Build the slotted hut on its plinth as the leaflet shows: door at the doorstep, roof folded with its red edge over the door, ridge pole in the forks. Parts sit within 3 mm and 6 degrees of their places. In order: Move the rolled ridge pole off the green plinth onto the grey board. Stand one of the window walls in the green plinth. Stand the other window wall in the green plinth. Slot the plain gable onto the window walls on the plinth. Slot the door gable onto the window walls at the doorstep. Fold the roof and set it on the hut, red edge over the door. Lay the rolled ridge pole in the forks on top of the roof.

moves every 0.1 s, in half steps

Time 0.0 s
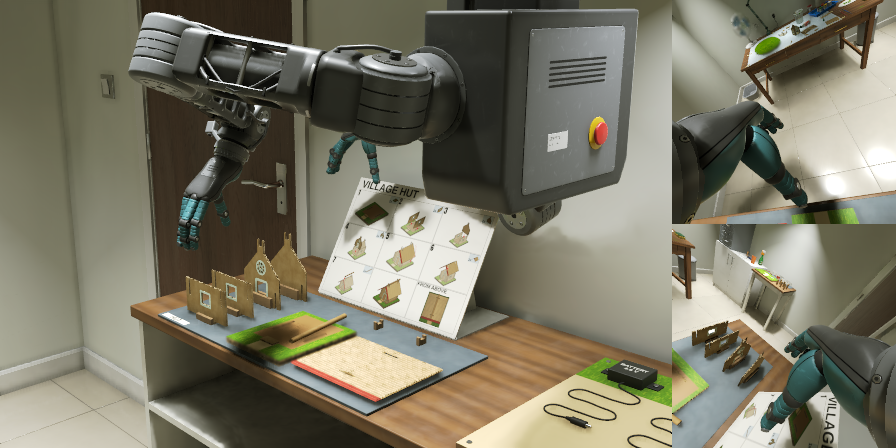C515 R508590702486599497415490552096t515488623i521606624m504606625r487607622e594596649 L437599615497599516555489583096t515512623i521394624m504394625r487393622e439516546

hold
hold
Li501500500r500511501
Li502500500m501500500r500542494
Li502500500m502500500r502563467
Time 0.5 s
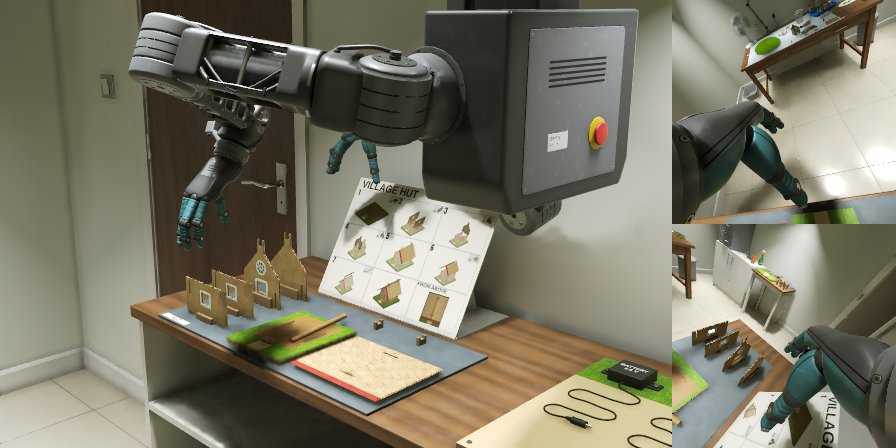C515 R508590702486599497415490552096t515488623i521606624m504606625r487607622e594596649 L437599615497599516555489583096t515512623i523395624m505394625r487425619e439516546

Lr503549448
Lr502521457
Lr501502478
Lr500499492
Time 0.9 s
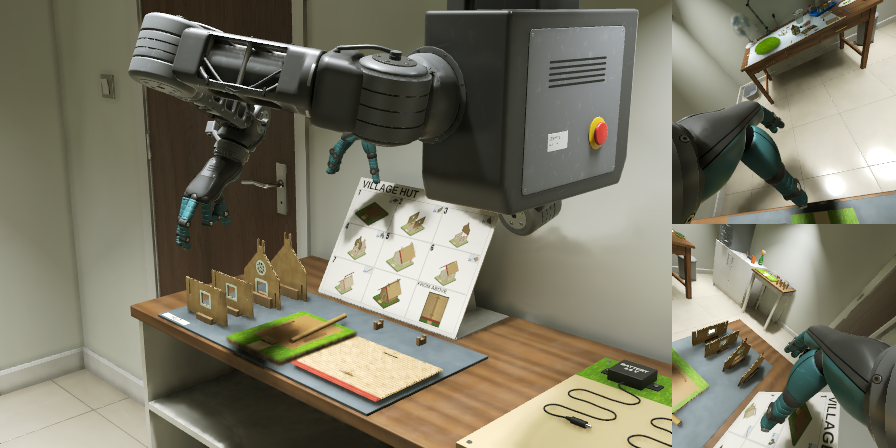C515 R508590702486599497415490552096t515488623i521606624m504606625r487607622e594596649 L437599615497599516555489583096t515512623i523394624m506394625r490460568e439516546

hold
R500496500 L500496500r500500499
R500486500e500486500 L500486500e500486500
R500470500e501468499 L500470500e500470500
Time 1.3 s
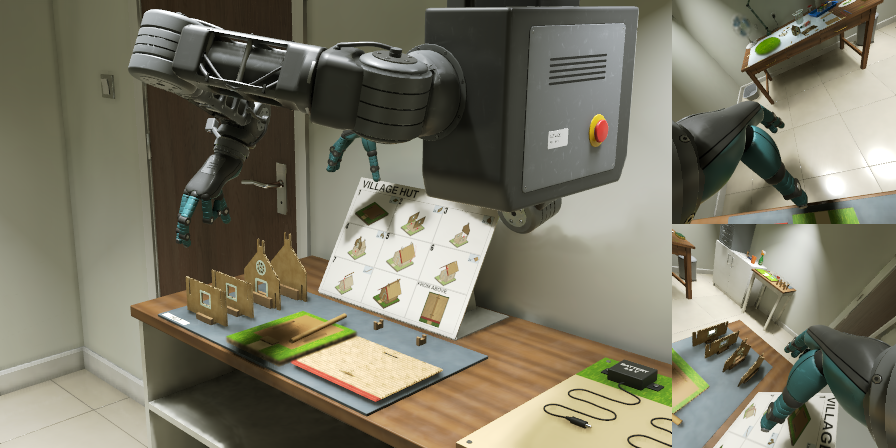C515 R508588702486599496415490552096t515488623i521606624m504606625r487607622e594595649 L437596615497599516555489583096t515512623i523394624m506394625r490460566e439515546

R499456501e500456500 L499456501e500456500
R500448500e497454503 L500448500e501452499
R500450500e497456503 L500450500e501454499
R500452500e500456503 L500454500e500456500
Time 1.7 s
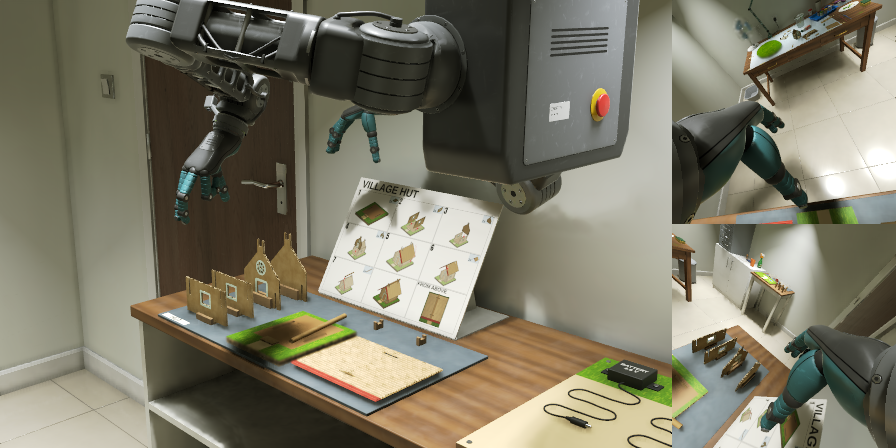C515 R508577702486599496415490552096t515488623i521606624m504606625r487607622e593585649 L437586615497599516555489583096t515512623i523394624m506394625r490460566e439505546

R500458500e500458500 L500458500e500458500
R500460500e500458500 L500460500e500460500
R500460500e500458500 L500458500e500460500
R500458500e500458500 L500458500e500458500
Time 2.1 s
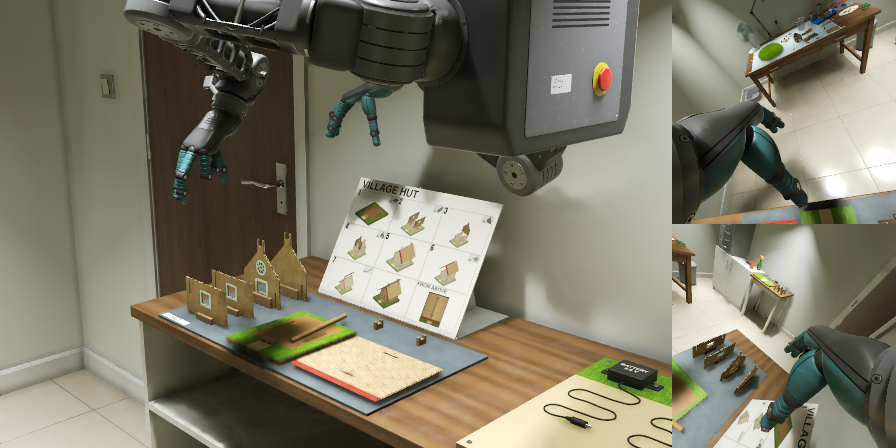C515 R508568702486599496415490552096t515488623i521606624m504606625r487607622e593576649 L437576615497599516555489583096t515512623i523394624m506394625r490460566e439496546

R500458500e500458500 L500458500e500458500
R500460500e500460500 L500460500e500458500
R500466500e501462499 L500466500e501462501
R500476500e503466495 L500476500e500468503
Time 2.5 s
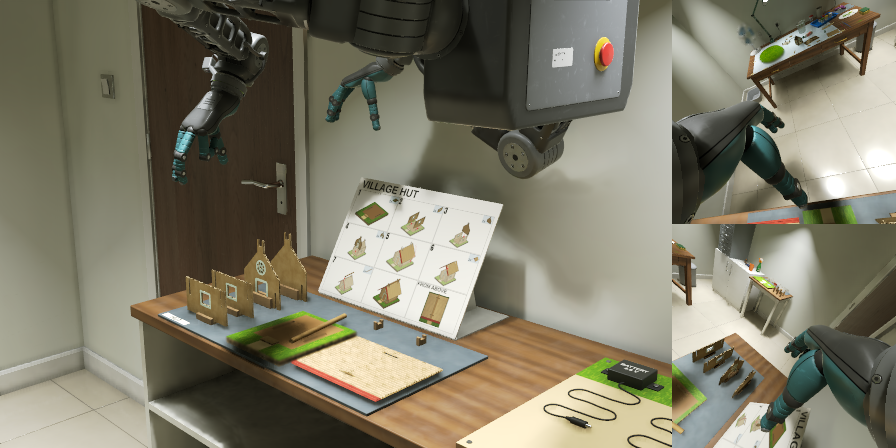C515 R508560702486599497415490552096t515488623i521606624m504606625r487607622e593567649 L437568615497599516555489583096t515512623i523394624m506394625r490460566e439487546

hold
R500498500
hold
hold
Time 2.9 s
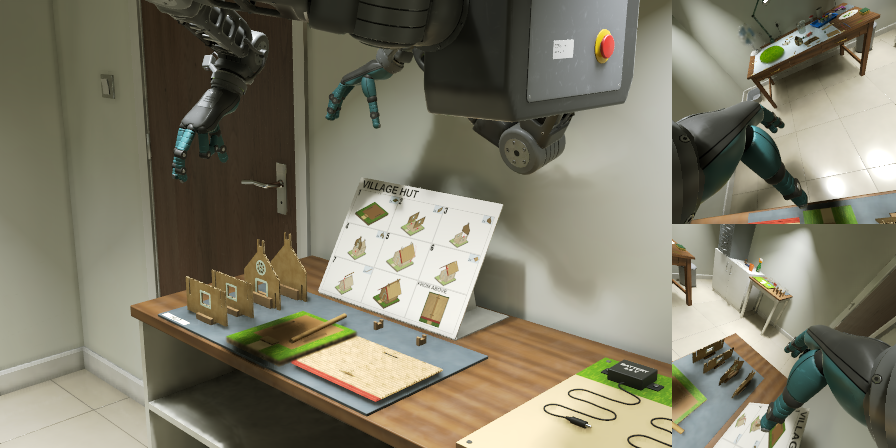C515 R508559702486599497415490552096t515488623i521606624m504606625r487607622e594565648 L437568615497599516555489583096t515512623i523394624m506394625r490460566e439485546

hold
hold
B506500500
B516500500
B528500500
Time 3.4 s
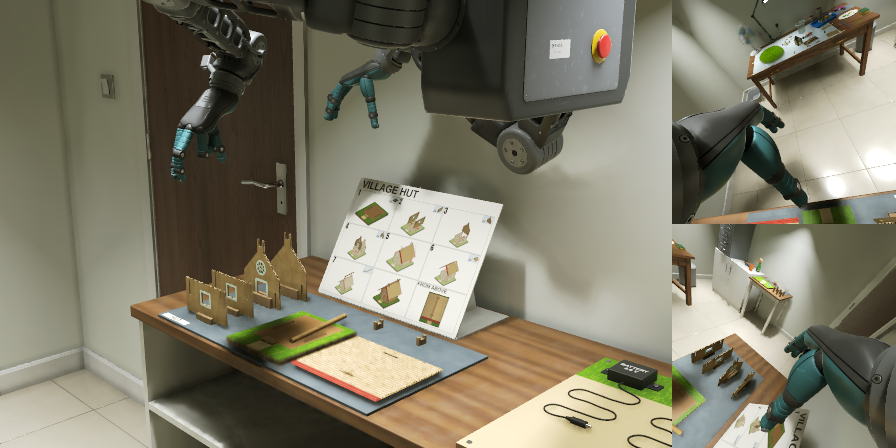C515 R506559704486599496415490552096t515488623i521606624m504606625r487607622e592565651 L435568616497599516555489583096t515512623i523394624m506394625r490460566e437485548

B538500501
B548500501
L499498501 B555500501
B561500501
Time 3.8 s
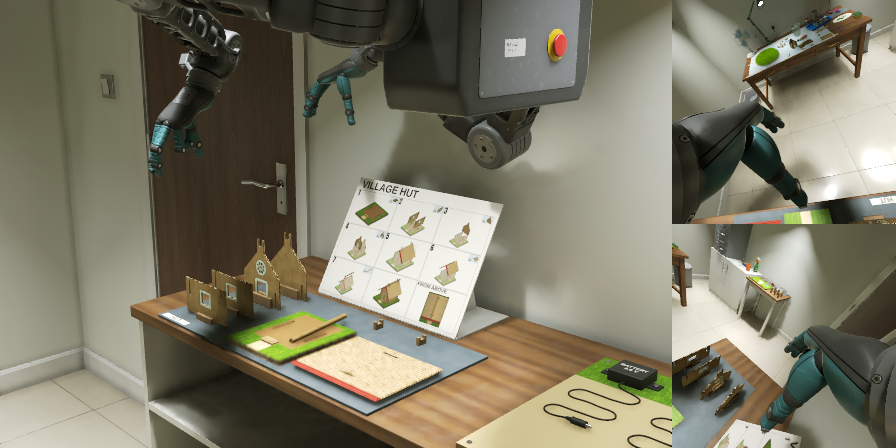C515 R492559719486599497415490552096t515488623i521606624m504606625r487607622e578565665 L421568631497599516554489583096t515512623i523394624m506394625r490460566e424485562

B565500501
B566500500
B565499500
B563499501
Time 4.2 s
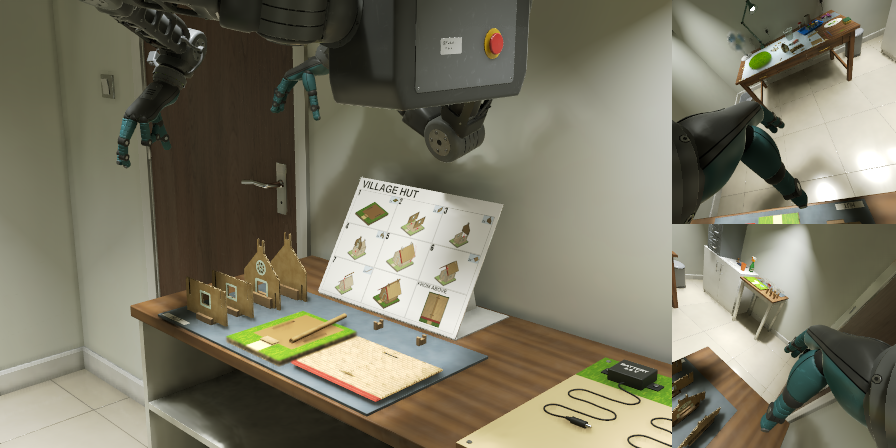C515 R472559739486599496415490552096t515488623i521606624m504606625r487607622e558565686 L401568651497599516554489583096t515512623i523394624m506394625r490460566e404485583

B559500501
B552500501
B544500501
B535500500
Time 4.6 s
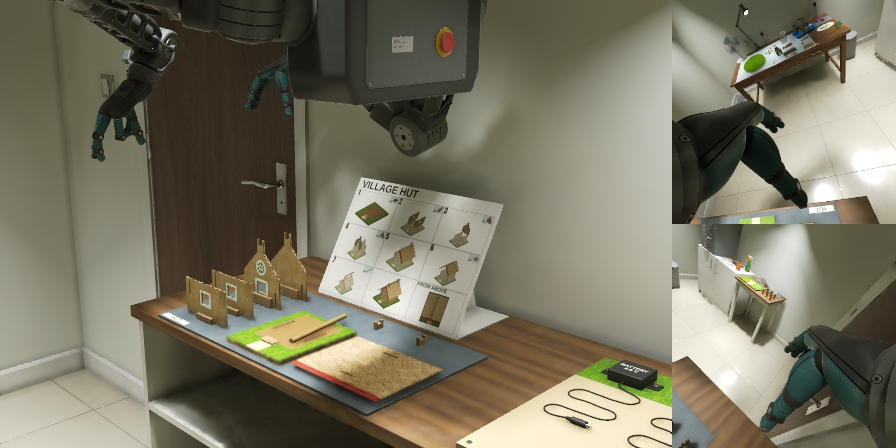C515 R456559756486599496415490552096t515488623i521606624m504606625r487607622e542565703 L385568668497599516554488583096t515512623i523394624m506394625r490460566e388485599

B524500500
B512500500
hold
hold
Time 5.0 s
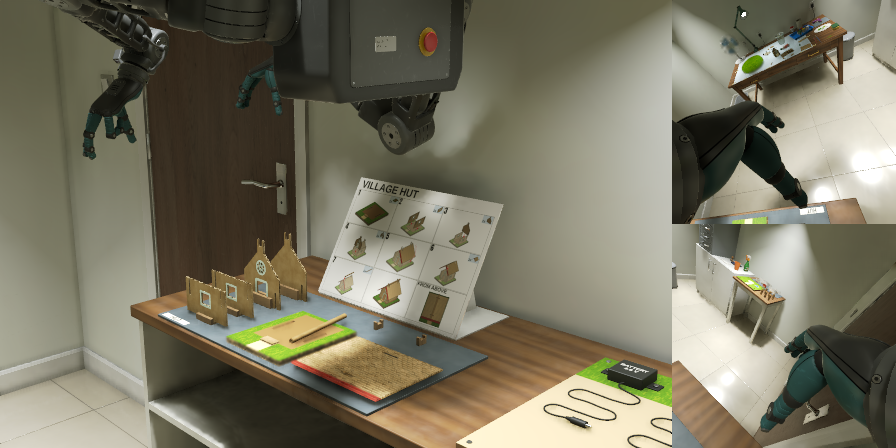C515 R451559761486599496415490552096t515488623i521606624m504606625r487607622e537565708 L381568673497599516554489583096t515512623i523394624m506394625r490460566e383485604

hold
hold
hold
hold
L504506502501500499500
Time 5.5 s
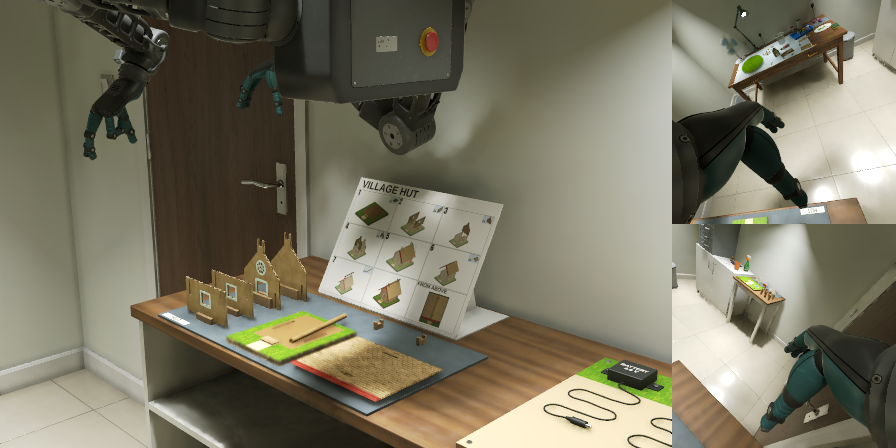C515 R452559761486599496415490552096t515488623i521606624m504606625r487607622e538565707 L381568672497599516554488583096t515512623i523394624m506394625r490460566e384485604

L510514505504500496500
L518526508505500493500
L526534512508500491500
L536544516511500488500
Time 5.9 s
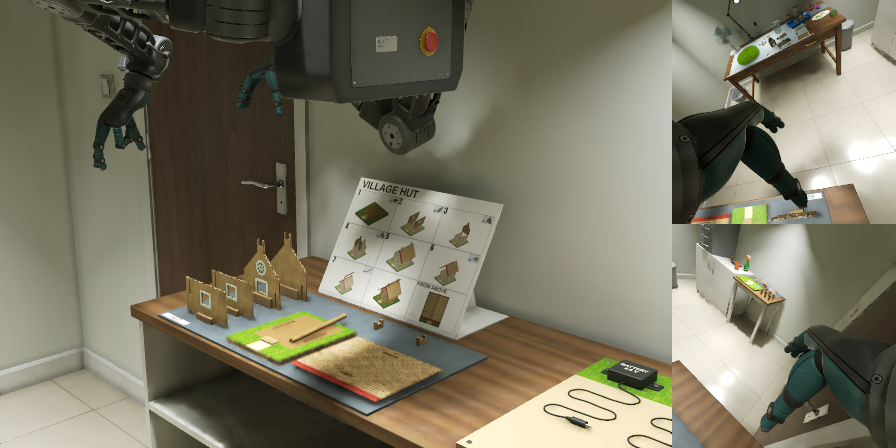C515 R452559761486599496415490552096t515488623i521606624m504606625r487607622e538565707 L386574675502598521553481583096t515512623i523394624m506394625r490460566e383488605

L544552517512498484500
L554560519515498481500e500528506
L561566521516498478500e501530507
L572570522519496476500e501540507
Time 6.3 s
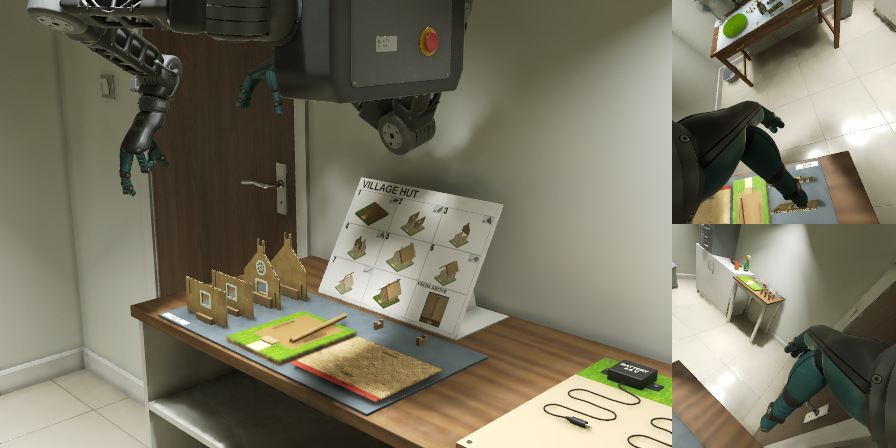C515 R451559761486599496415490552096t515488623i521606624m504606625r487607622e538565707 L398587680516594531548465581096t515512623i523394624m506394625r490460566e383495607

L585572524520492472500e502552506
L596572522522490467500e503554503
L605572522522488465500e505558503
L615570519521484460500e508564503
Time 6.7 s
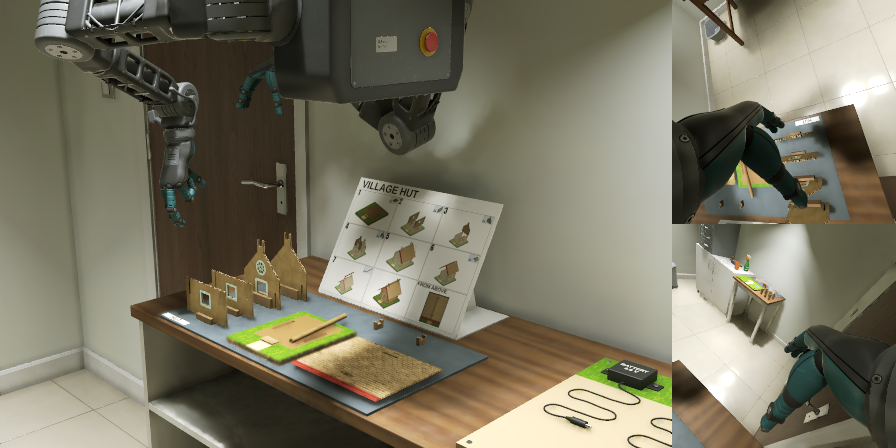C515 R451559761486599496415490552096t515488623i521606624m504606625r487607622e538565707 L421603685534581547530443576096t515512623i523394624m506394625r490460566e384506608

L625562521521480457500e510564499
L631554518521478455500e513568497
L638544514521474452500e516572491
L639534513520470447500e519574488
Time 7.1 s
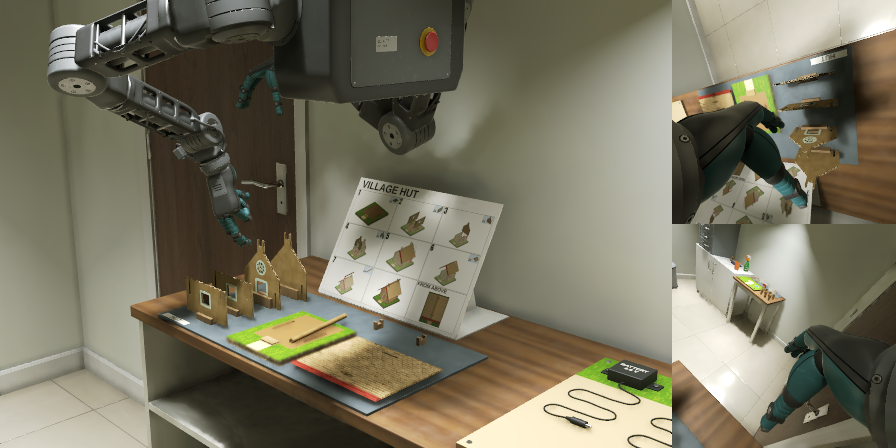C515 R451559761486599496415490552096t515488623i521606624m504606625r487607622e538565707 L450613690548558566493427568096t515512623i523394624m506394625r490460566e387521608

L638524511518466444500e525578486
L634512510516462443500e529580482
L627500508512458441500e534580478
L619490507510454438500e537578475
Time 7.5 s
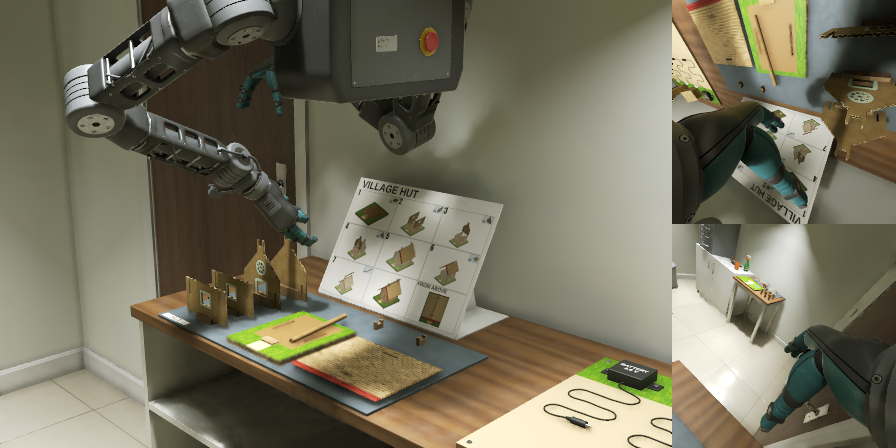C515 R452559761486599496415490552096t515488623i521606624m504606625r487607622e538565707 L478614693544530585445434551096t515512623i523394624m506394625r490460566e394538605

L606482505507452438500
L593476503505448437500
L579472499503446436500e551574461
L565470496498444435500e555570460
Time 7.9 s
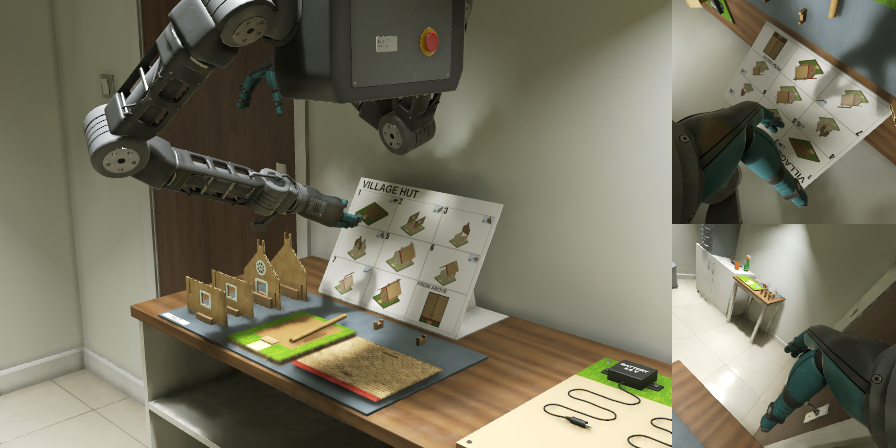C515 R452559761486599496415490552096t515488623i521606624m504606625r487607622e538565707 L496608694517512598407469520096t515512623i523394624m506394625r490460566e404554598

L549468495496442435500e561566454
L536468489493440434500e565564450
L521470487490438434500e570558449
L508474485487438434500e573552446
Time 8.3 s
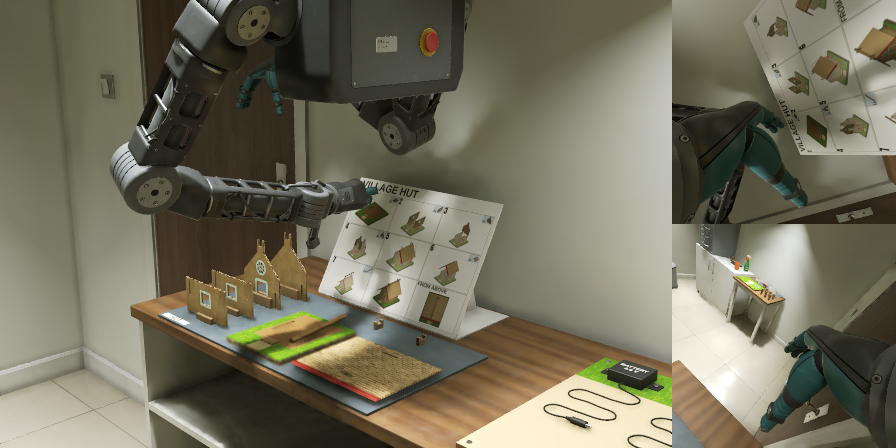C515 R452559761486599496415490552096t515488623i521606624m504606625r487607622e538565707 L501602692479520596405518475096t515512623i523394624m506394625r490460566e417568588

L500476484486440433500
L492482485483442432500
L485488484481444434500
L478494482481446436500e577524448
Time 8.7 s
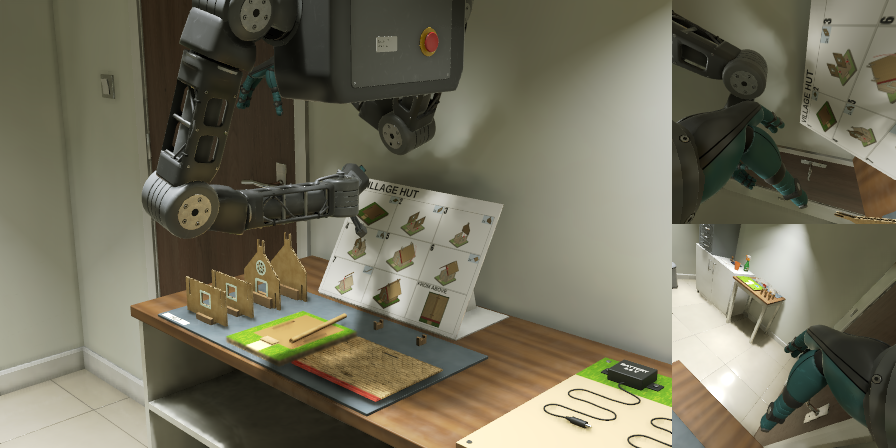C515 R452559761486599496415490552096t515488623i521606624m504606625r487607622e538565707 L498600687458549577443551436096t515512623i523394624m506394625r490460566e434576577

L476500479481448439500e578518447
L475508474481448442500e575512449
L474514470479450446500e574506454
L474520464479452449500e569502455
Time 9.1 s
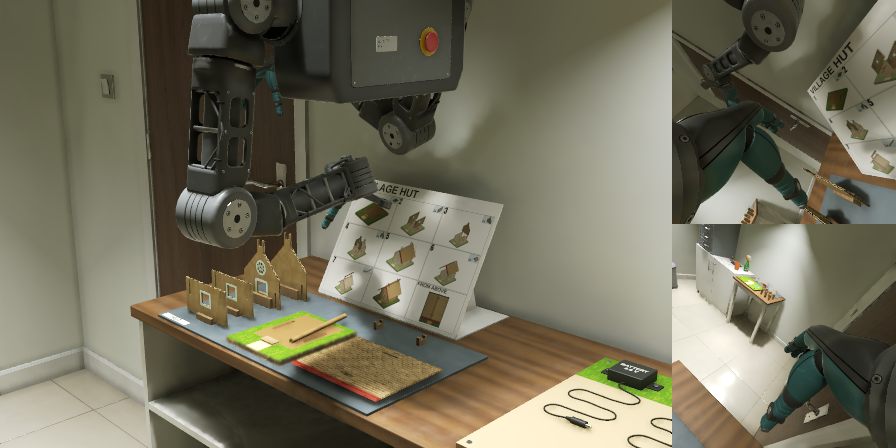C515 R452559761486599496415490552096t515488623i521606624m504606625r487607622e538565707 L492603680461577551496553416096t515512623i523394624m506394625r490460566e450579566

L474526459480452453500e565498456
L477528453481454458500e562494459
L482528452481456461500e559490461
L485530449481460466500e555488465
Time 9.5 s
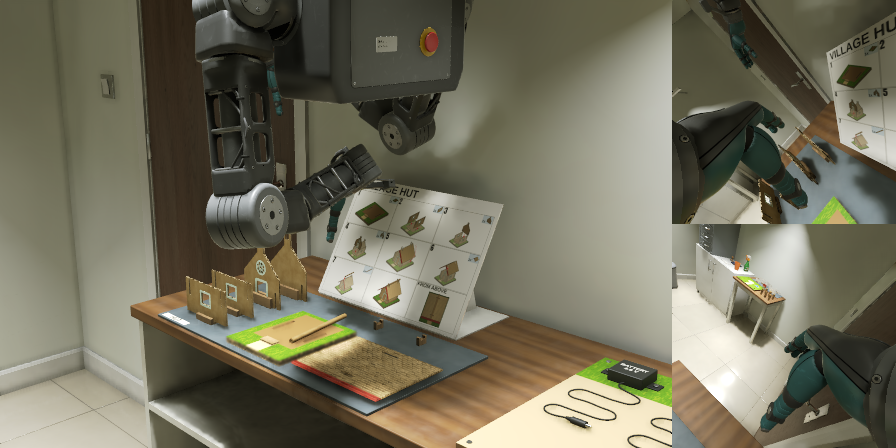C515 R451559761486599496415490552096t515488623i521606624m504606625r487607622e538565707 L488610669475593527540535415096t515512623i523394624m506394625r490460566e463577556

L489528451482462471500e550486469
L492526451482464473500e544486472
L493524453484468476500e541484474
L496522456486472481500
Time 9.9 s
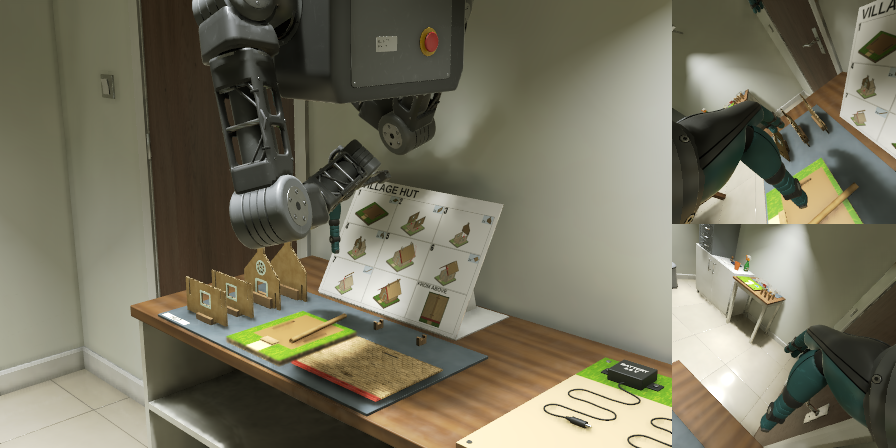C515 R451559761486599496415490552096t515488623i521606624m504606625r487607622e538565707 L487616657489599511565515426096t515512623i523394624m506394625r490460566e473574550

L497518460487476482500
L498514467488480487500
L499512472491484490500
L501510477493488493500
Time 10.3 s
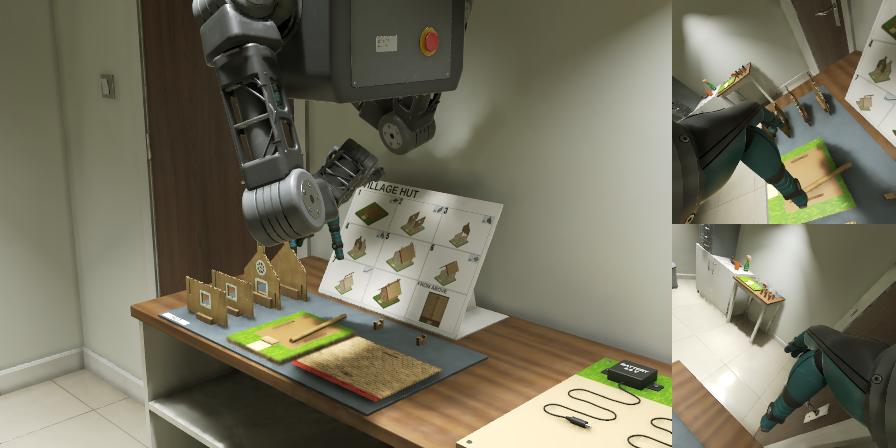C515 R452559761486599496415490552096t515488623i521606624m504606625r487607622e538565707 L487619650498600502576502435096t515512623i523394624m506394625r490460566e478572546

L500506484496492496500
L499502493497496497500
hold
L500500500
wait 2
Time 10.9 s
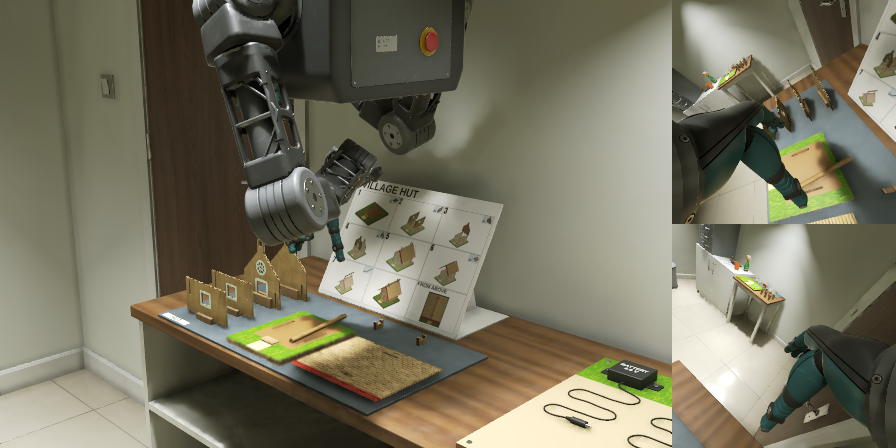C515 R451559761486599496415490552096t515488623i521606624m504606625r487607622e538565707 L487620648500600500578500437096t515512623i523394624m506394625r490460566e479571545

R508512485505502506500t500505501i500495501m500495500r500495500 L500526500t500492501i500511501m500508500
R519524470512504513500 L500556500t500488501i500515501m500512500
R525534456516504518500t500505501i500493501m500495500r500495500 L501580499t500486501i500513500m500512500
R529538451519506521500t500506500i500495500m500495500r500495500 L500590500t500488500i501511500m500512500
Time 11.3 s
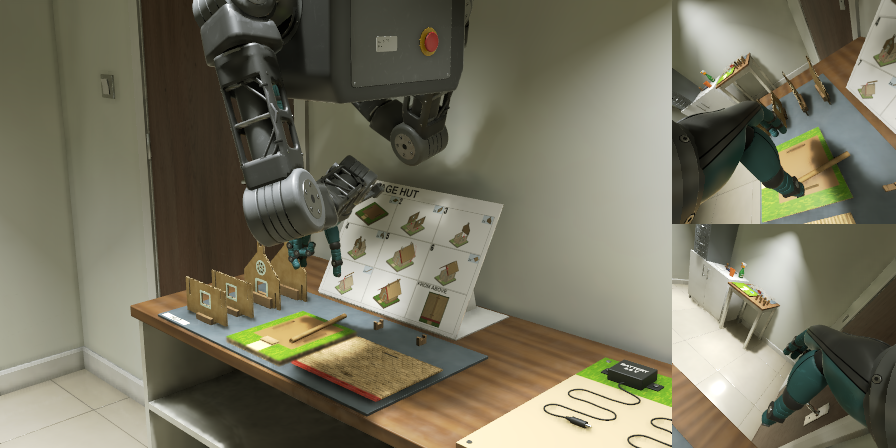C515 R455563755478597504417479552092t515493624i521599625m504601625r488601622e546571698 L487630648500600500578500437078t515500624i523409625m506405625r490460566e478572546

R532540448521506524500t500506500i500495500m500495500r500495500 L501592501500500500500t500488500i501512500m500512500
R532542445521506524500t500505500i500496500m500495500r500495500 L501588499t500487500i500512500m500512500
R532542445521508524500t500505500i500495500m500495500r500495500 L500572500t500488500i500512500m500512500
R532542448521508524500t500506500i500496500m500495500r500495500e582502393 L497552500t500490500i500512500m500512500
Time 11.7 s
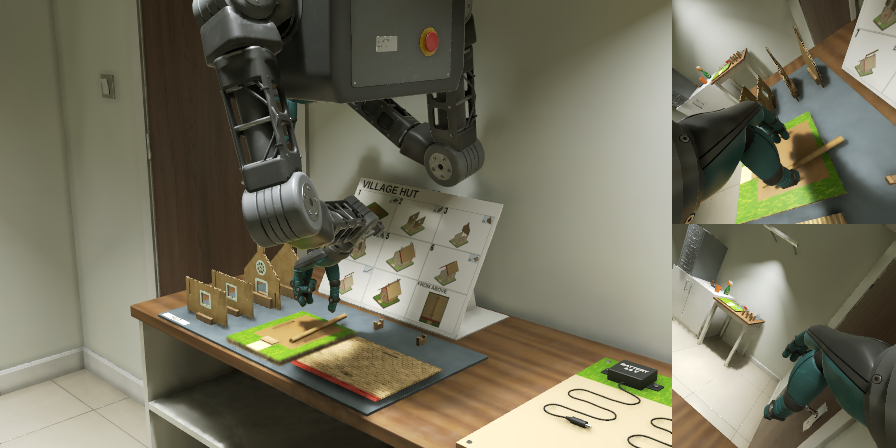C515 R461571745462590521426457551079t515500624i521593626m504595625r488595622e562578675 L488649648500600500578500437048t515485624i524424625m506421625r490460566e477574550

R532542448521506521500t500505500i500496500m500495500r500495500e588488409 L500526500t500491500i500505500m501512500
R530538452520506520500t500505500i500496500m500495500r500495500e573482414 Lt500491500i500505500m501505500
R524530460516506518500t500505500i500496500m500495500r500495500 L500500500t500497500m500505500
R516522473512504513500t500505500i500496500m500495500r500495500 Lt500497500
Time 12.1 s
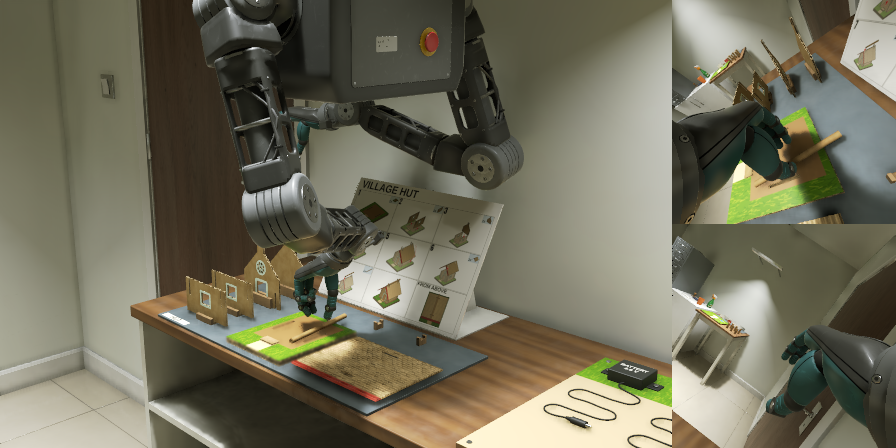C515 R467579735451579536436439547066t515507624i521587625m504588625r488588622e577575656 L488652648500600500578500437029t515475625i524432626m507431625r490460566e477574551

R507512486t500505500i500495500m500495500r500495500e521490481 Lt500497499i499503499m500504499r500500499
R502504496t500504500i500495500m500495500r500495500e511496501 Lt500499500i500501500m500501500r500500499
R500500500t500504500i500495500m500495500r500495500 Lt500499500r500500501
Rt500504500i500495500m500495500r500495500 Li500499500m500499500r500500501
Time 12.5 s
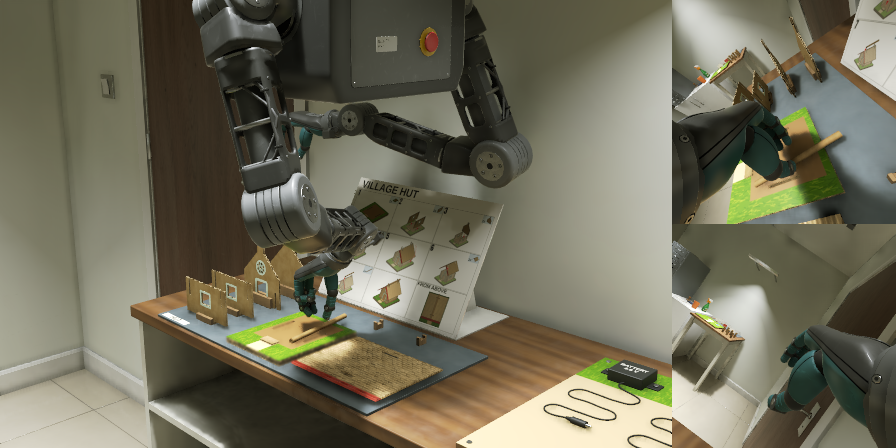C515 R468580733449577538438436545055t515512624i521581625m504582625r488582622e580573653 L487652648500600500578500437025t515473624i524434625m506434625r490460566e477574551

Rt500504500i500495500m500495500r500495500
Rt500504500i500495500m500495500r500495500
Rt500504500i500495500m500495500r500495500
Rt500504500i500495500m500495500r500495500
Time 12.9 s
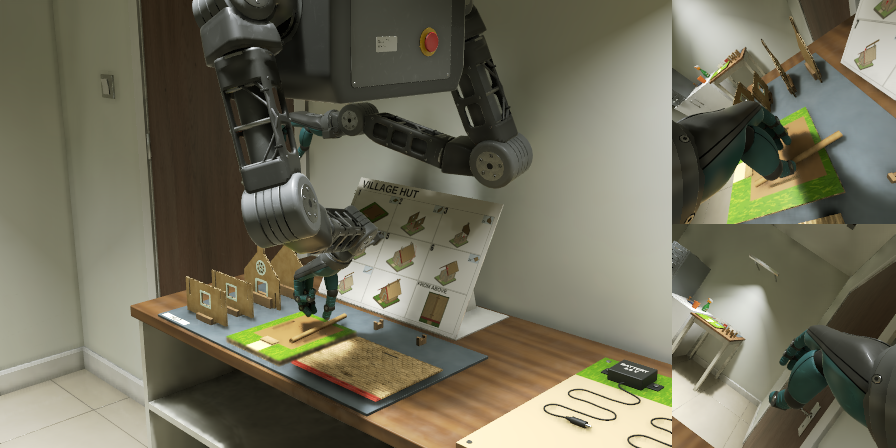C515 R468580733449577538438436545043t515517624i521575626m504576625r488575622e580573653 L487652648500600500578500437025t515473624i523433625m506433625r490460566e477574551

Rt500504500i500495500m500495500r500495500
Rt500504500i500495500m500495500r500495500
Rt500504500i500494500m500495500r500495500
Rt500504500i500494500m500495500r500495500
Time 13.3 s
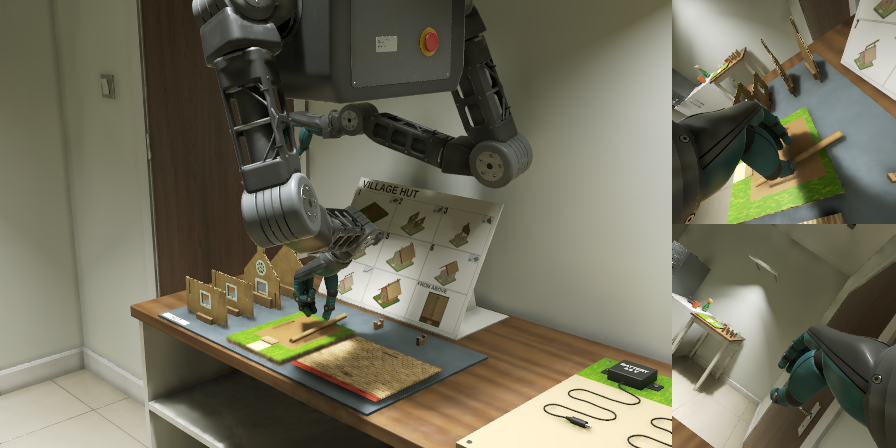C515 R468580733449577538438436545032t515522624i521568626m504569625r488569622e580573653 L487652648500600500578500437025t515473624i523433625m506433625r490460566e477574551

Rt500504500i500494500m500495500r500495500
Rt500504500i500494500m500495500r500495500
Rt500505500i500494500m500495500r500495500
Rt500505500i500494500m500495500r500495500
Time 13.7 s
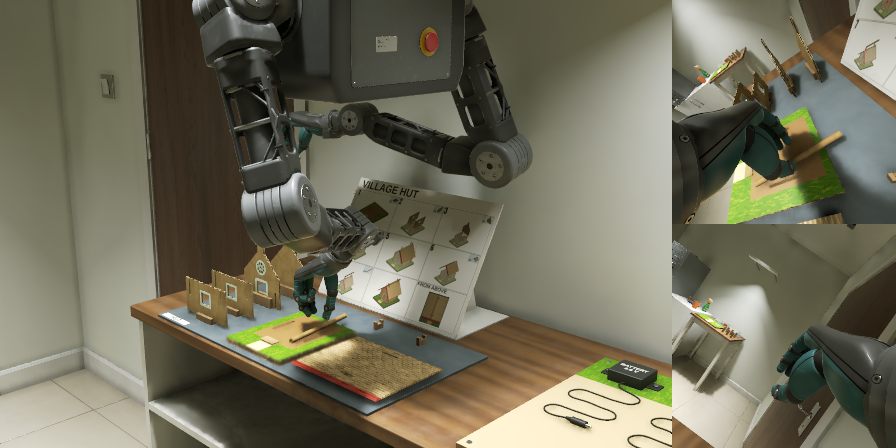C515 R468580733449577538438436545020t515527624i521561626m504563625r488563622e580573653 L487652648500600500578500437025t515473624i523433625m506433625r490460566e477574551

Rt500505500i500495500m500495500r500495500
Rt500505500m500495500r500495500
Rt500505500r500497500
Rt500505500
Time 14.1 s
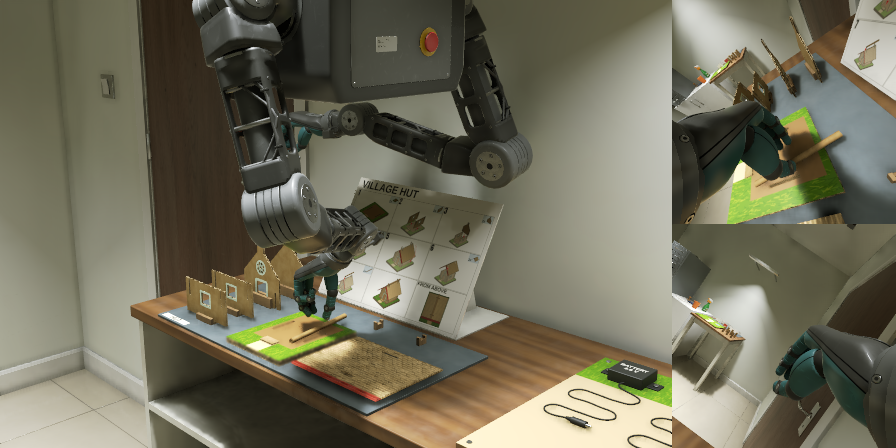C515 R468580733449577538438436545008t516533624i521556626m504557625r488557622e580573653 L487652648500600500578500437025t515473624i523433625m506433625r490460566e477574551

Rt500501500
Rt500505498i500497498m500498499 L500504500
Rt499503500i500500499m499500500 L501508501500498500500
Ri500501500 L501510501
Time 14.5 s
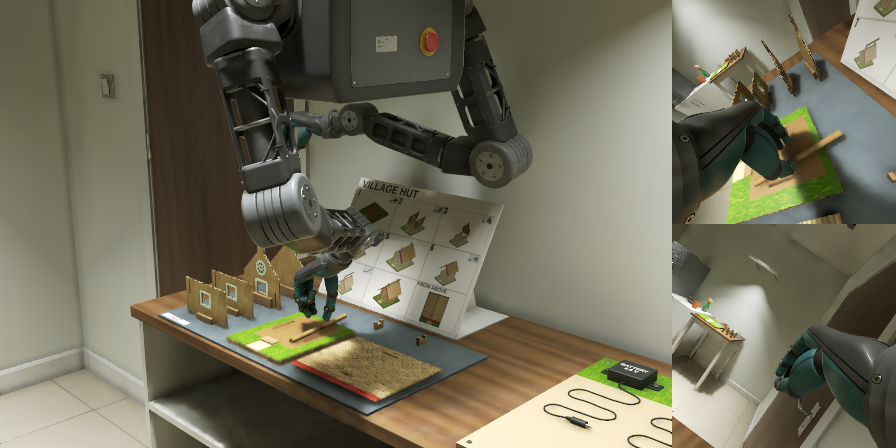C515 R468580733449577538438436545002t515538624i521554624m504555625r488556622e580573653 L488653648500600500578500438025t515473624i523433625m506433625r490460566e477574552

Rm500501500 L501512501500498500500
L500512500
L500512500
L499512499
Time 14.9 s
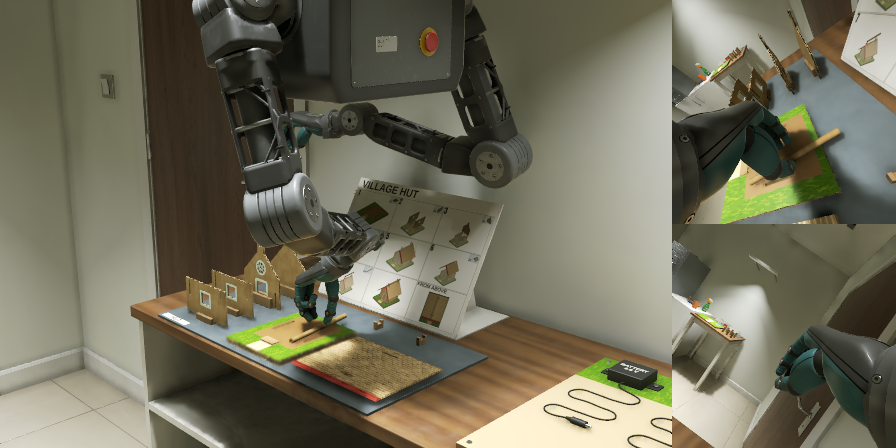C515 R468580733449577538438436545003t515538624i521556625m504556625r488556622e580573653 L488655648500600500579500439025t515473624i523433625m506433625r490460566e477574553

L499512499
L500510500
L500510500
L500510500
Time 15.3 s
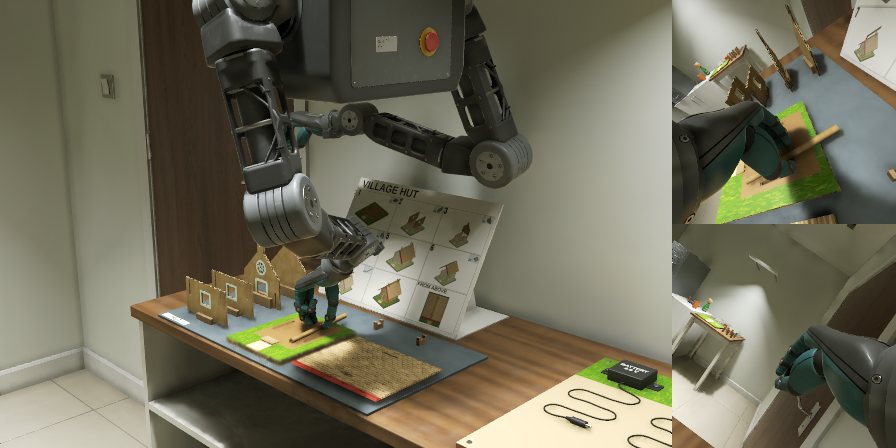C515 R468580733449577538438436545003t515538624i521556625m504556625r488556622e580573653 L488658648500600500579500438025t515473624i523433625m506433625r490460566e477575554

L500510500
L500508500
L500508500
L500510500
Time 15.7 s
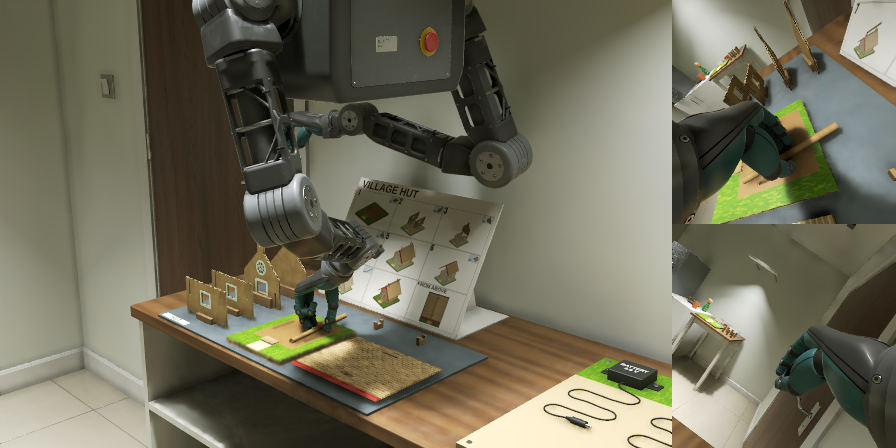C515 R468580733449577538438436545003t515538624i521556625m504556625r488556622e580573653 L488659648500600500579500438025t515473624i523433625m506433625r490460566e477575555

L500500500
hold
hold
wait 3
L501500499t500495500i500504500m500504500
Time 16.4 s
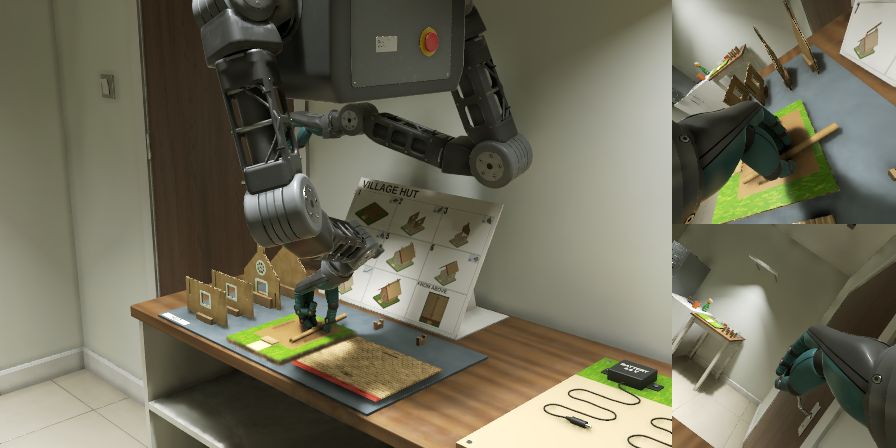C515 R468580733449577538438436545003t515538624i521556625m504556625r488556622e580573653 L488659648500600500579500438025t515473624i523433625m506433625r490460566e477575555

hold
Lt500495500i500504500m500504500
Lt500501500i500504500m500504500
Li500504500m500504500
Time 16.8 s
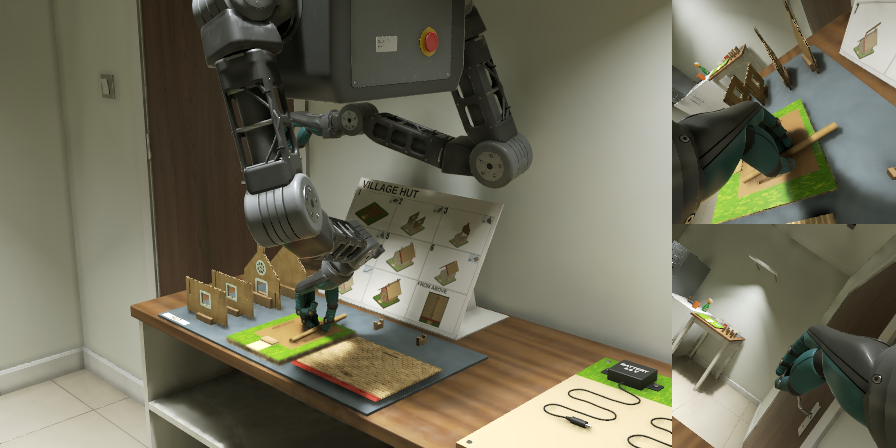C515 R468580733449577538438436545003t515538624i521556625m504556625r488556622e580573653 L488659648500600500579500438016t515469624i524438625m506438625r490460566e477575554

Li500504500m500505500
Li500504500m500505500
Li500504500m500505500
Li500505500m500505500
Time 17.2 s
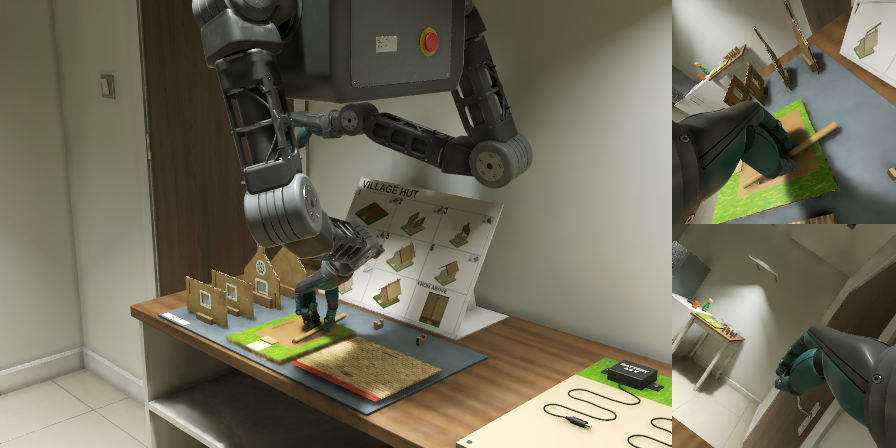C515 R468580733449577538438436545003t515538624i521556625m504556625r488556622e580573653 L488659648500600500579500438012t515471624i524443625m506445625r490460566e477575554

Li500505500m500505500
Li500505500
Lt501493499i500501499m500501499r500500499
Lt501487497i499502498m500502498r500500497
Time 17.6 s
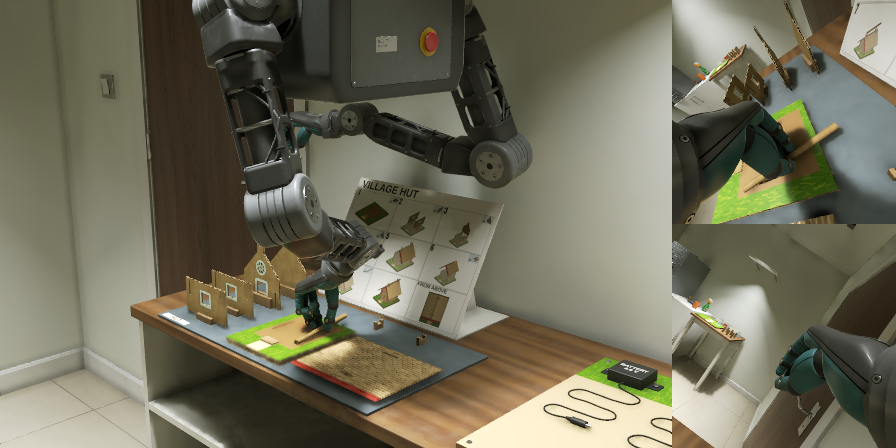C515 R468580733449577538438436545003t515538624i521556625m504556625r488556622e580573653 L488659648500600500579500438009t515472625i524448626m506448625r490460566e477575554

Lt502482495i498504498m499504497
Lt501486496i498506498m499506497r500500497
Lt501486496i498508497m499508496r500500497
Lr500500497
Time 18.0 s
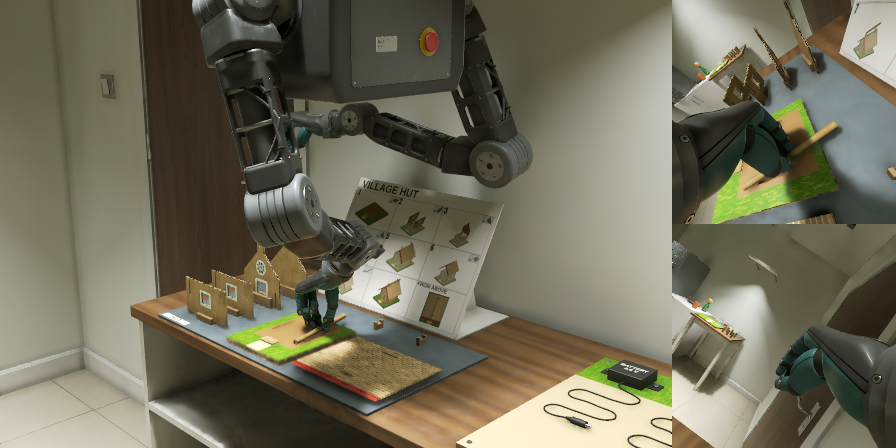C515 R468580733449577538438436545003t515538624i521556625m504556625r488556622e580573653 L488659648500600500579500438006t515468624i523446625m506447625r490460562e477575554

Lr500500497
hold
L500490500r500499497
L500466500
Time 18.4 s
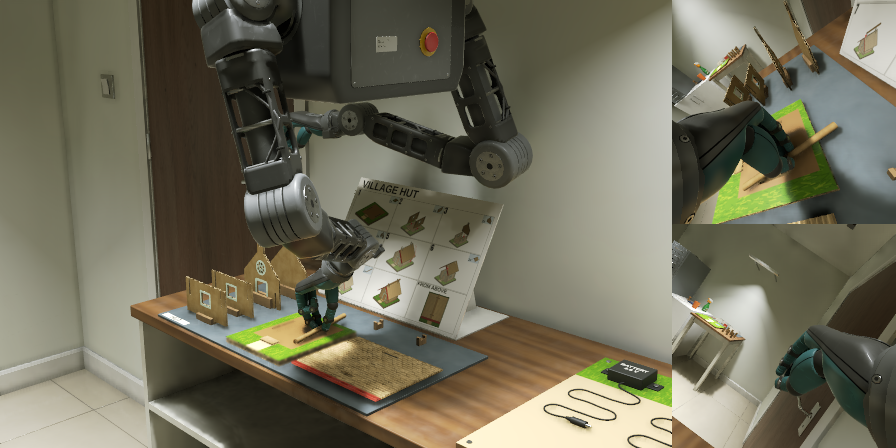C515 R468580733449577538438436545003t515538624i521556625m504556625r488556622e580573653 L488658648500600500579500438006t515468624i523447625m506448625r490459559e477575554

L506454498501508501500
L519468497503520500500r500499498
L529484496506530500500
L531492496506534500500
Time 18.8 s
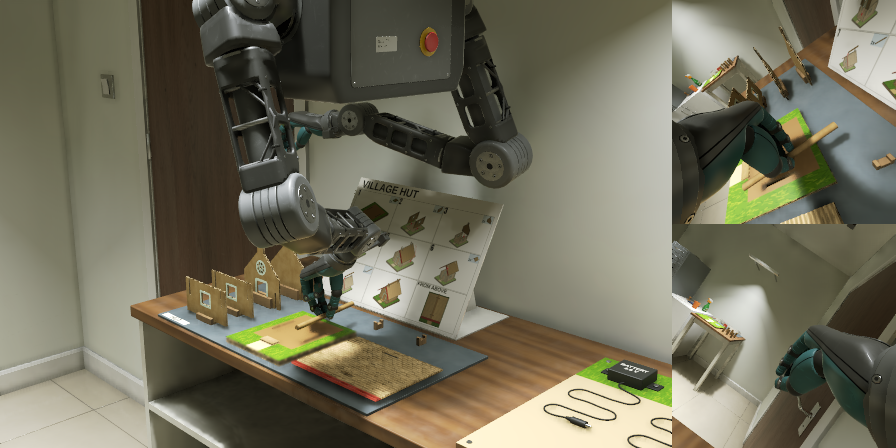C515 R468580733449577538438436545003t515538624i521556625m504556625r488556622e580573653 L491651648500600502570502429006t515468624i523447625m506448625r490458556e475574549

L530496495506536500500
L531498496506536500500
L531498496507534499500
L530496498507534499500
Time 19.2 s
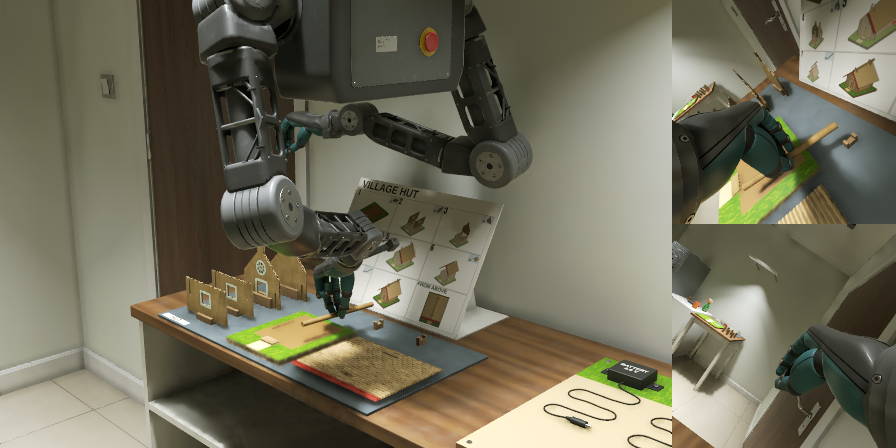C515 R468580733449577538438436545003t515538624i521556625m504556625r488556622e580573653 L498651647501600506549505413006t515468624i523447625m506448625r490458556e469574546

L530496495506536500500e462502496
L531498496506536500500
L530498498506534500500
L530498498507534499500
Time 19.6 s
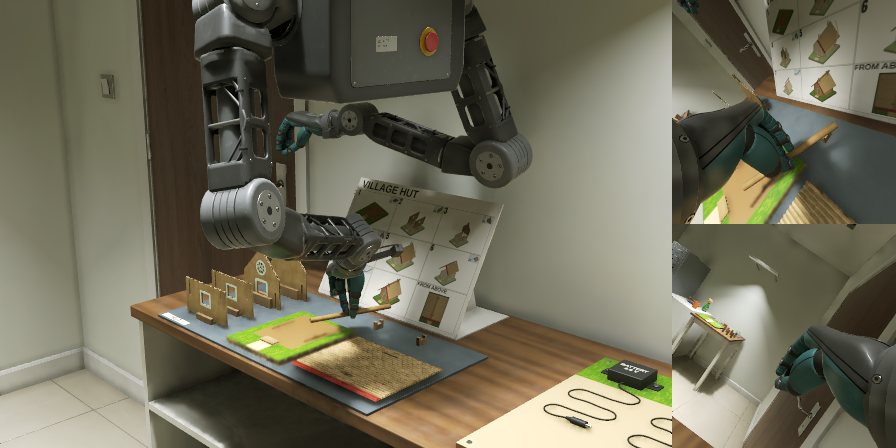C515 R468580733449577538438436545003t515538624i521556625m504556625r488556622e580573653 L505650647502599510524509403006t515468624i523447625m506448625r490458556e462574546

L531498496507534499500
L530500495506534500500
L530500495506536500500
L530500498506536500500
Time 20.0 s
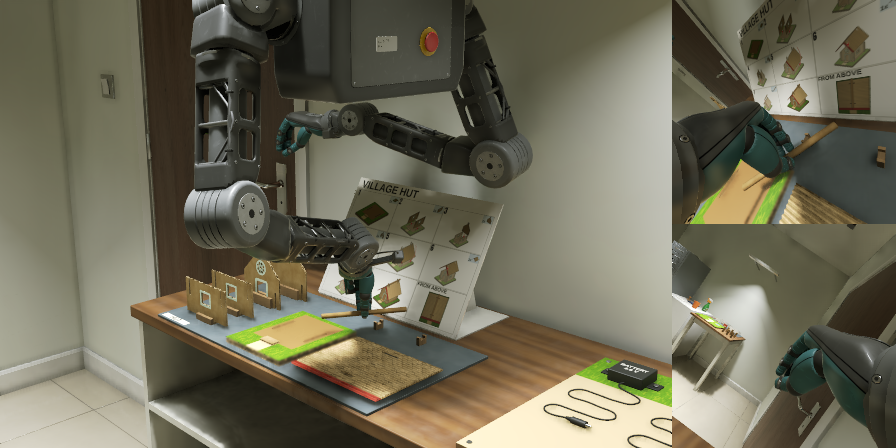C515 R468580733449577538438436545003t515538624i521556625m504556625r488556622e580573653 L512650646506599514498514401006t515468624i523447625m506448625r490458556e456575548

L530500498506534500500
L531500496507534499500
L531500496507536499500
L530500498506536500500
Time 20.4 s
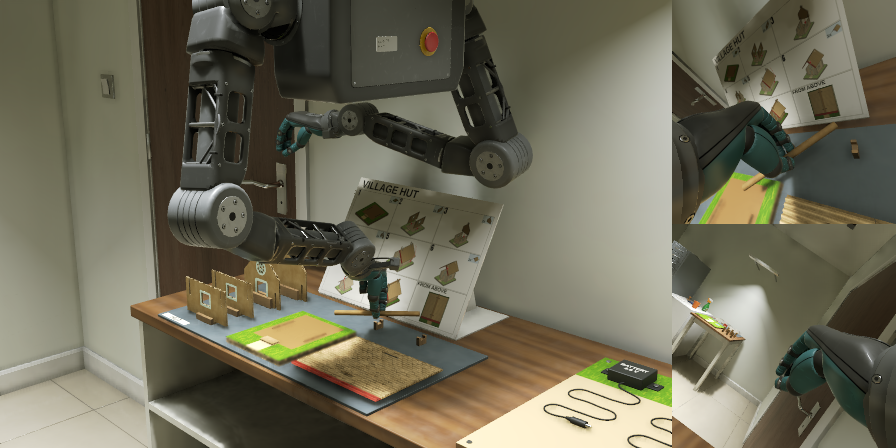C515 R468580733449577538438436545003t515538624i521556625m504556625r488556622e580573653 L519650645509598517472519406006t515468624i523447625m506448625r490458556e449576553

L530500498506534500500e457506546
L529502496506534500500e457504551
L529502496504536499500t500486496m500507497r500499500e460502554
L531500496504536499500e464500559
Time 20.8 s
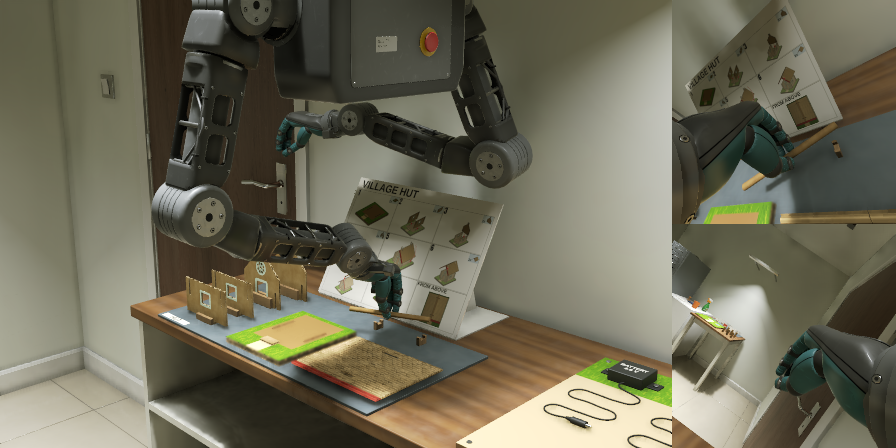C515 R468580733449577538438436545003t515538624i521556625m504556625r488556622e580573653 L525650645513597518449522417006t515468624i523447625m506448625r490458556e440577563

L530500498506534500500
L529502496506534500500
L524508497504530499500
L516518500503520500500
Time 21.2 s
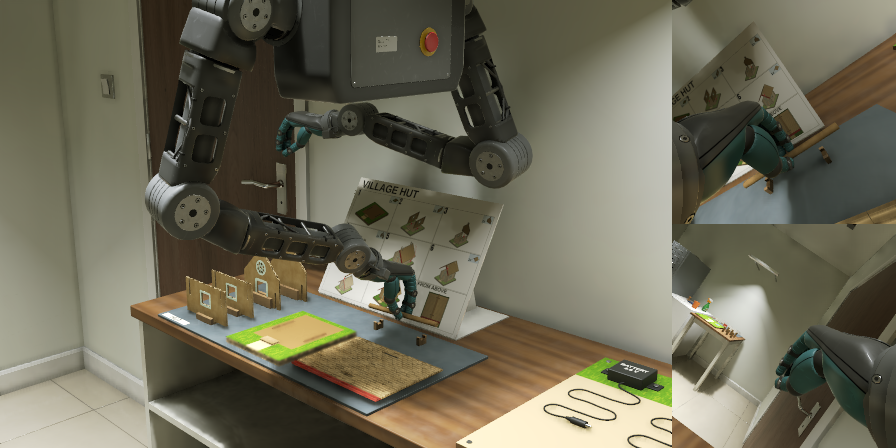C515 R468580733449577538438436545003t515538624i521556625m504556625r488556622e580573653 L531651644518597518430525433006t514468624i523447625m507447625r490457556e434576576

L510522499500510500500
L504514499500504500500
Lt501486496i499506498
hold
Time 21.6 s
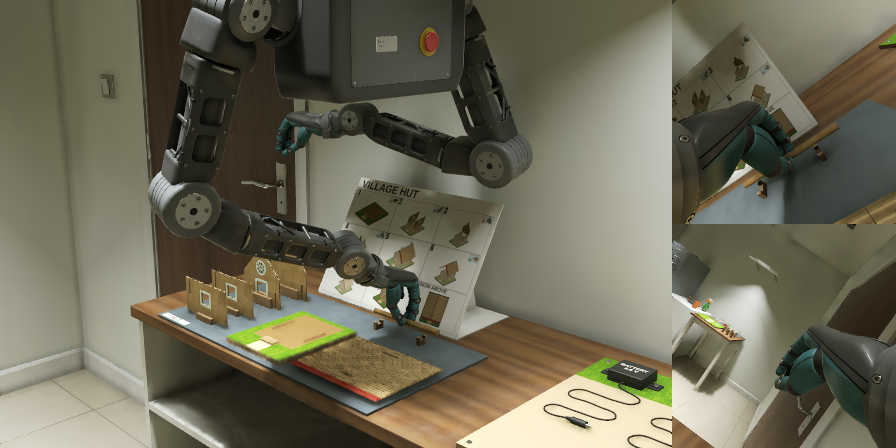C515 R468580733449577538438436545003t515538624i521556625m504556625r488556622e580573653 L533654644518597518427525436006t514468624i523447625m507447625r490457556e435576579

hold
L500512500
L499522501500498500500
L499522501
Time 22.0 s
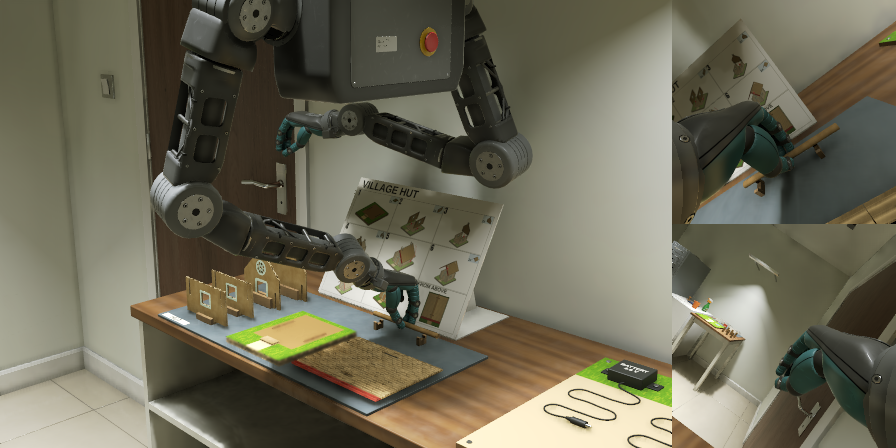C515 R468580733449577538438436545003t515538624i521556625m504556625r488556622e580573653 L532656644518597518427526436006t514468624i523447625m507447625r490457556e436577579

L499518501500498500500
L500510500
L501504499
hold
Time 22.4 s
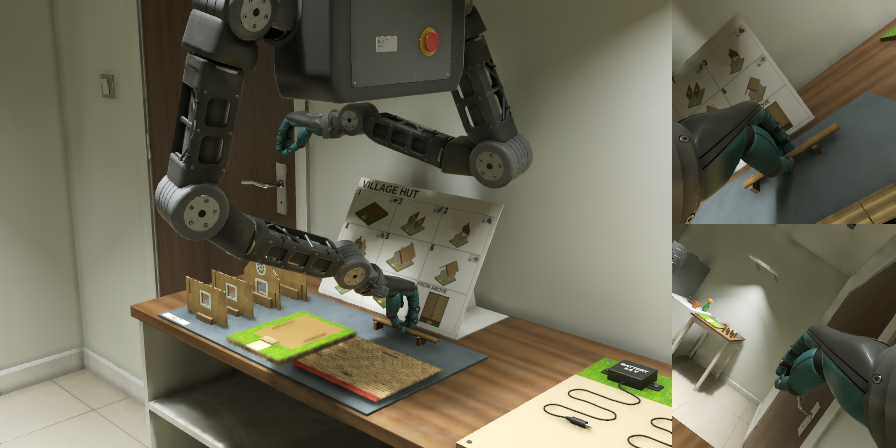C515 R468580733449577538438436545003t515538624i521556625m504556625r488556622e580573653 L532659644518597518428526435006t514468624i523447625m507447625r490457556e438577578

Lt502486496m498508496
Lt501489497i499505498m499506497
Lt500496499i500502499m500502499
Lt500501500i500499500m501499500
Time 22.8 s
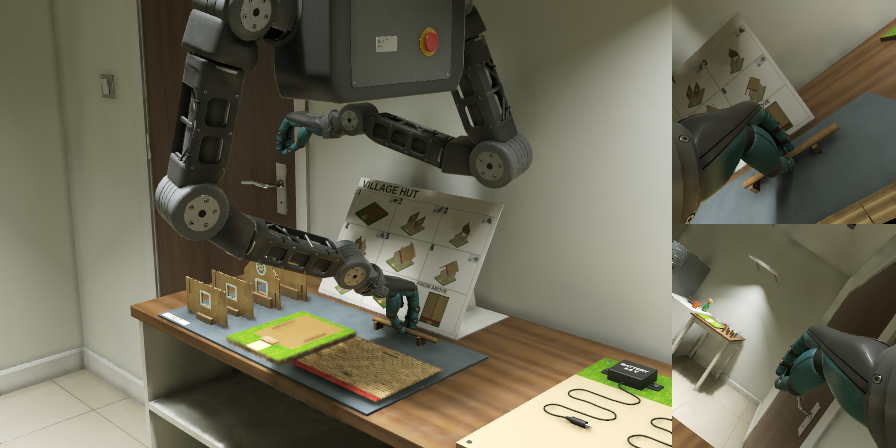C515 R468580733449577538438436545003t515538624i521556625m504556625r488556622e580573653 L532659644518597518428525435007t514469624i524447625m507447626r490457556e438577578

Lt500503500i500497500m501497500
Lt500505500i500495500m500495500
Lt500512500i500486500m500483499r500502504
Lt501507500i500486500m499485500r500501505
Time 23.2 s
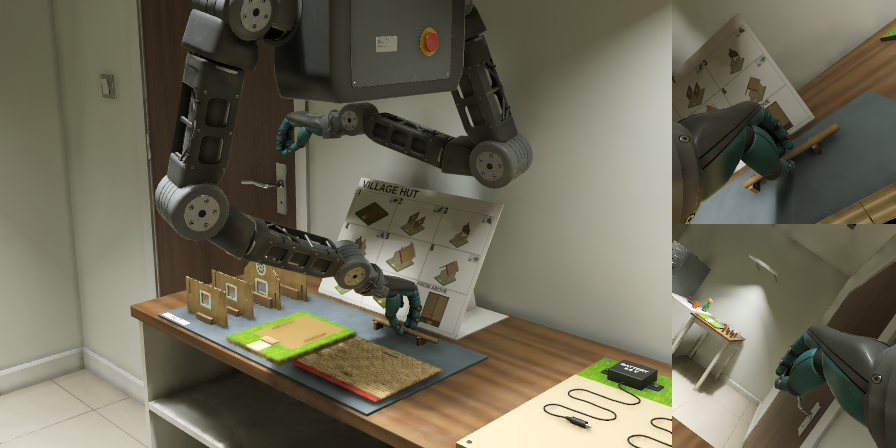C515 R468580733449577538438436545003t515538624i521556625m504556625r488556622e580573653 L532659644518597518428525435021t514475624i524440625m507439625r490458557e438577578

Lt501501500m499491500r500501505
Lr500501505
Lr500501505
L500496500r500501504
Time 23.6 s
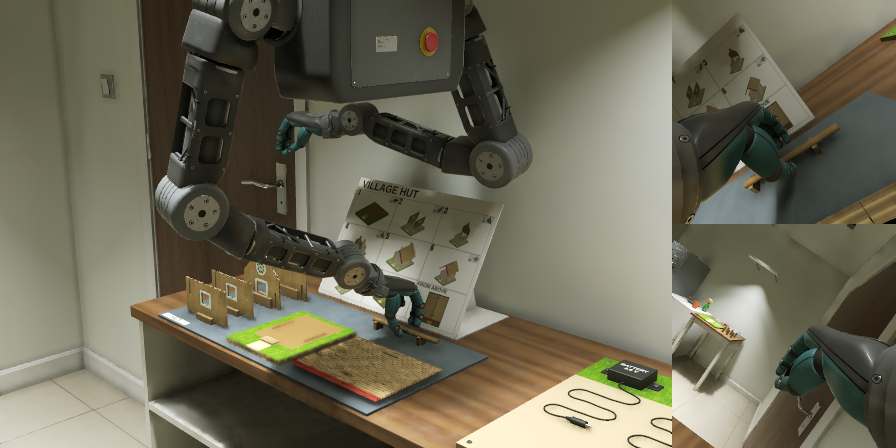C515 R468580733449577538438436545003t515538624i521556625m504556625r488556622e580573653 L532659644518597518428525435032t515476624i524430625m506430625r490459564e438577578

L500476500
L500454500
L499448499
L500454500
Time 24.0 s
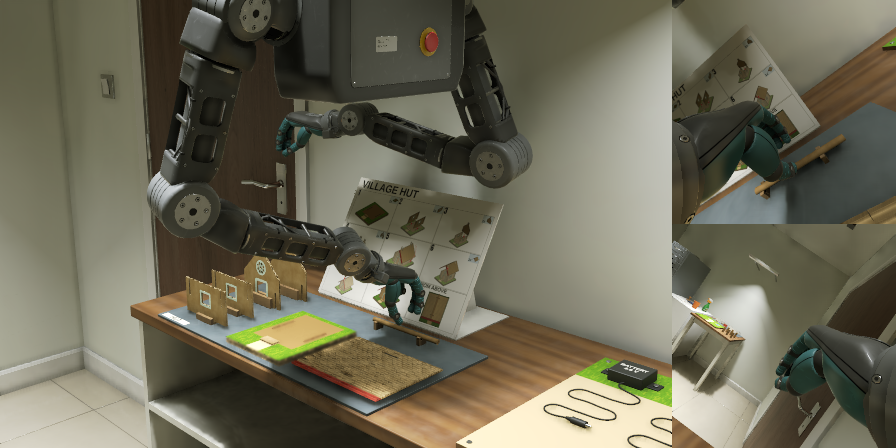C515 R468580733449577538438436545003t515538624i521556625m504556625r488556622e580573653 L532651644518597518428525435032t515476624i524430625m506430625r490460566e434576578

L500474500
L500492500
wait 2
Lt500501500i500498501
Lt500508501i500490502m500494501r500501505
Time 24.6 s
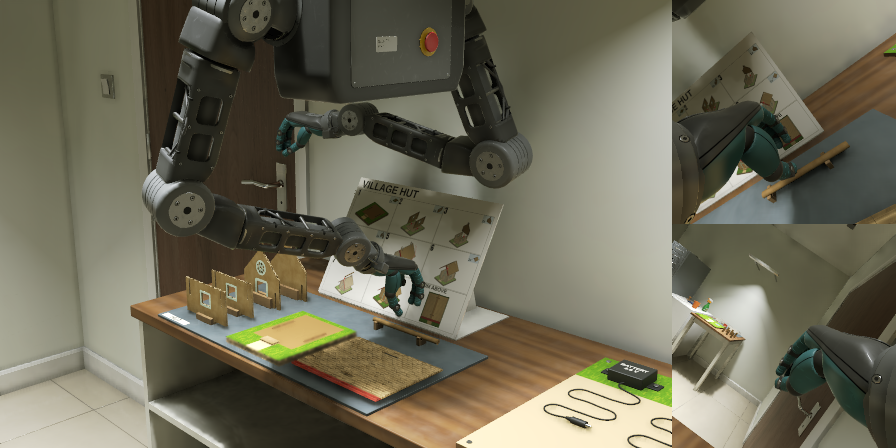C515 R468580733449577538438436545003t515538624i521556625m504556625r488556622e580573653 L532647644518597518428525435032t515476624i524429626m506430625r490460566e432575578

Lt500521502i499477502m499482502r499498526
Lt500530500i498474500m498476502r498471550
Lt500525497i498477496m498476500r498443547
Lt500516497m499481498r499444526
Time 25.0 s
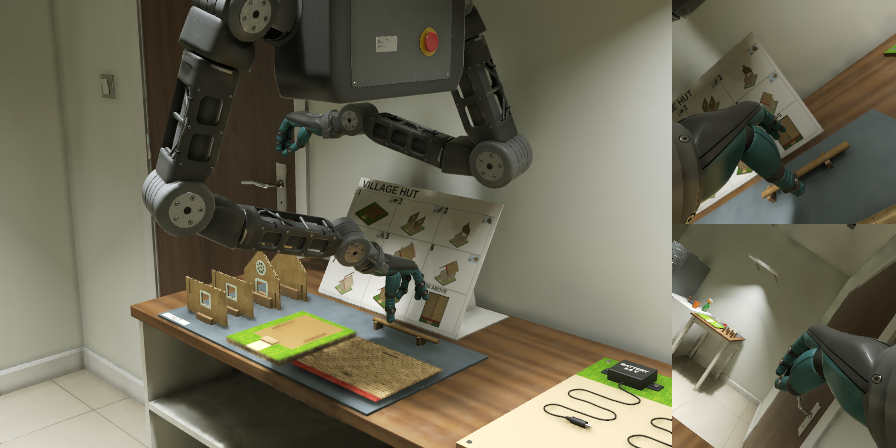C515 R468580733449577538438436545003t515538624i521556625m504556625r488556622e580573653 L532647644518597518428526435087t515505625i522401626m505405628r488433618e432575578

Li499493498
Lr500485498
Lr500491498
hold
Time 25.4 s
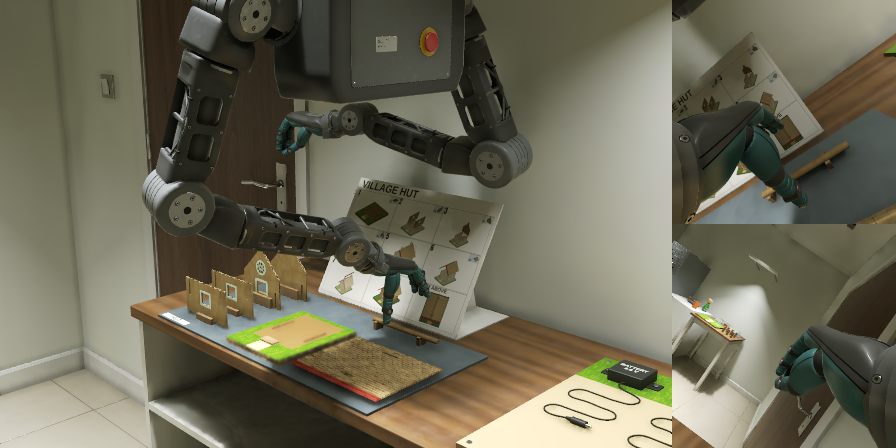C515 R468580733449577538438436545003t515538624i521556625m504556625r488556622e580573653 L532647644518597518428526435096t515512623i521395625m504394626r488396622e432575578

hold
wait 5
L496498501t500498501i500501501m500501500r500501500
L474488507t500483502i500512501m500511500r500512500
L450478512498502504500i500513501e448478522
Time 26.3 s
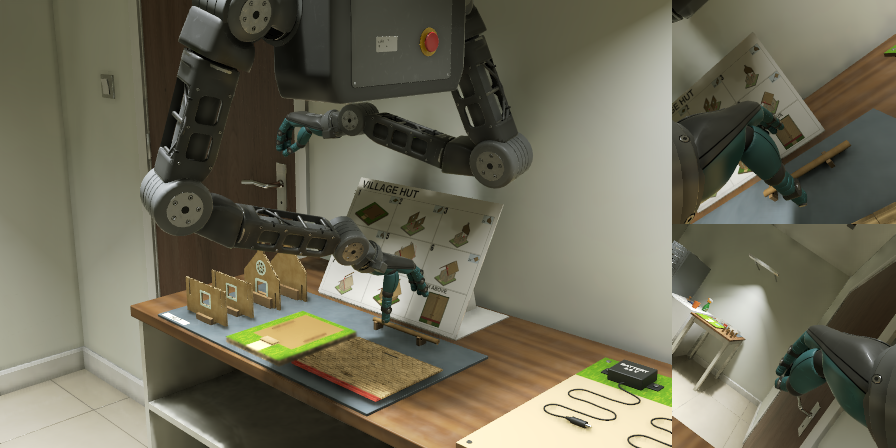C515 R468580733449577538438436545003t515538624i521556625m504556625r488556622e580573653 L530646645518597518428526435094t515507624i521400625m504398626r488398622e430575578

L427468520499502508500i500512500m500511500r500511500e427466529
L414462523499502508500t500491500i500510500m500511500r500512500
L409460521499502508500t500490500i500511500m500511500r500512500
L408458523499502508500t500490500i500511500m500512500r500512500
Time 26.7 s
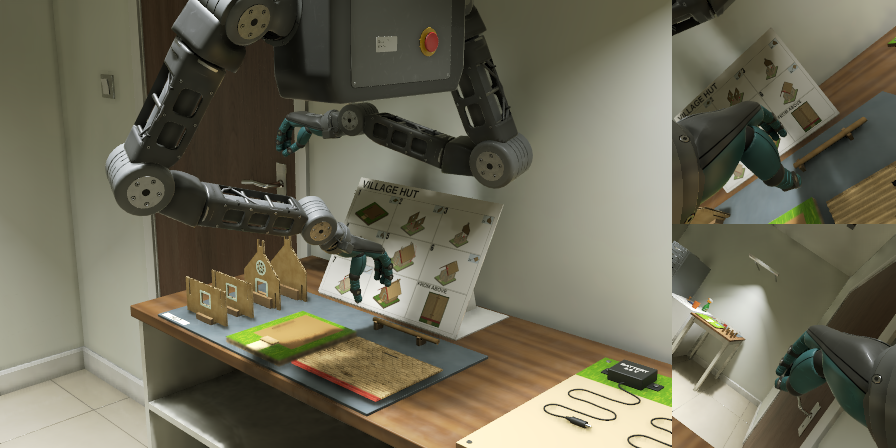C515 R468580733449577538438436545003t515538624i521556625m504556625r488556622e580573653 L512639650512598518426521436061t515490625i521416626m504413626r488414622e414566584

L409460524499502508500t500491500i500511500m500512500r500512500
L408460525499502508500t500491500i500512500m500512500r500512500
L408464525499504508500t500491500i500511500m500513500r500512500
L406470524499502508500t500490500i500506500m500506500r500505500
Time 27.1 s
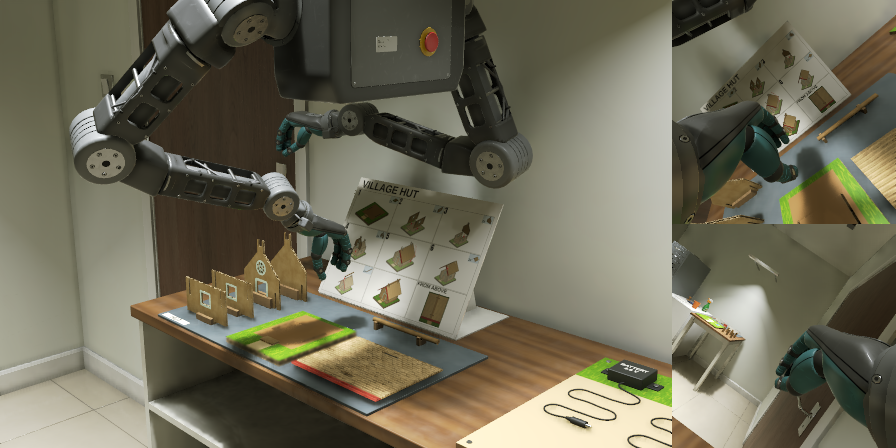C515 R468580733449577538438436545003t515538624i521556625m504556625r488556622e580573653 L492630655507598517423516438034t515479625i521431626m504429626r488430622e399552588

L404478524499502508500t500495499i500503499m500505499r500504500e445424519
L402486525499502508500i500502499
L402494528499502508500t500495498i500504499m500504499
L402502525499502508500t500498500i501500500m499500500
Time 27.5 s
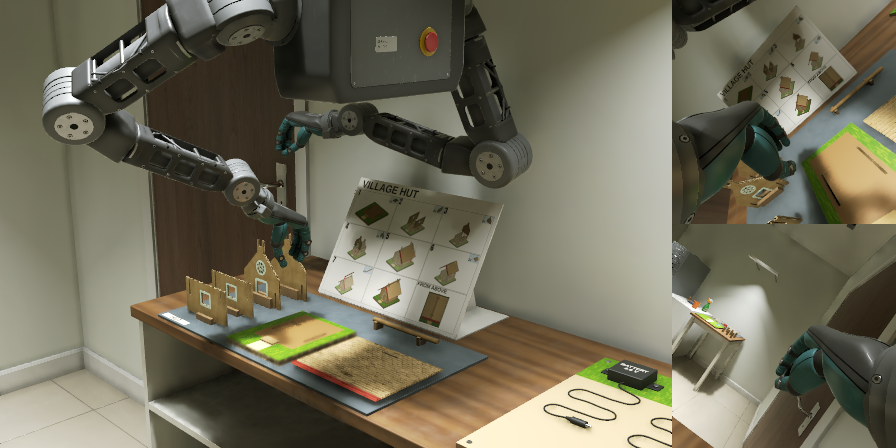C515 R468580733449577538438436545003t515538624i521556625m504556625r488556622e580573653 L471626660501599517422511439023t515473624i521435625m504434625r488434622e388537591

L401510526499502508500t500494499i500502500m500501500
L401516526499502508500t501491498i500504499m500502499
L402520528499502508500t500502501i500499501m500500501
L403520527498502510500i500497501m500499501
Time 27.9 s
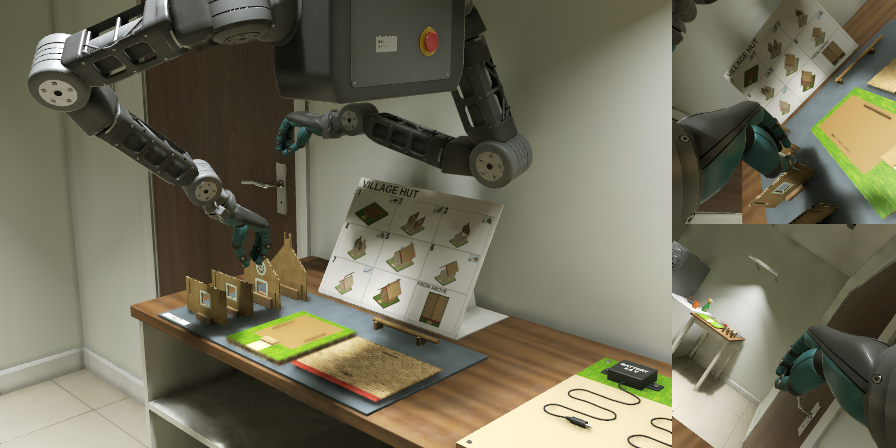C515 R468580733449577538438436545003t515538624i521556625m504556625r488556622e580573653 L449630666495598517420506440015t516466623i521438625m504436625r488434622e384524597

L405518525498502510500
L408516523499502508500
L424514519501502507500t500501500
L445510514500502506500
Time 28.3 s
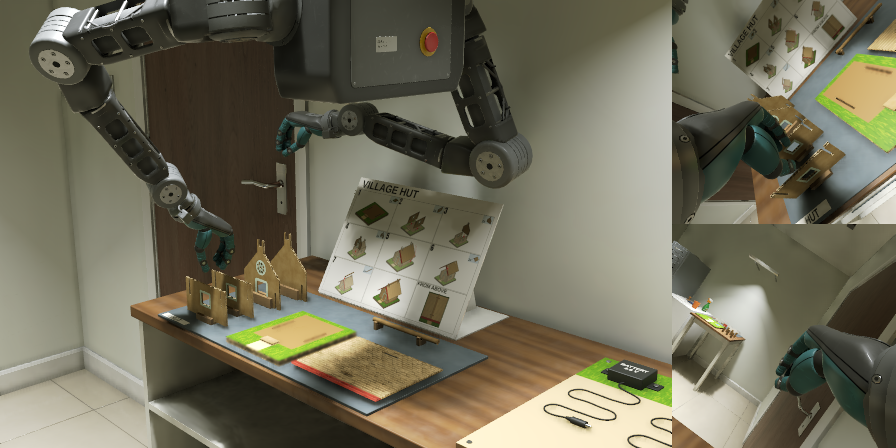C515 R468580733449577538438436545003t515538624i521556625m504556625r488556622e580573653 L429633671489598517419501441023t515472625i521434626m504434626r488434622e384514605

L473506508
hold
hold
hold
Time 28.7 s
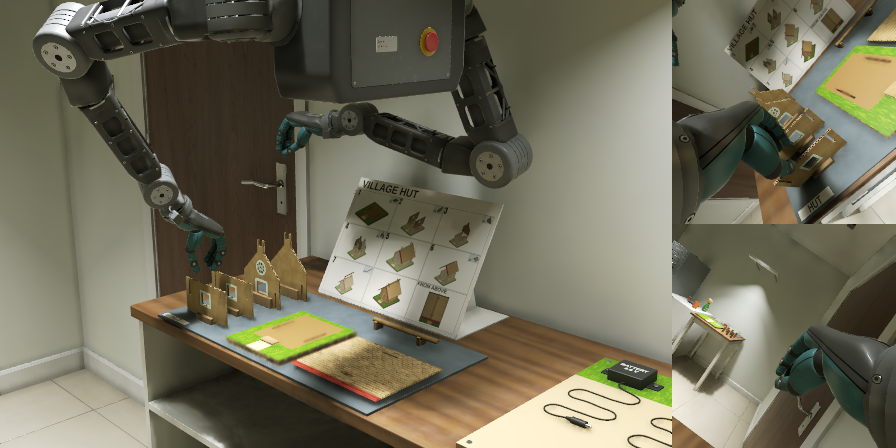C515 R468580733449577538438436545003t515538624i521556625m504556625r488556622e580573653 L426634672488598517419500442023t515472625i521434626m504434626r488434622e385512607

L500524500
L500548500501500501500
L503564497
L501568499
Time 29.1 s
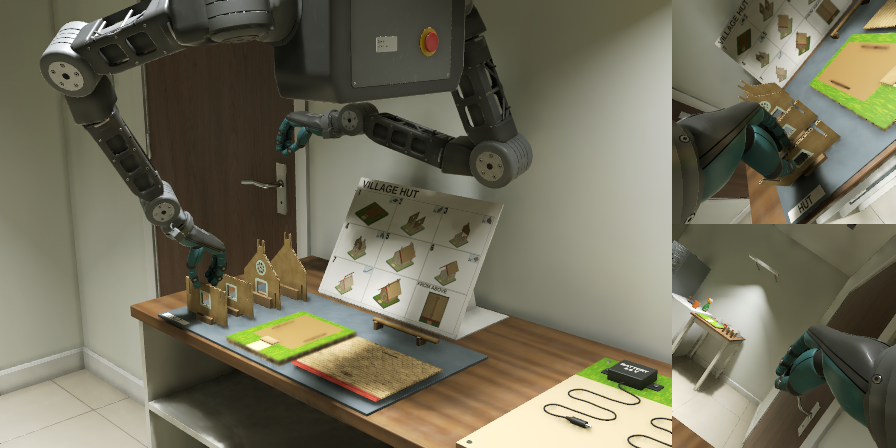C515 R468580733449577538438436545003t515538624i521556625m504556625r488556622e580573653 L426644671488598517419500442023t515472625i521434626m504434626r488434622e387520608

L501566501
L500560500
L500550500
L500536500
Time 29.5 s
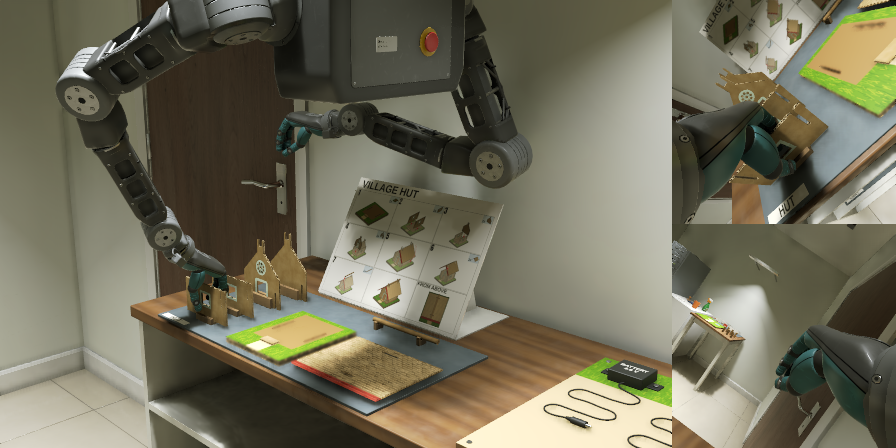C515 R468580733449577538438436545003t515538624i521556625m504556625r488556622e580573653 L426656672488598517419500442023t515472625i521434626m504434626r488434622e392531609

L500518500
hold
hold
hold
Lt500494500i500506500m500506500r500505500
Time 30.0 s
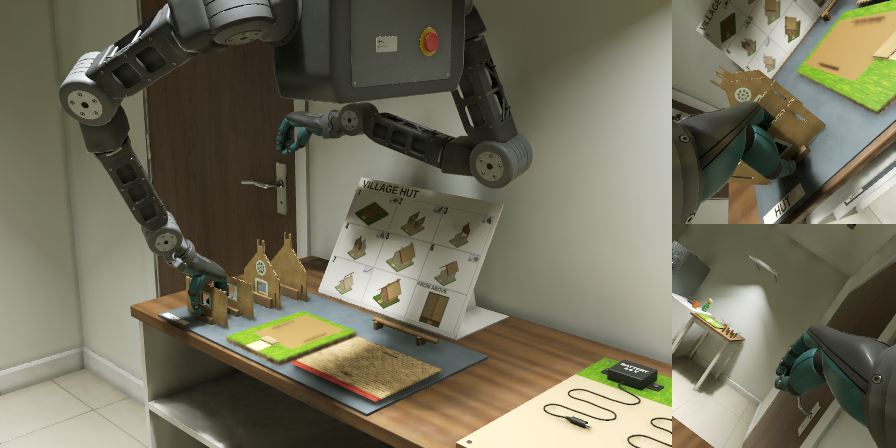C515 R468580733449577538438436545003t515538624i521556625m504556625r488556622e580573653 L426658671488598517419500442023t515472625i521435626m504435626r488434622e393533610

hold
Lt500494500i500506500m500506500r500505500
Lt500495500i500506500m500506500r500505500
Lt500495500i500506500m500506500r500505500
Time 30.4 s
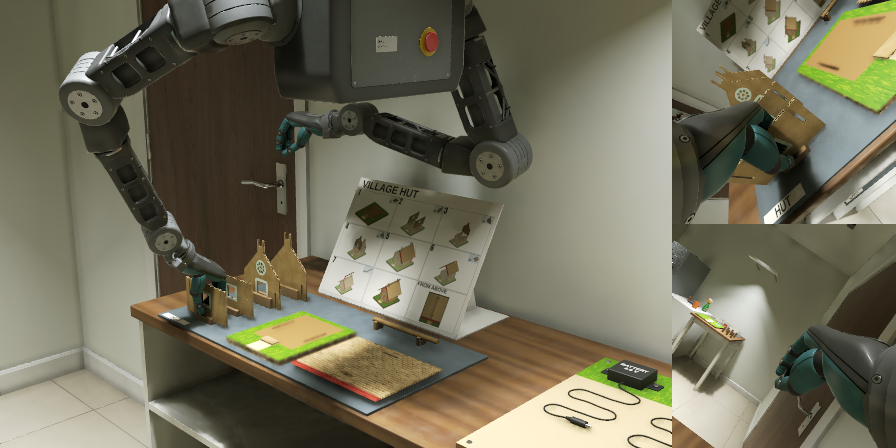C515 R468580733449577538438436545003t515538624i521556625m504556625r488556622e580573653 L426658671488598517419500442007t515464625i521443626m504443626r488441622e393533610

Lt500495500i500506500m500506500r500506500
Lt500495500i500506500m500505500r500506500
Lt500495498i500505498m500502499r500508500
Lt501484493i499510495m500504497
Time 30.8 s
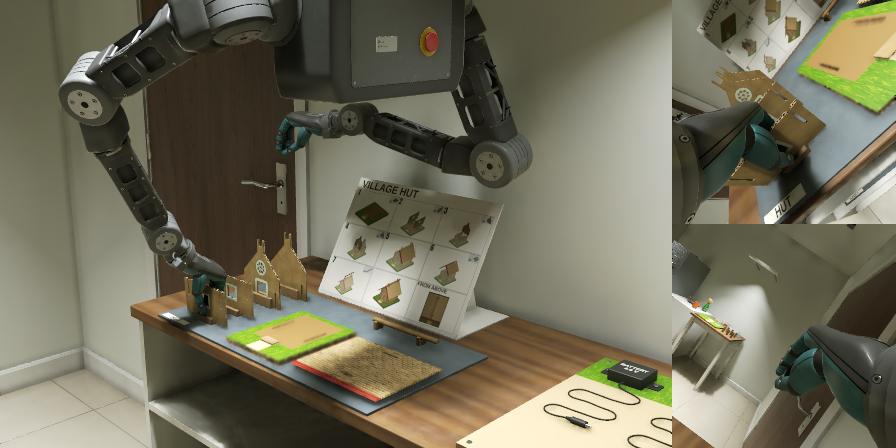C515 R468580733449577538438436545003t515538624i521556625m504556625r488556622e580573653 L426658672488598517419500442000t515462625i521446626m504447626r488449622e393533610

Lt503474488i498515493m500506496
Lt503473487i498516492m501507496r500505498
L500500500i499517492m501507496r501506497
hold
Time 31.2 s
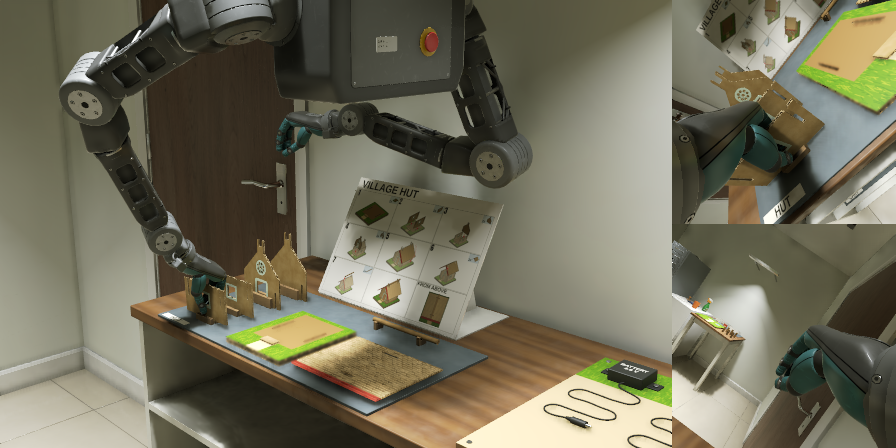C515 R468580733449577538438436545003t515538624i521556625m504556625r488556622e580573653 L426658672488598517418500442000t515460624i516447625m504448625r488451622e393533610

hold
Lt505474488i503511496
L499500501500498500500
L500500500
Li501512495
Li500513495
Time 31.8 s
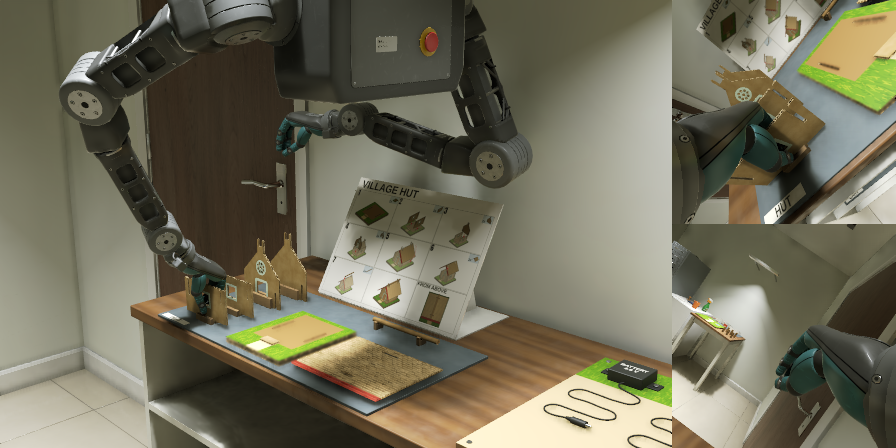C515 R468580733449577538438436545003t515538624i521556625m504556625r488556622e580573653 L426658672487598517419500442000t516460624i520446625m504448625r488450622e393533610

Lt503474488
hold
hold
L500500500
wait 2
L500478500
L503458497500498500500
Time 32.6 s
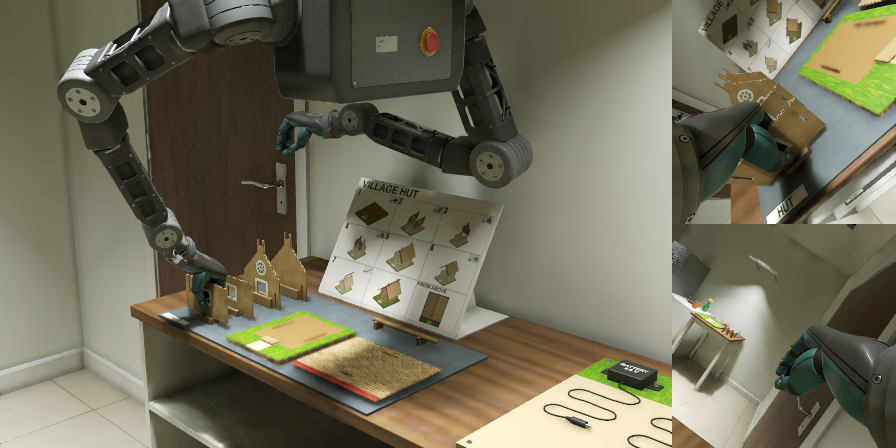C515 R468580733449577538438436545003t515538624i521556625m504556625r488556622e580573653 L426655671487598517419500442000t516460624i519446626m504448625r488451622e392532609

L515454487501488499500
L533464474501480499500
L548480458501472499500i501511496
L552490457503466497500i501512496r500502499
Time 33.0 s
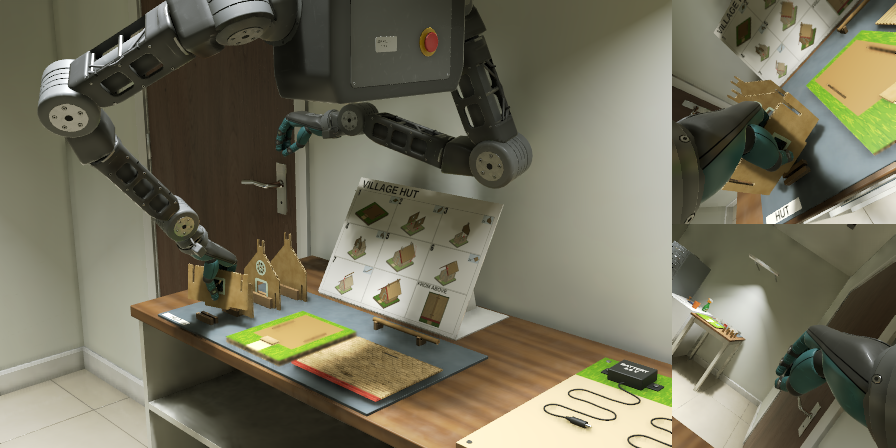C515 R468580733449577538438436545003t515538624i521556625m504556625r488556622e580573654 L434648665486598515430501429000t517458623i519443626m504448625r488453621e388535592

L550496454503464497500t501476489
L548496452503464497500t500477489i500514495
L548496455503464497500t499477489e560562396
L551496455503464497500i500512495e564550412
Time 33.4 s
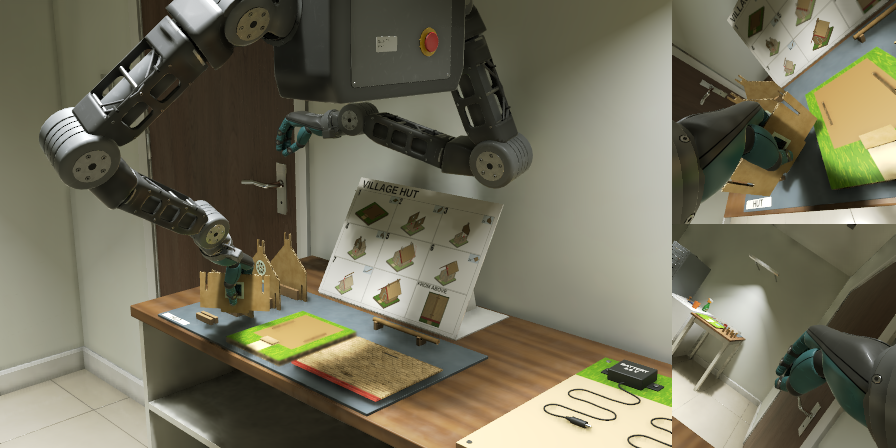C515 R468580733449577538438436545003t515538624i521556625m504556625r488556622e580573654 L444647655484598512451503413000t517458623i518443627m504448625r488454621e398552565

L552496457504464499500e566544421
L554498455504462499500e570540428
L554498458506464500500
L554498468508466501500
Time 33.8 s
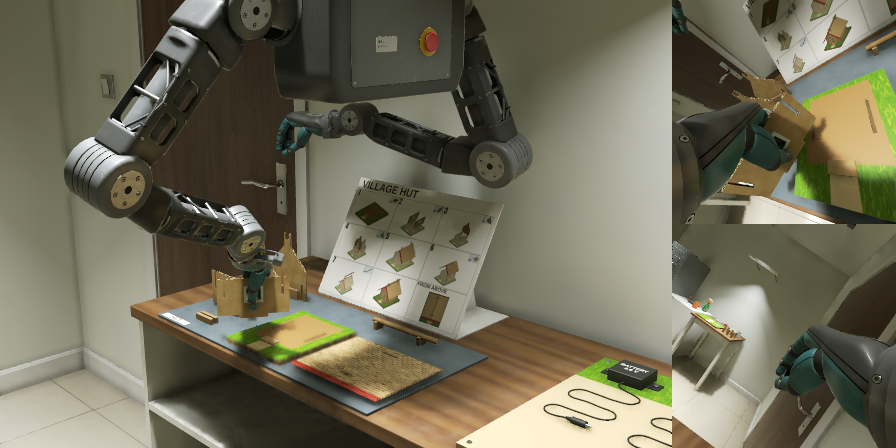C515 R468580733449577538438436545003t515538624i521556625m504556625r488556622e580573654 L455647645481598511477506403000t517457623i517443626m504448625r488454621e413560549

L554500476513466502500
L555500484515466502500
L553502488517468504500
L553502491517468504500e580522482
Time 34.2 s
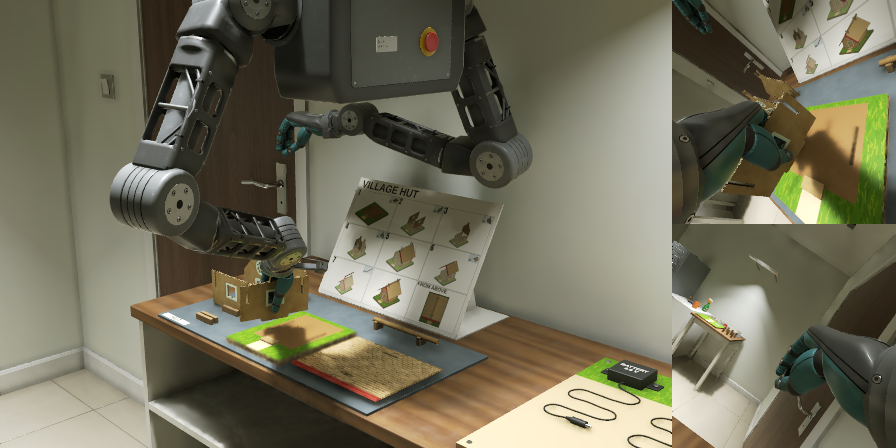C515 R468580733449577538438436545003t515538624i521556625m504556625r488556622e580573654 L467647642476596516502517402000t517457623i517443626m504448625r488454621e432566540

L552500489517468504500
L553500491517468504500
L553502491515468505500
L553502491515470505500
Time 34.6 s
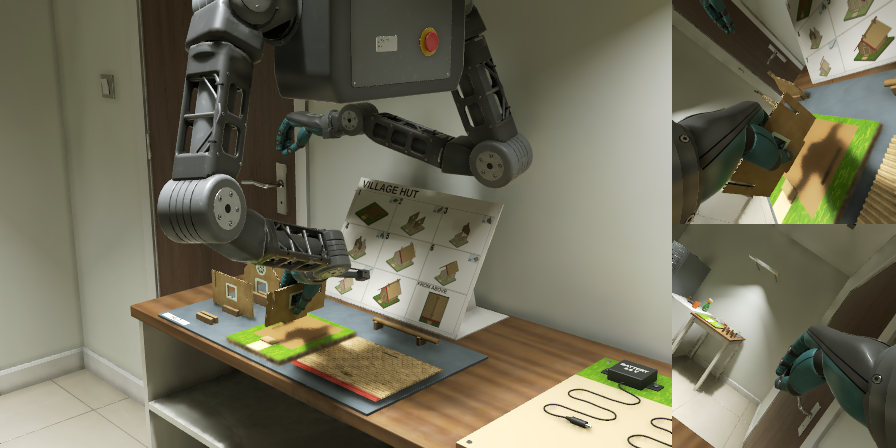C515 R468580733449577538438436545003t515538624i521556625m504556625r488556622e580573653 L478647640468592521524529408000t517457623i517443626m504448625r488454621e449570539

L553502491517470504500
L549504492517470504500
L534518494511478504500
L519532497505490503500
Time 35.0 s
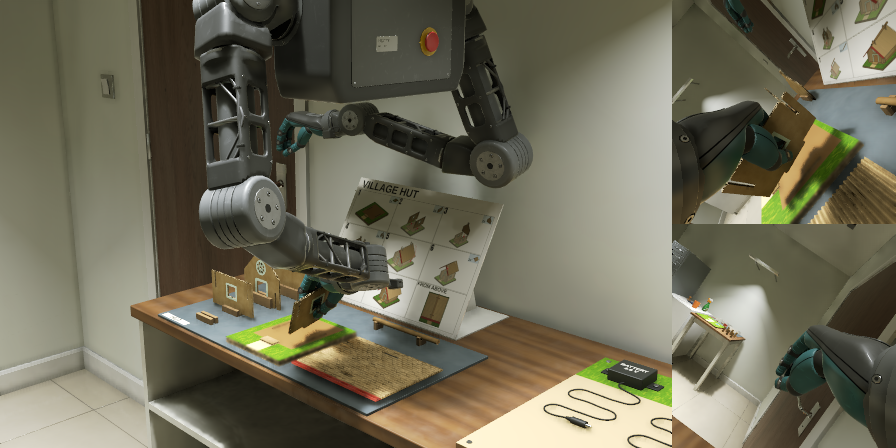C515 R468580733449577538438436545003t515538624i521556625m504556625r488556622e580573653 L487649638462589524539539417000t517457623i517443626m504448625r488454621e463573543

L504526499501496501500
hold
hold
L500500500
L500500500500502500500
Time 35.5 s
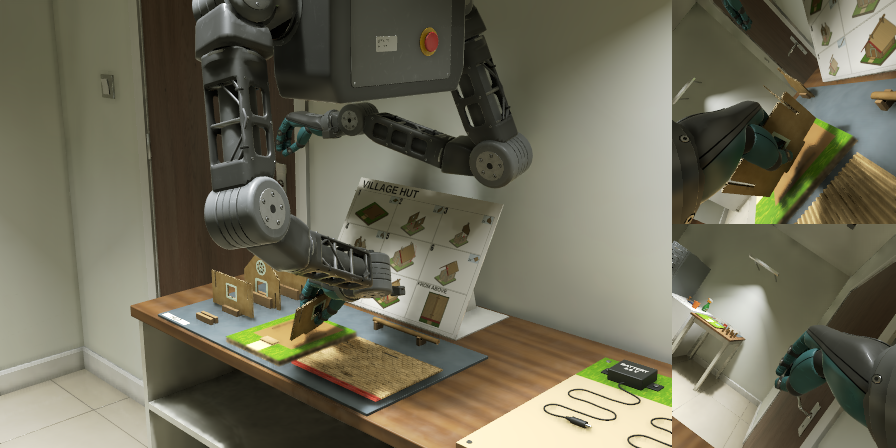C515 R468580733449577538438436545003t515538624i521556625m504556625r488556622e580573653 L487652638461589524540540417000t517457623i517443626m504448625r488454621e464573545

L500500497500506500500
L499500496499512501500
L499500496497518503500
L499500496497520503500
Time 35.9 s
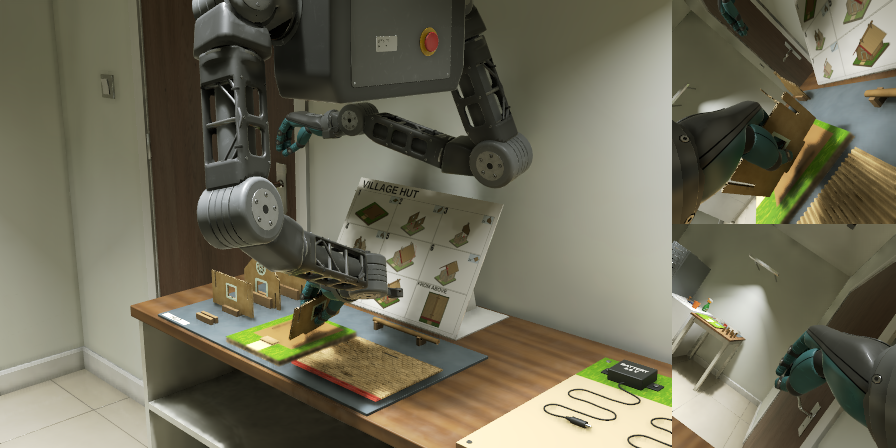C515 R468580733449577538438436545003t515538624i521556625m504556625r488556622e580573653 L487652638463589526533539414000t517457623i517443626m504448625r488454621e461573543

L499500496497516503500
L499500496499512501500
hold
hold
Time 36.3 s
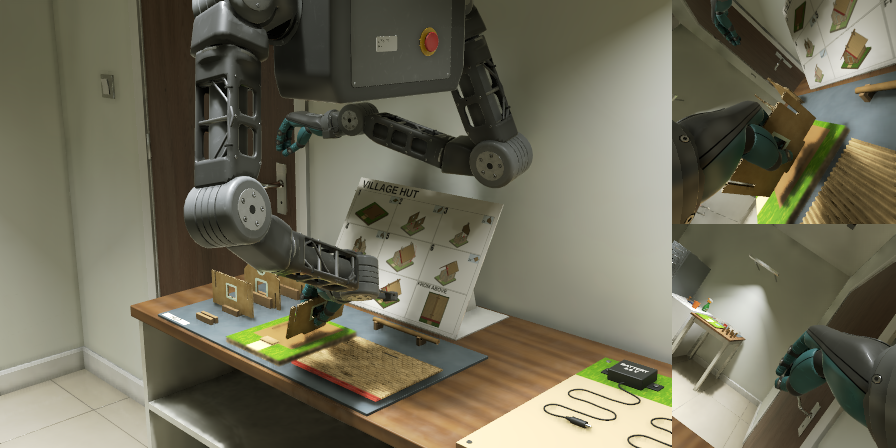C515 R468580733449577538438436545003t515538624i521556625m504556625r488556622e580573653 L487652637464589528524538411000t517457623i517443626m504448625r488454621e457572542

hold
hold
L499504501500500503500
L500510503
L501512501
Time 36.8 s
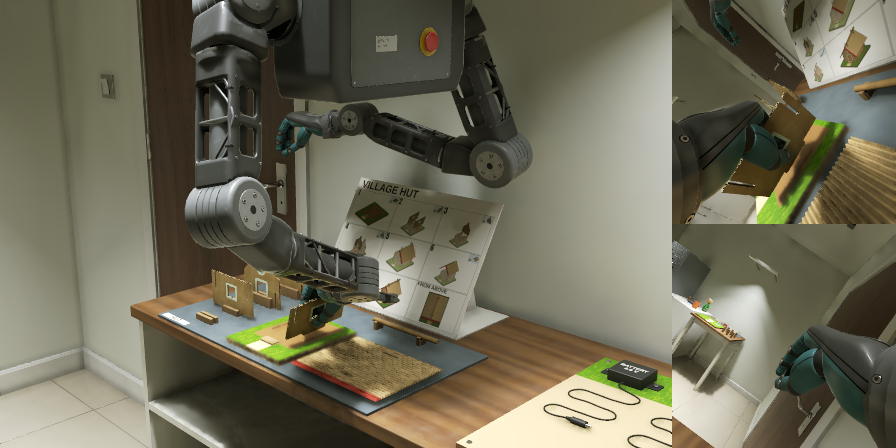C515 R468580733449577538438436545003t515538624i521556625m504556625r488556622e580573653 L487653637463588528524539411000t517457623i517443626m504448625r488454621e458573543

L501508499
L503506497
L504508496
L506508495
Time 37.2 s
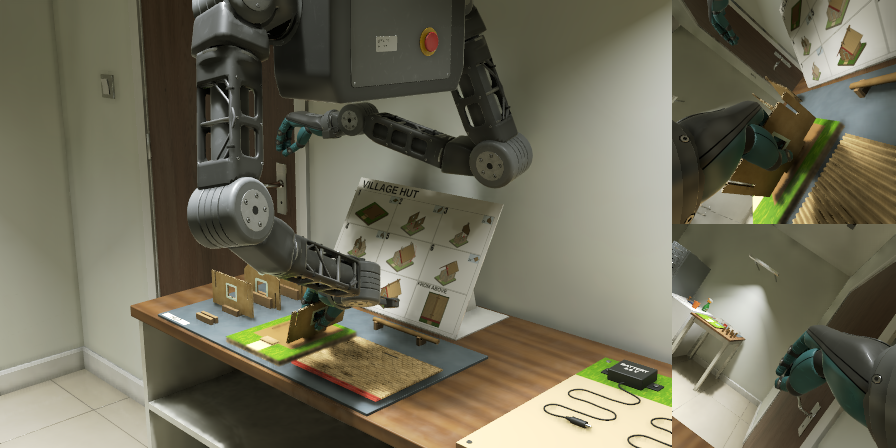C515 R468580733449577538438436545003t515538624i521556625m504556625r488556622e580573653 L487654637463588528524539411000t517457623i517443626m504448625r488454621e459573543

L503506495499500499500
L500504497492500494500
L494502502484500488500
L491498508478500482500
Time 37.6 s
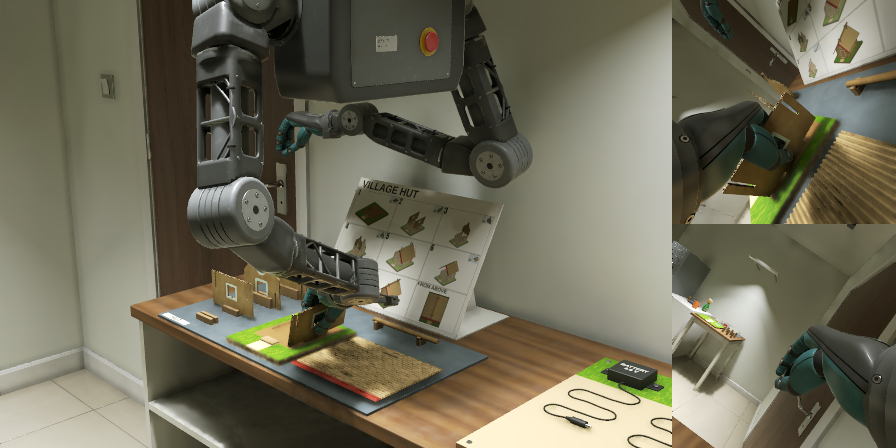C515 R468580733449577538438436545003t515538624i521556625m504556625r488556622e580573653 L487656636467592523525532409000t517457623i517442626m504448625r488454621e458573543

L490498509476500479500
L491500508476500479500
L492502509477500486500
L495504510479500492500
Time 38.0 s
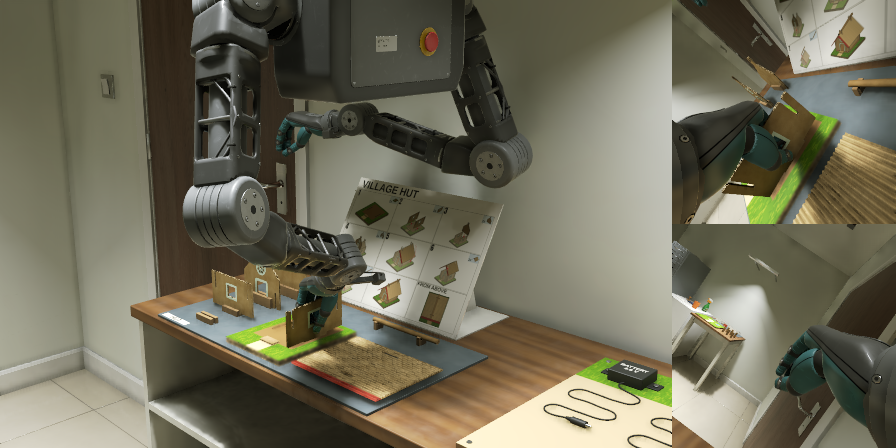C515 R468580733449577538438436545003t515538624i521556625m504556625r488556622e580573653 L486656637480598506529511405000t517457623i517442626m504448625r488454621e457572542

L500504506487500498500
L503504503494500502500
hold
L501502501
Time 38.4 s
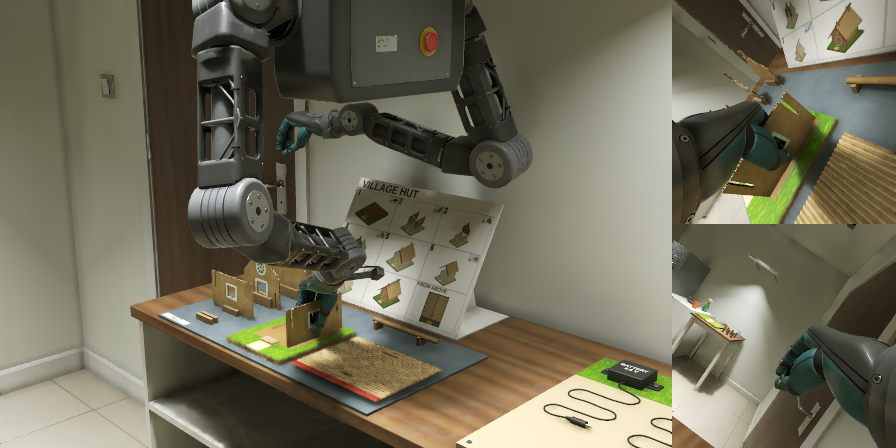C515 R468580733449577538438436545003t515538624i521556625m504556625r488556622e580573653 L486657638481598499529505404000t517457623i517442626m504448625r488454621e459573544

hold
hold
Lt502481491i501511496m500506497
Lt501492497i500505499m500503499r500501500
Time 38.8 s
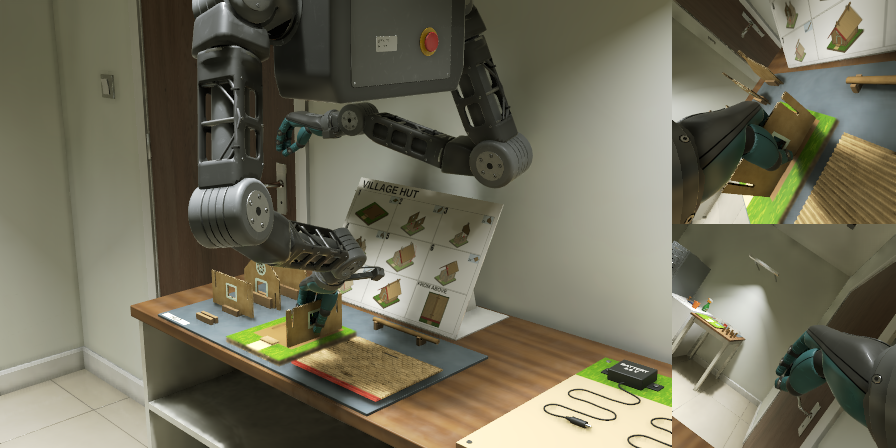C515 R468580733449577538438436545003t515538624i521556625m504556625r488556622e580573653 L486657638481598499529505404000t517457623i517442626m504448625r488454621e459573544

Lt500501500i500499500m500499500r500499500
Lt500503500i500497500m500497500r500497500
Lt500504500i500495500m500495500r500495500
Lt499515500i500487499m501489500r500481501
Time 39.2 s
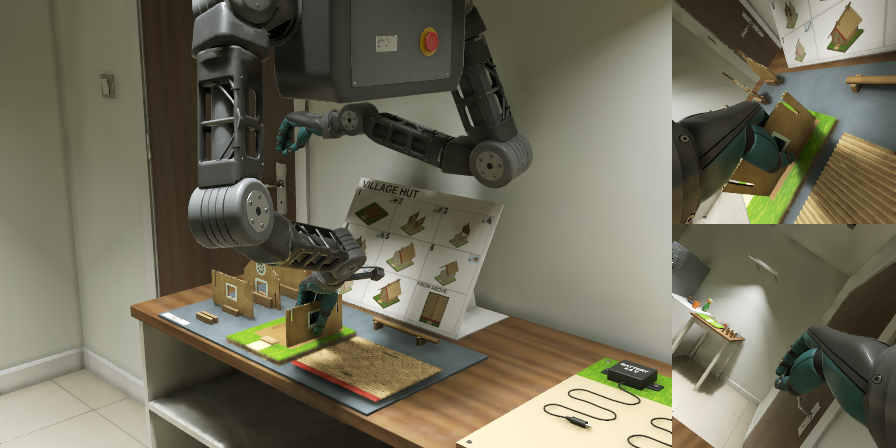C515 R468580733449577538438436545003t515538624i521556625m504556625r488556622e580573653 L486657638481598499529505404006t517462623i517438626m504443625r488450621e459573544

Lt498517501i502489499m500485501r500476502
Lm500490500r500483501
Li501498500m500494500
Li502500500
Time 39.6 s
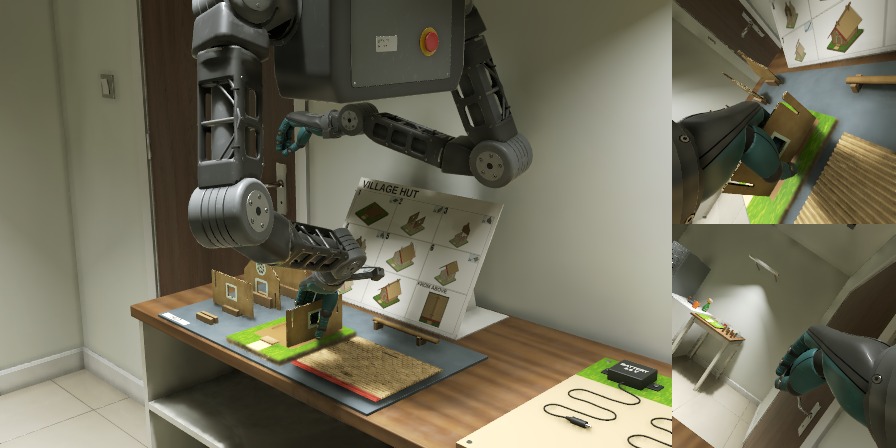C515 R468580733449577538438436545003t515538624i521556625m504556625r488556622e580573653 L486657638481598500529505404033t515477624i519429625m504430625r488429622e459573544

hold
hold
hold
hold
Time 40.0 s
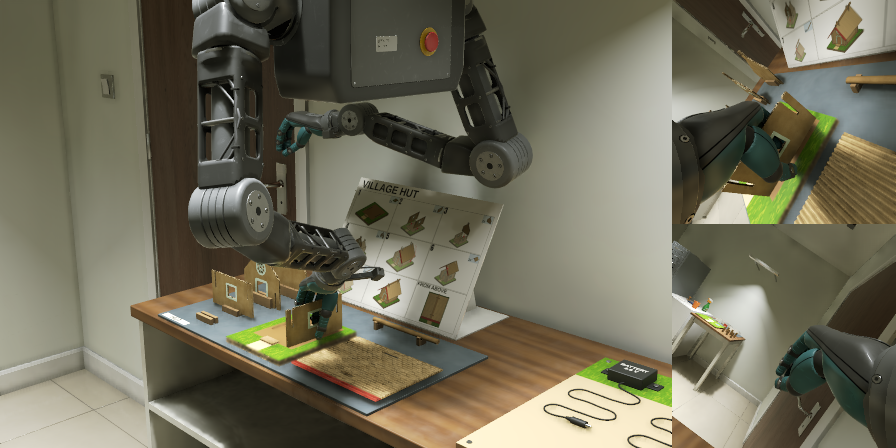C515 R468580733449577538438436545003t515538624i521556625m504556625r488556622e580573653 L486657638481598500529505404034t515478624i521429625m504429625r488429622e459573544

L500498500
L500476500e492498497
L500450500e488494487
L500430500e493492480
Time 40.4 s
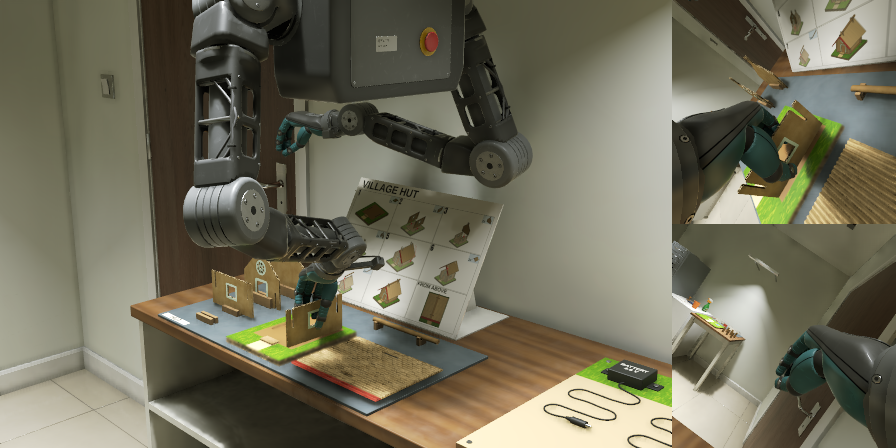C515 R468580733449577538438436545003t515538624i521556625m504556625r488556622e580573653 L486650638481598500529505404034t515478624i521429625m504429625r488429622e457573542

L500420500e496490477
L496418504499502501500e491490481
L490420509499508501500e484492488
L476444521499518501500e467498499
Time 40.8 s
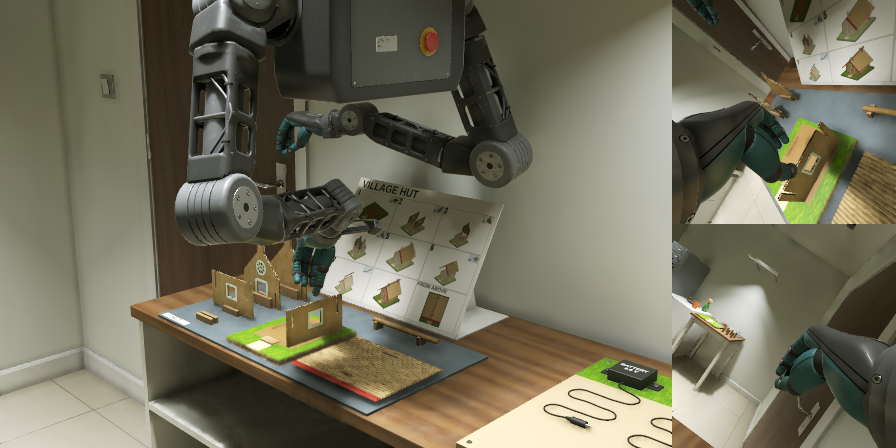C515 R468580733449577538438436545003t515538624i521556625m504556625r488556622e580573653 L485633640481598500525505403034t515478624i521429625m504429625r488429622e455571538

L464476535500528503500e448504517
L453494544501532501500
L452498545500534500500
L453498544499536501500
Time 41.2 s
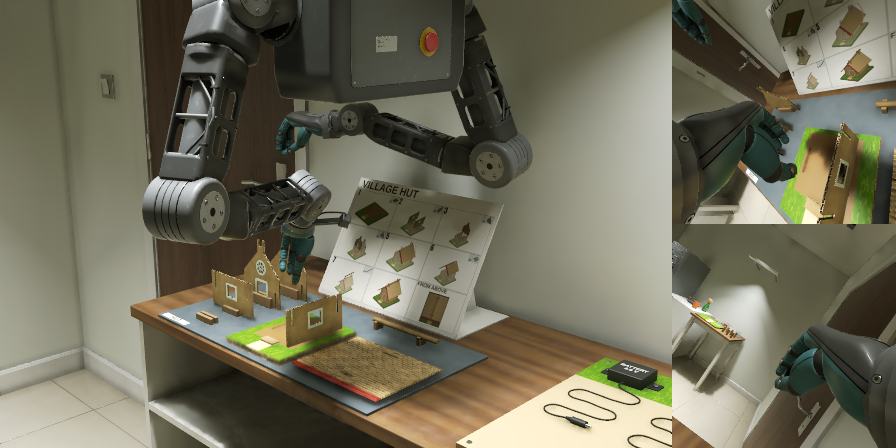C515 R468580733449577538438436545003t515538624i521556625m504556625r488556622e580573653 L475631649480598504500504400034t515478624i521429625m504429625r488429622e442571543

L455498545499536501500
L455498545499534501500
L455498543500534500500
L455498543500534500500
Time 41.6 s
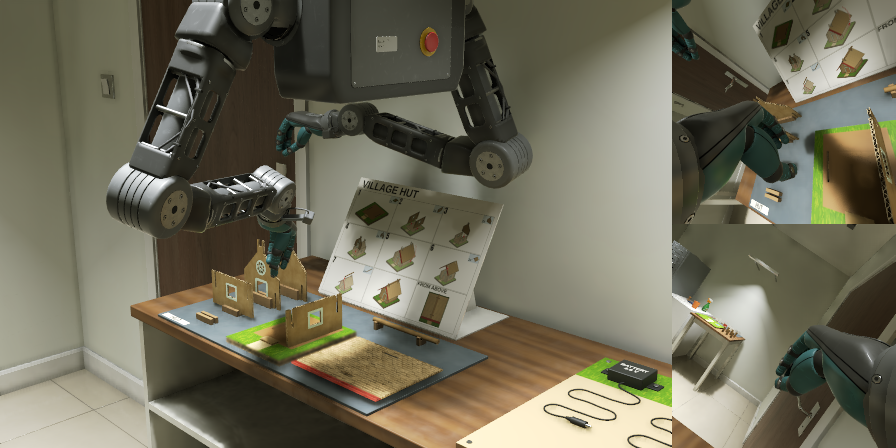C515 R468580733449577538438436545003t515538624i521556625m504556625r488556622e580573653 L465631659480598509474503403034t515478624i521429625m504429625r488429622e427569552

L452500542497534500500
L453500544497534500500
L453500544499536501500
L455498543499536501500
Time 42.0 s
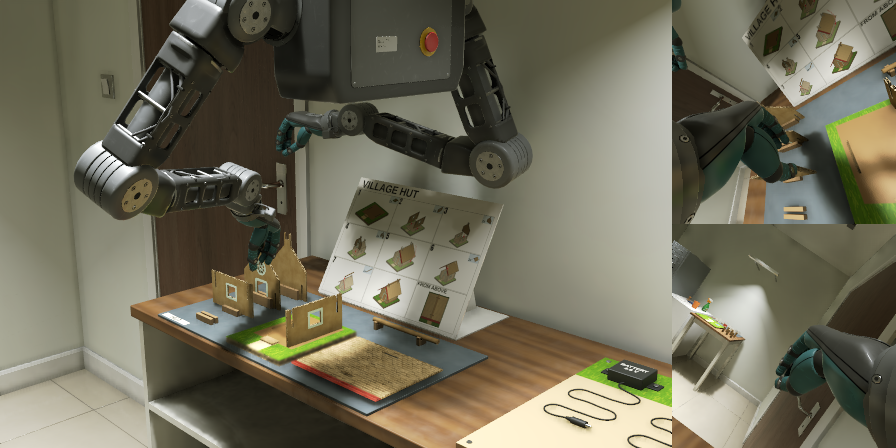C515 R468580733449577538438436545003t515538624i521556625m504556625r488556622e580573653 L455631668482598512450501414034t515478624i521429625m504429625r488429622e412564563

L453498544500534500500
L453498544499534499500
L455500543497534500500
L455498543499534501500
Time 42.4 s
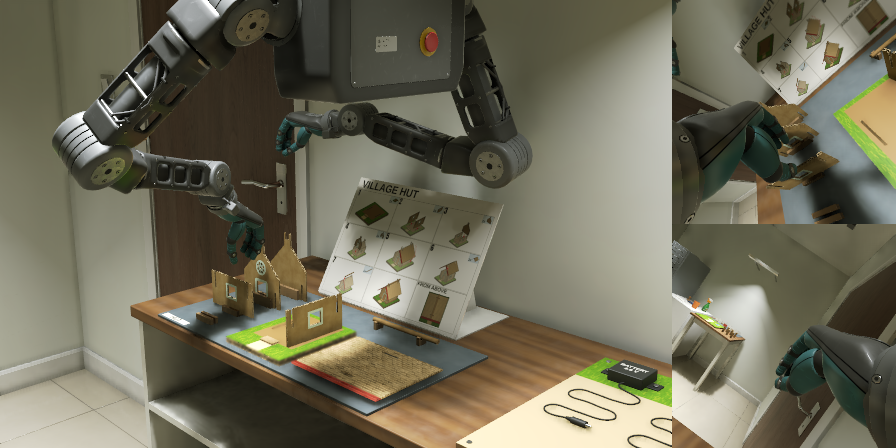C515 R468580733449577538438436545003t515538624i521556625m504556625r488556622e580573653 L445630678485598515429500429034t515478624i521429625m504429625r488429622e400555576

L456500541499532501500
L467512532499524501500
L482528519499514499500
L495526507499506499500
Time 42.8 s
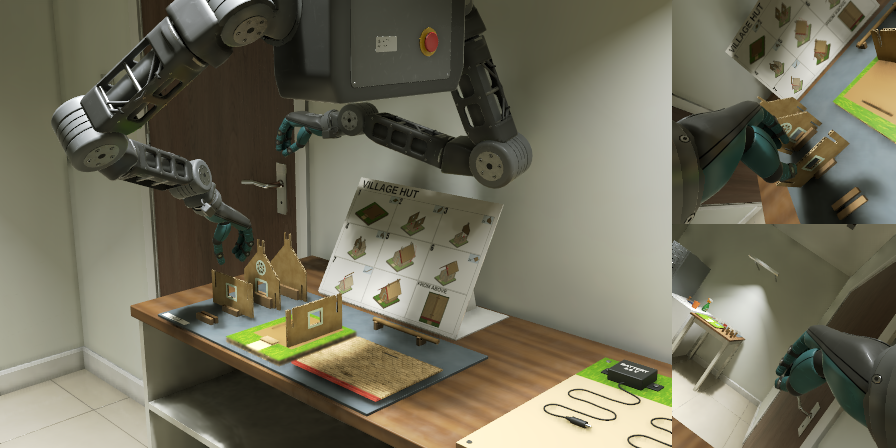C515 R468580733449577538438436545003t515538624i521556625m504556625r488556622e580573653 L439634684488598516419500441034t515478624i521429625m504429625r488429622e396549587

L499510501500502500500
hold
hold
L500524497t500496500i500503500m500504500r500504500e504502507
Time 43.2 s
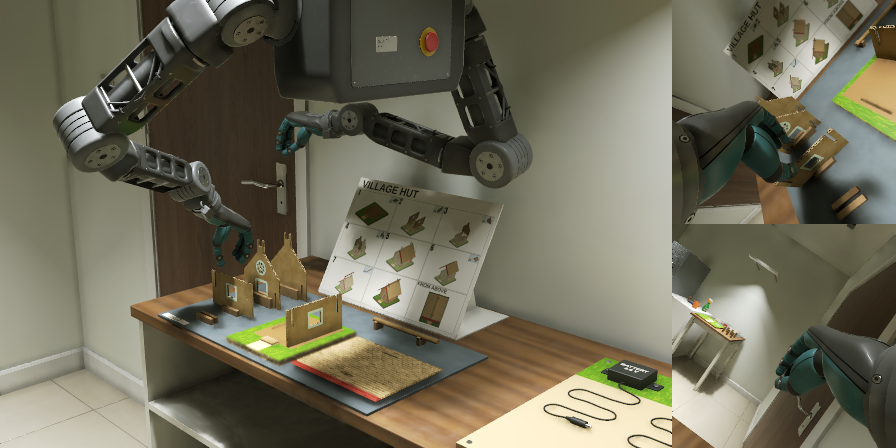C515 R468580733449577538438436545003t515538624i521556625m504556625r488556622e580573653 L438635684488598517419500441033t515477624i521429625m504429625r488429622e396550587

L499548496t500495500i500505500m500505500r500505500
L500562494499502499500t500498500i500502500m500501500
L502566496t500494499i500503499m500501499
L500564500t500501500i501500500m499500500
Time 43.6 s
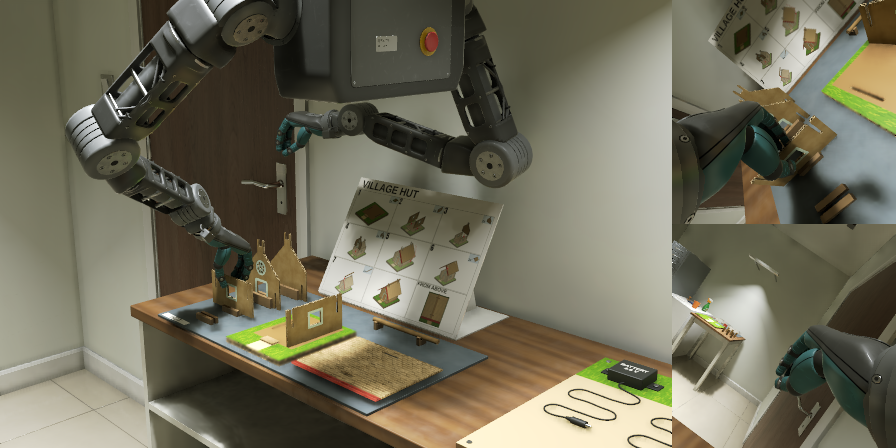C515 R468580733449577538438436545003t515538624i521556625m504556625r488556622e580573653 L439648683489598516419500442024t515472624i521434625m504433625r488434622e400553590

L500560500t500495499i500503500m500503500
L499548501t501491498i500506499m500504499
L500534500t501487497i500507498m500504499
L500518500t500504501i500498500m500499500
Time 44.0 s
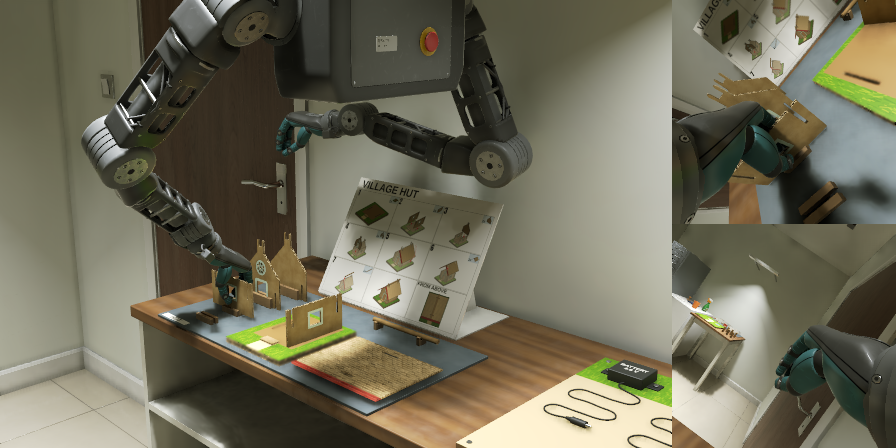C515 R468580733449577538438436545003t515538624i521556625m504556625r488556622e580573653 L439658683489598516419500442010t516462622i521439624m504437624r488434622e406558593

Lm500498501
Lt499509502
Li500499501
Lt500496500i500503500m500505500r500506500
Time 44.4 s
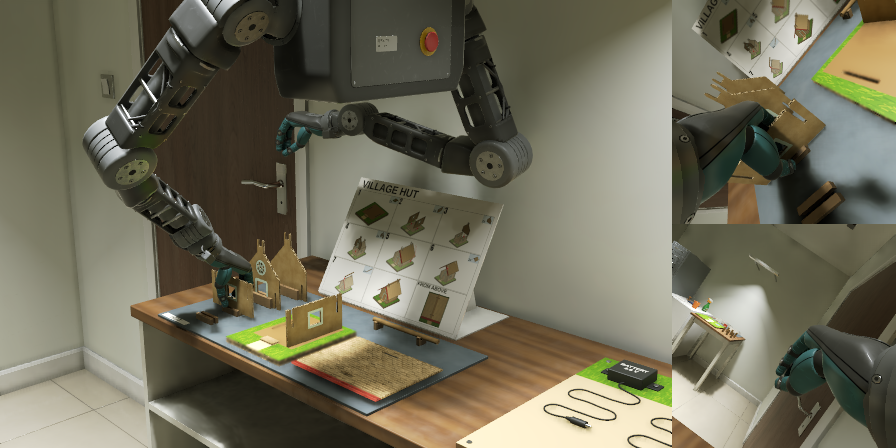C515 R468580733449577538438436545003t515538624i521556625m504556625r488556622e580573653 L439658683489598516419500442023t515472624i521434625m504435625r488434622e406558593

Li500504500
Lt500495500i500504500m500505500r500506499
Lt500496500i500504500m500505500r500506499
Li500504500m500505500r500505500
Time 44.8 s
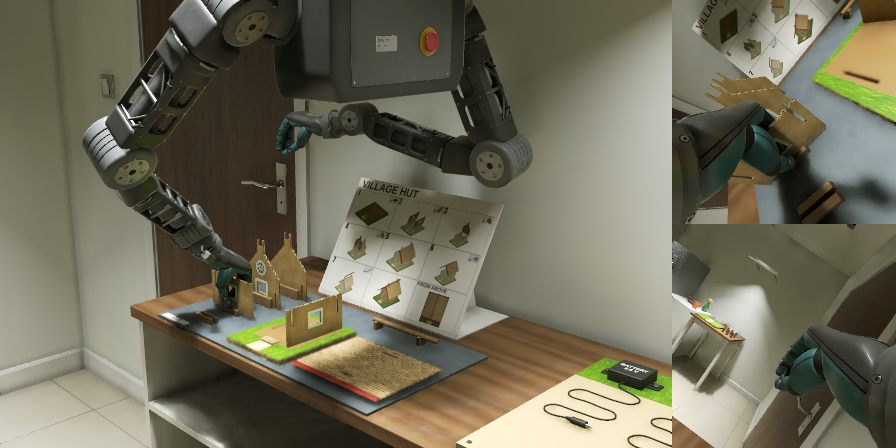C515 R468580733449577538438436545003t515538624i521556625m504556625r488556622e580573653 L439658683488598516419500442010t515466624i521440625m504442625r488443621e406558593

Lt500496500i500504500m500505500r500504500
Lt500496500i500504500m500505500r500505500
Lt500496500i500504500m500505500
Lt500496500i500504500m500504500r500503500
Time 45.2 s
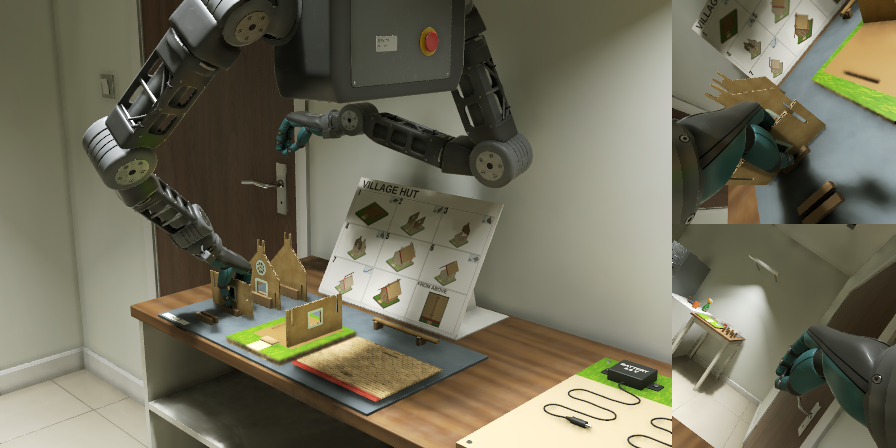C515 R468580733449577538438436545003t515538624i521556625m504556625r488556622e580573653 L439658683488598516419500442002t515462625i521444625m504447626r488448622e406558593

Lt500501500i500505500m500500499
Lt500494498i500503499m500502499r500503500
Lt501483493i499508496m500505497
Lt503473488i499513493m501508496
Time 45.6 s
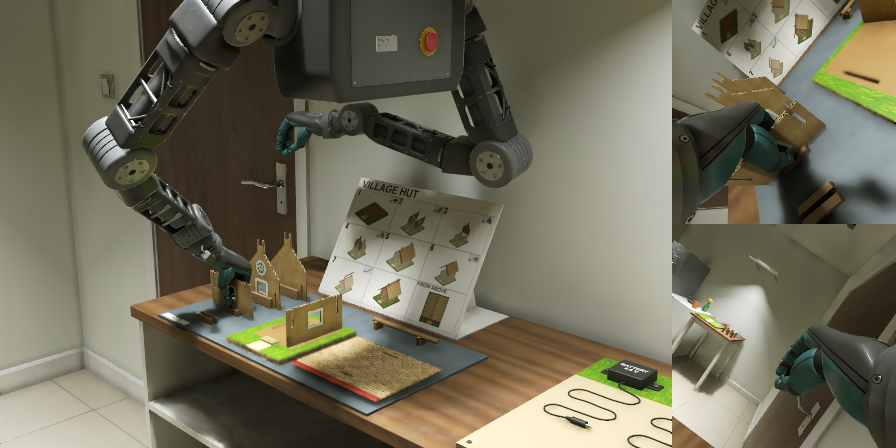C515 R468580733449577538438436545003t515538624i521556625m504556625r488556622e580573653 L439658683488598516419500442000t515461624i521446625m504448625r488450622e406558593

Lt503473487i499514493m501509495r501504498
Lt503474488m501509496r501505497
hold
hold
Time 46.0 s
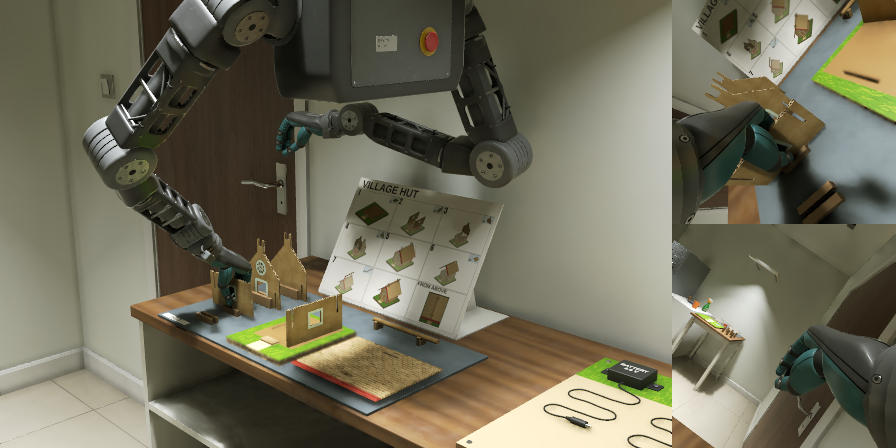C515 R468580733449577538438436545003t515538624i521556625m504556625r488556622e580573653 L439658683488598516418500442000t516460624i520446625m505448625r488450621e406558593

Lr501504498
hold
Lt504475488
hold
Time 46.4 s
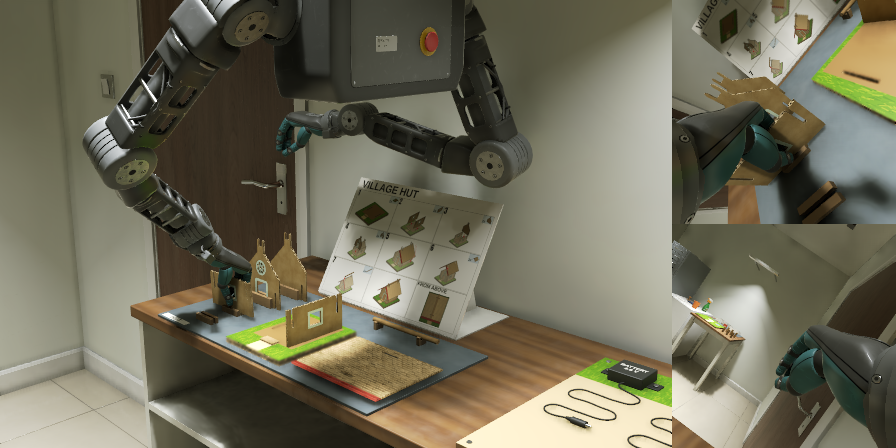C515 R468580733449577538438436545003t515538624i521556625m504556625r488556622e580573653 L439658683488598516418500442000t516460624i520446625m505448625r488450621e406558593

Lt503475488
Lr500504498
hold
Lt502475488
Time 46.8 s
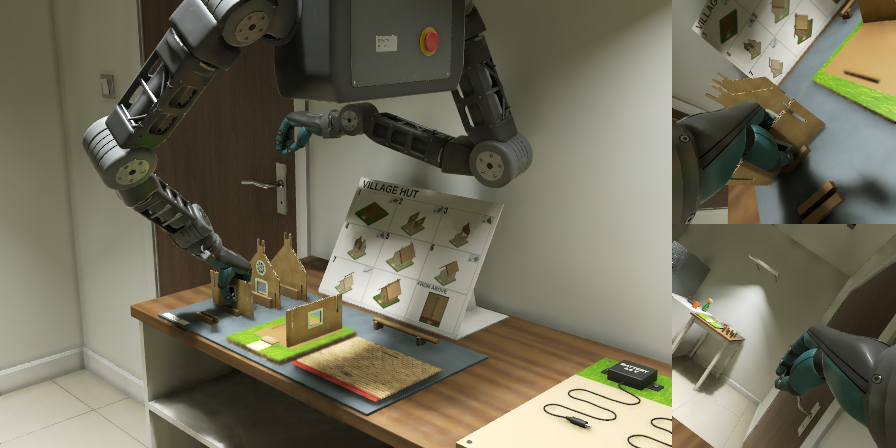C515 R468580733449577538438436545003t515538624i521556625m504556625r488556622e580573653 L439658683488598516418500442000t516460624i520446625m505448625r487450621e406558593

hold
hold
hold
hold
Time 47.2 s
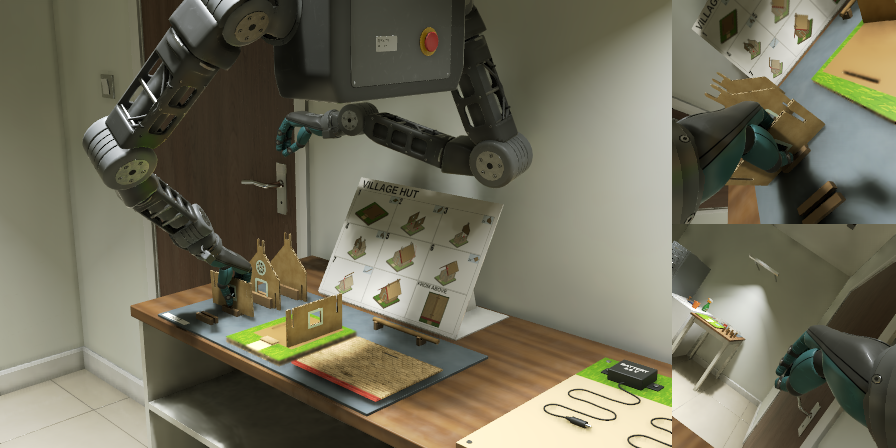C515 R468580733449577538438436545003t515538624i521556625m504556625r488556622e580573653 L439658683488598516418500442000t516460624i520446625m505448625r487450621e406558593

hold
L499478499
L500458497500498500500
L506454489500488500500
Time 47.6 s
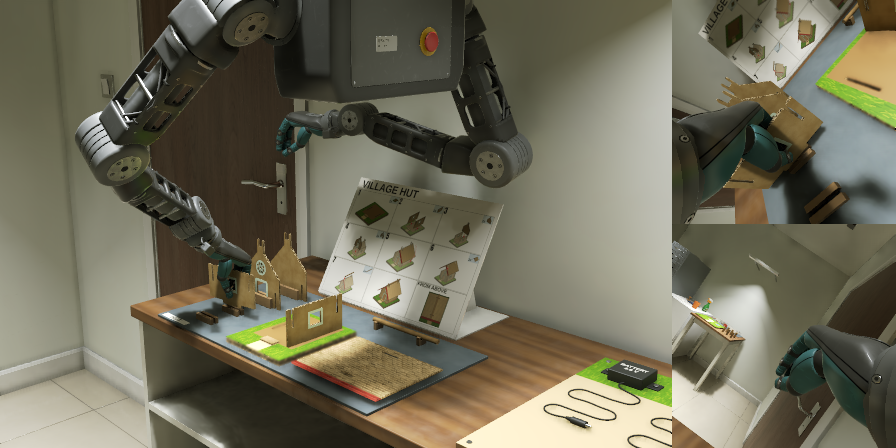C515 R468580733449577538438436545003t515538624i521556625m504556625r488556622e580573653 L438652683488598516419500441000t516460623i520445625m505449625r488452621e404556592

L518464478501478499500t503476489
L529478472501470499500
L530490471503466497500t502476488r500502499
L532494469503464497500t501476488
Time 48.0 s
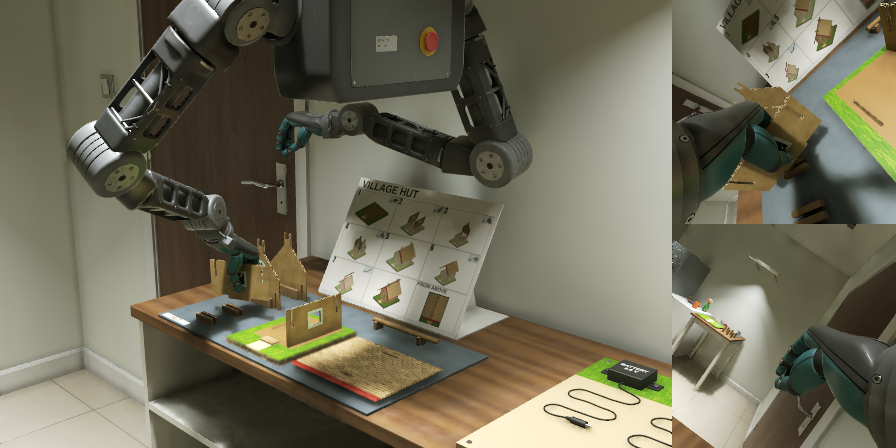C515 R468580733449577538438436545003t515538624i521556625m504556625r488556622e580573654 L444648677486598515435502424000t517459623i520445625m505449625r487452620e404559580

L529494466503464497500t500476488i500512495
L528494468503462500500
L526496469503462500500
L528496468503464497500
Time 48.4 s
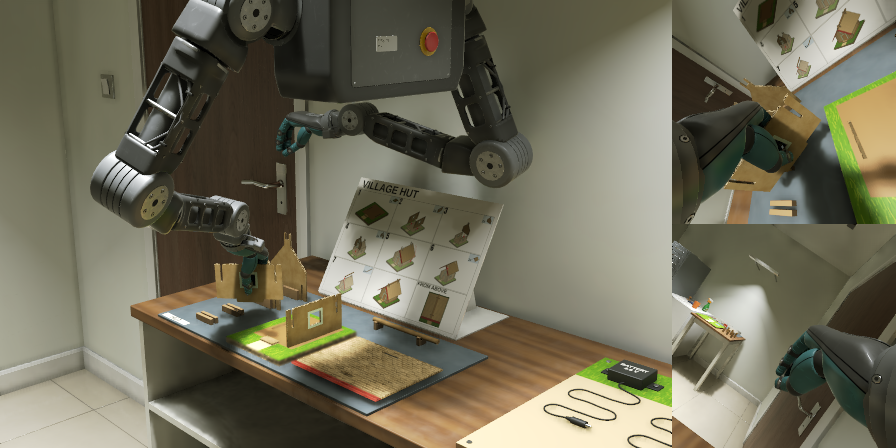C515 R468580733449577538438436545003t515538624i521556625m504556625r488556622e580573654 L450647669483598512458504409000t517459623i521444625m505449625r487452620e418568565

L526494469501464499500e570526446
L527496473499464499500
L527498479496464496500
L524498484492466494500
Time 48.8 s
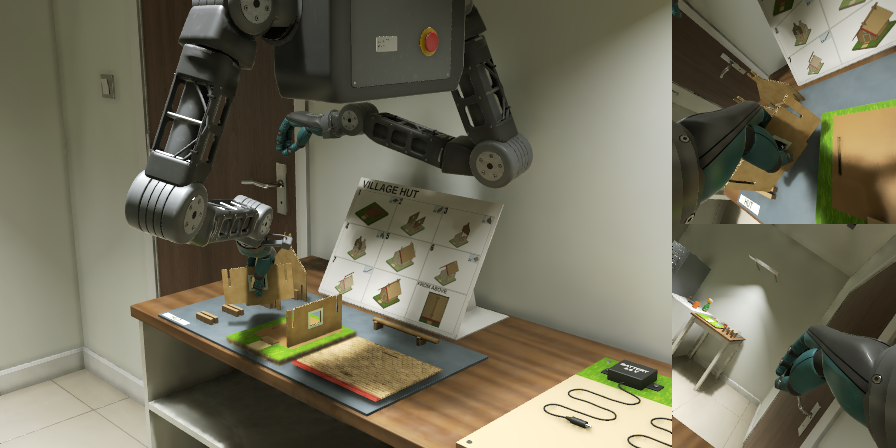C515 R468580733449577538438436545003t515538624i521556625m504556625r488556622e580573654 L456646663484599505484503401000t517459623i521444625m505449625r487452620e433573555

L520498490488466492500
L519498494485468492500
L520500493485468492500
L520500493486468491500
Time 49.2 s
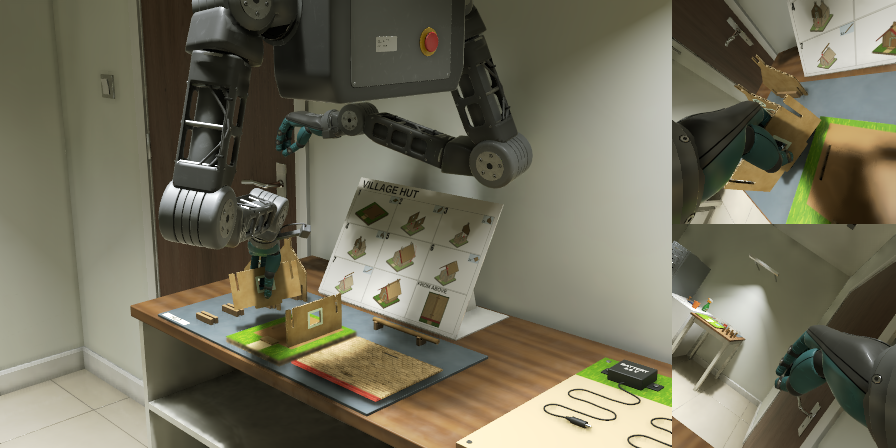C515 R468580733449577538438436545003t515538624i521556625m504556625r488556622e580573653 L461646661491599492509492401000t517459623i521444625m505449625r487452620e445576555

L522500491486468491500
L519500491486468491500
L519500491486468491500
L519502491486468491500
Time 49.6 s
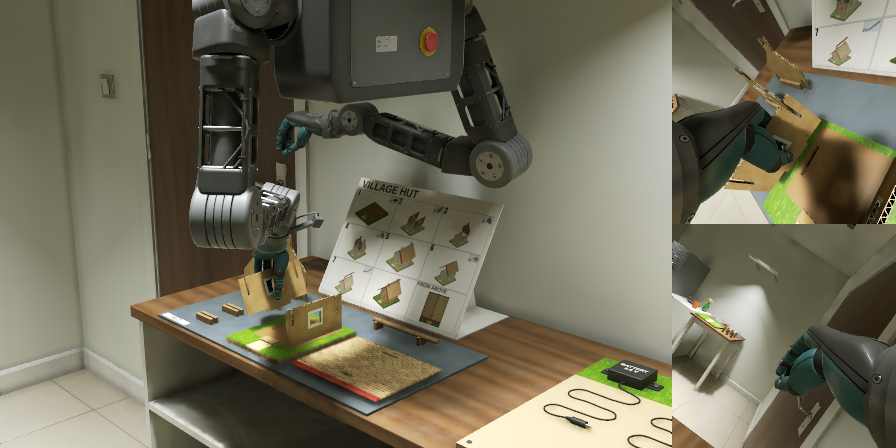C515 R468580733449577538438436545003t515538624i521556625m504556625r488556622e580573653 L465646659501598481532481407000t517459623i521444625m505449625r487452620e455577557

L517504493488470492500
L514520495490480495500
L506534498495490497500e508504515
L501524499
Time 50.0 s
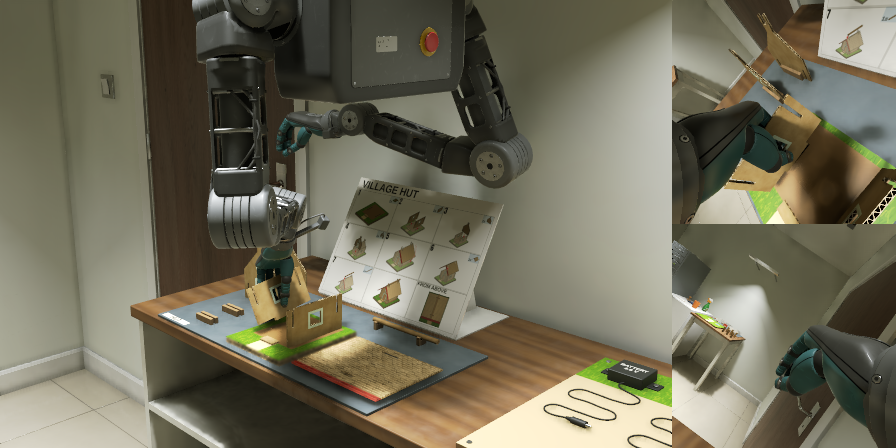C515 R468580733449577538438436545003t515538624i521556625m504556625r488556622e580573653 L468651657508597475543474413000t517459623i521444625m505449625r487452620e461578560

L500508500500498500500
hold
hold
hold
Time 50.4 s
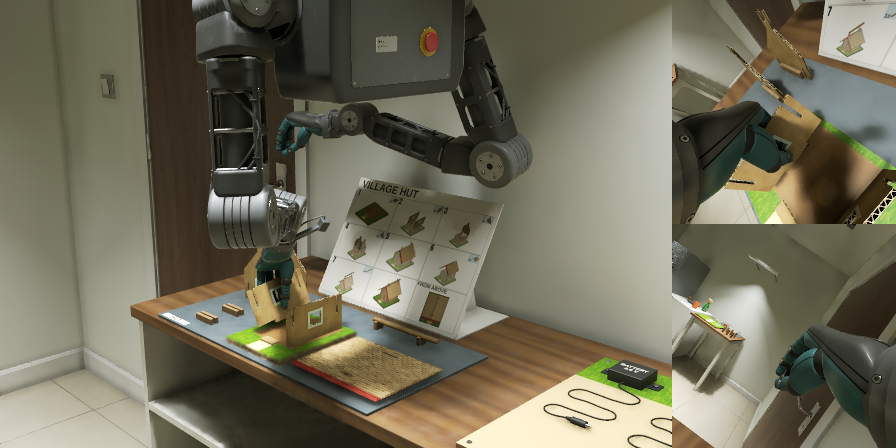C515 R468580733449577538438436545003t515538624i521556625m504556625r488556622e580573653 L468651657508597476543475414000t517459623i521444625m505449625r487452620e461578560

hold
hold
hold
L500504500499502501500
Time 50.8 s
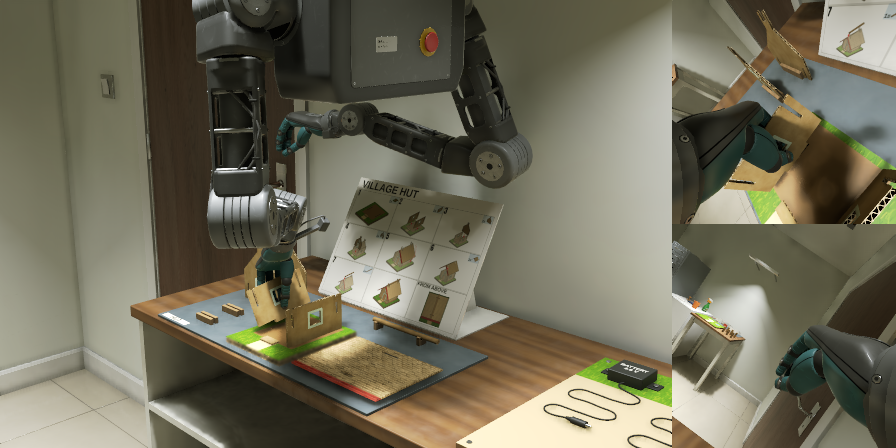C515 R468580733449577538438436545003t515538624i521556625m504556625r488556622e580573653 L468651657508597476543475413000t517459623i521444625m505449625r487452620e461578560

L500510500497502503500
L501512501497502505500
L501510501
L499508501499502501500
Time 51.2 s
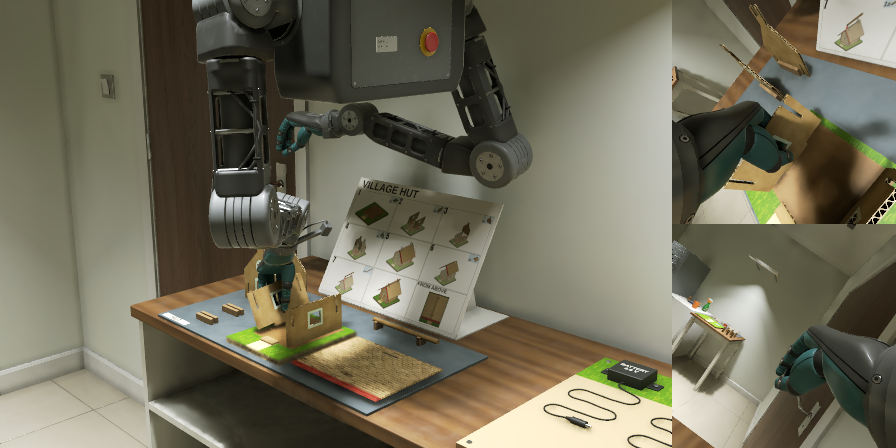C515 R468580733449577538438436545003t515538624i521556625m504556625r488556622e580573653 L468653657505596474543474413000t517459623i521444625m505449625r487452620e462579562

L497508503
L496508504
L496508504
L496506504501500501500
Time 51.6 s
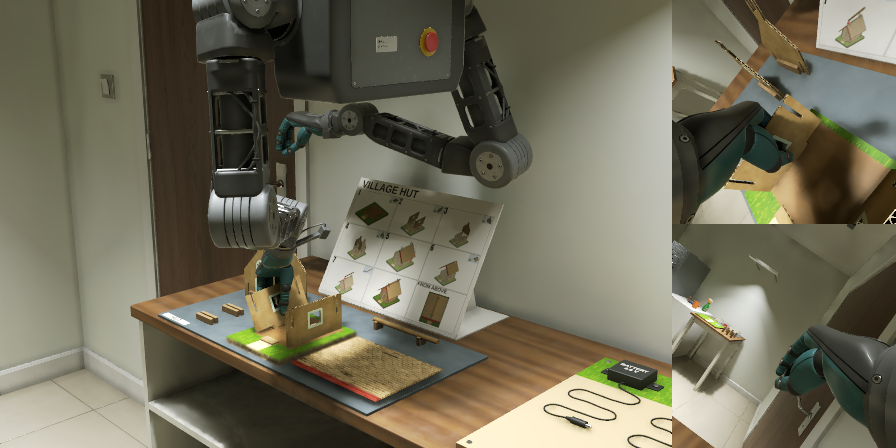C515 R468580733449577538438436545003t515538624i521556625m504556625r488556622e580573653 L467655658505596473542474413000t517459623i521444625m505449625r487452620e461579563

L499504501507500507500
L503502495515500514500
L506502489520500520500
L508504488523500523500
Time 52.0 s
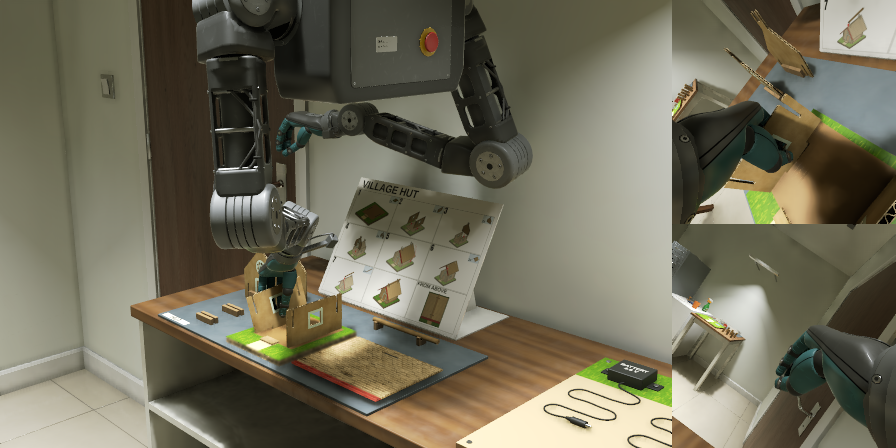C515 R468580733449577538438436545003t515538624i521556625m504556625r488556622e580573653 L467655657493599484544489411000t517459623i521444625m505448625r487452621e463578559

L509504489523500523500
L510504491517500522500
L507506493510500520500
L507506499502500514500
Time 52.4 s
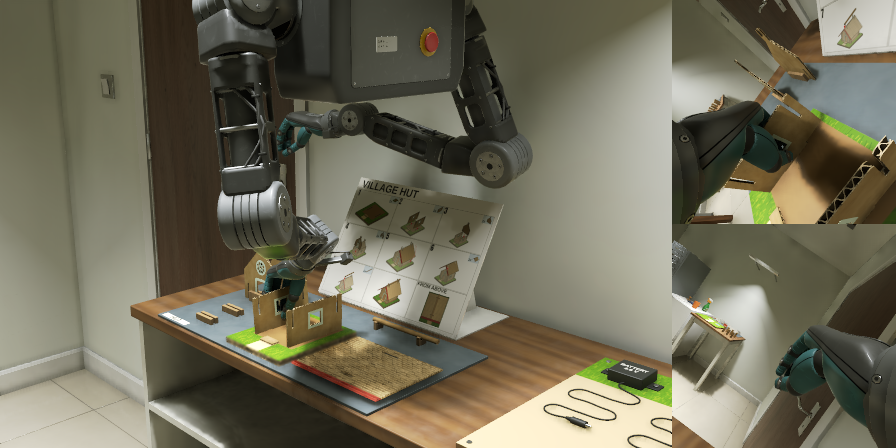C515 R468580733449577538438436545003t515538624i521556625m504556625r488556622e580573653 L468656656478597495544505410000t517459623i521444625m505448625r487452621e466577555

L504506502498500507500
hold
L500502500
hold
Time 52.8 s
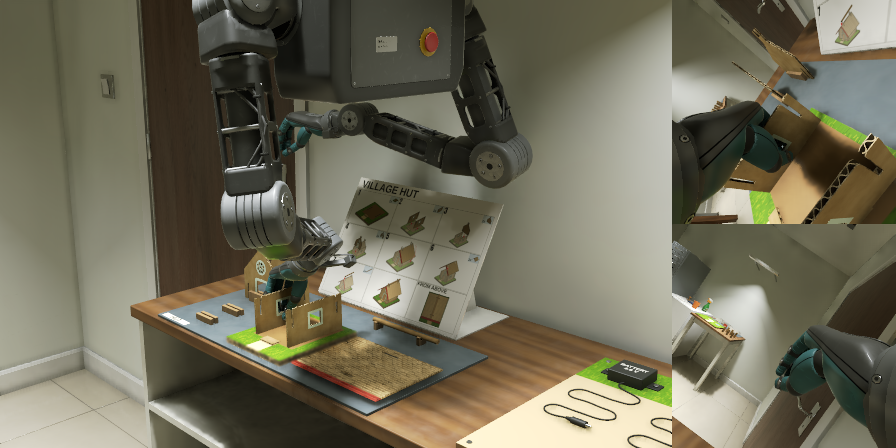C515 R468580733449577538438436545003t515538624i521556625m504556625r488556622e580573653 L469657657476597494544505410000t517459623i521444625m505448625r487452621e468577556

hold
hold
Lt501486494i499508497m500505497r500501499
Lt500498499i500501499m500501499r500501500
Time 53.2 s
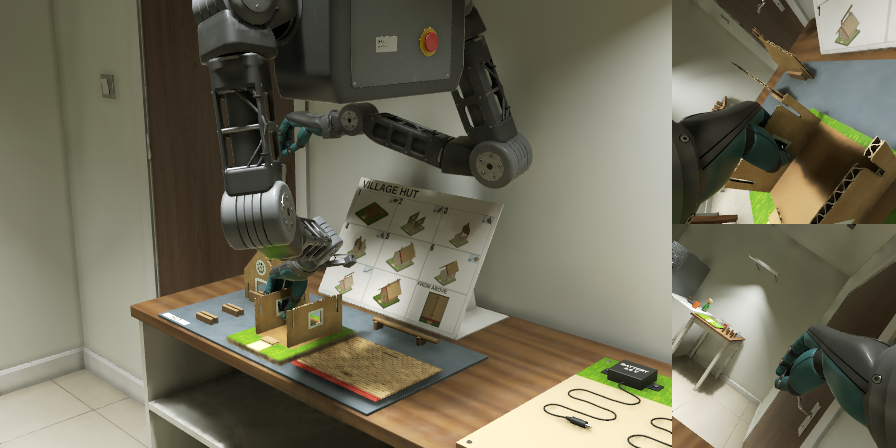C515 R468580733449577538438436545003t515538624i521556625m504556625r488556622e580573653 L469657657476597494544505410000t517459623i521444625m505448625r487452620e468577556

Lt500502500i500498500m500498500r500498500
Lt500503500i500496500m500496500r500496500
Lt499507500i500492500m500489500r500489500
Lt499518501i500485500m500484500r499479501
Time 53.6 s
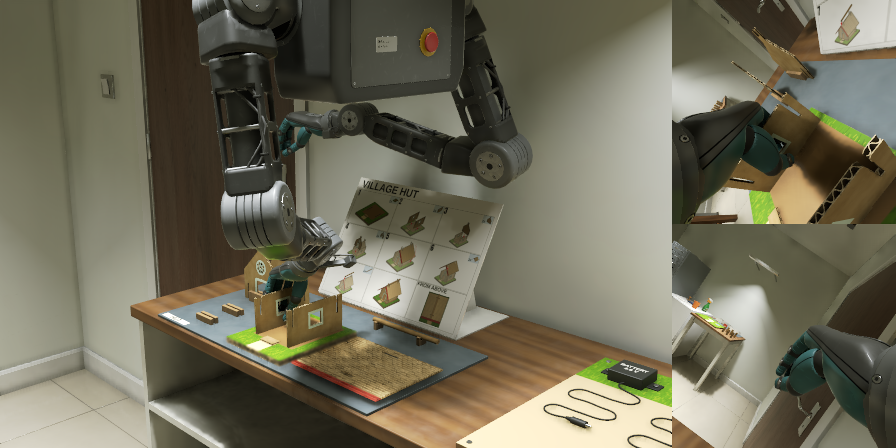C515 R468580733449577538438436545003t515538624i521556625m504556625r488556622e580573653 L469657657476597494544505410012t517465623i521437625m505440625r487444621e468577556

Lt499514501i500490500m500486500r500482501
Lt499508501m499492500r501490501
Lr501496500
hold
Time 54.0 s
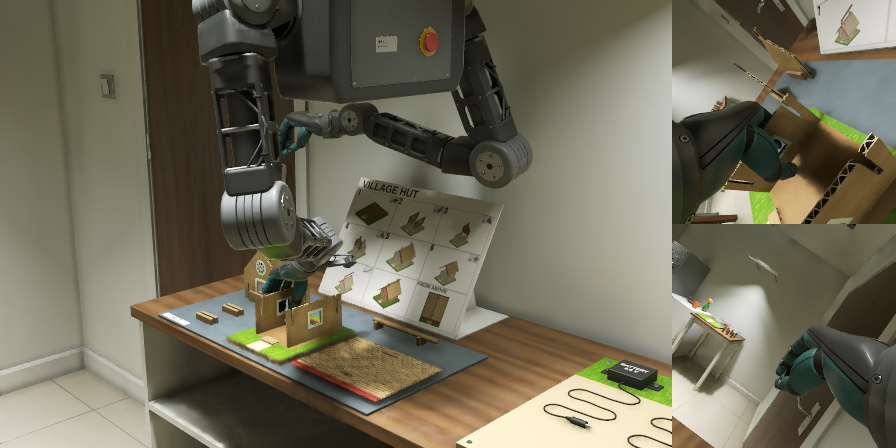C515 R468580733449577538438436545003t515538624i521556625m504556625r488556622e580573653 L469657657476597494544505410033t515477624i521429625m504429625r487429621e468577556

hold
hold
L500490500
L500464500
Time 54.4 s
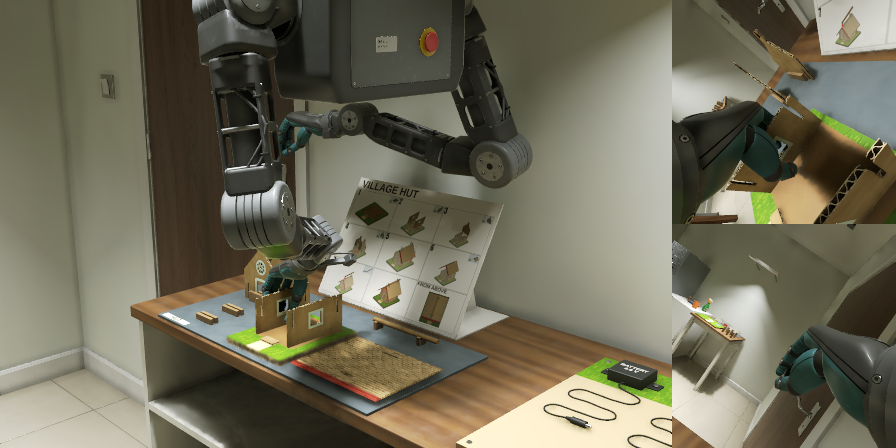C515 R468580733449577538438436545003t515538624i521556625m504556625r488556622e580573653 L469655657476597494544505410033t515477625i521429625m504429625r487428621e468577556

L499438499e494494481
L499422499e496494480
L500416503499502501500e500494482
L502416506499504501500e499496487
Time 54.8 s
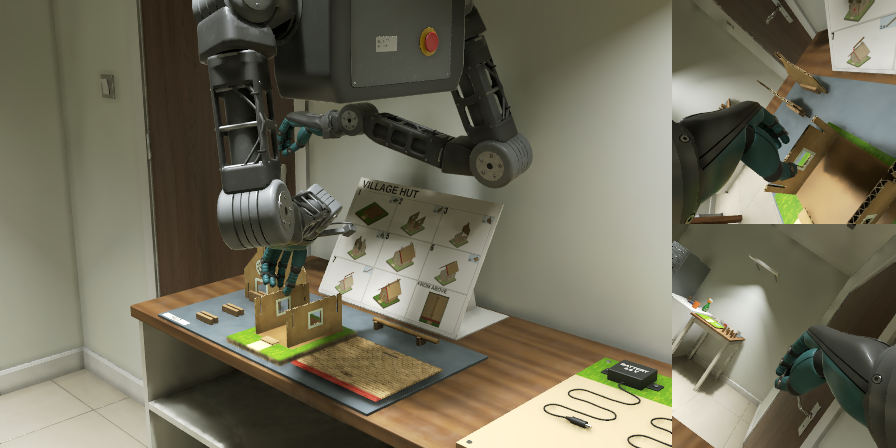C515 R468580733449577538438436545003t515538624i521556625m504556625r488556622e580573654 L469638657476597494543505410033t515477625i521429625m504429625r487428621e467576551

L500422516499512501500
L500442530500524503500
L500458543501532504500
L500466545500534506500
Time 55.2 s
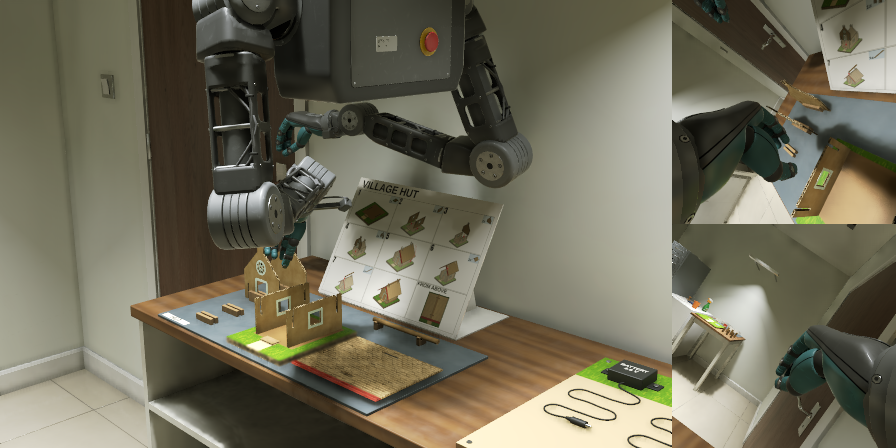C515 R468580733449577538438436545003t515538624i521556625m504556625r488556622e580573653 L469626664473596498526506404033t515477625i521429625m504429625r487428621e463576553

L501468547500534506500
L501470547500534503500
L500470545500536503500
L500472545500536503500
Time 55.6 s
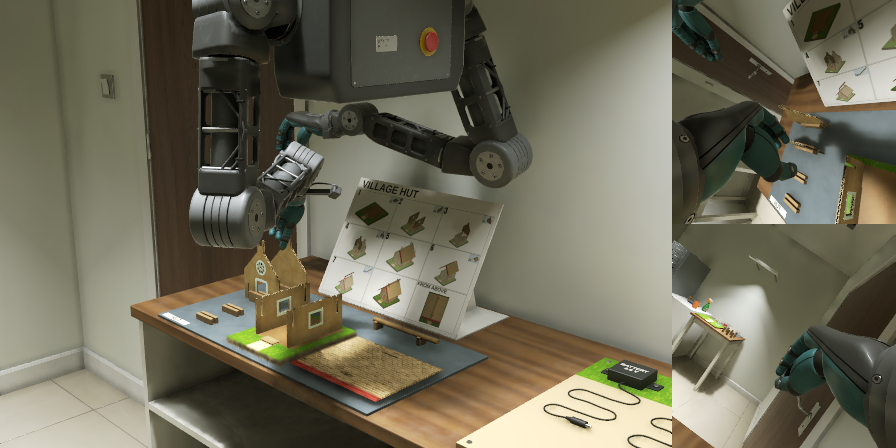C515 R468580733449577538438436545003t515538624i521556625m504556625r488556622e580573653 L469620674471595505500505400033t515477625i521429625m504429625r487428621e455578561

L500478545500534503500
L500486545501534504500
L500492545501534504500
L500498545498534504500
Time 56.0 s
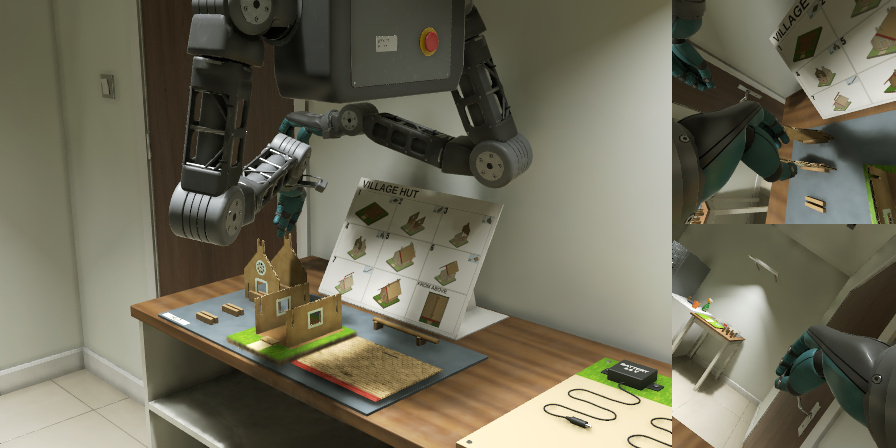C515 R468580733449577538438436545003t515538624i521556625m504556625r488556622e580573653 L469617685470595513474505404033t515477625i521429625m504429625r487428621e446579570

L501502547500536503500
L500502545500536503500
L499502544500534503500
L500502545500534503500
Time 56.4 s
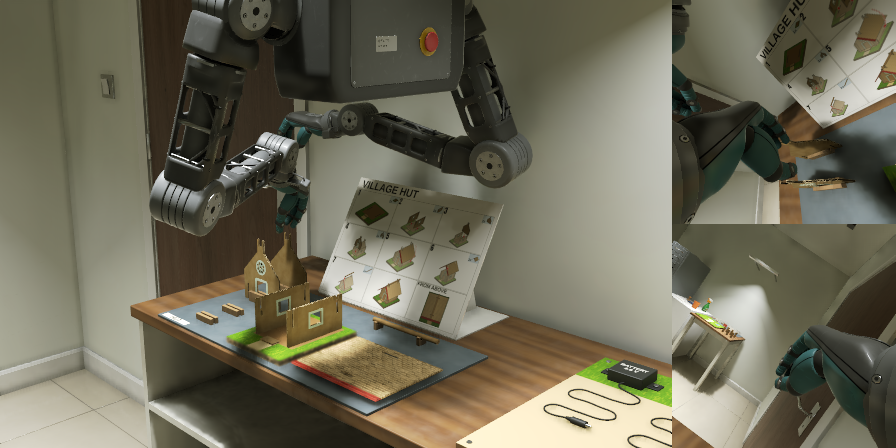C515 R468580733449577538438436545003t515538624i521556625m504556625r488556622e580573653 L469618695472594520449503414033t515477625i521429625m504429625r487428621e436576581

L500502545500536503500
L499502547501536504500
L500502545501534504500
L499502544498532504500
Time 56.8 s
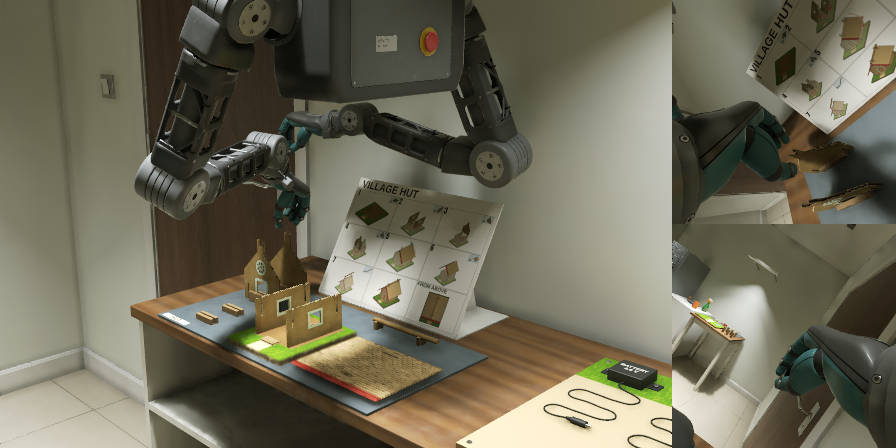C515 R468580733449577538438436545003t515538624i521556625m504556625r488556622e580573653 L469618705475593527429501430033t515477625i521429625m504429625r487428621e428572593

L498502540498530504500
L498506531500524503500
L500508518500514500500
L501506507
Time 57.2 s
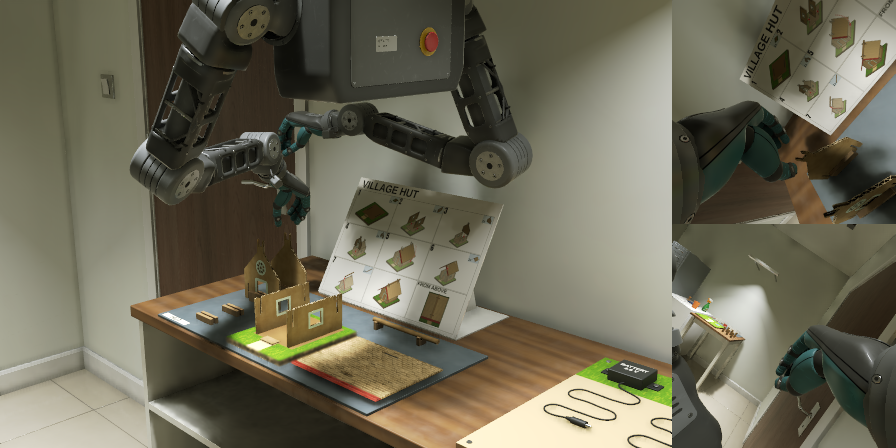C515 R468580733449577538438436545003t515538624i521556625m504556625r488556622e580573653 L469619711478593530419500441033t515477625i521429625m504429625r487428621e424567602

L501502501500502500500
hold
hold
hold
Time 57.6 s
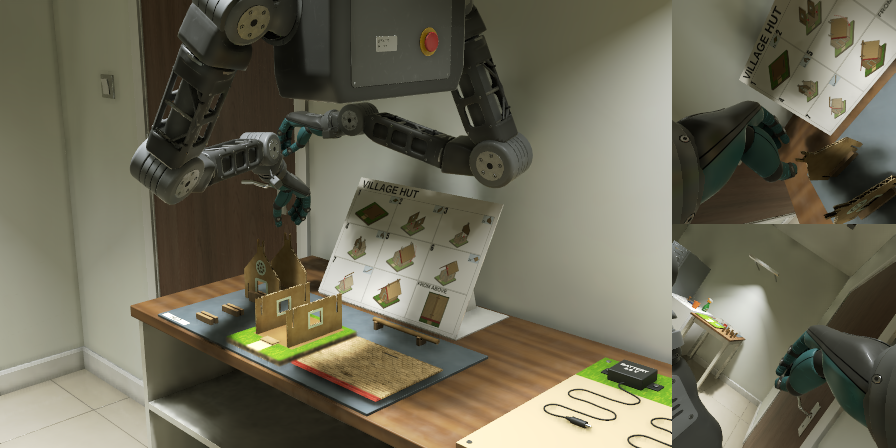C515 R468580733449577538438436545003t515538624i521556625m504556625r488556622e580573653 L469619711478593530419500442033t515477625i521429625m504429625r487428621e424567603

hold
hold
hold
hold
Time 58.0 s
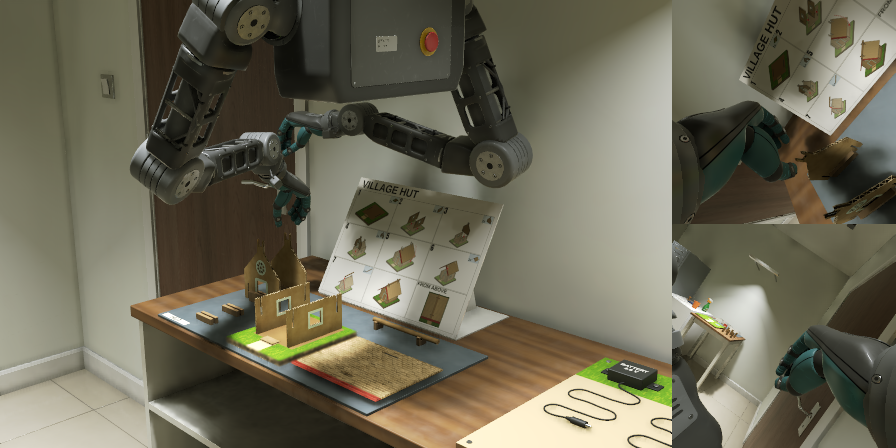C515 R468580733449577538438436545003t515538624i521556625m504556625r488556622e580573653 L469619711478593530419500442033t515477625i521429625m504429625r487428621e424567603

hold
hold
hold
hold
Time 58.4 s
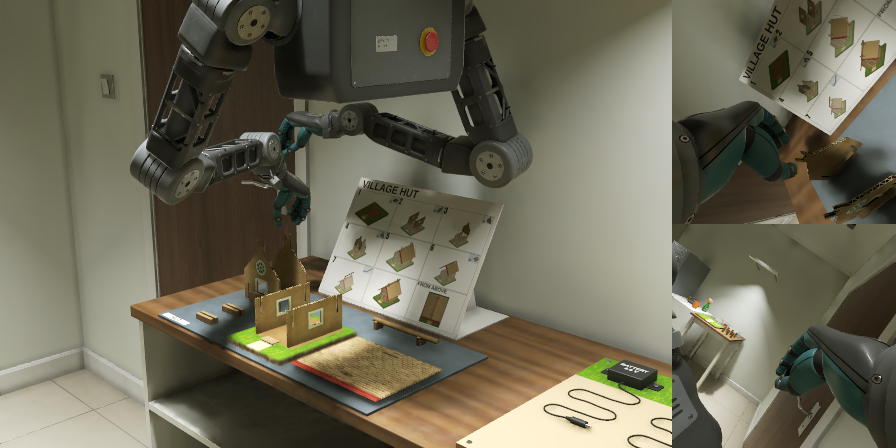C515 R468580733449577538438436545003t515538624i521556625m504556625r488556622e580573653 L469619711478593530419500442033t515477625i521429625m504429625r487428621e424567603

hold
hold
hold
hold
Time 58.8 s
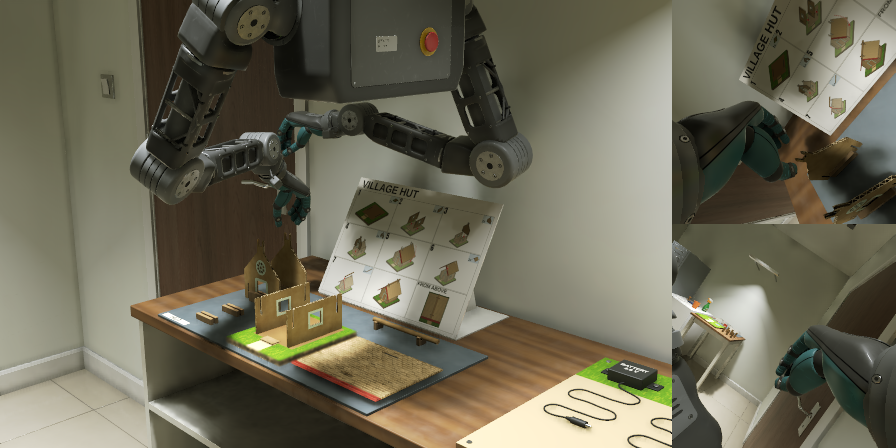C515 R468580733449577538438436545003t515538624i521556625m504556625r488556622e580573653 L469619711478593530419500442033t515477625i521429625m504429625r487428621e424567603

hold
hold
hold
hold
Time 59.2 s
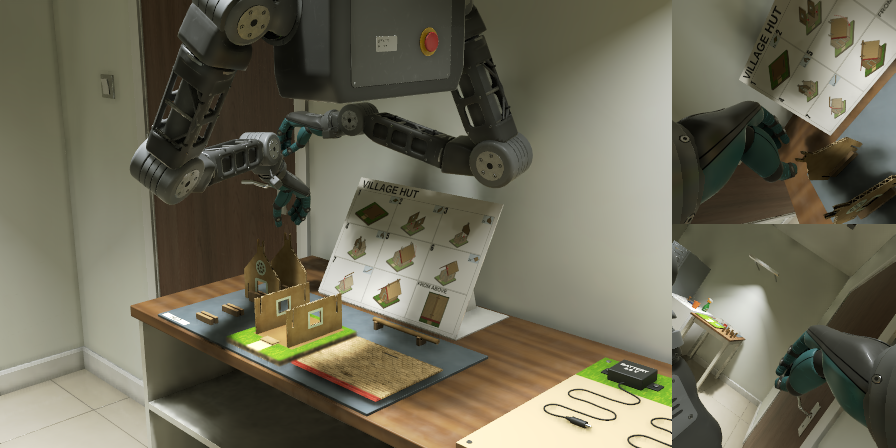C515 R468580733449577538438436545003t515538624i521556625m504556625r488556622e580573653 L469619711478593530419500442033t515477625i521429625m504429625r487428621e424567603

hold
hold
hold
hold
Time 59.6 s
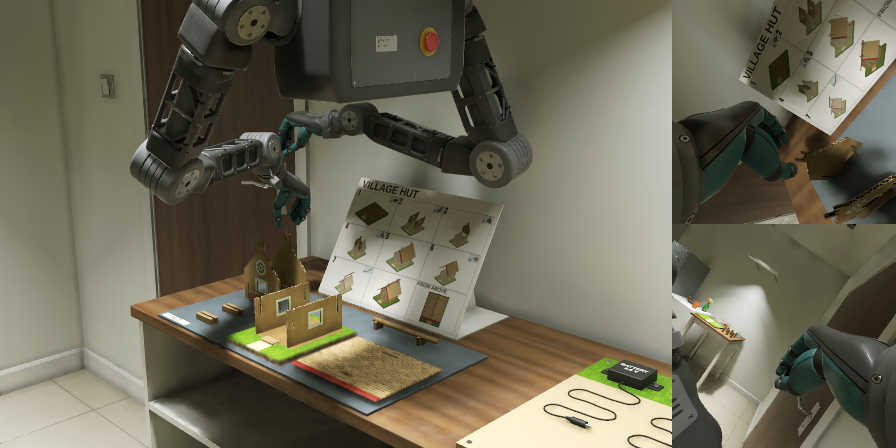C515 R468580733449577538438436545003t515538624i521556625m504556625r488556622e580573653 L469619711478593530419500442033t515477625i521429625m504429625r487428621e424567603

hold
hold
hold
hold
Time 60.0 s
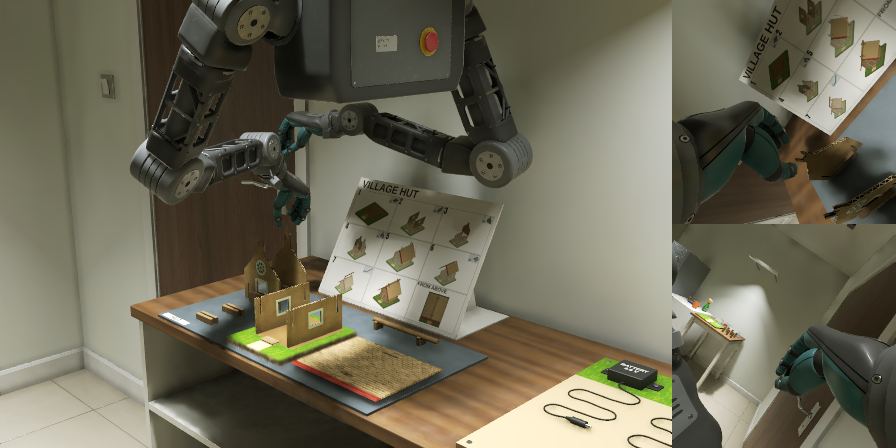C515 R468580733449577538438436545003t515538624i521556625m504556625r488556622e580573653 L469619711478593530419500442033t515477625i521429625m504429625r487428621e424567603

hold
hold
hold
hold
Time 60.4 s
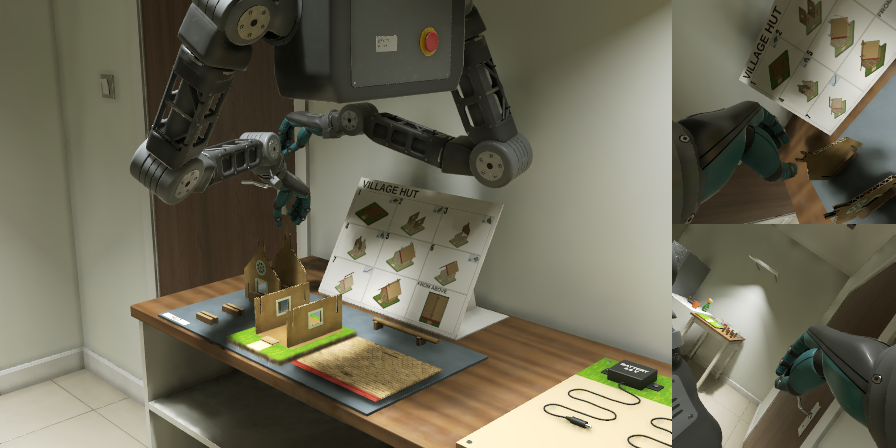C515 R468580733449577538438436545003t515538624i521556625m504556625r488556622e580573653 L469619711478593530419500442033t515477625i521429625m504429625r487428621e424567603

hold
hold
hold
hold
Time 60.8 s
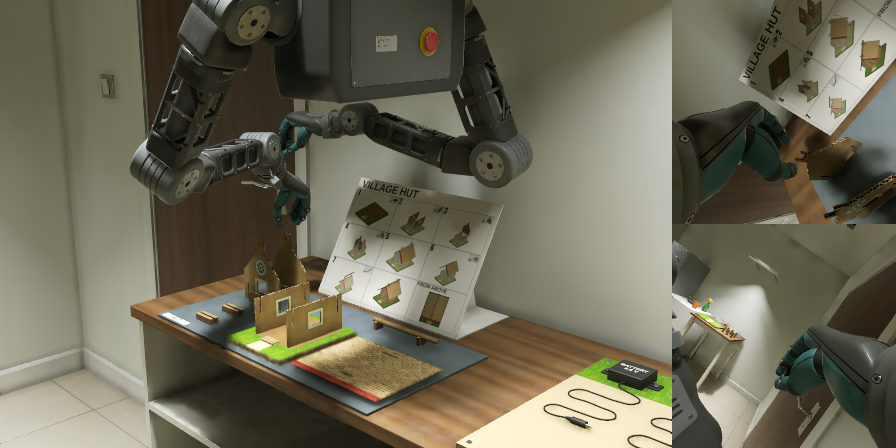C515 R468580733449577538438436545003t515538624i521556625m504556625r488556622e580573653 L469619711478593530419500442033t515477625i521429625m504429625r487428621e424567603

hold
hold
L499522501t500495500i500504500m500505500r500505500
L497546503497500500500
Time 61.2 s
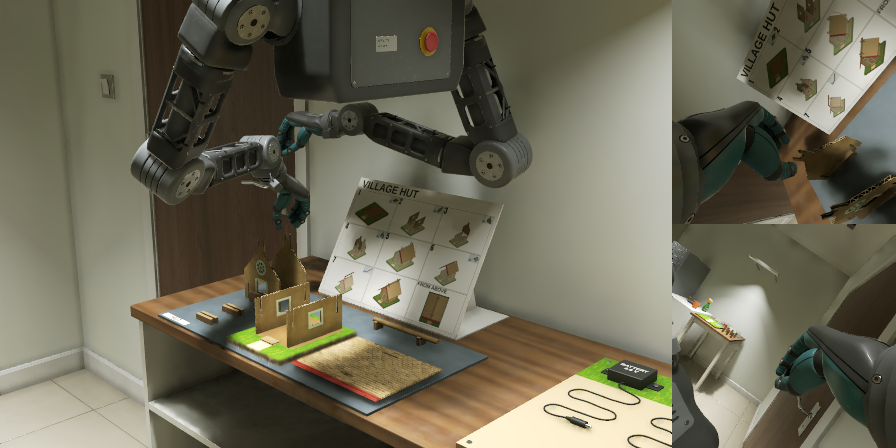C515 R468580733449577538438436545003t515538624i521556625m504556625r488556622e580573653 L468623711478593530419499442028t515474625i521431625m504432625r487431621e424567603

L500560503i500504500
L500564503t500495499
L500564500t499500500i500499500
L500558500i500501500
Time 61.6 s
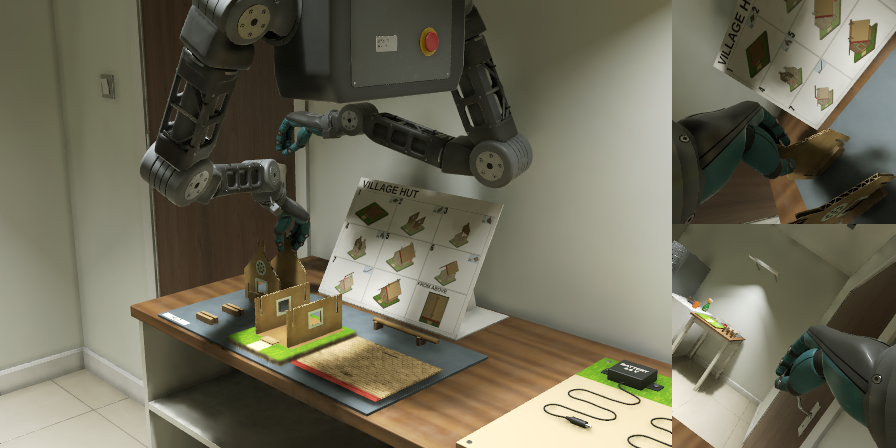C515 R468580733449577538438436545003t515538624i521556625m504556625r488556622e580573653 L468636711478593529419499442023t515471624i521433625m504434625r487433621e428568604

L501544501t500502500i500501500
L500532500
L499518499
hold
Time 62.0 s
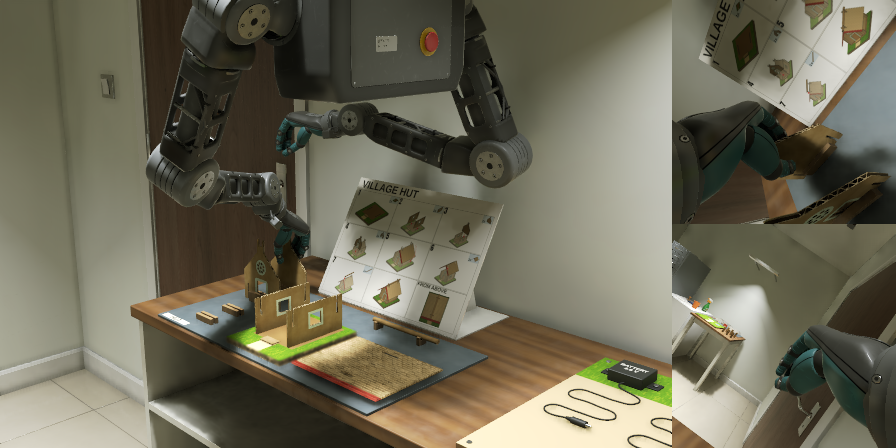C515 R468580733449577538438436545003t515538624i521556625m504556625r488556622e580573653 L468642711478593529419499442023t515472624i521435625m504434625r487433621e430569605

hold
Lt500496500i500504500m500505500r500504500
hold
Lt500496500i500504500m500505500r500505500
Lt500496500i500505500m500505500r500505500
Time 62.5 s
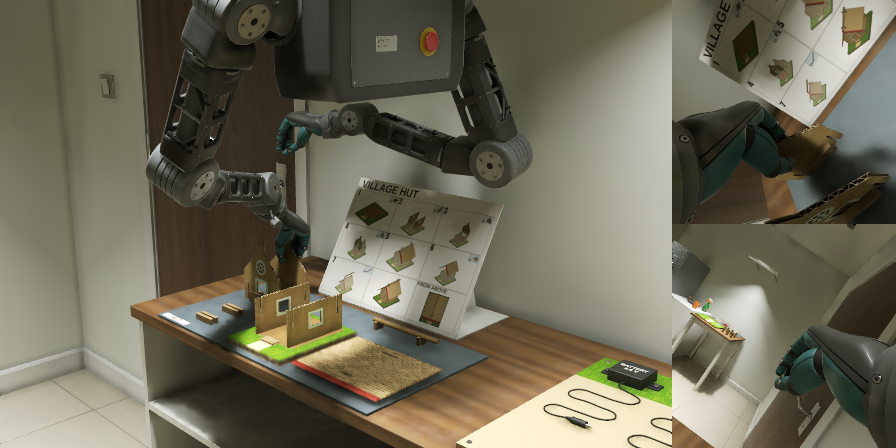C515 R468580733449577538438436545003t515538624i521556625m504556625r488556622e580573653 L468642711478593529419499442014t515468624i521439625m504439625r487438621e430569605

Lm500505500r500505500
Lt500496500i500505500m500505500r500505500
Lt500496500i500505500m500505500r500505500
Lt500496500i500505500m500505500r500505500
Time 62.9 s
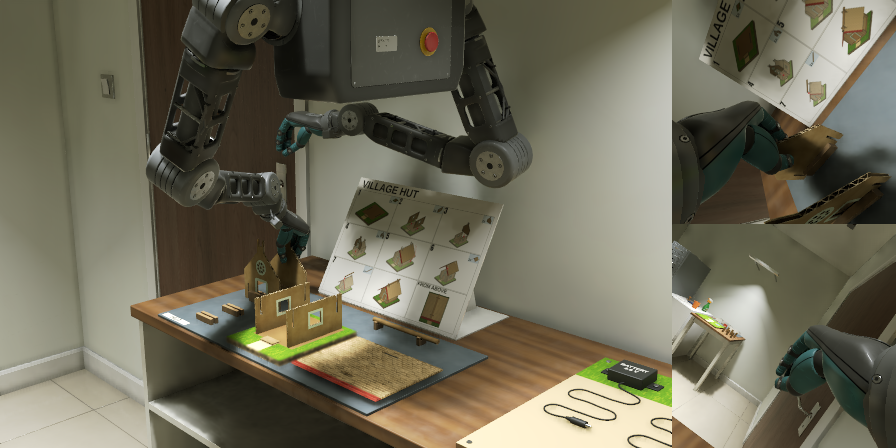C515 R468580733449577538438436545003t515538624i521556625m504556625r488556622e580573653 L468642711478593529419499442004t515463624i521444626m504446626r487445622e430569605

Lt500496500i500501500m500504500r500505500
Lt500496500m500501499
Lt500491497i499507497m500503498r500505500
Lt502482492i499514494m501507496
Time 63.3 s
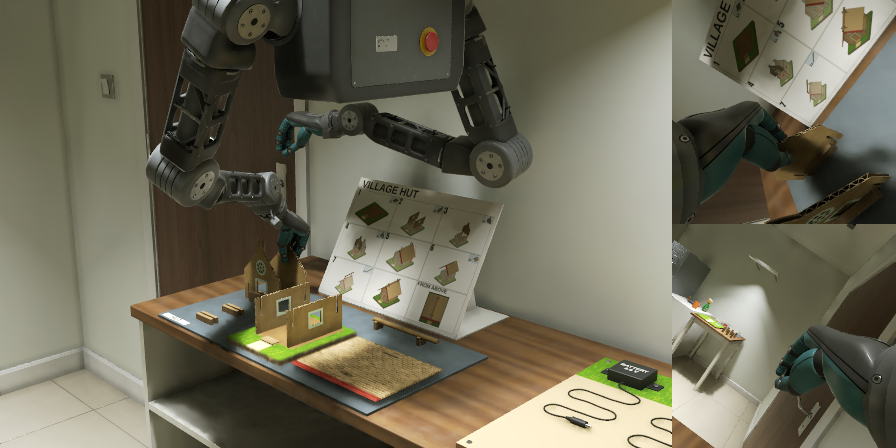C515 R468580733449577538438436545003t515538624i521556625m504556625r488556622e580573653 L468642711478593529419499442000t515461624i521445625m504447625r487449622e430569605

Lt503474487i498518492m501510495r501505498
Li498517493m501509496r501506497
hold
Lr501505498
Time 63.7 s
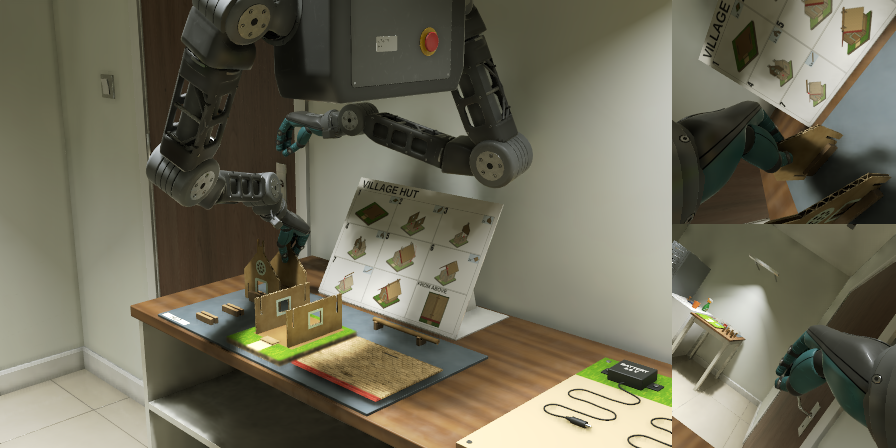C515 R468580733449577538438436545003t515538624i521556625m504556625r488556622e580573653 L468642711478593529419499442000t515460624i517447625m504448625r487450622e430569605

hold
hold
hold
hold
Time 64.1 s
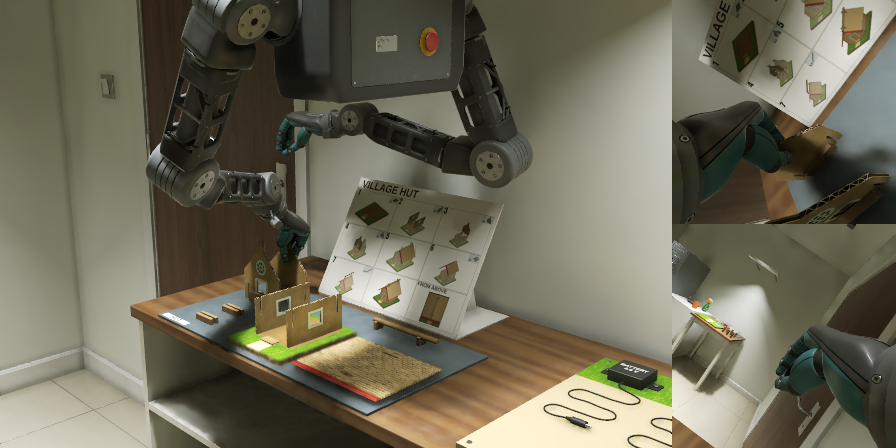C515 R468580733449577538438436545003t515538624i521556625m504556625r488556622e580573653 L468642711478593529418499442000t515460624i517447625m505448625r487450622e430569605

Lt504475489
Li503512496
hold
Li501512495
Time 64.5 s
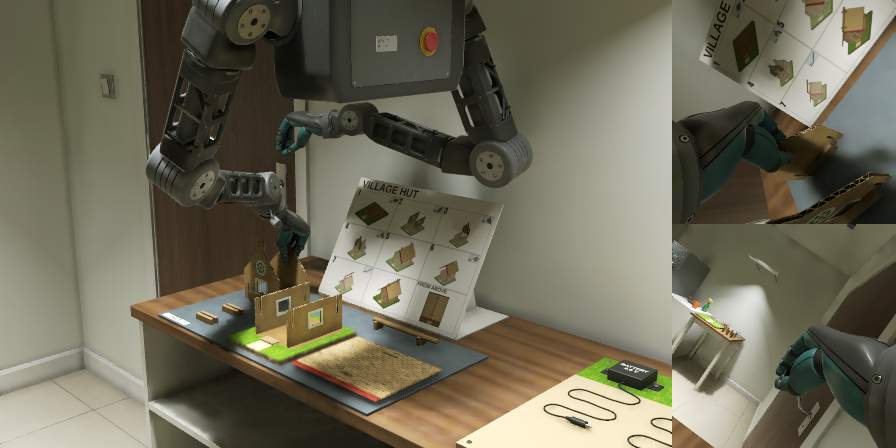C515 R468580733449577538438436545003t515538624i521556625m504556625r488556622e580573653 L468642712478593529419499442000t517460624i521447626m505448625r487450622e430569605

Lt502475488
hold
hold
hold
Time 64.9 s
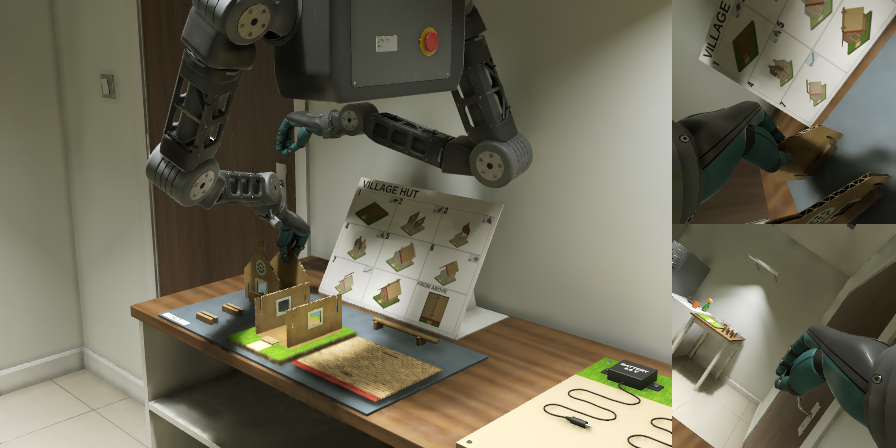C515 R468580733449577538438436545003t515538624i521556625m504556625r488556622e580573653 L468642712478593529418499442000t516460624i518447625m505448625r487450622e430569605

hold
hold
hold
L500496500
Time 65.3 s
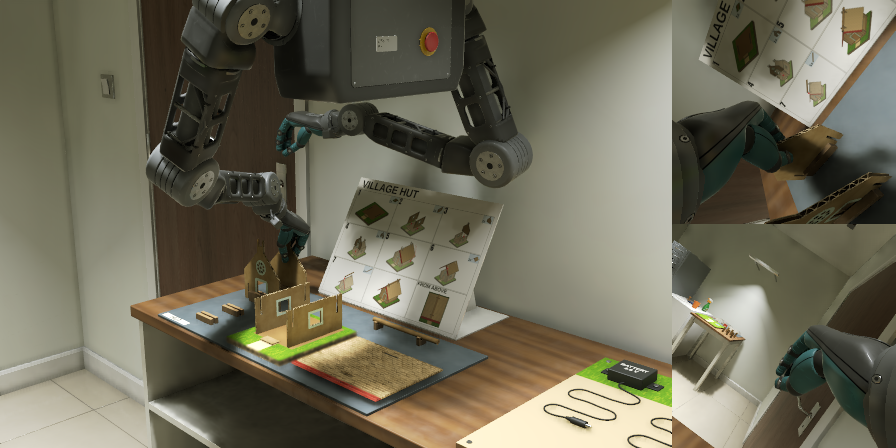C515 R468580733449577538438436545003t515538624i521556625m504556625r488556622e580573653 L468642711478593529418499442000t516460624i518447625m505448625r487450622e430569605

L500476500
L501452499
L505436490
L513432478500502500500
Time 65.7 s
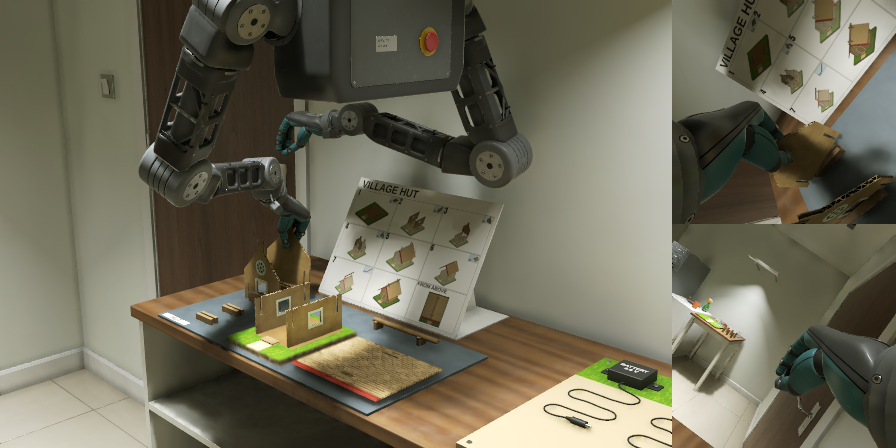C515 R468580733449577538438436545003t515538624i521556625m504556625r488556622e580573653 L469631710478593529418499442000t517459623i518445626m505449625r488453621e427568603

L527438455501506499500t503476489i501511496r500502499
L541448435501510499500t502477489r500501500
L549452422500512497500t501477489
L550452421500512497500t499478489i500513495r501502499
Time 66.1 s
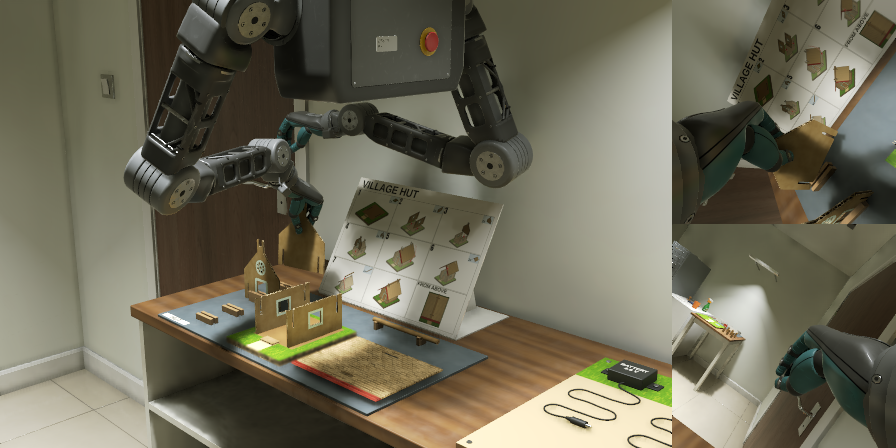C515 R468580733449577538438436545003t515538624i521556625m504556625r488556622e580573654 L478620696482593532414501448000t517459623i519444626m505449625r488453621e423569594

L545458418501510499500t498478489
L540466412501508499500i501513495
L530478404500506497500
L520492399
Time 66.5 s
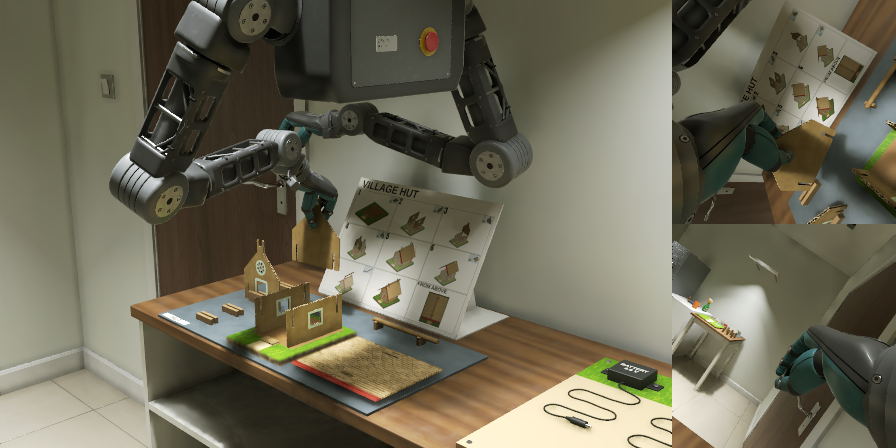C515 R468580733449577538438436545003t515538624i521556625m504556625r488556622e580573654 L486613677485593534412502453000t517458623i518444626m505449625r488454621e421570580

L513500397
L512504404
L509514431
L504524459
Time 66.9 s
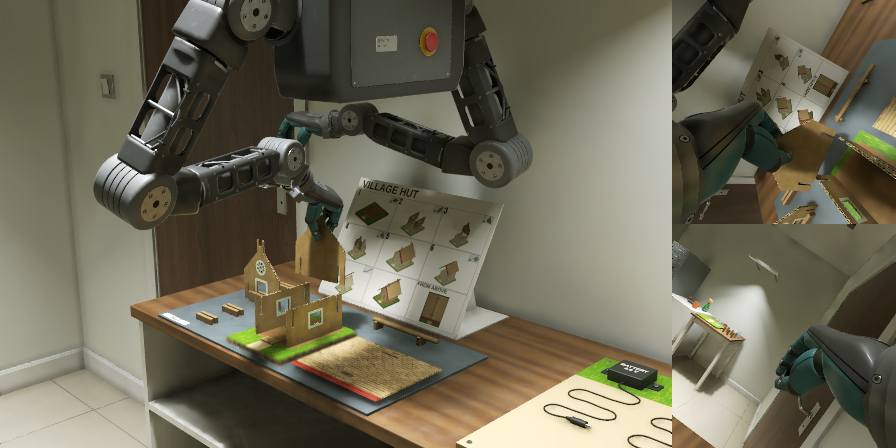C515 R468580733449577538438436545003t515538624i521556625m504556625r488556622e580573654 L488615659485593534412502453000t517458623i518444626m505449625r488454621e419568563

L501518483
hold
hold
hold
hold
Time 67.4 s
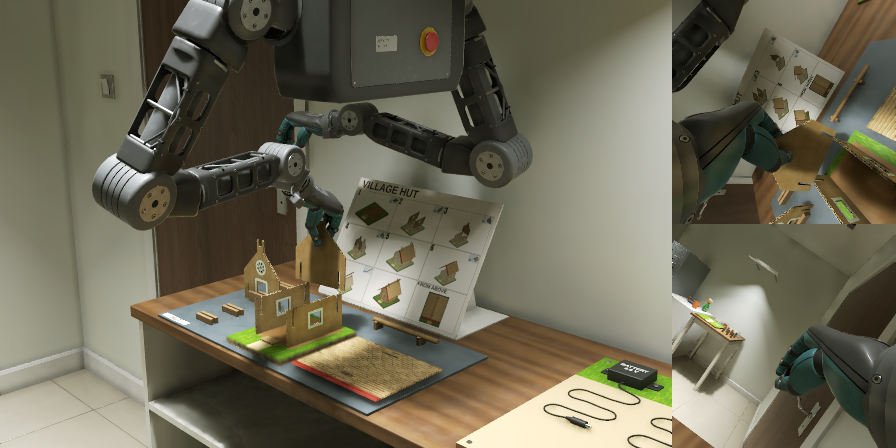C515 R468580733449577538438436545003t515538624i521556625m504556625r488556622e580573653 L488617657485593534412502453000t517458623i518444626m505449625r488454621e419568561

L499500501500506500500
L497502503499514499500
L494502505497518497500
L494502505499518496500
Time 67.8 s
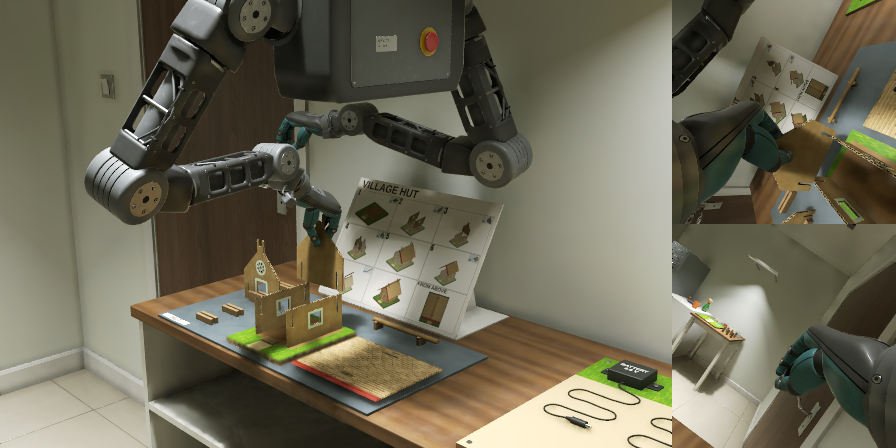C515 R468580733449577538438436545003t515538624i521556625m504556625r488556622e580573653 L488617658489593534407503462000t517458623i518444626m505449625r488454621e416566564

L496502504499516496500
L497502503500512497500
L499500501499506499500
hold
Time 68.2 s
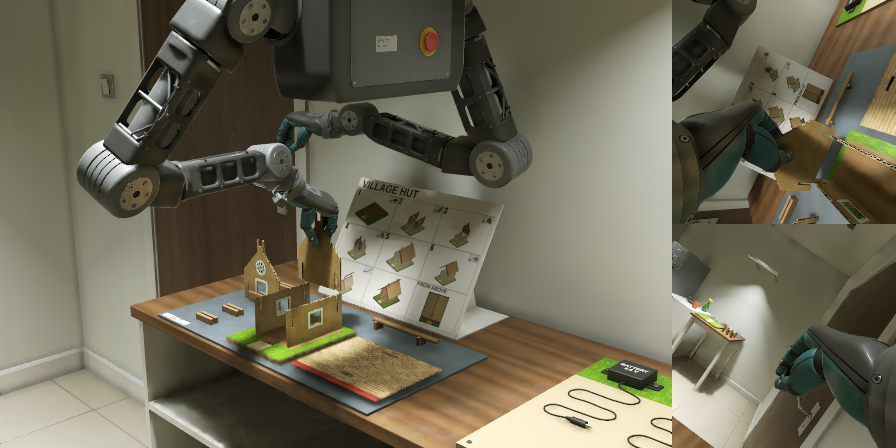C515 R468580733449577538438436545003t515538624i521556625m504556625r488556622e580573653 L487617658493594534405505469000t517458623i518444626m505449625r488454621e412564567

hold
hold
L500504503500502500500
L500510503
L500514503
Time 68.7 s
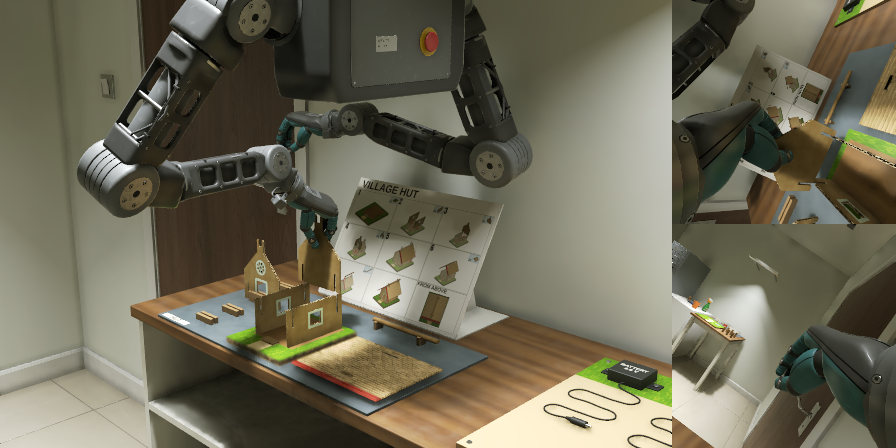C515 R468580733449577538438436545003t515538624i521556625m504556625r488556622e580573653 L487619659494594534405505470000t517458623i518444626m505449625r488454621e412564568

L501518501
L500526500
L500532500
L501532499
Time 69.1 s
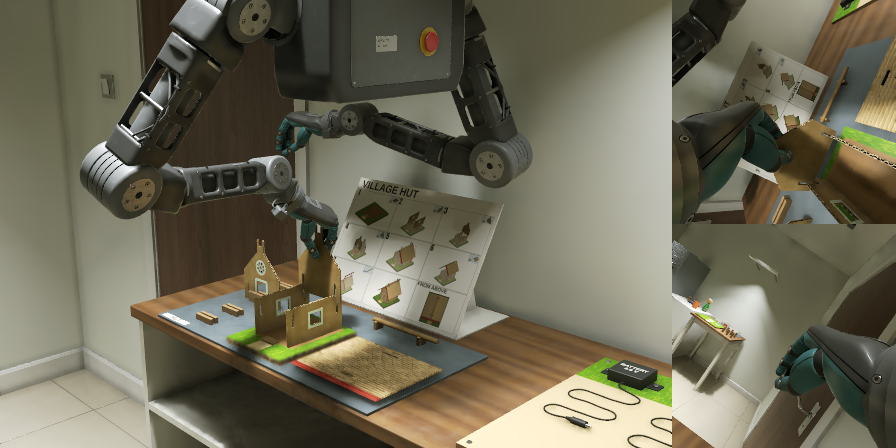C515 R468580733449577538438436545003t515538624i521556625m504556625r488556622e580573653 L487625659494594534405505470000t517458623i518444626m505449625r488454621e412565568

L500526500
L499516499
hold
L500500500
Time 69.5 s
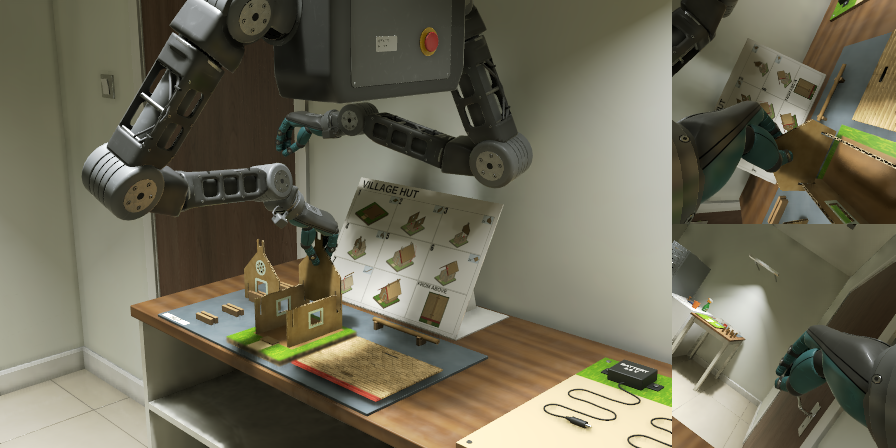C515 R468580733449577538438436545003t515538624i521556625m504556625r488556622e580573653 L487627659494594534405505470000t517458623i518444626m505449625r488454621e413565568

hold
hold
L500504500
L500510500
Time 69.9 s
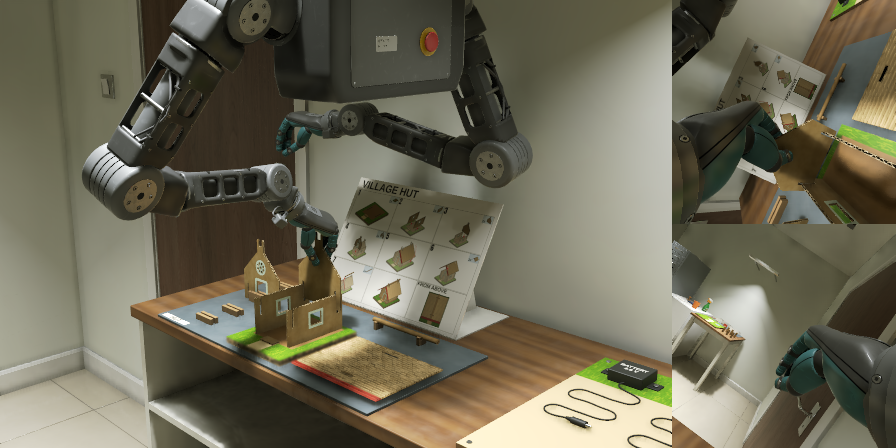C515 R468580733449577538438436545003t515538624i521556625m504556625r488556622e580573653 L487628659494594534405505470000t517458623i518444626m505449625r488454621e413565568

L500512500
L500512500
L501512499
L501512499
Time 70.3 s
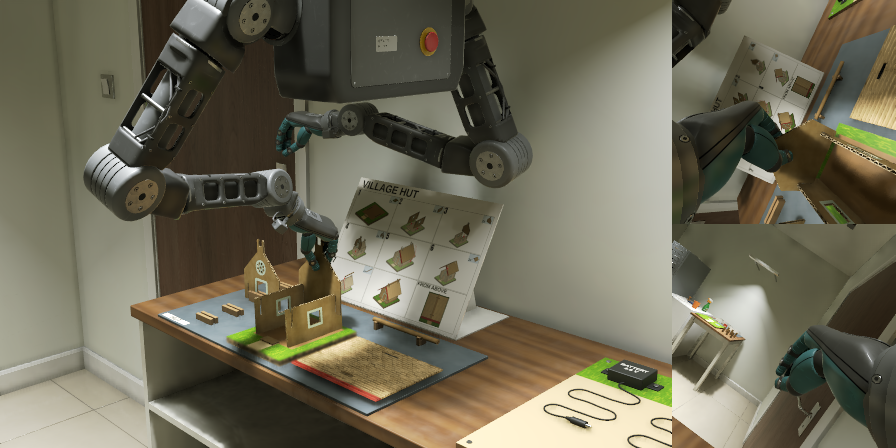C515 R468580733449577538438436545003t515538624i521556625m504556625r488556622e580573653 L487631659494594534405505470000t517458623i518444626m505449625r488454621e414566568

L500510500
L500510500
L500512500
L501512499
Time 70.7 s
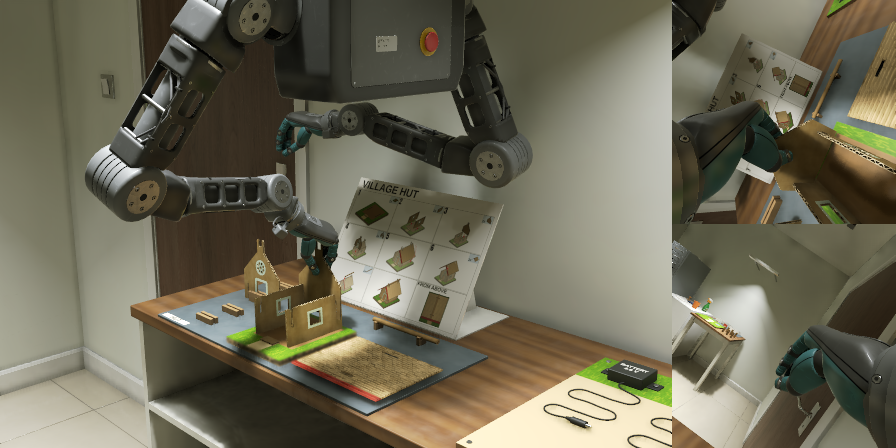C515 R468580733449577538438436545003t515538624i521556625m504556625r488556622e580573653 L487633659494594534405505470000t517458623i518444626m505449625r488454621e414566569

L500512500
L500512500
L500510500
L500510500
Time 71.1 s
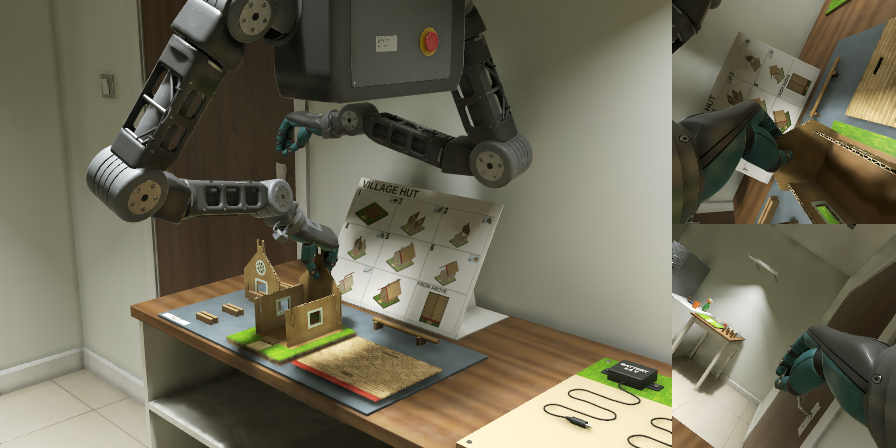C515 R468580733449577538438436545003t515538624i521556625m504556625r488556622e580573653 L487635659494594534405505470000t517458623i518444626m505449625r488454621e415566569

L500512500
L500512500
L500510500
L499510499
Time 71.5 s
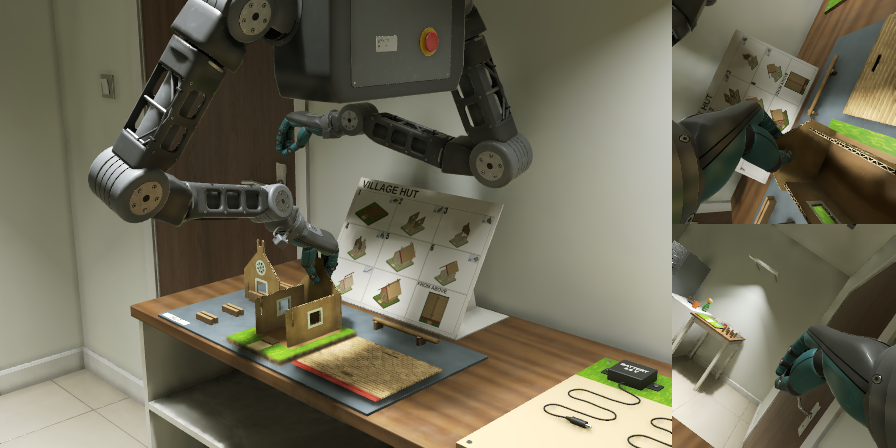C515 R468580733449577538438436545003t515538624i521556625m504556625r488556622e580573653 L487638659494594534405505470000t517458623i518444626m505449625r488454621e415567569

L499512499
hold
L500504500
hold
L500502500
Lt501481491i501512496m500507497
Lt500491496i500505498m500503498r500501500
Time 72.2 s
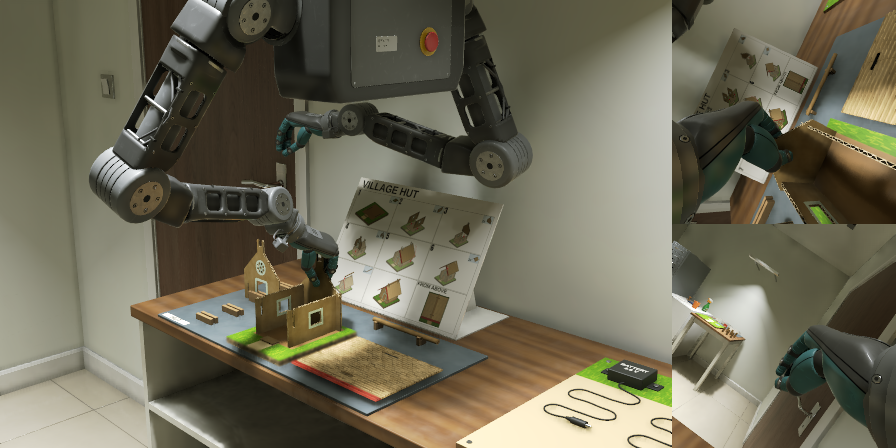C515 R468580733449577538438436545003t515538624i521556625m504556625r488556622e580573653 L487639659494594534405505470000t517459623i518444626m504449625r488454621e415567569

Lt500501500i500499500m500499500r500499500
Lt500502500i500497500m500497500r500497500
Lt500504500i500496500m500495500r500496500
Lt499512501i500488500m501487500r500482502
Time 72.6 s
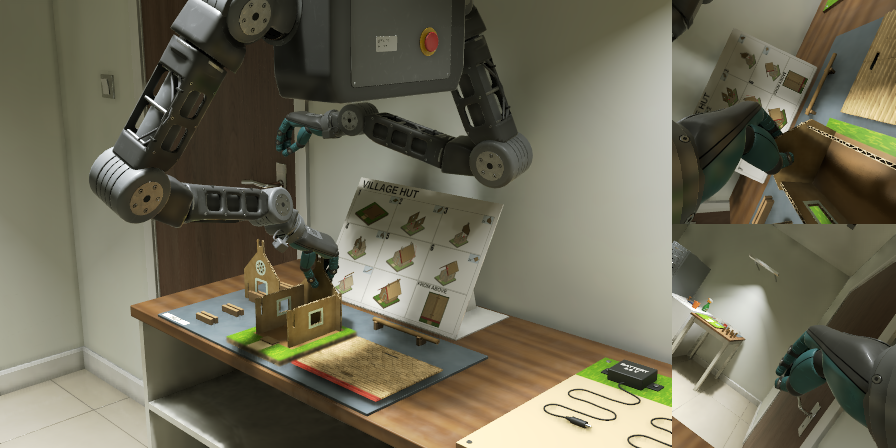C515 R468580733449577538438436545003t515538624i521556625m504556625r488556622e580573653 L487639658494594534405504470006t517462623i518440626m504444625r488450621e415567569

Lt498512501i501492499m500488500r500485501
Lt498507501i501496499r500491500
Li502501499m499498500r500495500
Li502501500
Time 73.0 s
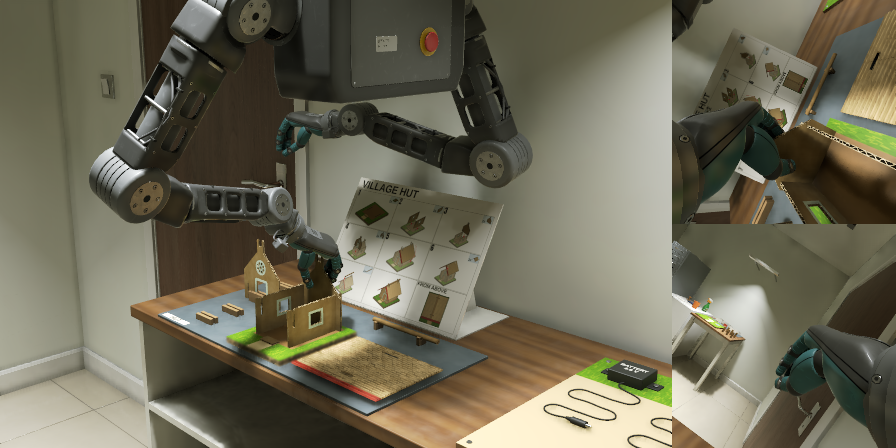C515 R468580733449577538438436545003t515538624i521556625m504556625r488556622e580573653 L487639658494594534405505470023t515472624i520434625m504434625r488436622e415567570

L500498500
L500478500
L500450500
L499428499
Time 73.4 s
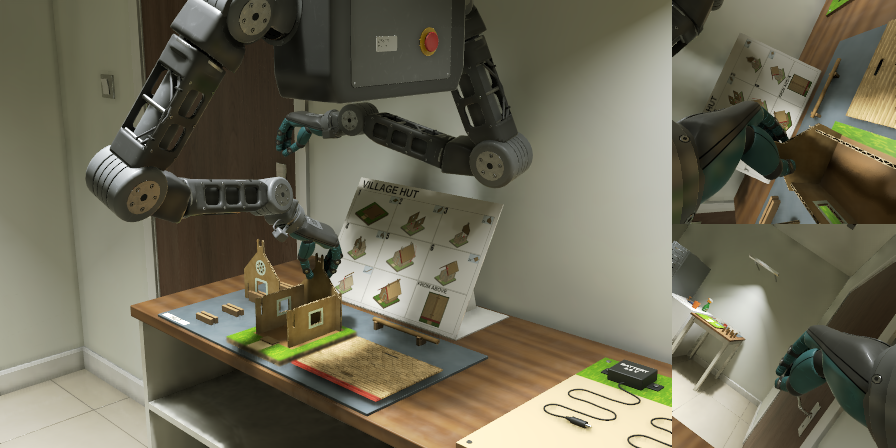C515 R468580733449577538438436545003t515538624i521556625m504556625r488556622e580573653 L487632658494594534405505470023t515472624i521434625m504434625r488434622e414566569

L500418500
L492418509497498500500
L480424523499494501500
L460448546501490501500
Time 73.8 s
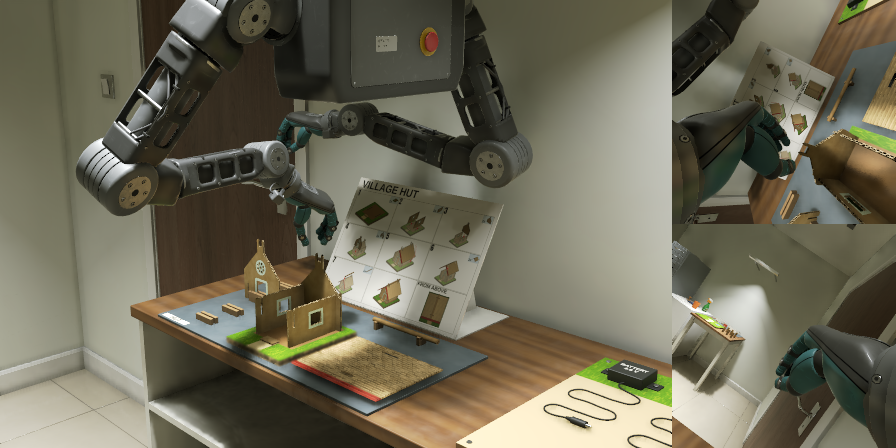C515 R468580733449577538438436545003t515538624i521556625m504556625r488556622e580573653 L484615662492594533406504467023t515472624i521434625m504434625r488434622e411564569

L445478567501484501500
L434494579500482503500
L433498581501482504500
L433498581501482504500
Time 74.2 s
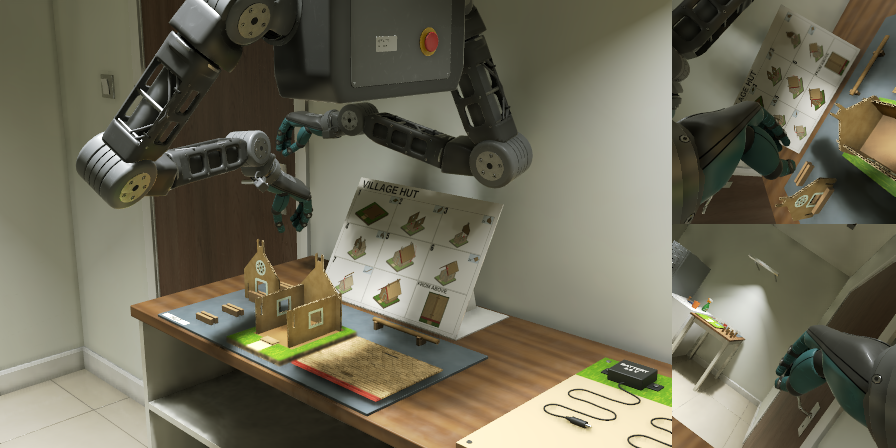C515 R468580733449577538438436545003t515538624i521556625m504556625r488556622e580573653 L470614679486594532411502455023t515472624i521434625m504434625r488434622e409563577

L434498579501480504500
L434500579501480504500
L437504577503482503500
L452516558501488501500
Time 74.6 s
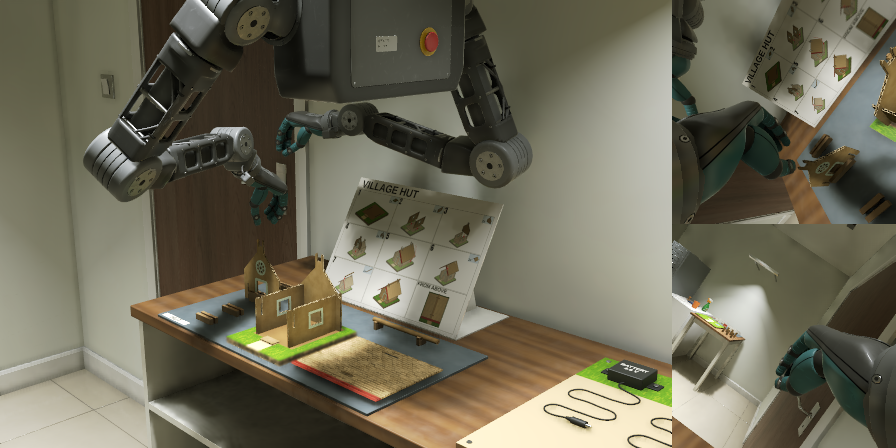C515 R468580733449577538438436545003t515538624i521556625m504556625r488556622e580573653 L456614695479593531418501443023t515472624i521434625m504434625r488434622e409562586

L475534530501494501500
L491532508
L497516500
hold
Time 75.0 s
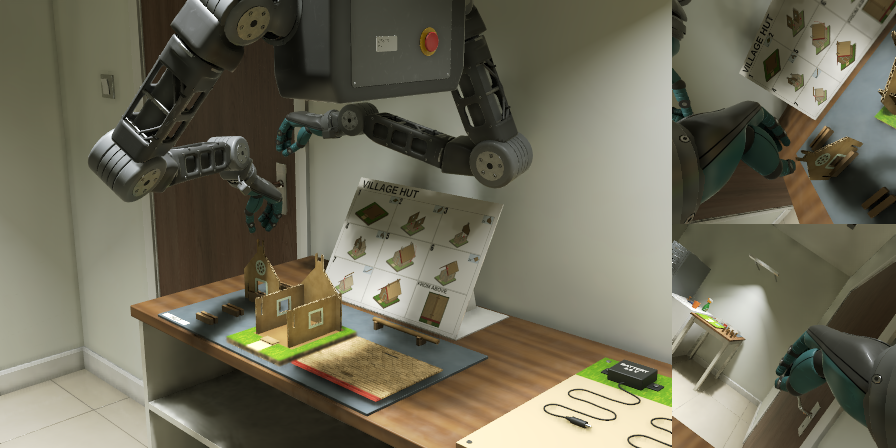C515 R468580733449577538438436545003t515538624i521556625m504556625r488556622e580573653 L454619697478593531419500442023t515472624i521434625m504434625r488434622e410562589

hold
L501522501499498501500
L503548503496496501500
L503562503496498501500
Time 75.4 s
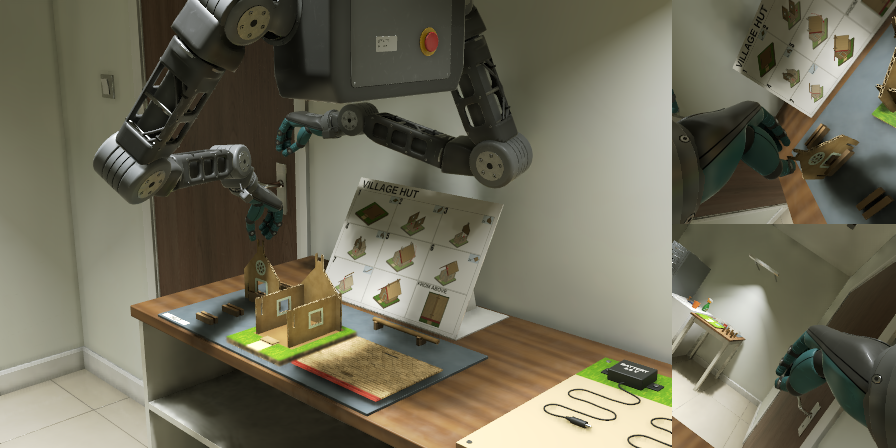C515 R468580733449577538438436545003t515538624i521556625m504556625r488556622e580573653 L454626698477593528419499441023t515472624i521434625m504434625r488434622e412564590

L501566501
L500564500
L501560499
L500546500
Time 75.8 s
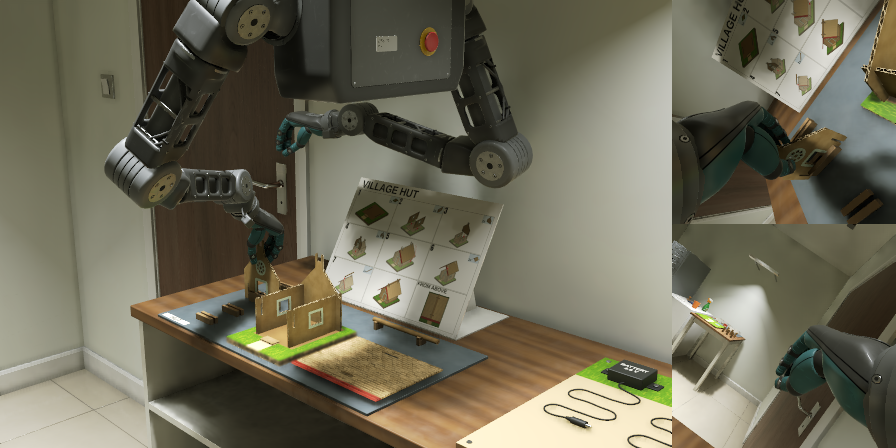C515 R468580733449577538438436545003t515538624i521556625m504556625r488556622e580573653 L454639698477593528419498441023t515472624i521434625m504434625r488434622e416566591

L499532501
L500518500
hold
hold
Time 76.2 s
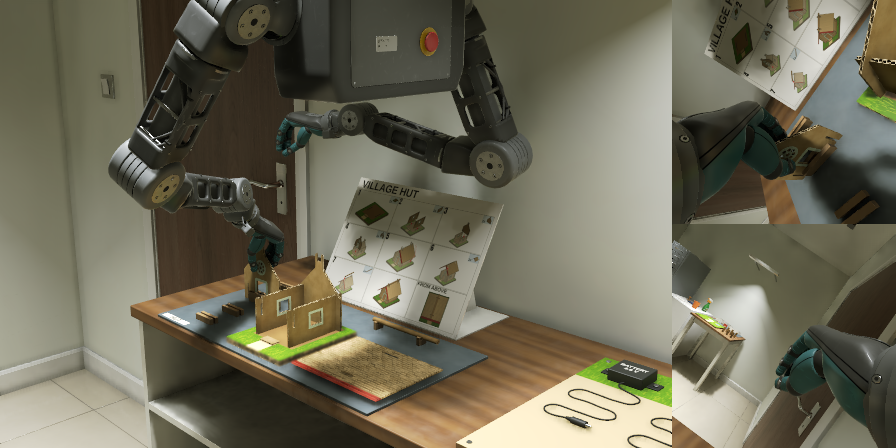C515 R468580733449577538438436545003t515538624i521556625m504556625r488556622e580573653 L454642698477593528419498441023t515472624i521434625m504434625r488434622e417567592

hold
Lt500495500i500505500m500505500r499506500
hold
Lt500495500i500505500m500505500r500506500
Lt500496500i500505500m500505500r500506500
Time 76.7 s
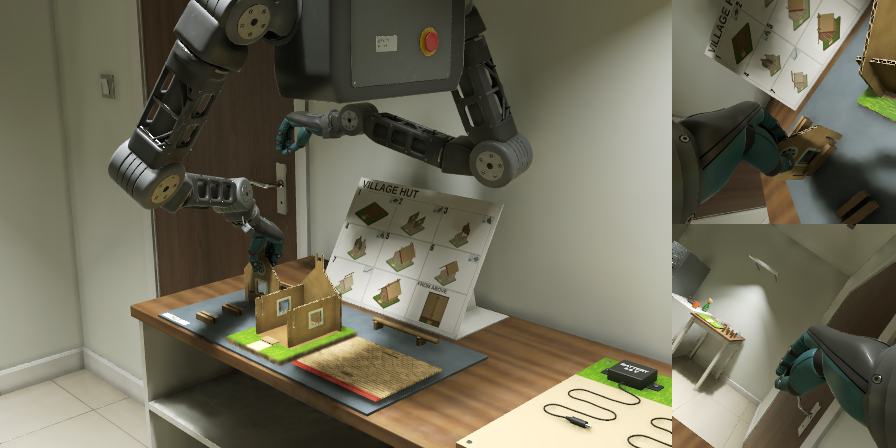C515 R468580733449577538438436545003t515538624i521556625m504556625r488556622e580573653 L454642698477593528419498441012t515466624i521439625m504440625r487441622e417567592

Lt500496500i500505500m500505500r500506500
Lt500496500i500505500m500505500r500506499
Lt500496500i500506500m500505500r500505499
Lt500496500i500506500m500505500r500503500
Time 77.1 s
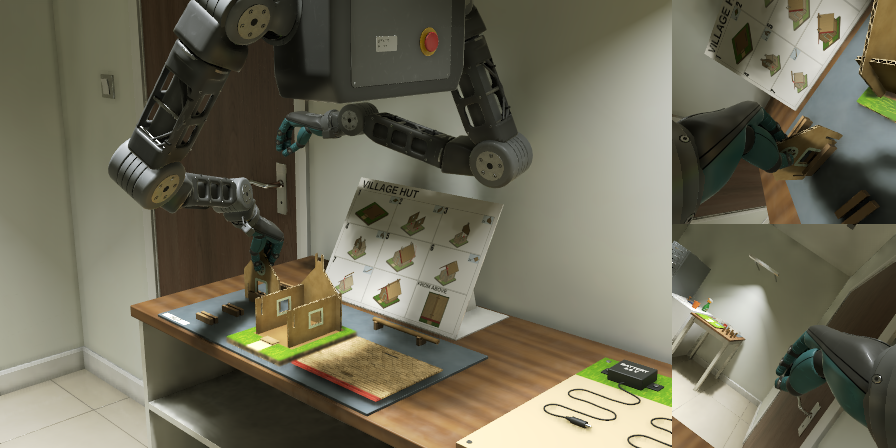C515 R468580733449577538438436545003t515538624i521556625m504556625r488556622e580573653 L454642698477593528419498441002t515463625i521445626m504446626r487448621e417567592

Lt500499499i500502499m500501499r500504500
Lt501488496i499506497m500502498
Lt502478490i499511494m501504497
Lt503472487i499516493m501507497r501504498
Lt503474488r501505498
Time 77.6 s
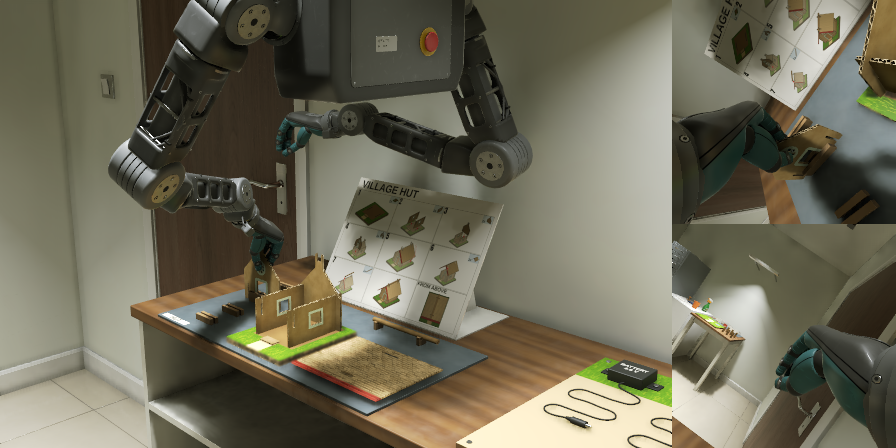C515 R468580733449577538438436545003t515538624i521556625m504556625r488556622e580573653 L454642698477593528419498441000t516460624i522446625m504448625r487450622e417567592

L500500500
Lr501505498
hold
hold
Lt503474488i497511495
hold
Li498511495
hold
Lt502474488
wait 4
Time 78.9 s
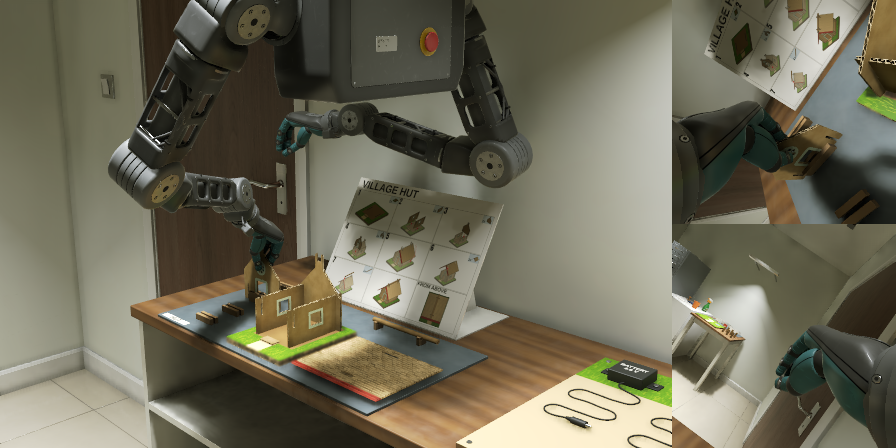C515 R468580733449577538438436545003t515538624i521556625m504556625r488556622e580573653 L454642698477593528419498441000t516460624i521446625m504448625r487450622e417566592

L500476500
L500452500
L499436496
L501432489501502499500
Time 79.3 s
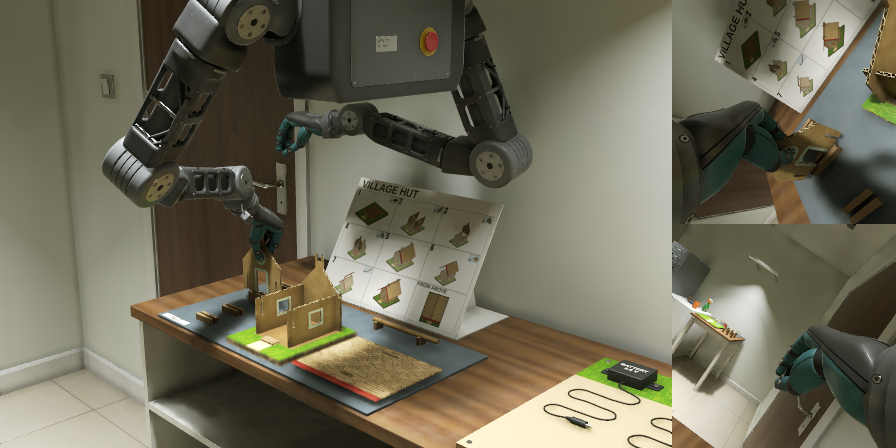C515 R468580733449577538438436545003t515538624i521556625m504556625r488556622e580573653 L454634697477593528419498441000t516459624i521445626m504448625r487451622e415565590

L502426469501510499500t503475489i499511496
L503424449503516497500t503476489
L504428435502516496500t502476489r501502499
L509438425502514496500t501477489i499513495
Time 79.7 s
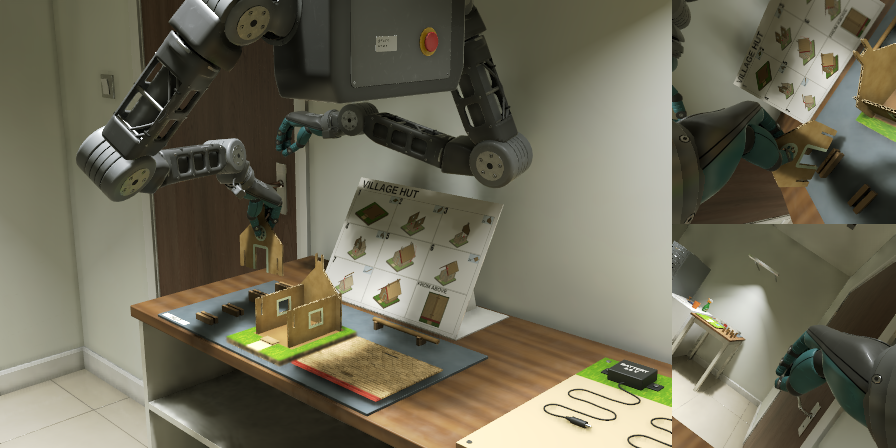C515 R468580733449577538438436545003t515538624i521556625m504556625r488556622e580573654 L455618688482593532414501449000t517458623i521443626m504448625r488452621e406560581

L517462416t500477489r500501499
L521486406500504500500t499478489
L523500402
L522504401
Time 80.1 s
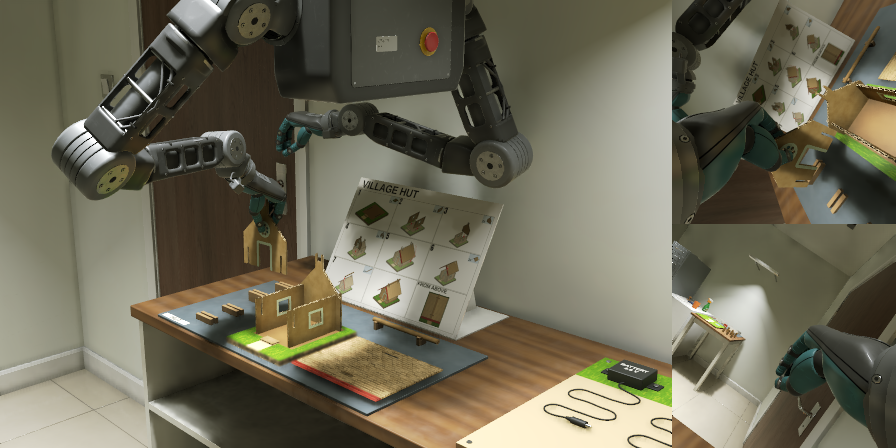C515 R468580733449577538438436545003t515538624i521556625m504556625r488556622e580573654 L459612668483593534412501453000t516458623i520443626m504448625r487452621e403556565

L522504401
L523504402
L520504405
L520506411
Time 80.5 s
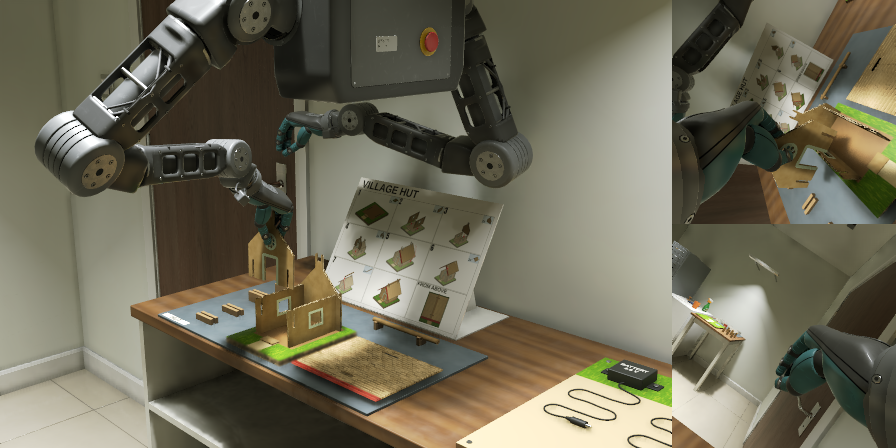C515 R468580733449577538438436545003t515538624i521556625m504556625r488556622e580573654 L464613647483593534412501453000t516458623i520443626m504448625r487452621e403550547

L514514434499502499500
L509524462
L504518486500500500500
L502506496
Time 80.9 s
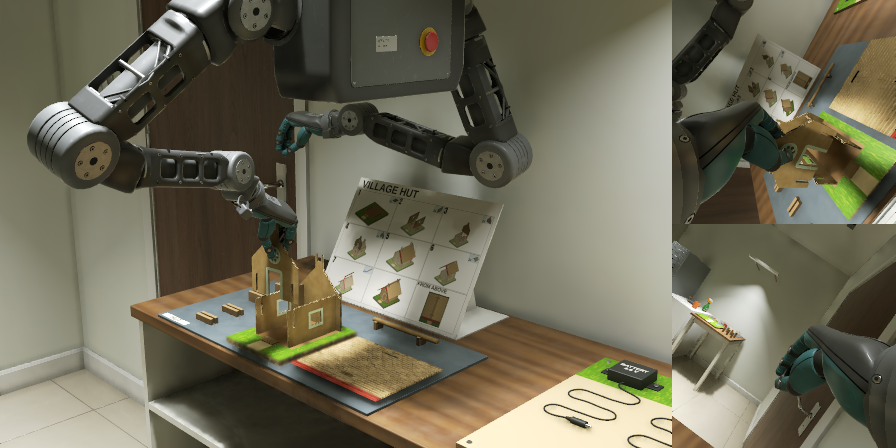C515 R468580733449577538438436545003t515538624i521556625m504556625r488556622e580573653 L466617637484593533412502453000t516458623i520443626m504448625r487452621e404547540

hold
hold
L500500500500502500500
L499504499500510497500
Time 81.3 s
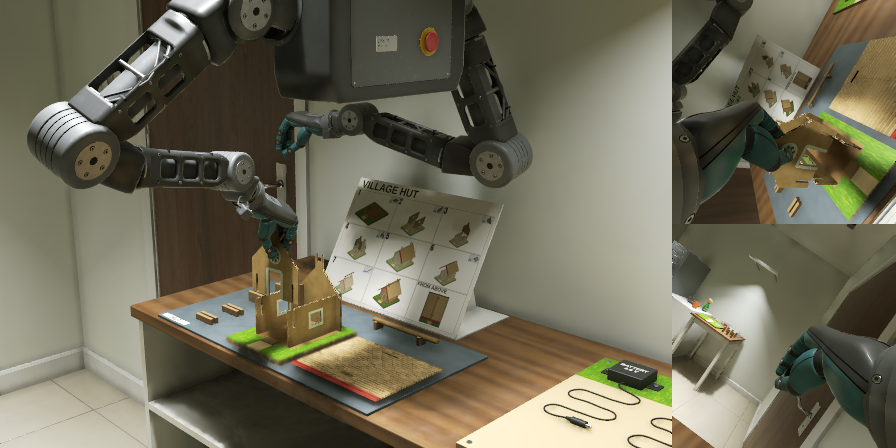C515 R468580733449577538438436545003t515538624i521556625m504556625r488556622e580573653 L466617637485593534411502455000t516458623i520443626m504448625r487452621e404547540

L497506497500518497500
L496508498500514497500
L500510500
L501512499
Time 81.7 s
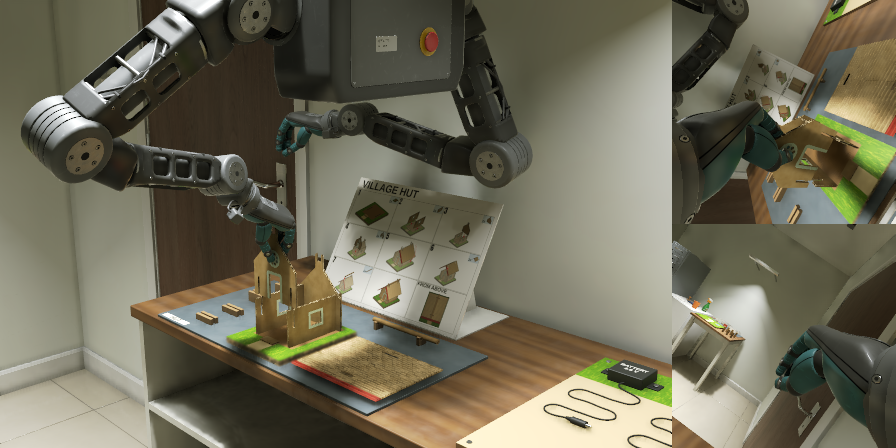C515 R468580733449577538438436545003t515538624i521556625m504556625r488556622e580573653 L466619637489593535408504462000t516458623i520443626m504448625r487452621e401545542

L500512500
L500512500
L500510500
L501510499
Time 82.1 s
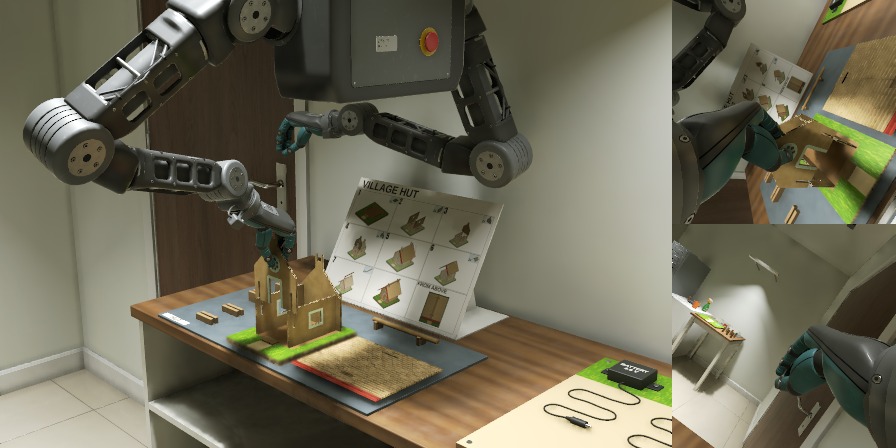C515 R468580733449577538438436545003t515538624i521556625m504556625r488556622e580573653 L466621637489593535408504462000t516458623i520443626m504448625r487452621e401546543

L500512500
L500512500
L500512500
L500510500
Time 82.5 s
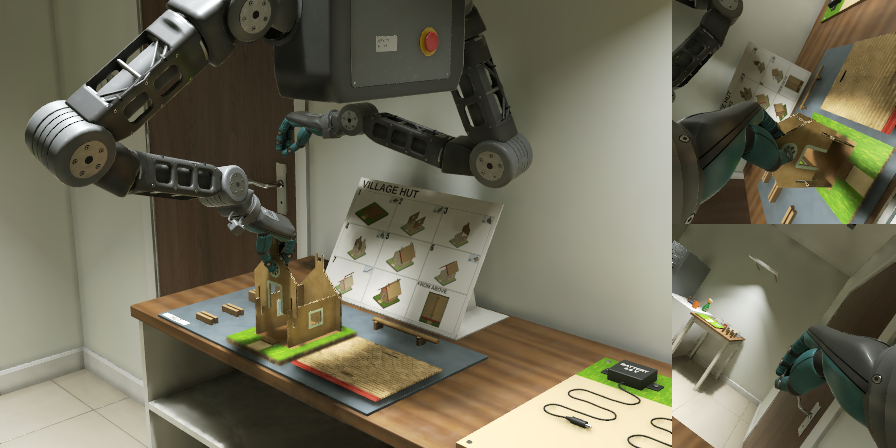C515 R468580733449577538438436545003t515538624i521556625m504556625r488556622e580573653 L466624637489593535408504462000t516458623i520443626m504448625r487452621e402547543

L500510500
L500512500
L500512500
L500512500
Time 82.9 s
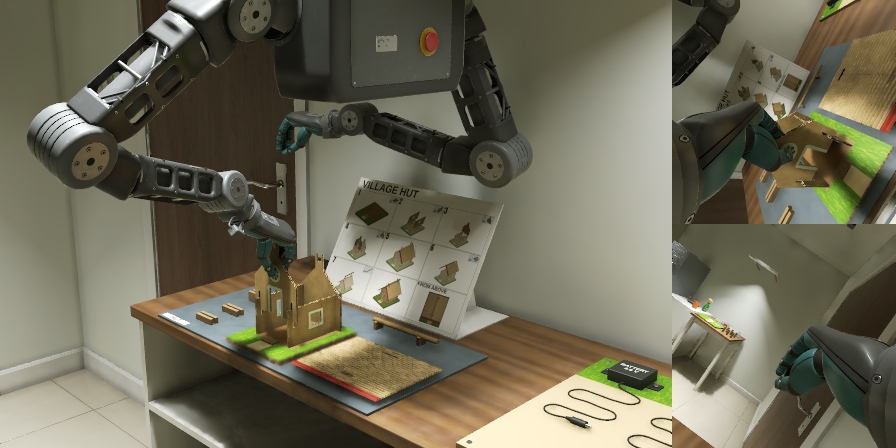C515 R468580733449577538438436545003t515538624i521556625m504556625r488556622e580573653 L466626637489593535408504462000t516458623i520443626m504448625r487452621e402547544

L500510500
L500506500
hold
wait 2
L500504500
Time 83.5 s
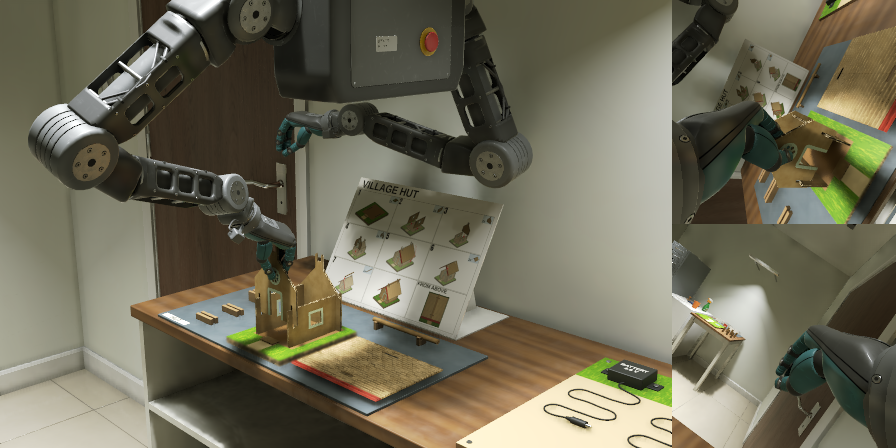C515 R468580733449577538438436545003t515538624i521556625m504556625r488556622e580573653 L466627637489593535408504462000t516458623i520443626m504448625r487452621e403548544

L500510500
L500512500
L500512500
L500512500
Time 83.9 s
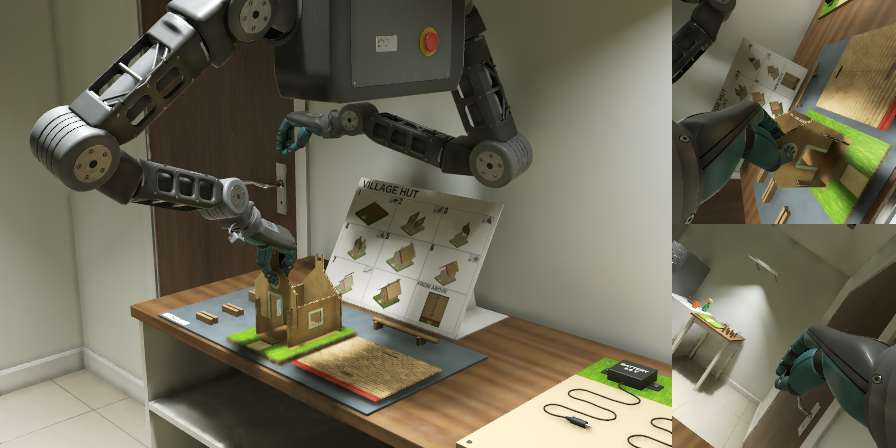C515 R468580733449577538438436545003t515538624i521556625m504556625r488556622e580573653 L466630637489593535408504462000t516458623i520443626m504448625r487452621e403549545

L500512500
L500512500
L500512500
L500510500
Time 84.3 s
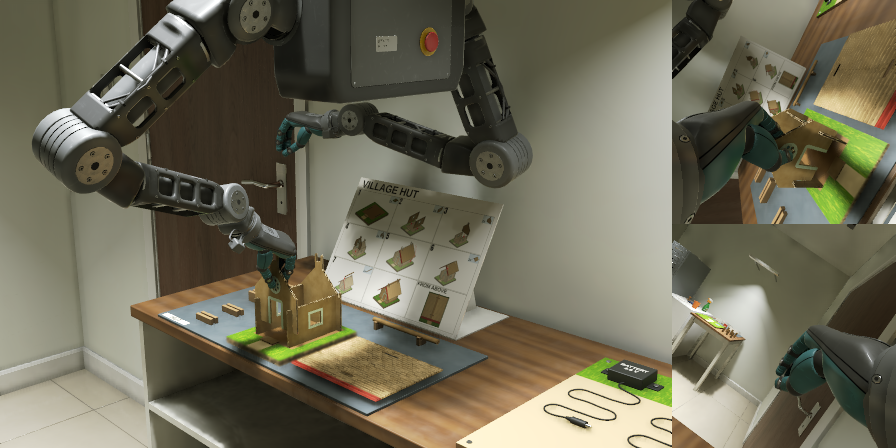C515 R468580733449577538438436545003t515538624i521556625m504556625r488556622e580573653 L466632637489593535408504462000t516458623i520443626m504448625r487452621e404550545

L500510500
L500512500
L499512501
L499512501
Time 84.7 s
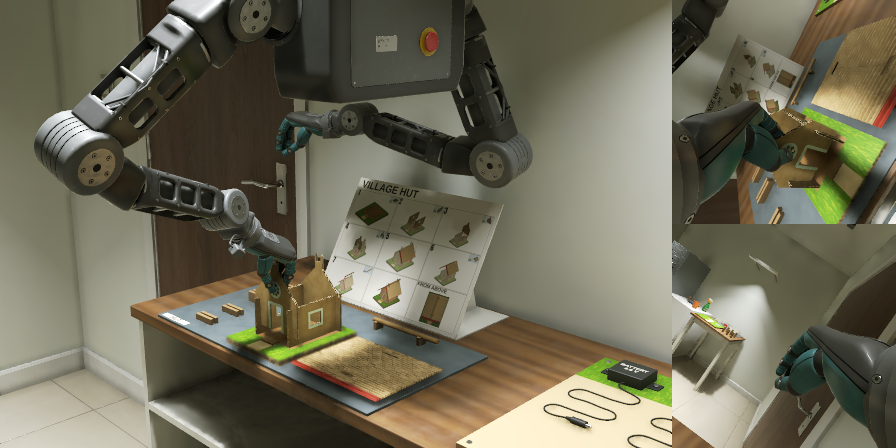C515 R468580733449577538438436545003t515538624i521556625m504556625r488556622e580573653 L466635637489593535408504462000t516458623i520443626m504448625r487452621e404550546

L500510500
L500510500
L500512500
L500512500
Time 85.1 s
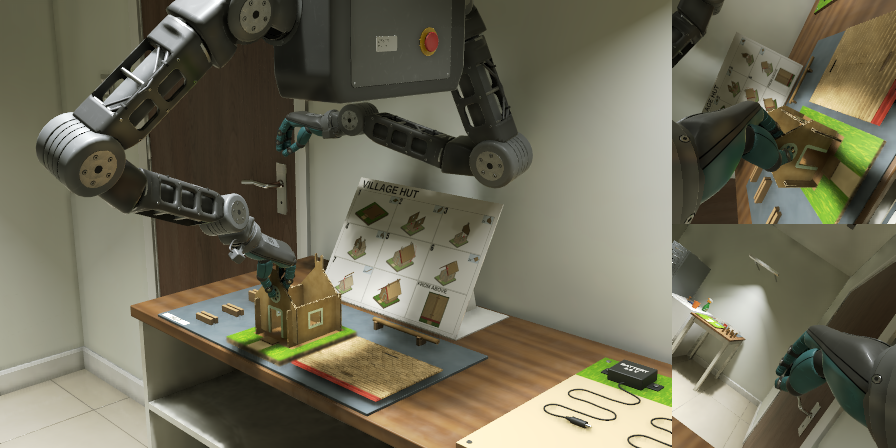C515 R468580733449577538438436545003t515538624i521556625m504556625r488556622e580573653 L466637637489593535408504462000t516458623i520443626m504448625r487452621e404551547

L500512500
L500512500
L500508500
hold
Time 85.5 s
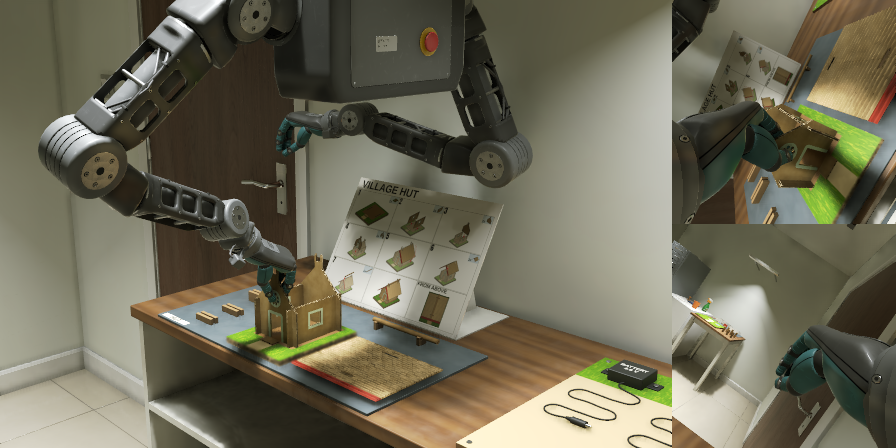C515 R468580733449577538438436545003t515538624i521556625m504556625r488556622e580573653 L466639637489593535408504462000t516458623i520443626m504448625r487452621e405552547

hold
Lt502485494i500509497m500505498
Lt500495498i500503499m500501499r500501500
Lt500501500i500499500m500499500r500499500
Lt500503500i500497500m500497500r500496500
Lt500505500i500495500m500493500r500496500
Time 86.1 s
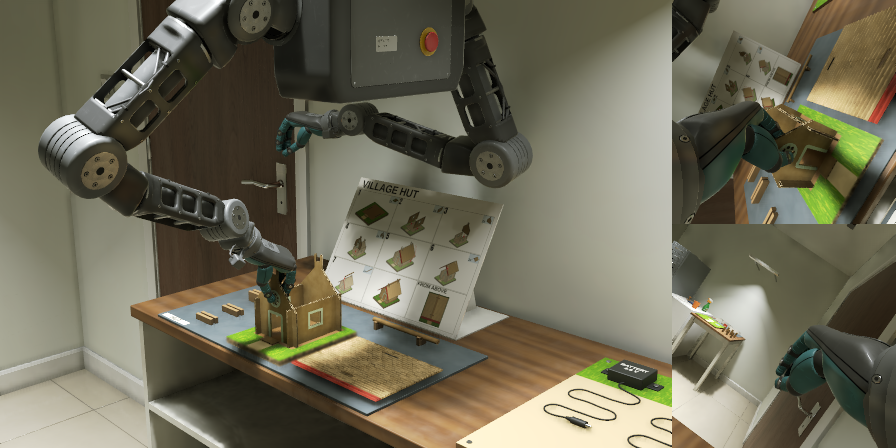C515 R468580733449577538438436545003t515538624i521556625m504556625r488556622e580573653 L466639637489593535408504462002t517460623i520441626m504446625r487451621e405552547

Lt499513500i500489499m500488500r500487501
Lt499510501i500493499r500489500
Li501497499
Li501501500r500494500
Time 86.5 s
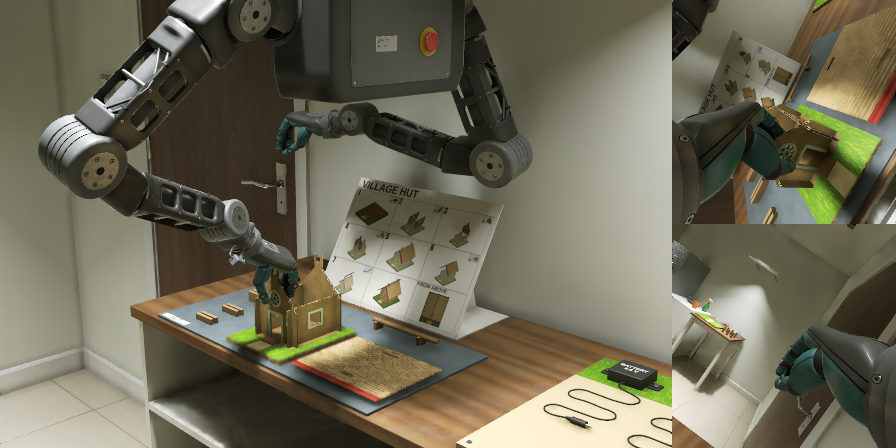C515 R468580733449577538438436545003t515538624i521556625m504556625r488556622e580573653 L466640637489593535408504462023t516471624i520433625m504434625r487438621e405552547

hold
L500494500
L500474500
L500452500r500499500
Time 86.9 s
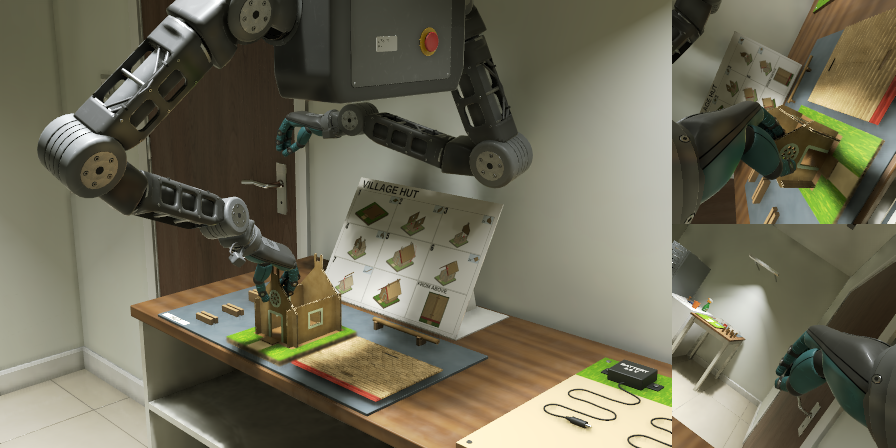C515 R468580733449577538438436545003t515538624i521556625m504556625r488556622e580573653 L466637637489593535408504462023t516472624i521434625m504434625r487434621e404551547

L500434500
L500422500
L500418500
L500424500
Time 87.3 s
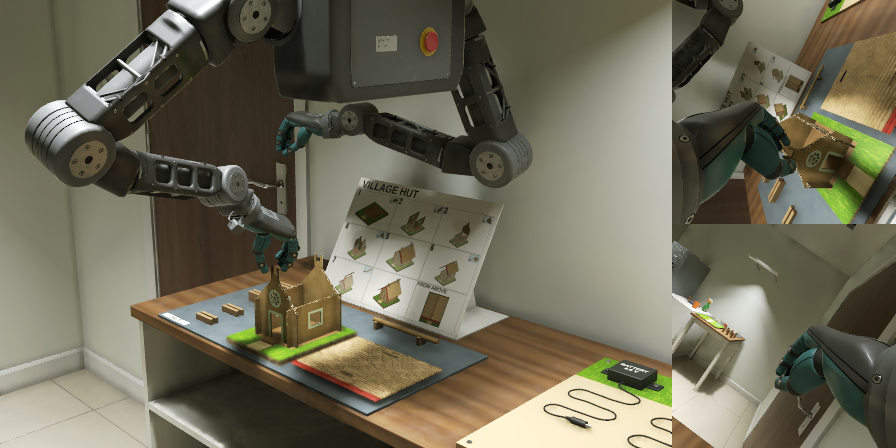C515 R468580733449577538438436545003t515538624i521556625m504556625r488556622e580573654 L466621637489593535408504462023t516472624i521434625m504434625r487434621e402546543

L500440500
L500458500
L500480500
L500494500
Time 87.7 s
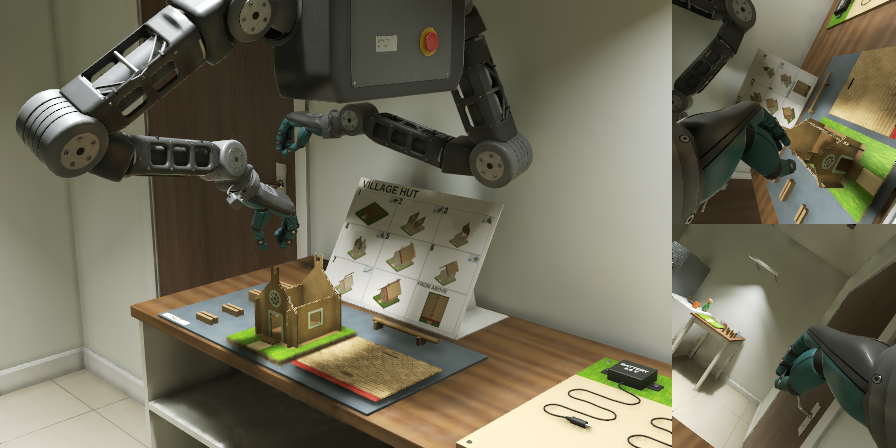C515 R468580733449577538438436545003t515538624i521556625m504556625r488556622e580573653 L466612637489593535408504461023t516472624i521434625m504434625r487434621e400543542

hold
hold
B499500502
B492500512
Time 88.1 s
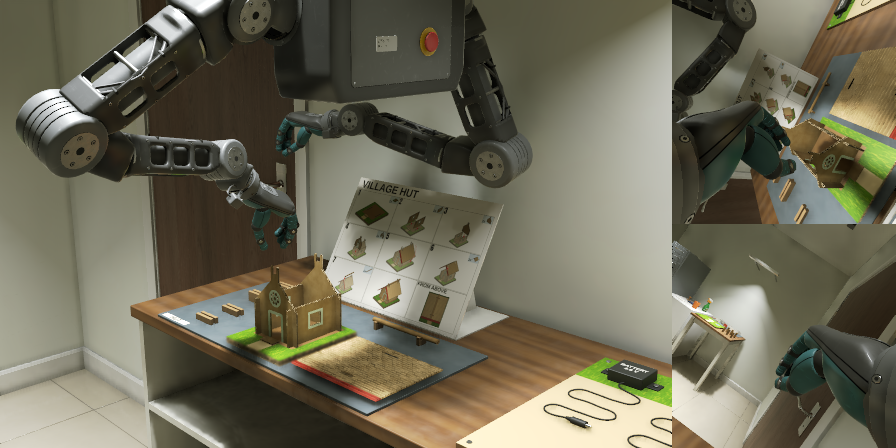C515 R468580733449577538438436545003t515538624i521556625m504556625r488556622e580573653 L466611637489593535408504461023t516472624i521434625m504434625r487434621e400543541

B481500528
B473500539
B473501538
B483502525
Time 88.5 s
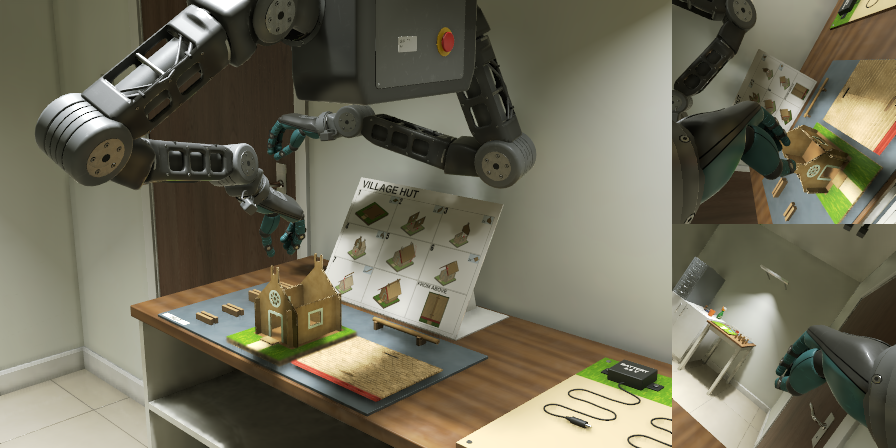C515 R463580721445577533433436539003t515538624i521556625m504556625r488556622e582573653 L471612625486593533412504453023t516472624i521434625m504434625r487434621e414543524

L497500503
hold
hold
hold
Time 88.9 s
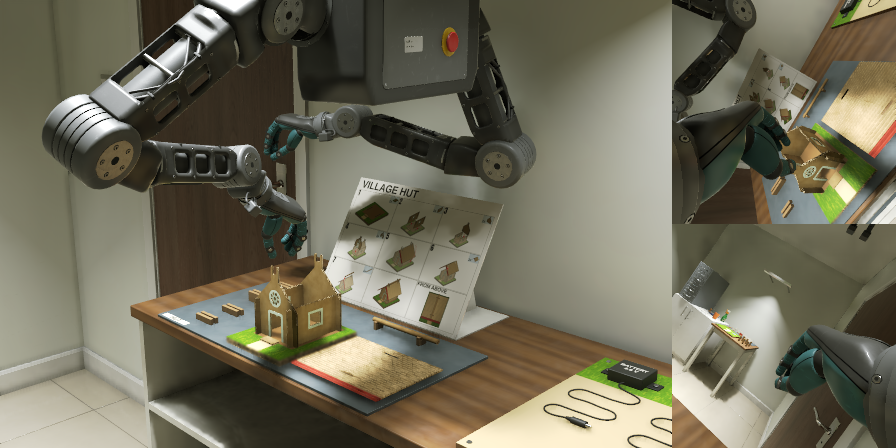C515 R462580720445577532433436538003t515538624i521556625m504556625r488556622e582573653 L471612624485593534413504451023t516472624i521434625m504434625r487434621e416543521

hold
hold
hold
hold
Le488492508
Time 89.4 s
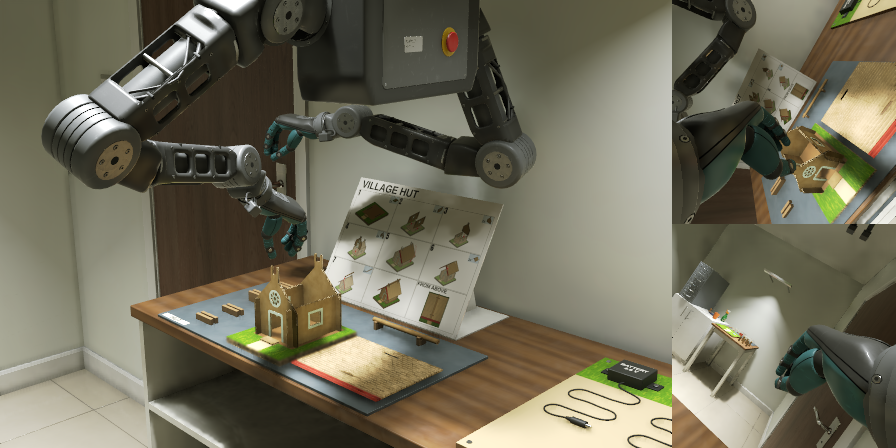C515 R462580720445577532433436538003t515538624i521556625m504556625r488556622e582573653 L471612623485593533413504451023t516472624i521434625m504434625r487434621e416543521

Le478486517
Le473482521
Le473482521
Le475482522
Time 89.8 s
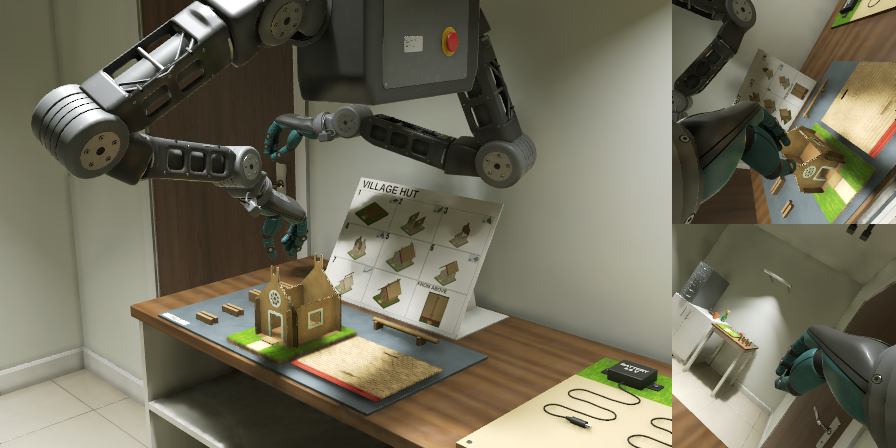C515 R462580720445577532433436538003t515538624i521556625m504556625r488556622e582573653 L471612624485593534413504451023t516472624i521434625m504434625r487434621e411539525

Le476482521
Le477482523
Le477482523
L503502492499490493500
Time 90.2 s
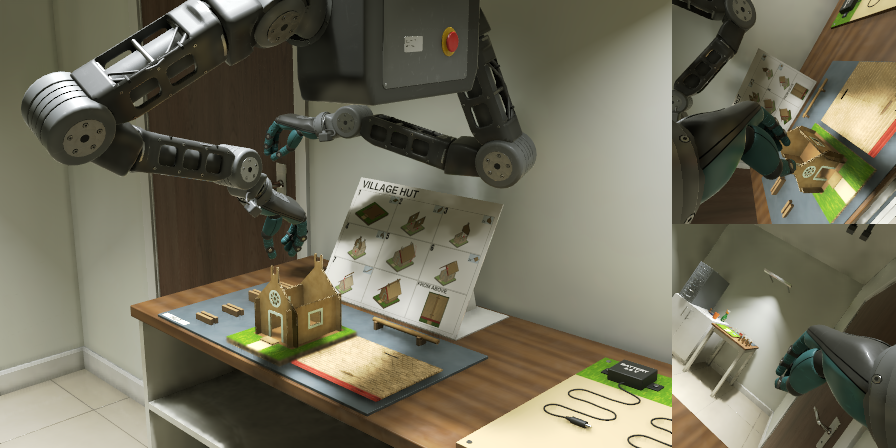C515 R462580720445577532433436538003t515538624i521556625m504556625r488556622e582573653 L471612624485593534413504451023t516472624i521434625m504434625r487434621e406535530

L507504481498474483500
L510506469499460472500
L509508465501448465500e544496429
R506504489 L511510464499446463500e547494432
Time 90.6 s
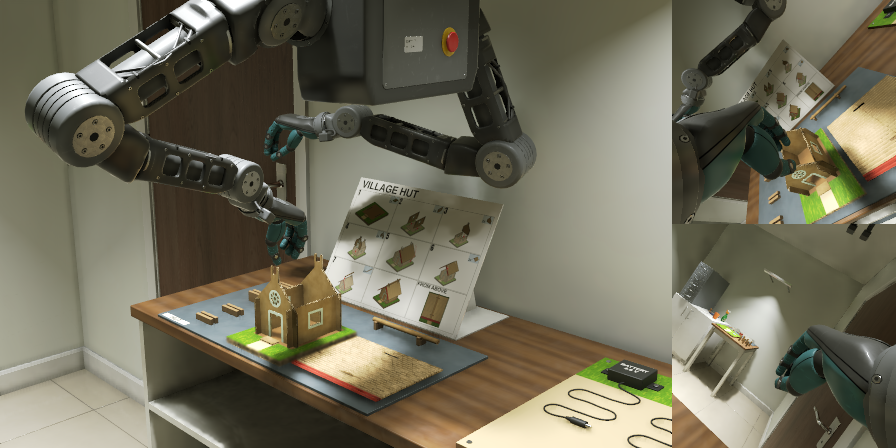C515 R462580720445577532433436538003t515538624i521556625m504556625r488556622e582573653 L473613618494595530432518429023t516472624i521434625m504434625r487434621e412535519

R516516473499498499500 L512508465499450466500e548494439
R522526459499498496500e534480475 L511508467499454469500e550494442
R529530451498498494500e543476476 L509508468499456469500e554494447
R532532445498498494500 L510506469499458472500e557494450
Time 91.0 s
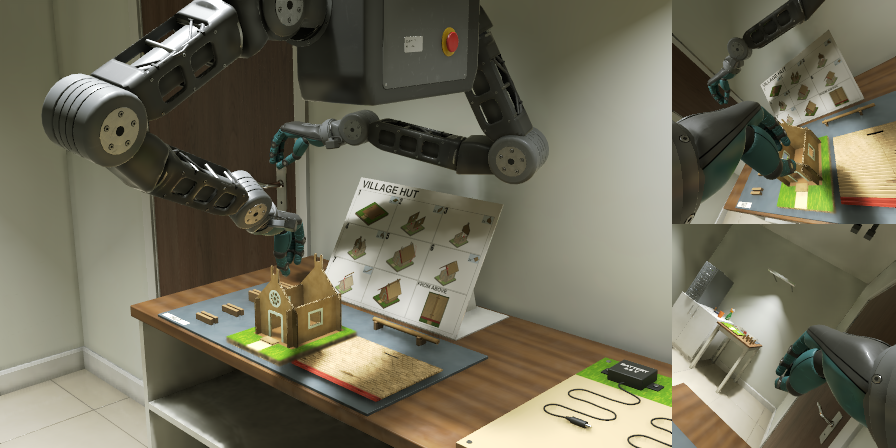C515 R466584712446579530431438538003t515538624i521556625m504556625r488556622e589569648 L475615611507595530467530411023t516472624i521434625m504434625r487434621e423534506

R533536441498496494500 L510508469499458472500e557494453
R534536438498496494500 L511510467499456472500e554492458
R534536438496496496500 L511508467499454469500e550490463
R538540432496496496500 L511508464499450466500
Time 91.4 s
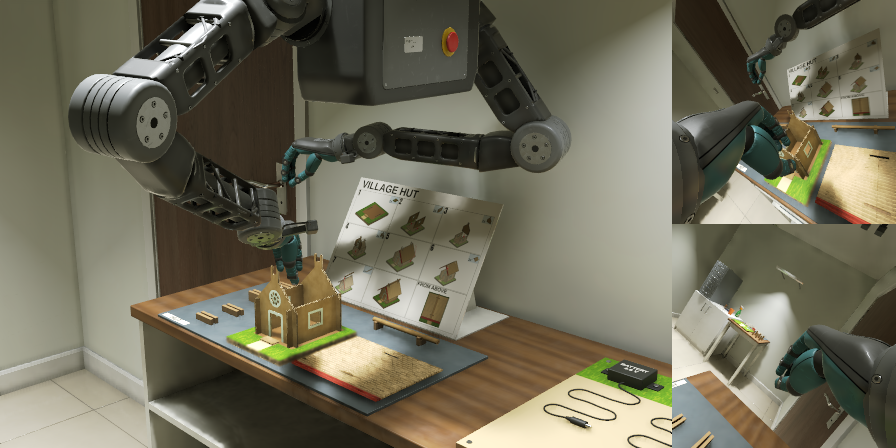C515 R474592698449581527427442537003t515538624i521556625m504556625r488556622e597562639 L478616604517593533504533406023t516472624i521434625m504434625r487434621e434532497

R543546425496496493500 L512510460499446463500
R546548419496496493500 L515512457498442462500e526492485
R546548419496496493500 L515512457497442460500
R545548421496496493500 L515516460495442459500
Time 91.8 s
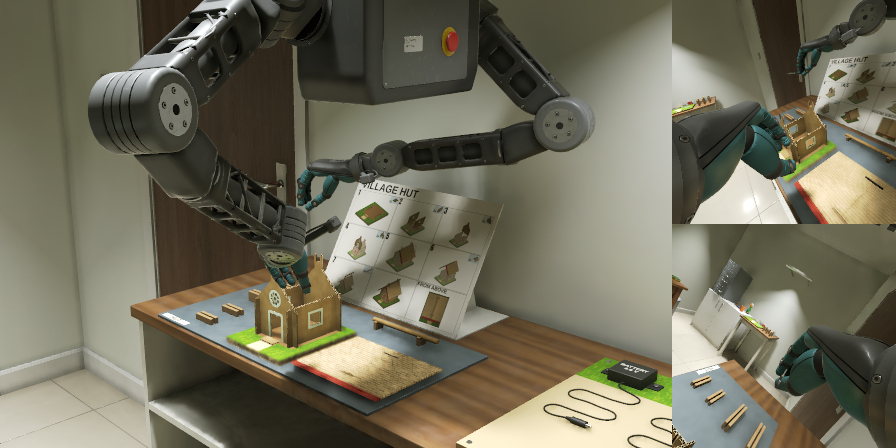C515 R483602682452585524423447536003t515538624i521556625m504556625r488556622e604551627 L481618595527587541550524417023t516472624i521434625m504434625r487434621e441530493

R546548419496496493500 L517520461493444458500
R546550419496496493500 L515524466487446458500
R543552422496496493500 L513530470482450455500
R535546437496496493500 L511528477484460461500
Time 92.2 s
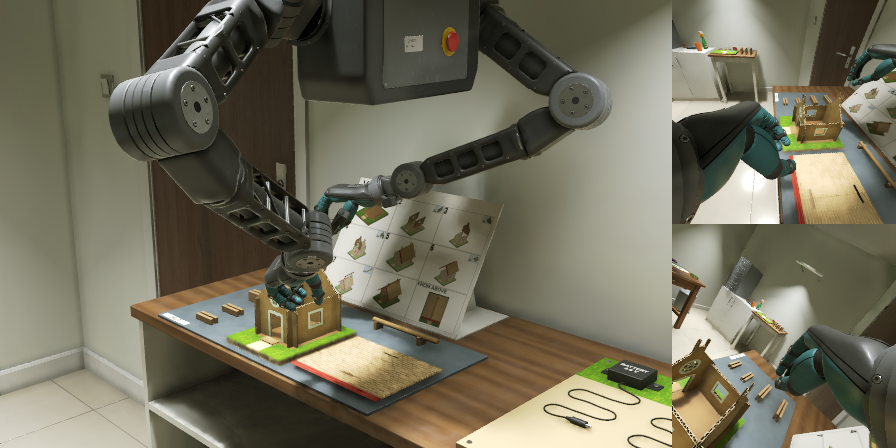C515 R493613664456588520420452535003t515538624i521556625m504556625r488556622e608541619 L485623587536581547582496444023t516472624i521434625m504434625r487434621e448530491

R522532459 L507520486487476474500
R514520474499498496500 L505514493490484482500
R511518477e505496503 L503512495492488485500
R513518478499498499500e512498513 L505512493492488485500
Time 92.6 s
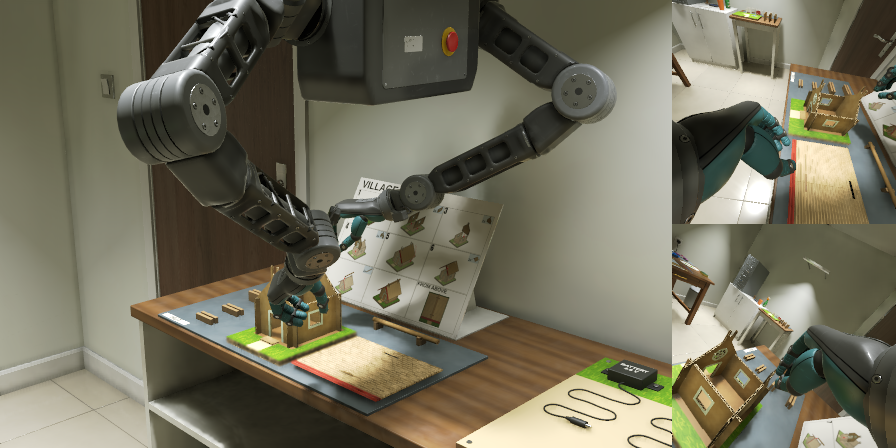C515 R497619657459589519418455534003t515538624i521556625m504556625r488556622e608538617 L487627585542578547588478458023t516472624i521434625m504434625r487434621e450531491

R516520478499498499500e514500519 L502514493492486485500
R519526473499498496500e514498519 L503516492488482481500
R528544454498498494500e513500521 L508528485482472468500
R537558436498498494500e510502518 L513538478477462456500
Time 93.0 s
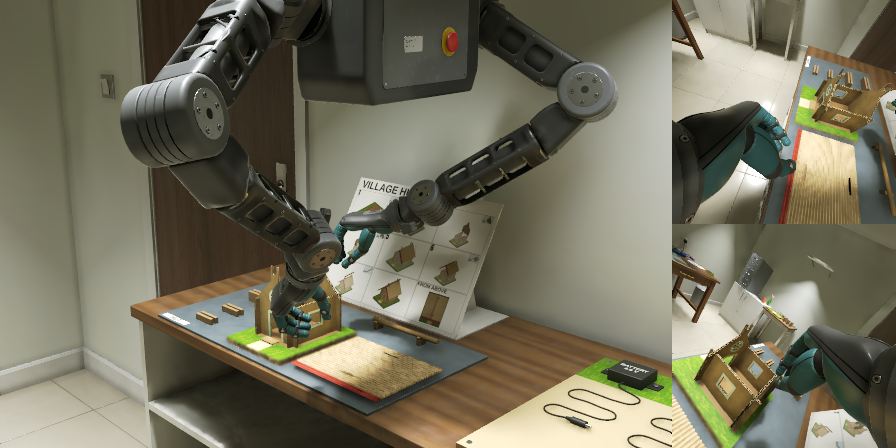C515 R502625649461590517416457534003t515538624i521556625m504556625r488556622e611538621 L488631583548574547588460474023t516472624i521434625m504434625r487434621e450532491

R541564429496496493500 L514542477476458452500
R541564426496496493500 L513542475475458450500
R541564429498496494500e500516521 L513544475475458450500
R540564433496496493500e497524527 L516544475475458450500
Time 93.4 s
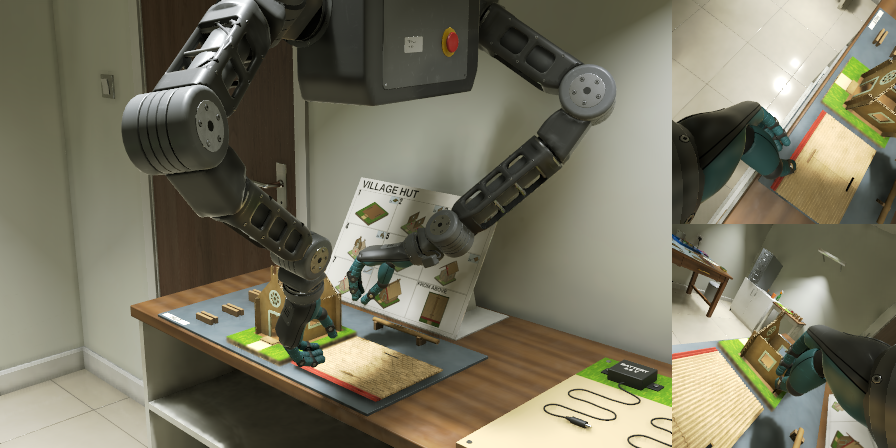C515 R511639633464592514414462533003t515538624i521556625m504556625r488556622e612540624 L491640577558564551569429510023t516472624i521434625m504434625r487434621e450536493

R536566441498496491500e489528518 L520548480475460453500
R527566452e481532509 L522550489477466459500
R514558474499498499500 L524546503486478475500
R505544493499498499500 L523536514495492488500
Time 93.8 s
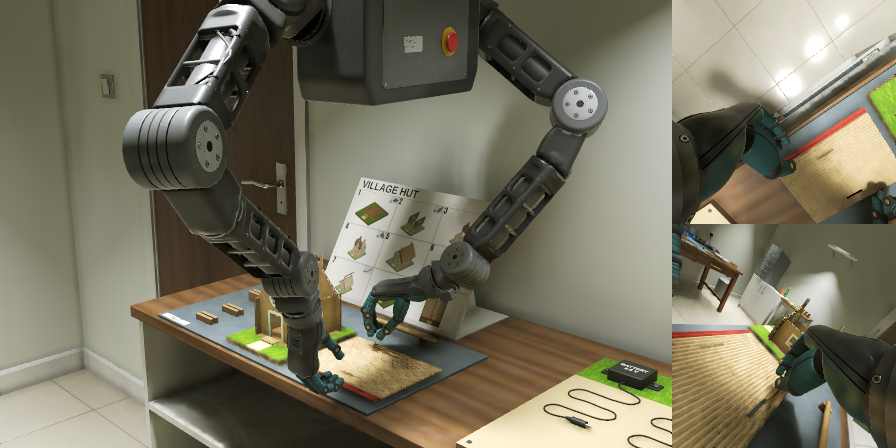C515 R516653623467594512412465531003t515538624i521556625m504556625r488556622e608547628 L496650575561555558541416536023t516472624i521434625m504434625r487434621e450542497

R503524500 L515520511
hold
L500500497499500501500
hold
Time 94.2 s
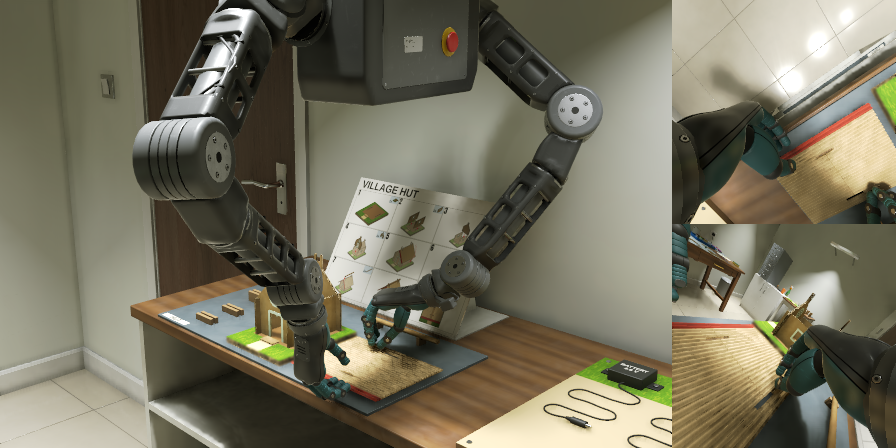C515 R517656623468594511411466531003t515538624i521556625m504556625r488556622e607549628 L498652577561554558540416537023t516472624i521434625m504434625r487434621e451545498

hold
R499500501
R501502504
R502504509500502500500
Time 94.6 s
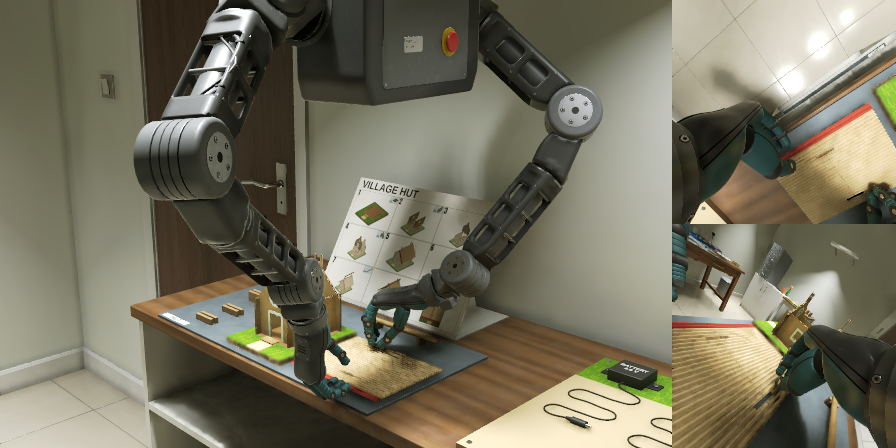C515 R517656623468594511411466531003t515538624i521556625m504556625r488556622e607549629 L498652577561554557540416537023t516472624i521434625m504434625r487434621e451545498

R505504512
R504506507
R503510503
R500512500
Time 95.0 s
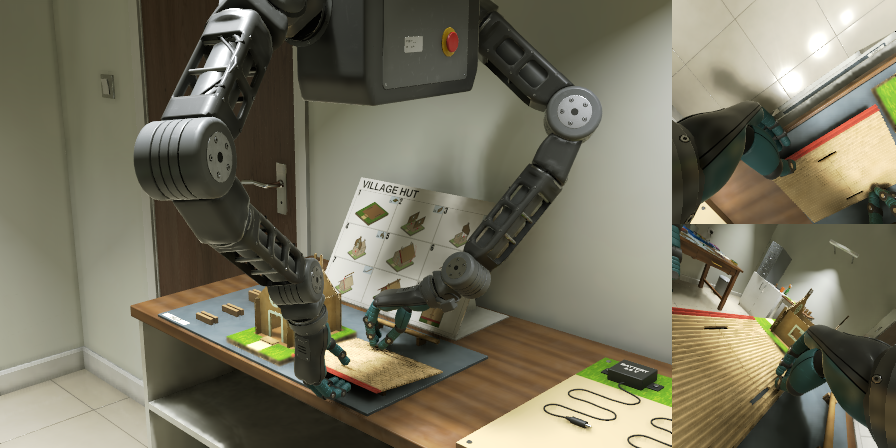C515 R518658625468594512412466532003t515538624i521556625m504556625r488556622e607550630 L498652577561554557540416537023t516472624i521434625m504434625r487434621e451545498

R500512500t500499500
R500500500t501498500
Rt501496501
hold
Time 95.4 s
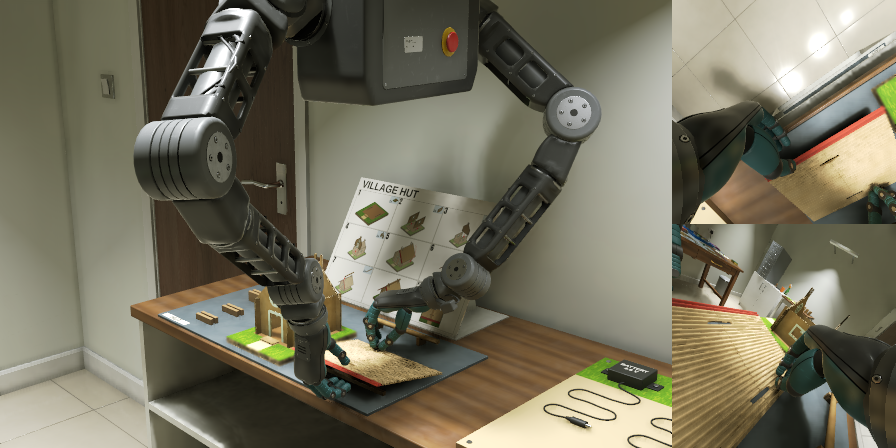C515 R518658625468594512412466532003t515538624i521556625m504556625r488556622e607550630 L498652577561554557540416537023t516472624i521434625m504434625r487434621e451545498

Rt501498500
Rt501498500
Rt500498501
Rt500498501
R500502500
R500504500
hold
Rt500497501
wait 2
L512506511501500499500
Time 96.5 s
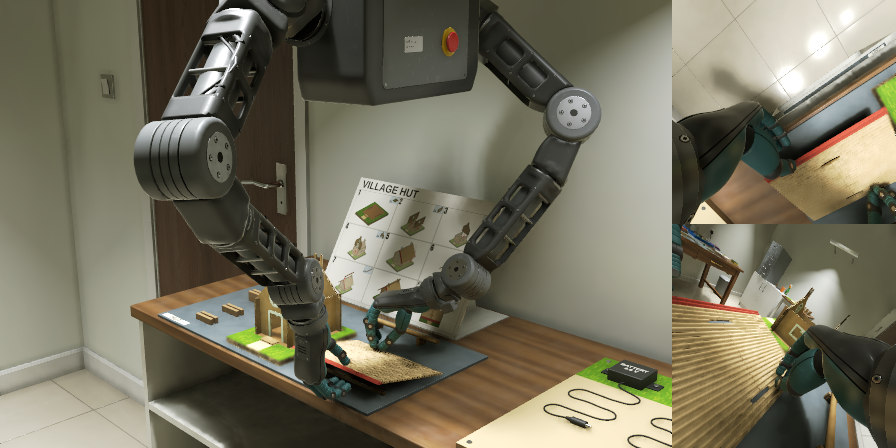C515 R518658625468594512412466532002t515539624i521556625m504556625r488556622e607550630 L498652577561554557540416537023t516472624i521434625m504434625r487434621e451545498

Rt500496501 L521512521503500497500
L524512524503500497500
L521508521
L519506518
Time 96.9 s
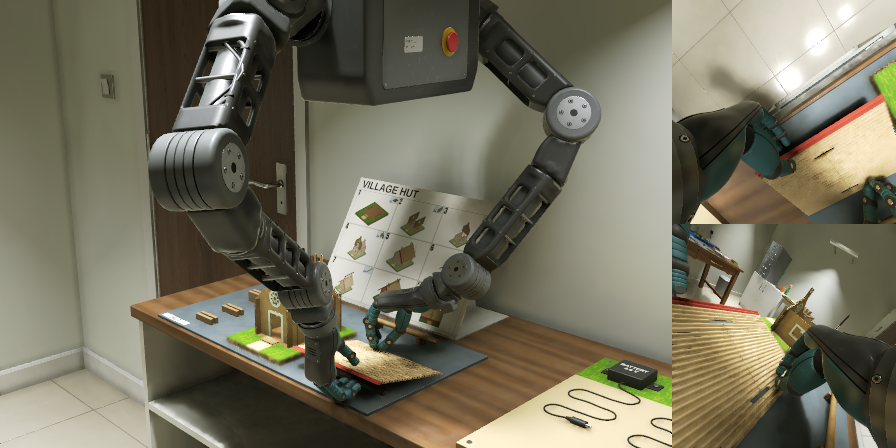C515 R518658625468594512412466532003t515538624i521556625m504556625r488556622e607550630 L503655581562552558538415536023t516472624i521434625m504434625r487434621e456549500

L517506517
L509504510
hold
Rt500495501
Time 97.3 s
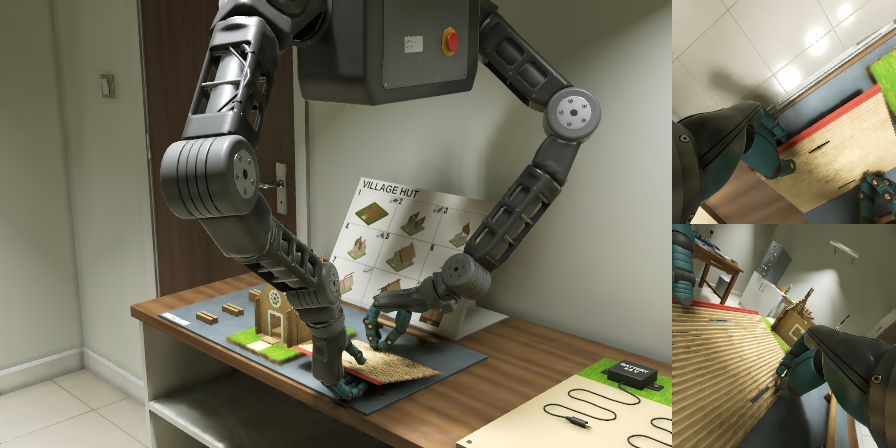C515 R518658625468594512412466532003t515538624i521556625m504556625r488556622e607550630 L505656584562553558538415536023t516472624i521434625m504434625r487434621e458551501

hold
Lt500493500i500506500m500506500
R500504500t500495502 Lt502479495i500512496m500511495
Lt503478494i500512496m500511495
Lt504479492i500512495m500511494
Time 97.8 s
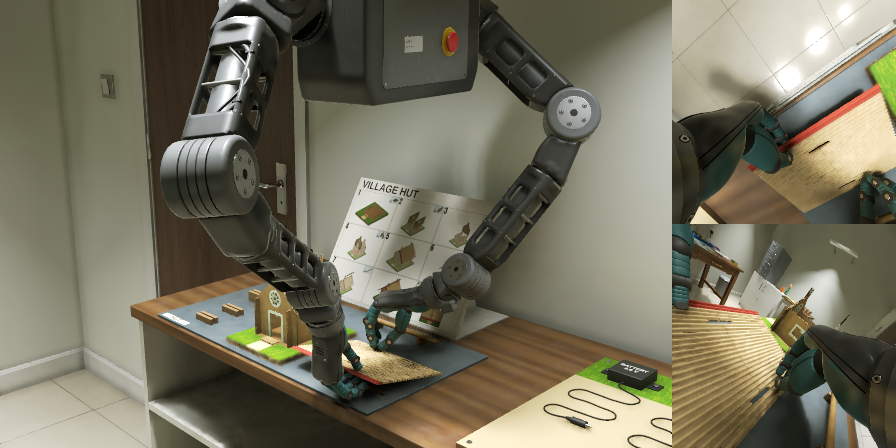C515 R518658625468594512412466532003t515538624i521556625m504556625r488556622e607550630 L505655584562552558538415536001t517459622i521443623m504443622r487434621e458551501

Lt504478490i499511495m501511494
L499500499t504476488i499511495m501510494
Li499511495
hold
Rt500494501 Lt503477489
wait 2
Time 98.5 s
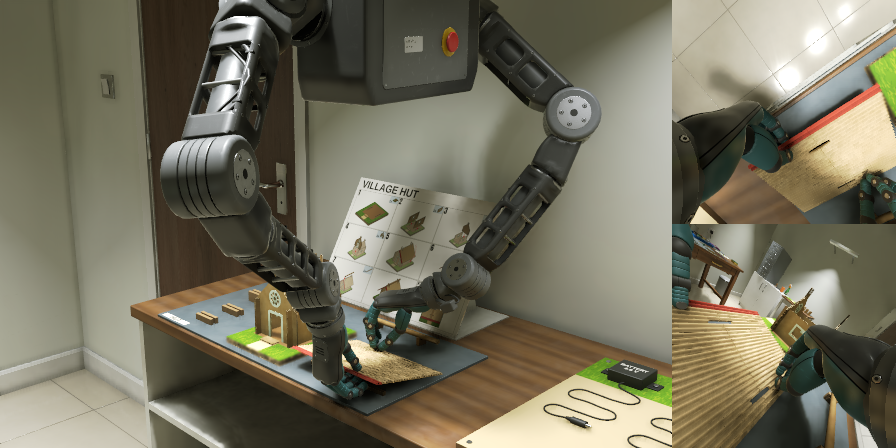C515 R518658625468594511412466532003t515538624i521556625m504556625r488556622e607550630 L505655584562552559538415535000t517457622i522444623m505443622r487434621e458551501

R497478500
R493450501500498500500 L499498499501500499500
R477432510500492497500t500501500 L499492496510500496500
R459428523502484493500t500504499 L496486496517500495500
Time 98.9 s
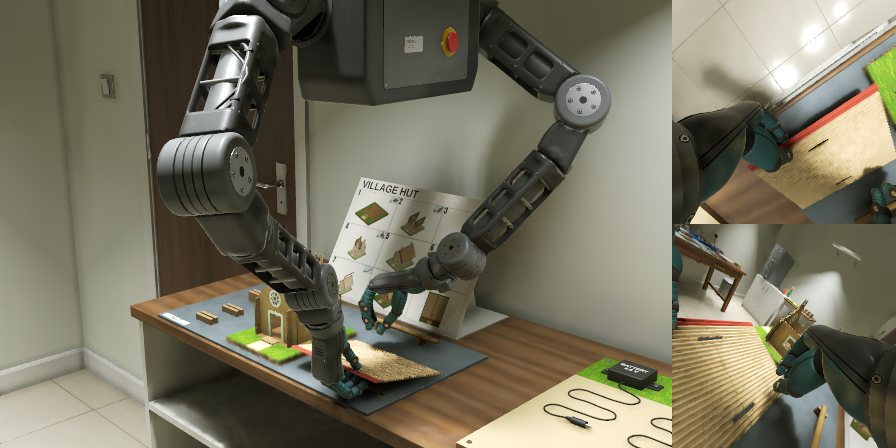C515 R515647627469595510410468528007t515534625i521556625m504556625r488556622e610544627 L505654583563548561537412531000t517457622i522443623m505443621r487434621e457550501

R440428532501478492500 L491480492526500496500
R431432537499474490500 L491476490532500493500
R428436537499472490500 L490474485533500492500
R428436537502472490500 L478474482533500492500
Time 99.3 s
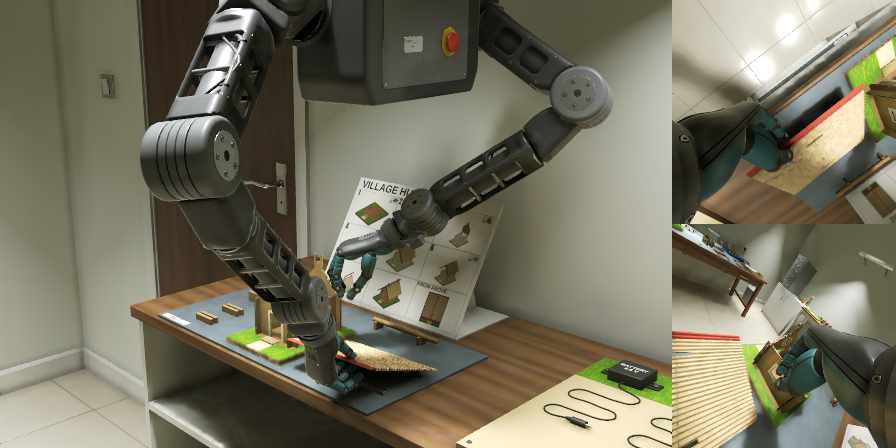C515 R500633635475597505404475510004t515537625i521556625m504556625r488556622e607540616 L503648581565530570533406510000t518457622i522443623m505446620r487434621e454545497

R431436540502472490500e462526478 L457474466527500495500
R431438537501472489500e472550520 L435476451520498496500
R428440534501472489500e473572551 L423480443
R426442528501472489500e464588574 L420484443504500499500
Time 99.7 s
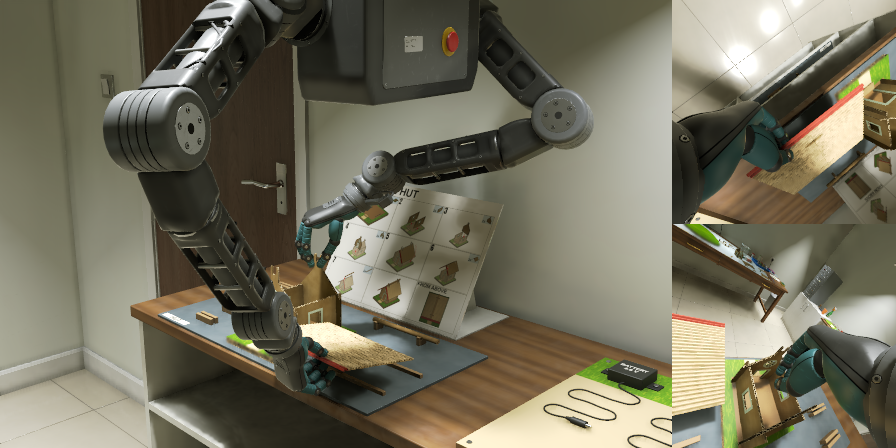C515 R486620642483598502402483489004t515537625i521556625m504556625r488556622e599549618 L489643571565520573530405499000t518457622i522443623m505446620r487434621e444535495

R418448516501474489500e449598593 L420486443
R415454506501474489500e430598605 L417486445503500500500
R411462490501476489500e411590608 L413480456504500499500
R409470479501476489500e396576605 L411474477507500499500
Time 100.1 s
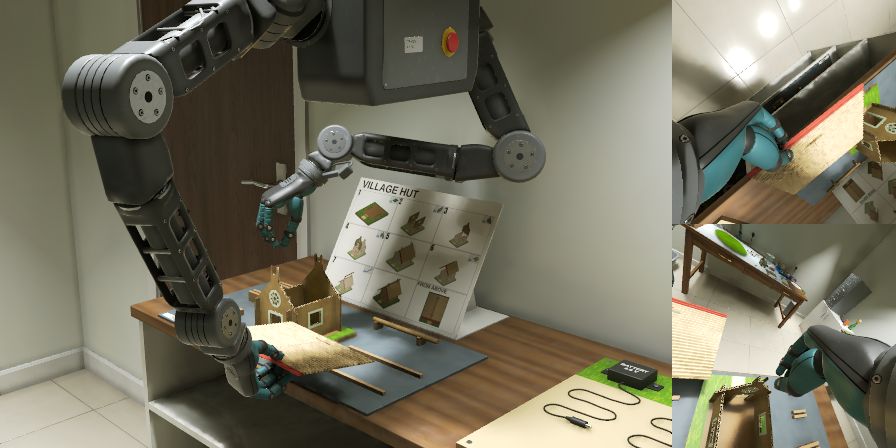C515 R467610642491600501405492471004t515537625i521556625m504556625r488556622e585570639 L470639560565518574530405496000t518457622i522443623m505446620r487434621e433525495

R410474473501478489500e383560603 L417468509510500496500
R410476473499478490500e375542600 L425464539513500497500
R411476475501480492500e371524595 L434462561514500498500
R417478475499482493500e377508587 L442462567514500498500
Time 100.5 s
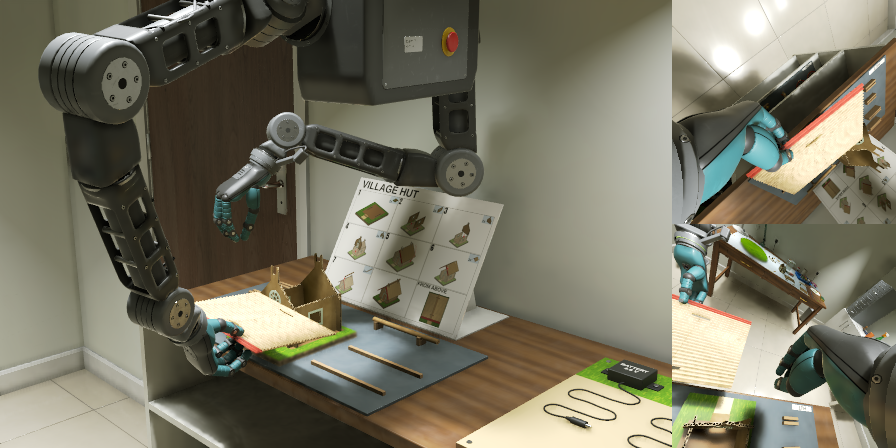C515 R448605636498600501410499457004t515537625i521556625m504556625r488556622e558579660 L454631570566509575528405487000t518457622i522443623m505446620r487434621e426520498

R443494481499488496500e415498564 L452468561513500497500
R471510491500494497500e457496538 L461474550510500496500
R488518495499496499500e480496526 L469476546509500498500
R490510498e489496515 L467478545510500499500
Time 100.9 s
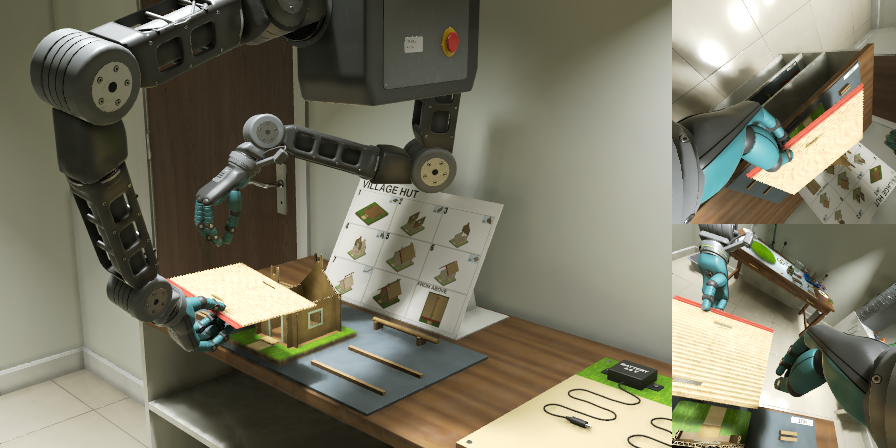C515 R441607633501600500412501452004t515537625i521556625m504556625r488556622e545579670 L446625581566503575526406480000t518457622i522443623m505446620r487434621e422520500

L465478545510500499500
R499500499 L468478542509502498500
L468478542507502499500
L466478540507500499500
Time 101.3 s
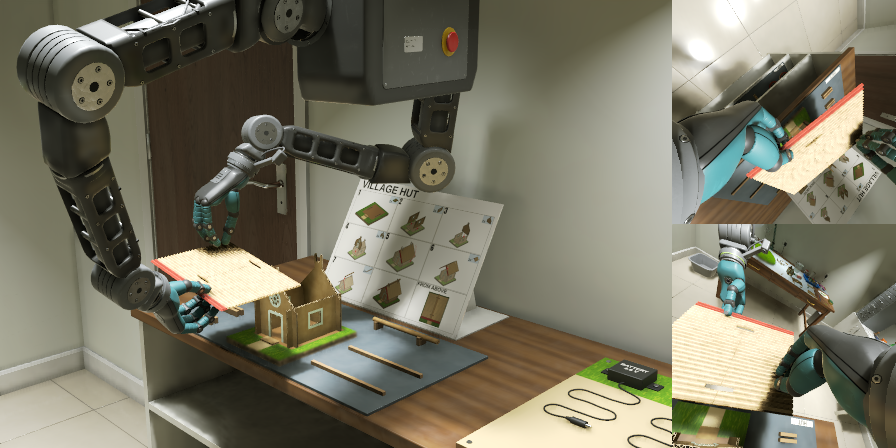C515 R441607634500600500412500452004t515537625i521556625m504556625r488556622e545579671 L439620590566497575525407474000t518457622i522443623m505446620r487434621e416519506

L478486527506500500500
L491494511503500500500
hold
hold
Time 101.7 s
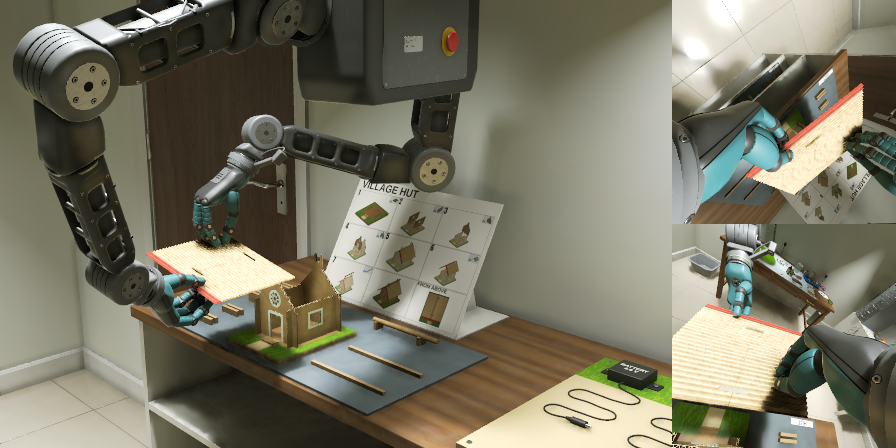C515 R441607633500600500412500452004t515537625i521556625m504556625r488556622e545579671 L437618592566496575525407472000t518457622i522443623m505446620r487434621e414519507

R501502501 L501502501501500501500
R507516502e504498520 L503506503507498507500
R511530504e509494535 L504512502512496513500e500514506
R510538505e508496525 L503514503517498517500
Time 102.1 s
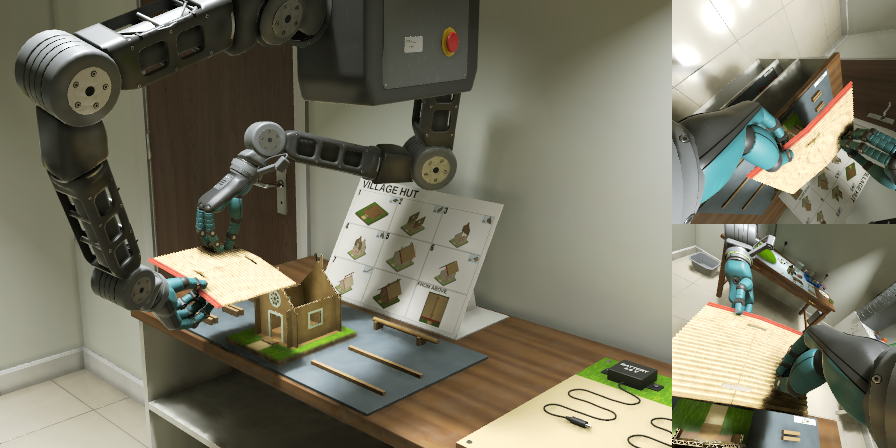C515 R442611634500600500412500452004t515537625i521556625m504556625r488556622e546578675 L437620593565495575532411467000t518457622i522443623m505446620r487434621e414521508

R503538503 L497512503521498521500
R500534500 L499512501521498521500
R501528499 L497512503521500521500
R503524497 L495512507521500521500
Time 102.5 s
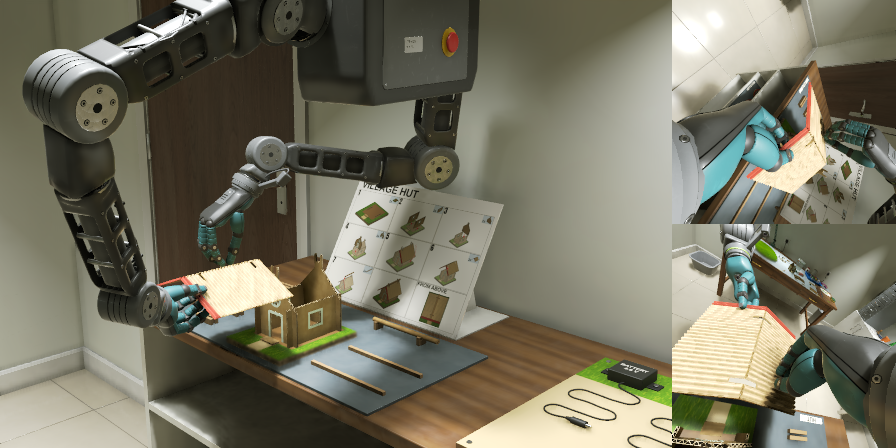C515 R442618634500600500412500452004t515537625i521556625m504556625r488556622e547578675 L437623593566494575545424454000t518457622i522443623m505446620r487434621e416526509

R504522496 L494512505520500520500
R507522493 L496510504522500518500
R506520492 L494510505523500520500
R508520491 L495510507521498521500
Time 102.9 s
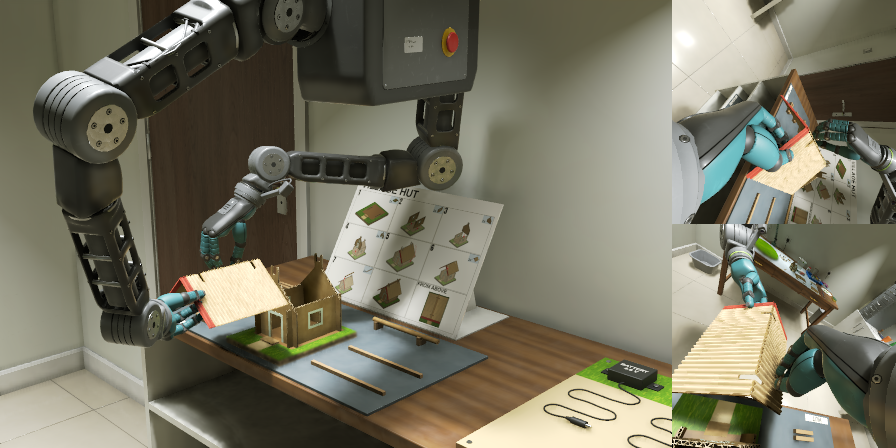C515 R444622632500600500412500452004t515537625i521556625m504556625r488556622e549578674 L436625594568492573555440442000t518457622i522443623m505446619r487434621e418533511

R510518491 L495510507520498520500
R512516489 L494510508520500520500
R512514489 L494508508522500518500
R512514487 L494506508523500520500
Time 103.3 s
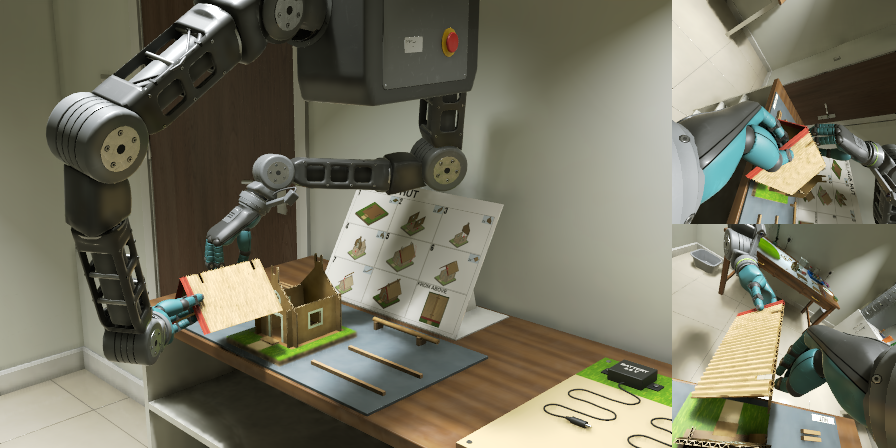C515 R446626630500600500412500452004t515537625i521556625m504556625r488556622e551579673 L434627596569491572563458434000t518457622i522443623m505446619r487434621e420540514

R512512487 L493508507520500520500
R508508491 L496504504511500512500
hold
R501500499
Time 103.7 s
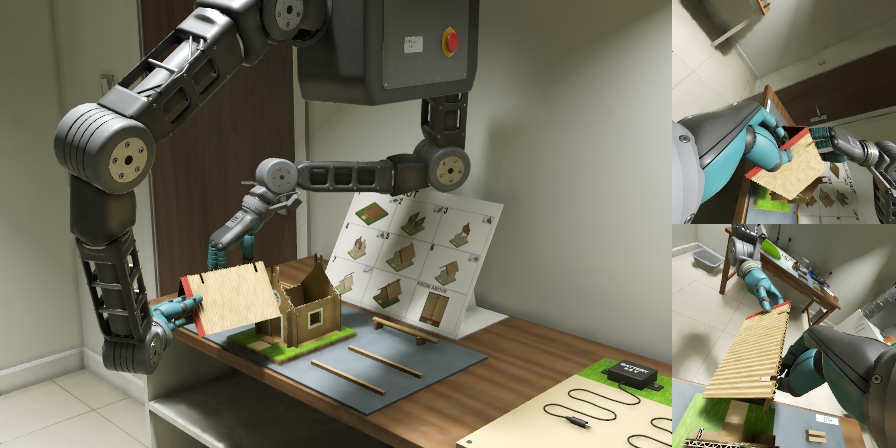C515 R448627628500600500412500452004t515537625i521555625m504556625r488556622e552579672 L434628597570491571566468432000t518457622i522443623m505447619r487434621e422544516

R501500499
R501502499
R499498501i501501501
R486484515 L501498499495500494500
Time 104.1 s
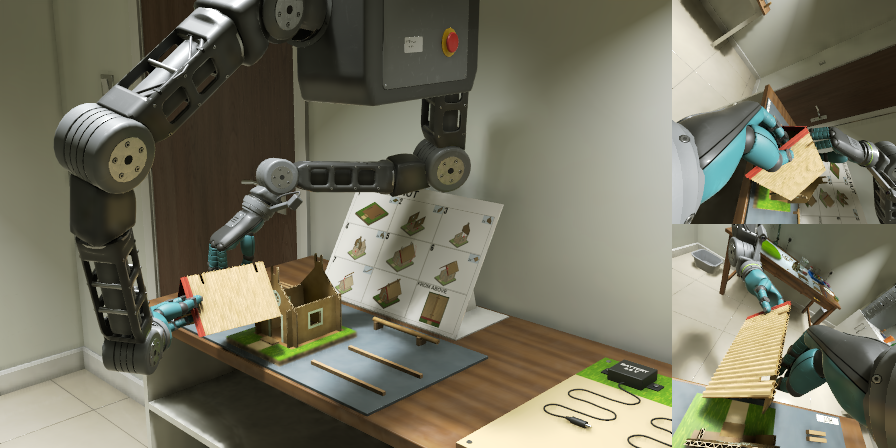C515 R448627629500600500412500452004t515537625i521556626m504556625r488556622e552579672 L434628597570491571565467432000t519457622i522443623m505447619r487434621e422544516

R473468529 L503498497491500490500
R461458540500498500500 L502496496489500488500
R462458542500494500500 L503496495489500491500
R471468536499484499500i499499499 L503496497492500494500
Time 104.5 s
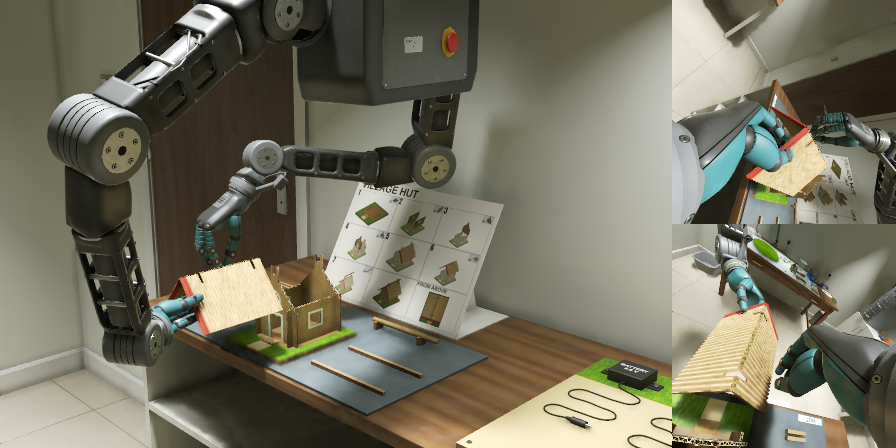C515 R440619637500600500414500449004t515537624i522556626m504556625r488556622e546578677 L434627596569491572563457435000t518457622i522443623m505446619r487434621e421541514

R484482530497474497500 L501498499496500496500
R494492527495468497500
R497496524493466495500
R497494521495464497500
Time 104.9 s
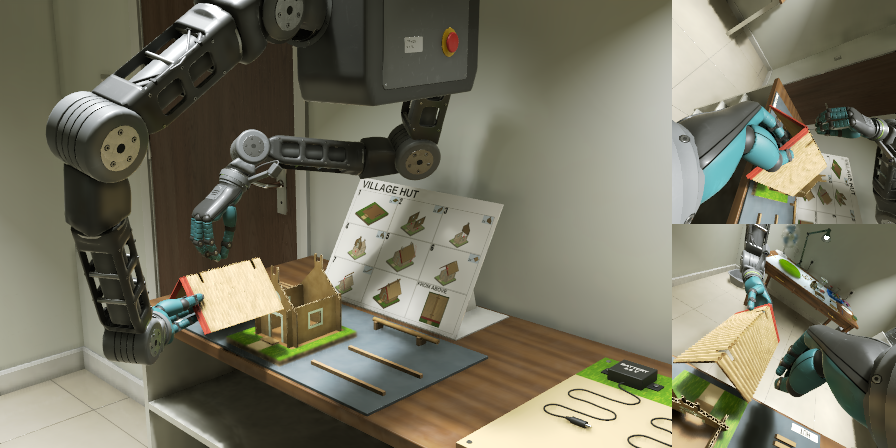C515 R439617642503600497429500430004t515537624i521555625m504556625r488556622e539574686 L435627596569491572562455435000t518457622i522443623m505446619r487434621e420540513

R496494520495466497500
R497496521495466497500
R497496521495466497500
R497494521495466497500
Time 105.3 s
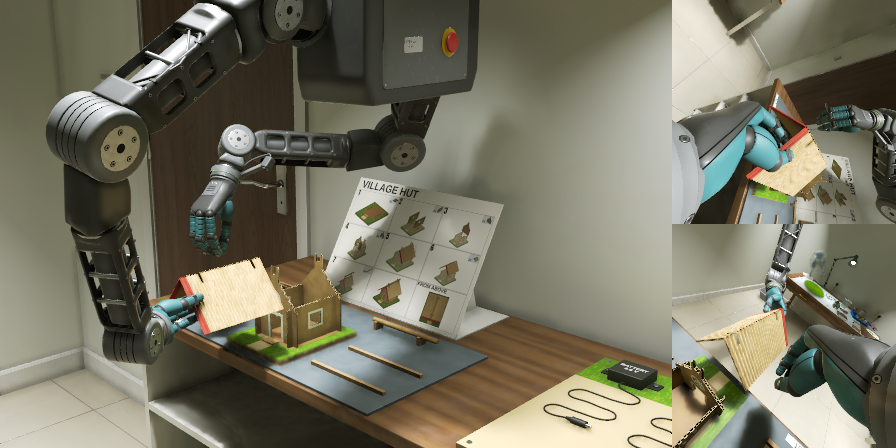C515 R438616646506600494450498414004t515537624i521555625m504556625r488556622e532571691 L434627596569491572562455435000t518457622i522443623m505446619r487434621e420540513

R496494520493466495500
R496496520493466495500
R497496521495466497500 L500500500
R499496520495466497500
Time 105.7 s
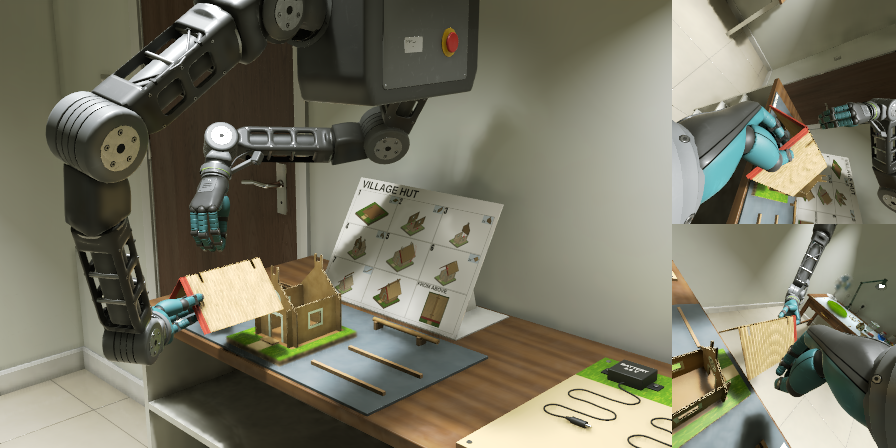C515 R438615650511599492474495404004t515537624i521555625m504556625r488556622e524567694 L435627596569491572562455435000t518457622i522443623m505446619r487434621e420540513

R496494520495466497500
R496494520495466497500
R496494520495466497500
R497496521495466497500
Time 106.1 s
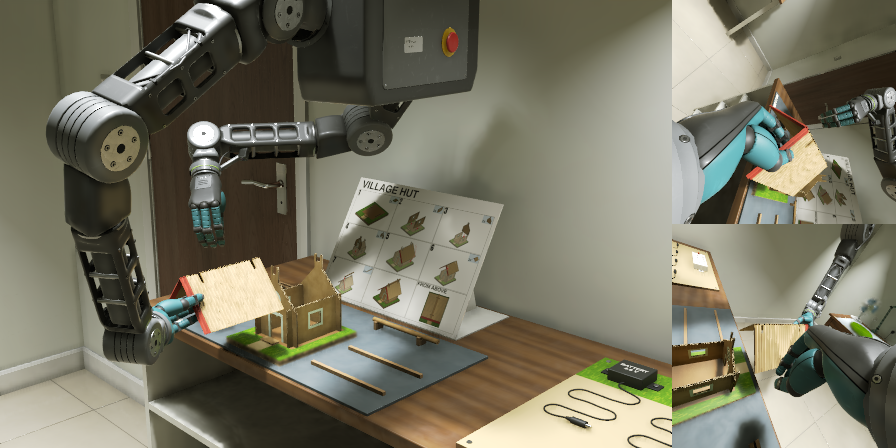C515 R437614655515598491499491400004t515537624i521555625m504556625r488556622e515562694 L435627596569491572562455435000t518457622i522443623m505446619r487434621e420540513

R496496520495466497500
R497496518496466496500
R497496518497468497500e457468500
R498496515496474498500e464470505
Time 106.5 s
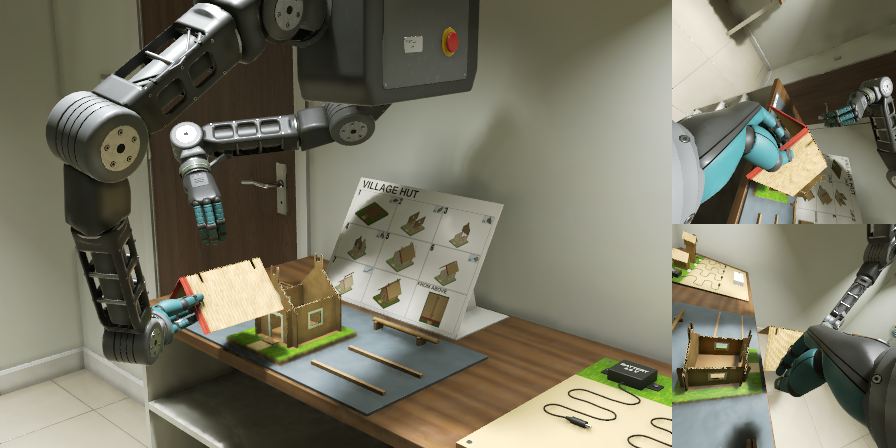C515 R437613659520598492524488404004t515537624i521555625m504556625r488556622e505556694 L434627596569491572562455435000t518457622i522443623m505446619r487434621e420540513

R498496513497482497500e474474504
R500498506499490499500
hold
hold
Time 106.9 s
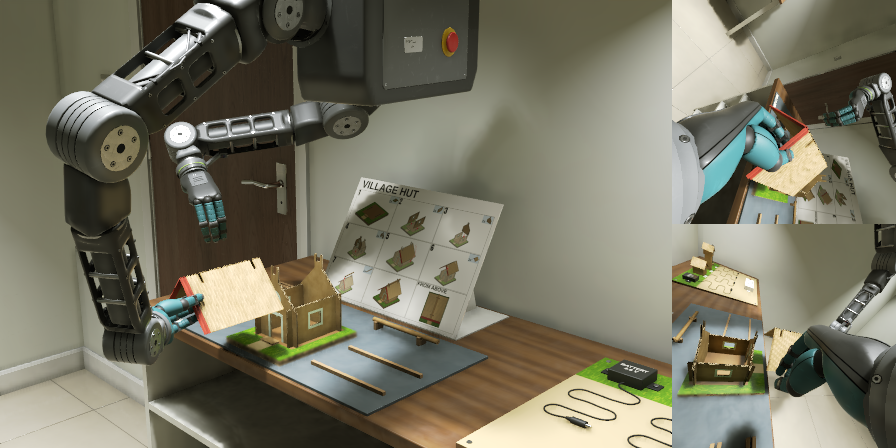C515 R437613660521597492530486406004t515537624i521555625m504556625r488556622e502553694 L435627596569491572562455435000t518457622i522443623m505446619r487434621e420540513

hold
L517498517500498500500
L538494534501498499500
L552494547501498499500
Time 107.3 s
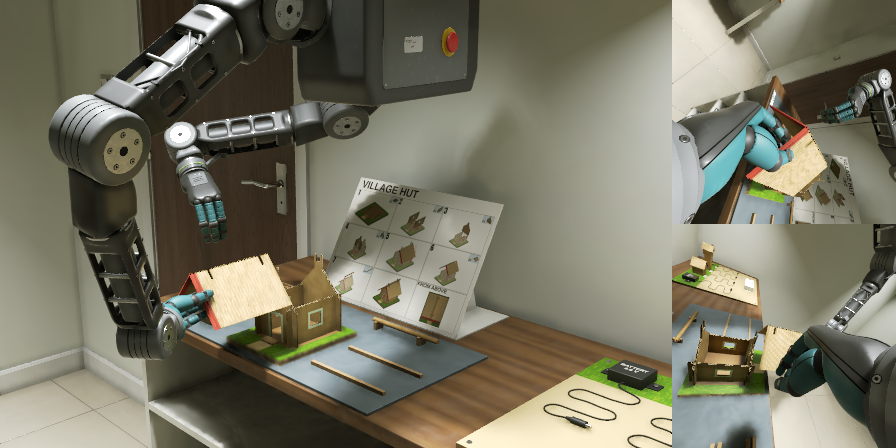C515 R437613660521597492530486406004t515537624i521555625m504556625r488556622e502553694 L440626600568490573562455436000t518457622i522443623m505446619r487434621e421541514

L553496552501498499500
L559498555
L560500556
L560500559
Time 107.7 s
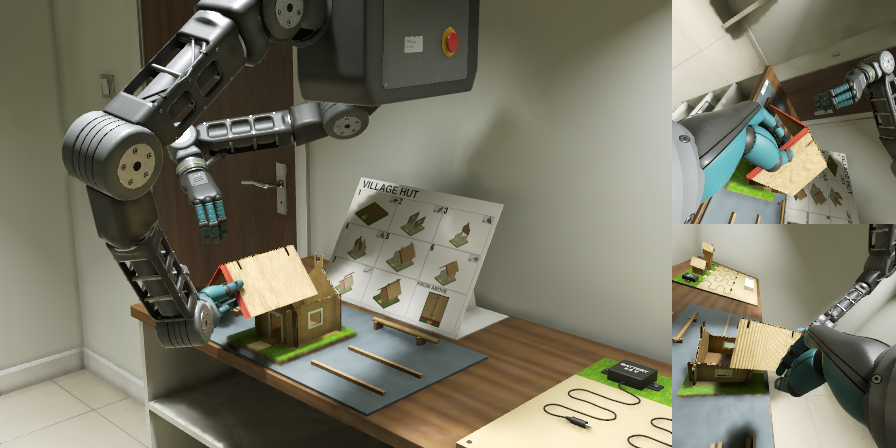C515 R437613660521597492530486406004t515537624i521555625m504556625r488556622e502553694 L452626613567489573563456436000t518457622i522443623m505446619r487434621e424546516

L560502559
L560504556501500499500
L555504553
L543508542503500497500
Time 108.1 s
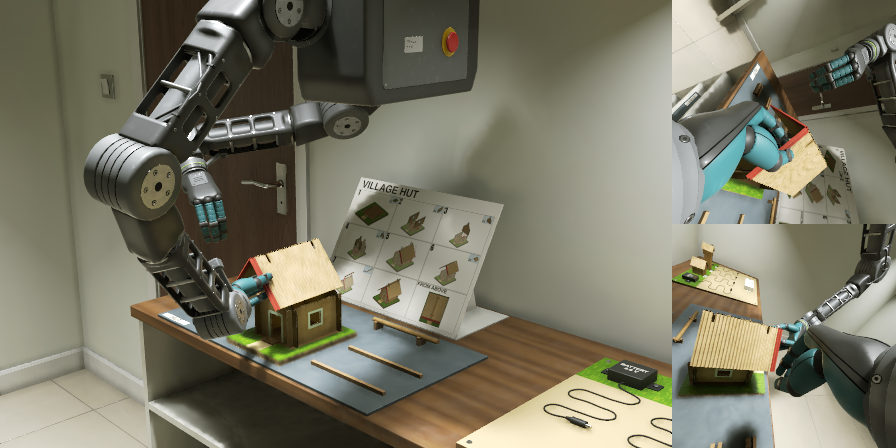C515 R437613660521597492530486406004t515537624i521555625m504556625r488556622e502553694 L465626625567488573562456435000t518457622i522443623m505446619r487434621e429554520

L531512529504500496500
L518510514
hold
hold
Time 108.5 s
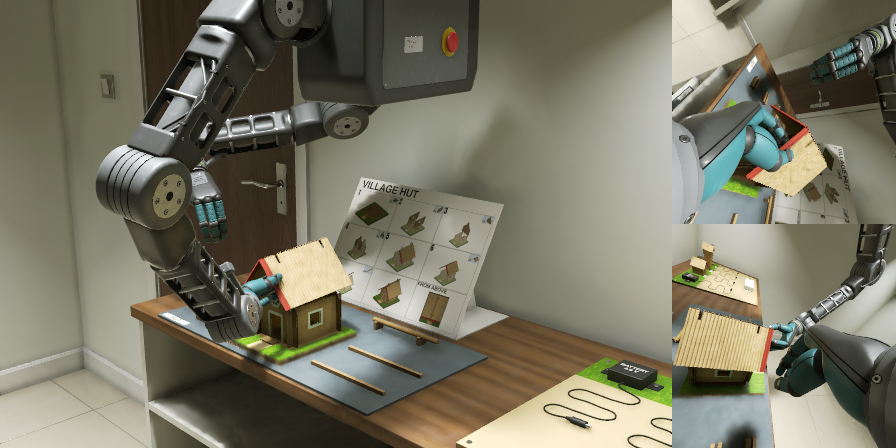C515 R437613660521597492530486406004t515537624i521555625m504556625r488556622e502553694 L468628627567486573562456435000t518457622i522443623m505446619r487434621e432558523

hold
L499504499496500498500
L497510497495502497500
L497510497
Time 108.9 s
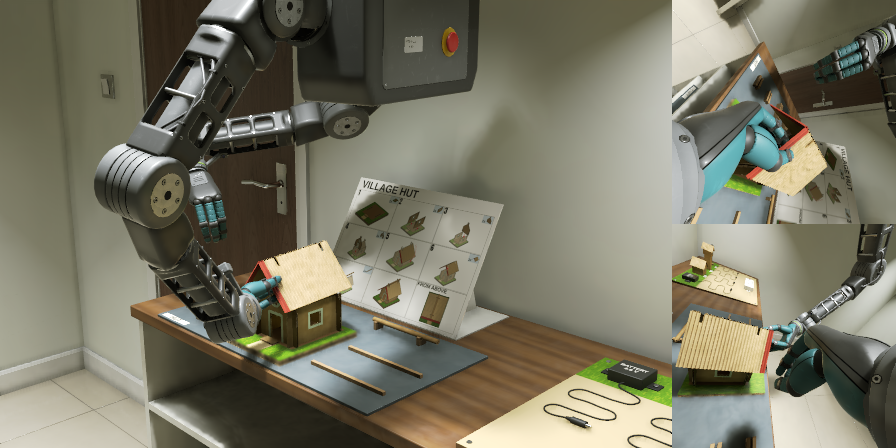C515 R437613660521597492530486406004t515537624i521555625m504556625r488556622e502553694 L467629627567487573560454435000t518457622i522443623m505446619r487434621e432558523

L500506500
hold
hold
hold
L500502497497500497500
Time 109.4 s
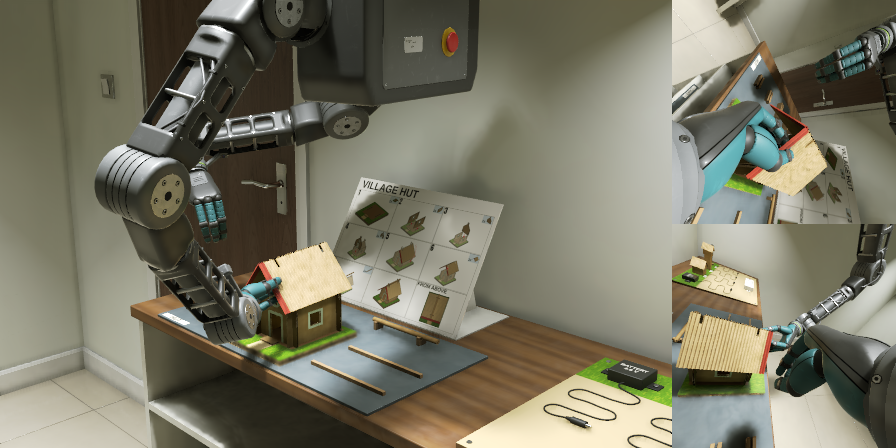C515 R437613660521597492530486406004t515537624i521555625m504556625r488556622e502553694 L468630627567486573560453435000t518457622i522443623m505446619r487434621e432558523

L503504497496500496500
L501508499499500496500
L501510501
L500510500
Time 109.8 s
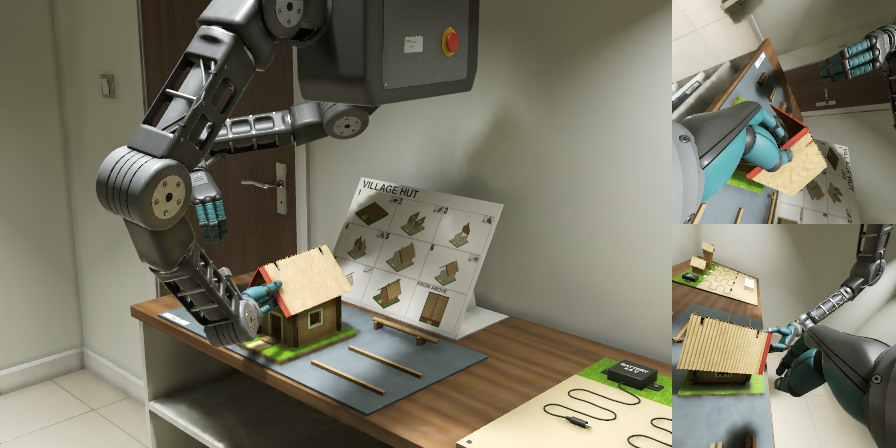C515 R437613660521597492530486406004t515537624i521555625m504556625r488556622e502553694 L468631626567485573559451436000t518457622i522443623m505446619r487434621e432559524

hold
hold
L500500500
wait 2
L500498500497500500500
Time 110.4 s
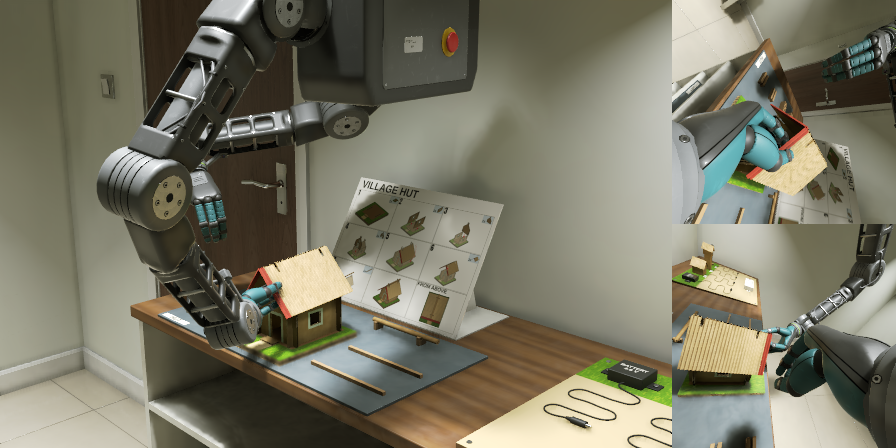C515 R437613660521597492530486406004t515537624i521555625m504556625r488556622e502553694 L468632626567485573559451436000t518457622i522443623m505446619r487434621e432559524

L497498500494500502500
L496502498494500505500
L499504499494502505500
hold
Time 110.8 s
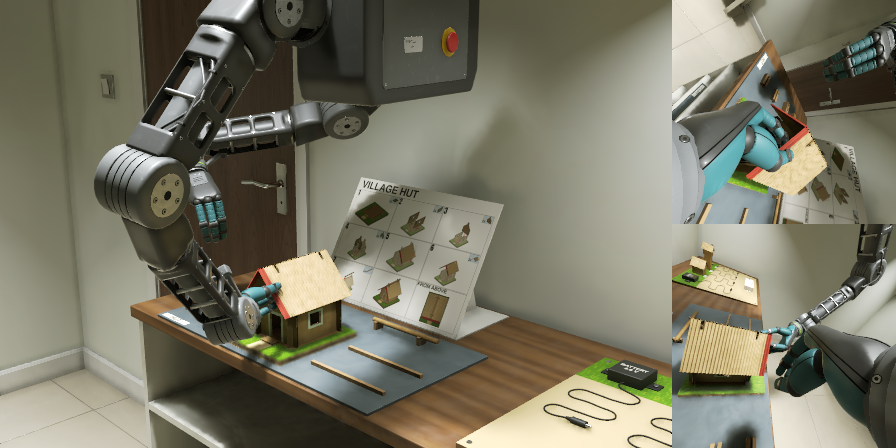C515 R437613660521597492530486406004t515537624i521555625m504556625r488556622e502553694 L467632626568490573560450438000t518457622i522443623m505446619r487434621e431558523

hold
L500500500
hold
L500502500
L501506499497498500500
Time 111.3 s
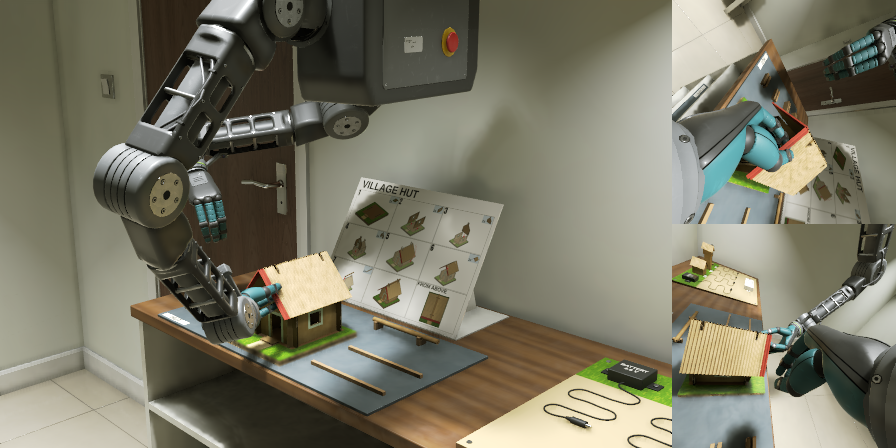C515 R437613660521597492530486406004t515537624i521555625m504556625r488556622e502553694 L467633626568491573560450438000t518457622i522443623m505446619r487434621e431558523

L503512497496498498500
L503514497493500495500
L503512497492500494500
L502510496492500494500
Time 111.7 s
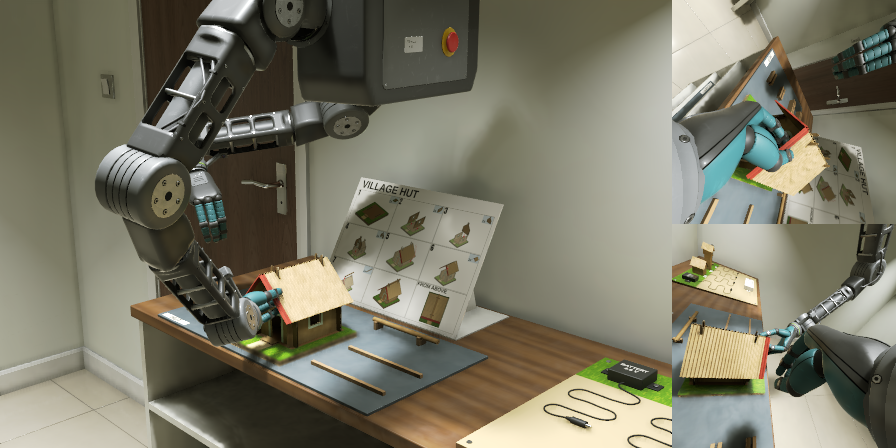C515 R437613660521597492530486406004t515537624i521555625m504556625r488556622e502553694 L468635626567493574559445441000t518457622i522443623m505446619r487434621e432558523

L502508496495500494500
L500504500497500497500
L500502500499500499500
L501500499
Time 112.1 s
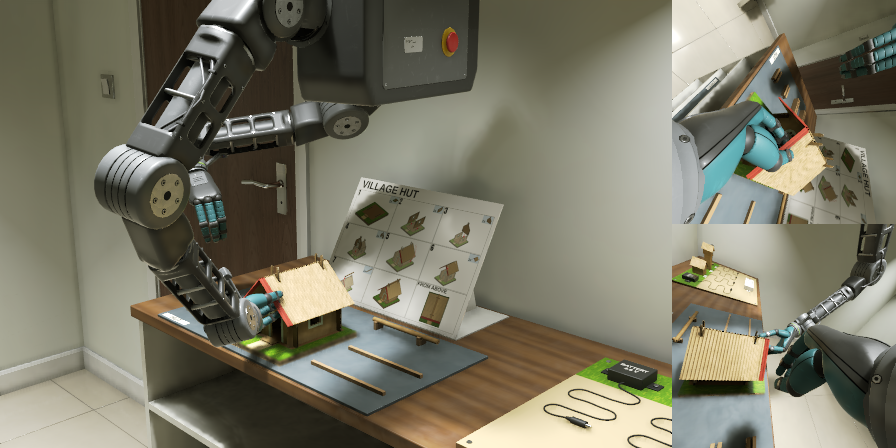C515 R437613660521597492530486406004t515537624i521555625m504556625r488556622e502553694 L468636625567493574557442442000t518457622i522443623m505446619r487434621e431558523

hold
hold
hold
Lt501488495i499506498m500503498
Lt499500500i500501500m500501500
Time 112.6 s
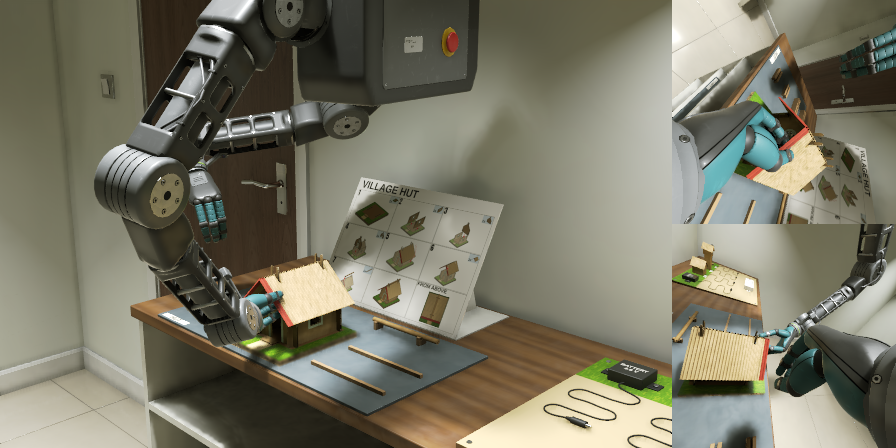C515 R437613660521597492530486406004t515537624i521555625m504556625r488556622e502553694 L468636625567493574557442442000t518458623i522443623m505446620r487434621e432558523

Lt500502500i500498500m500498500r500498500
Lt500503500i501496500m500496500r500497500
Lm500497500r500501500
Lm500499500r500504500
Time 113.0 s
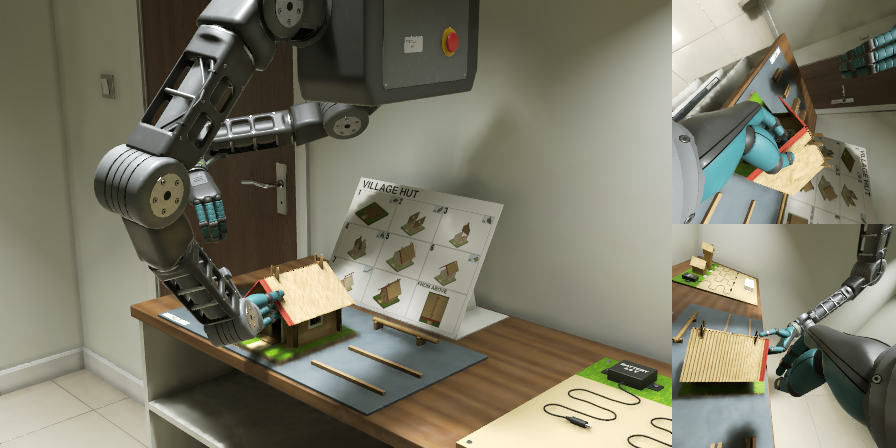C515 R437613660521597492530486406004t515537624i521555625m504556625r488556622e502553694 L468636625567493574557442442005t518461623i522439623m505443620r487433621e432558523

L489500491t499506501i499499501m500500502
L471502473t498507501m500497504
L453502456t498507501i499499501m499495504
L448500447501502504500t498505501i499498501m499495503
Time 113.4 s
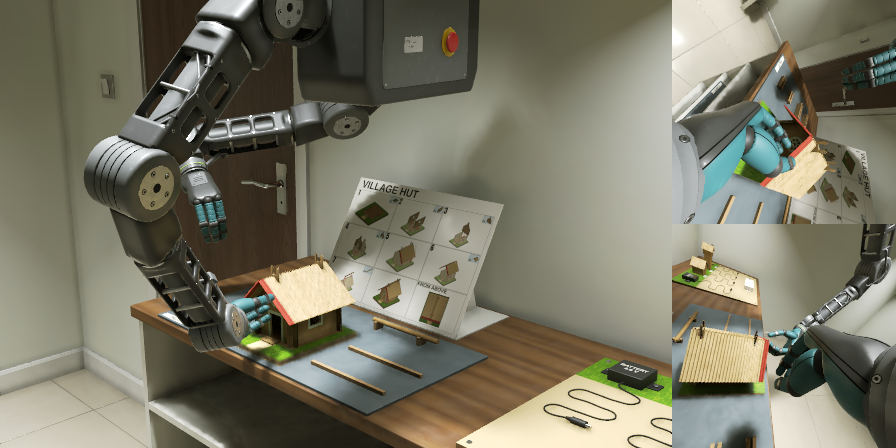C515 R437613660521597492530486406004t515537624i521555625m504556625r488556622e502553694 L461636618567493574558442442015t516468624i521438624m504439624r487436621e429555522

L468494446507512517500
L503486449516526536500m500498501
L531480454522534550500
L544478456526536554500m500499500e487478488
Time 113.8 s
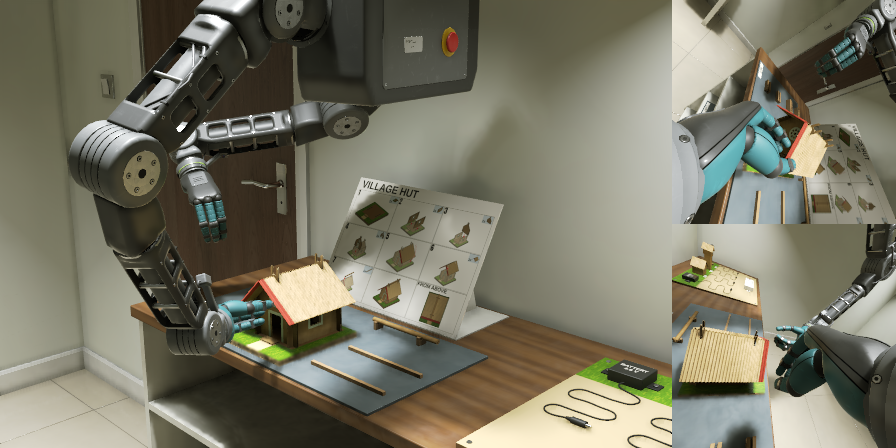C515 R437613660521597492530486406004t515537624i521555625m504556625r488556622e502553694 L463634607580506559558467425019t516470625i521437625m504436625r487436621e425549518

L546478462526538554500e488478489
L548482473525538555500e492482491
L560488490524538554500
L568494507525536553500
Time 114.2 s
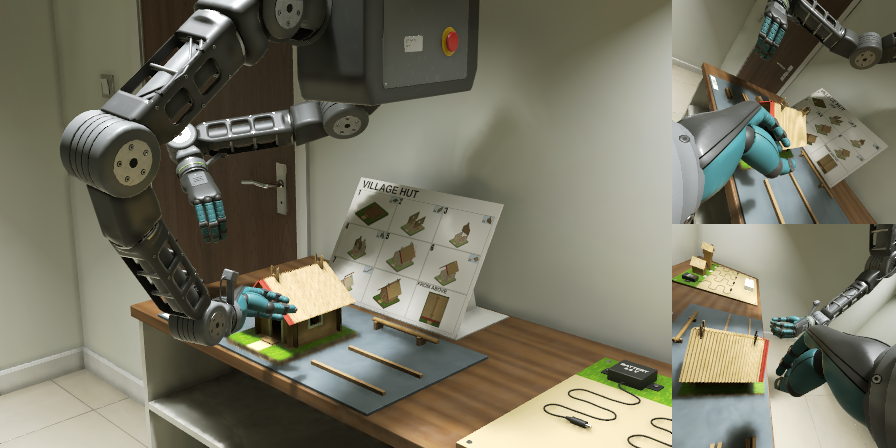C515 R437613660521597492530486406004t515537624i521555625m504556625r488556622e502553694 L475631601587532538539504408020t516471625i521437625m504436625r487436621e424546516

L575498525525536553500
L581504538524538554500
L584508546525538555500
L586510552525538555500
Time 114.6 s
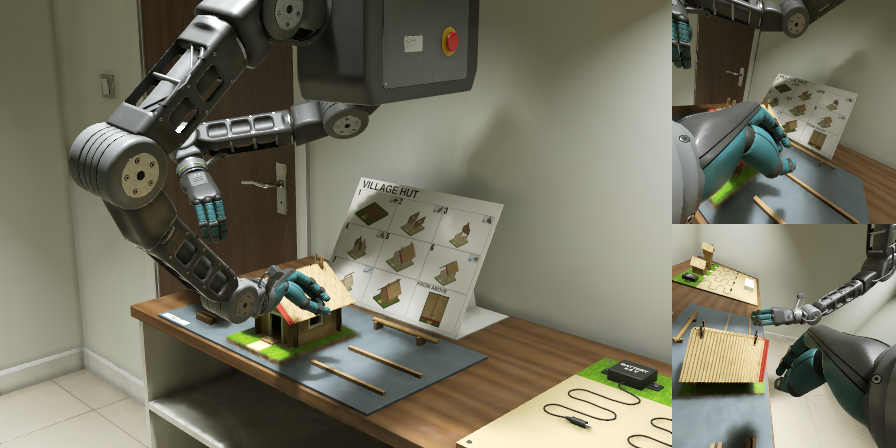C515 R437613660521597492530486406004t515537624i521555625m504556625r488556622e502553694 L493634609576560524505531405020t516471625i521437625m504436625r487436621e425551520

L589512552524536554500
L589514555524536551500
L586518558522534550500
L581524565520532547500
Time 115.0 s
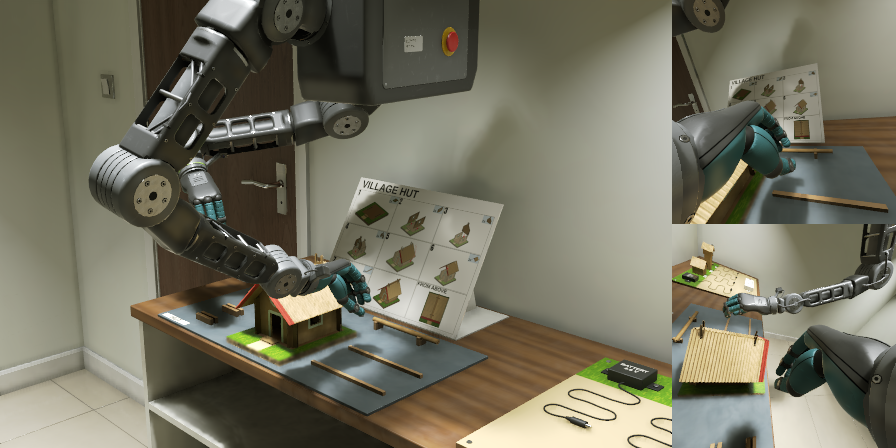C515 R437613660521597492530486406004t515537624i521555625m504556625r488556622e502553694 L511639622554582519466541415020t516471625i521437625m504436625r487436621e426560534

L577528566519528542500
L572532570517524538500
L571536568514522533500
L567536569514522531500
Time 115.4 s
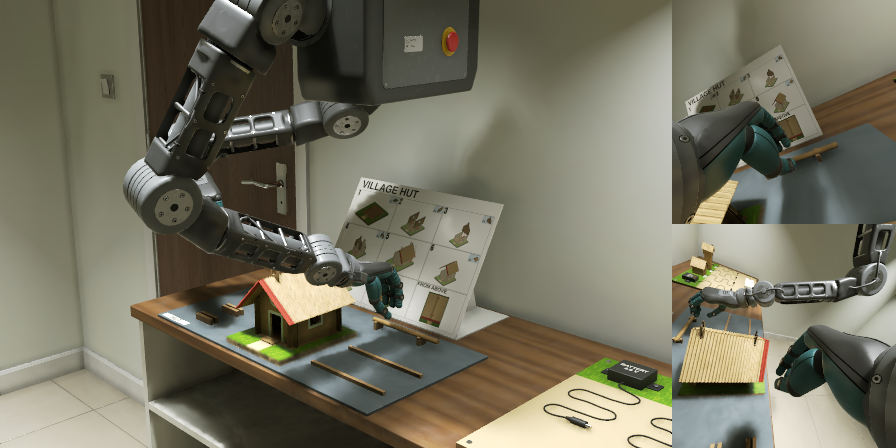C515 R437613660521597492530486406004t515537624i521555625m504556625r488556622e502553694 L526646637534592521441538429020t516471625i521436625m504436625r487436621e431569558

L553536557513518526500
L533540535507512517500
L515532514502506509500
L504514504
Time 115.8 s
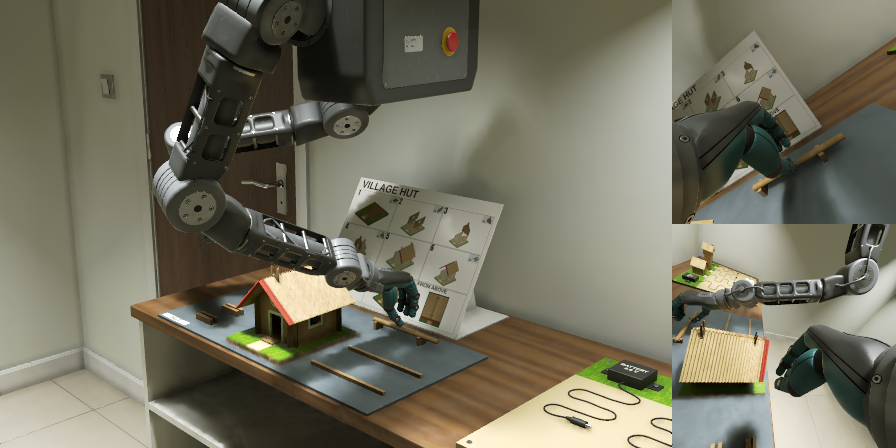C515 R437613660521597492530486406004t515537624i521555625m504556625r488556622e502553694 L532653644525594523431534436020t516471625i521436625m504436625r487436621e438572573

hold
hold
L501516499
L501530499499498501500
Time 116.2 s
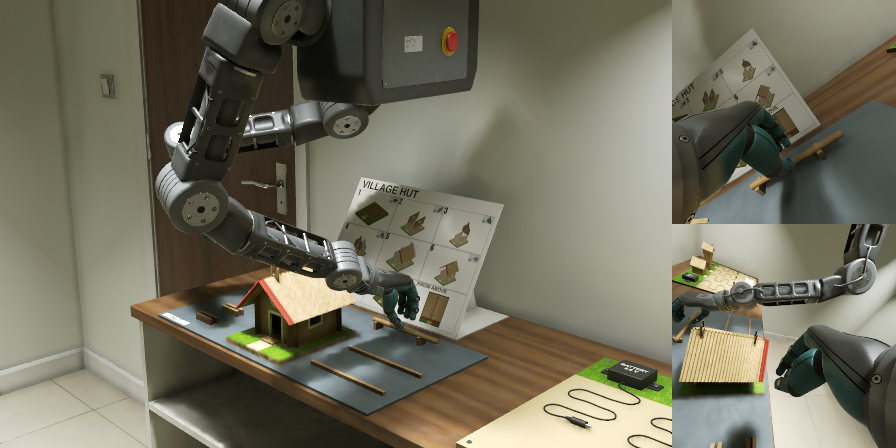C515 R437613660521597492530486406004t515537624i521555625m504556625r488556622e502553694 L532656644525594523431534436020t516471625i521436625m504436625r487436621e439573573

L503532500
L500526503
L499516501
hold
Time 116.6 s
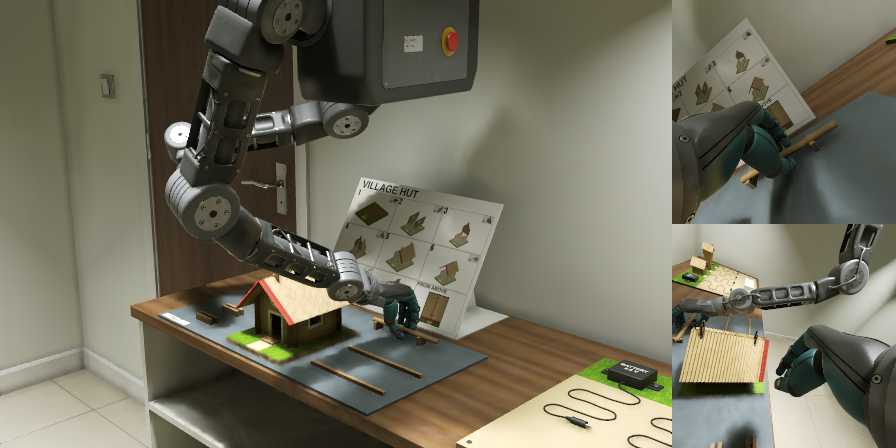C515 R437613660521597492530486406004t515537624i521555625m504556625r488556622e502553694 L532660644524594523432533435020t516471625i521436625m504436625r487436621e443574572

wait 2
Lt500492499i501505499m500505498
Lt501488497
Lt501488497i501505499m500505498
Lt502488496i500505498m500505498
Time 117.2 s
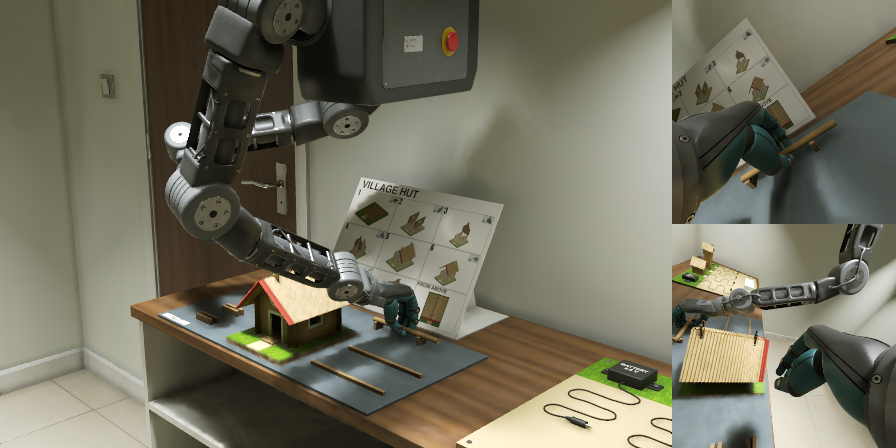C515 R437613660521597492530486406004t515537624i521555625m504556625r488556622e502553694 L532660644524594523432533435009t516463623i522440624m504440624r487436621e443574571

Lt501488495
hold
hold
Lm501505498
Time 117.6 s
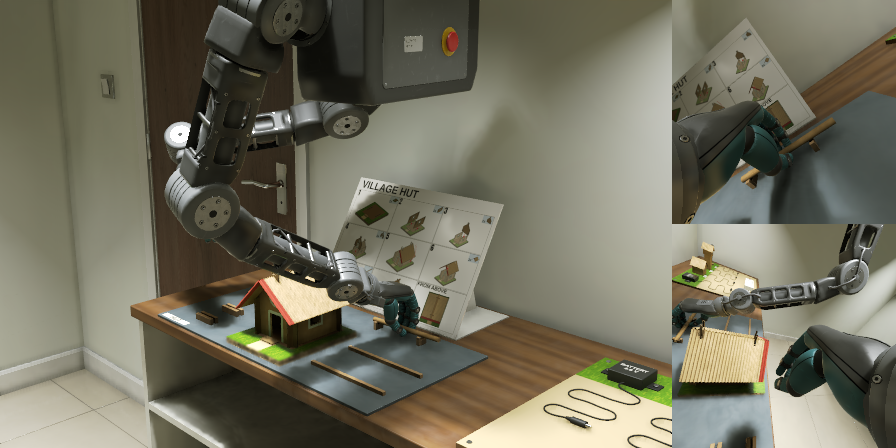C515 R437613660521597492530486406004t515537624i521555625m504556625r488556622e502553694 L532660644524594523432533435007t516462622i522440624m504440623r487436621e443574571

hold
hold
L500476500
L497450497500496500500
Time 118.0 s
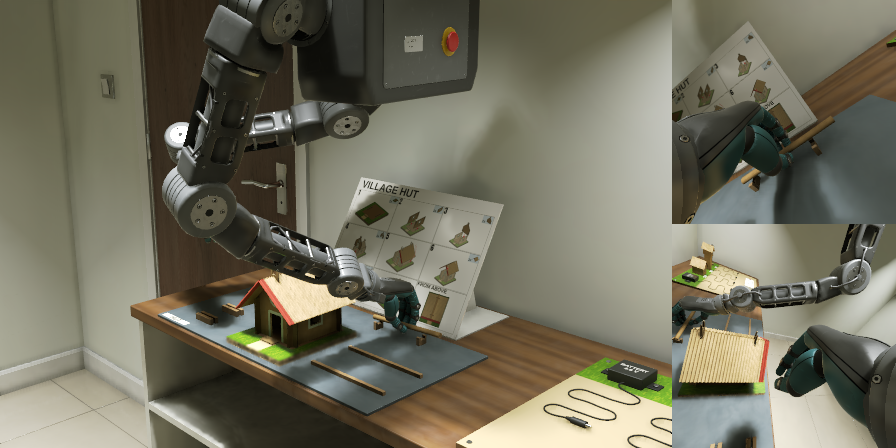C515 R437613660521597492530486406004t515537624i521555625m504556625r488556622e502553694 L532657644524594523432533435007t516462622i522440624m504440623r487436621e442574572

L491432490497482500500
L486426478497466500500e486500424
L482422473497456500500
L473424476497450500500
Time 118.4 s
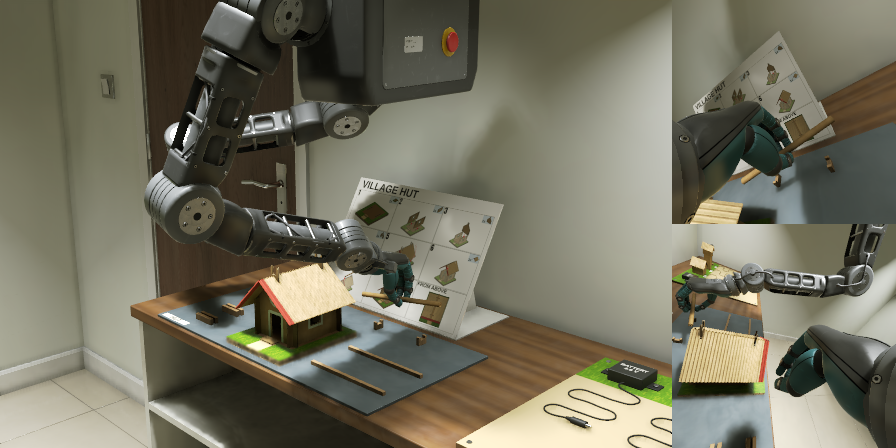C515 R437613660521597492530486406004t515537624i521555625m504556625r488556622e502553694 L528641640518595526451532419007t516462622i522440624m504440623r487436621e439573558

L464428481497450500500
L457434485497450503500e531494417
L447440494497450503500e527492434
L439446498497448500500e526492445
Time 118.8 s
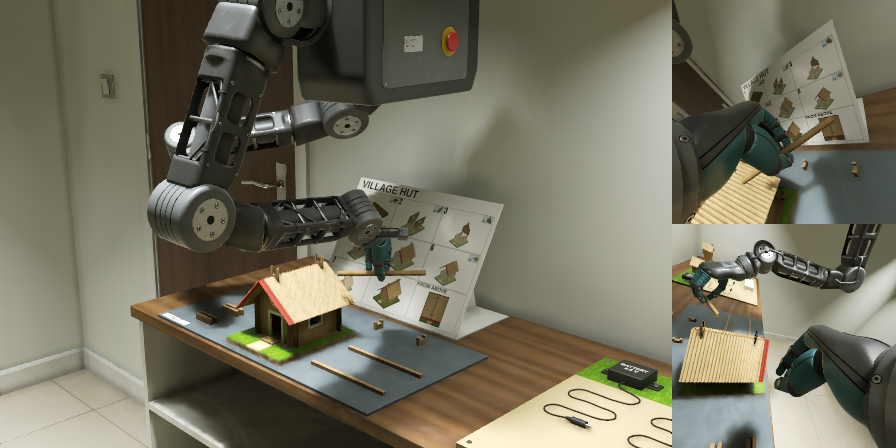C515 R437613660521597492530486406004t515537624i521555625m504556625r488556622e502553694 L517626637507596528485529406007t516462622i522440624m504440623r487436621e445572540

L433450500497448500500
L433452503497450503500
L432460507497450503500
L429468510496450501500
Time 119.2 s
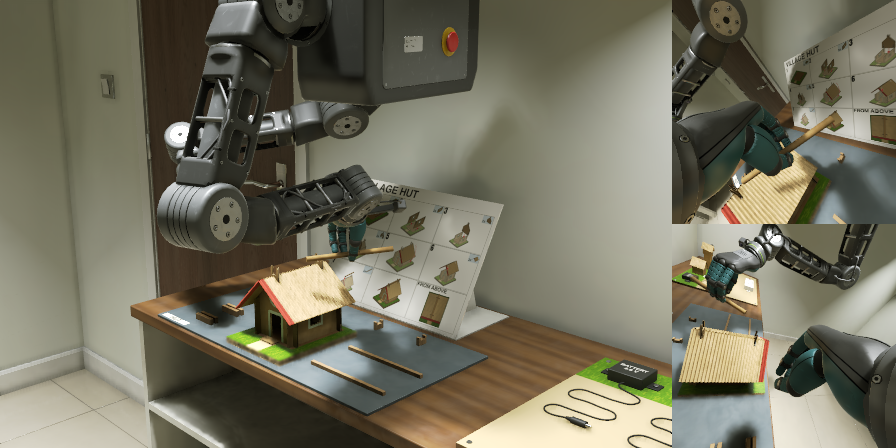C515 R437613660521597492530486406004t515537624i521555625m504556625r488556622e502553694 L502617638496596526521527406007t516462622i522440624m504440623r487436621e450571531

L425480515496450501500e527508500
L422492521497450503500e526512512
L421500522497450503500e527514516
L425504521497454500500
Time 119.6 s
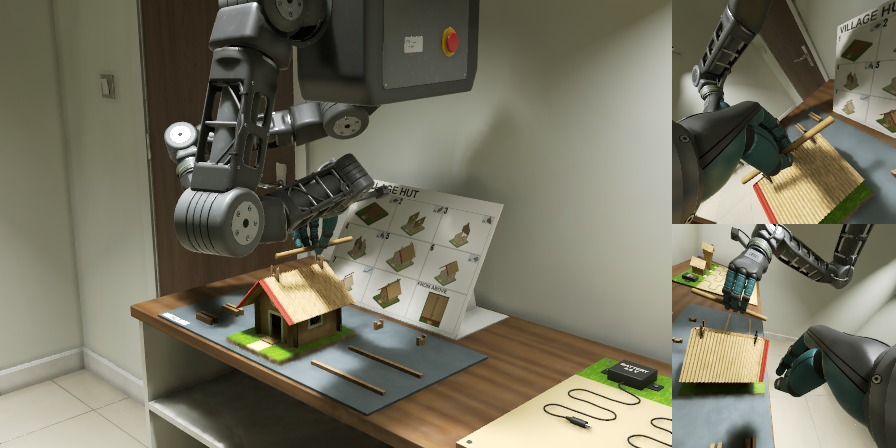C515 R437613660521597492530486406004t515537624i521555625m504556625r488556622e502553694 L484615641486597520554524419007t516462622i522440624m504440623r487436621e456573533

L445514516499466501500
L467524511499480501500
L486518505
hold
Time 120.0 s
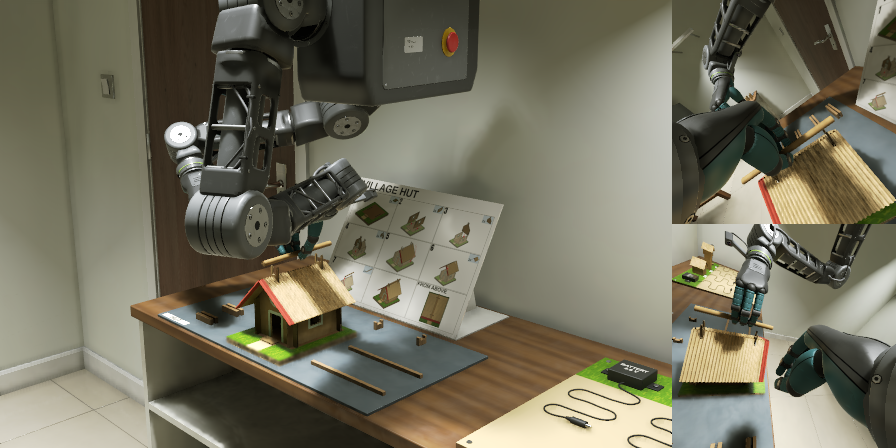C515 R437613660521597492530486406004t515537624i521555625m504556625r488556622e502553694 L478619643484597518564524427007t516462622i522440624m504440623r487436621e459574535

hold
hold
L495512512
L491522524
L493524522
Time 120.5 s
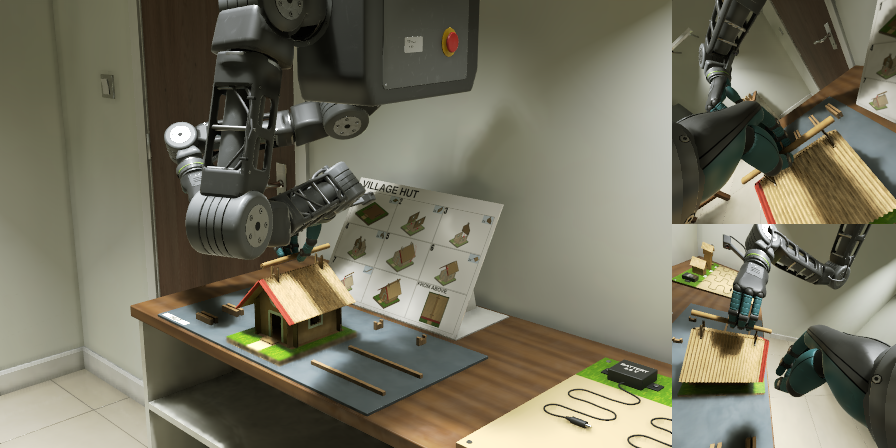C515 R437613660521597492530486406004t515537624i521555625m504556625r488556622e502553694 L477621646484597518563524427007t516462622i522440624m504440623r487436621e459575537

L496524514
L497524505
L500520503500502500500
hold
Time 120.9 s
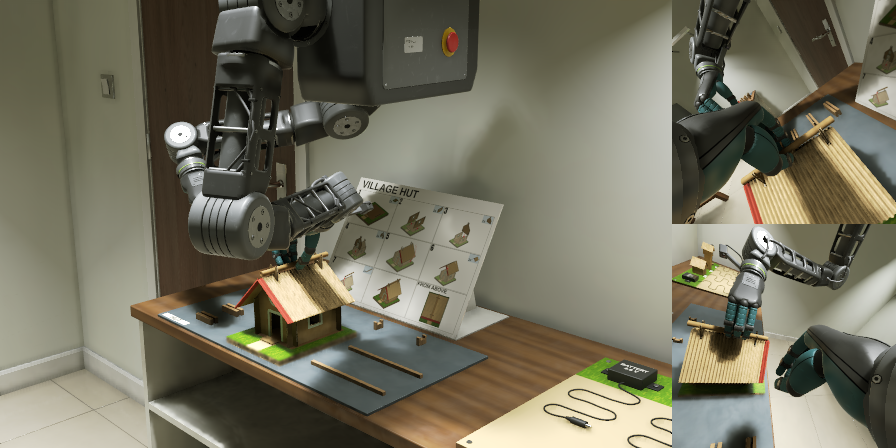C515 R437613660521597492530486406004t515537624i521555625m504556625r488556622e502553694 L476626647484597518563524426007t517462622i522440624m504440623r487436621e459576539

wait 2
Lt500492497i500504499m500504499
Lt500497499i500501500m500501500
Lt500501500i500499500m500499500r500499500
Lt500503500i500497500m500497500r500496500
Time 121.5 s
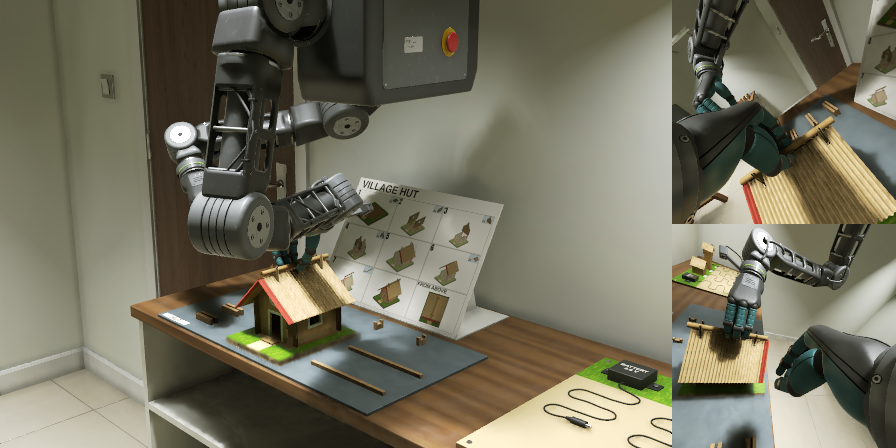C515 R437613660521597492530486406004t515537624i521555625m504556625r488556622e502553694 L477626647484597518563524426010t517463623i522438624m504439624r487435621e459576539

Lt500503500i500497500m500496500r500497500
Li500497500
Li500500499m500499500
Li500501500
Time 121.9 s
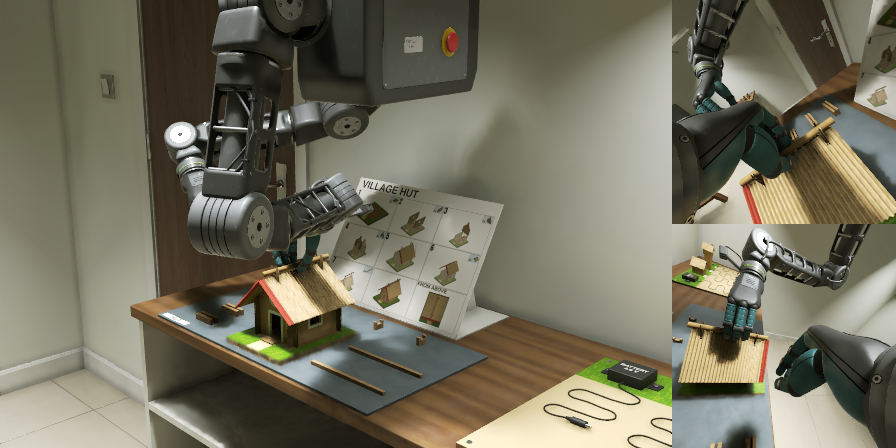C515 R437613660521597492530486406004t515537624i521555625m504556625r488556622e502553694 L477626647484597518563524426015t516466623i522436624m504436624r487433621e459576539

L500496500
L500480500
L499460499e494498500
L495448494e489496496
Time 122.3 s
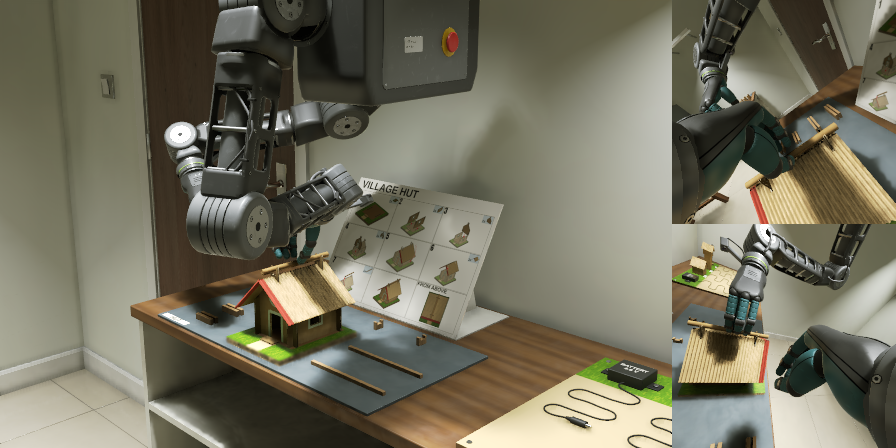C515 R437613660521597492530486406004t515537624i521555625m504556625r488556622e502553694 L476620647484597518563524426015t516466623i522437624m504436624r487433621e459575539

L487444488t500502500i500499500
L477446477t499505501i499498501m500498501
L472450471t499506501i499497500m500497501
L472460474t499505501i499497500
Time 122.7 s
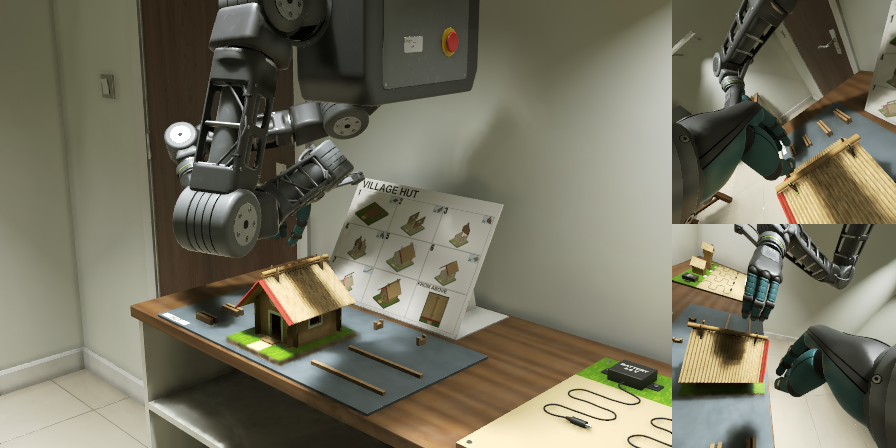C515 R437613660521597492530486406004t515537624i521555625m504556625r488556622e502553694 L471609642484597518563524426022t516471623i521434625m504434624r487433621e455573534

L478472482t499503501i500498500m500498501
L491486490i500499501
hold
L500500500
hold
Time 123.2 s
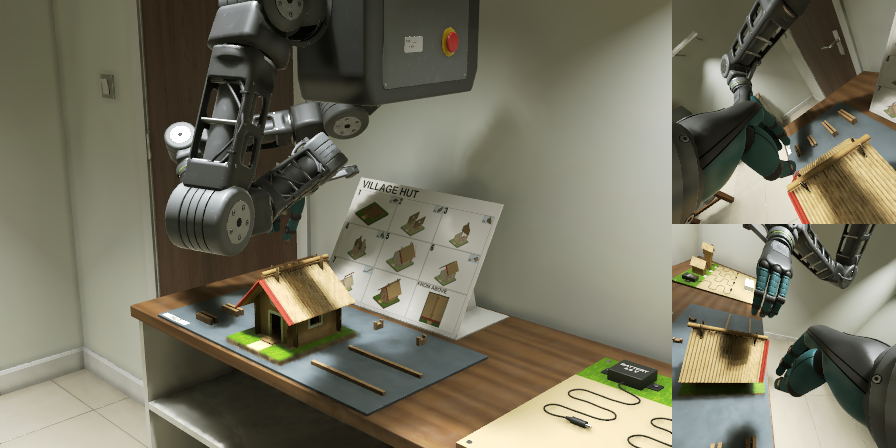C515 R437613660521597492530486406004t515537624i521555625m504556625r488556622e502553694 L469606640484597518563524426026t515473624i521433626m504433625r487433621e453571531

L503504500
L520520493503498503500
L541538486505496506500e522502494
L558552481508494506500e531504496
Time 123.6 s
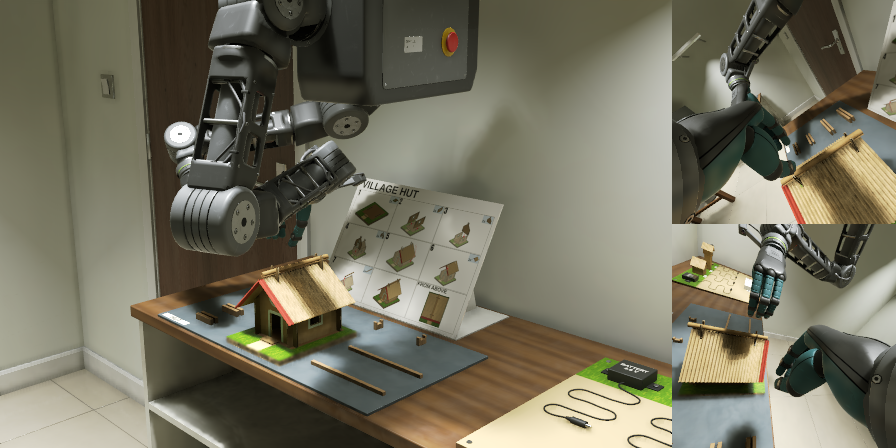C515 R437613660521597492530486406004t515537624i521555625m504556625r488556622e502553694 L474611639481596519563527427026t515473624i521433626m504433625r487433621e455572530

L562558480508494506500
L564560478508496506500
L562560480508496506500
L549560483507496505500
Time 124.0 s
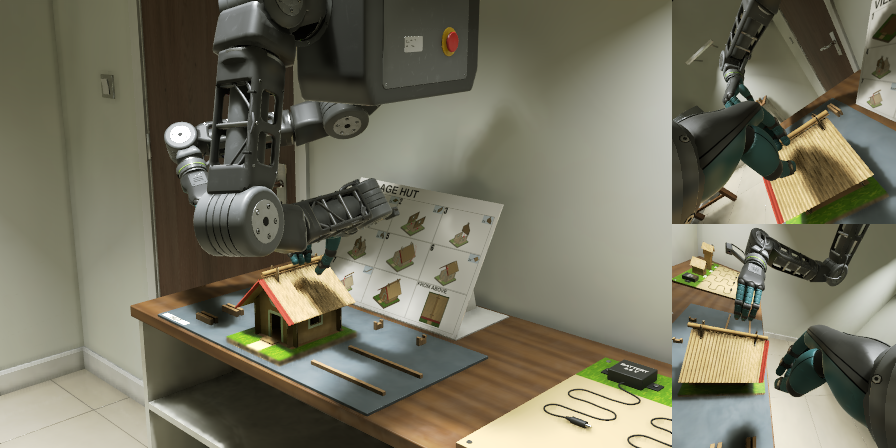C515 R437613660521597492530486406004t515537624i521555625m504556625r488556622e502553694 L487623635476594525564535432026t515473624i521433626m504433625r487433621e464573530

L535560488505496503500
L519554494
L507544499e502506514
L500524500
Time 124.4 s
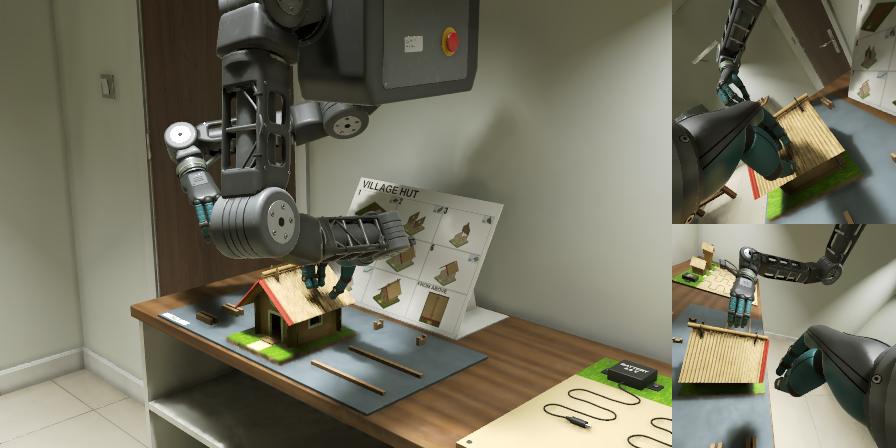C515 R437613660521597492530486406004t515537624i521555625m504556625r488556622e502553694 L492635633474593527565537434026t515473624i521433626m504433625r487433621e468574533

hold
hold
L500500500
hold
L497504503
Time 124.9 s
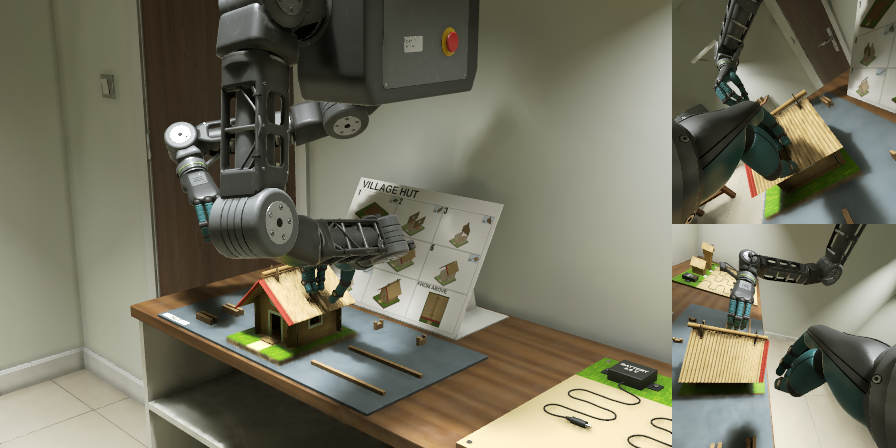C515 R437613660521597492530486406004t515537624i521555625m504556625r488556622e502553694 L492636633474593526565537434026t515473624i521433626m504433625r487433621e468574533

L496506504
L494508505
L497508505
L497508505
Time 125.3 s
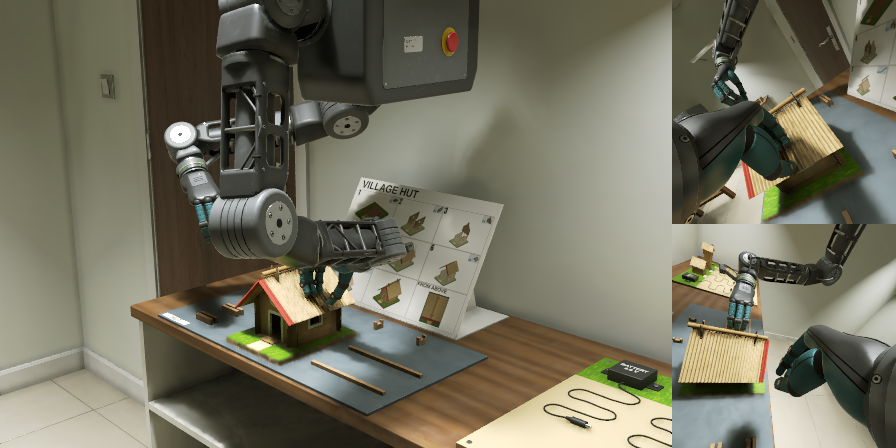C515 R437613660521597492530486406004t515537624i521555625m504556625r488556622e502553694 L491637634474593526565537434026t515473624i521433626m504433625r487433621e468575534

L496506504
L496506504
L497506503
hold
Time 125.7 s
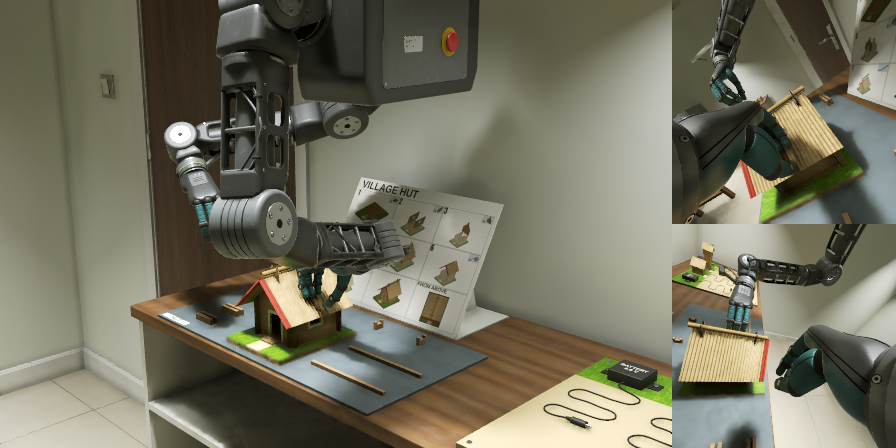C515 R437613660521597492530486406004t515537624i521555625m504556625r488556622e502553694 L490639635474593526565537434025t515473624i521433625m504433625r487433621e468575535

L500500500
Li500499500
hold
Li500498500
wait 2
R521514506497500497500e513500515
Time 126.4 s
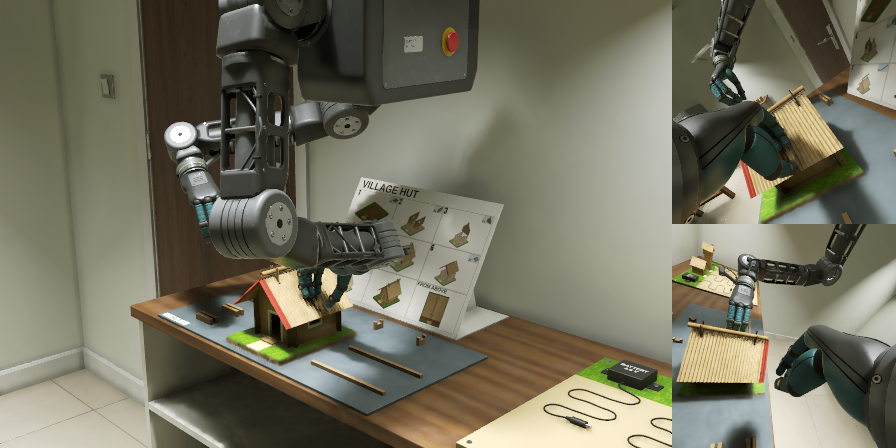C515 R437613660521597492530486406004t515537624i521555625m504556625r488556622e502553694 L490638635474593526565537434026t515473624i521433625m504433625r487433621e468575535

R545528511495500494500e530508525
R563538517491500492500e542518524
R569544514489500491500
R573546516488500489500
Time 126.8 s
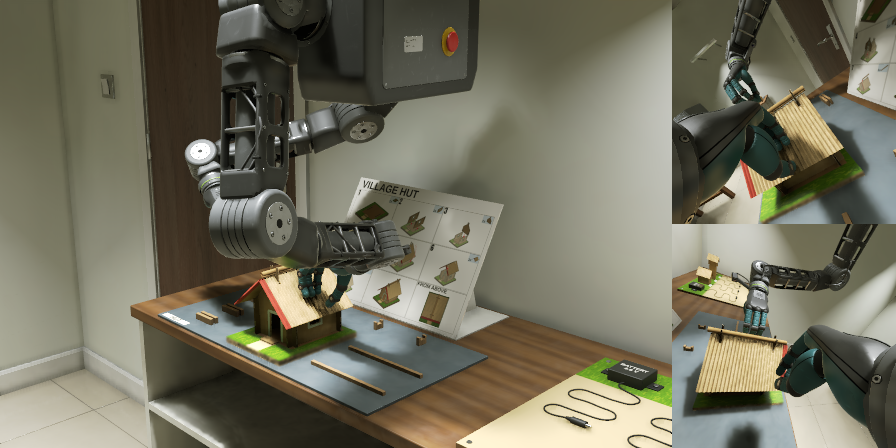C515 R451622663527595486529478407004t515537624i521555625m504556625r488556622e510556699 L490638635474593526565537434026t515473624i521432625m504433625r487433621e468575535

R573546516491500490500
R562546507493500493500
R550544496495500494500
R533540489
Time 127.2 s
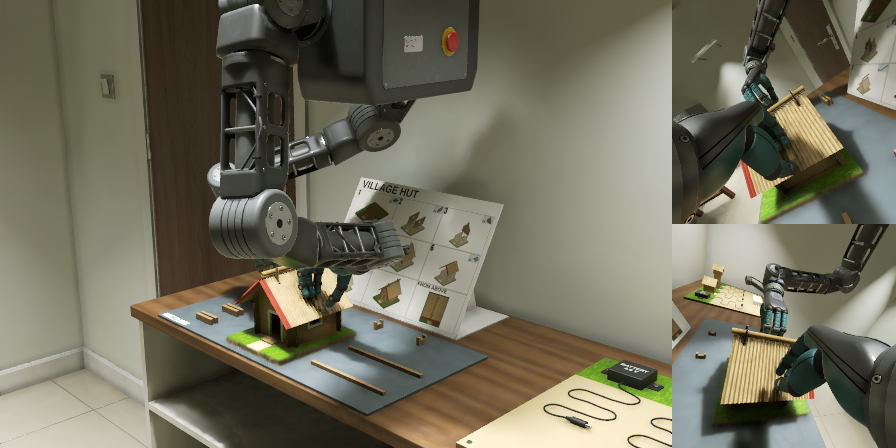C515 R464631663532593481527472408004t515537624i521555625m504556625r488556622e519561699 L490638635474593526565537434026t515473624i521432625m504433625r487433621e468575535

R522532489499500499500
R510518491
Li499500500
hold
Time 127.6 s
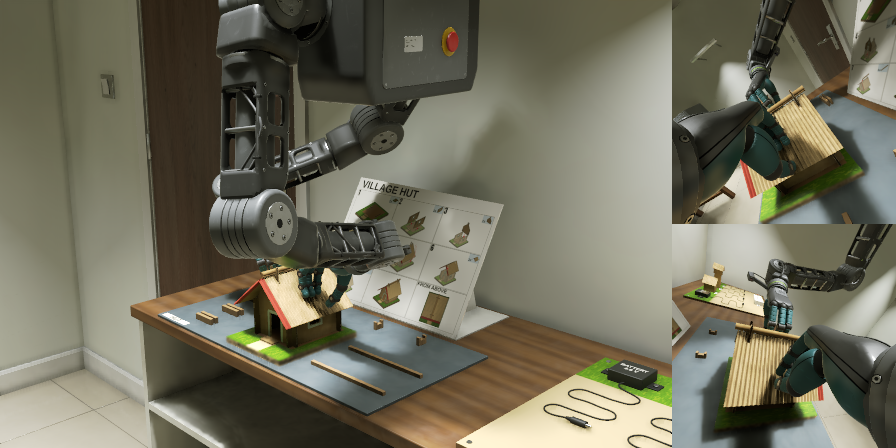C515 R466634662533593480527471408004t515537624i521555625m504556625r488556622e520562698 L490638635474593526565537434026t515473624i521432625m504433625r487433621e468575535

hold
Li500500501
R500500500
R501502499
R504506496 Li501499500
R506508495
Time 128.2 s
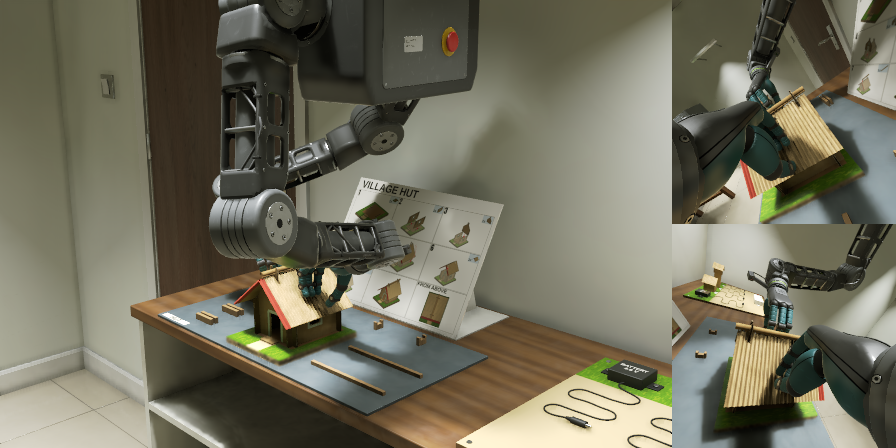C515 R466635661533593481527471408004t515537624i521555625m504556625r488556622e520563698 L490638635474593527565537434026t515473624i521433626m504433625r487433621e468575535

R504508496
R503506497 L499500501
R504504496 L499498501
R504504496
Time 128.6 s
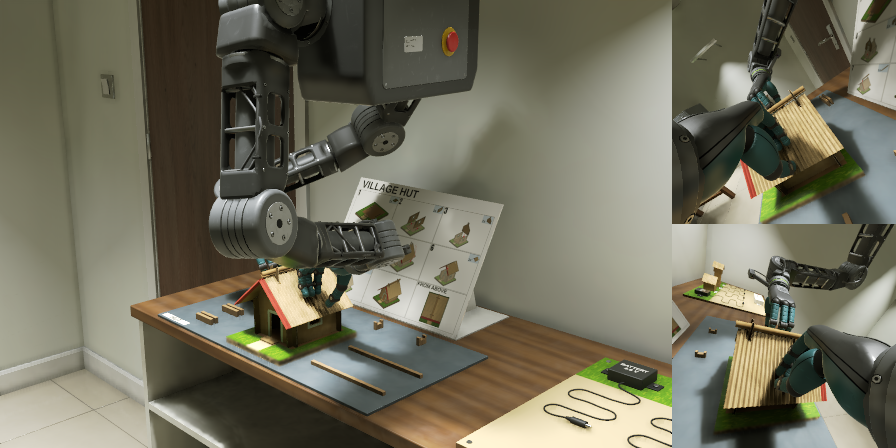C515 R467636660532593481527471408004t515537624i521555625m504556625r488556622e521563698 L490638635474593526565537434026t515473624i521433626m504433625r487433621e468575535

R503504497
hold
hold
Li500500499
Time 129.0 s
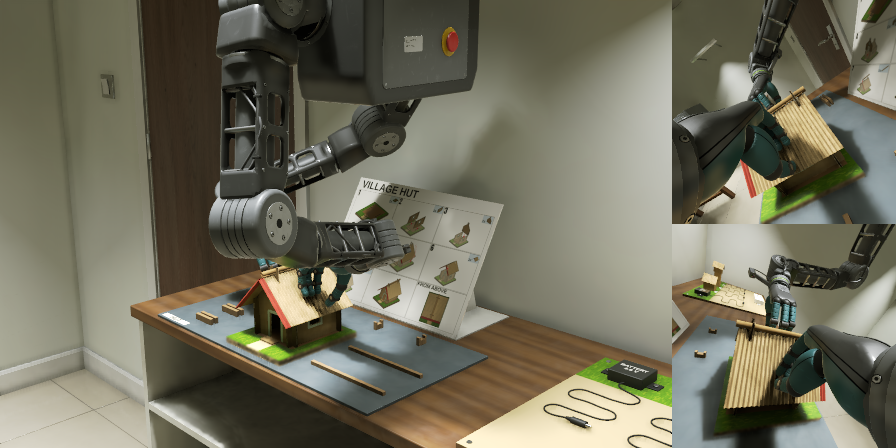C515 R468637660533593481527471408004t515537624i521555625m504556625r488556622e521563697 L490638635474593526565537434026t515473624i521433626m504433625r487433621e467575535

Ri500501501
hold
L500498500
R499500501 Li500500501
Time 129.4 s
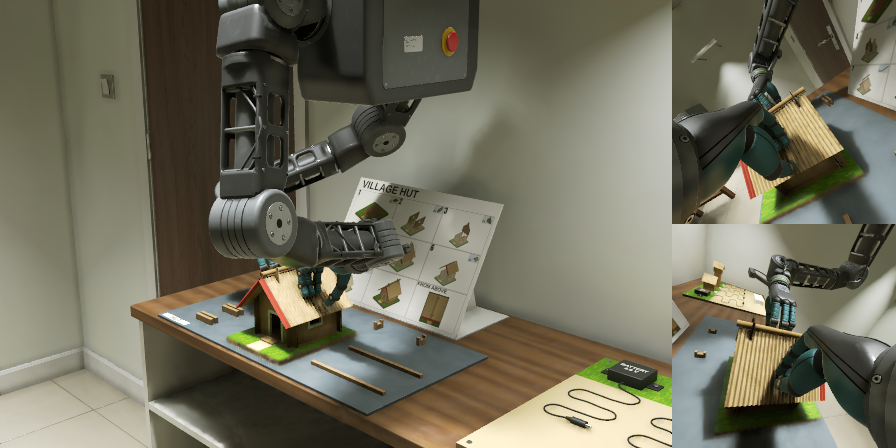C515 R467637660533593481527471408004t515537624i521556626m504556625r488556622e521563697 L490638635474593526565537434026t515473624i521433625m504433625r487433621e467575535

R499498501i501500500 L501498499
R497496503 L501498499
Ri500500499 L503496497
R497496503 L503496497
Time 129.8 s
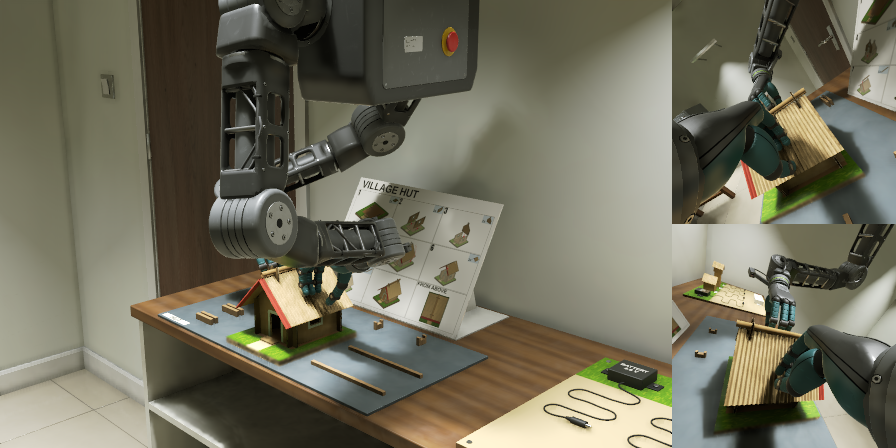C515 R467636661533593481527471408004t515537624i521556625m504556625r488556622e521563697 L490637635474593526565537434026t515473624i521433626m504433625r487433621e468575535

R497494503 L504496496
R494490505 L502490496
R484478512 L500470497
R471462518501500501500 L499450501499500499500
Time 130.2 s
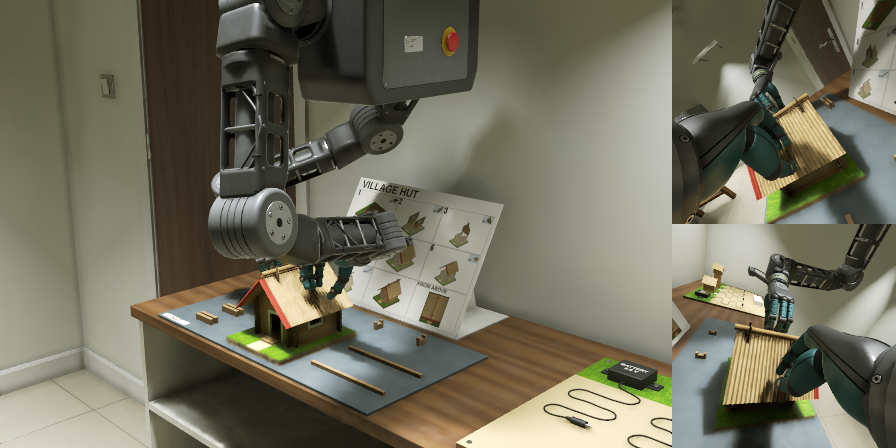C515 R464632662532593481527471408004t515537624i521556625m504556625r488556622e520562698 L491633634474593526565537434026t515473624i521433626m504433625r487433621e468574533

R452452513504500504500 L494436505
R442452503507500507500 L488432511497500497500
R434452492508500509500 L478442520
R434454486509500508500 L465460533497502497500e484506515
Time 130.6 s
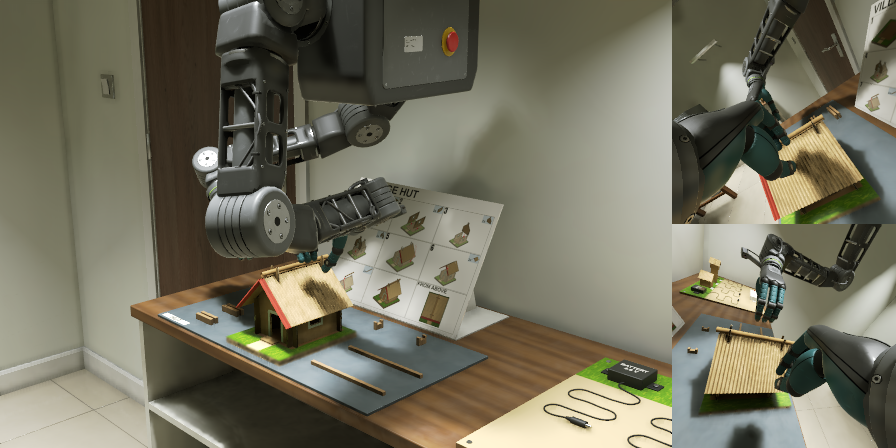C515 R452622663527595485529477407004t515537624i521556625m504556625r488556622e513558699 L488620637476594525566534433026t515473624i521433626m504433625r487433621e467573531

R433456484509500508500 L455480543497502497500e479508524
R434458486508500509500 L453494544497500497500e480508528
R447464488508500509500 L458502540
R461472492507500507500 L467504532499500499500
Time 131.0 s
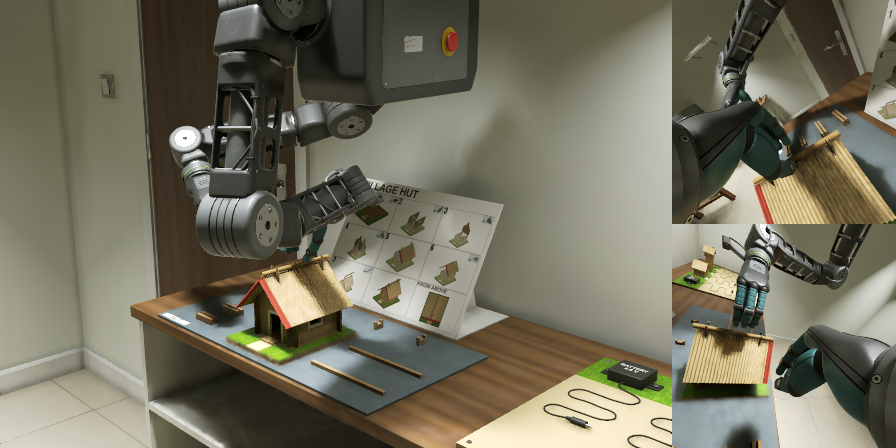C515 R439614660521597491530485406004t515537624i521556625m504556625r488556622e504553696 L478619646478595523566532432026t515473624i521433626m504433625r487433621e463575537

R479486494 L482502519
R493496498
hold
hold
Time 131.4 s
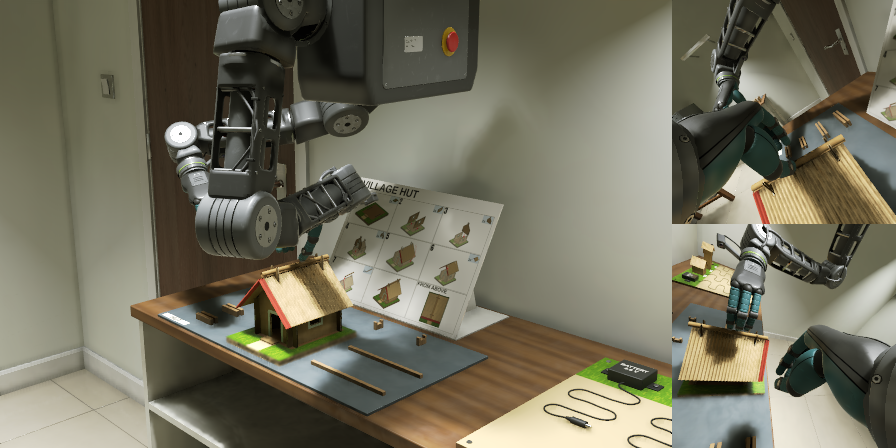C515 R437613660520598492530486406004t515537624i521556625m504556625r488556622e502552695 L477619648478595523566531432026t515473624i521433626m504433625r487433621e462576538

L499504499496500498500
L499508499492502494500
L500508500492502491500
L499508499492502491500
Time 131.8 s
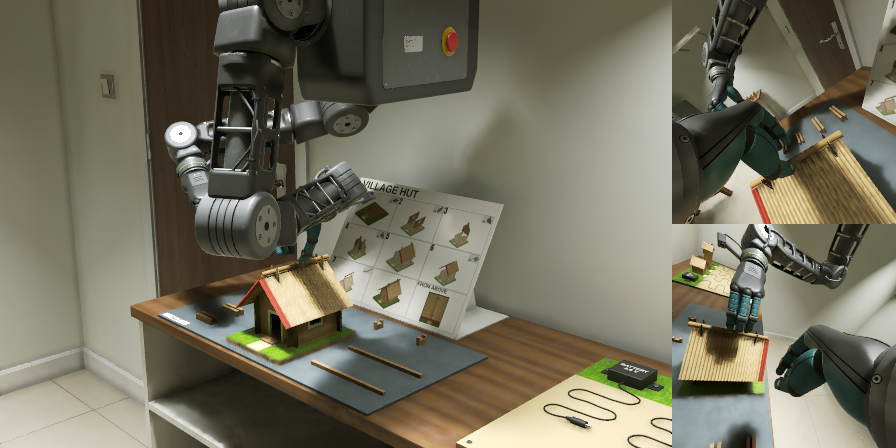C515 R437613660520598492530486406004t515537624i521556625m504556625r488556622e502552695 L477620647483597518567525430026t515473624i521433626m504433625r487433621e462576538

L499512499491502492500
L497516500491502492500
L499520501
L500520500
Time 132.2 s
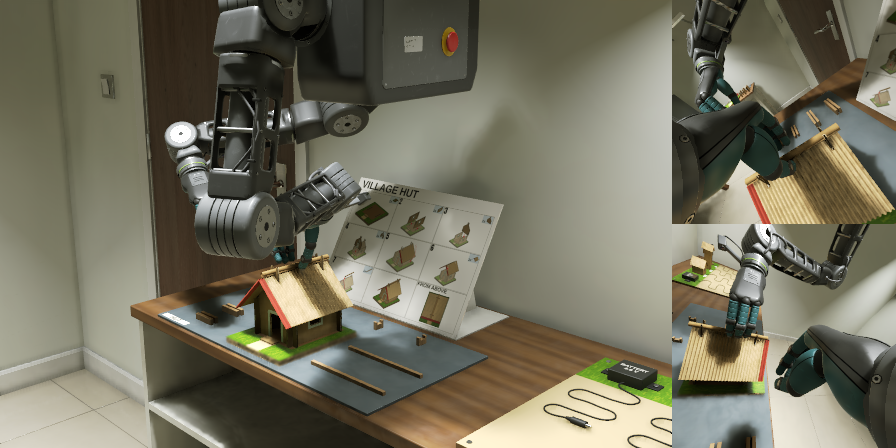C515 R437613660520598492530486406004t515537624i521556625m504556625r488556622e502552695 L476624647488598513567518428026t515473624i521433626m504433625r487433621e461576539

L501514499499500499500
hold
L499500501500500500500
hold
L500500500
hold
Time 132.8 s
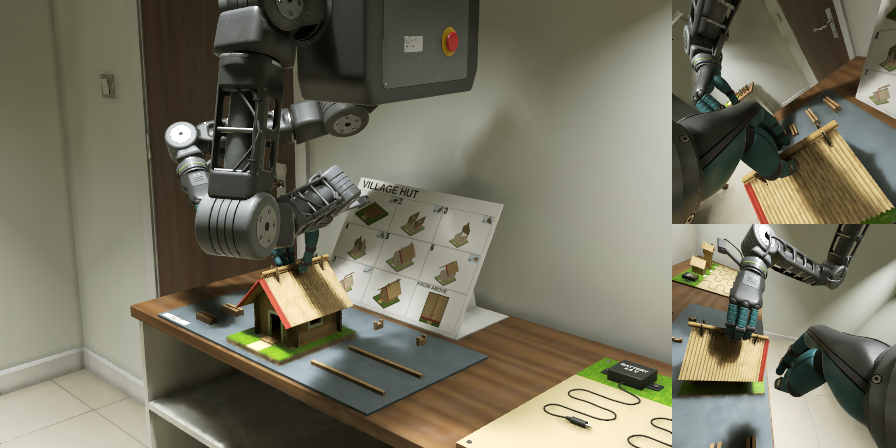C515 R437613660520598492530486406004t515537624i521556625m504556625r488556622e502552695 L476625647488598513567518428026t515473624i521433626m504433625r487433621e462576539

Lt500497500i501502500m499502500
Lt501491498i501504499m500504498
Lt501491498i501504499
Lt501491498i500504499m500504498
Lt501493498i500504498m500504498
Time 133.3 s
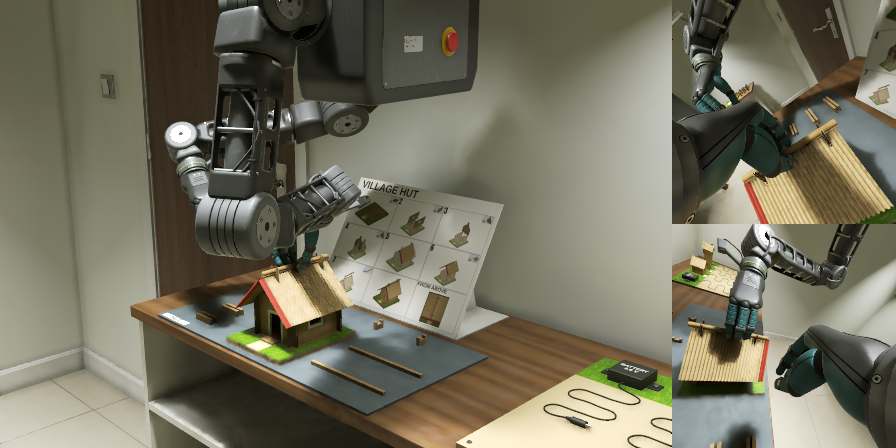C515 R437613660520598492530486406004t515537624i521556625m504556625r488556622e502552695 L476625647488598513567518428012t516464622i522437625m504437623r487433621e462576539

Lt501493498i500504498m500504498
Lt500493498i500504499m500504498
Lt500493498i499504499m500504498
Lt499492497
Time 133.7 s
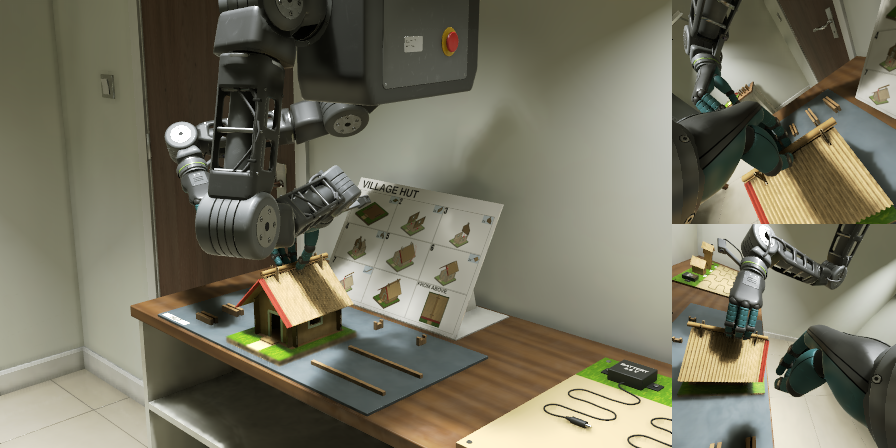C515 R437613660520598492530486406004t515537624i521556625m504556625r488556622e502552695 L476625647488598513567518428008t516462622i522439624m504439622r487433621e462576539

hold
Lt500492497
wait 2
L503500500
L506498500
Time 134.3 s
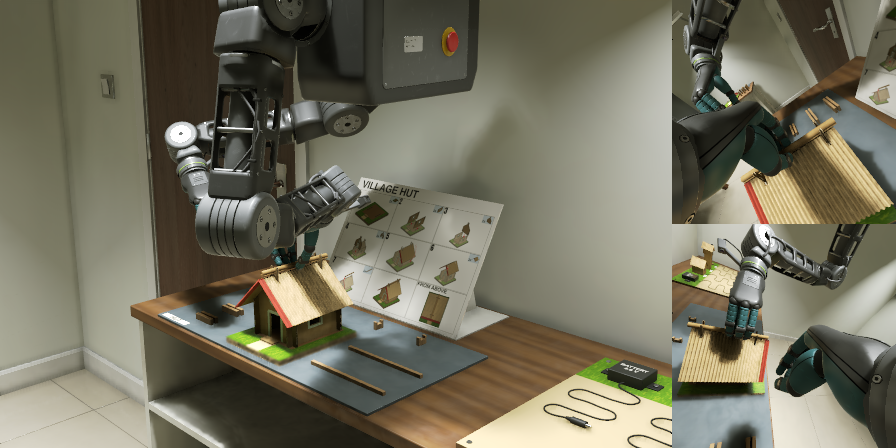C515 R437613660520598492530486406004t515537624i521556625m504556625r488556622e502552695 L477625647488598513567518428008t516462622i522439624m504439622r487433621e462576539

L507500502
L505500503
L503502503
hold
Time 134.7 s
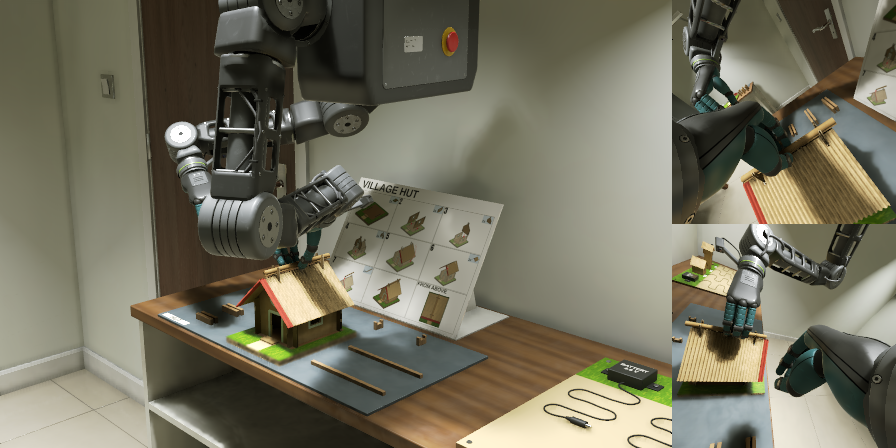C515 R437613660520598492530486406004t515537624i521556625m504556625r488556622e502552695 L478626647488598513567518428008t516462622i522439624m504439622r487433621e463576540

L500502500
hold
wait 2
Lt500496498i500502499m500502499
L500496500t500501500i500501500m500501500
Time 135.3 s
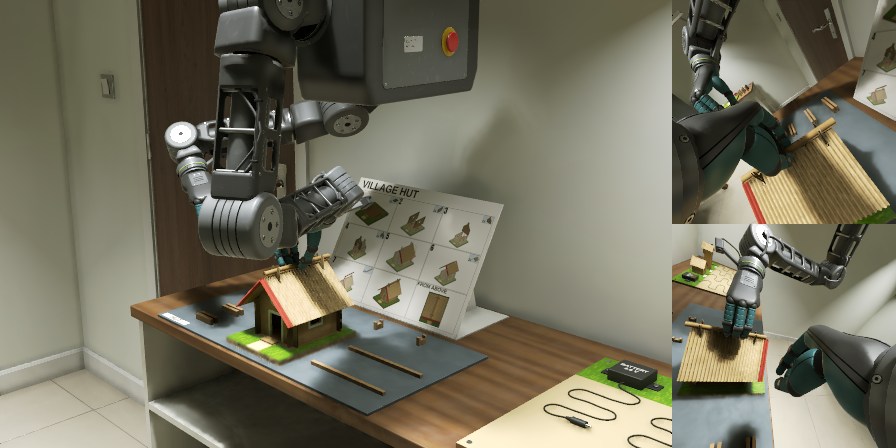C515 R437613660520598492530486406004t515537624i521556625m504556625r488556622e502552695 L478626647488598513567518428008t516462622i522439624m504439622r487433621e463576540

L500478500t500502500i500498500m500498500r500498500
L499460499t500502500i500497500m500497500r500499500
L492448494i500498500m500498500r500501500e490498495
L487444488t500504501r500501500e484496490
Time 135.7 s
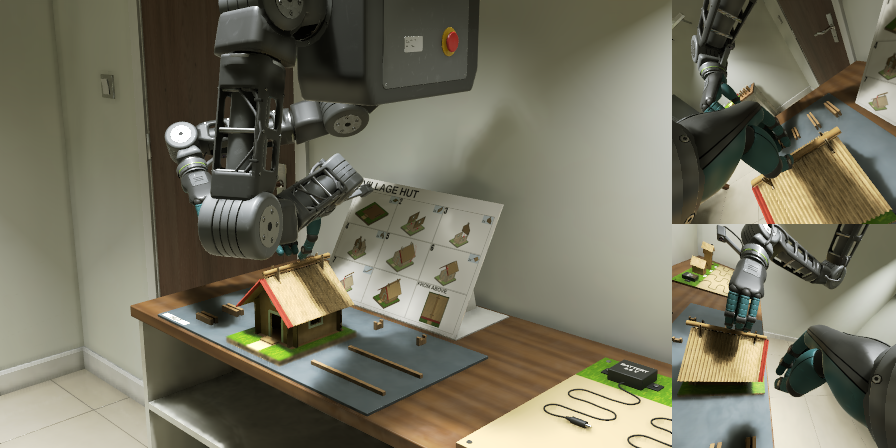C515 R437613660520598492530486406004t515537624i521556625m504556625r488556622e502552695 L477618647488598513567518428013t516464622i522436624m504437622r487432621e462576539

L479446479t500506502i500499501m500499502
L472452471t500507502i499498501m500497503
L472462474i499498501
L477472480t500504500i499498500m500498501
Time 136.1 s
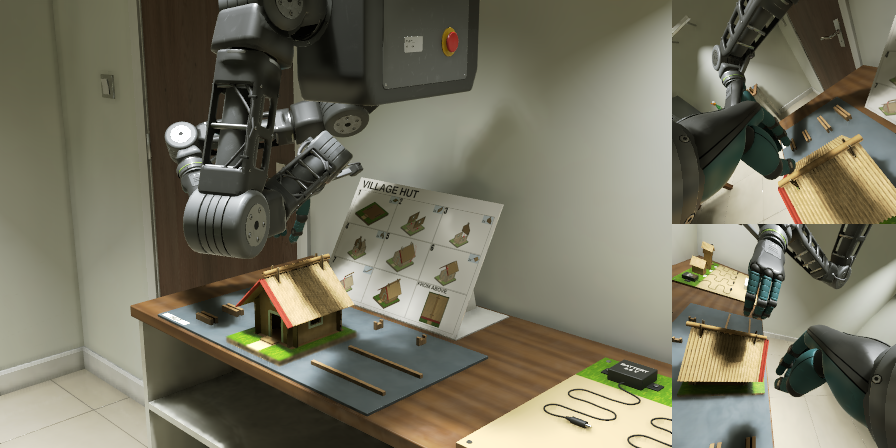C515 R437613660520598492530486406004t515537624i521556625m504556625r488556622e502552695 L472608642488598513567517428022t515471624i521434625m504434625r487432621e458574534

L488484489t500502500
Li500499500
hold
hold
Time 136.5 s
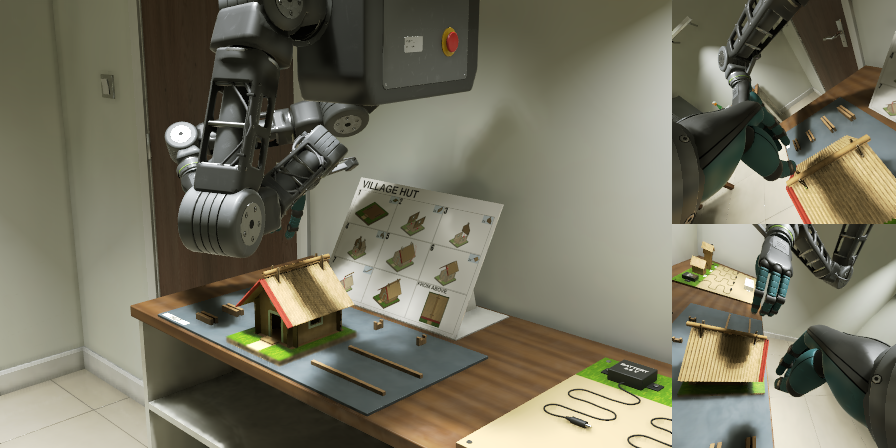C515 R437613660520598492530486406004t515537624i521556625m504556625r488556622e502552695 L470606640488598513567518428025t515473624i521433625m504433625r487432621e457573533

R520514504497500497500 L520518493504500504500
R543528510495500494500e529514515 L541540486507498507500
R563540514492500491500e541520520 L557556479511498509500
R567546516491500490500e546524516 L561560478512498511500
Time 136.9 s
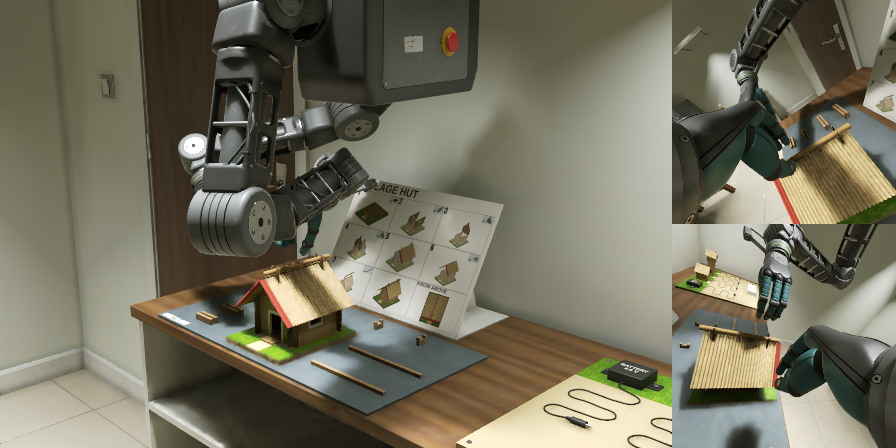C515 R447619662525596488529481406004t515537624i521556625m504556625r488556622e507555698 L479615637482597518566526430025t515473624i521433625m504433625r487432621e460573530

R571548514489500491500e547524514 L564564476512498511500
R573548513489500491500e548522509 L562566477512498511500
R563548508492500491500 L548566485511498509500
R552546499495500494500 L530564492505498506500e516508518
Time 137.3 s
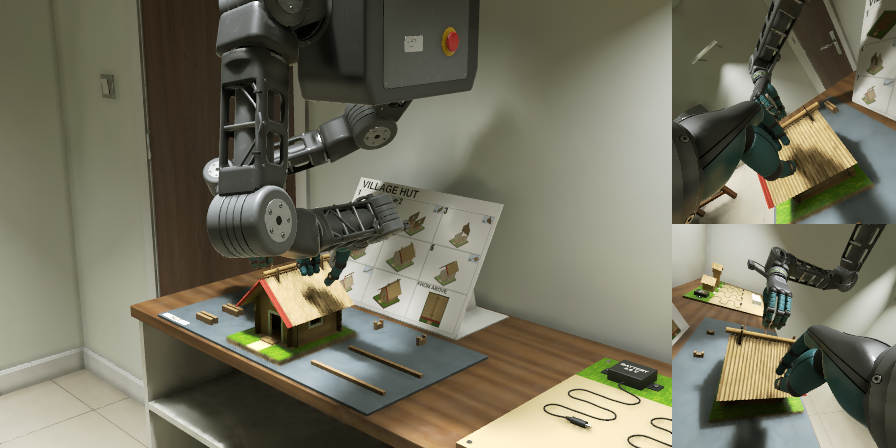C515 R461629664531593481527472408004t515537624i521556625m504556625r488556622e517560700 L491629633475593526565536433025t515473624i521433625m504433625r487432621e467573530

R539540490497500497500 L513556499503500503500
R528534486499500499500 L501544504
R514522485 L496528504
R506512492 L493516504
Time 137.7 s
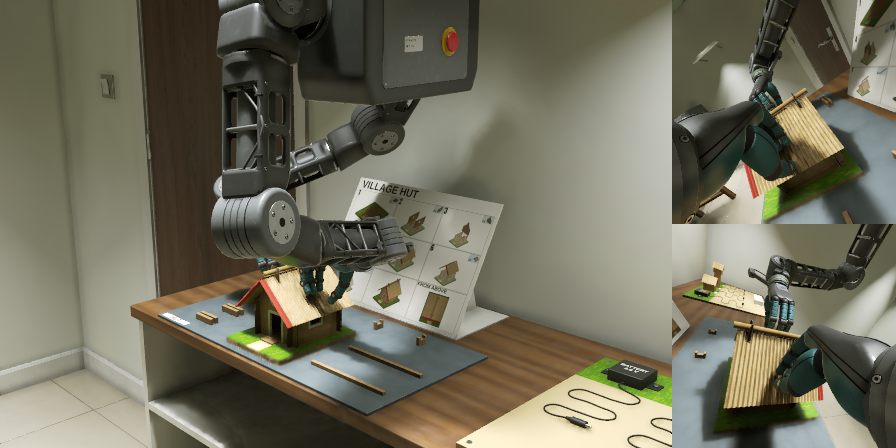C515 R467635661532593480527471408004t515537624i521556625m504556625r488556622e521563698 L491637634474593527565538434025t515473624i521433625m504433625r487432621e469574534

R503506497 L494508505
R503506497 L496504504
R503504497 L498502504
R501502499 L499502501
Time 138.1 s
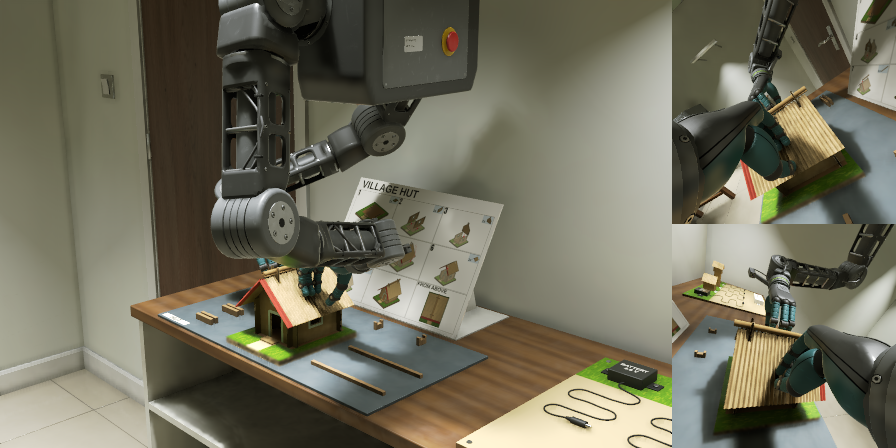C515 R467636660532593480527471408004t515537624i521556625m504556625r488556622e521563698 L490638635474593527565537434025t515473624i521433625m504433625r487432621e468575534

R501502499 L499502501
L499502501
hold
hold
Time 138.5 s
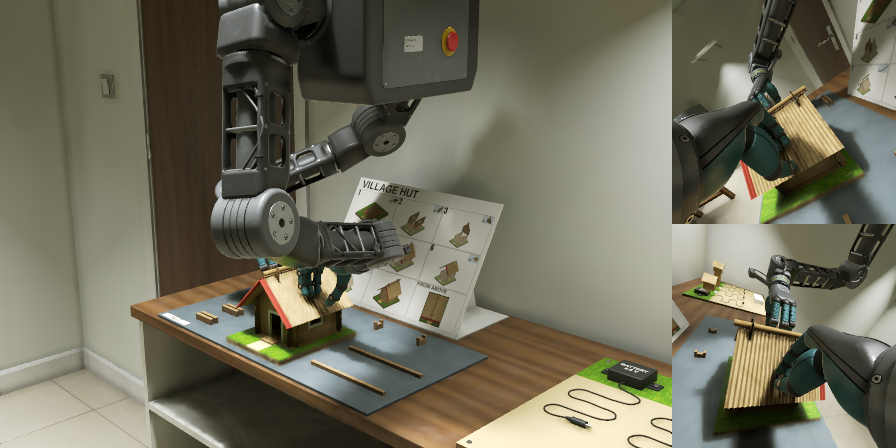C515 R467637660532593480527471408004t515537624i521556625m504556625r488556622e521563698 L490638635474593527565537434025t515473624i521433625m504433625r487432621e468575535

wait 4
R499498501 L501498499i500499501
hold
R499496501 L502498496
R497496503 L502496496
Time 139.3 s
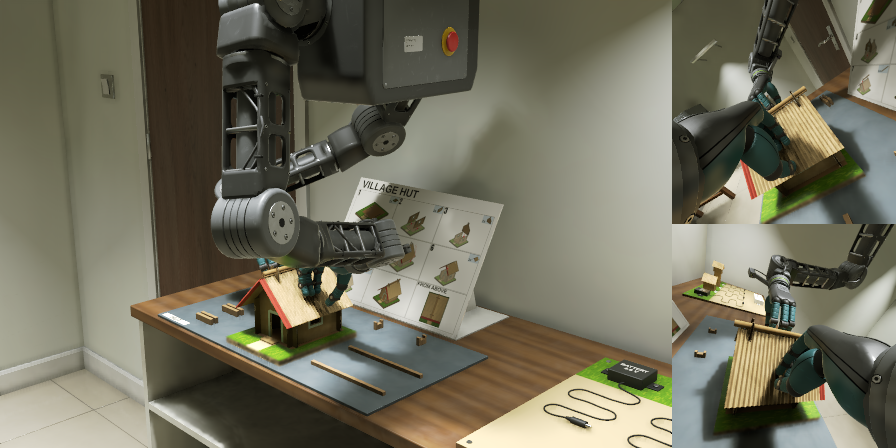C515 R467636660532593480527471408004t515537624i521556625m504556625r488556622e521563698 L490638635474593527565537434026t515473624i521432626m504433625r487432621e468575534

R496494504 L504494496i500501499
R496492504 L504492496
R495492507 L506492495
R496494504
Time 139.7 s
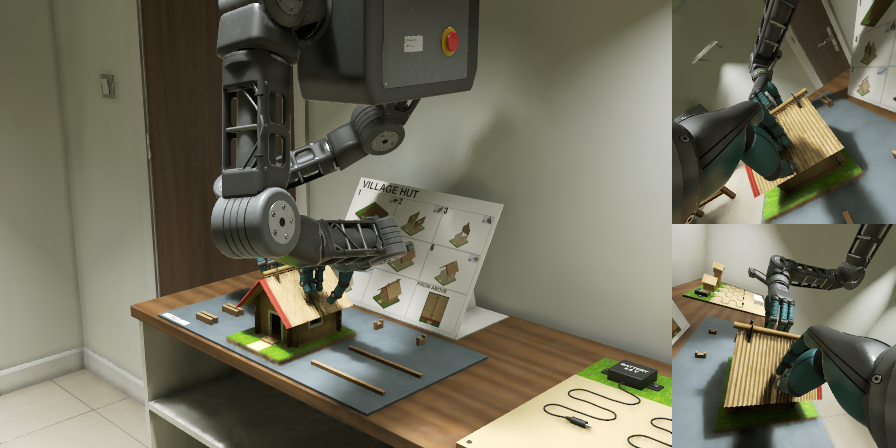C515 R466635661532593480527471408004t515537624i521556625m504556625r488556622e521562698 L491636634474593527565537434025t515473624i521433625m504433625r487432621e469574533

R499498501
hold
hold
R488482511t500488500i500513501m500512501r500508499 L500474497t500503500i500497500m500497500r500497500
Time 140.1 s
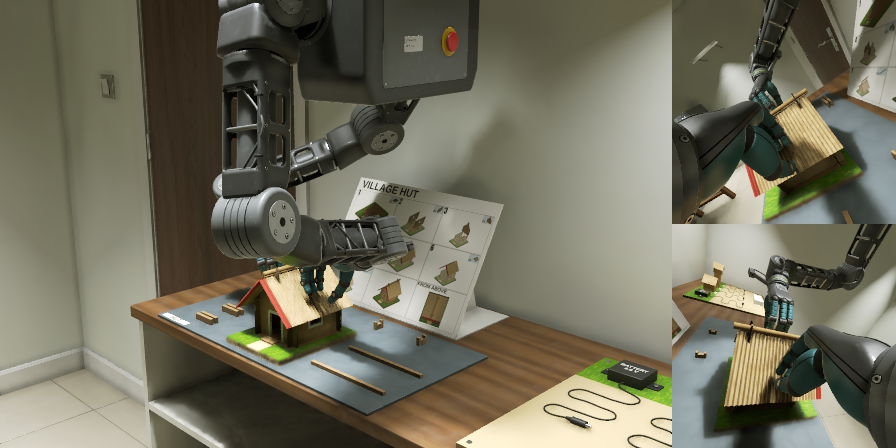C515 R466634662532593480527471408005t515537625i521557625m504557625r488557622e520562698 L491636634474593527565537433026t515473624i521433625m504433625r487432621e469574533

R473464518t500486500i500514501m500512500r500514500 L497446497499500499500
R452452513504500504500t500489500i500511500m500511500 L486430499496500496500
R440450502507500507500 L473424503495500494500e478492482
R431450491509500508500 L459424505491502492500e471492485
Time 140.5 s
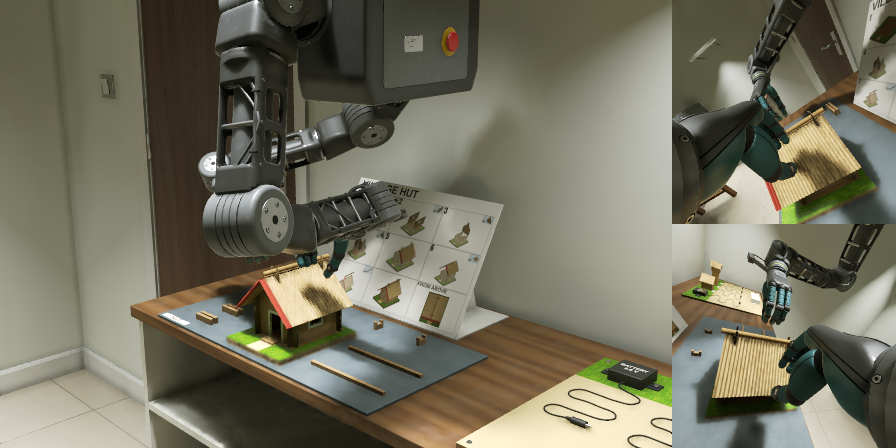C515 R455624664529594484528475407031t515524625i521570625m504570625r488570622e515559699 L488620633477595524566533432031t515476624i521430625m504430625r487430621e466572529

R431454486509500508500 L448426508488502489500e469494490
R433456482511500509500 L446430508488502489500e472496495
R437458483509500510500 L447434509488502489500e474498501
R446466487507500507500 L457444509492502491500e480498504
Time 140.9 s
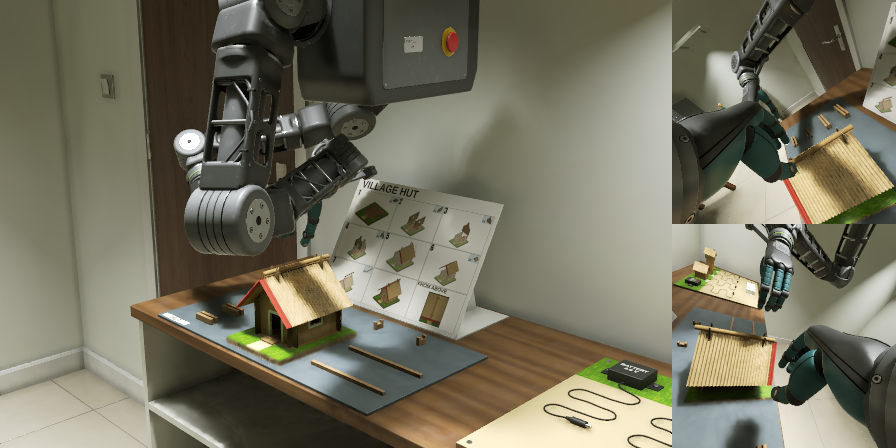C515 R441615661522597490529484406032t515524625i521570625m504570625r488570622e505554697 L476606635486598515567521429031t515476624i521430625m504430625r487430621e460571528

R461476492505500506500 L470460505493500493500e485500508
R482488495 L484480500e491502505
Le499500501
L500500500
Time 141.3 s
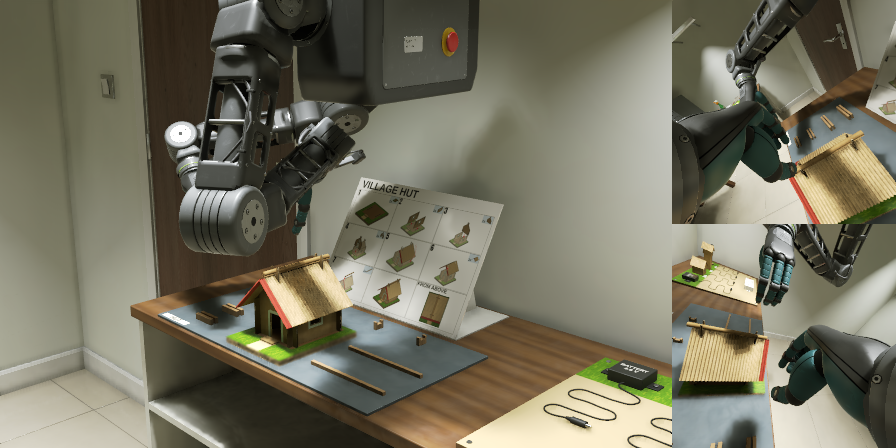C515 R437613660521598492530486406032t515524625i521570625m504570625r488570622e502552696 L474602635488598513568517428031t515476624i521430625m504430625r487430621e458571529

hold
R500500500
hold
hold
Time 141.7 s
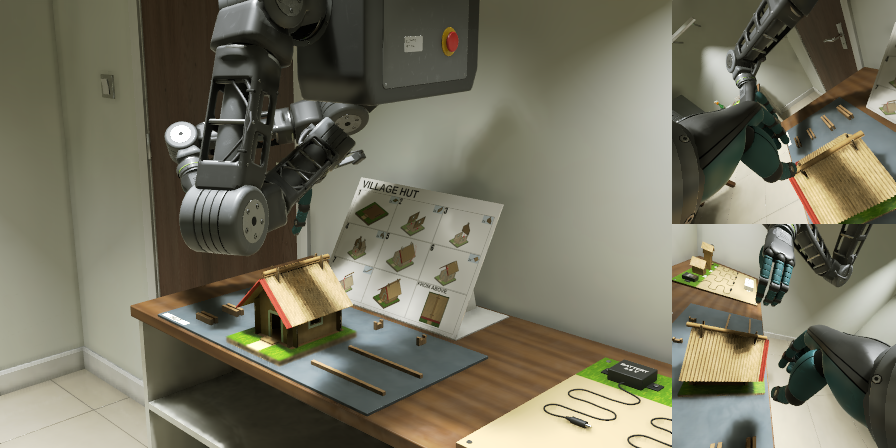C515 R437613660521598492530486406032t515524625i521570625m504570625r488570622e502552696 L474602635488598513568518428031t515476624i521430625m504430625r487430621e458571529

hold
hold
hold
hold
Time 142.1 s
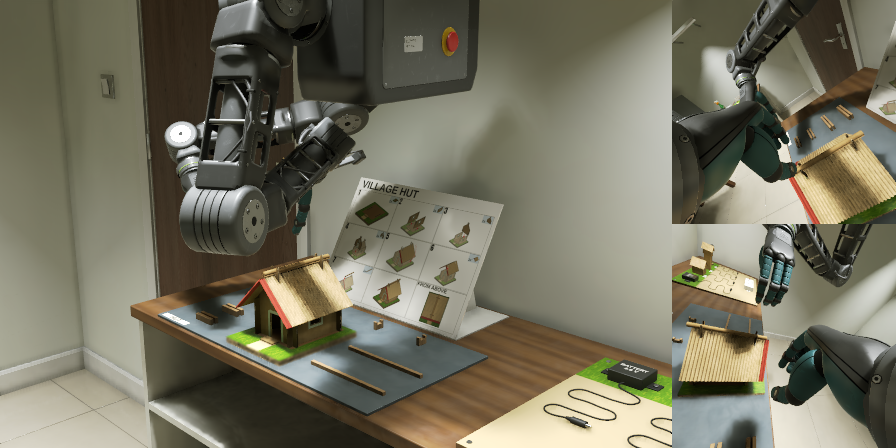C515 R437613660521598492530486406032t515524625i521570625m504570625r488570622e502552696 L474602635488598513568518428031t515476624i521430625m504430625r487430621e458571529

done
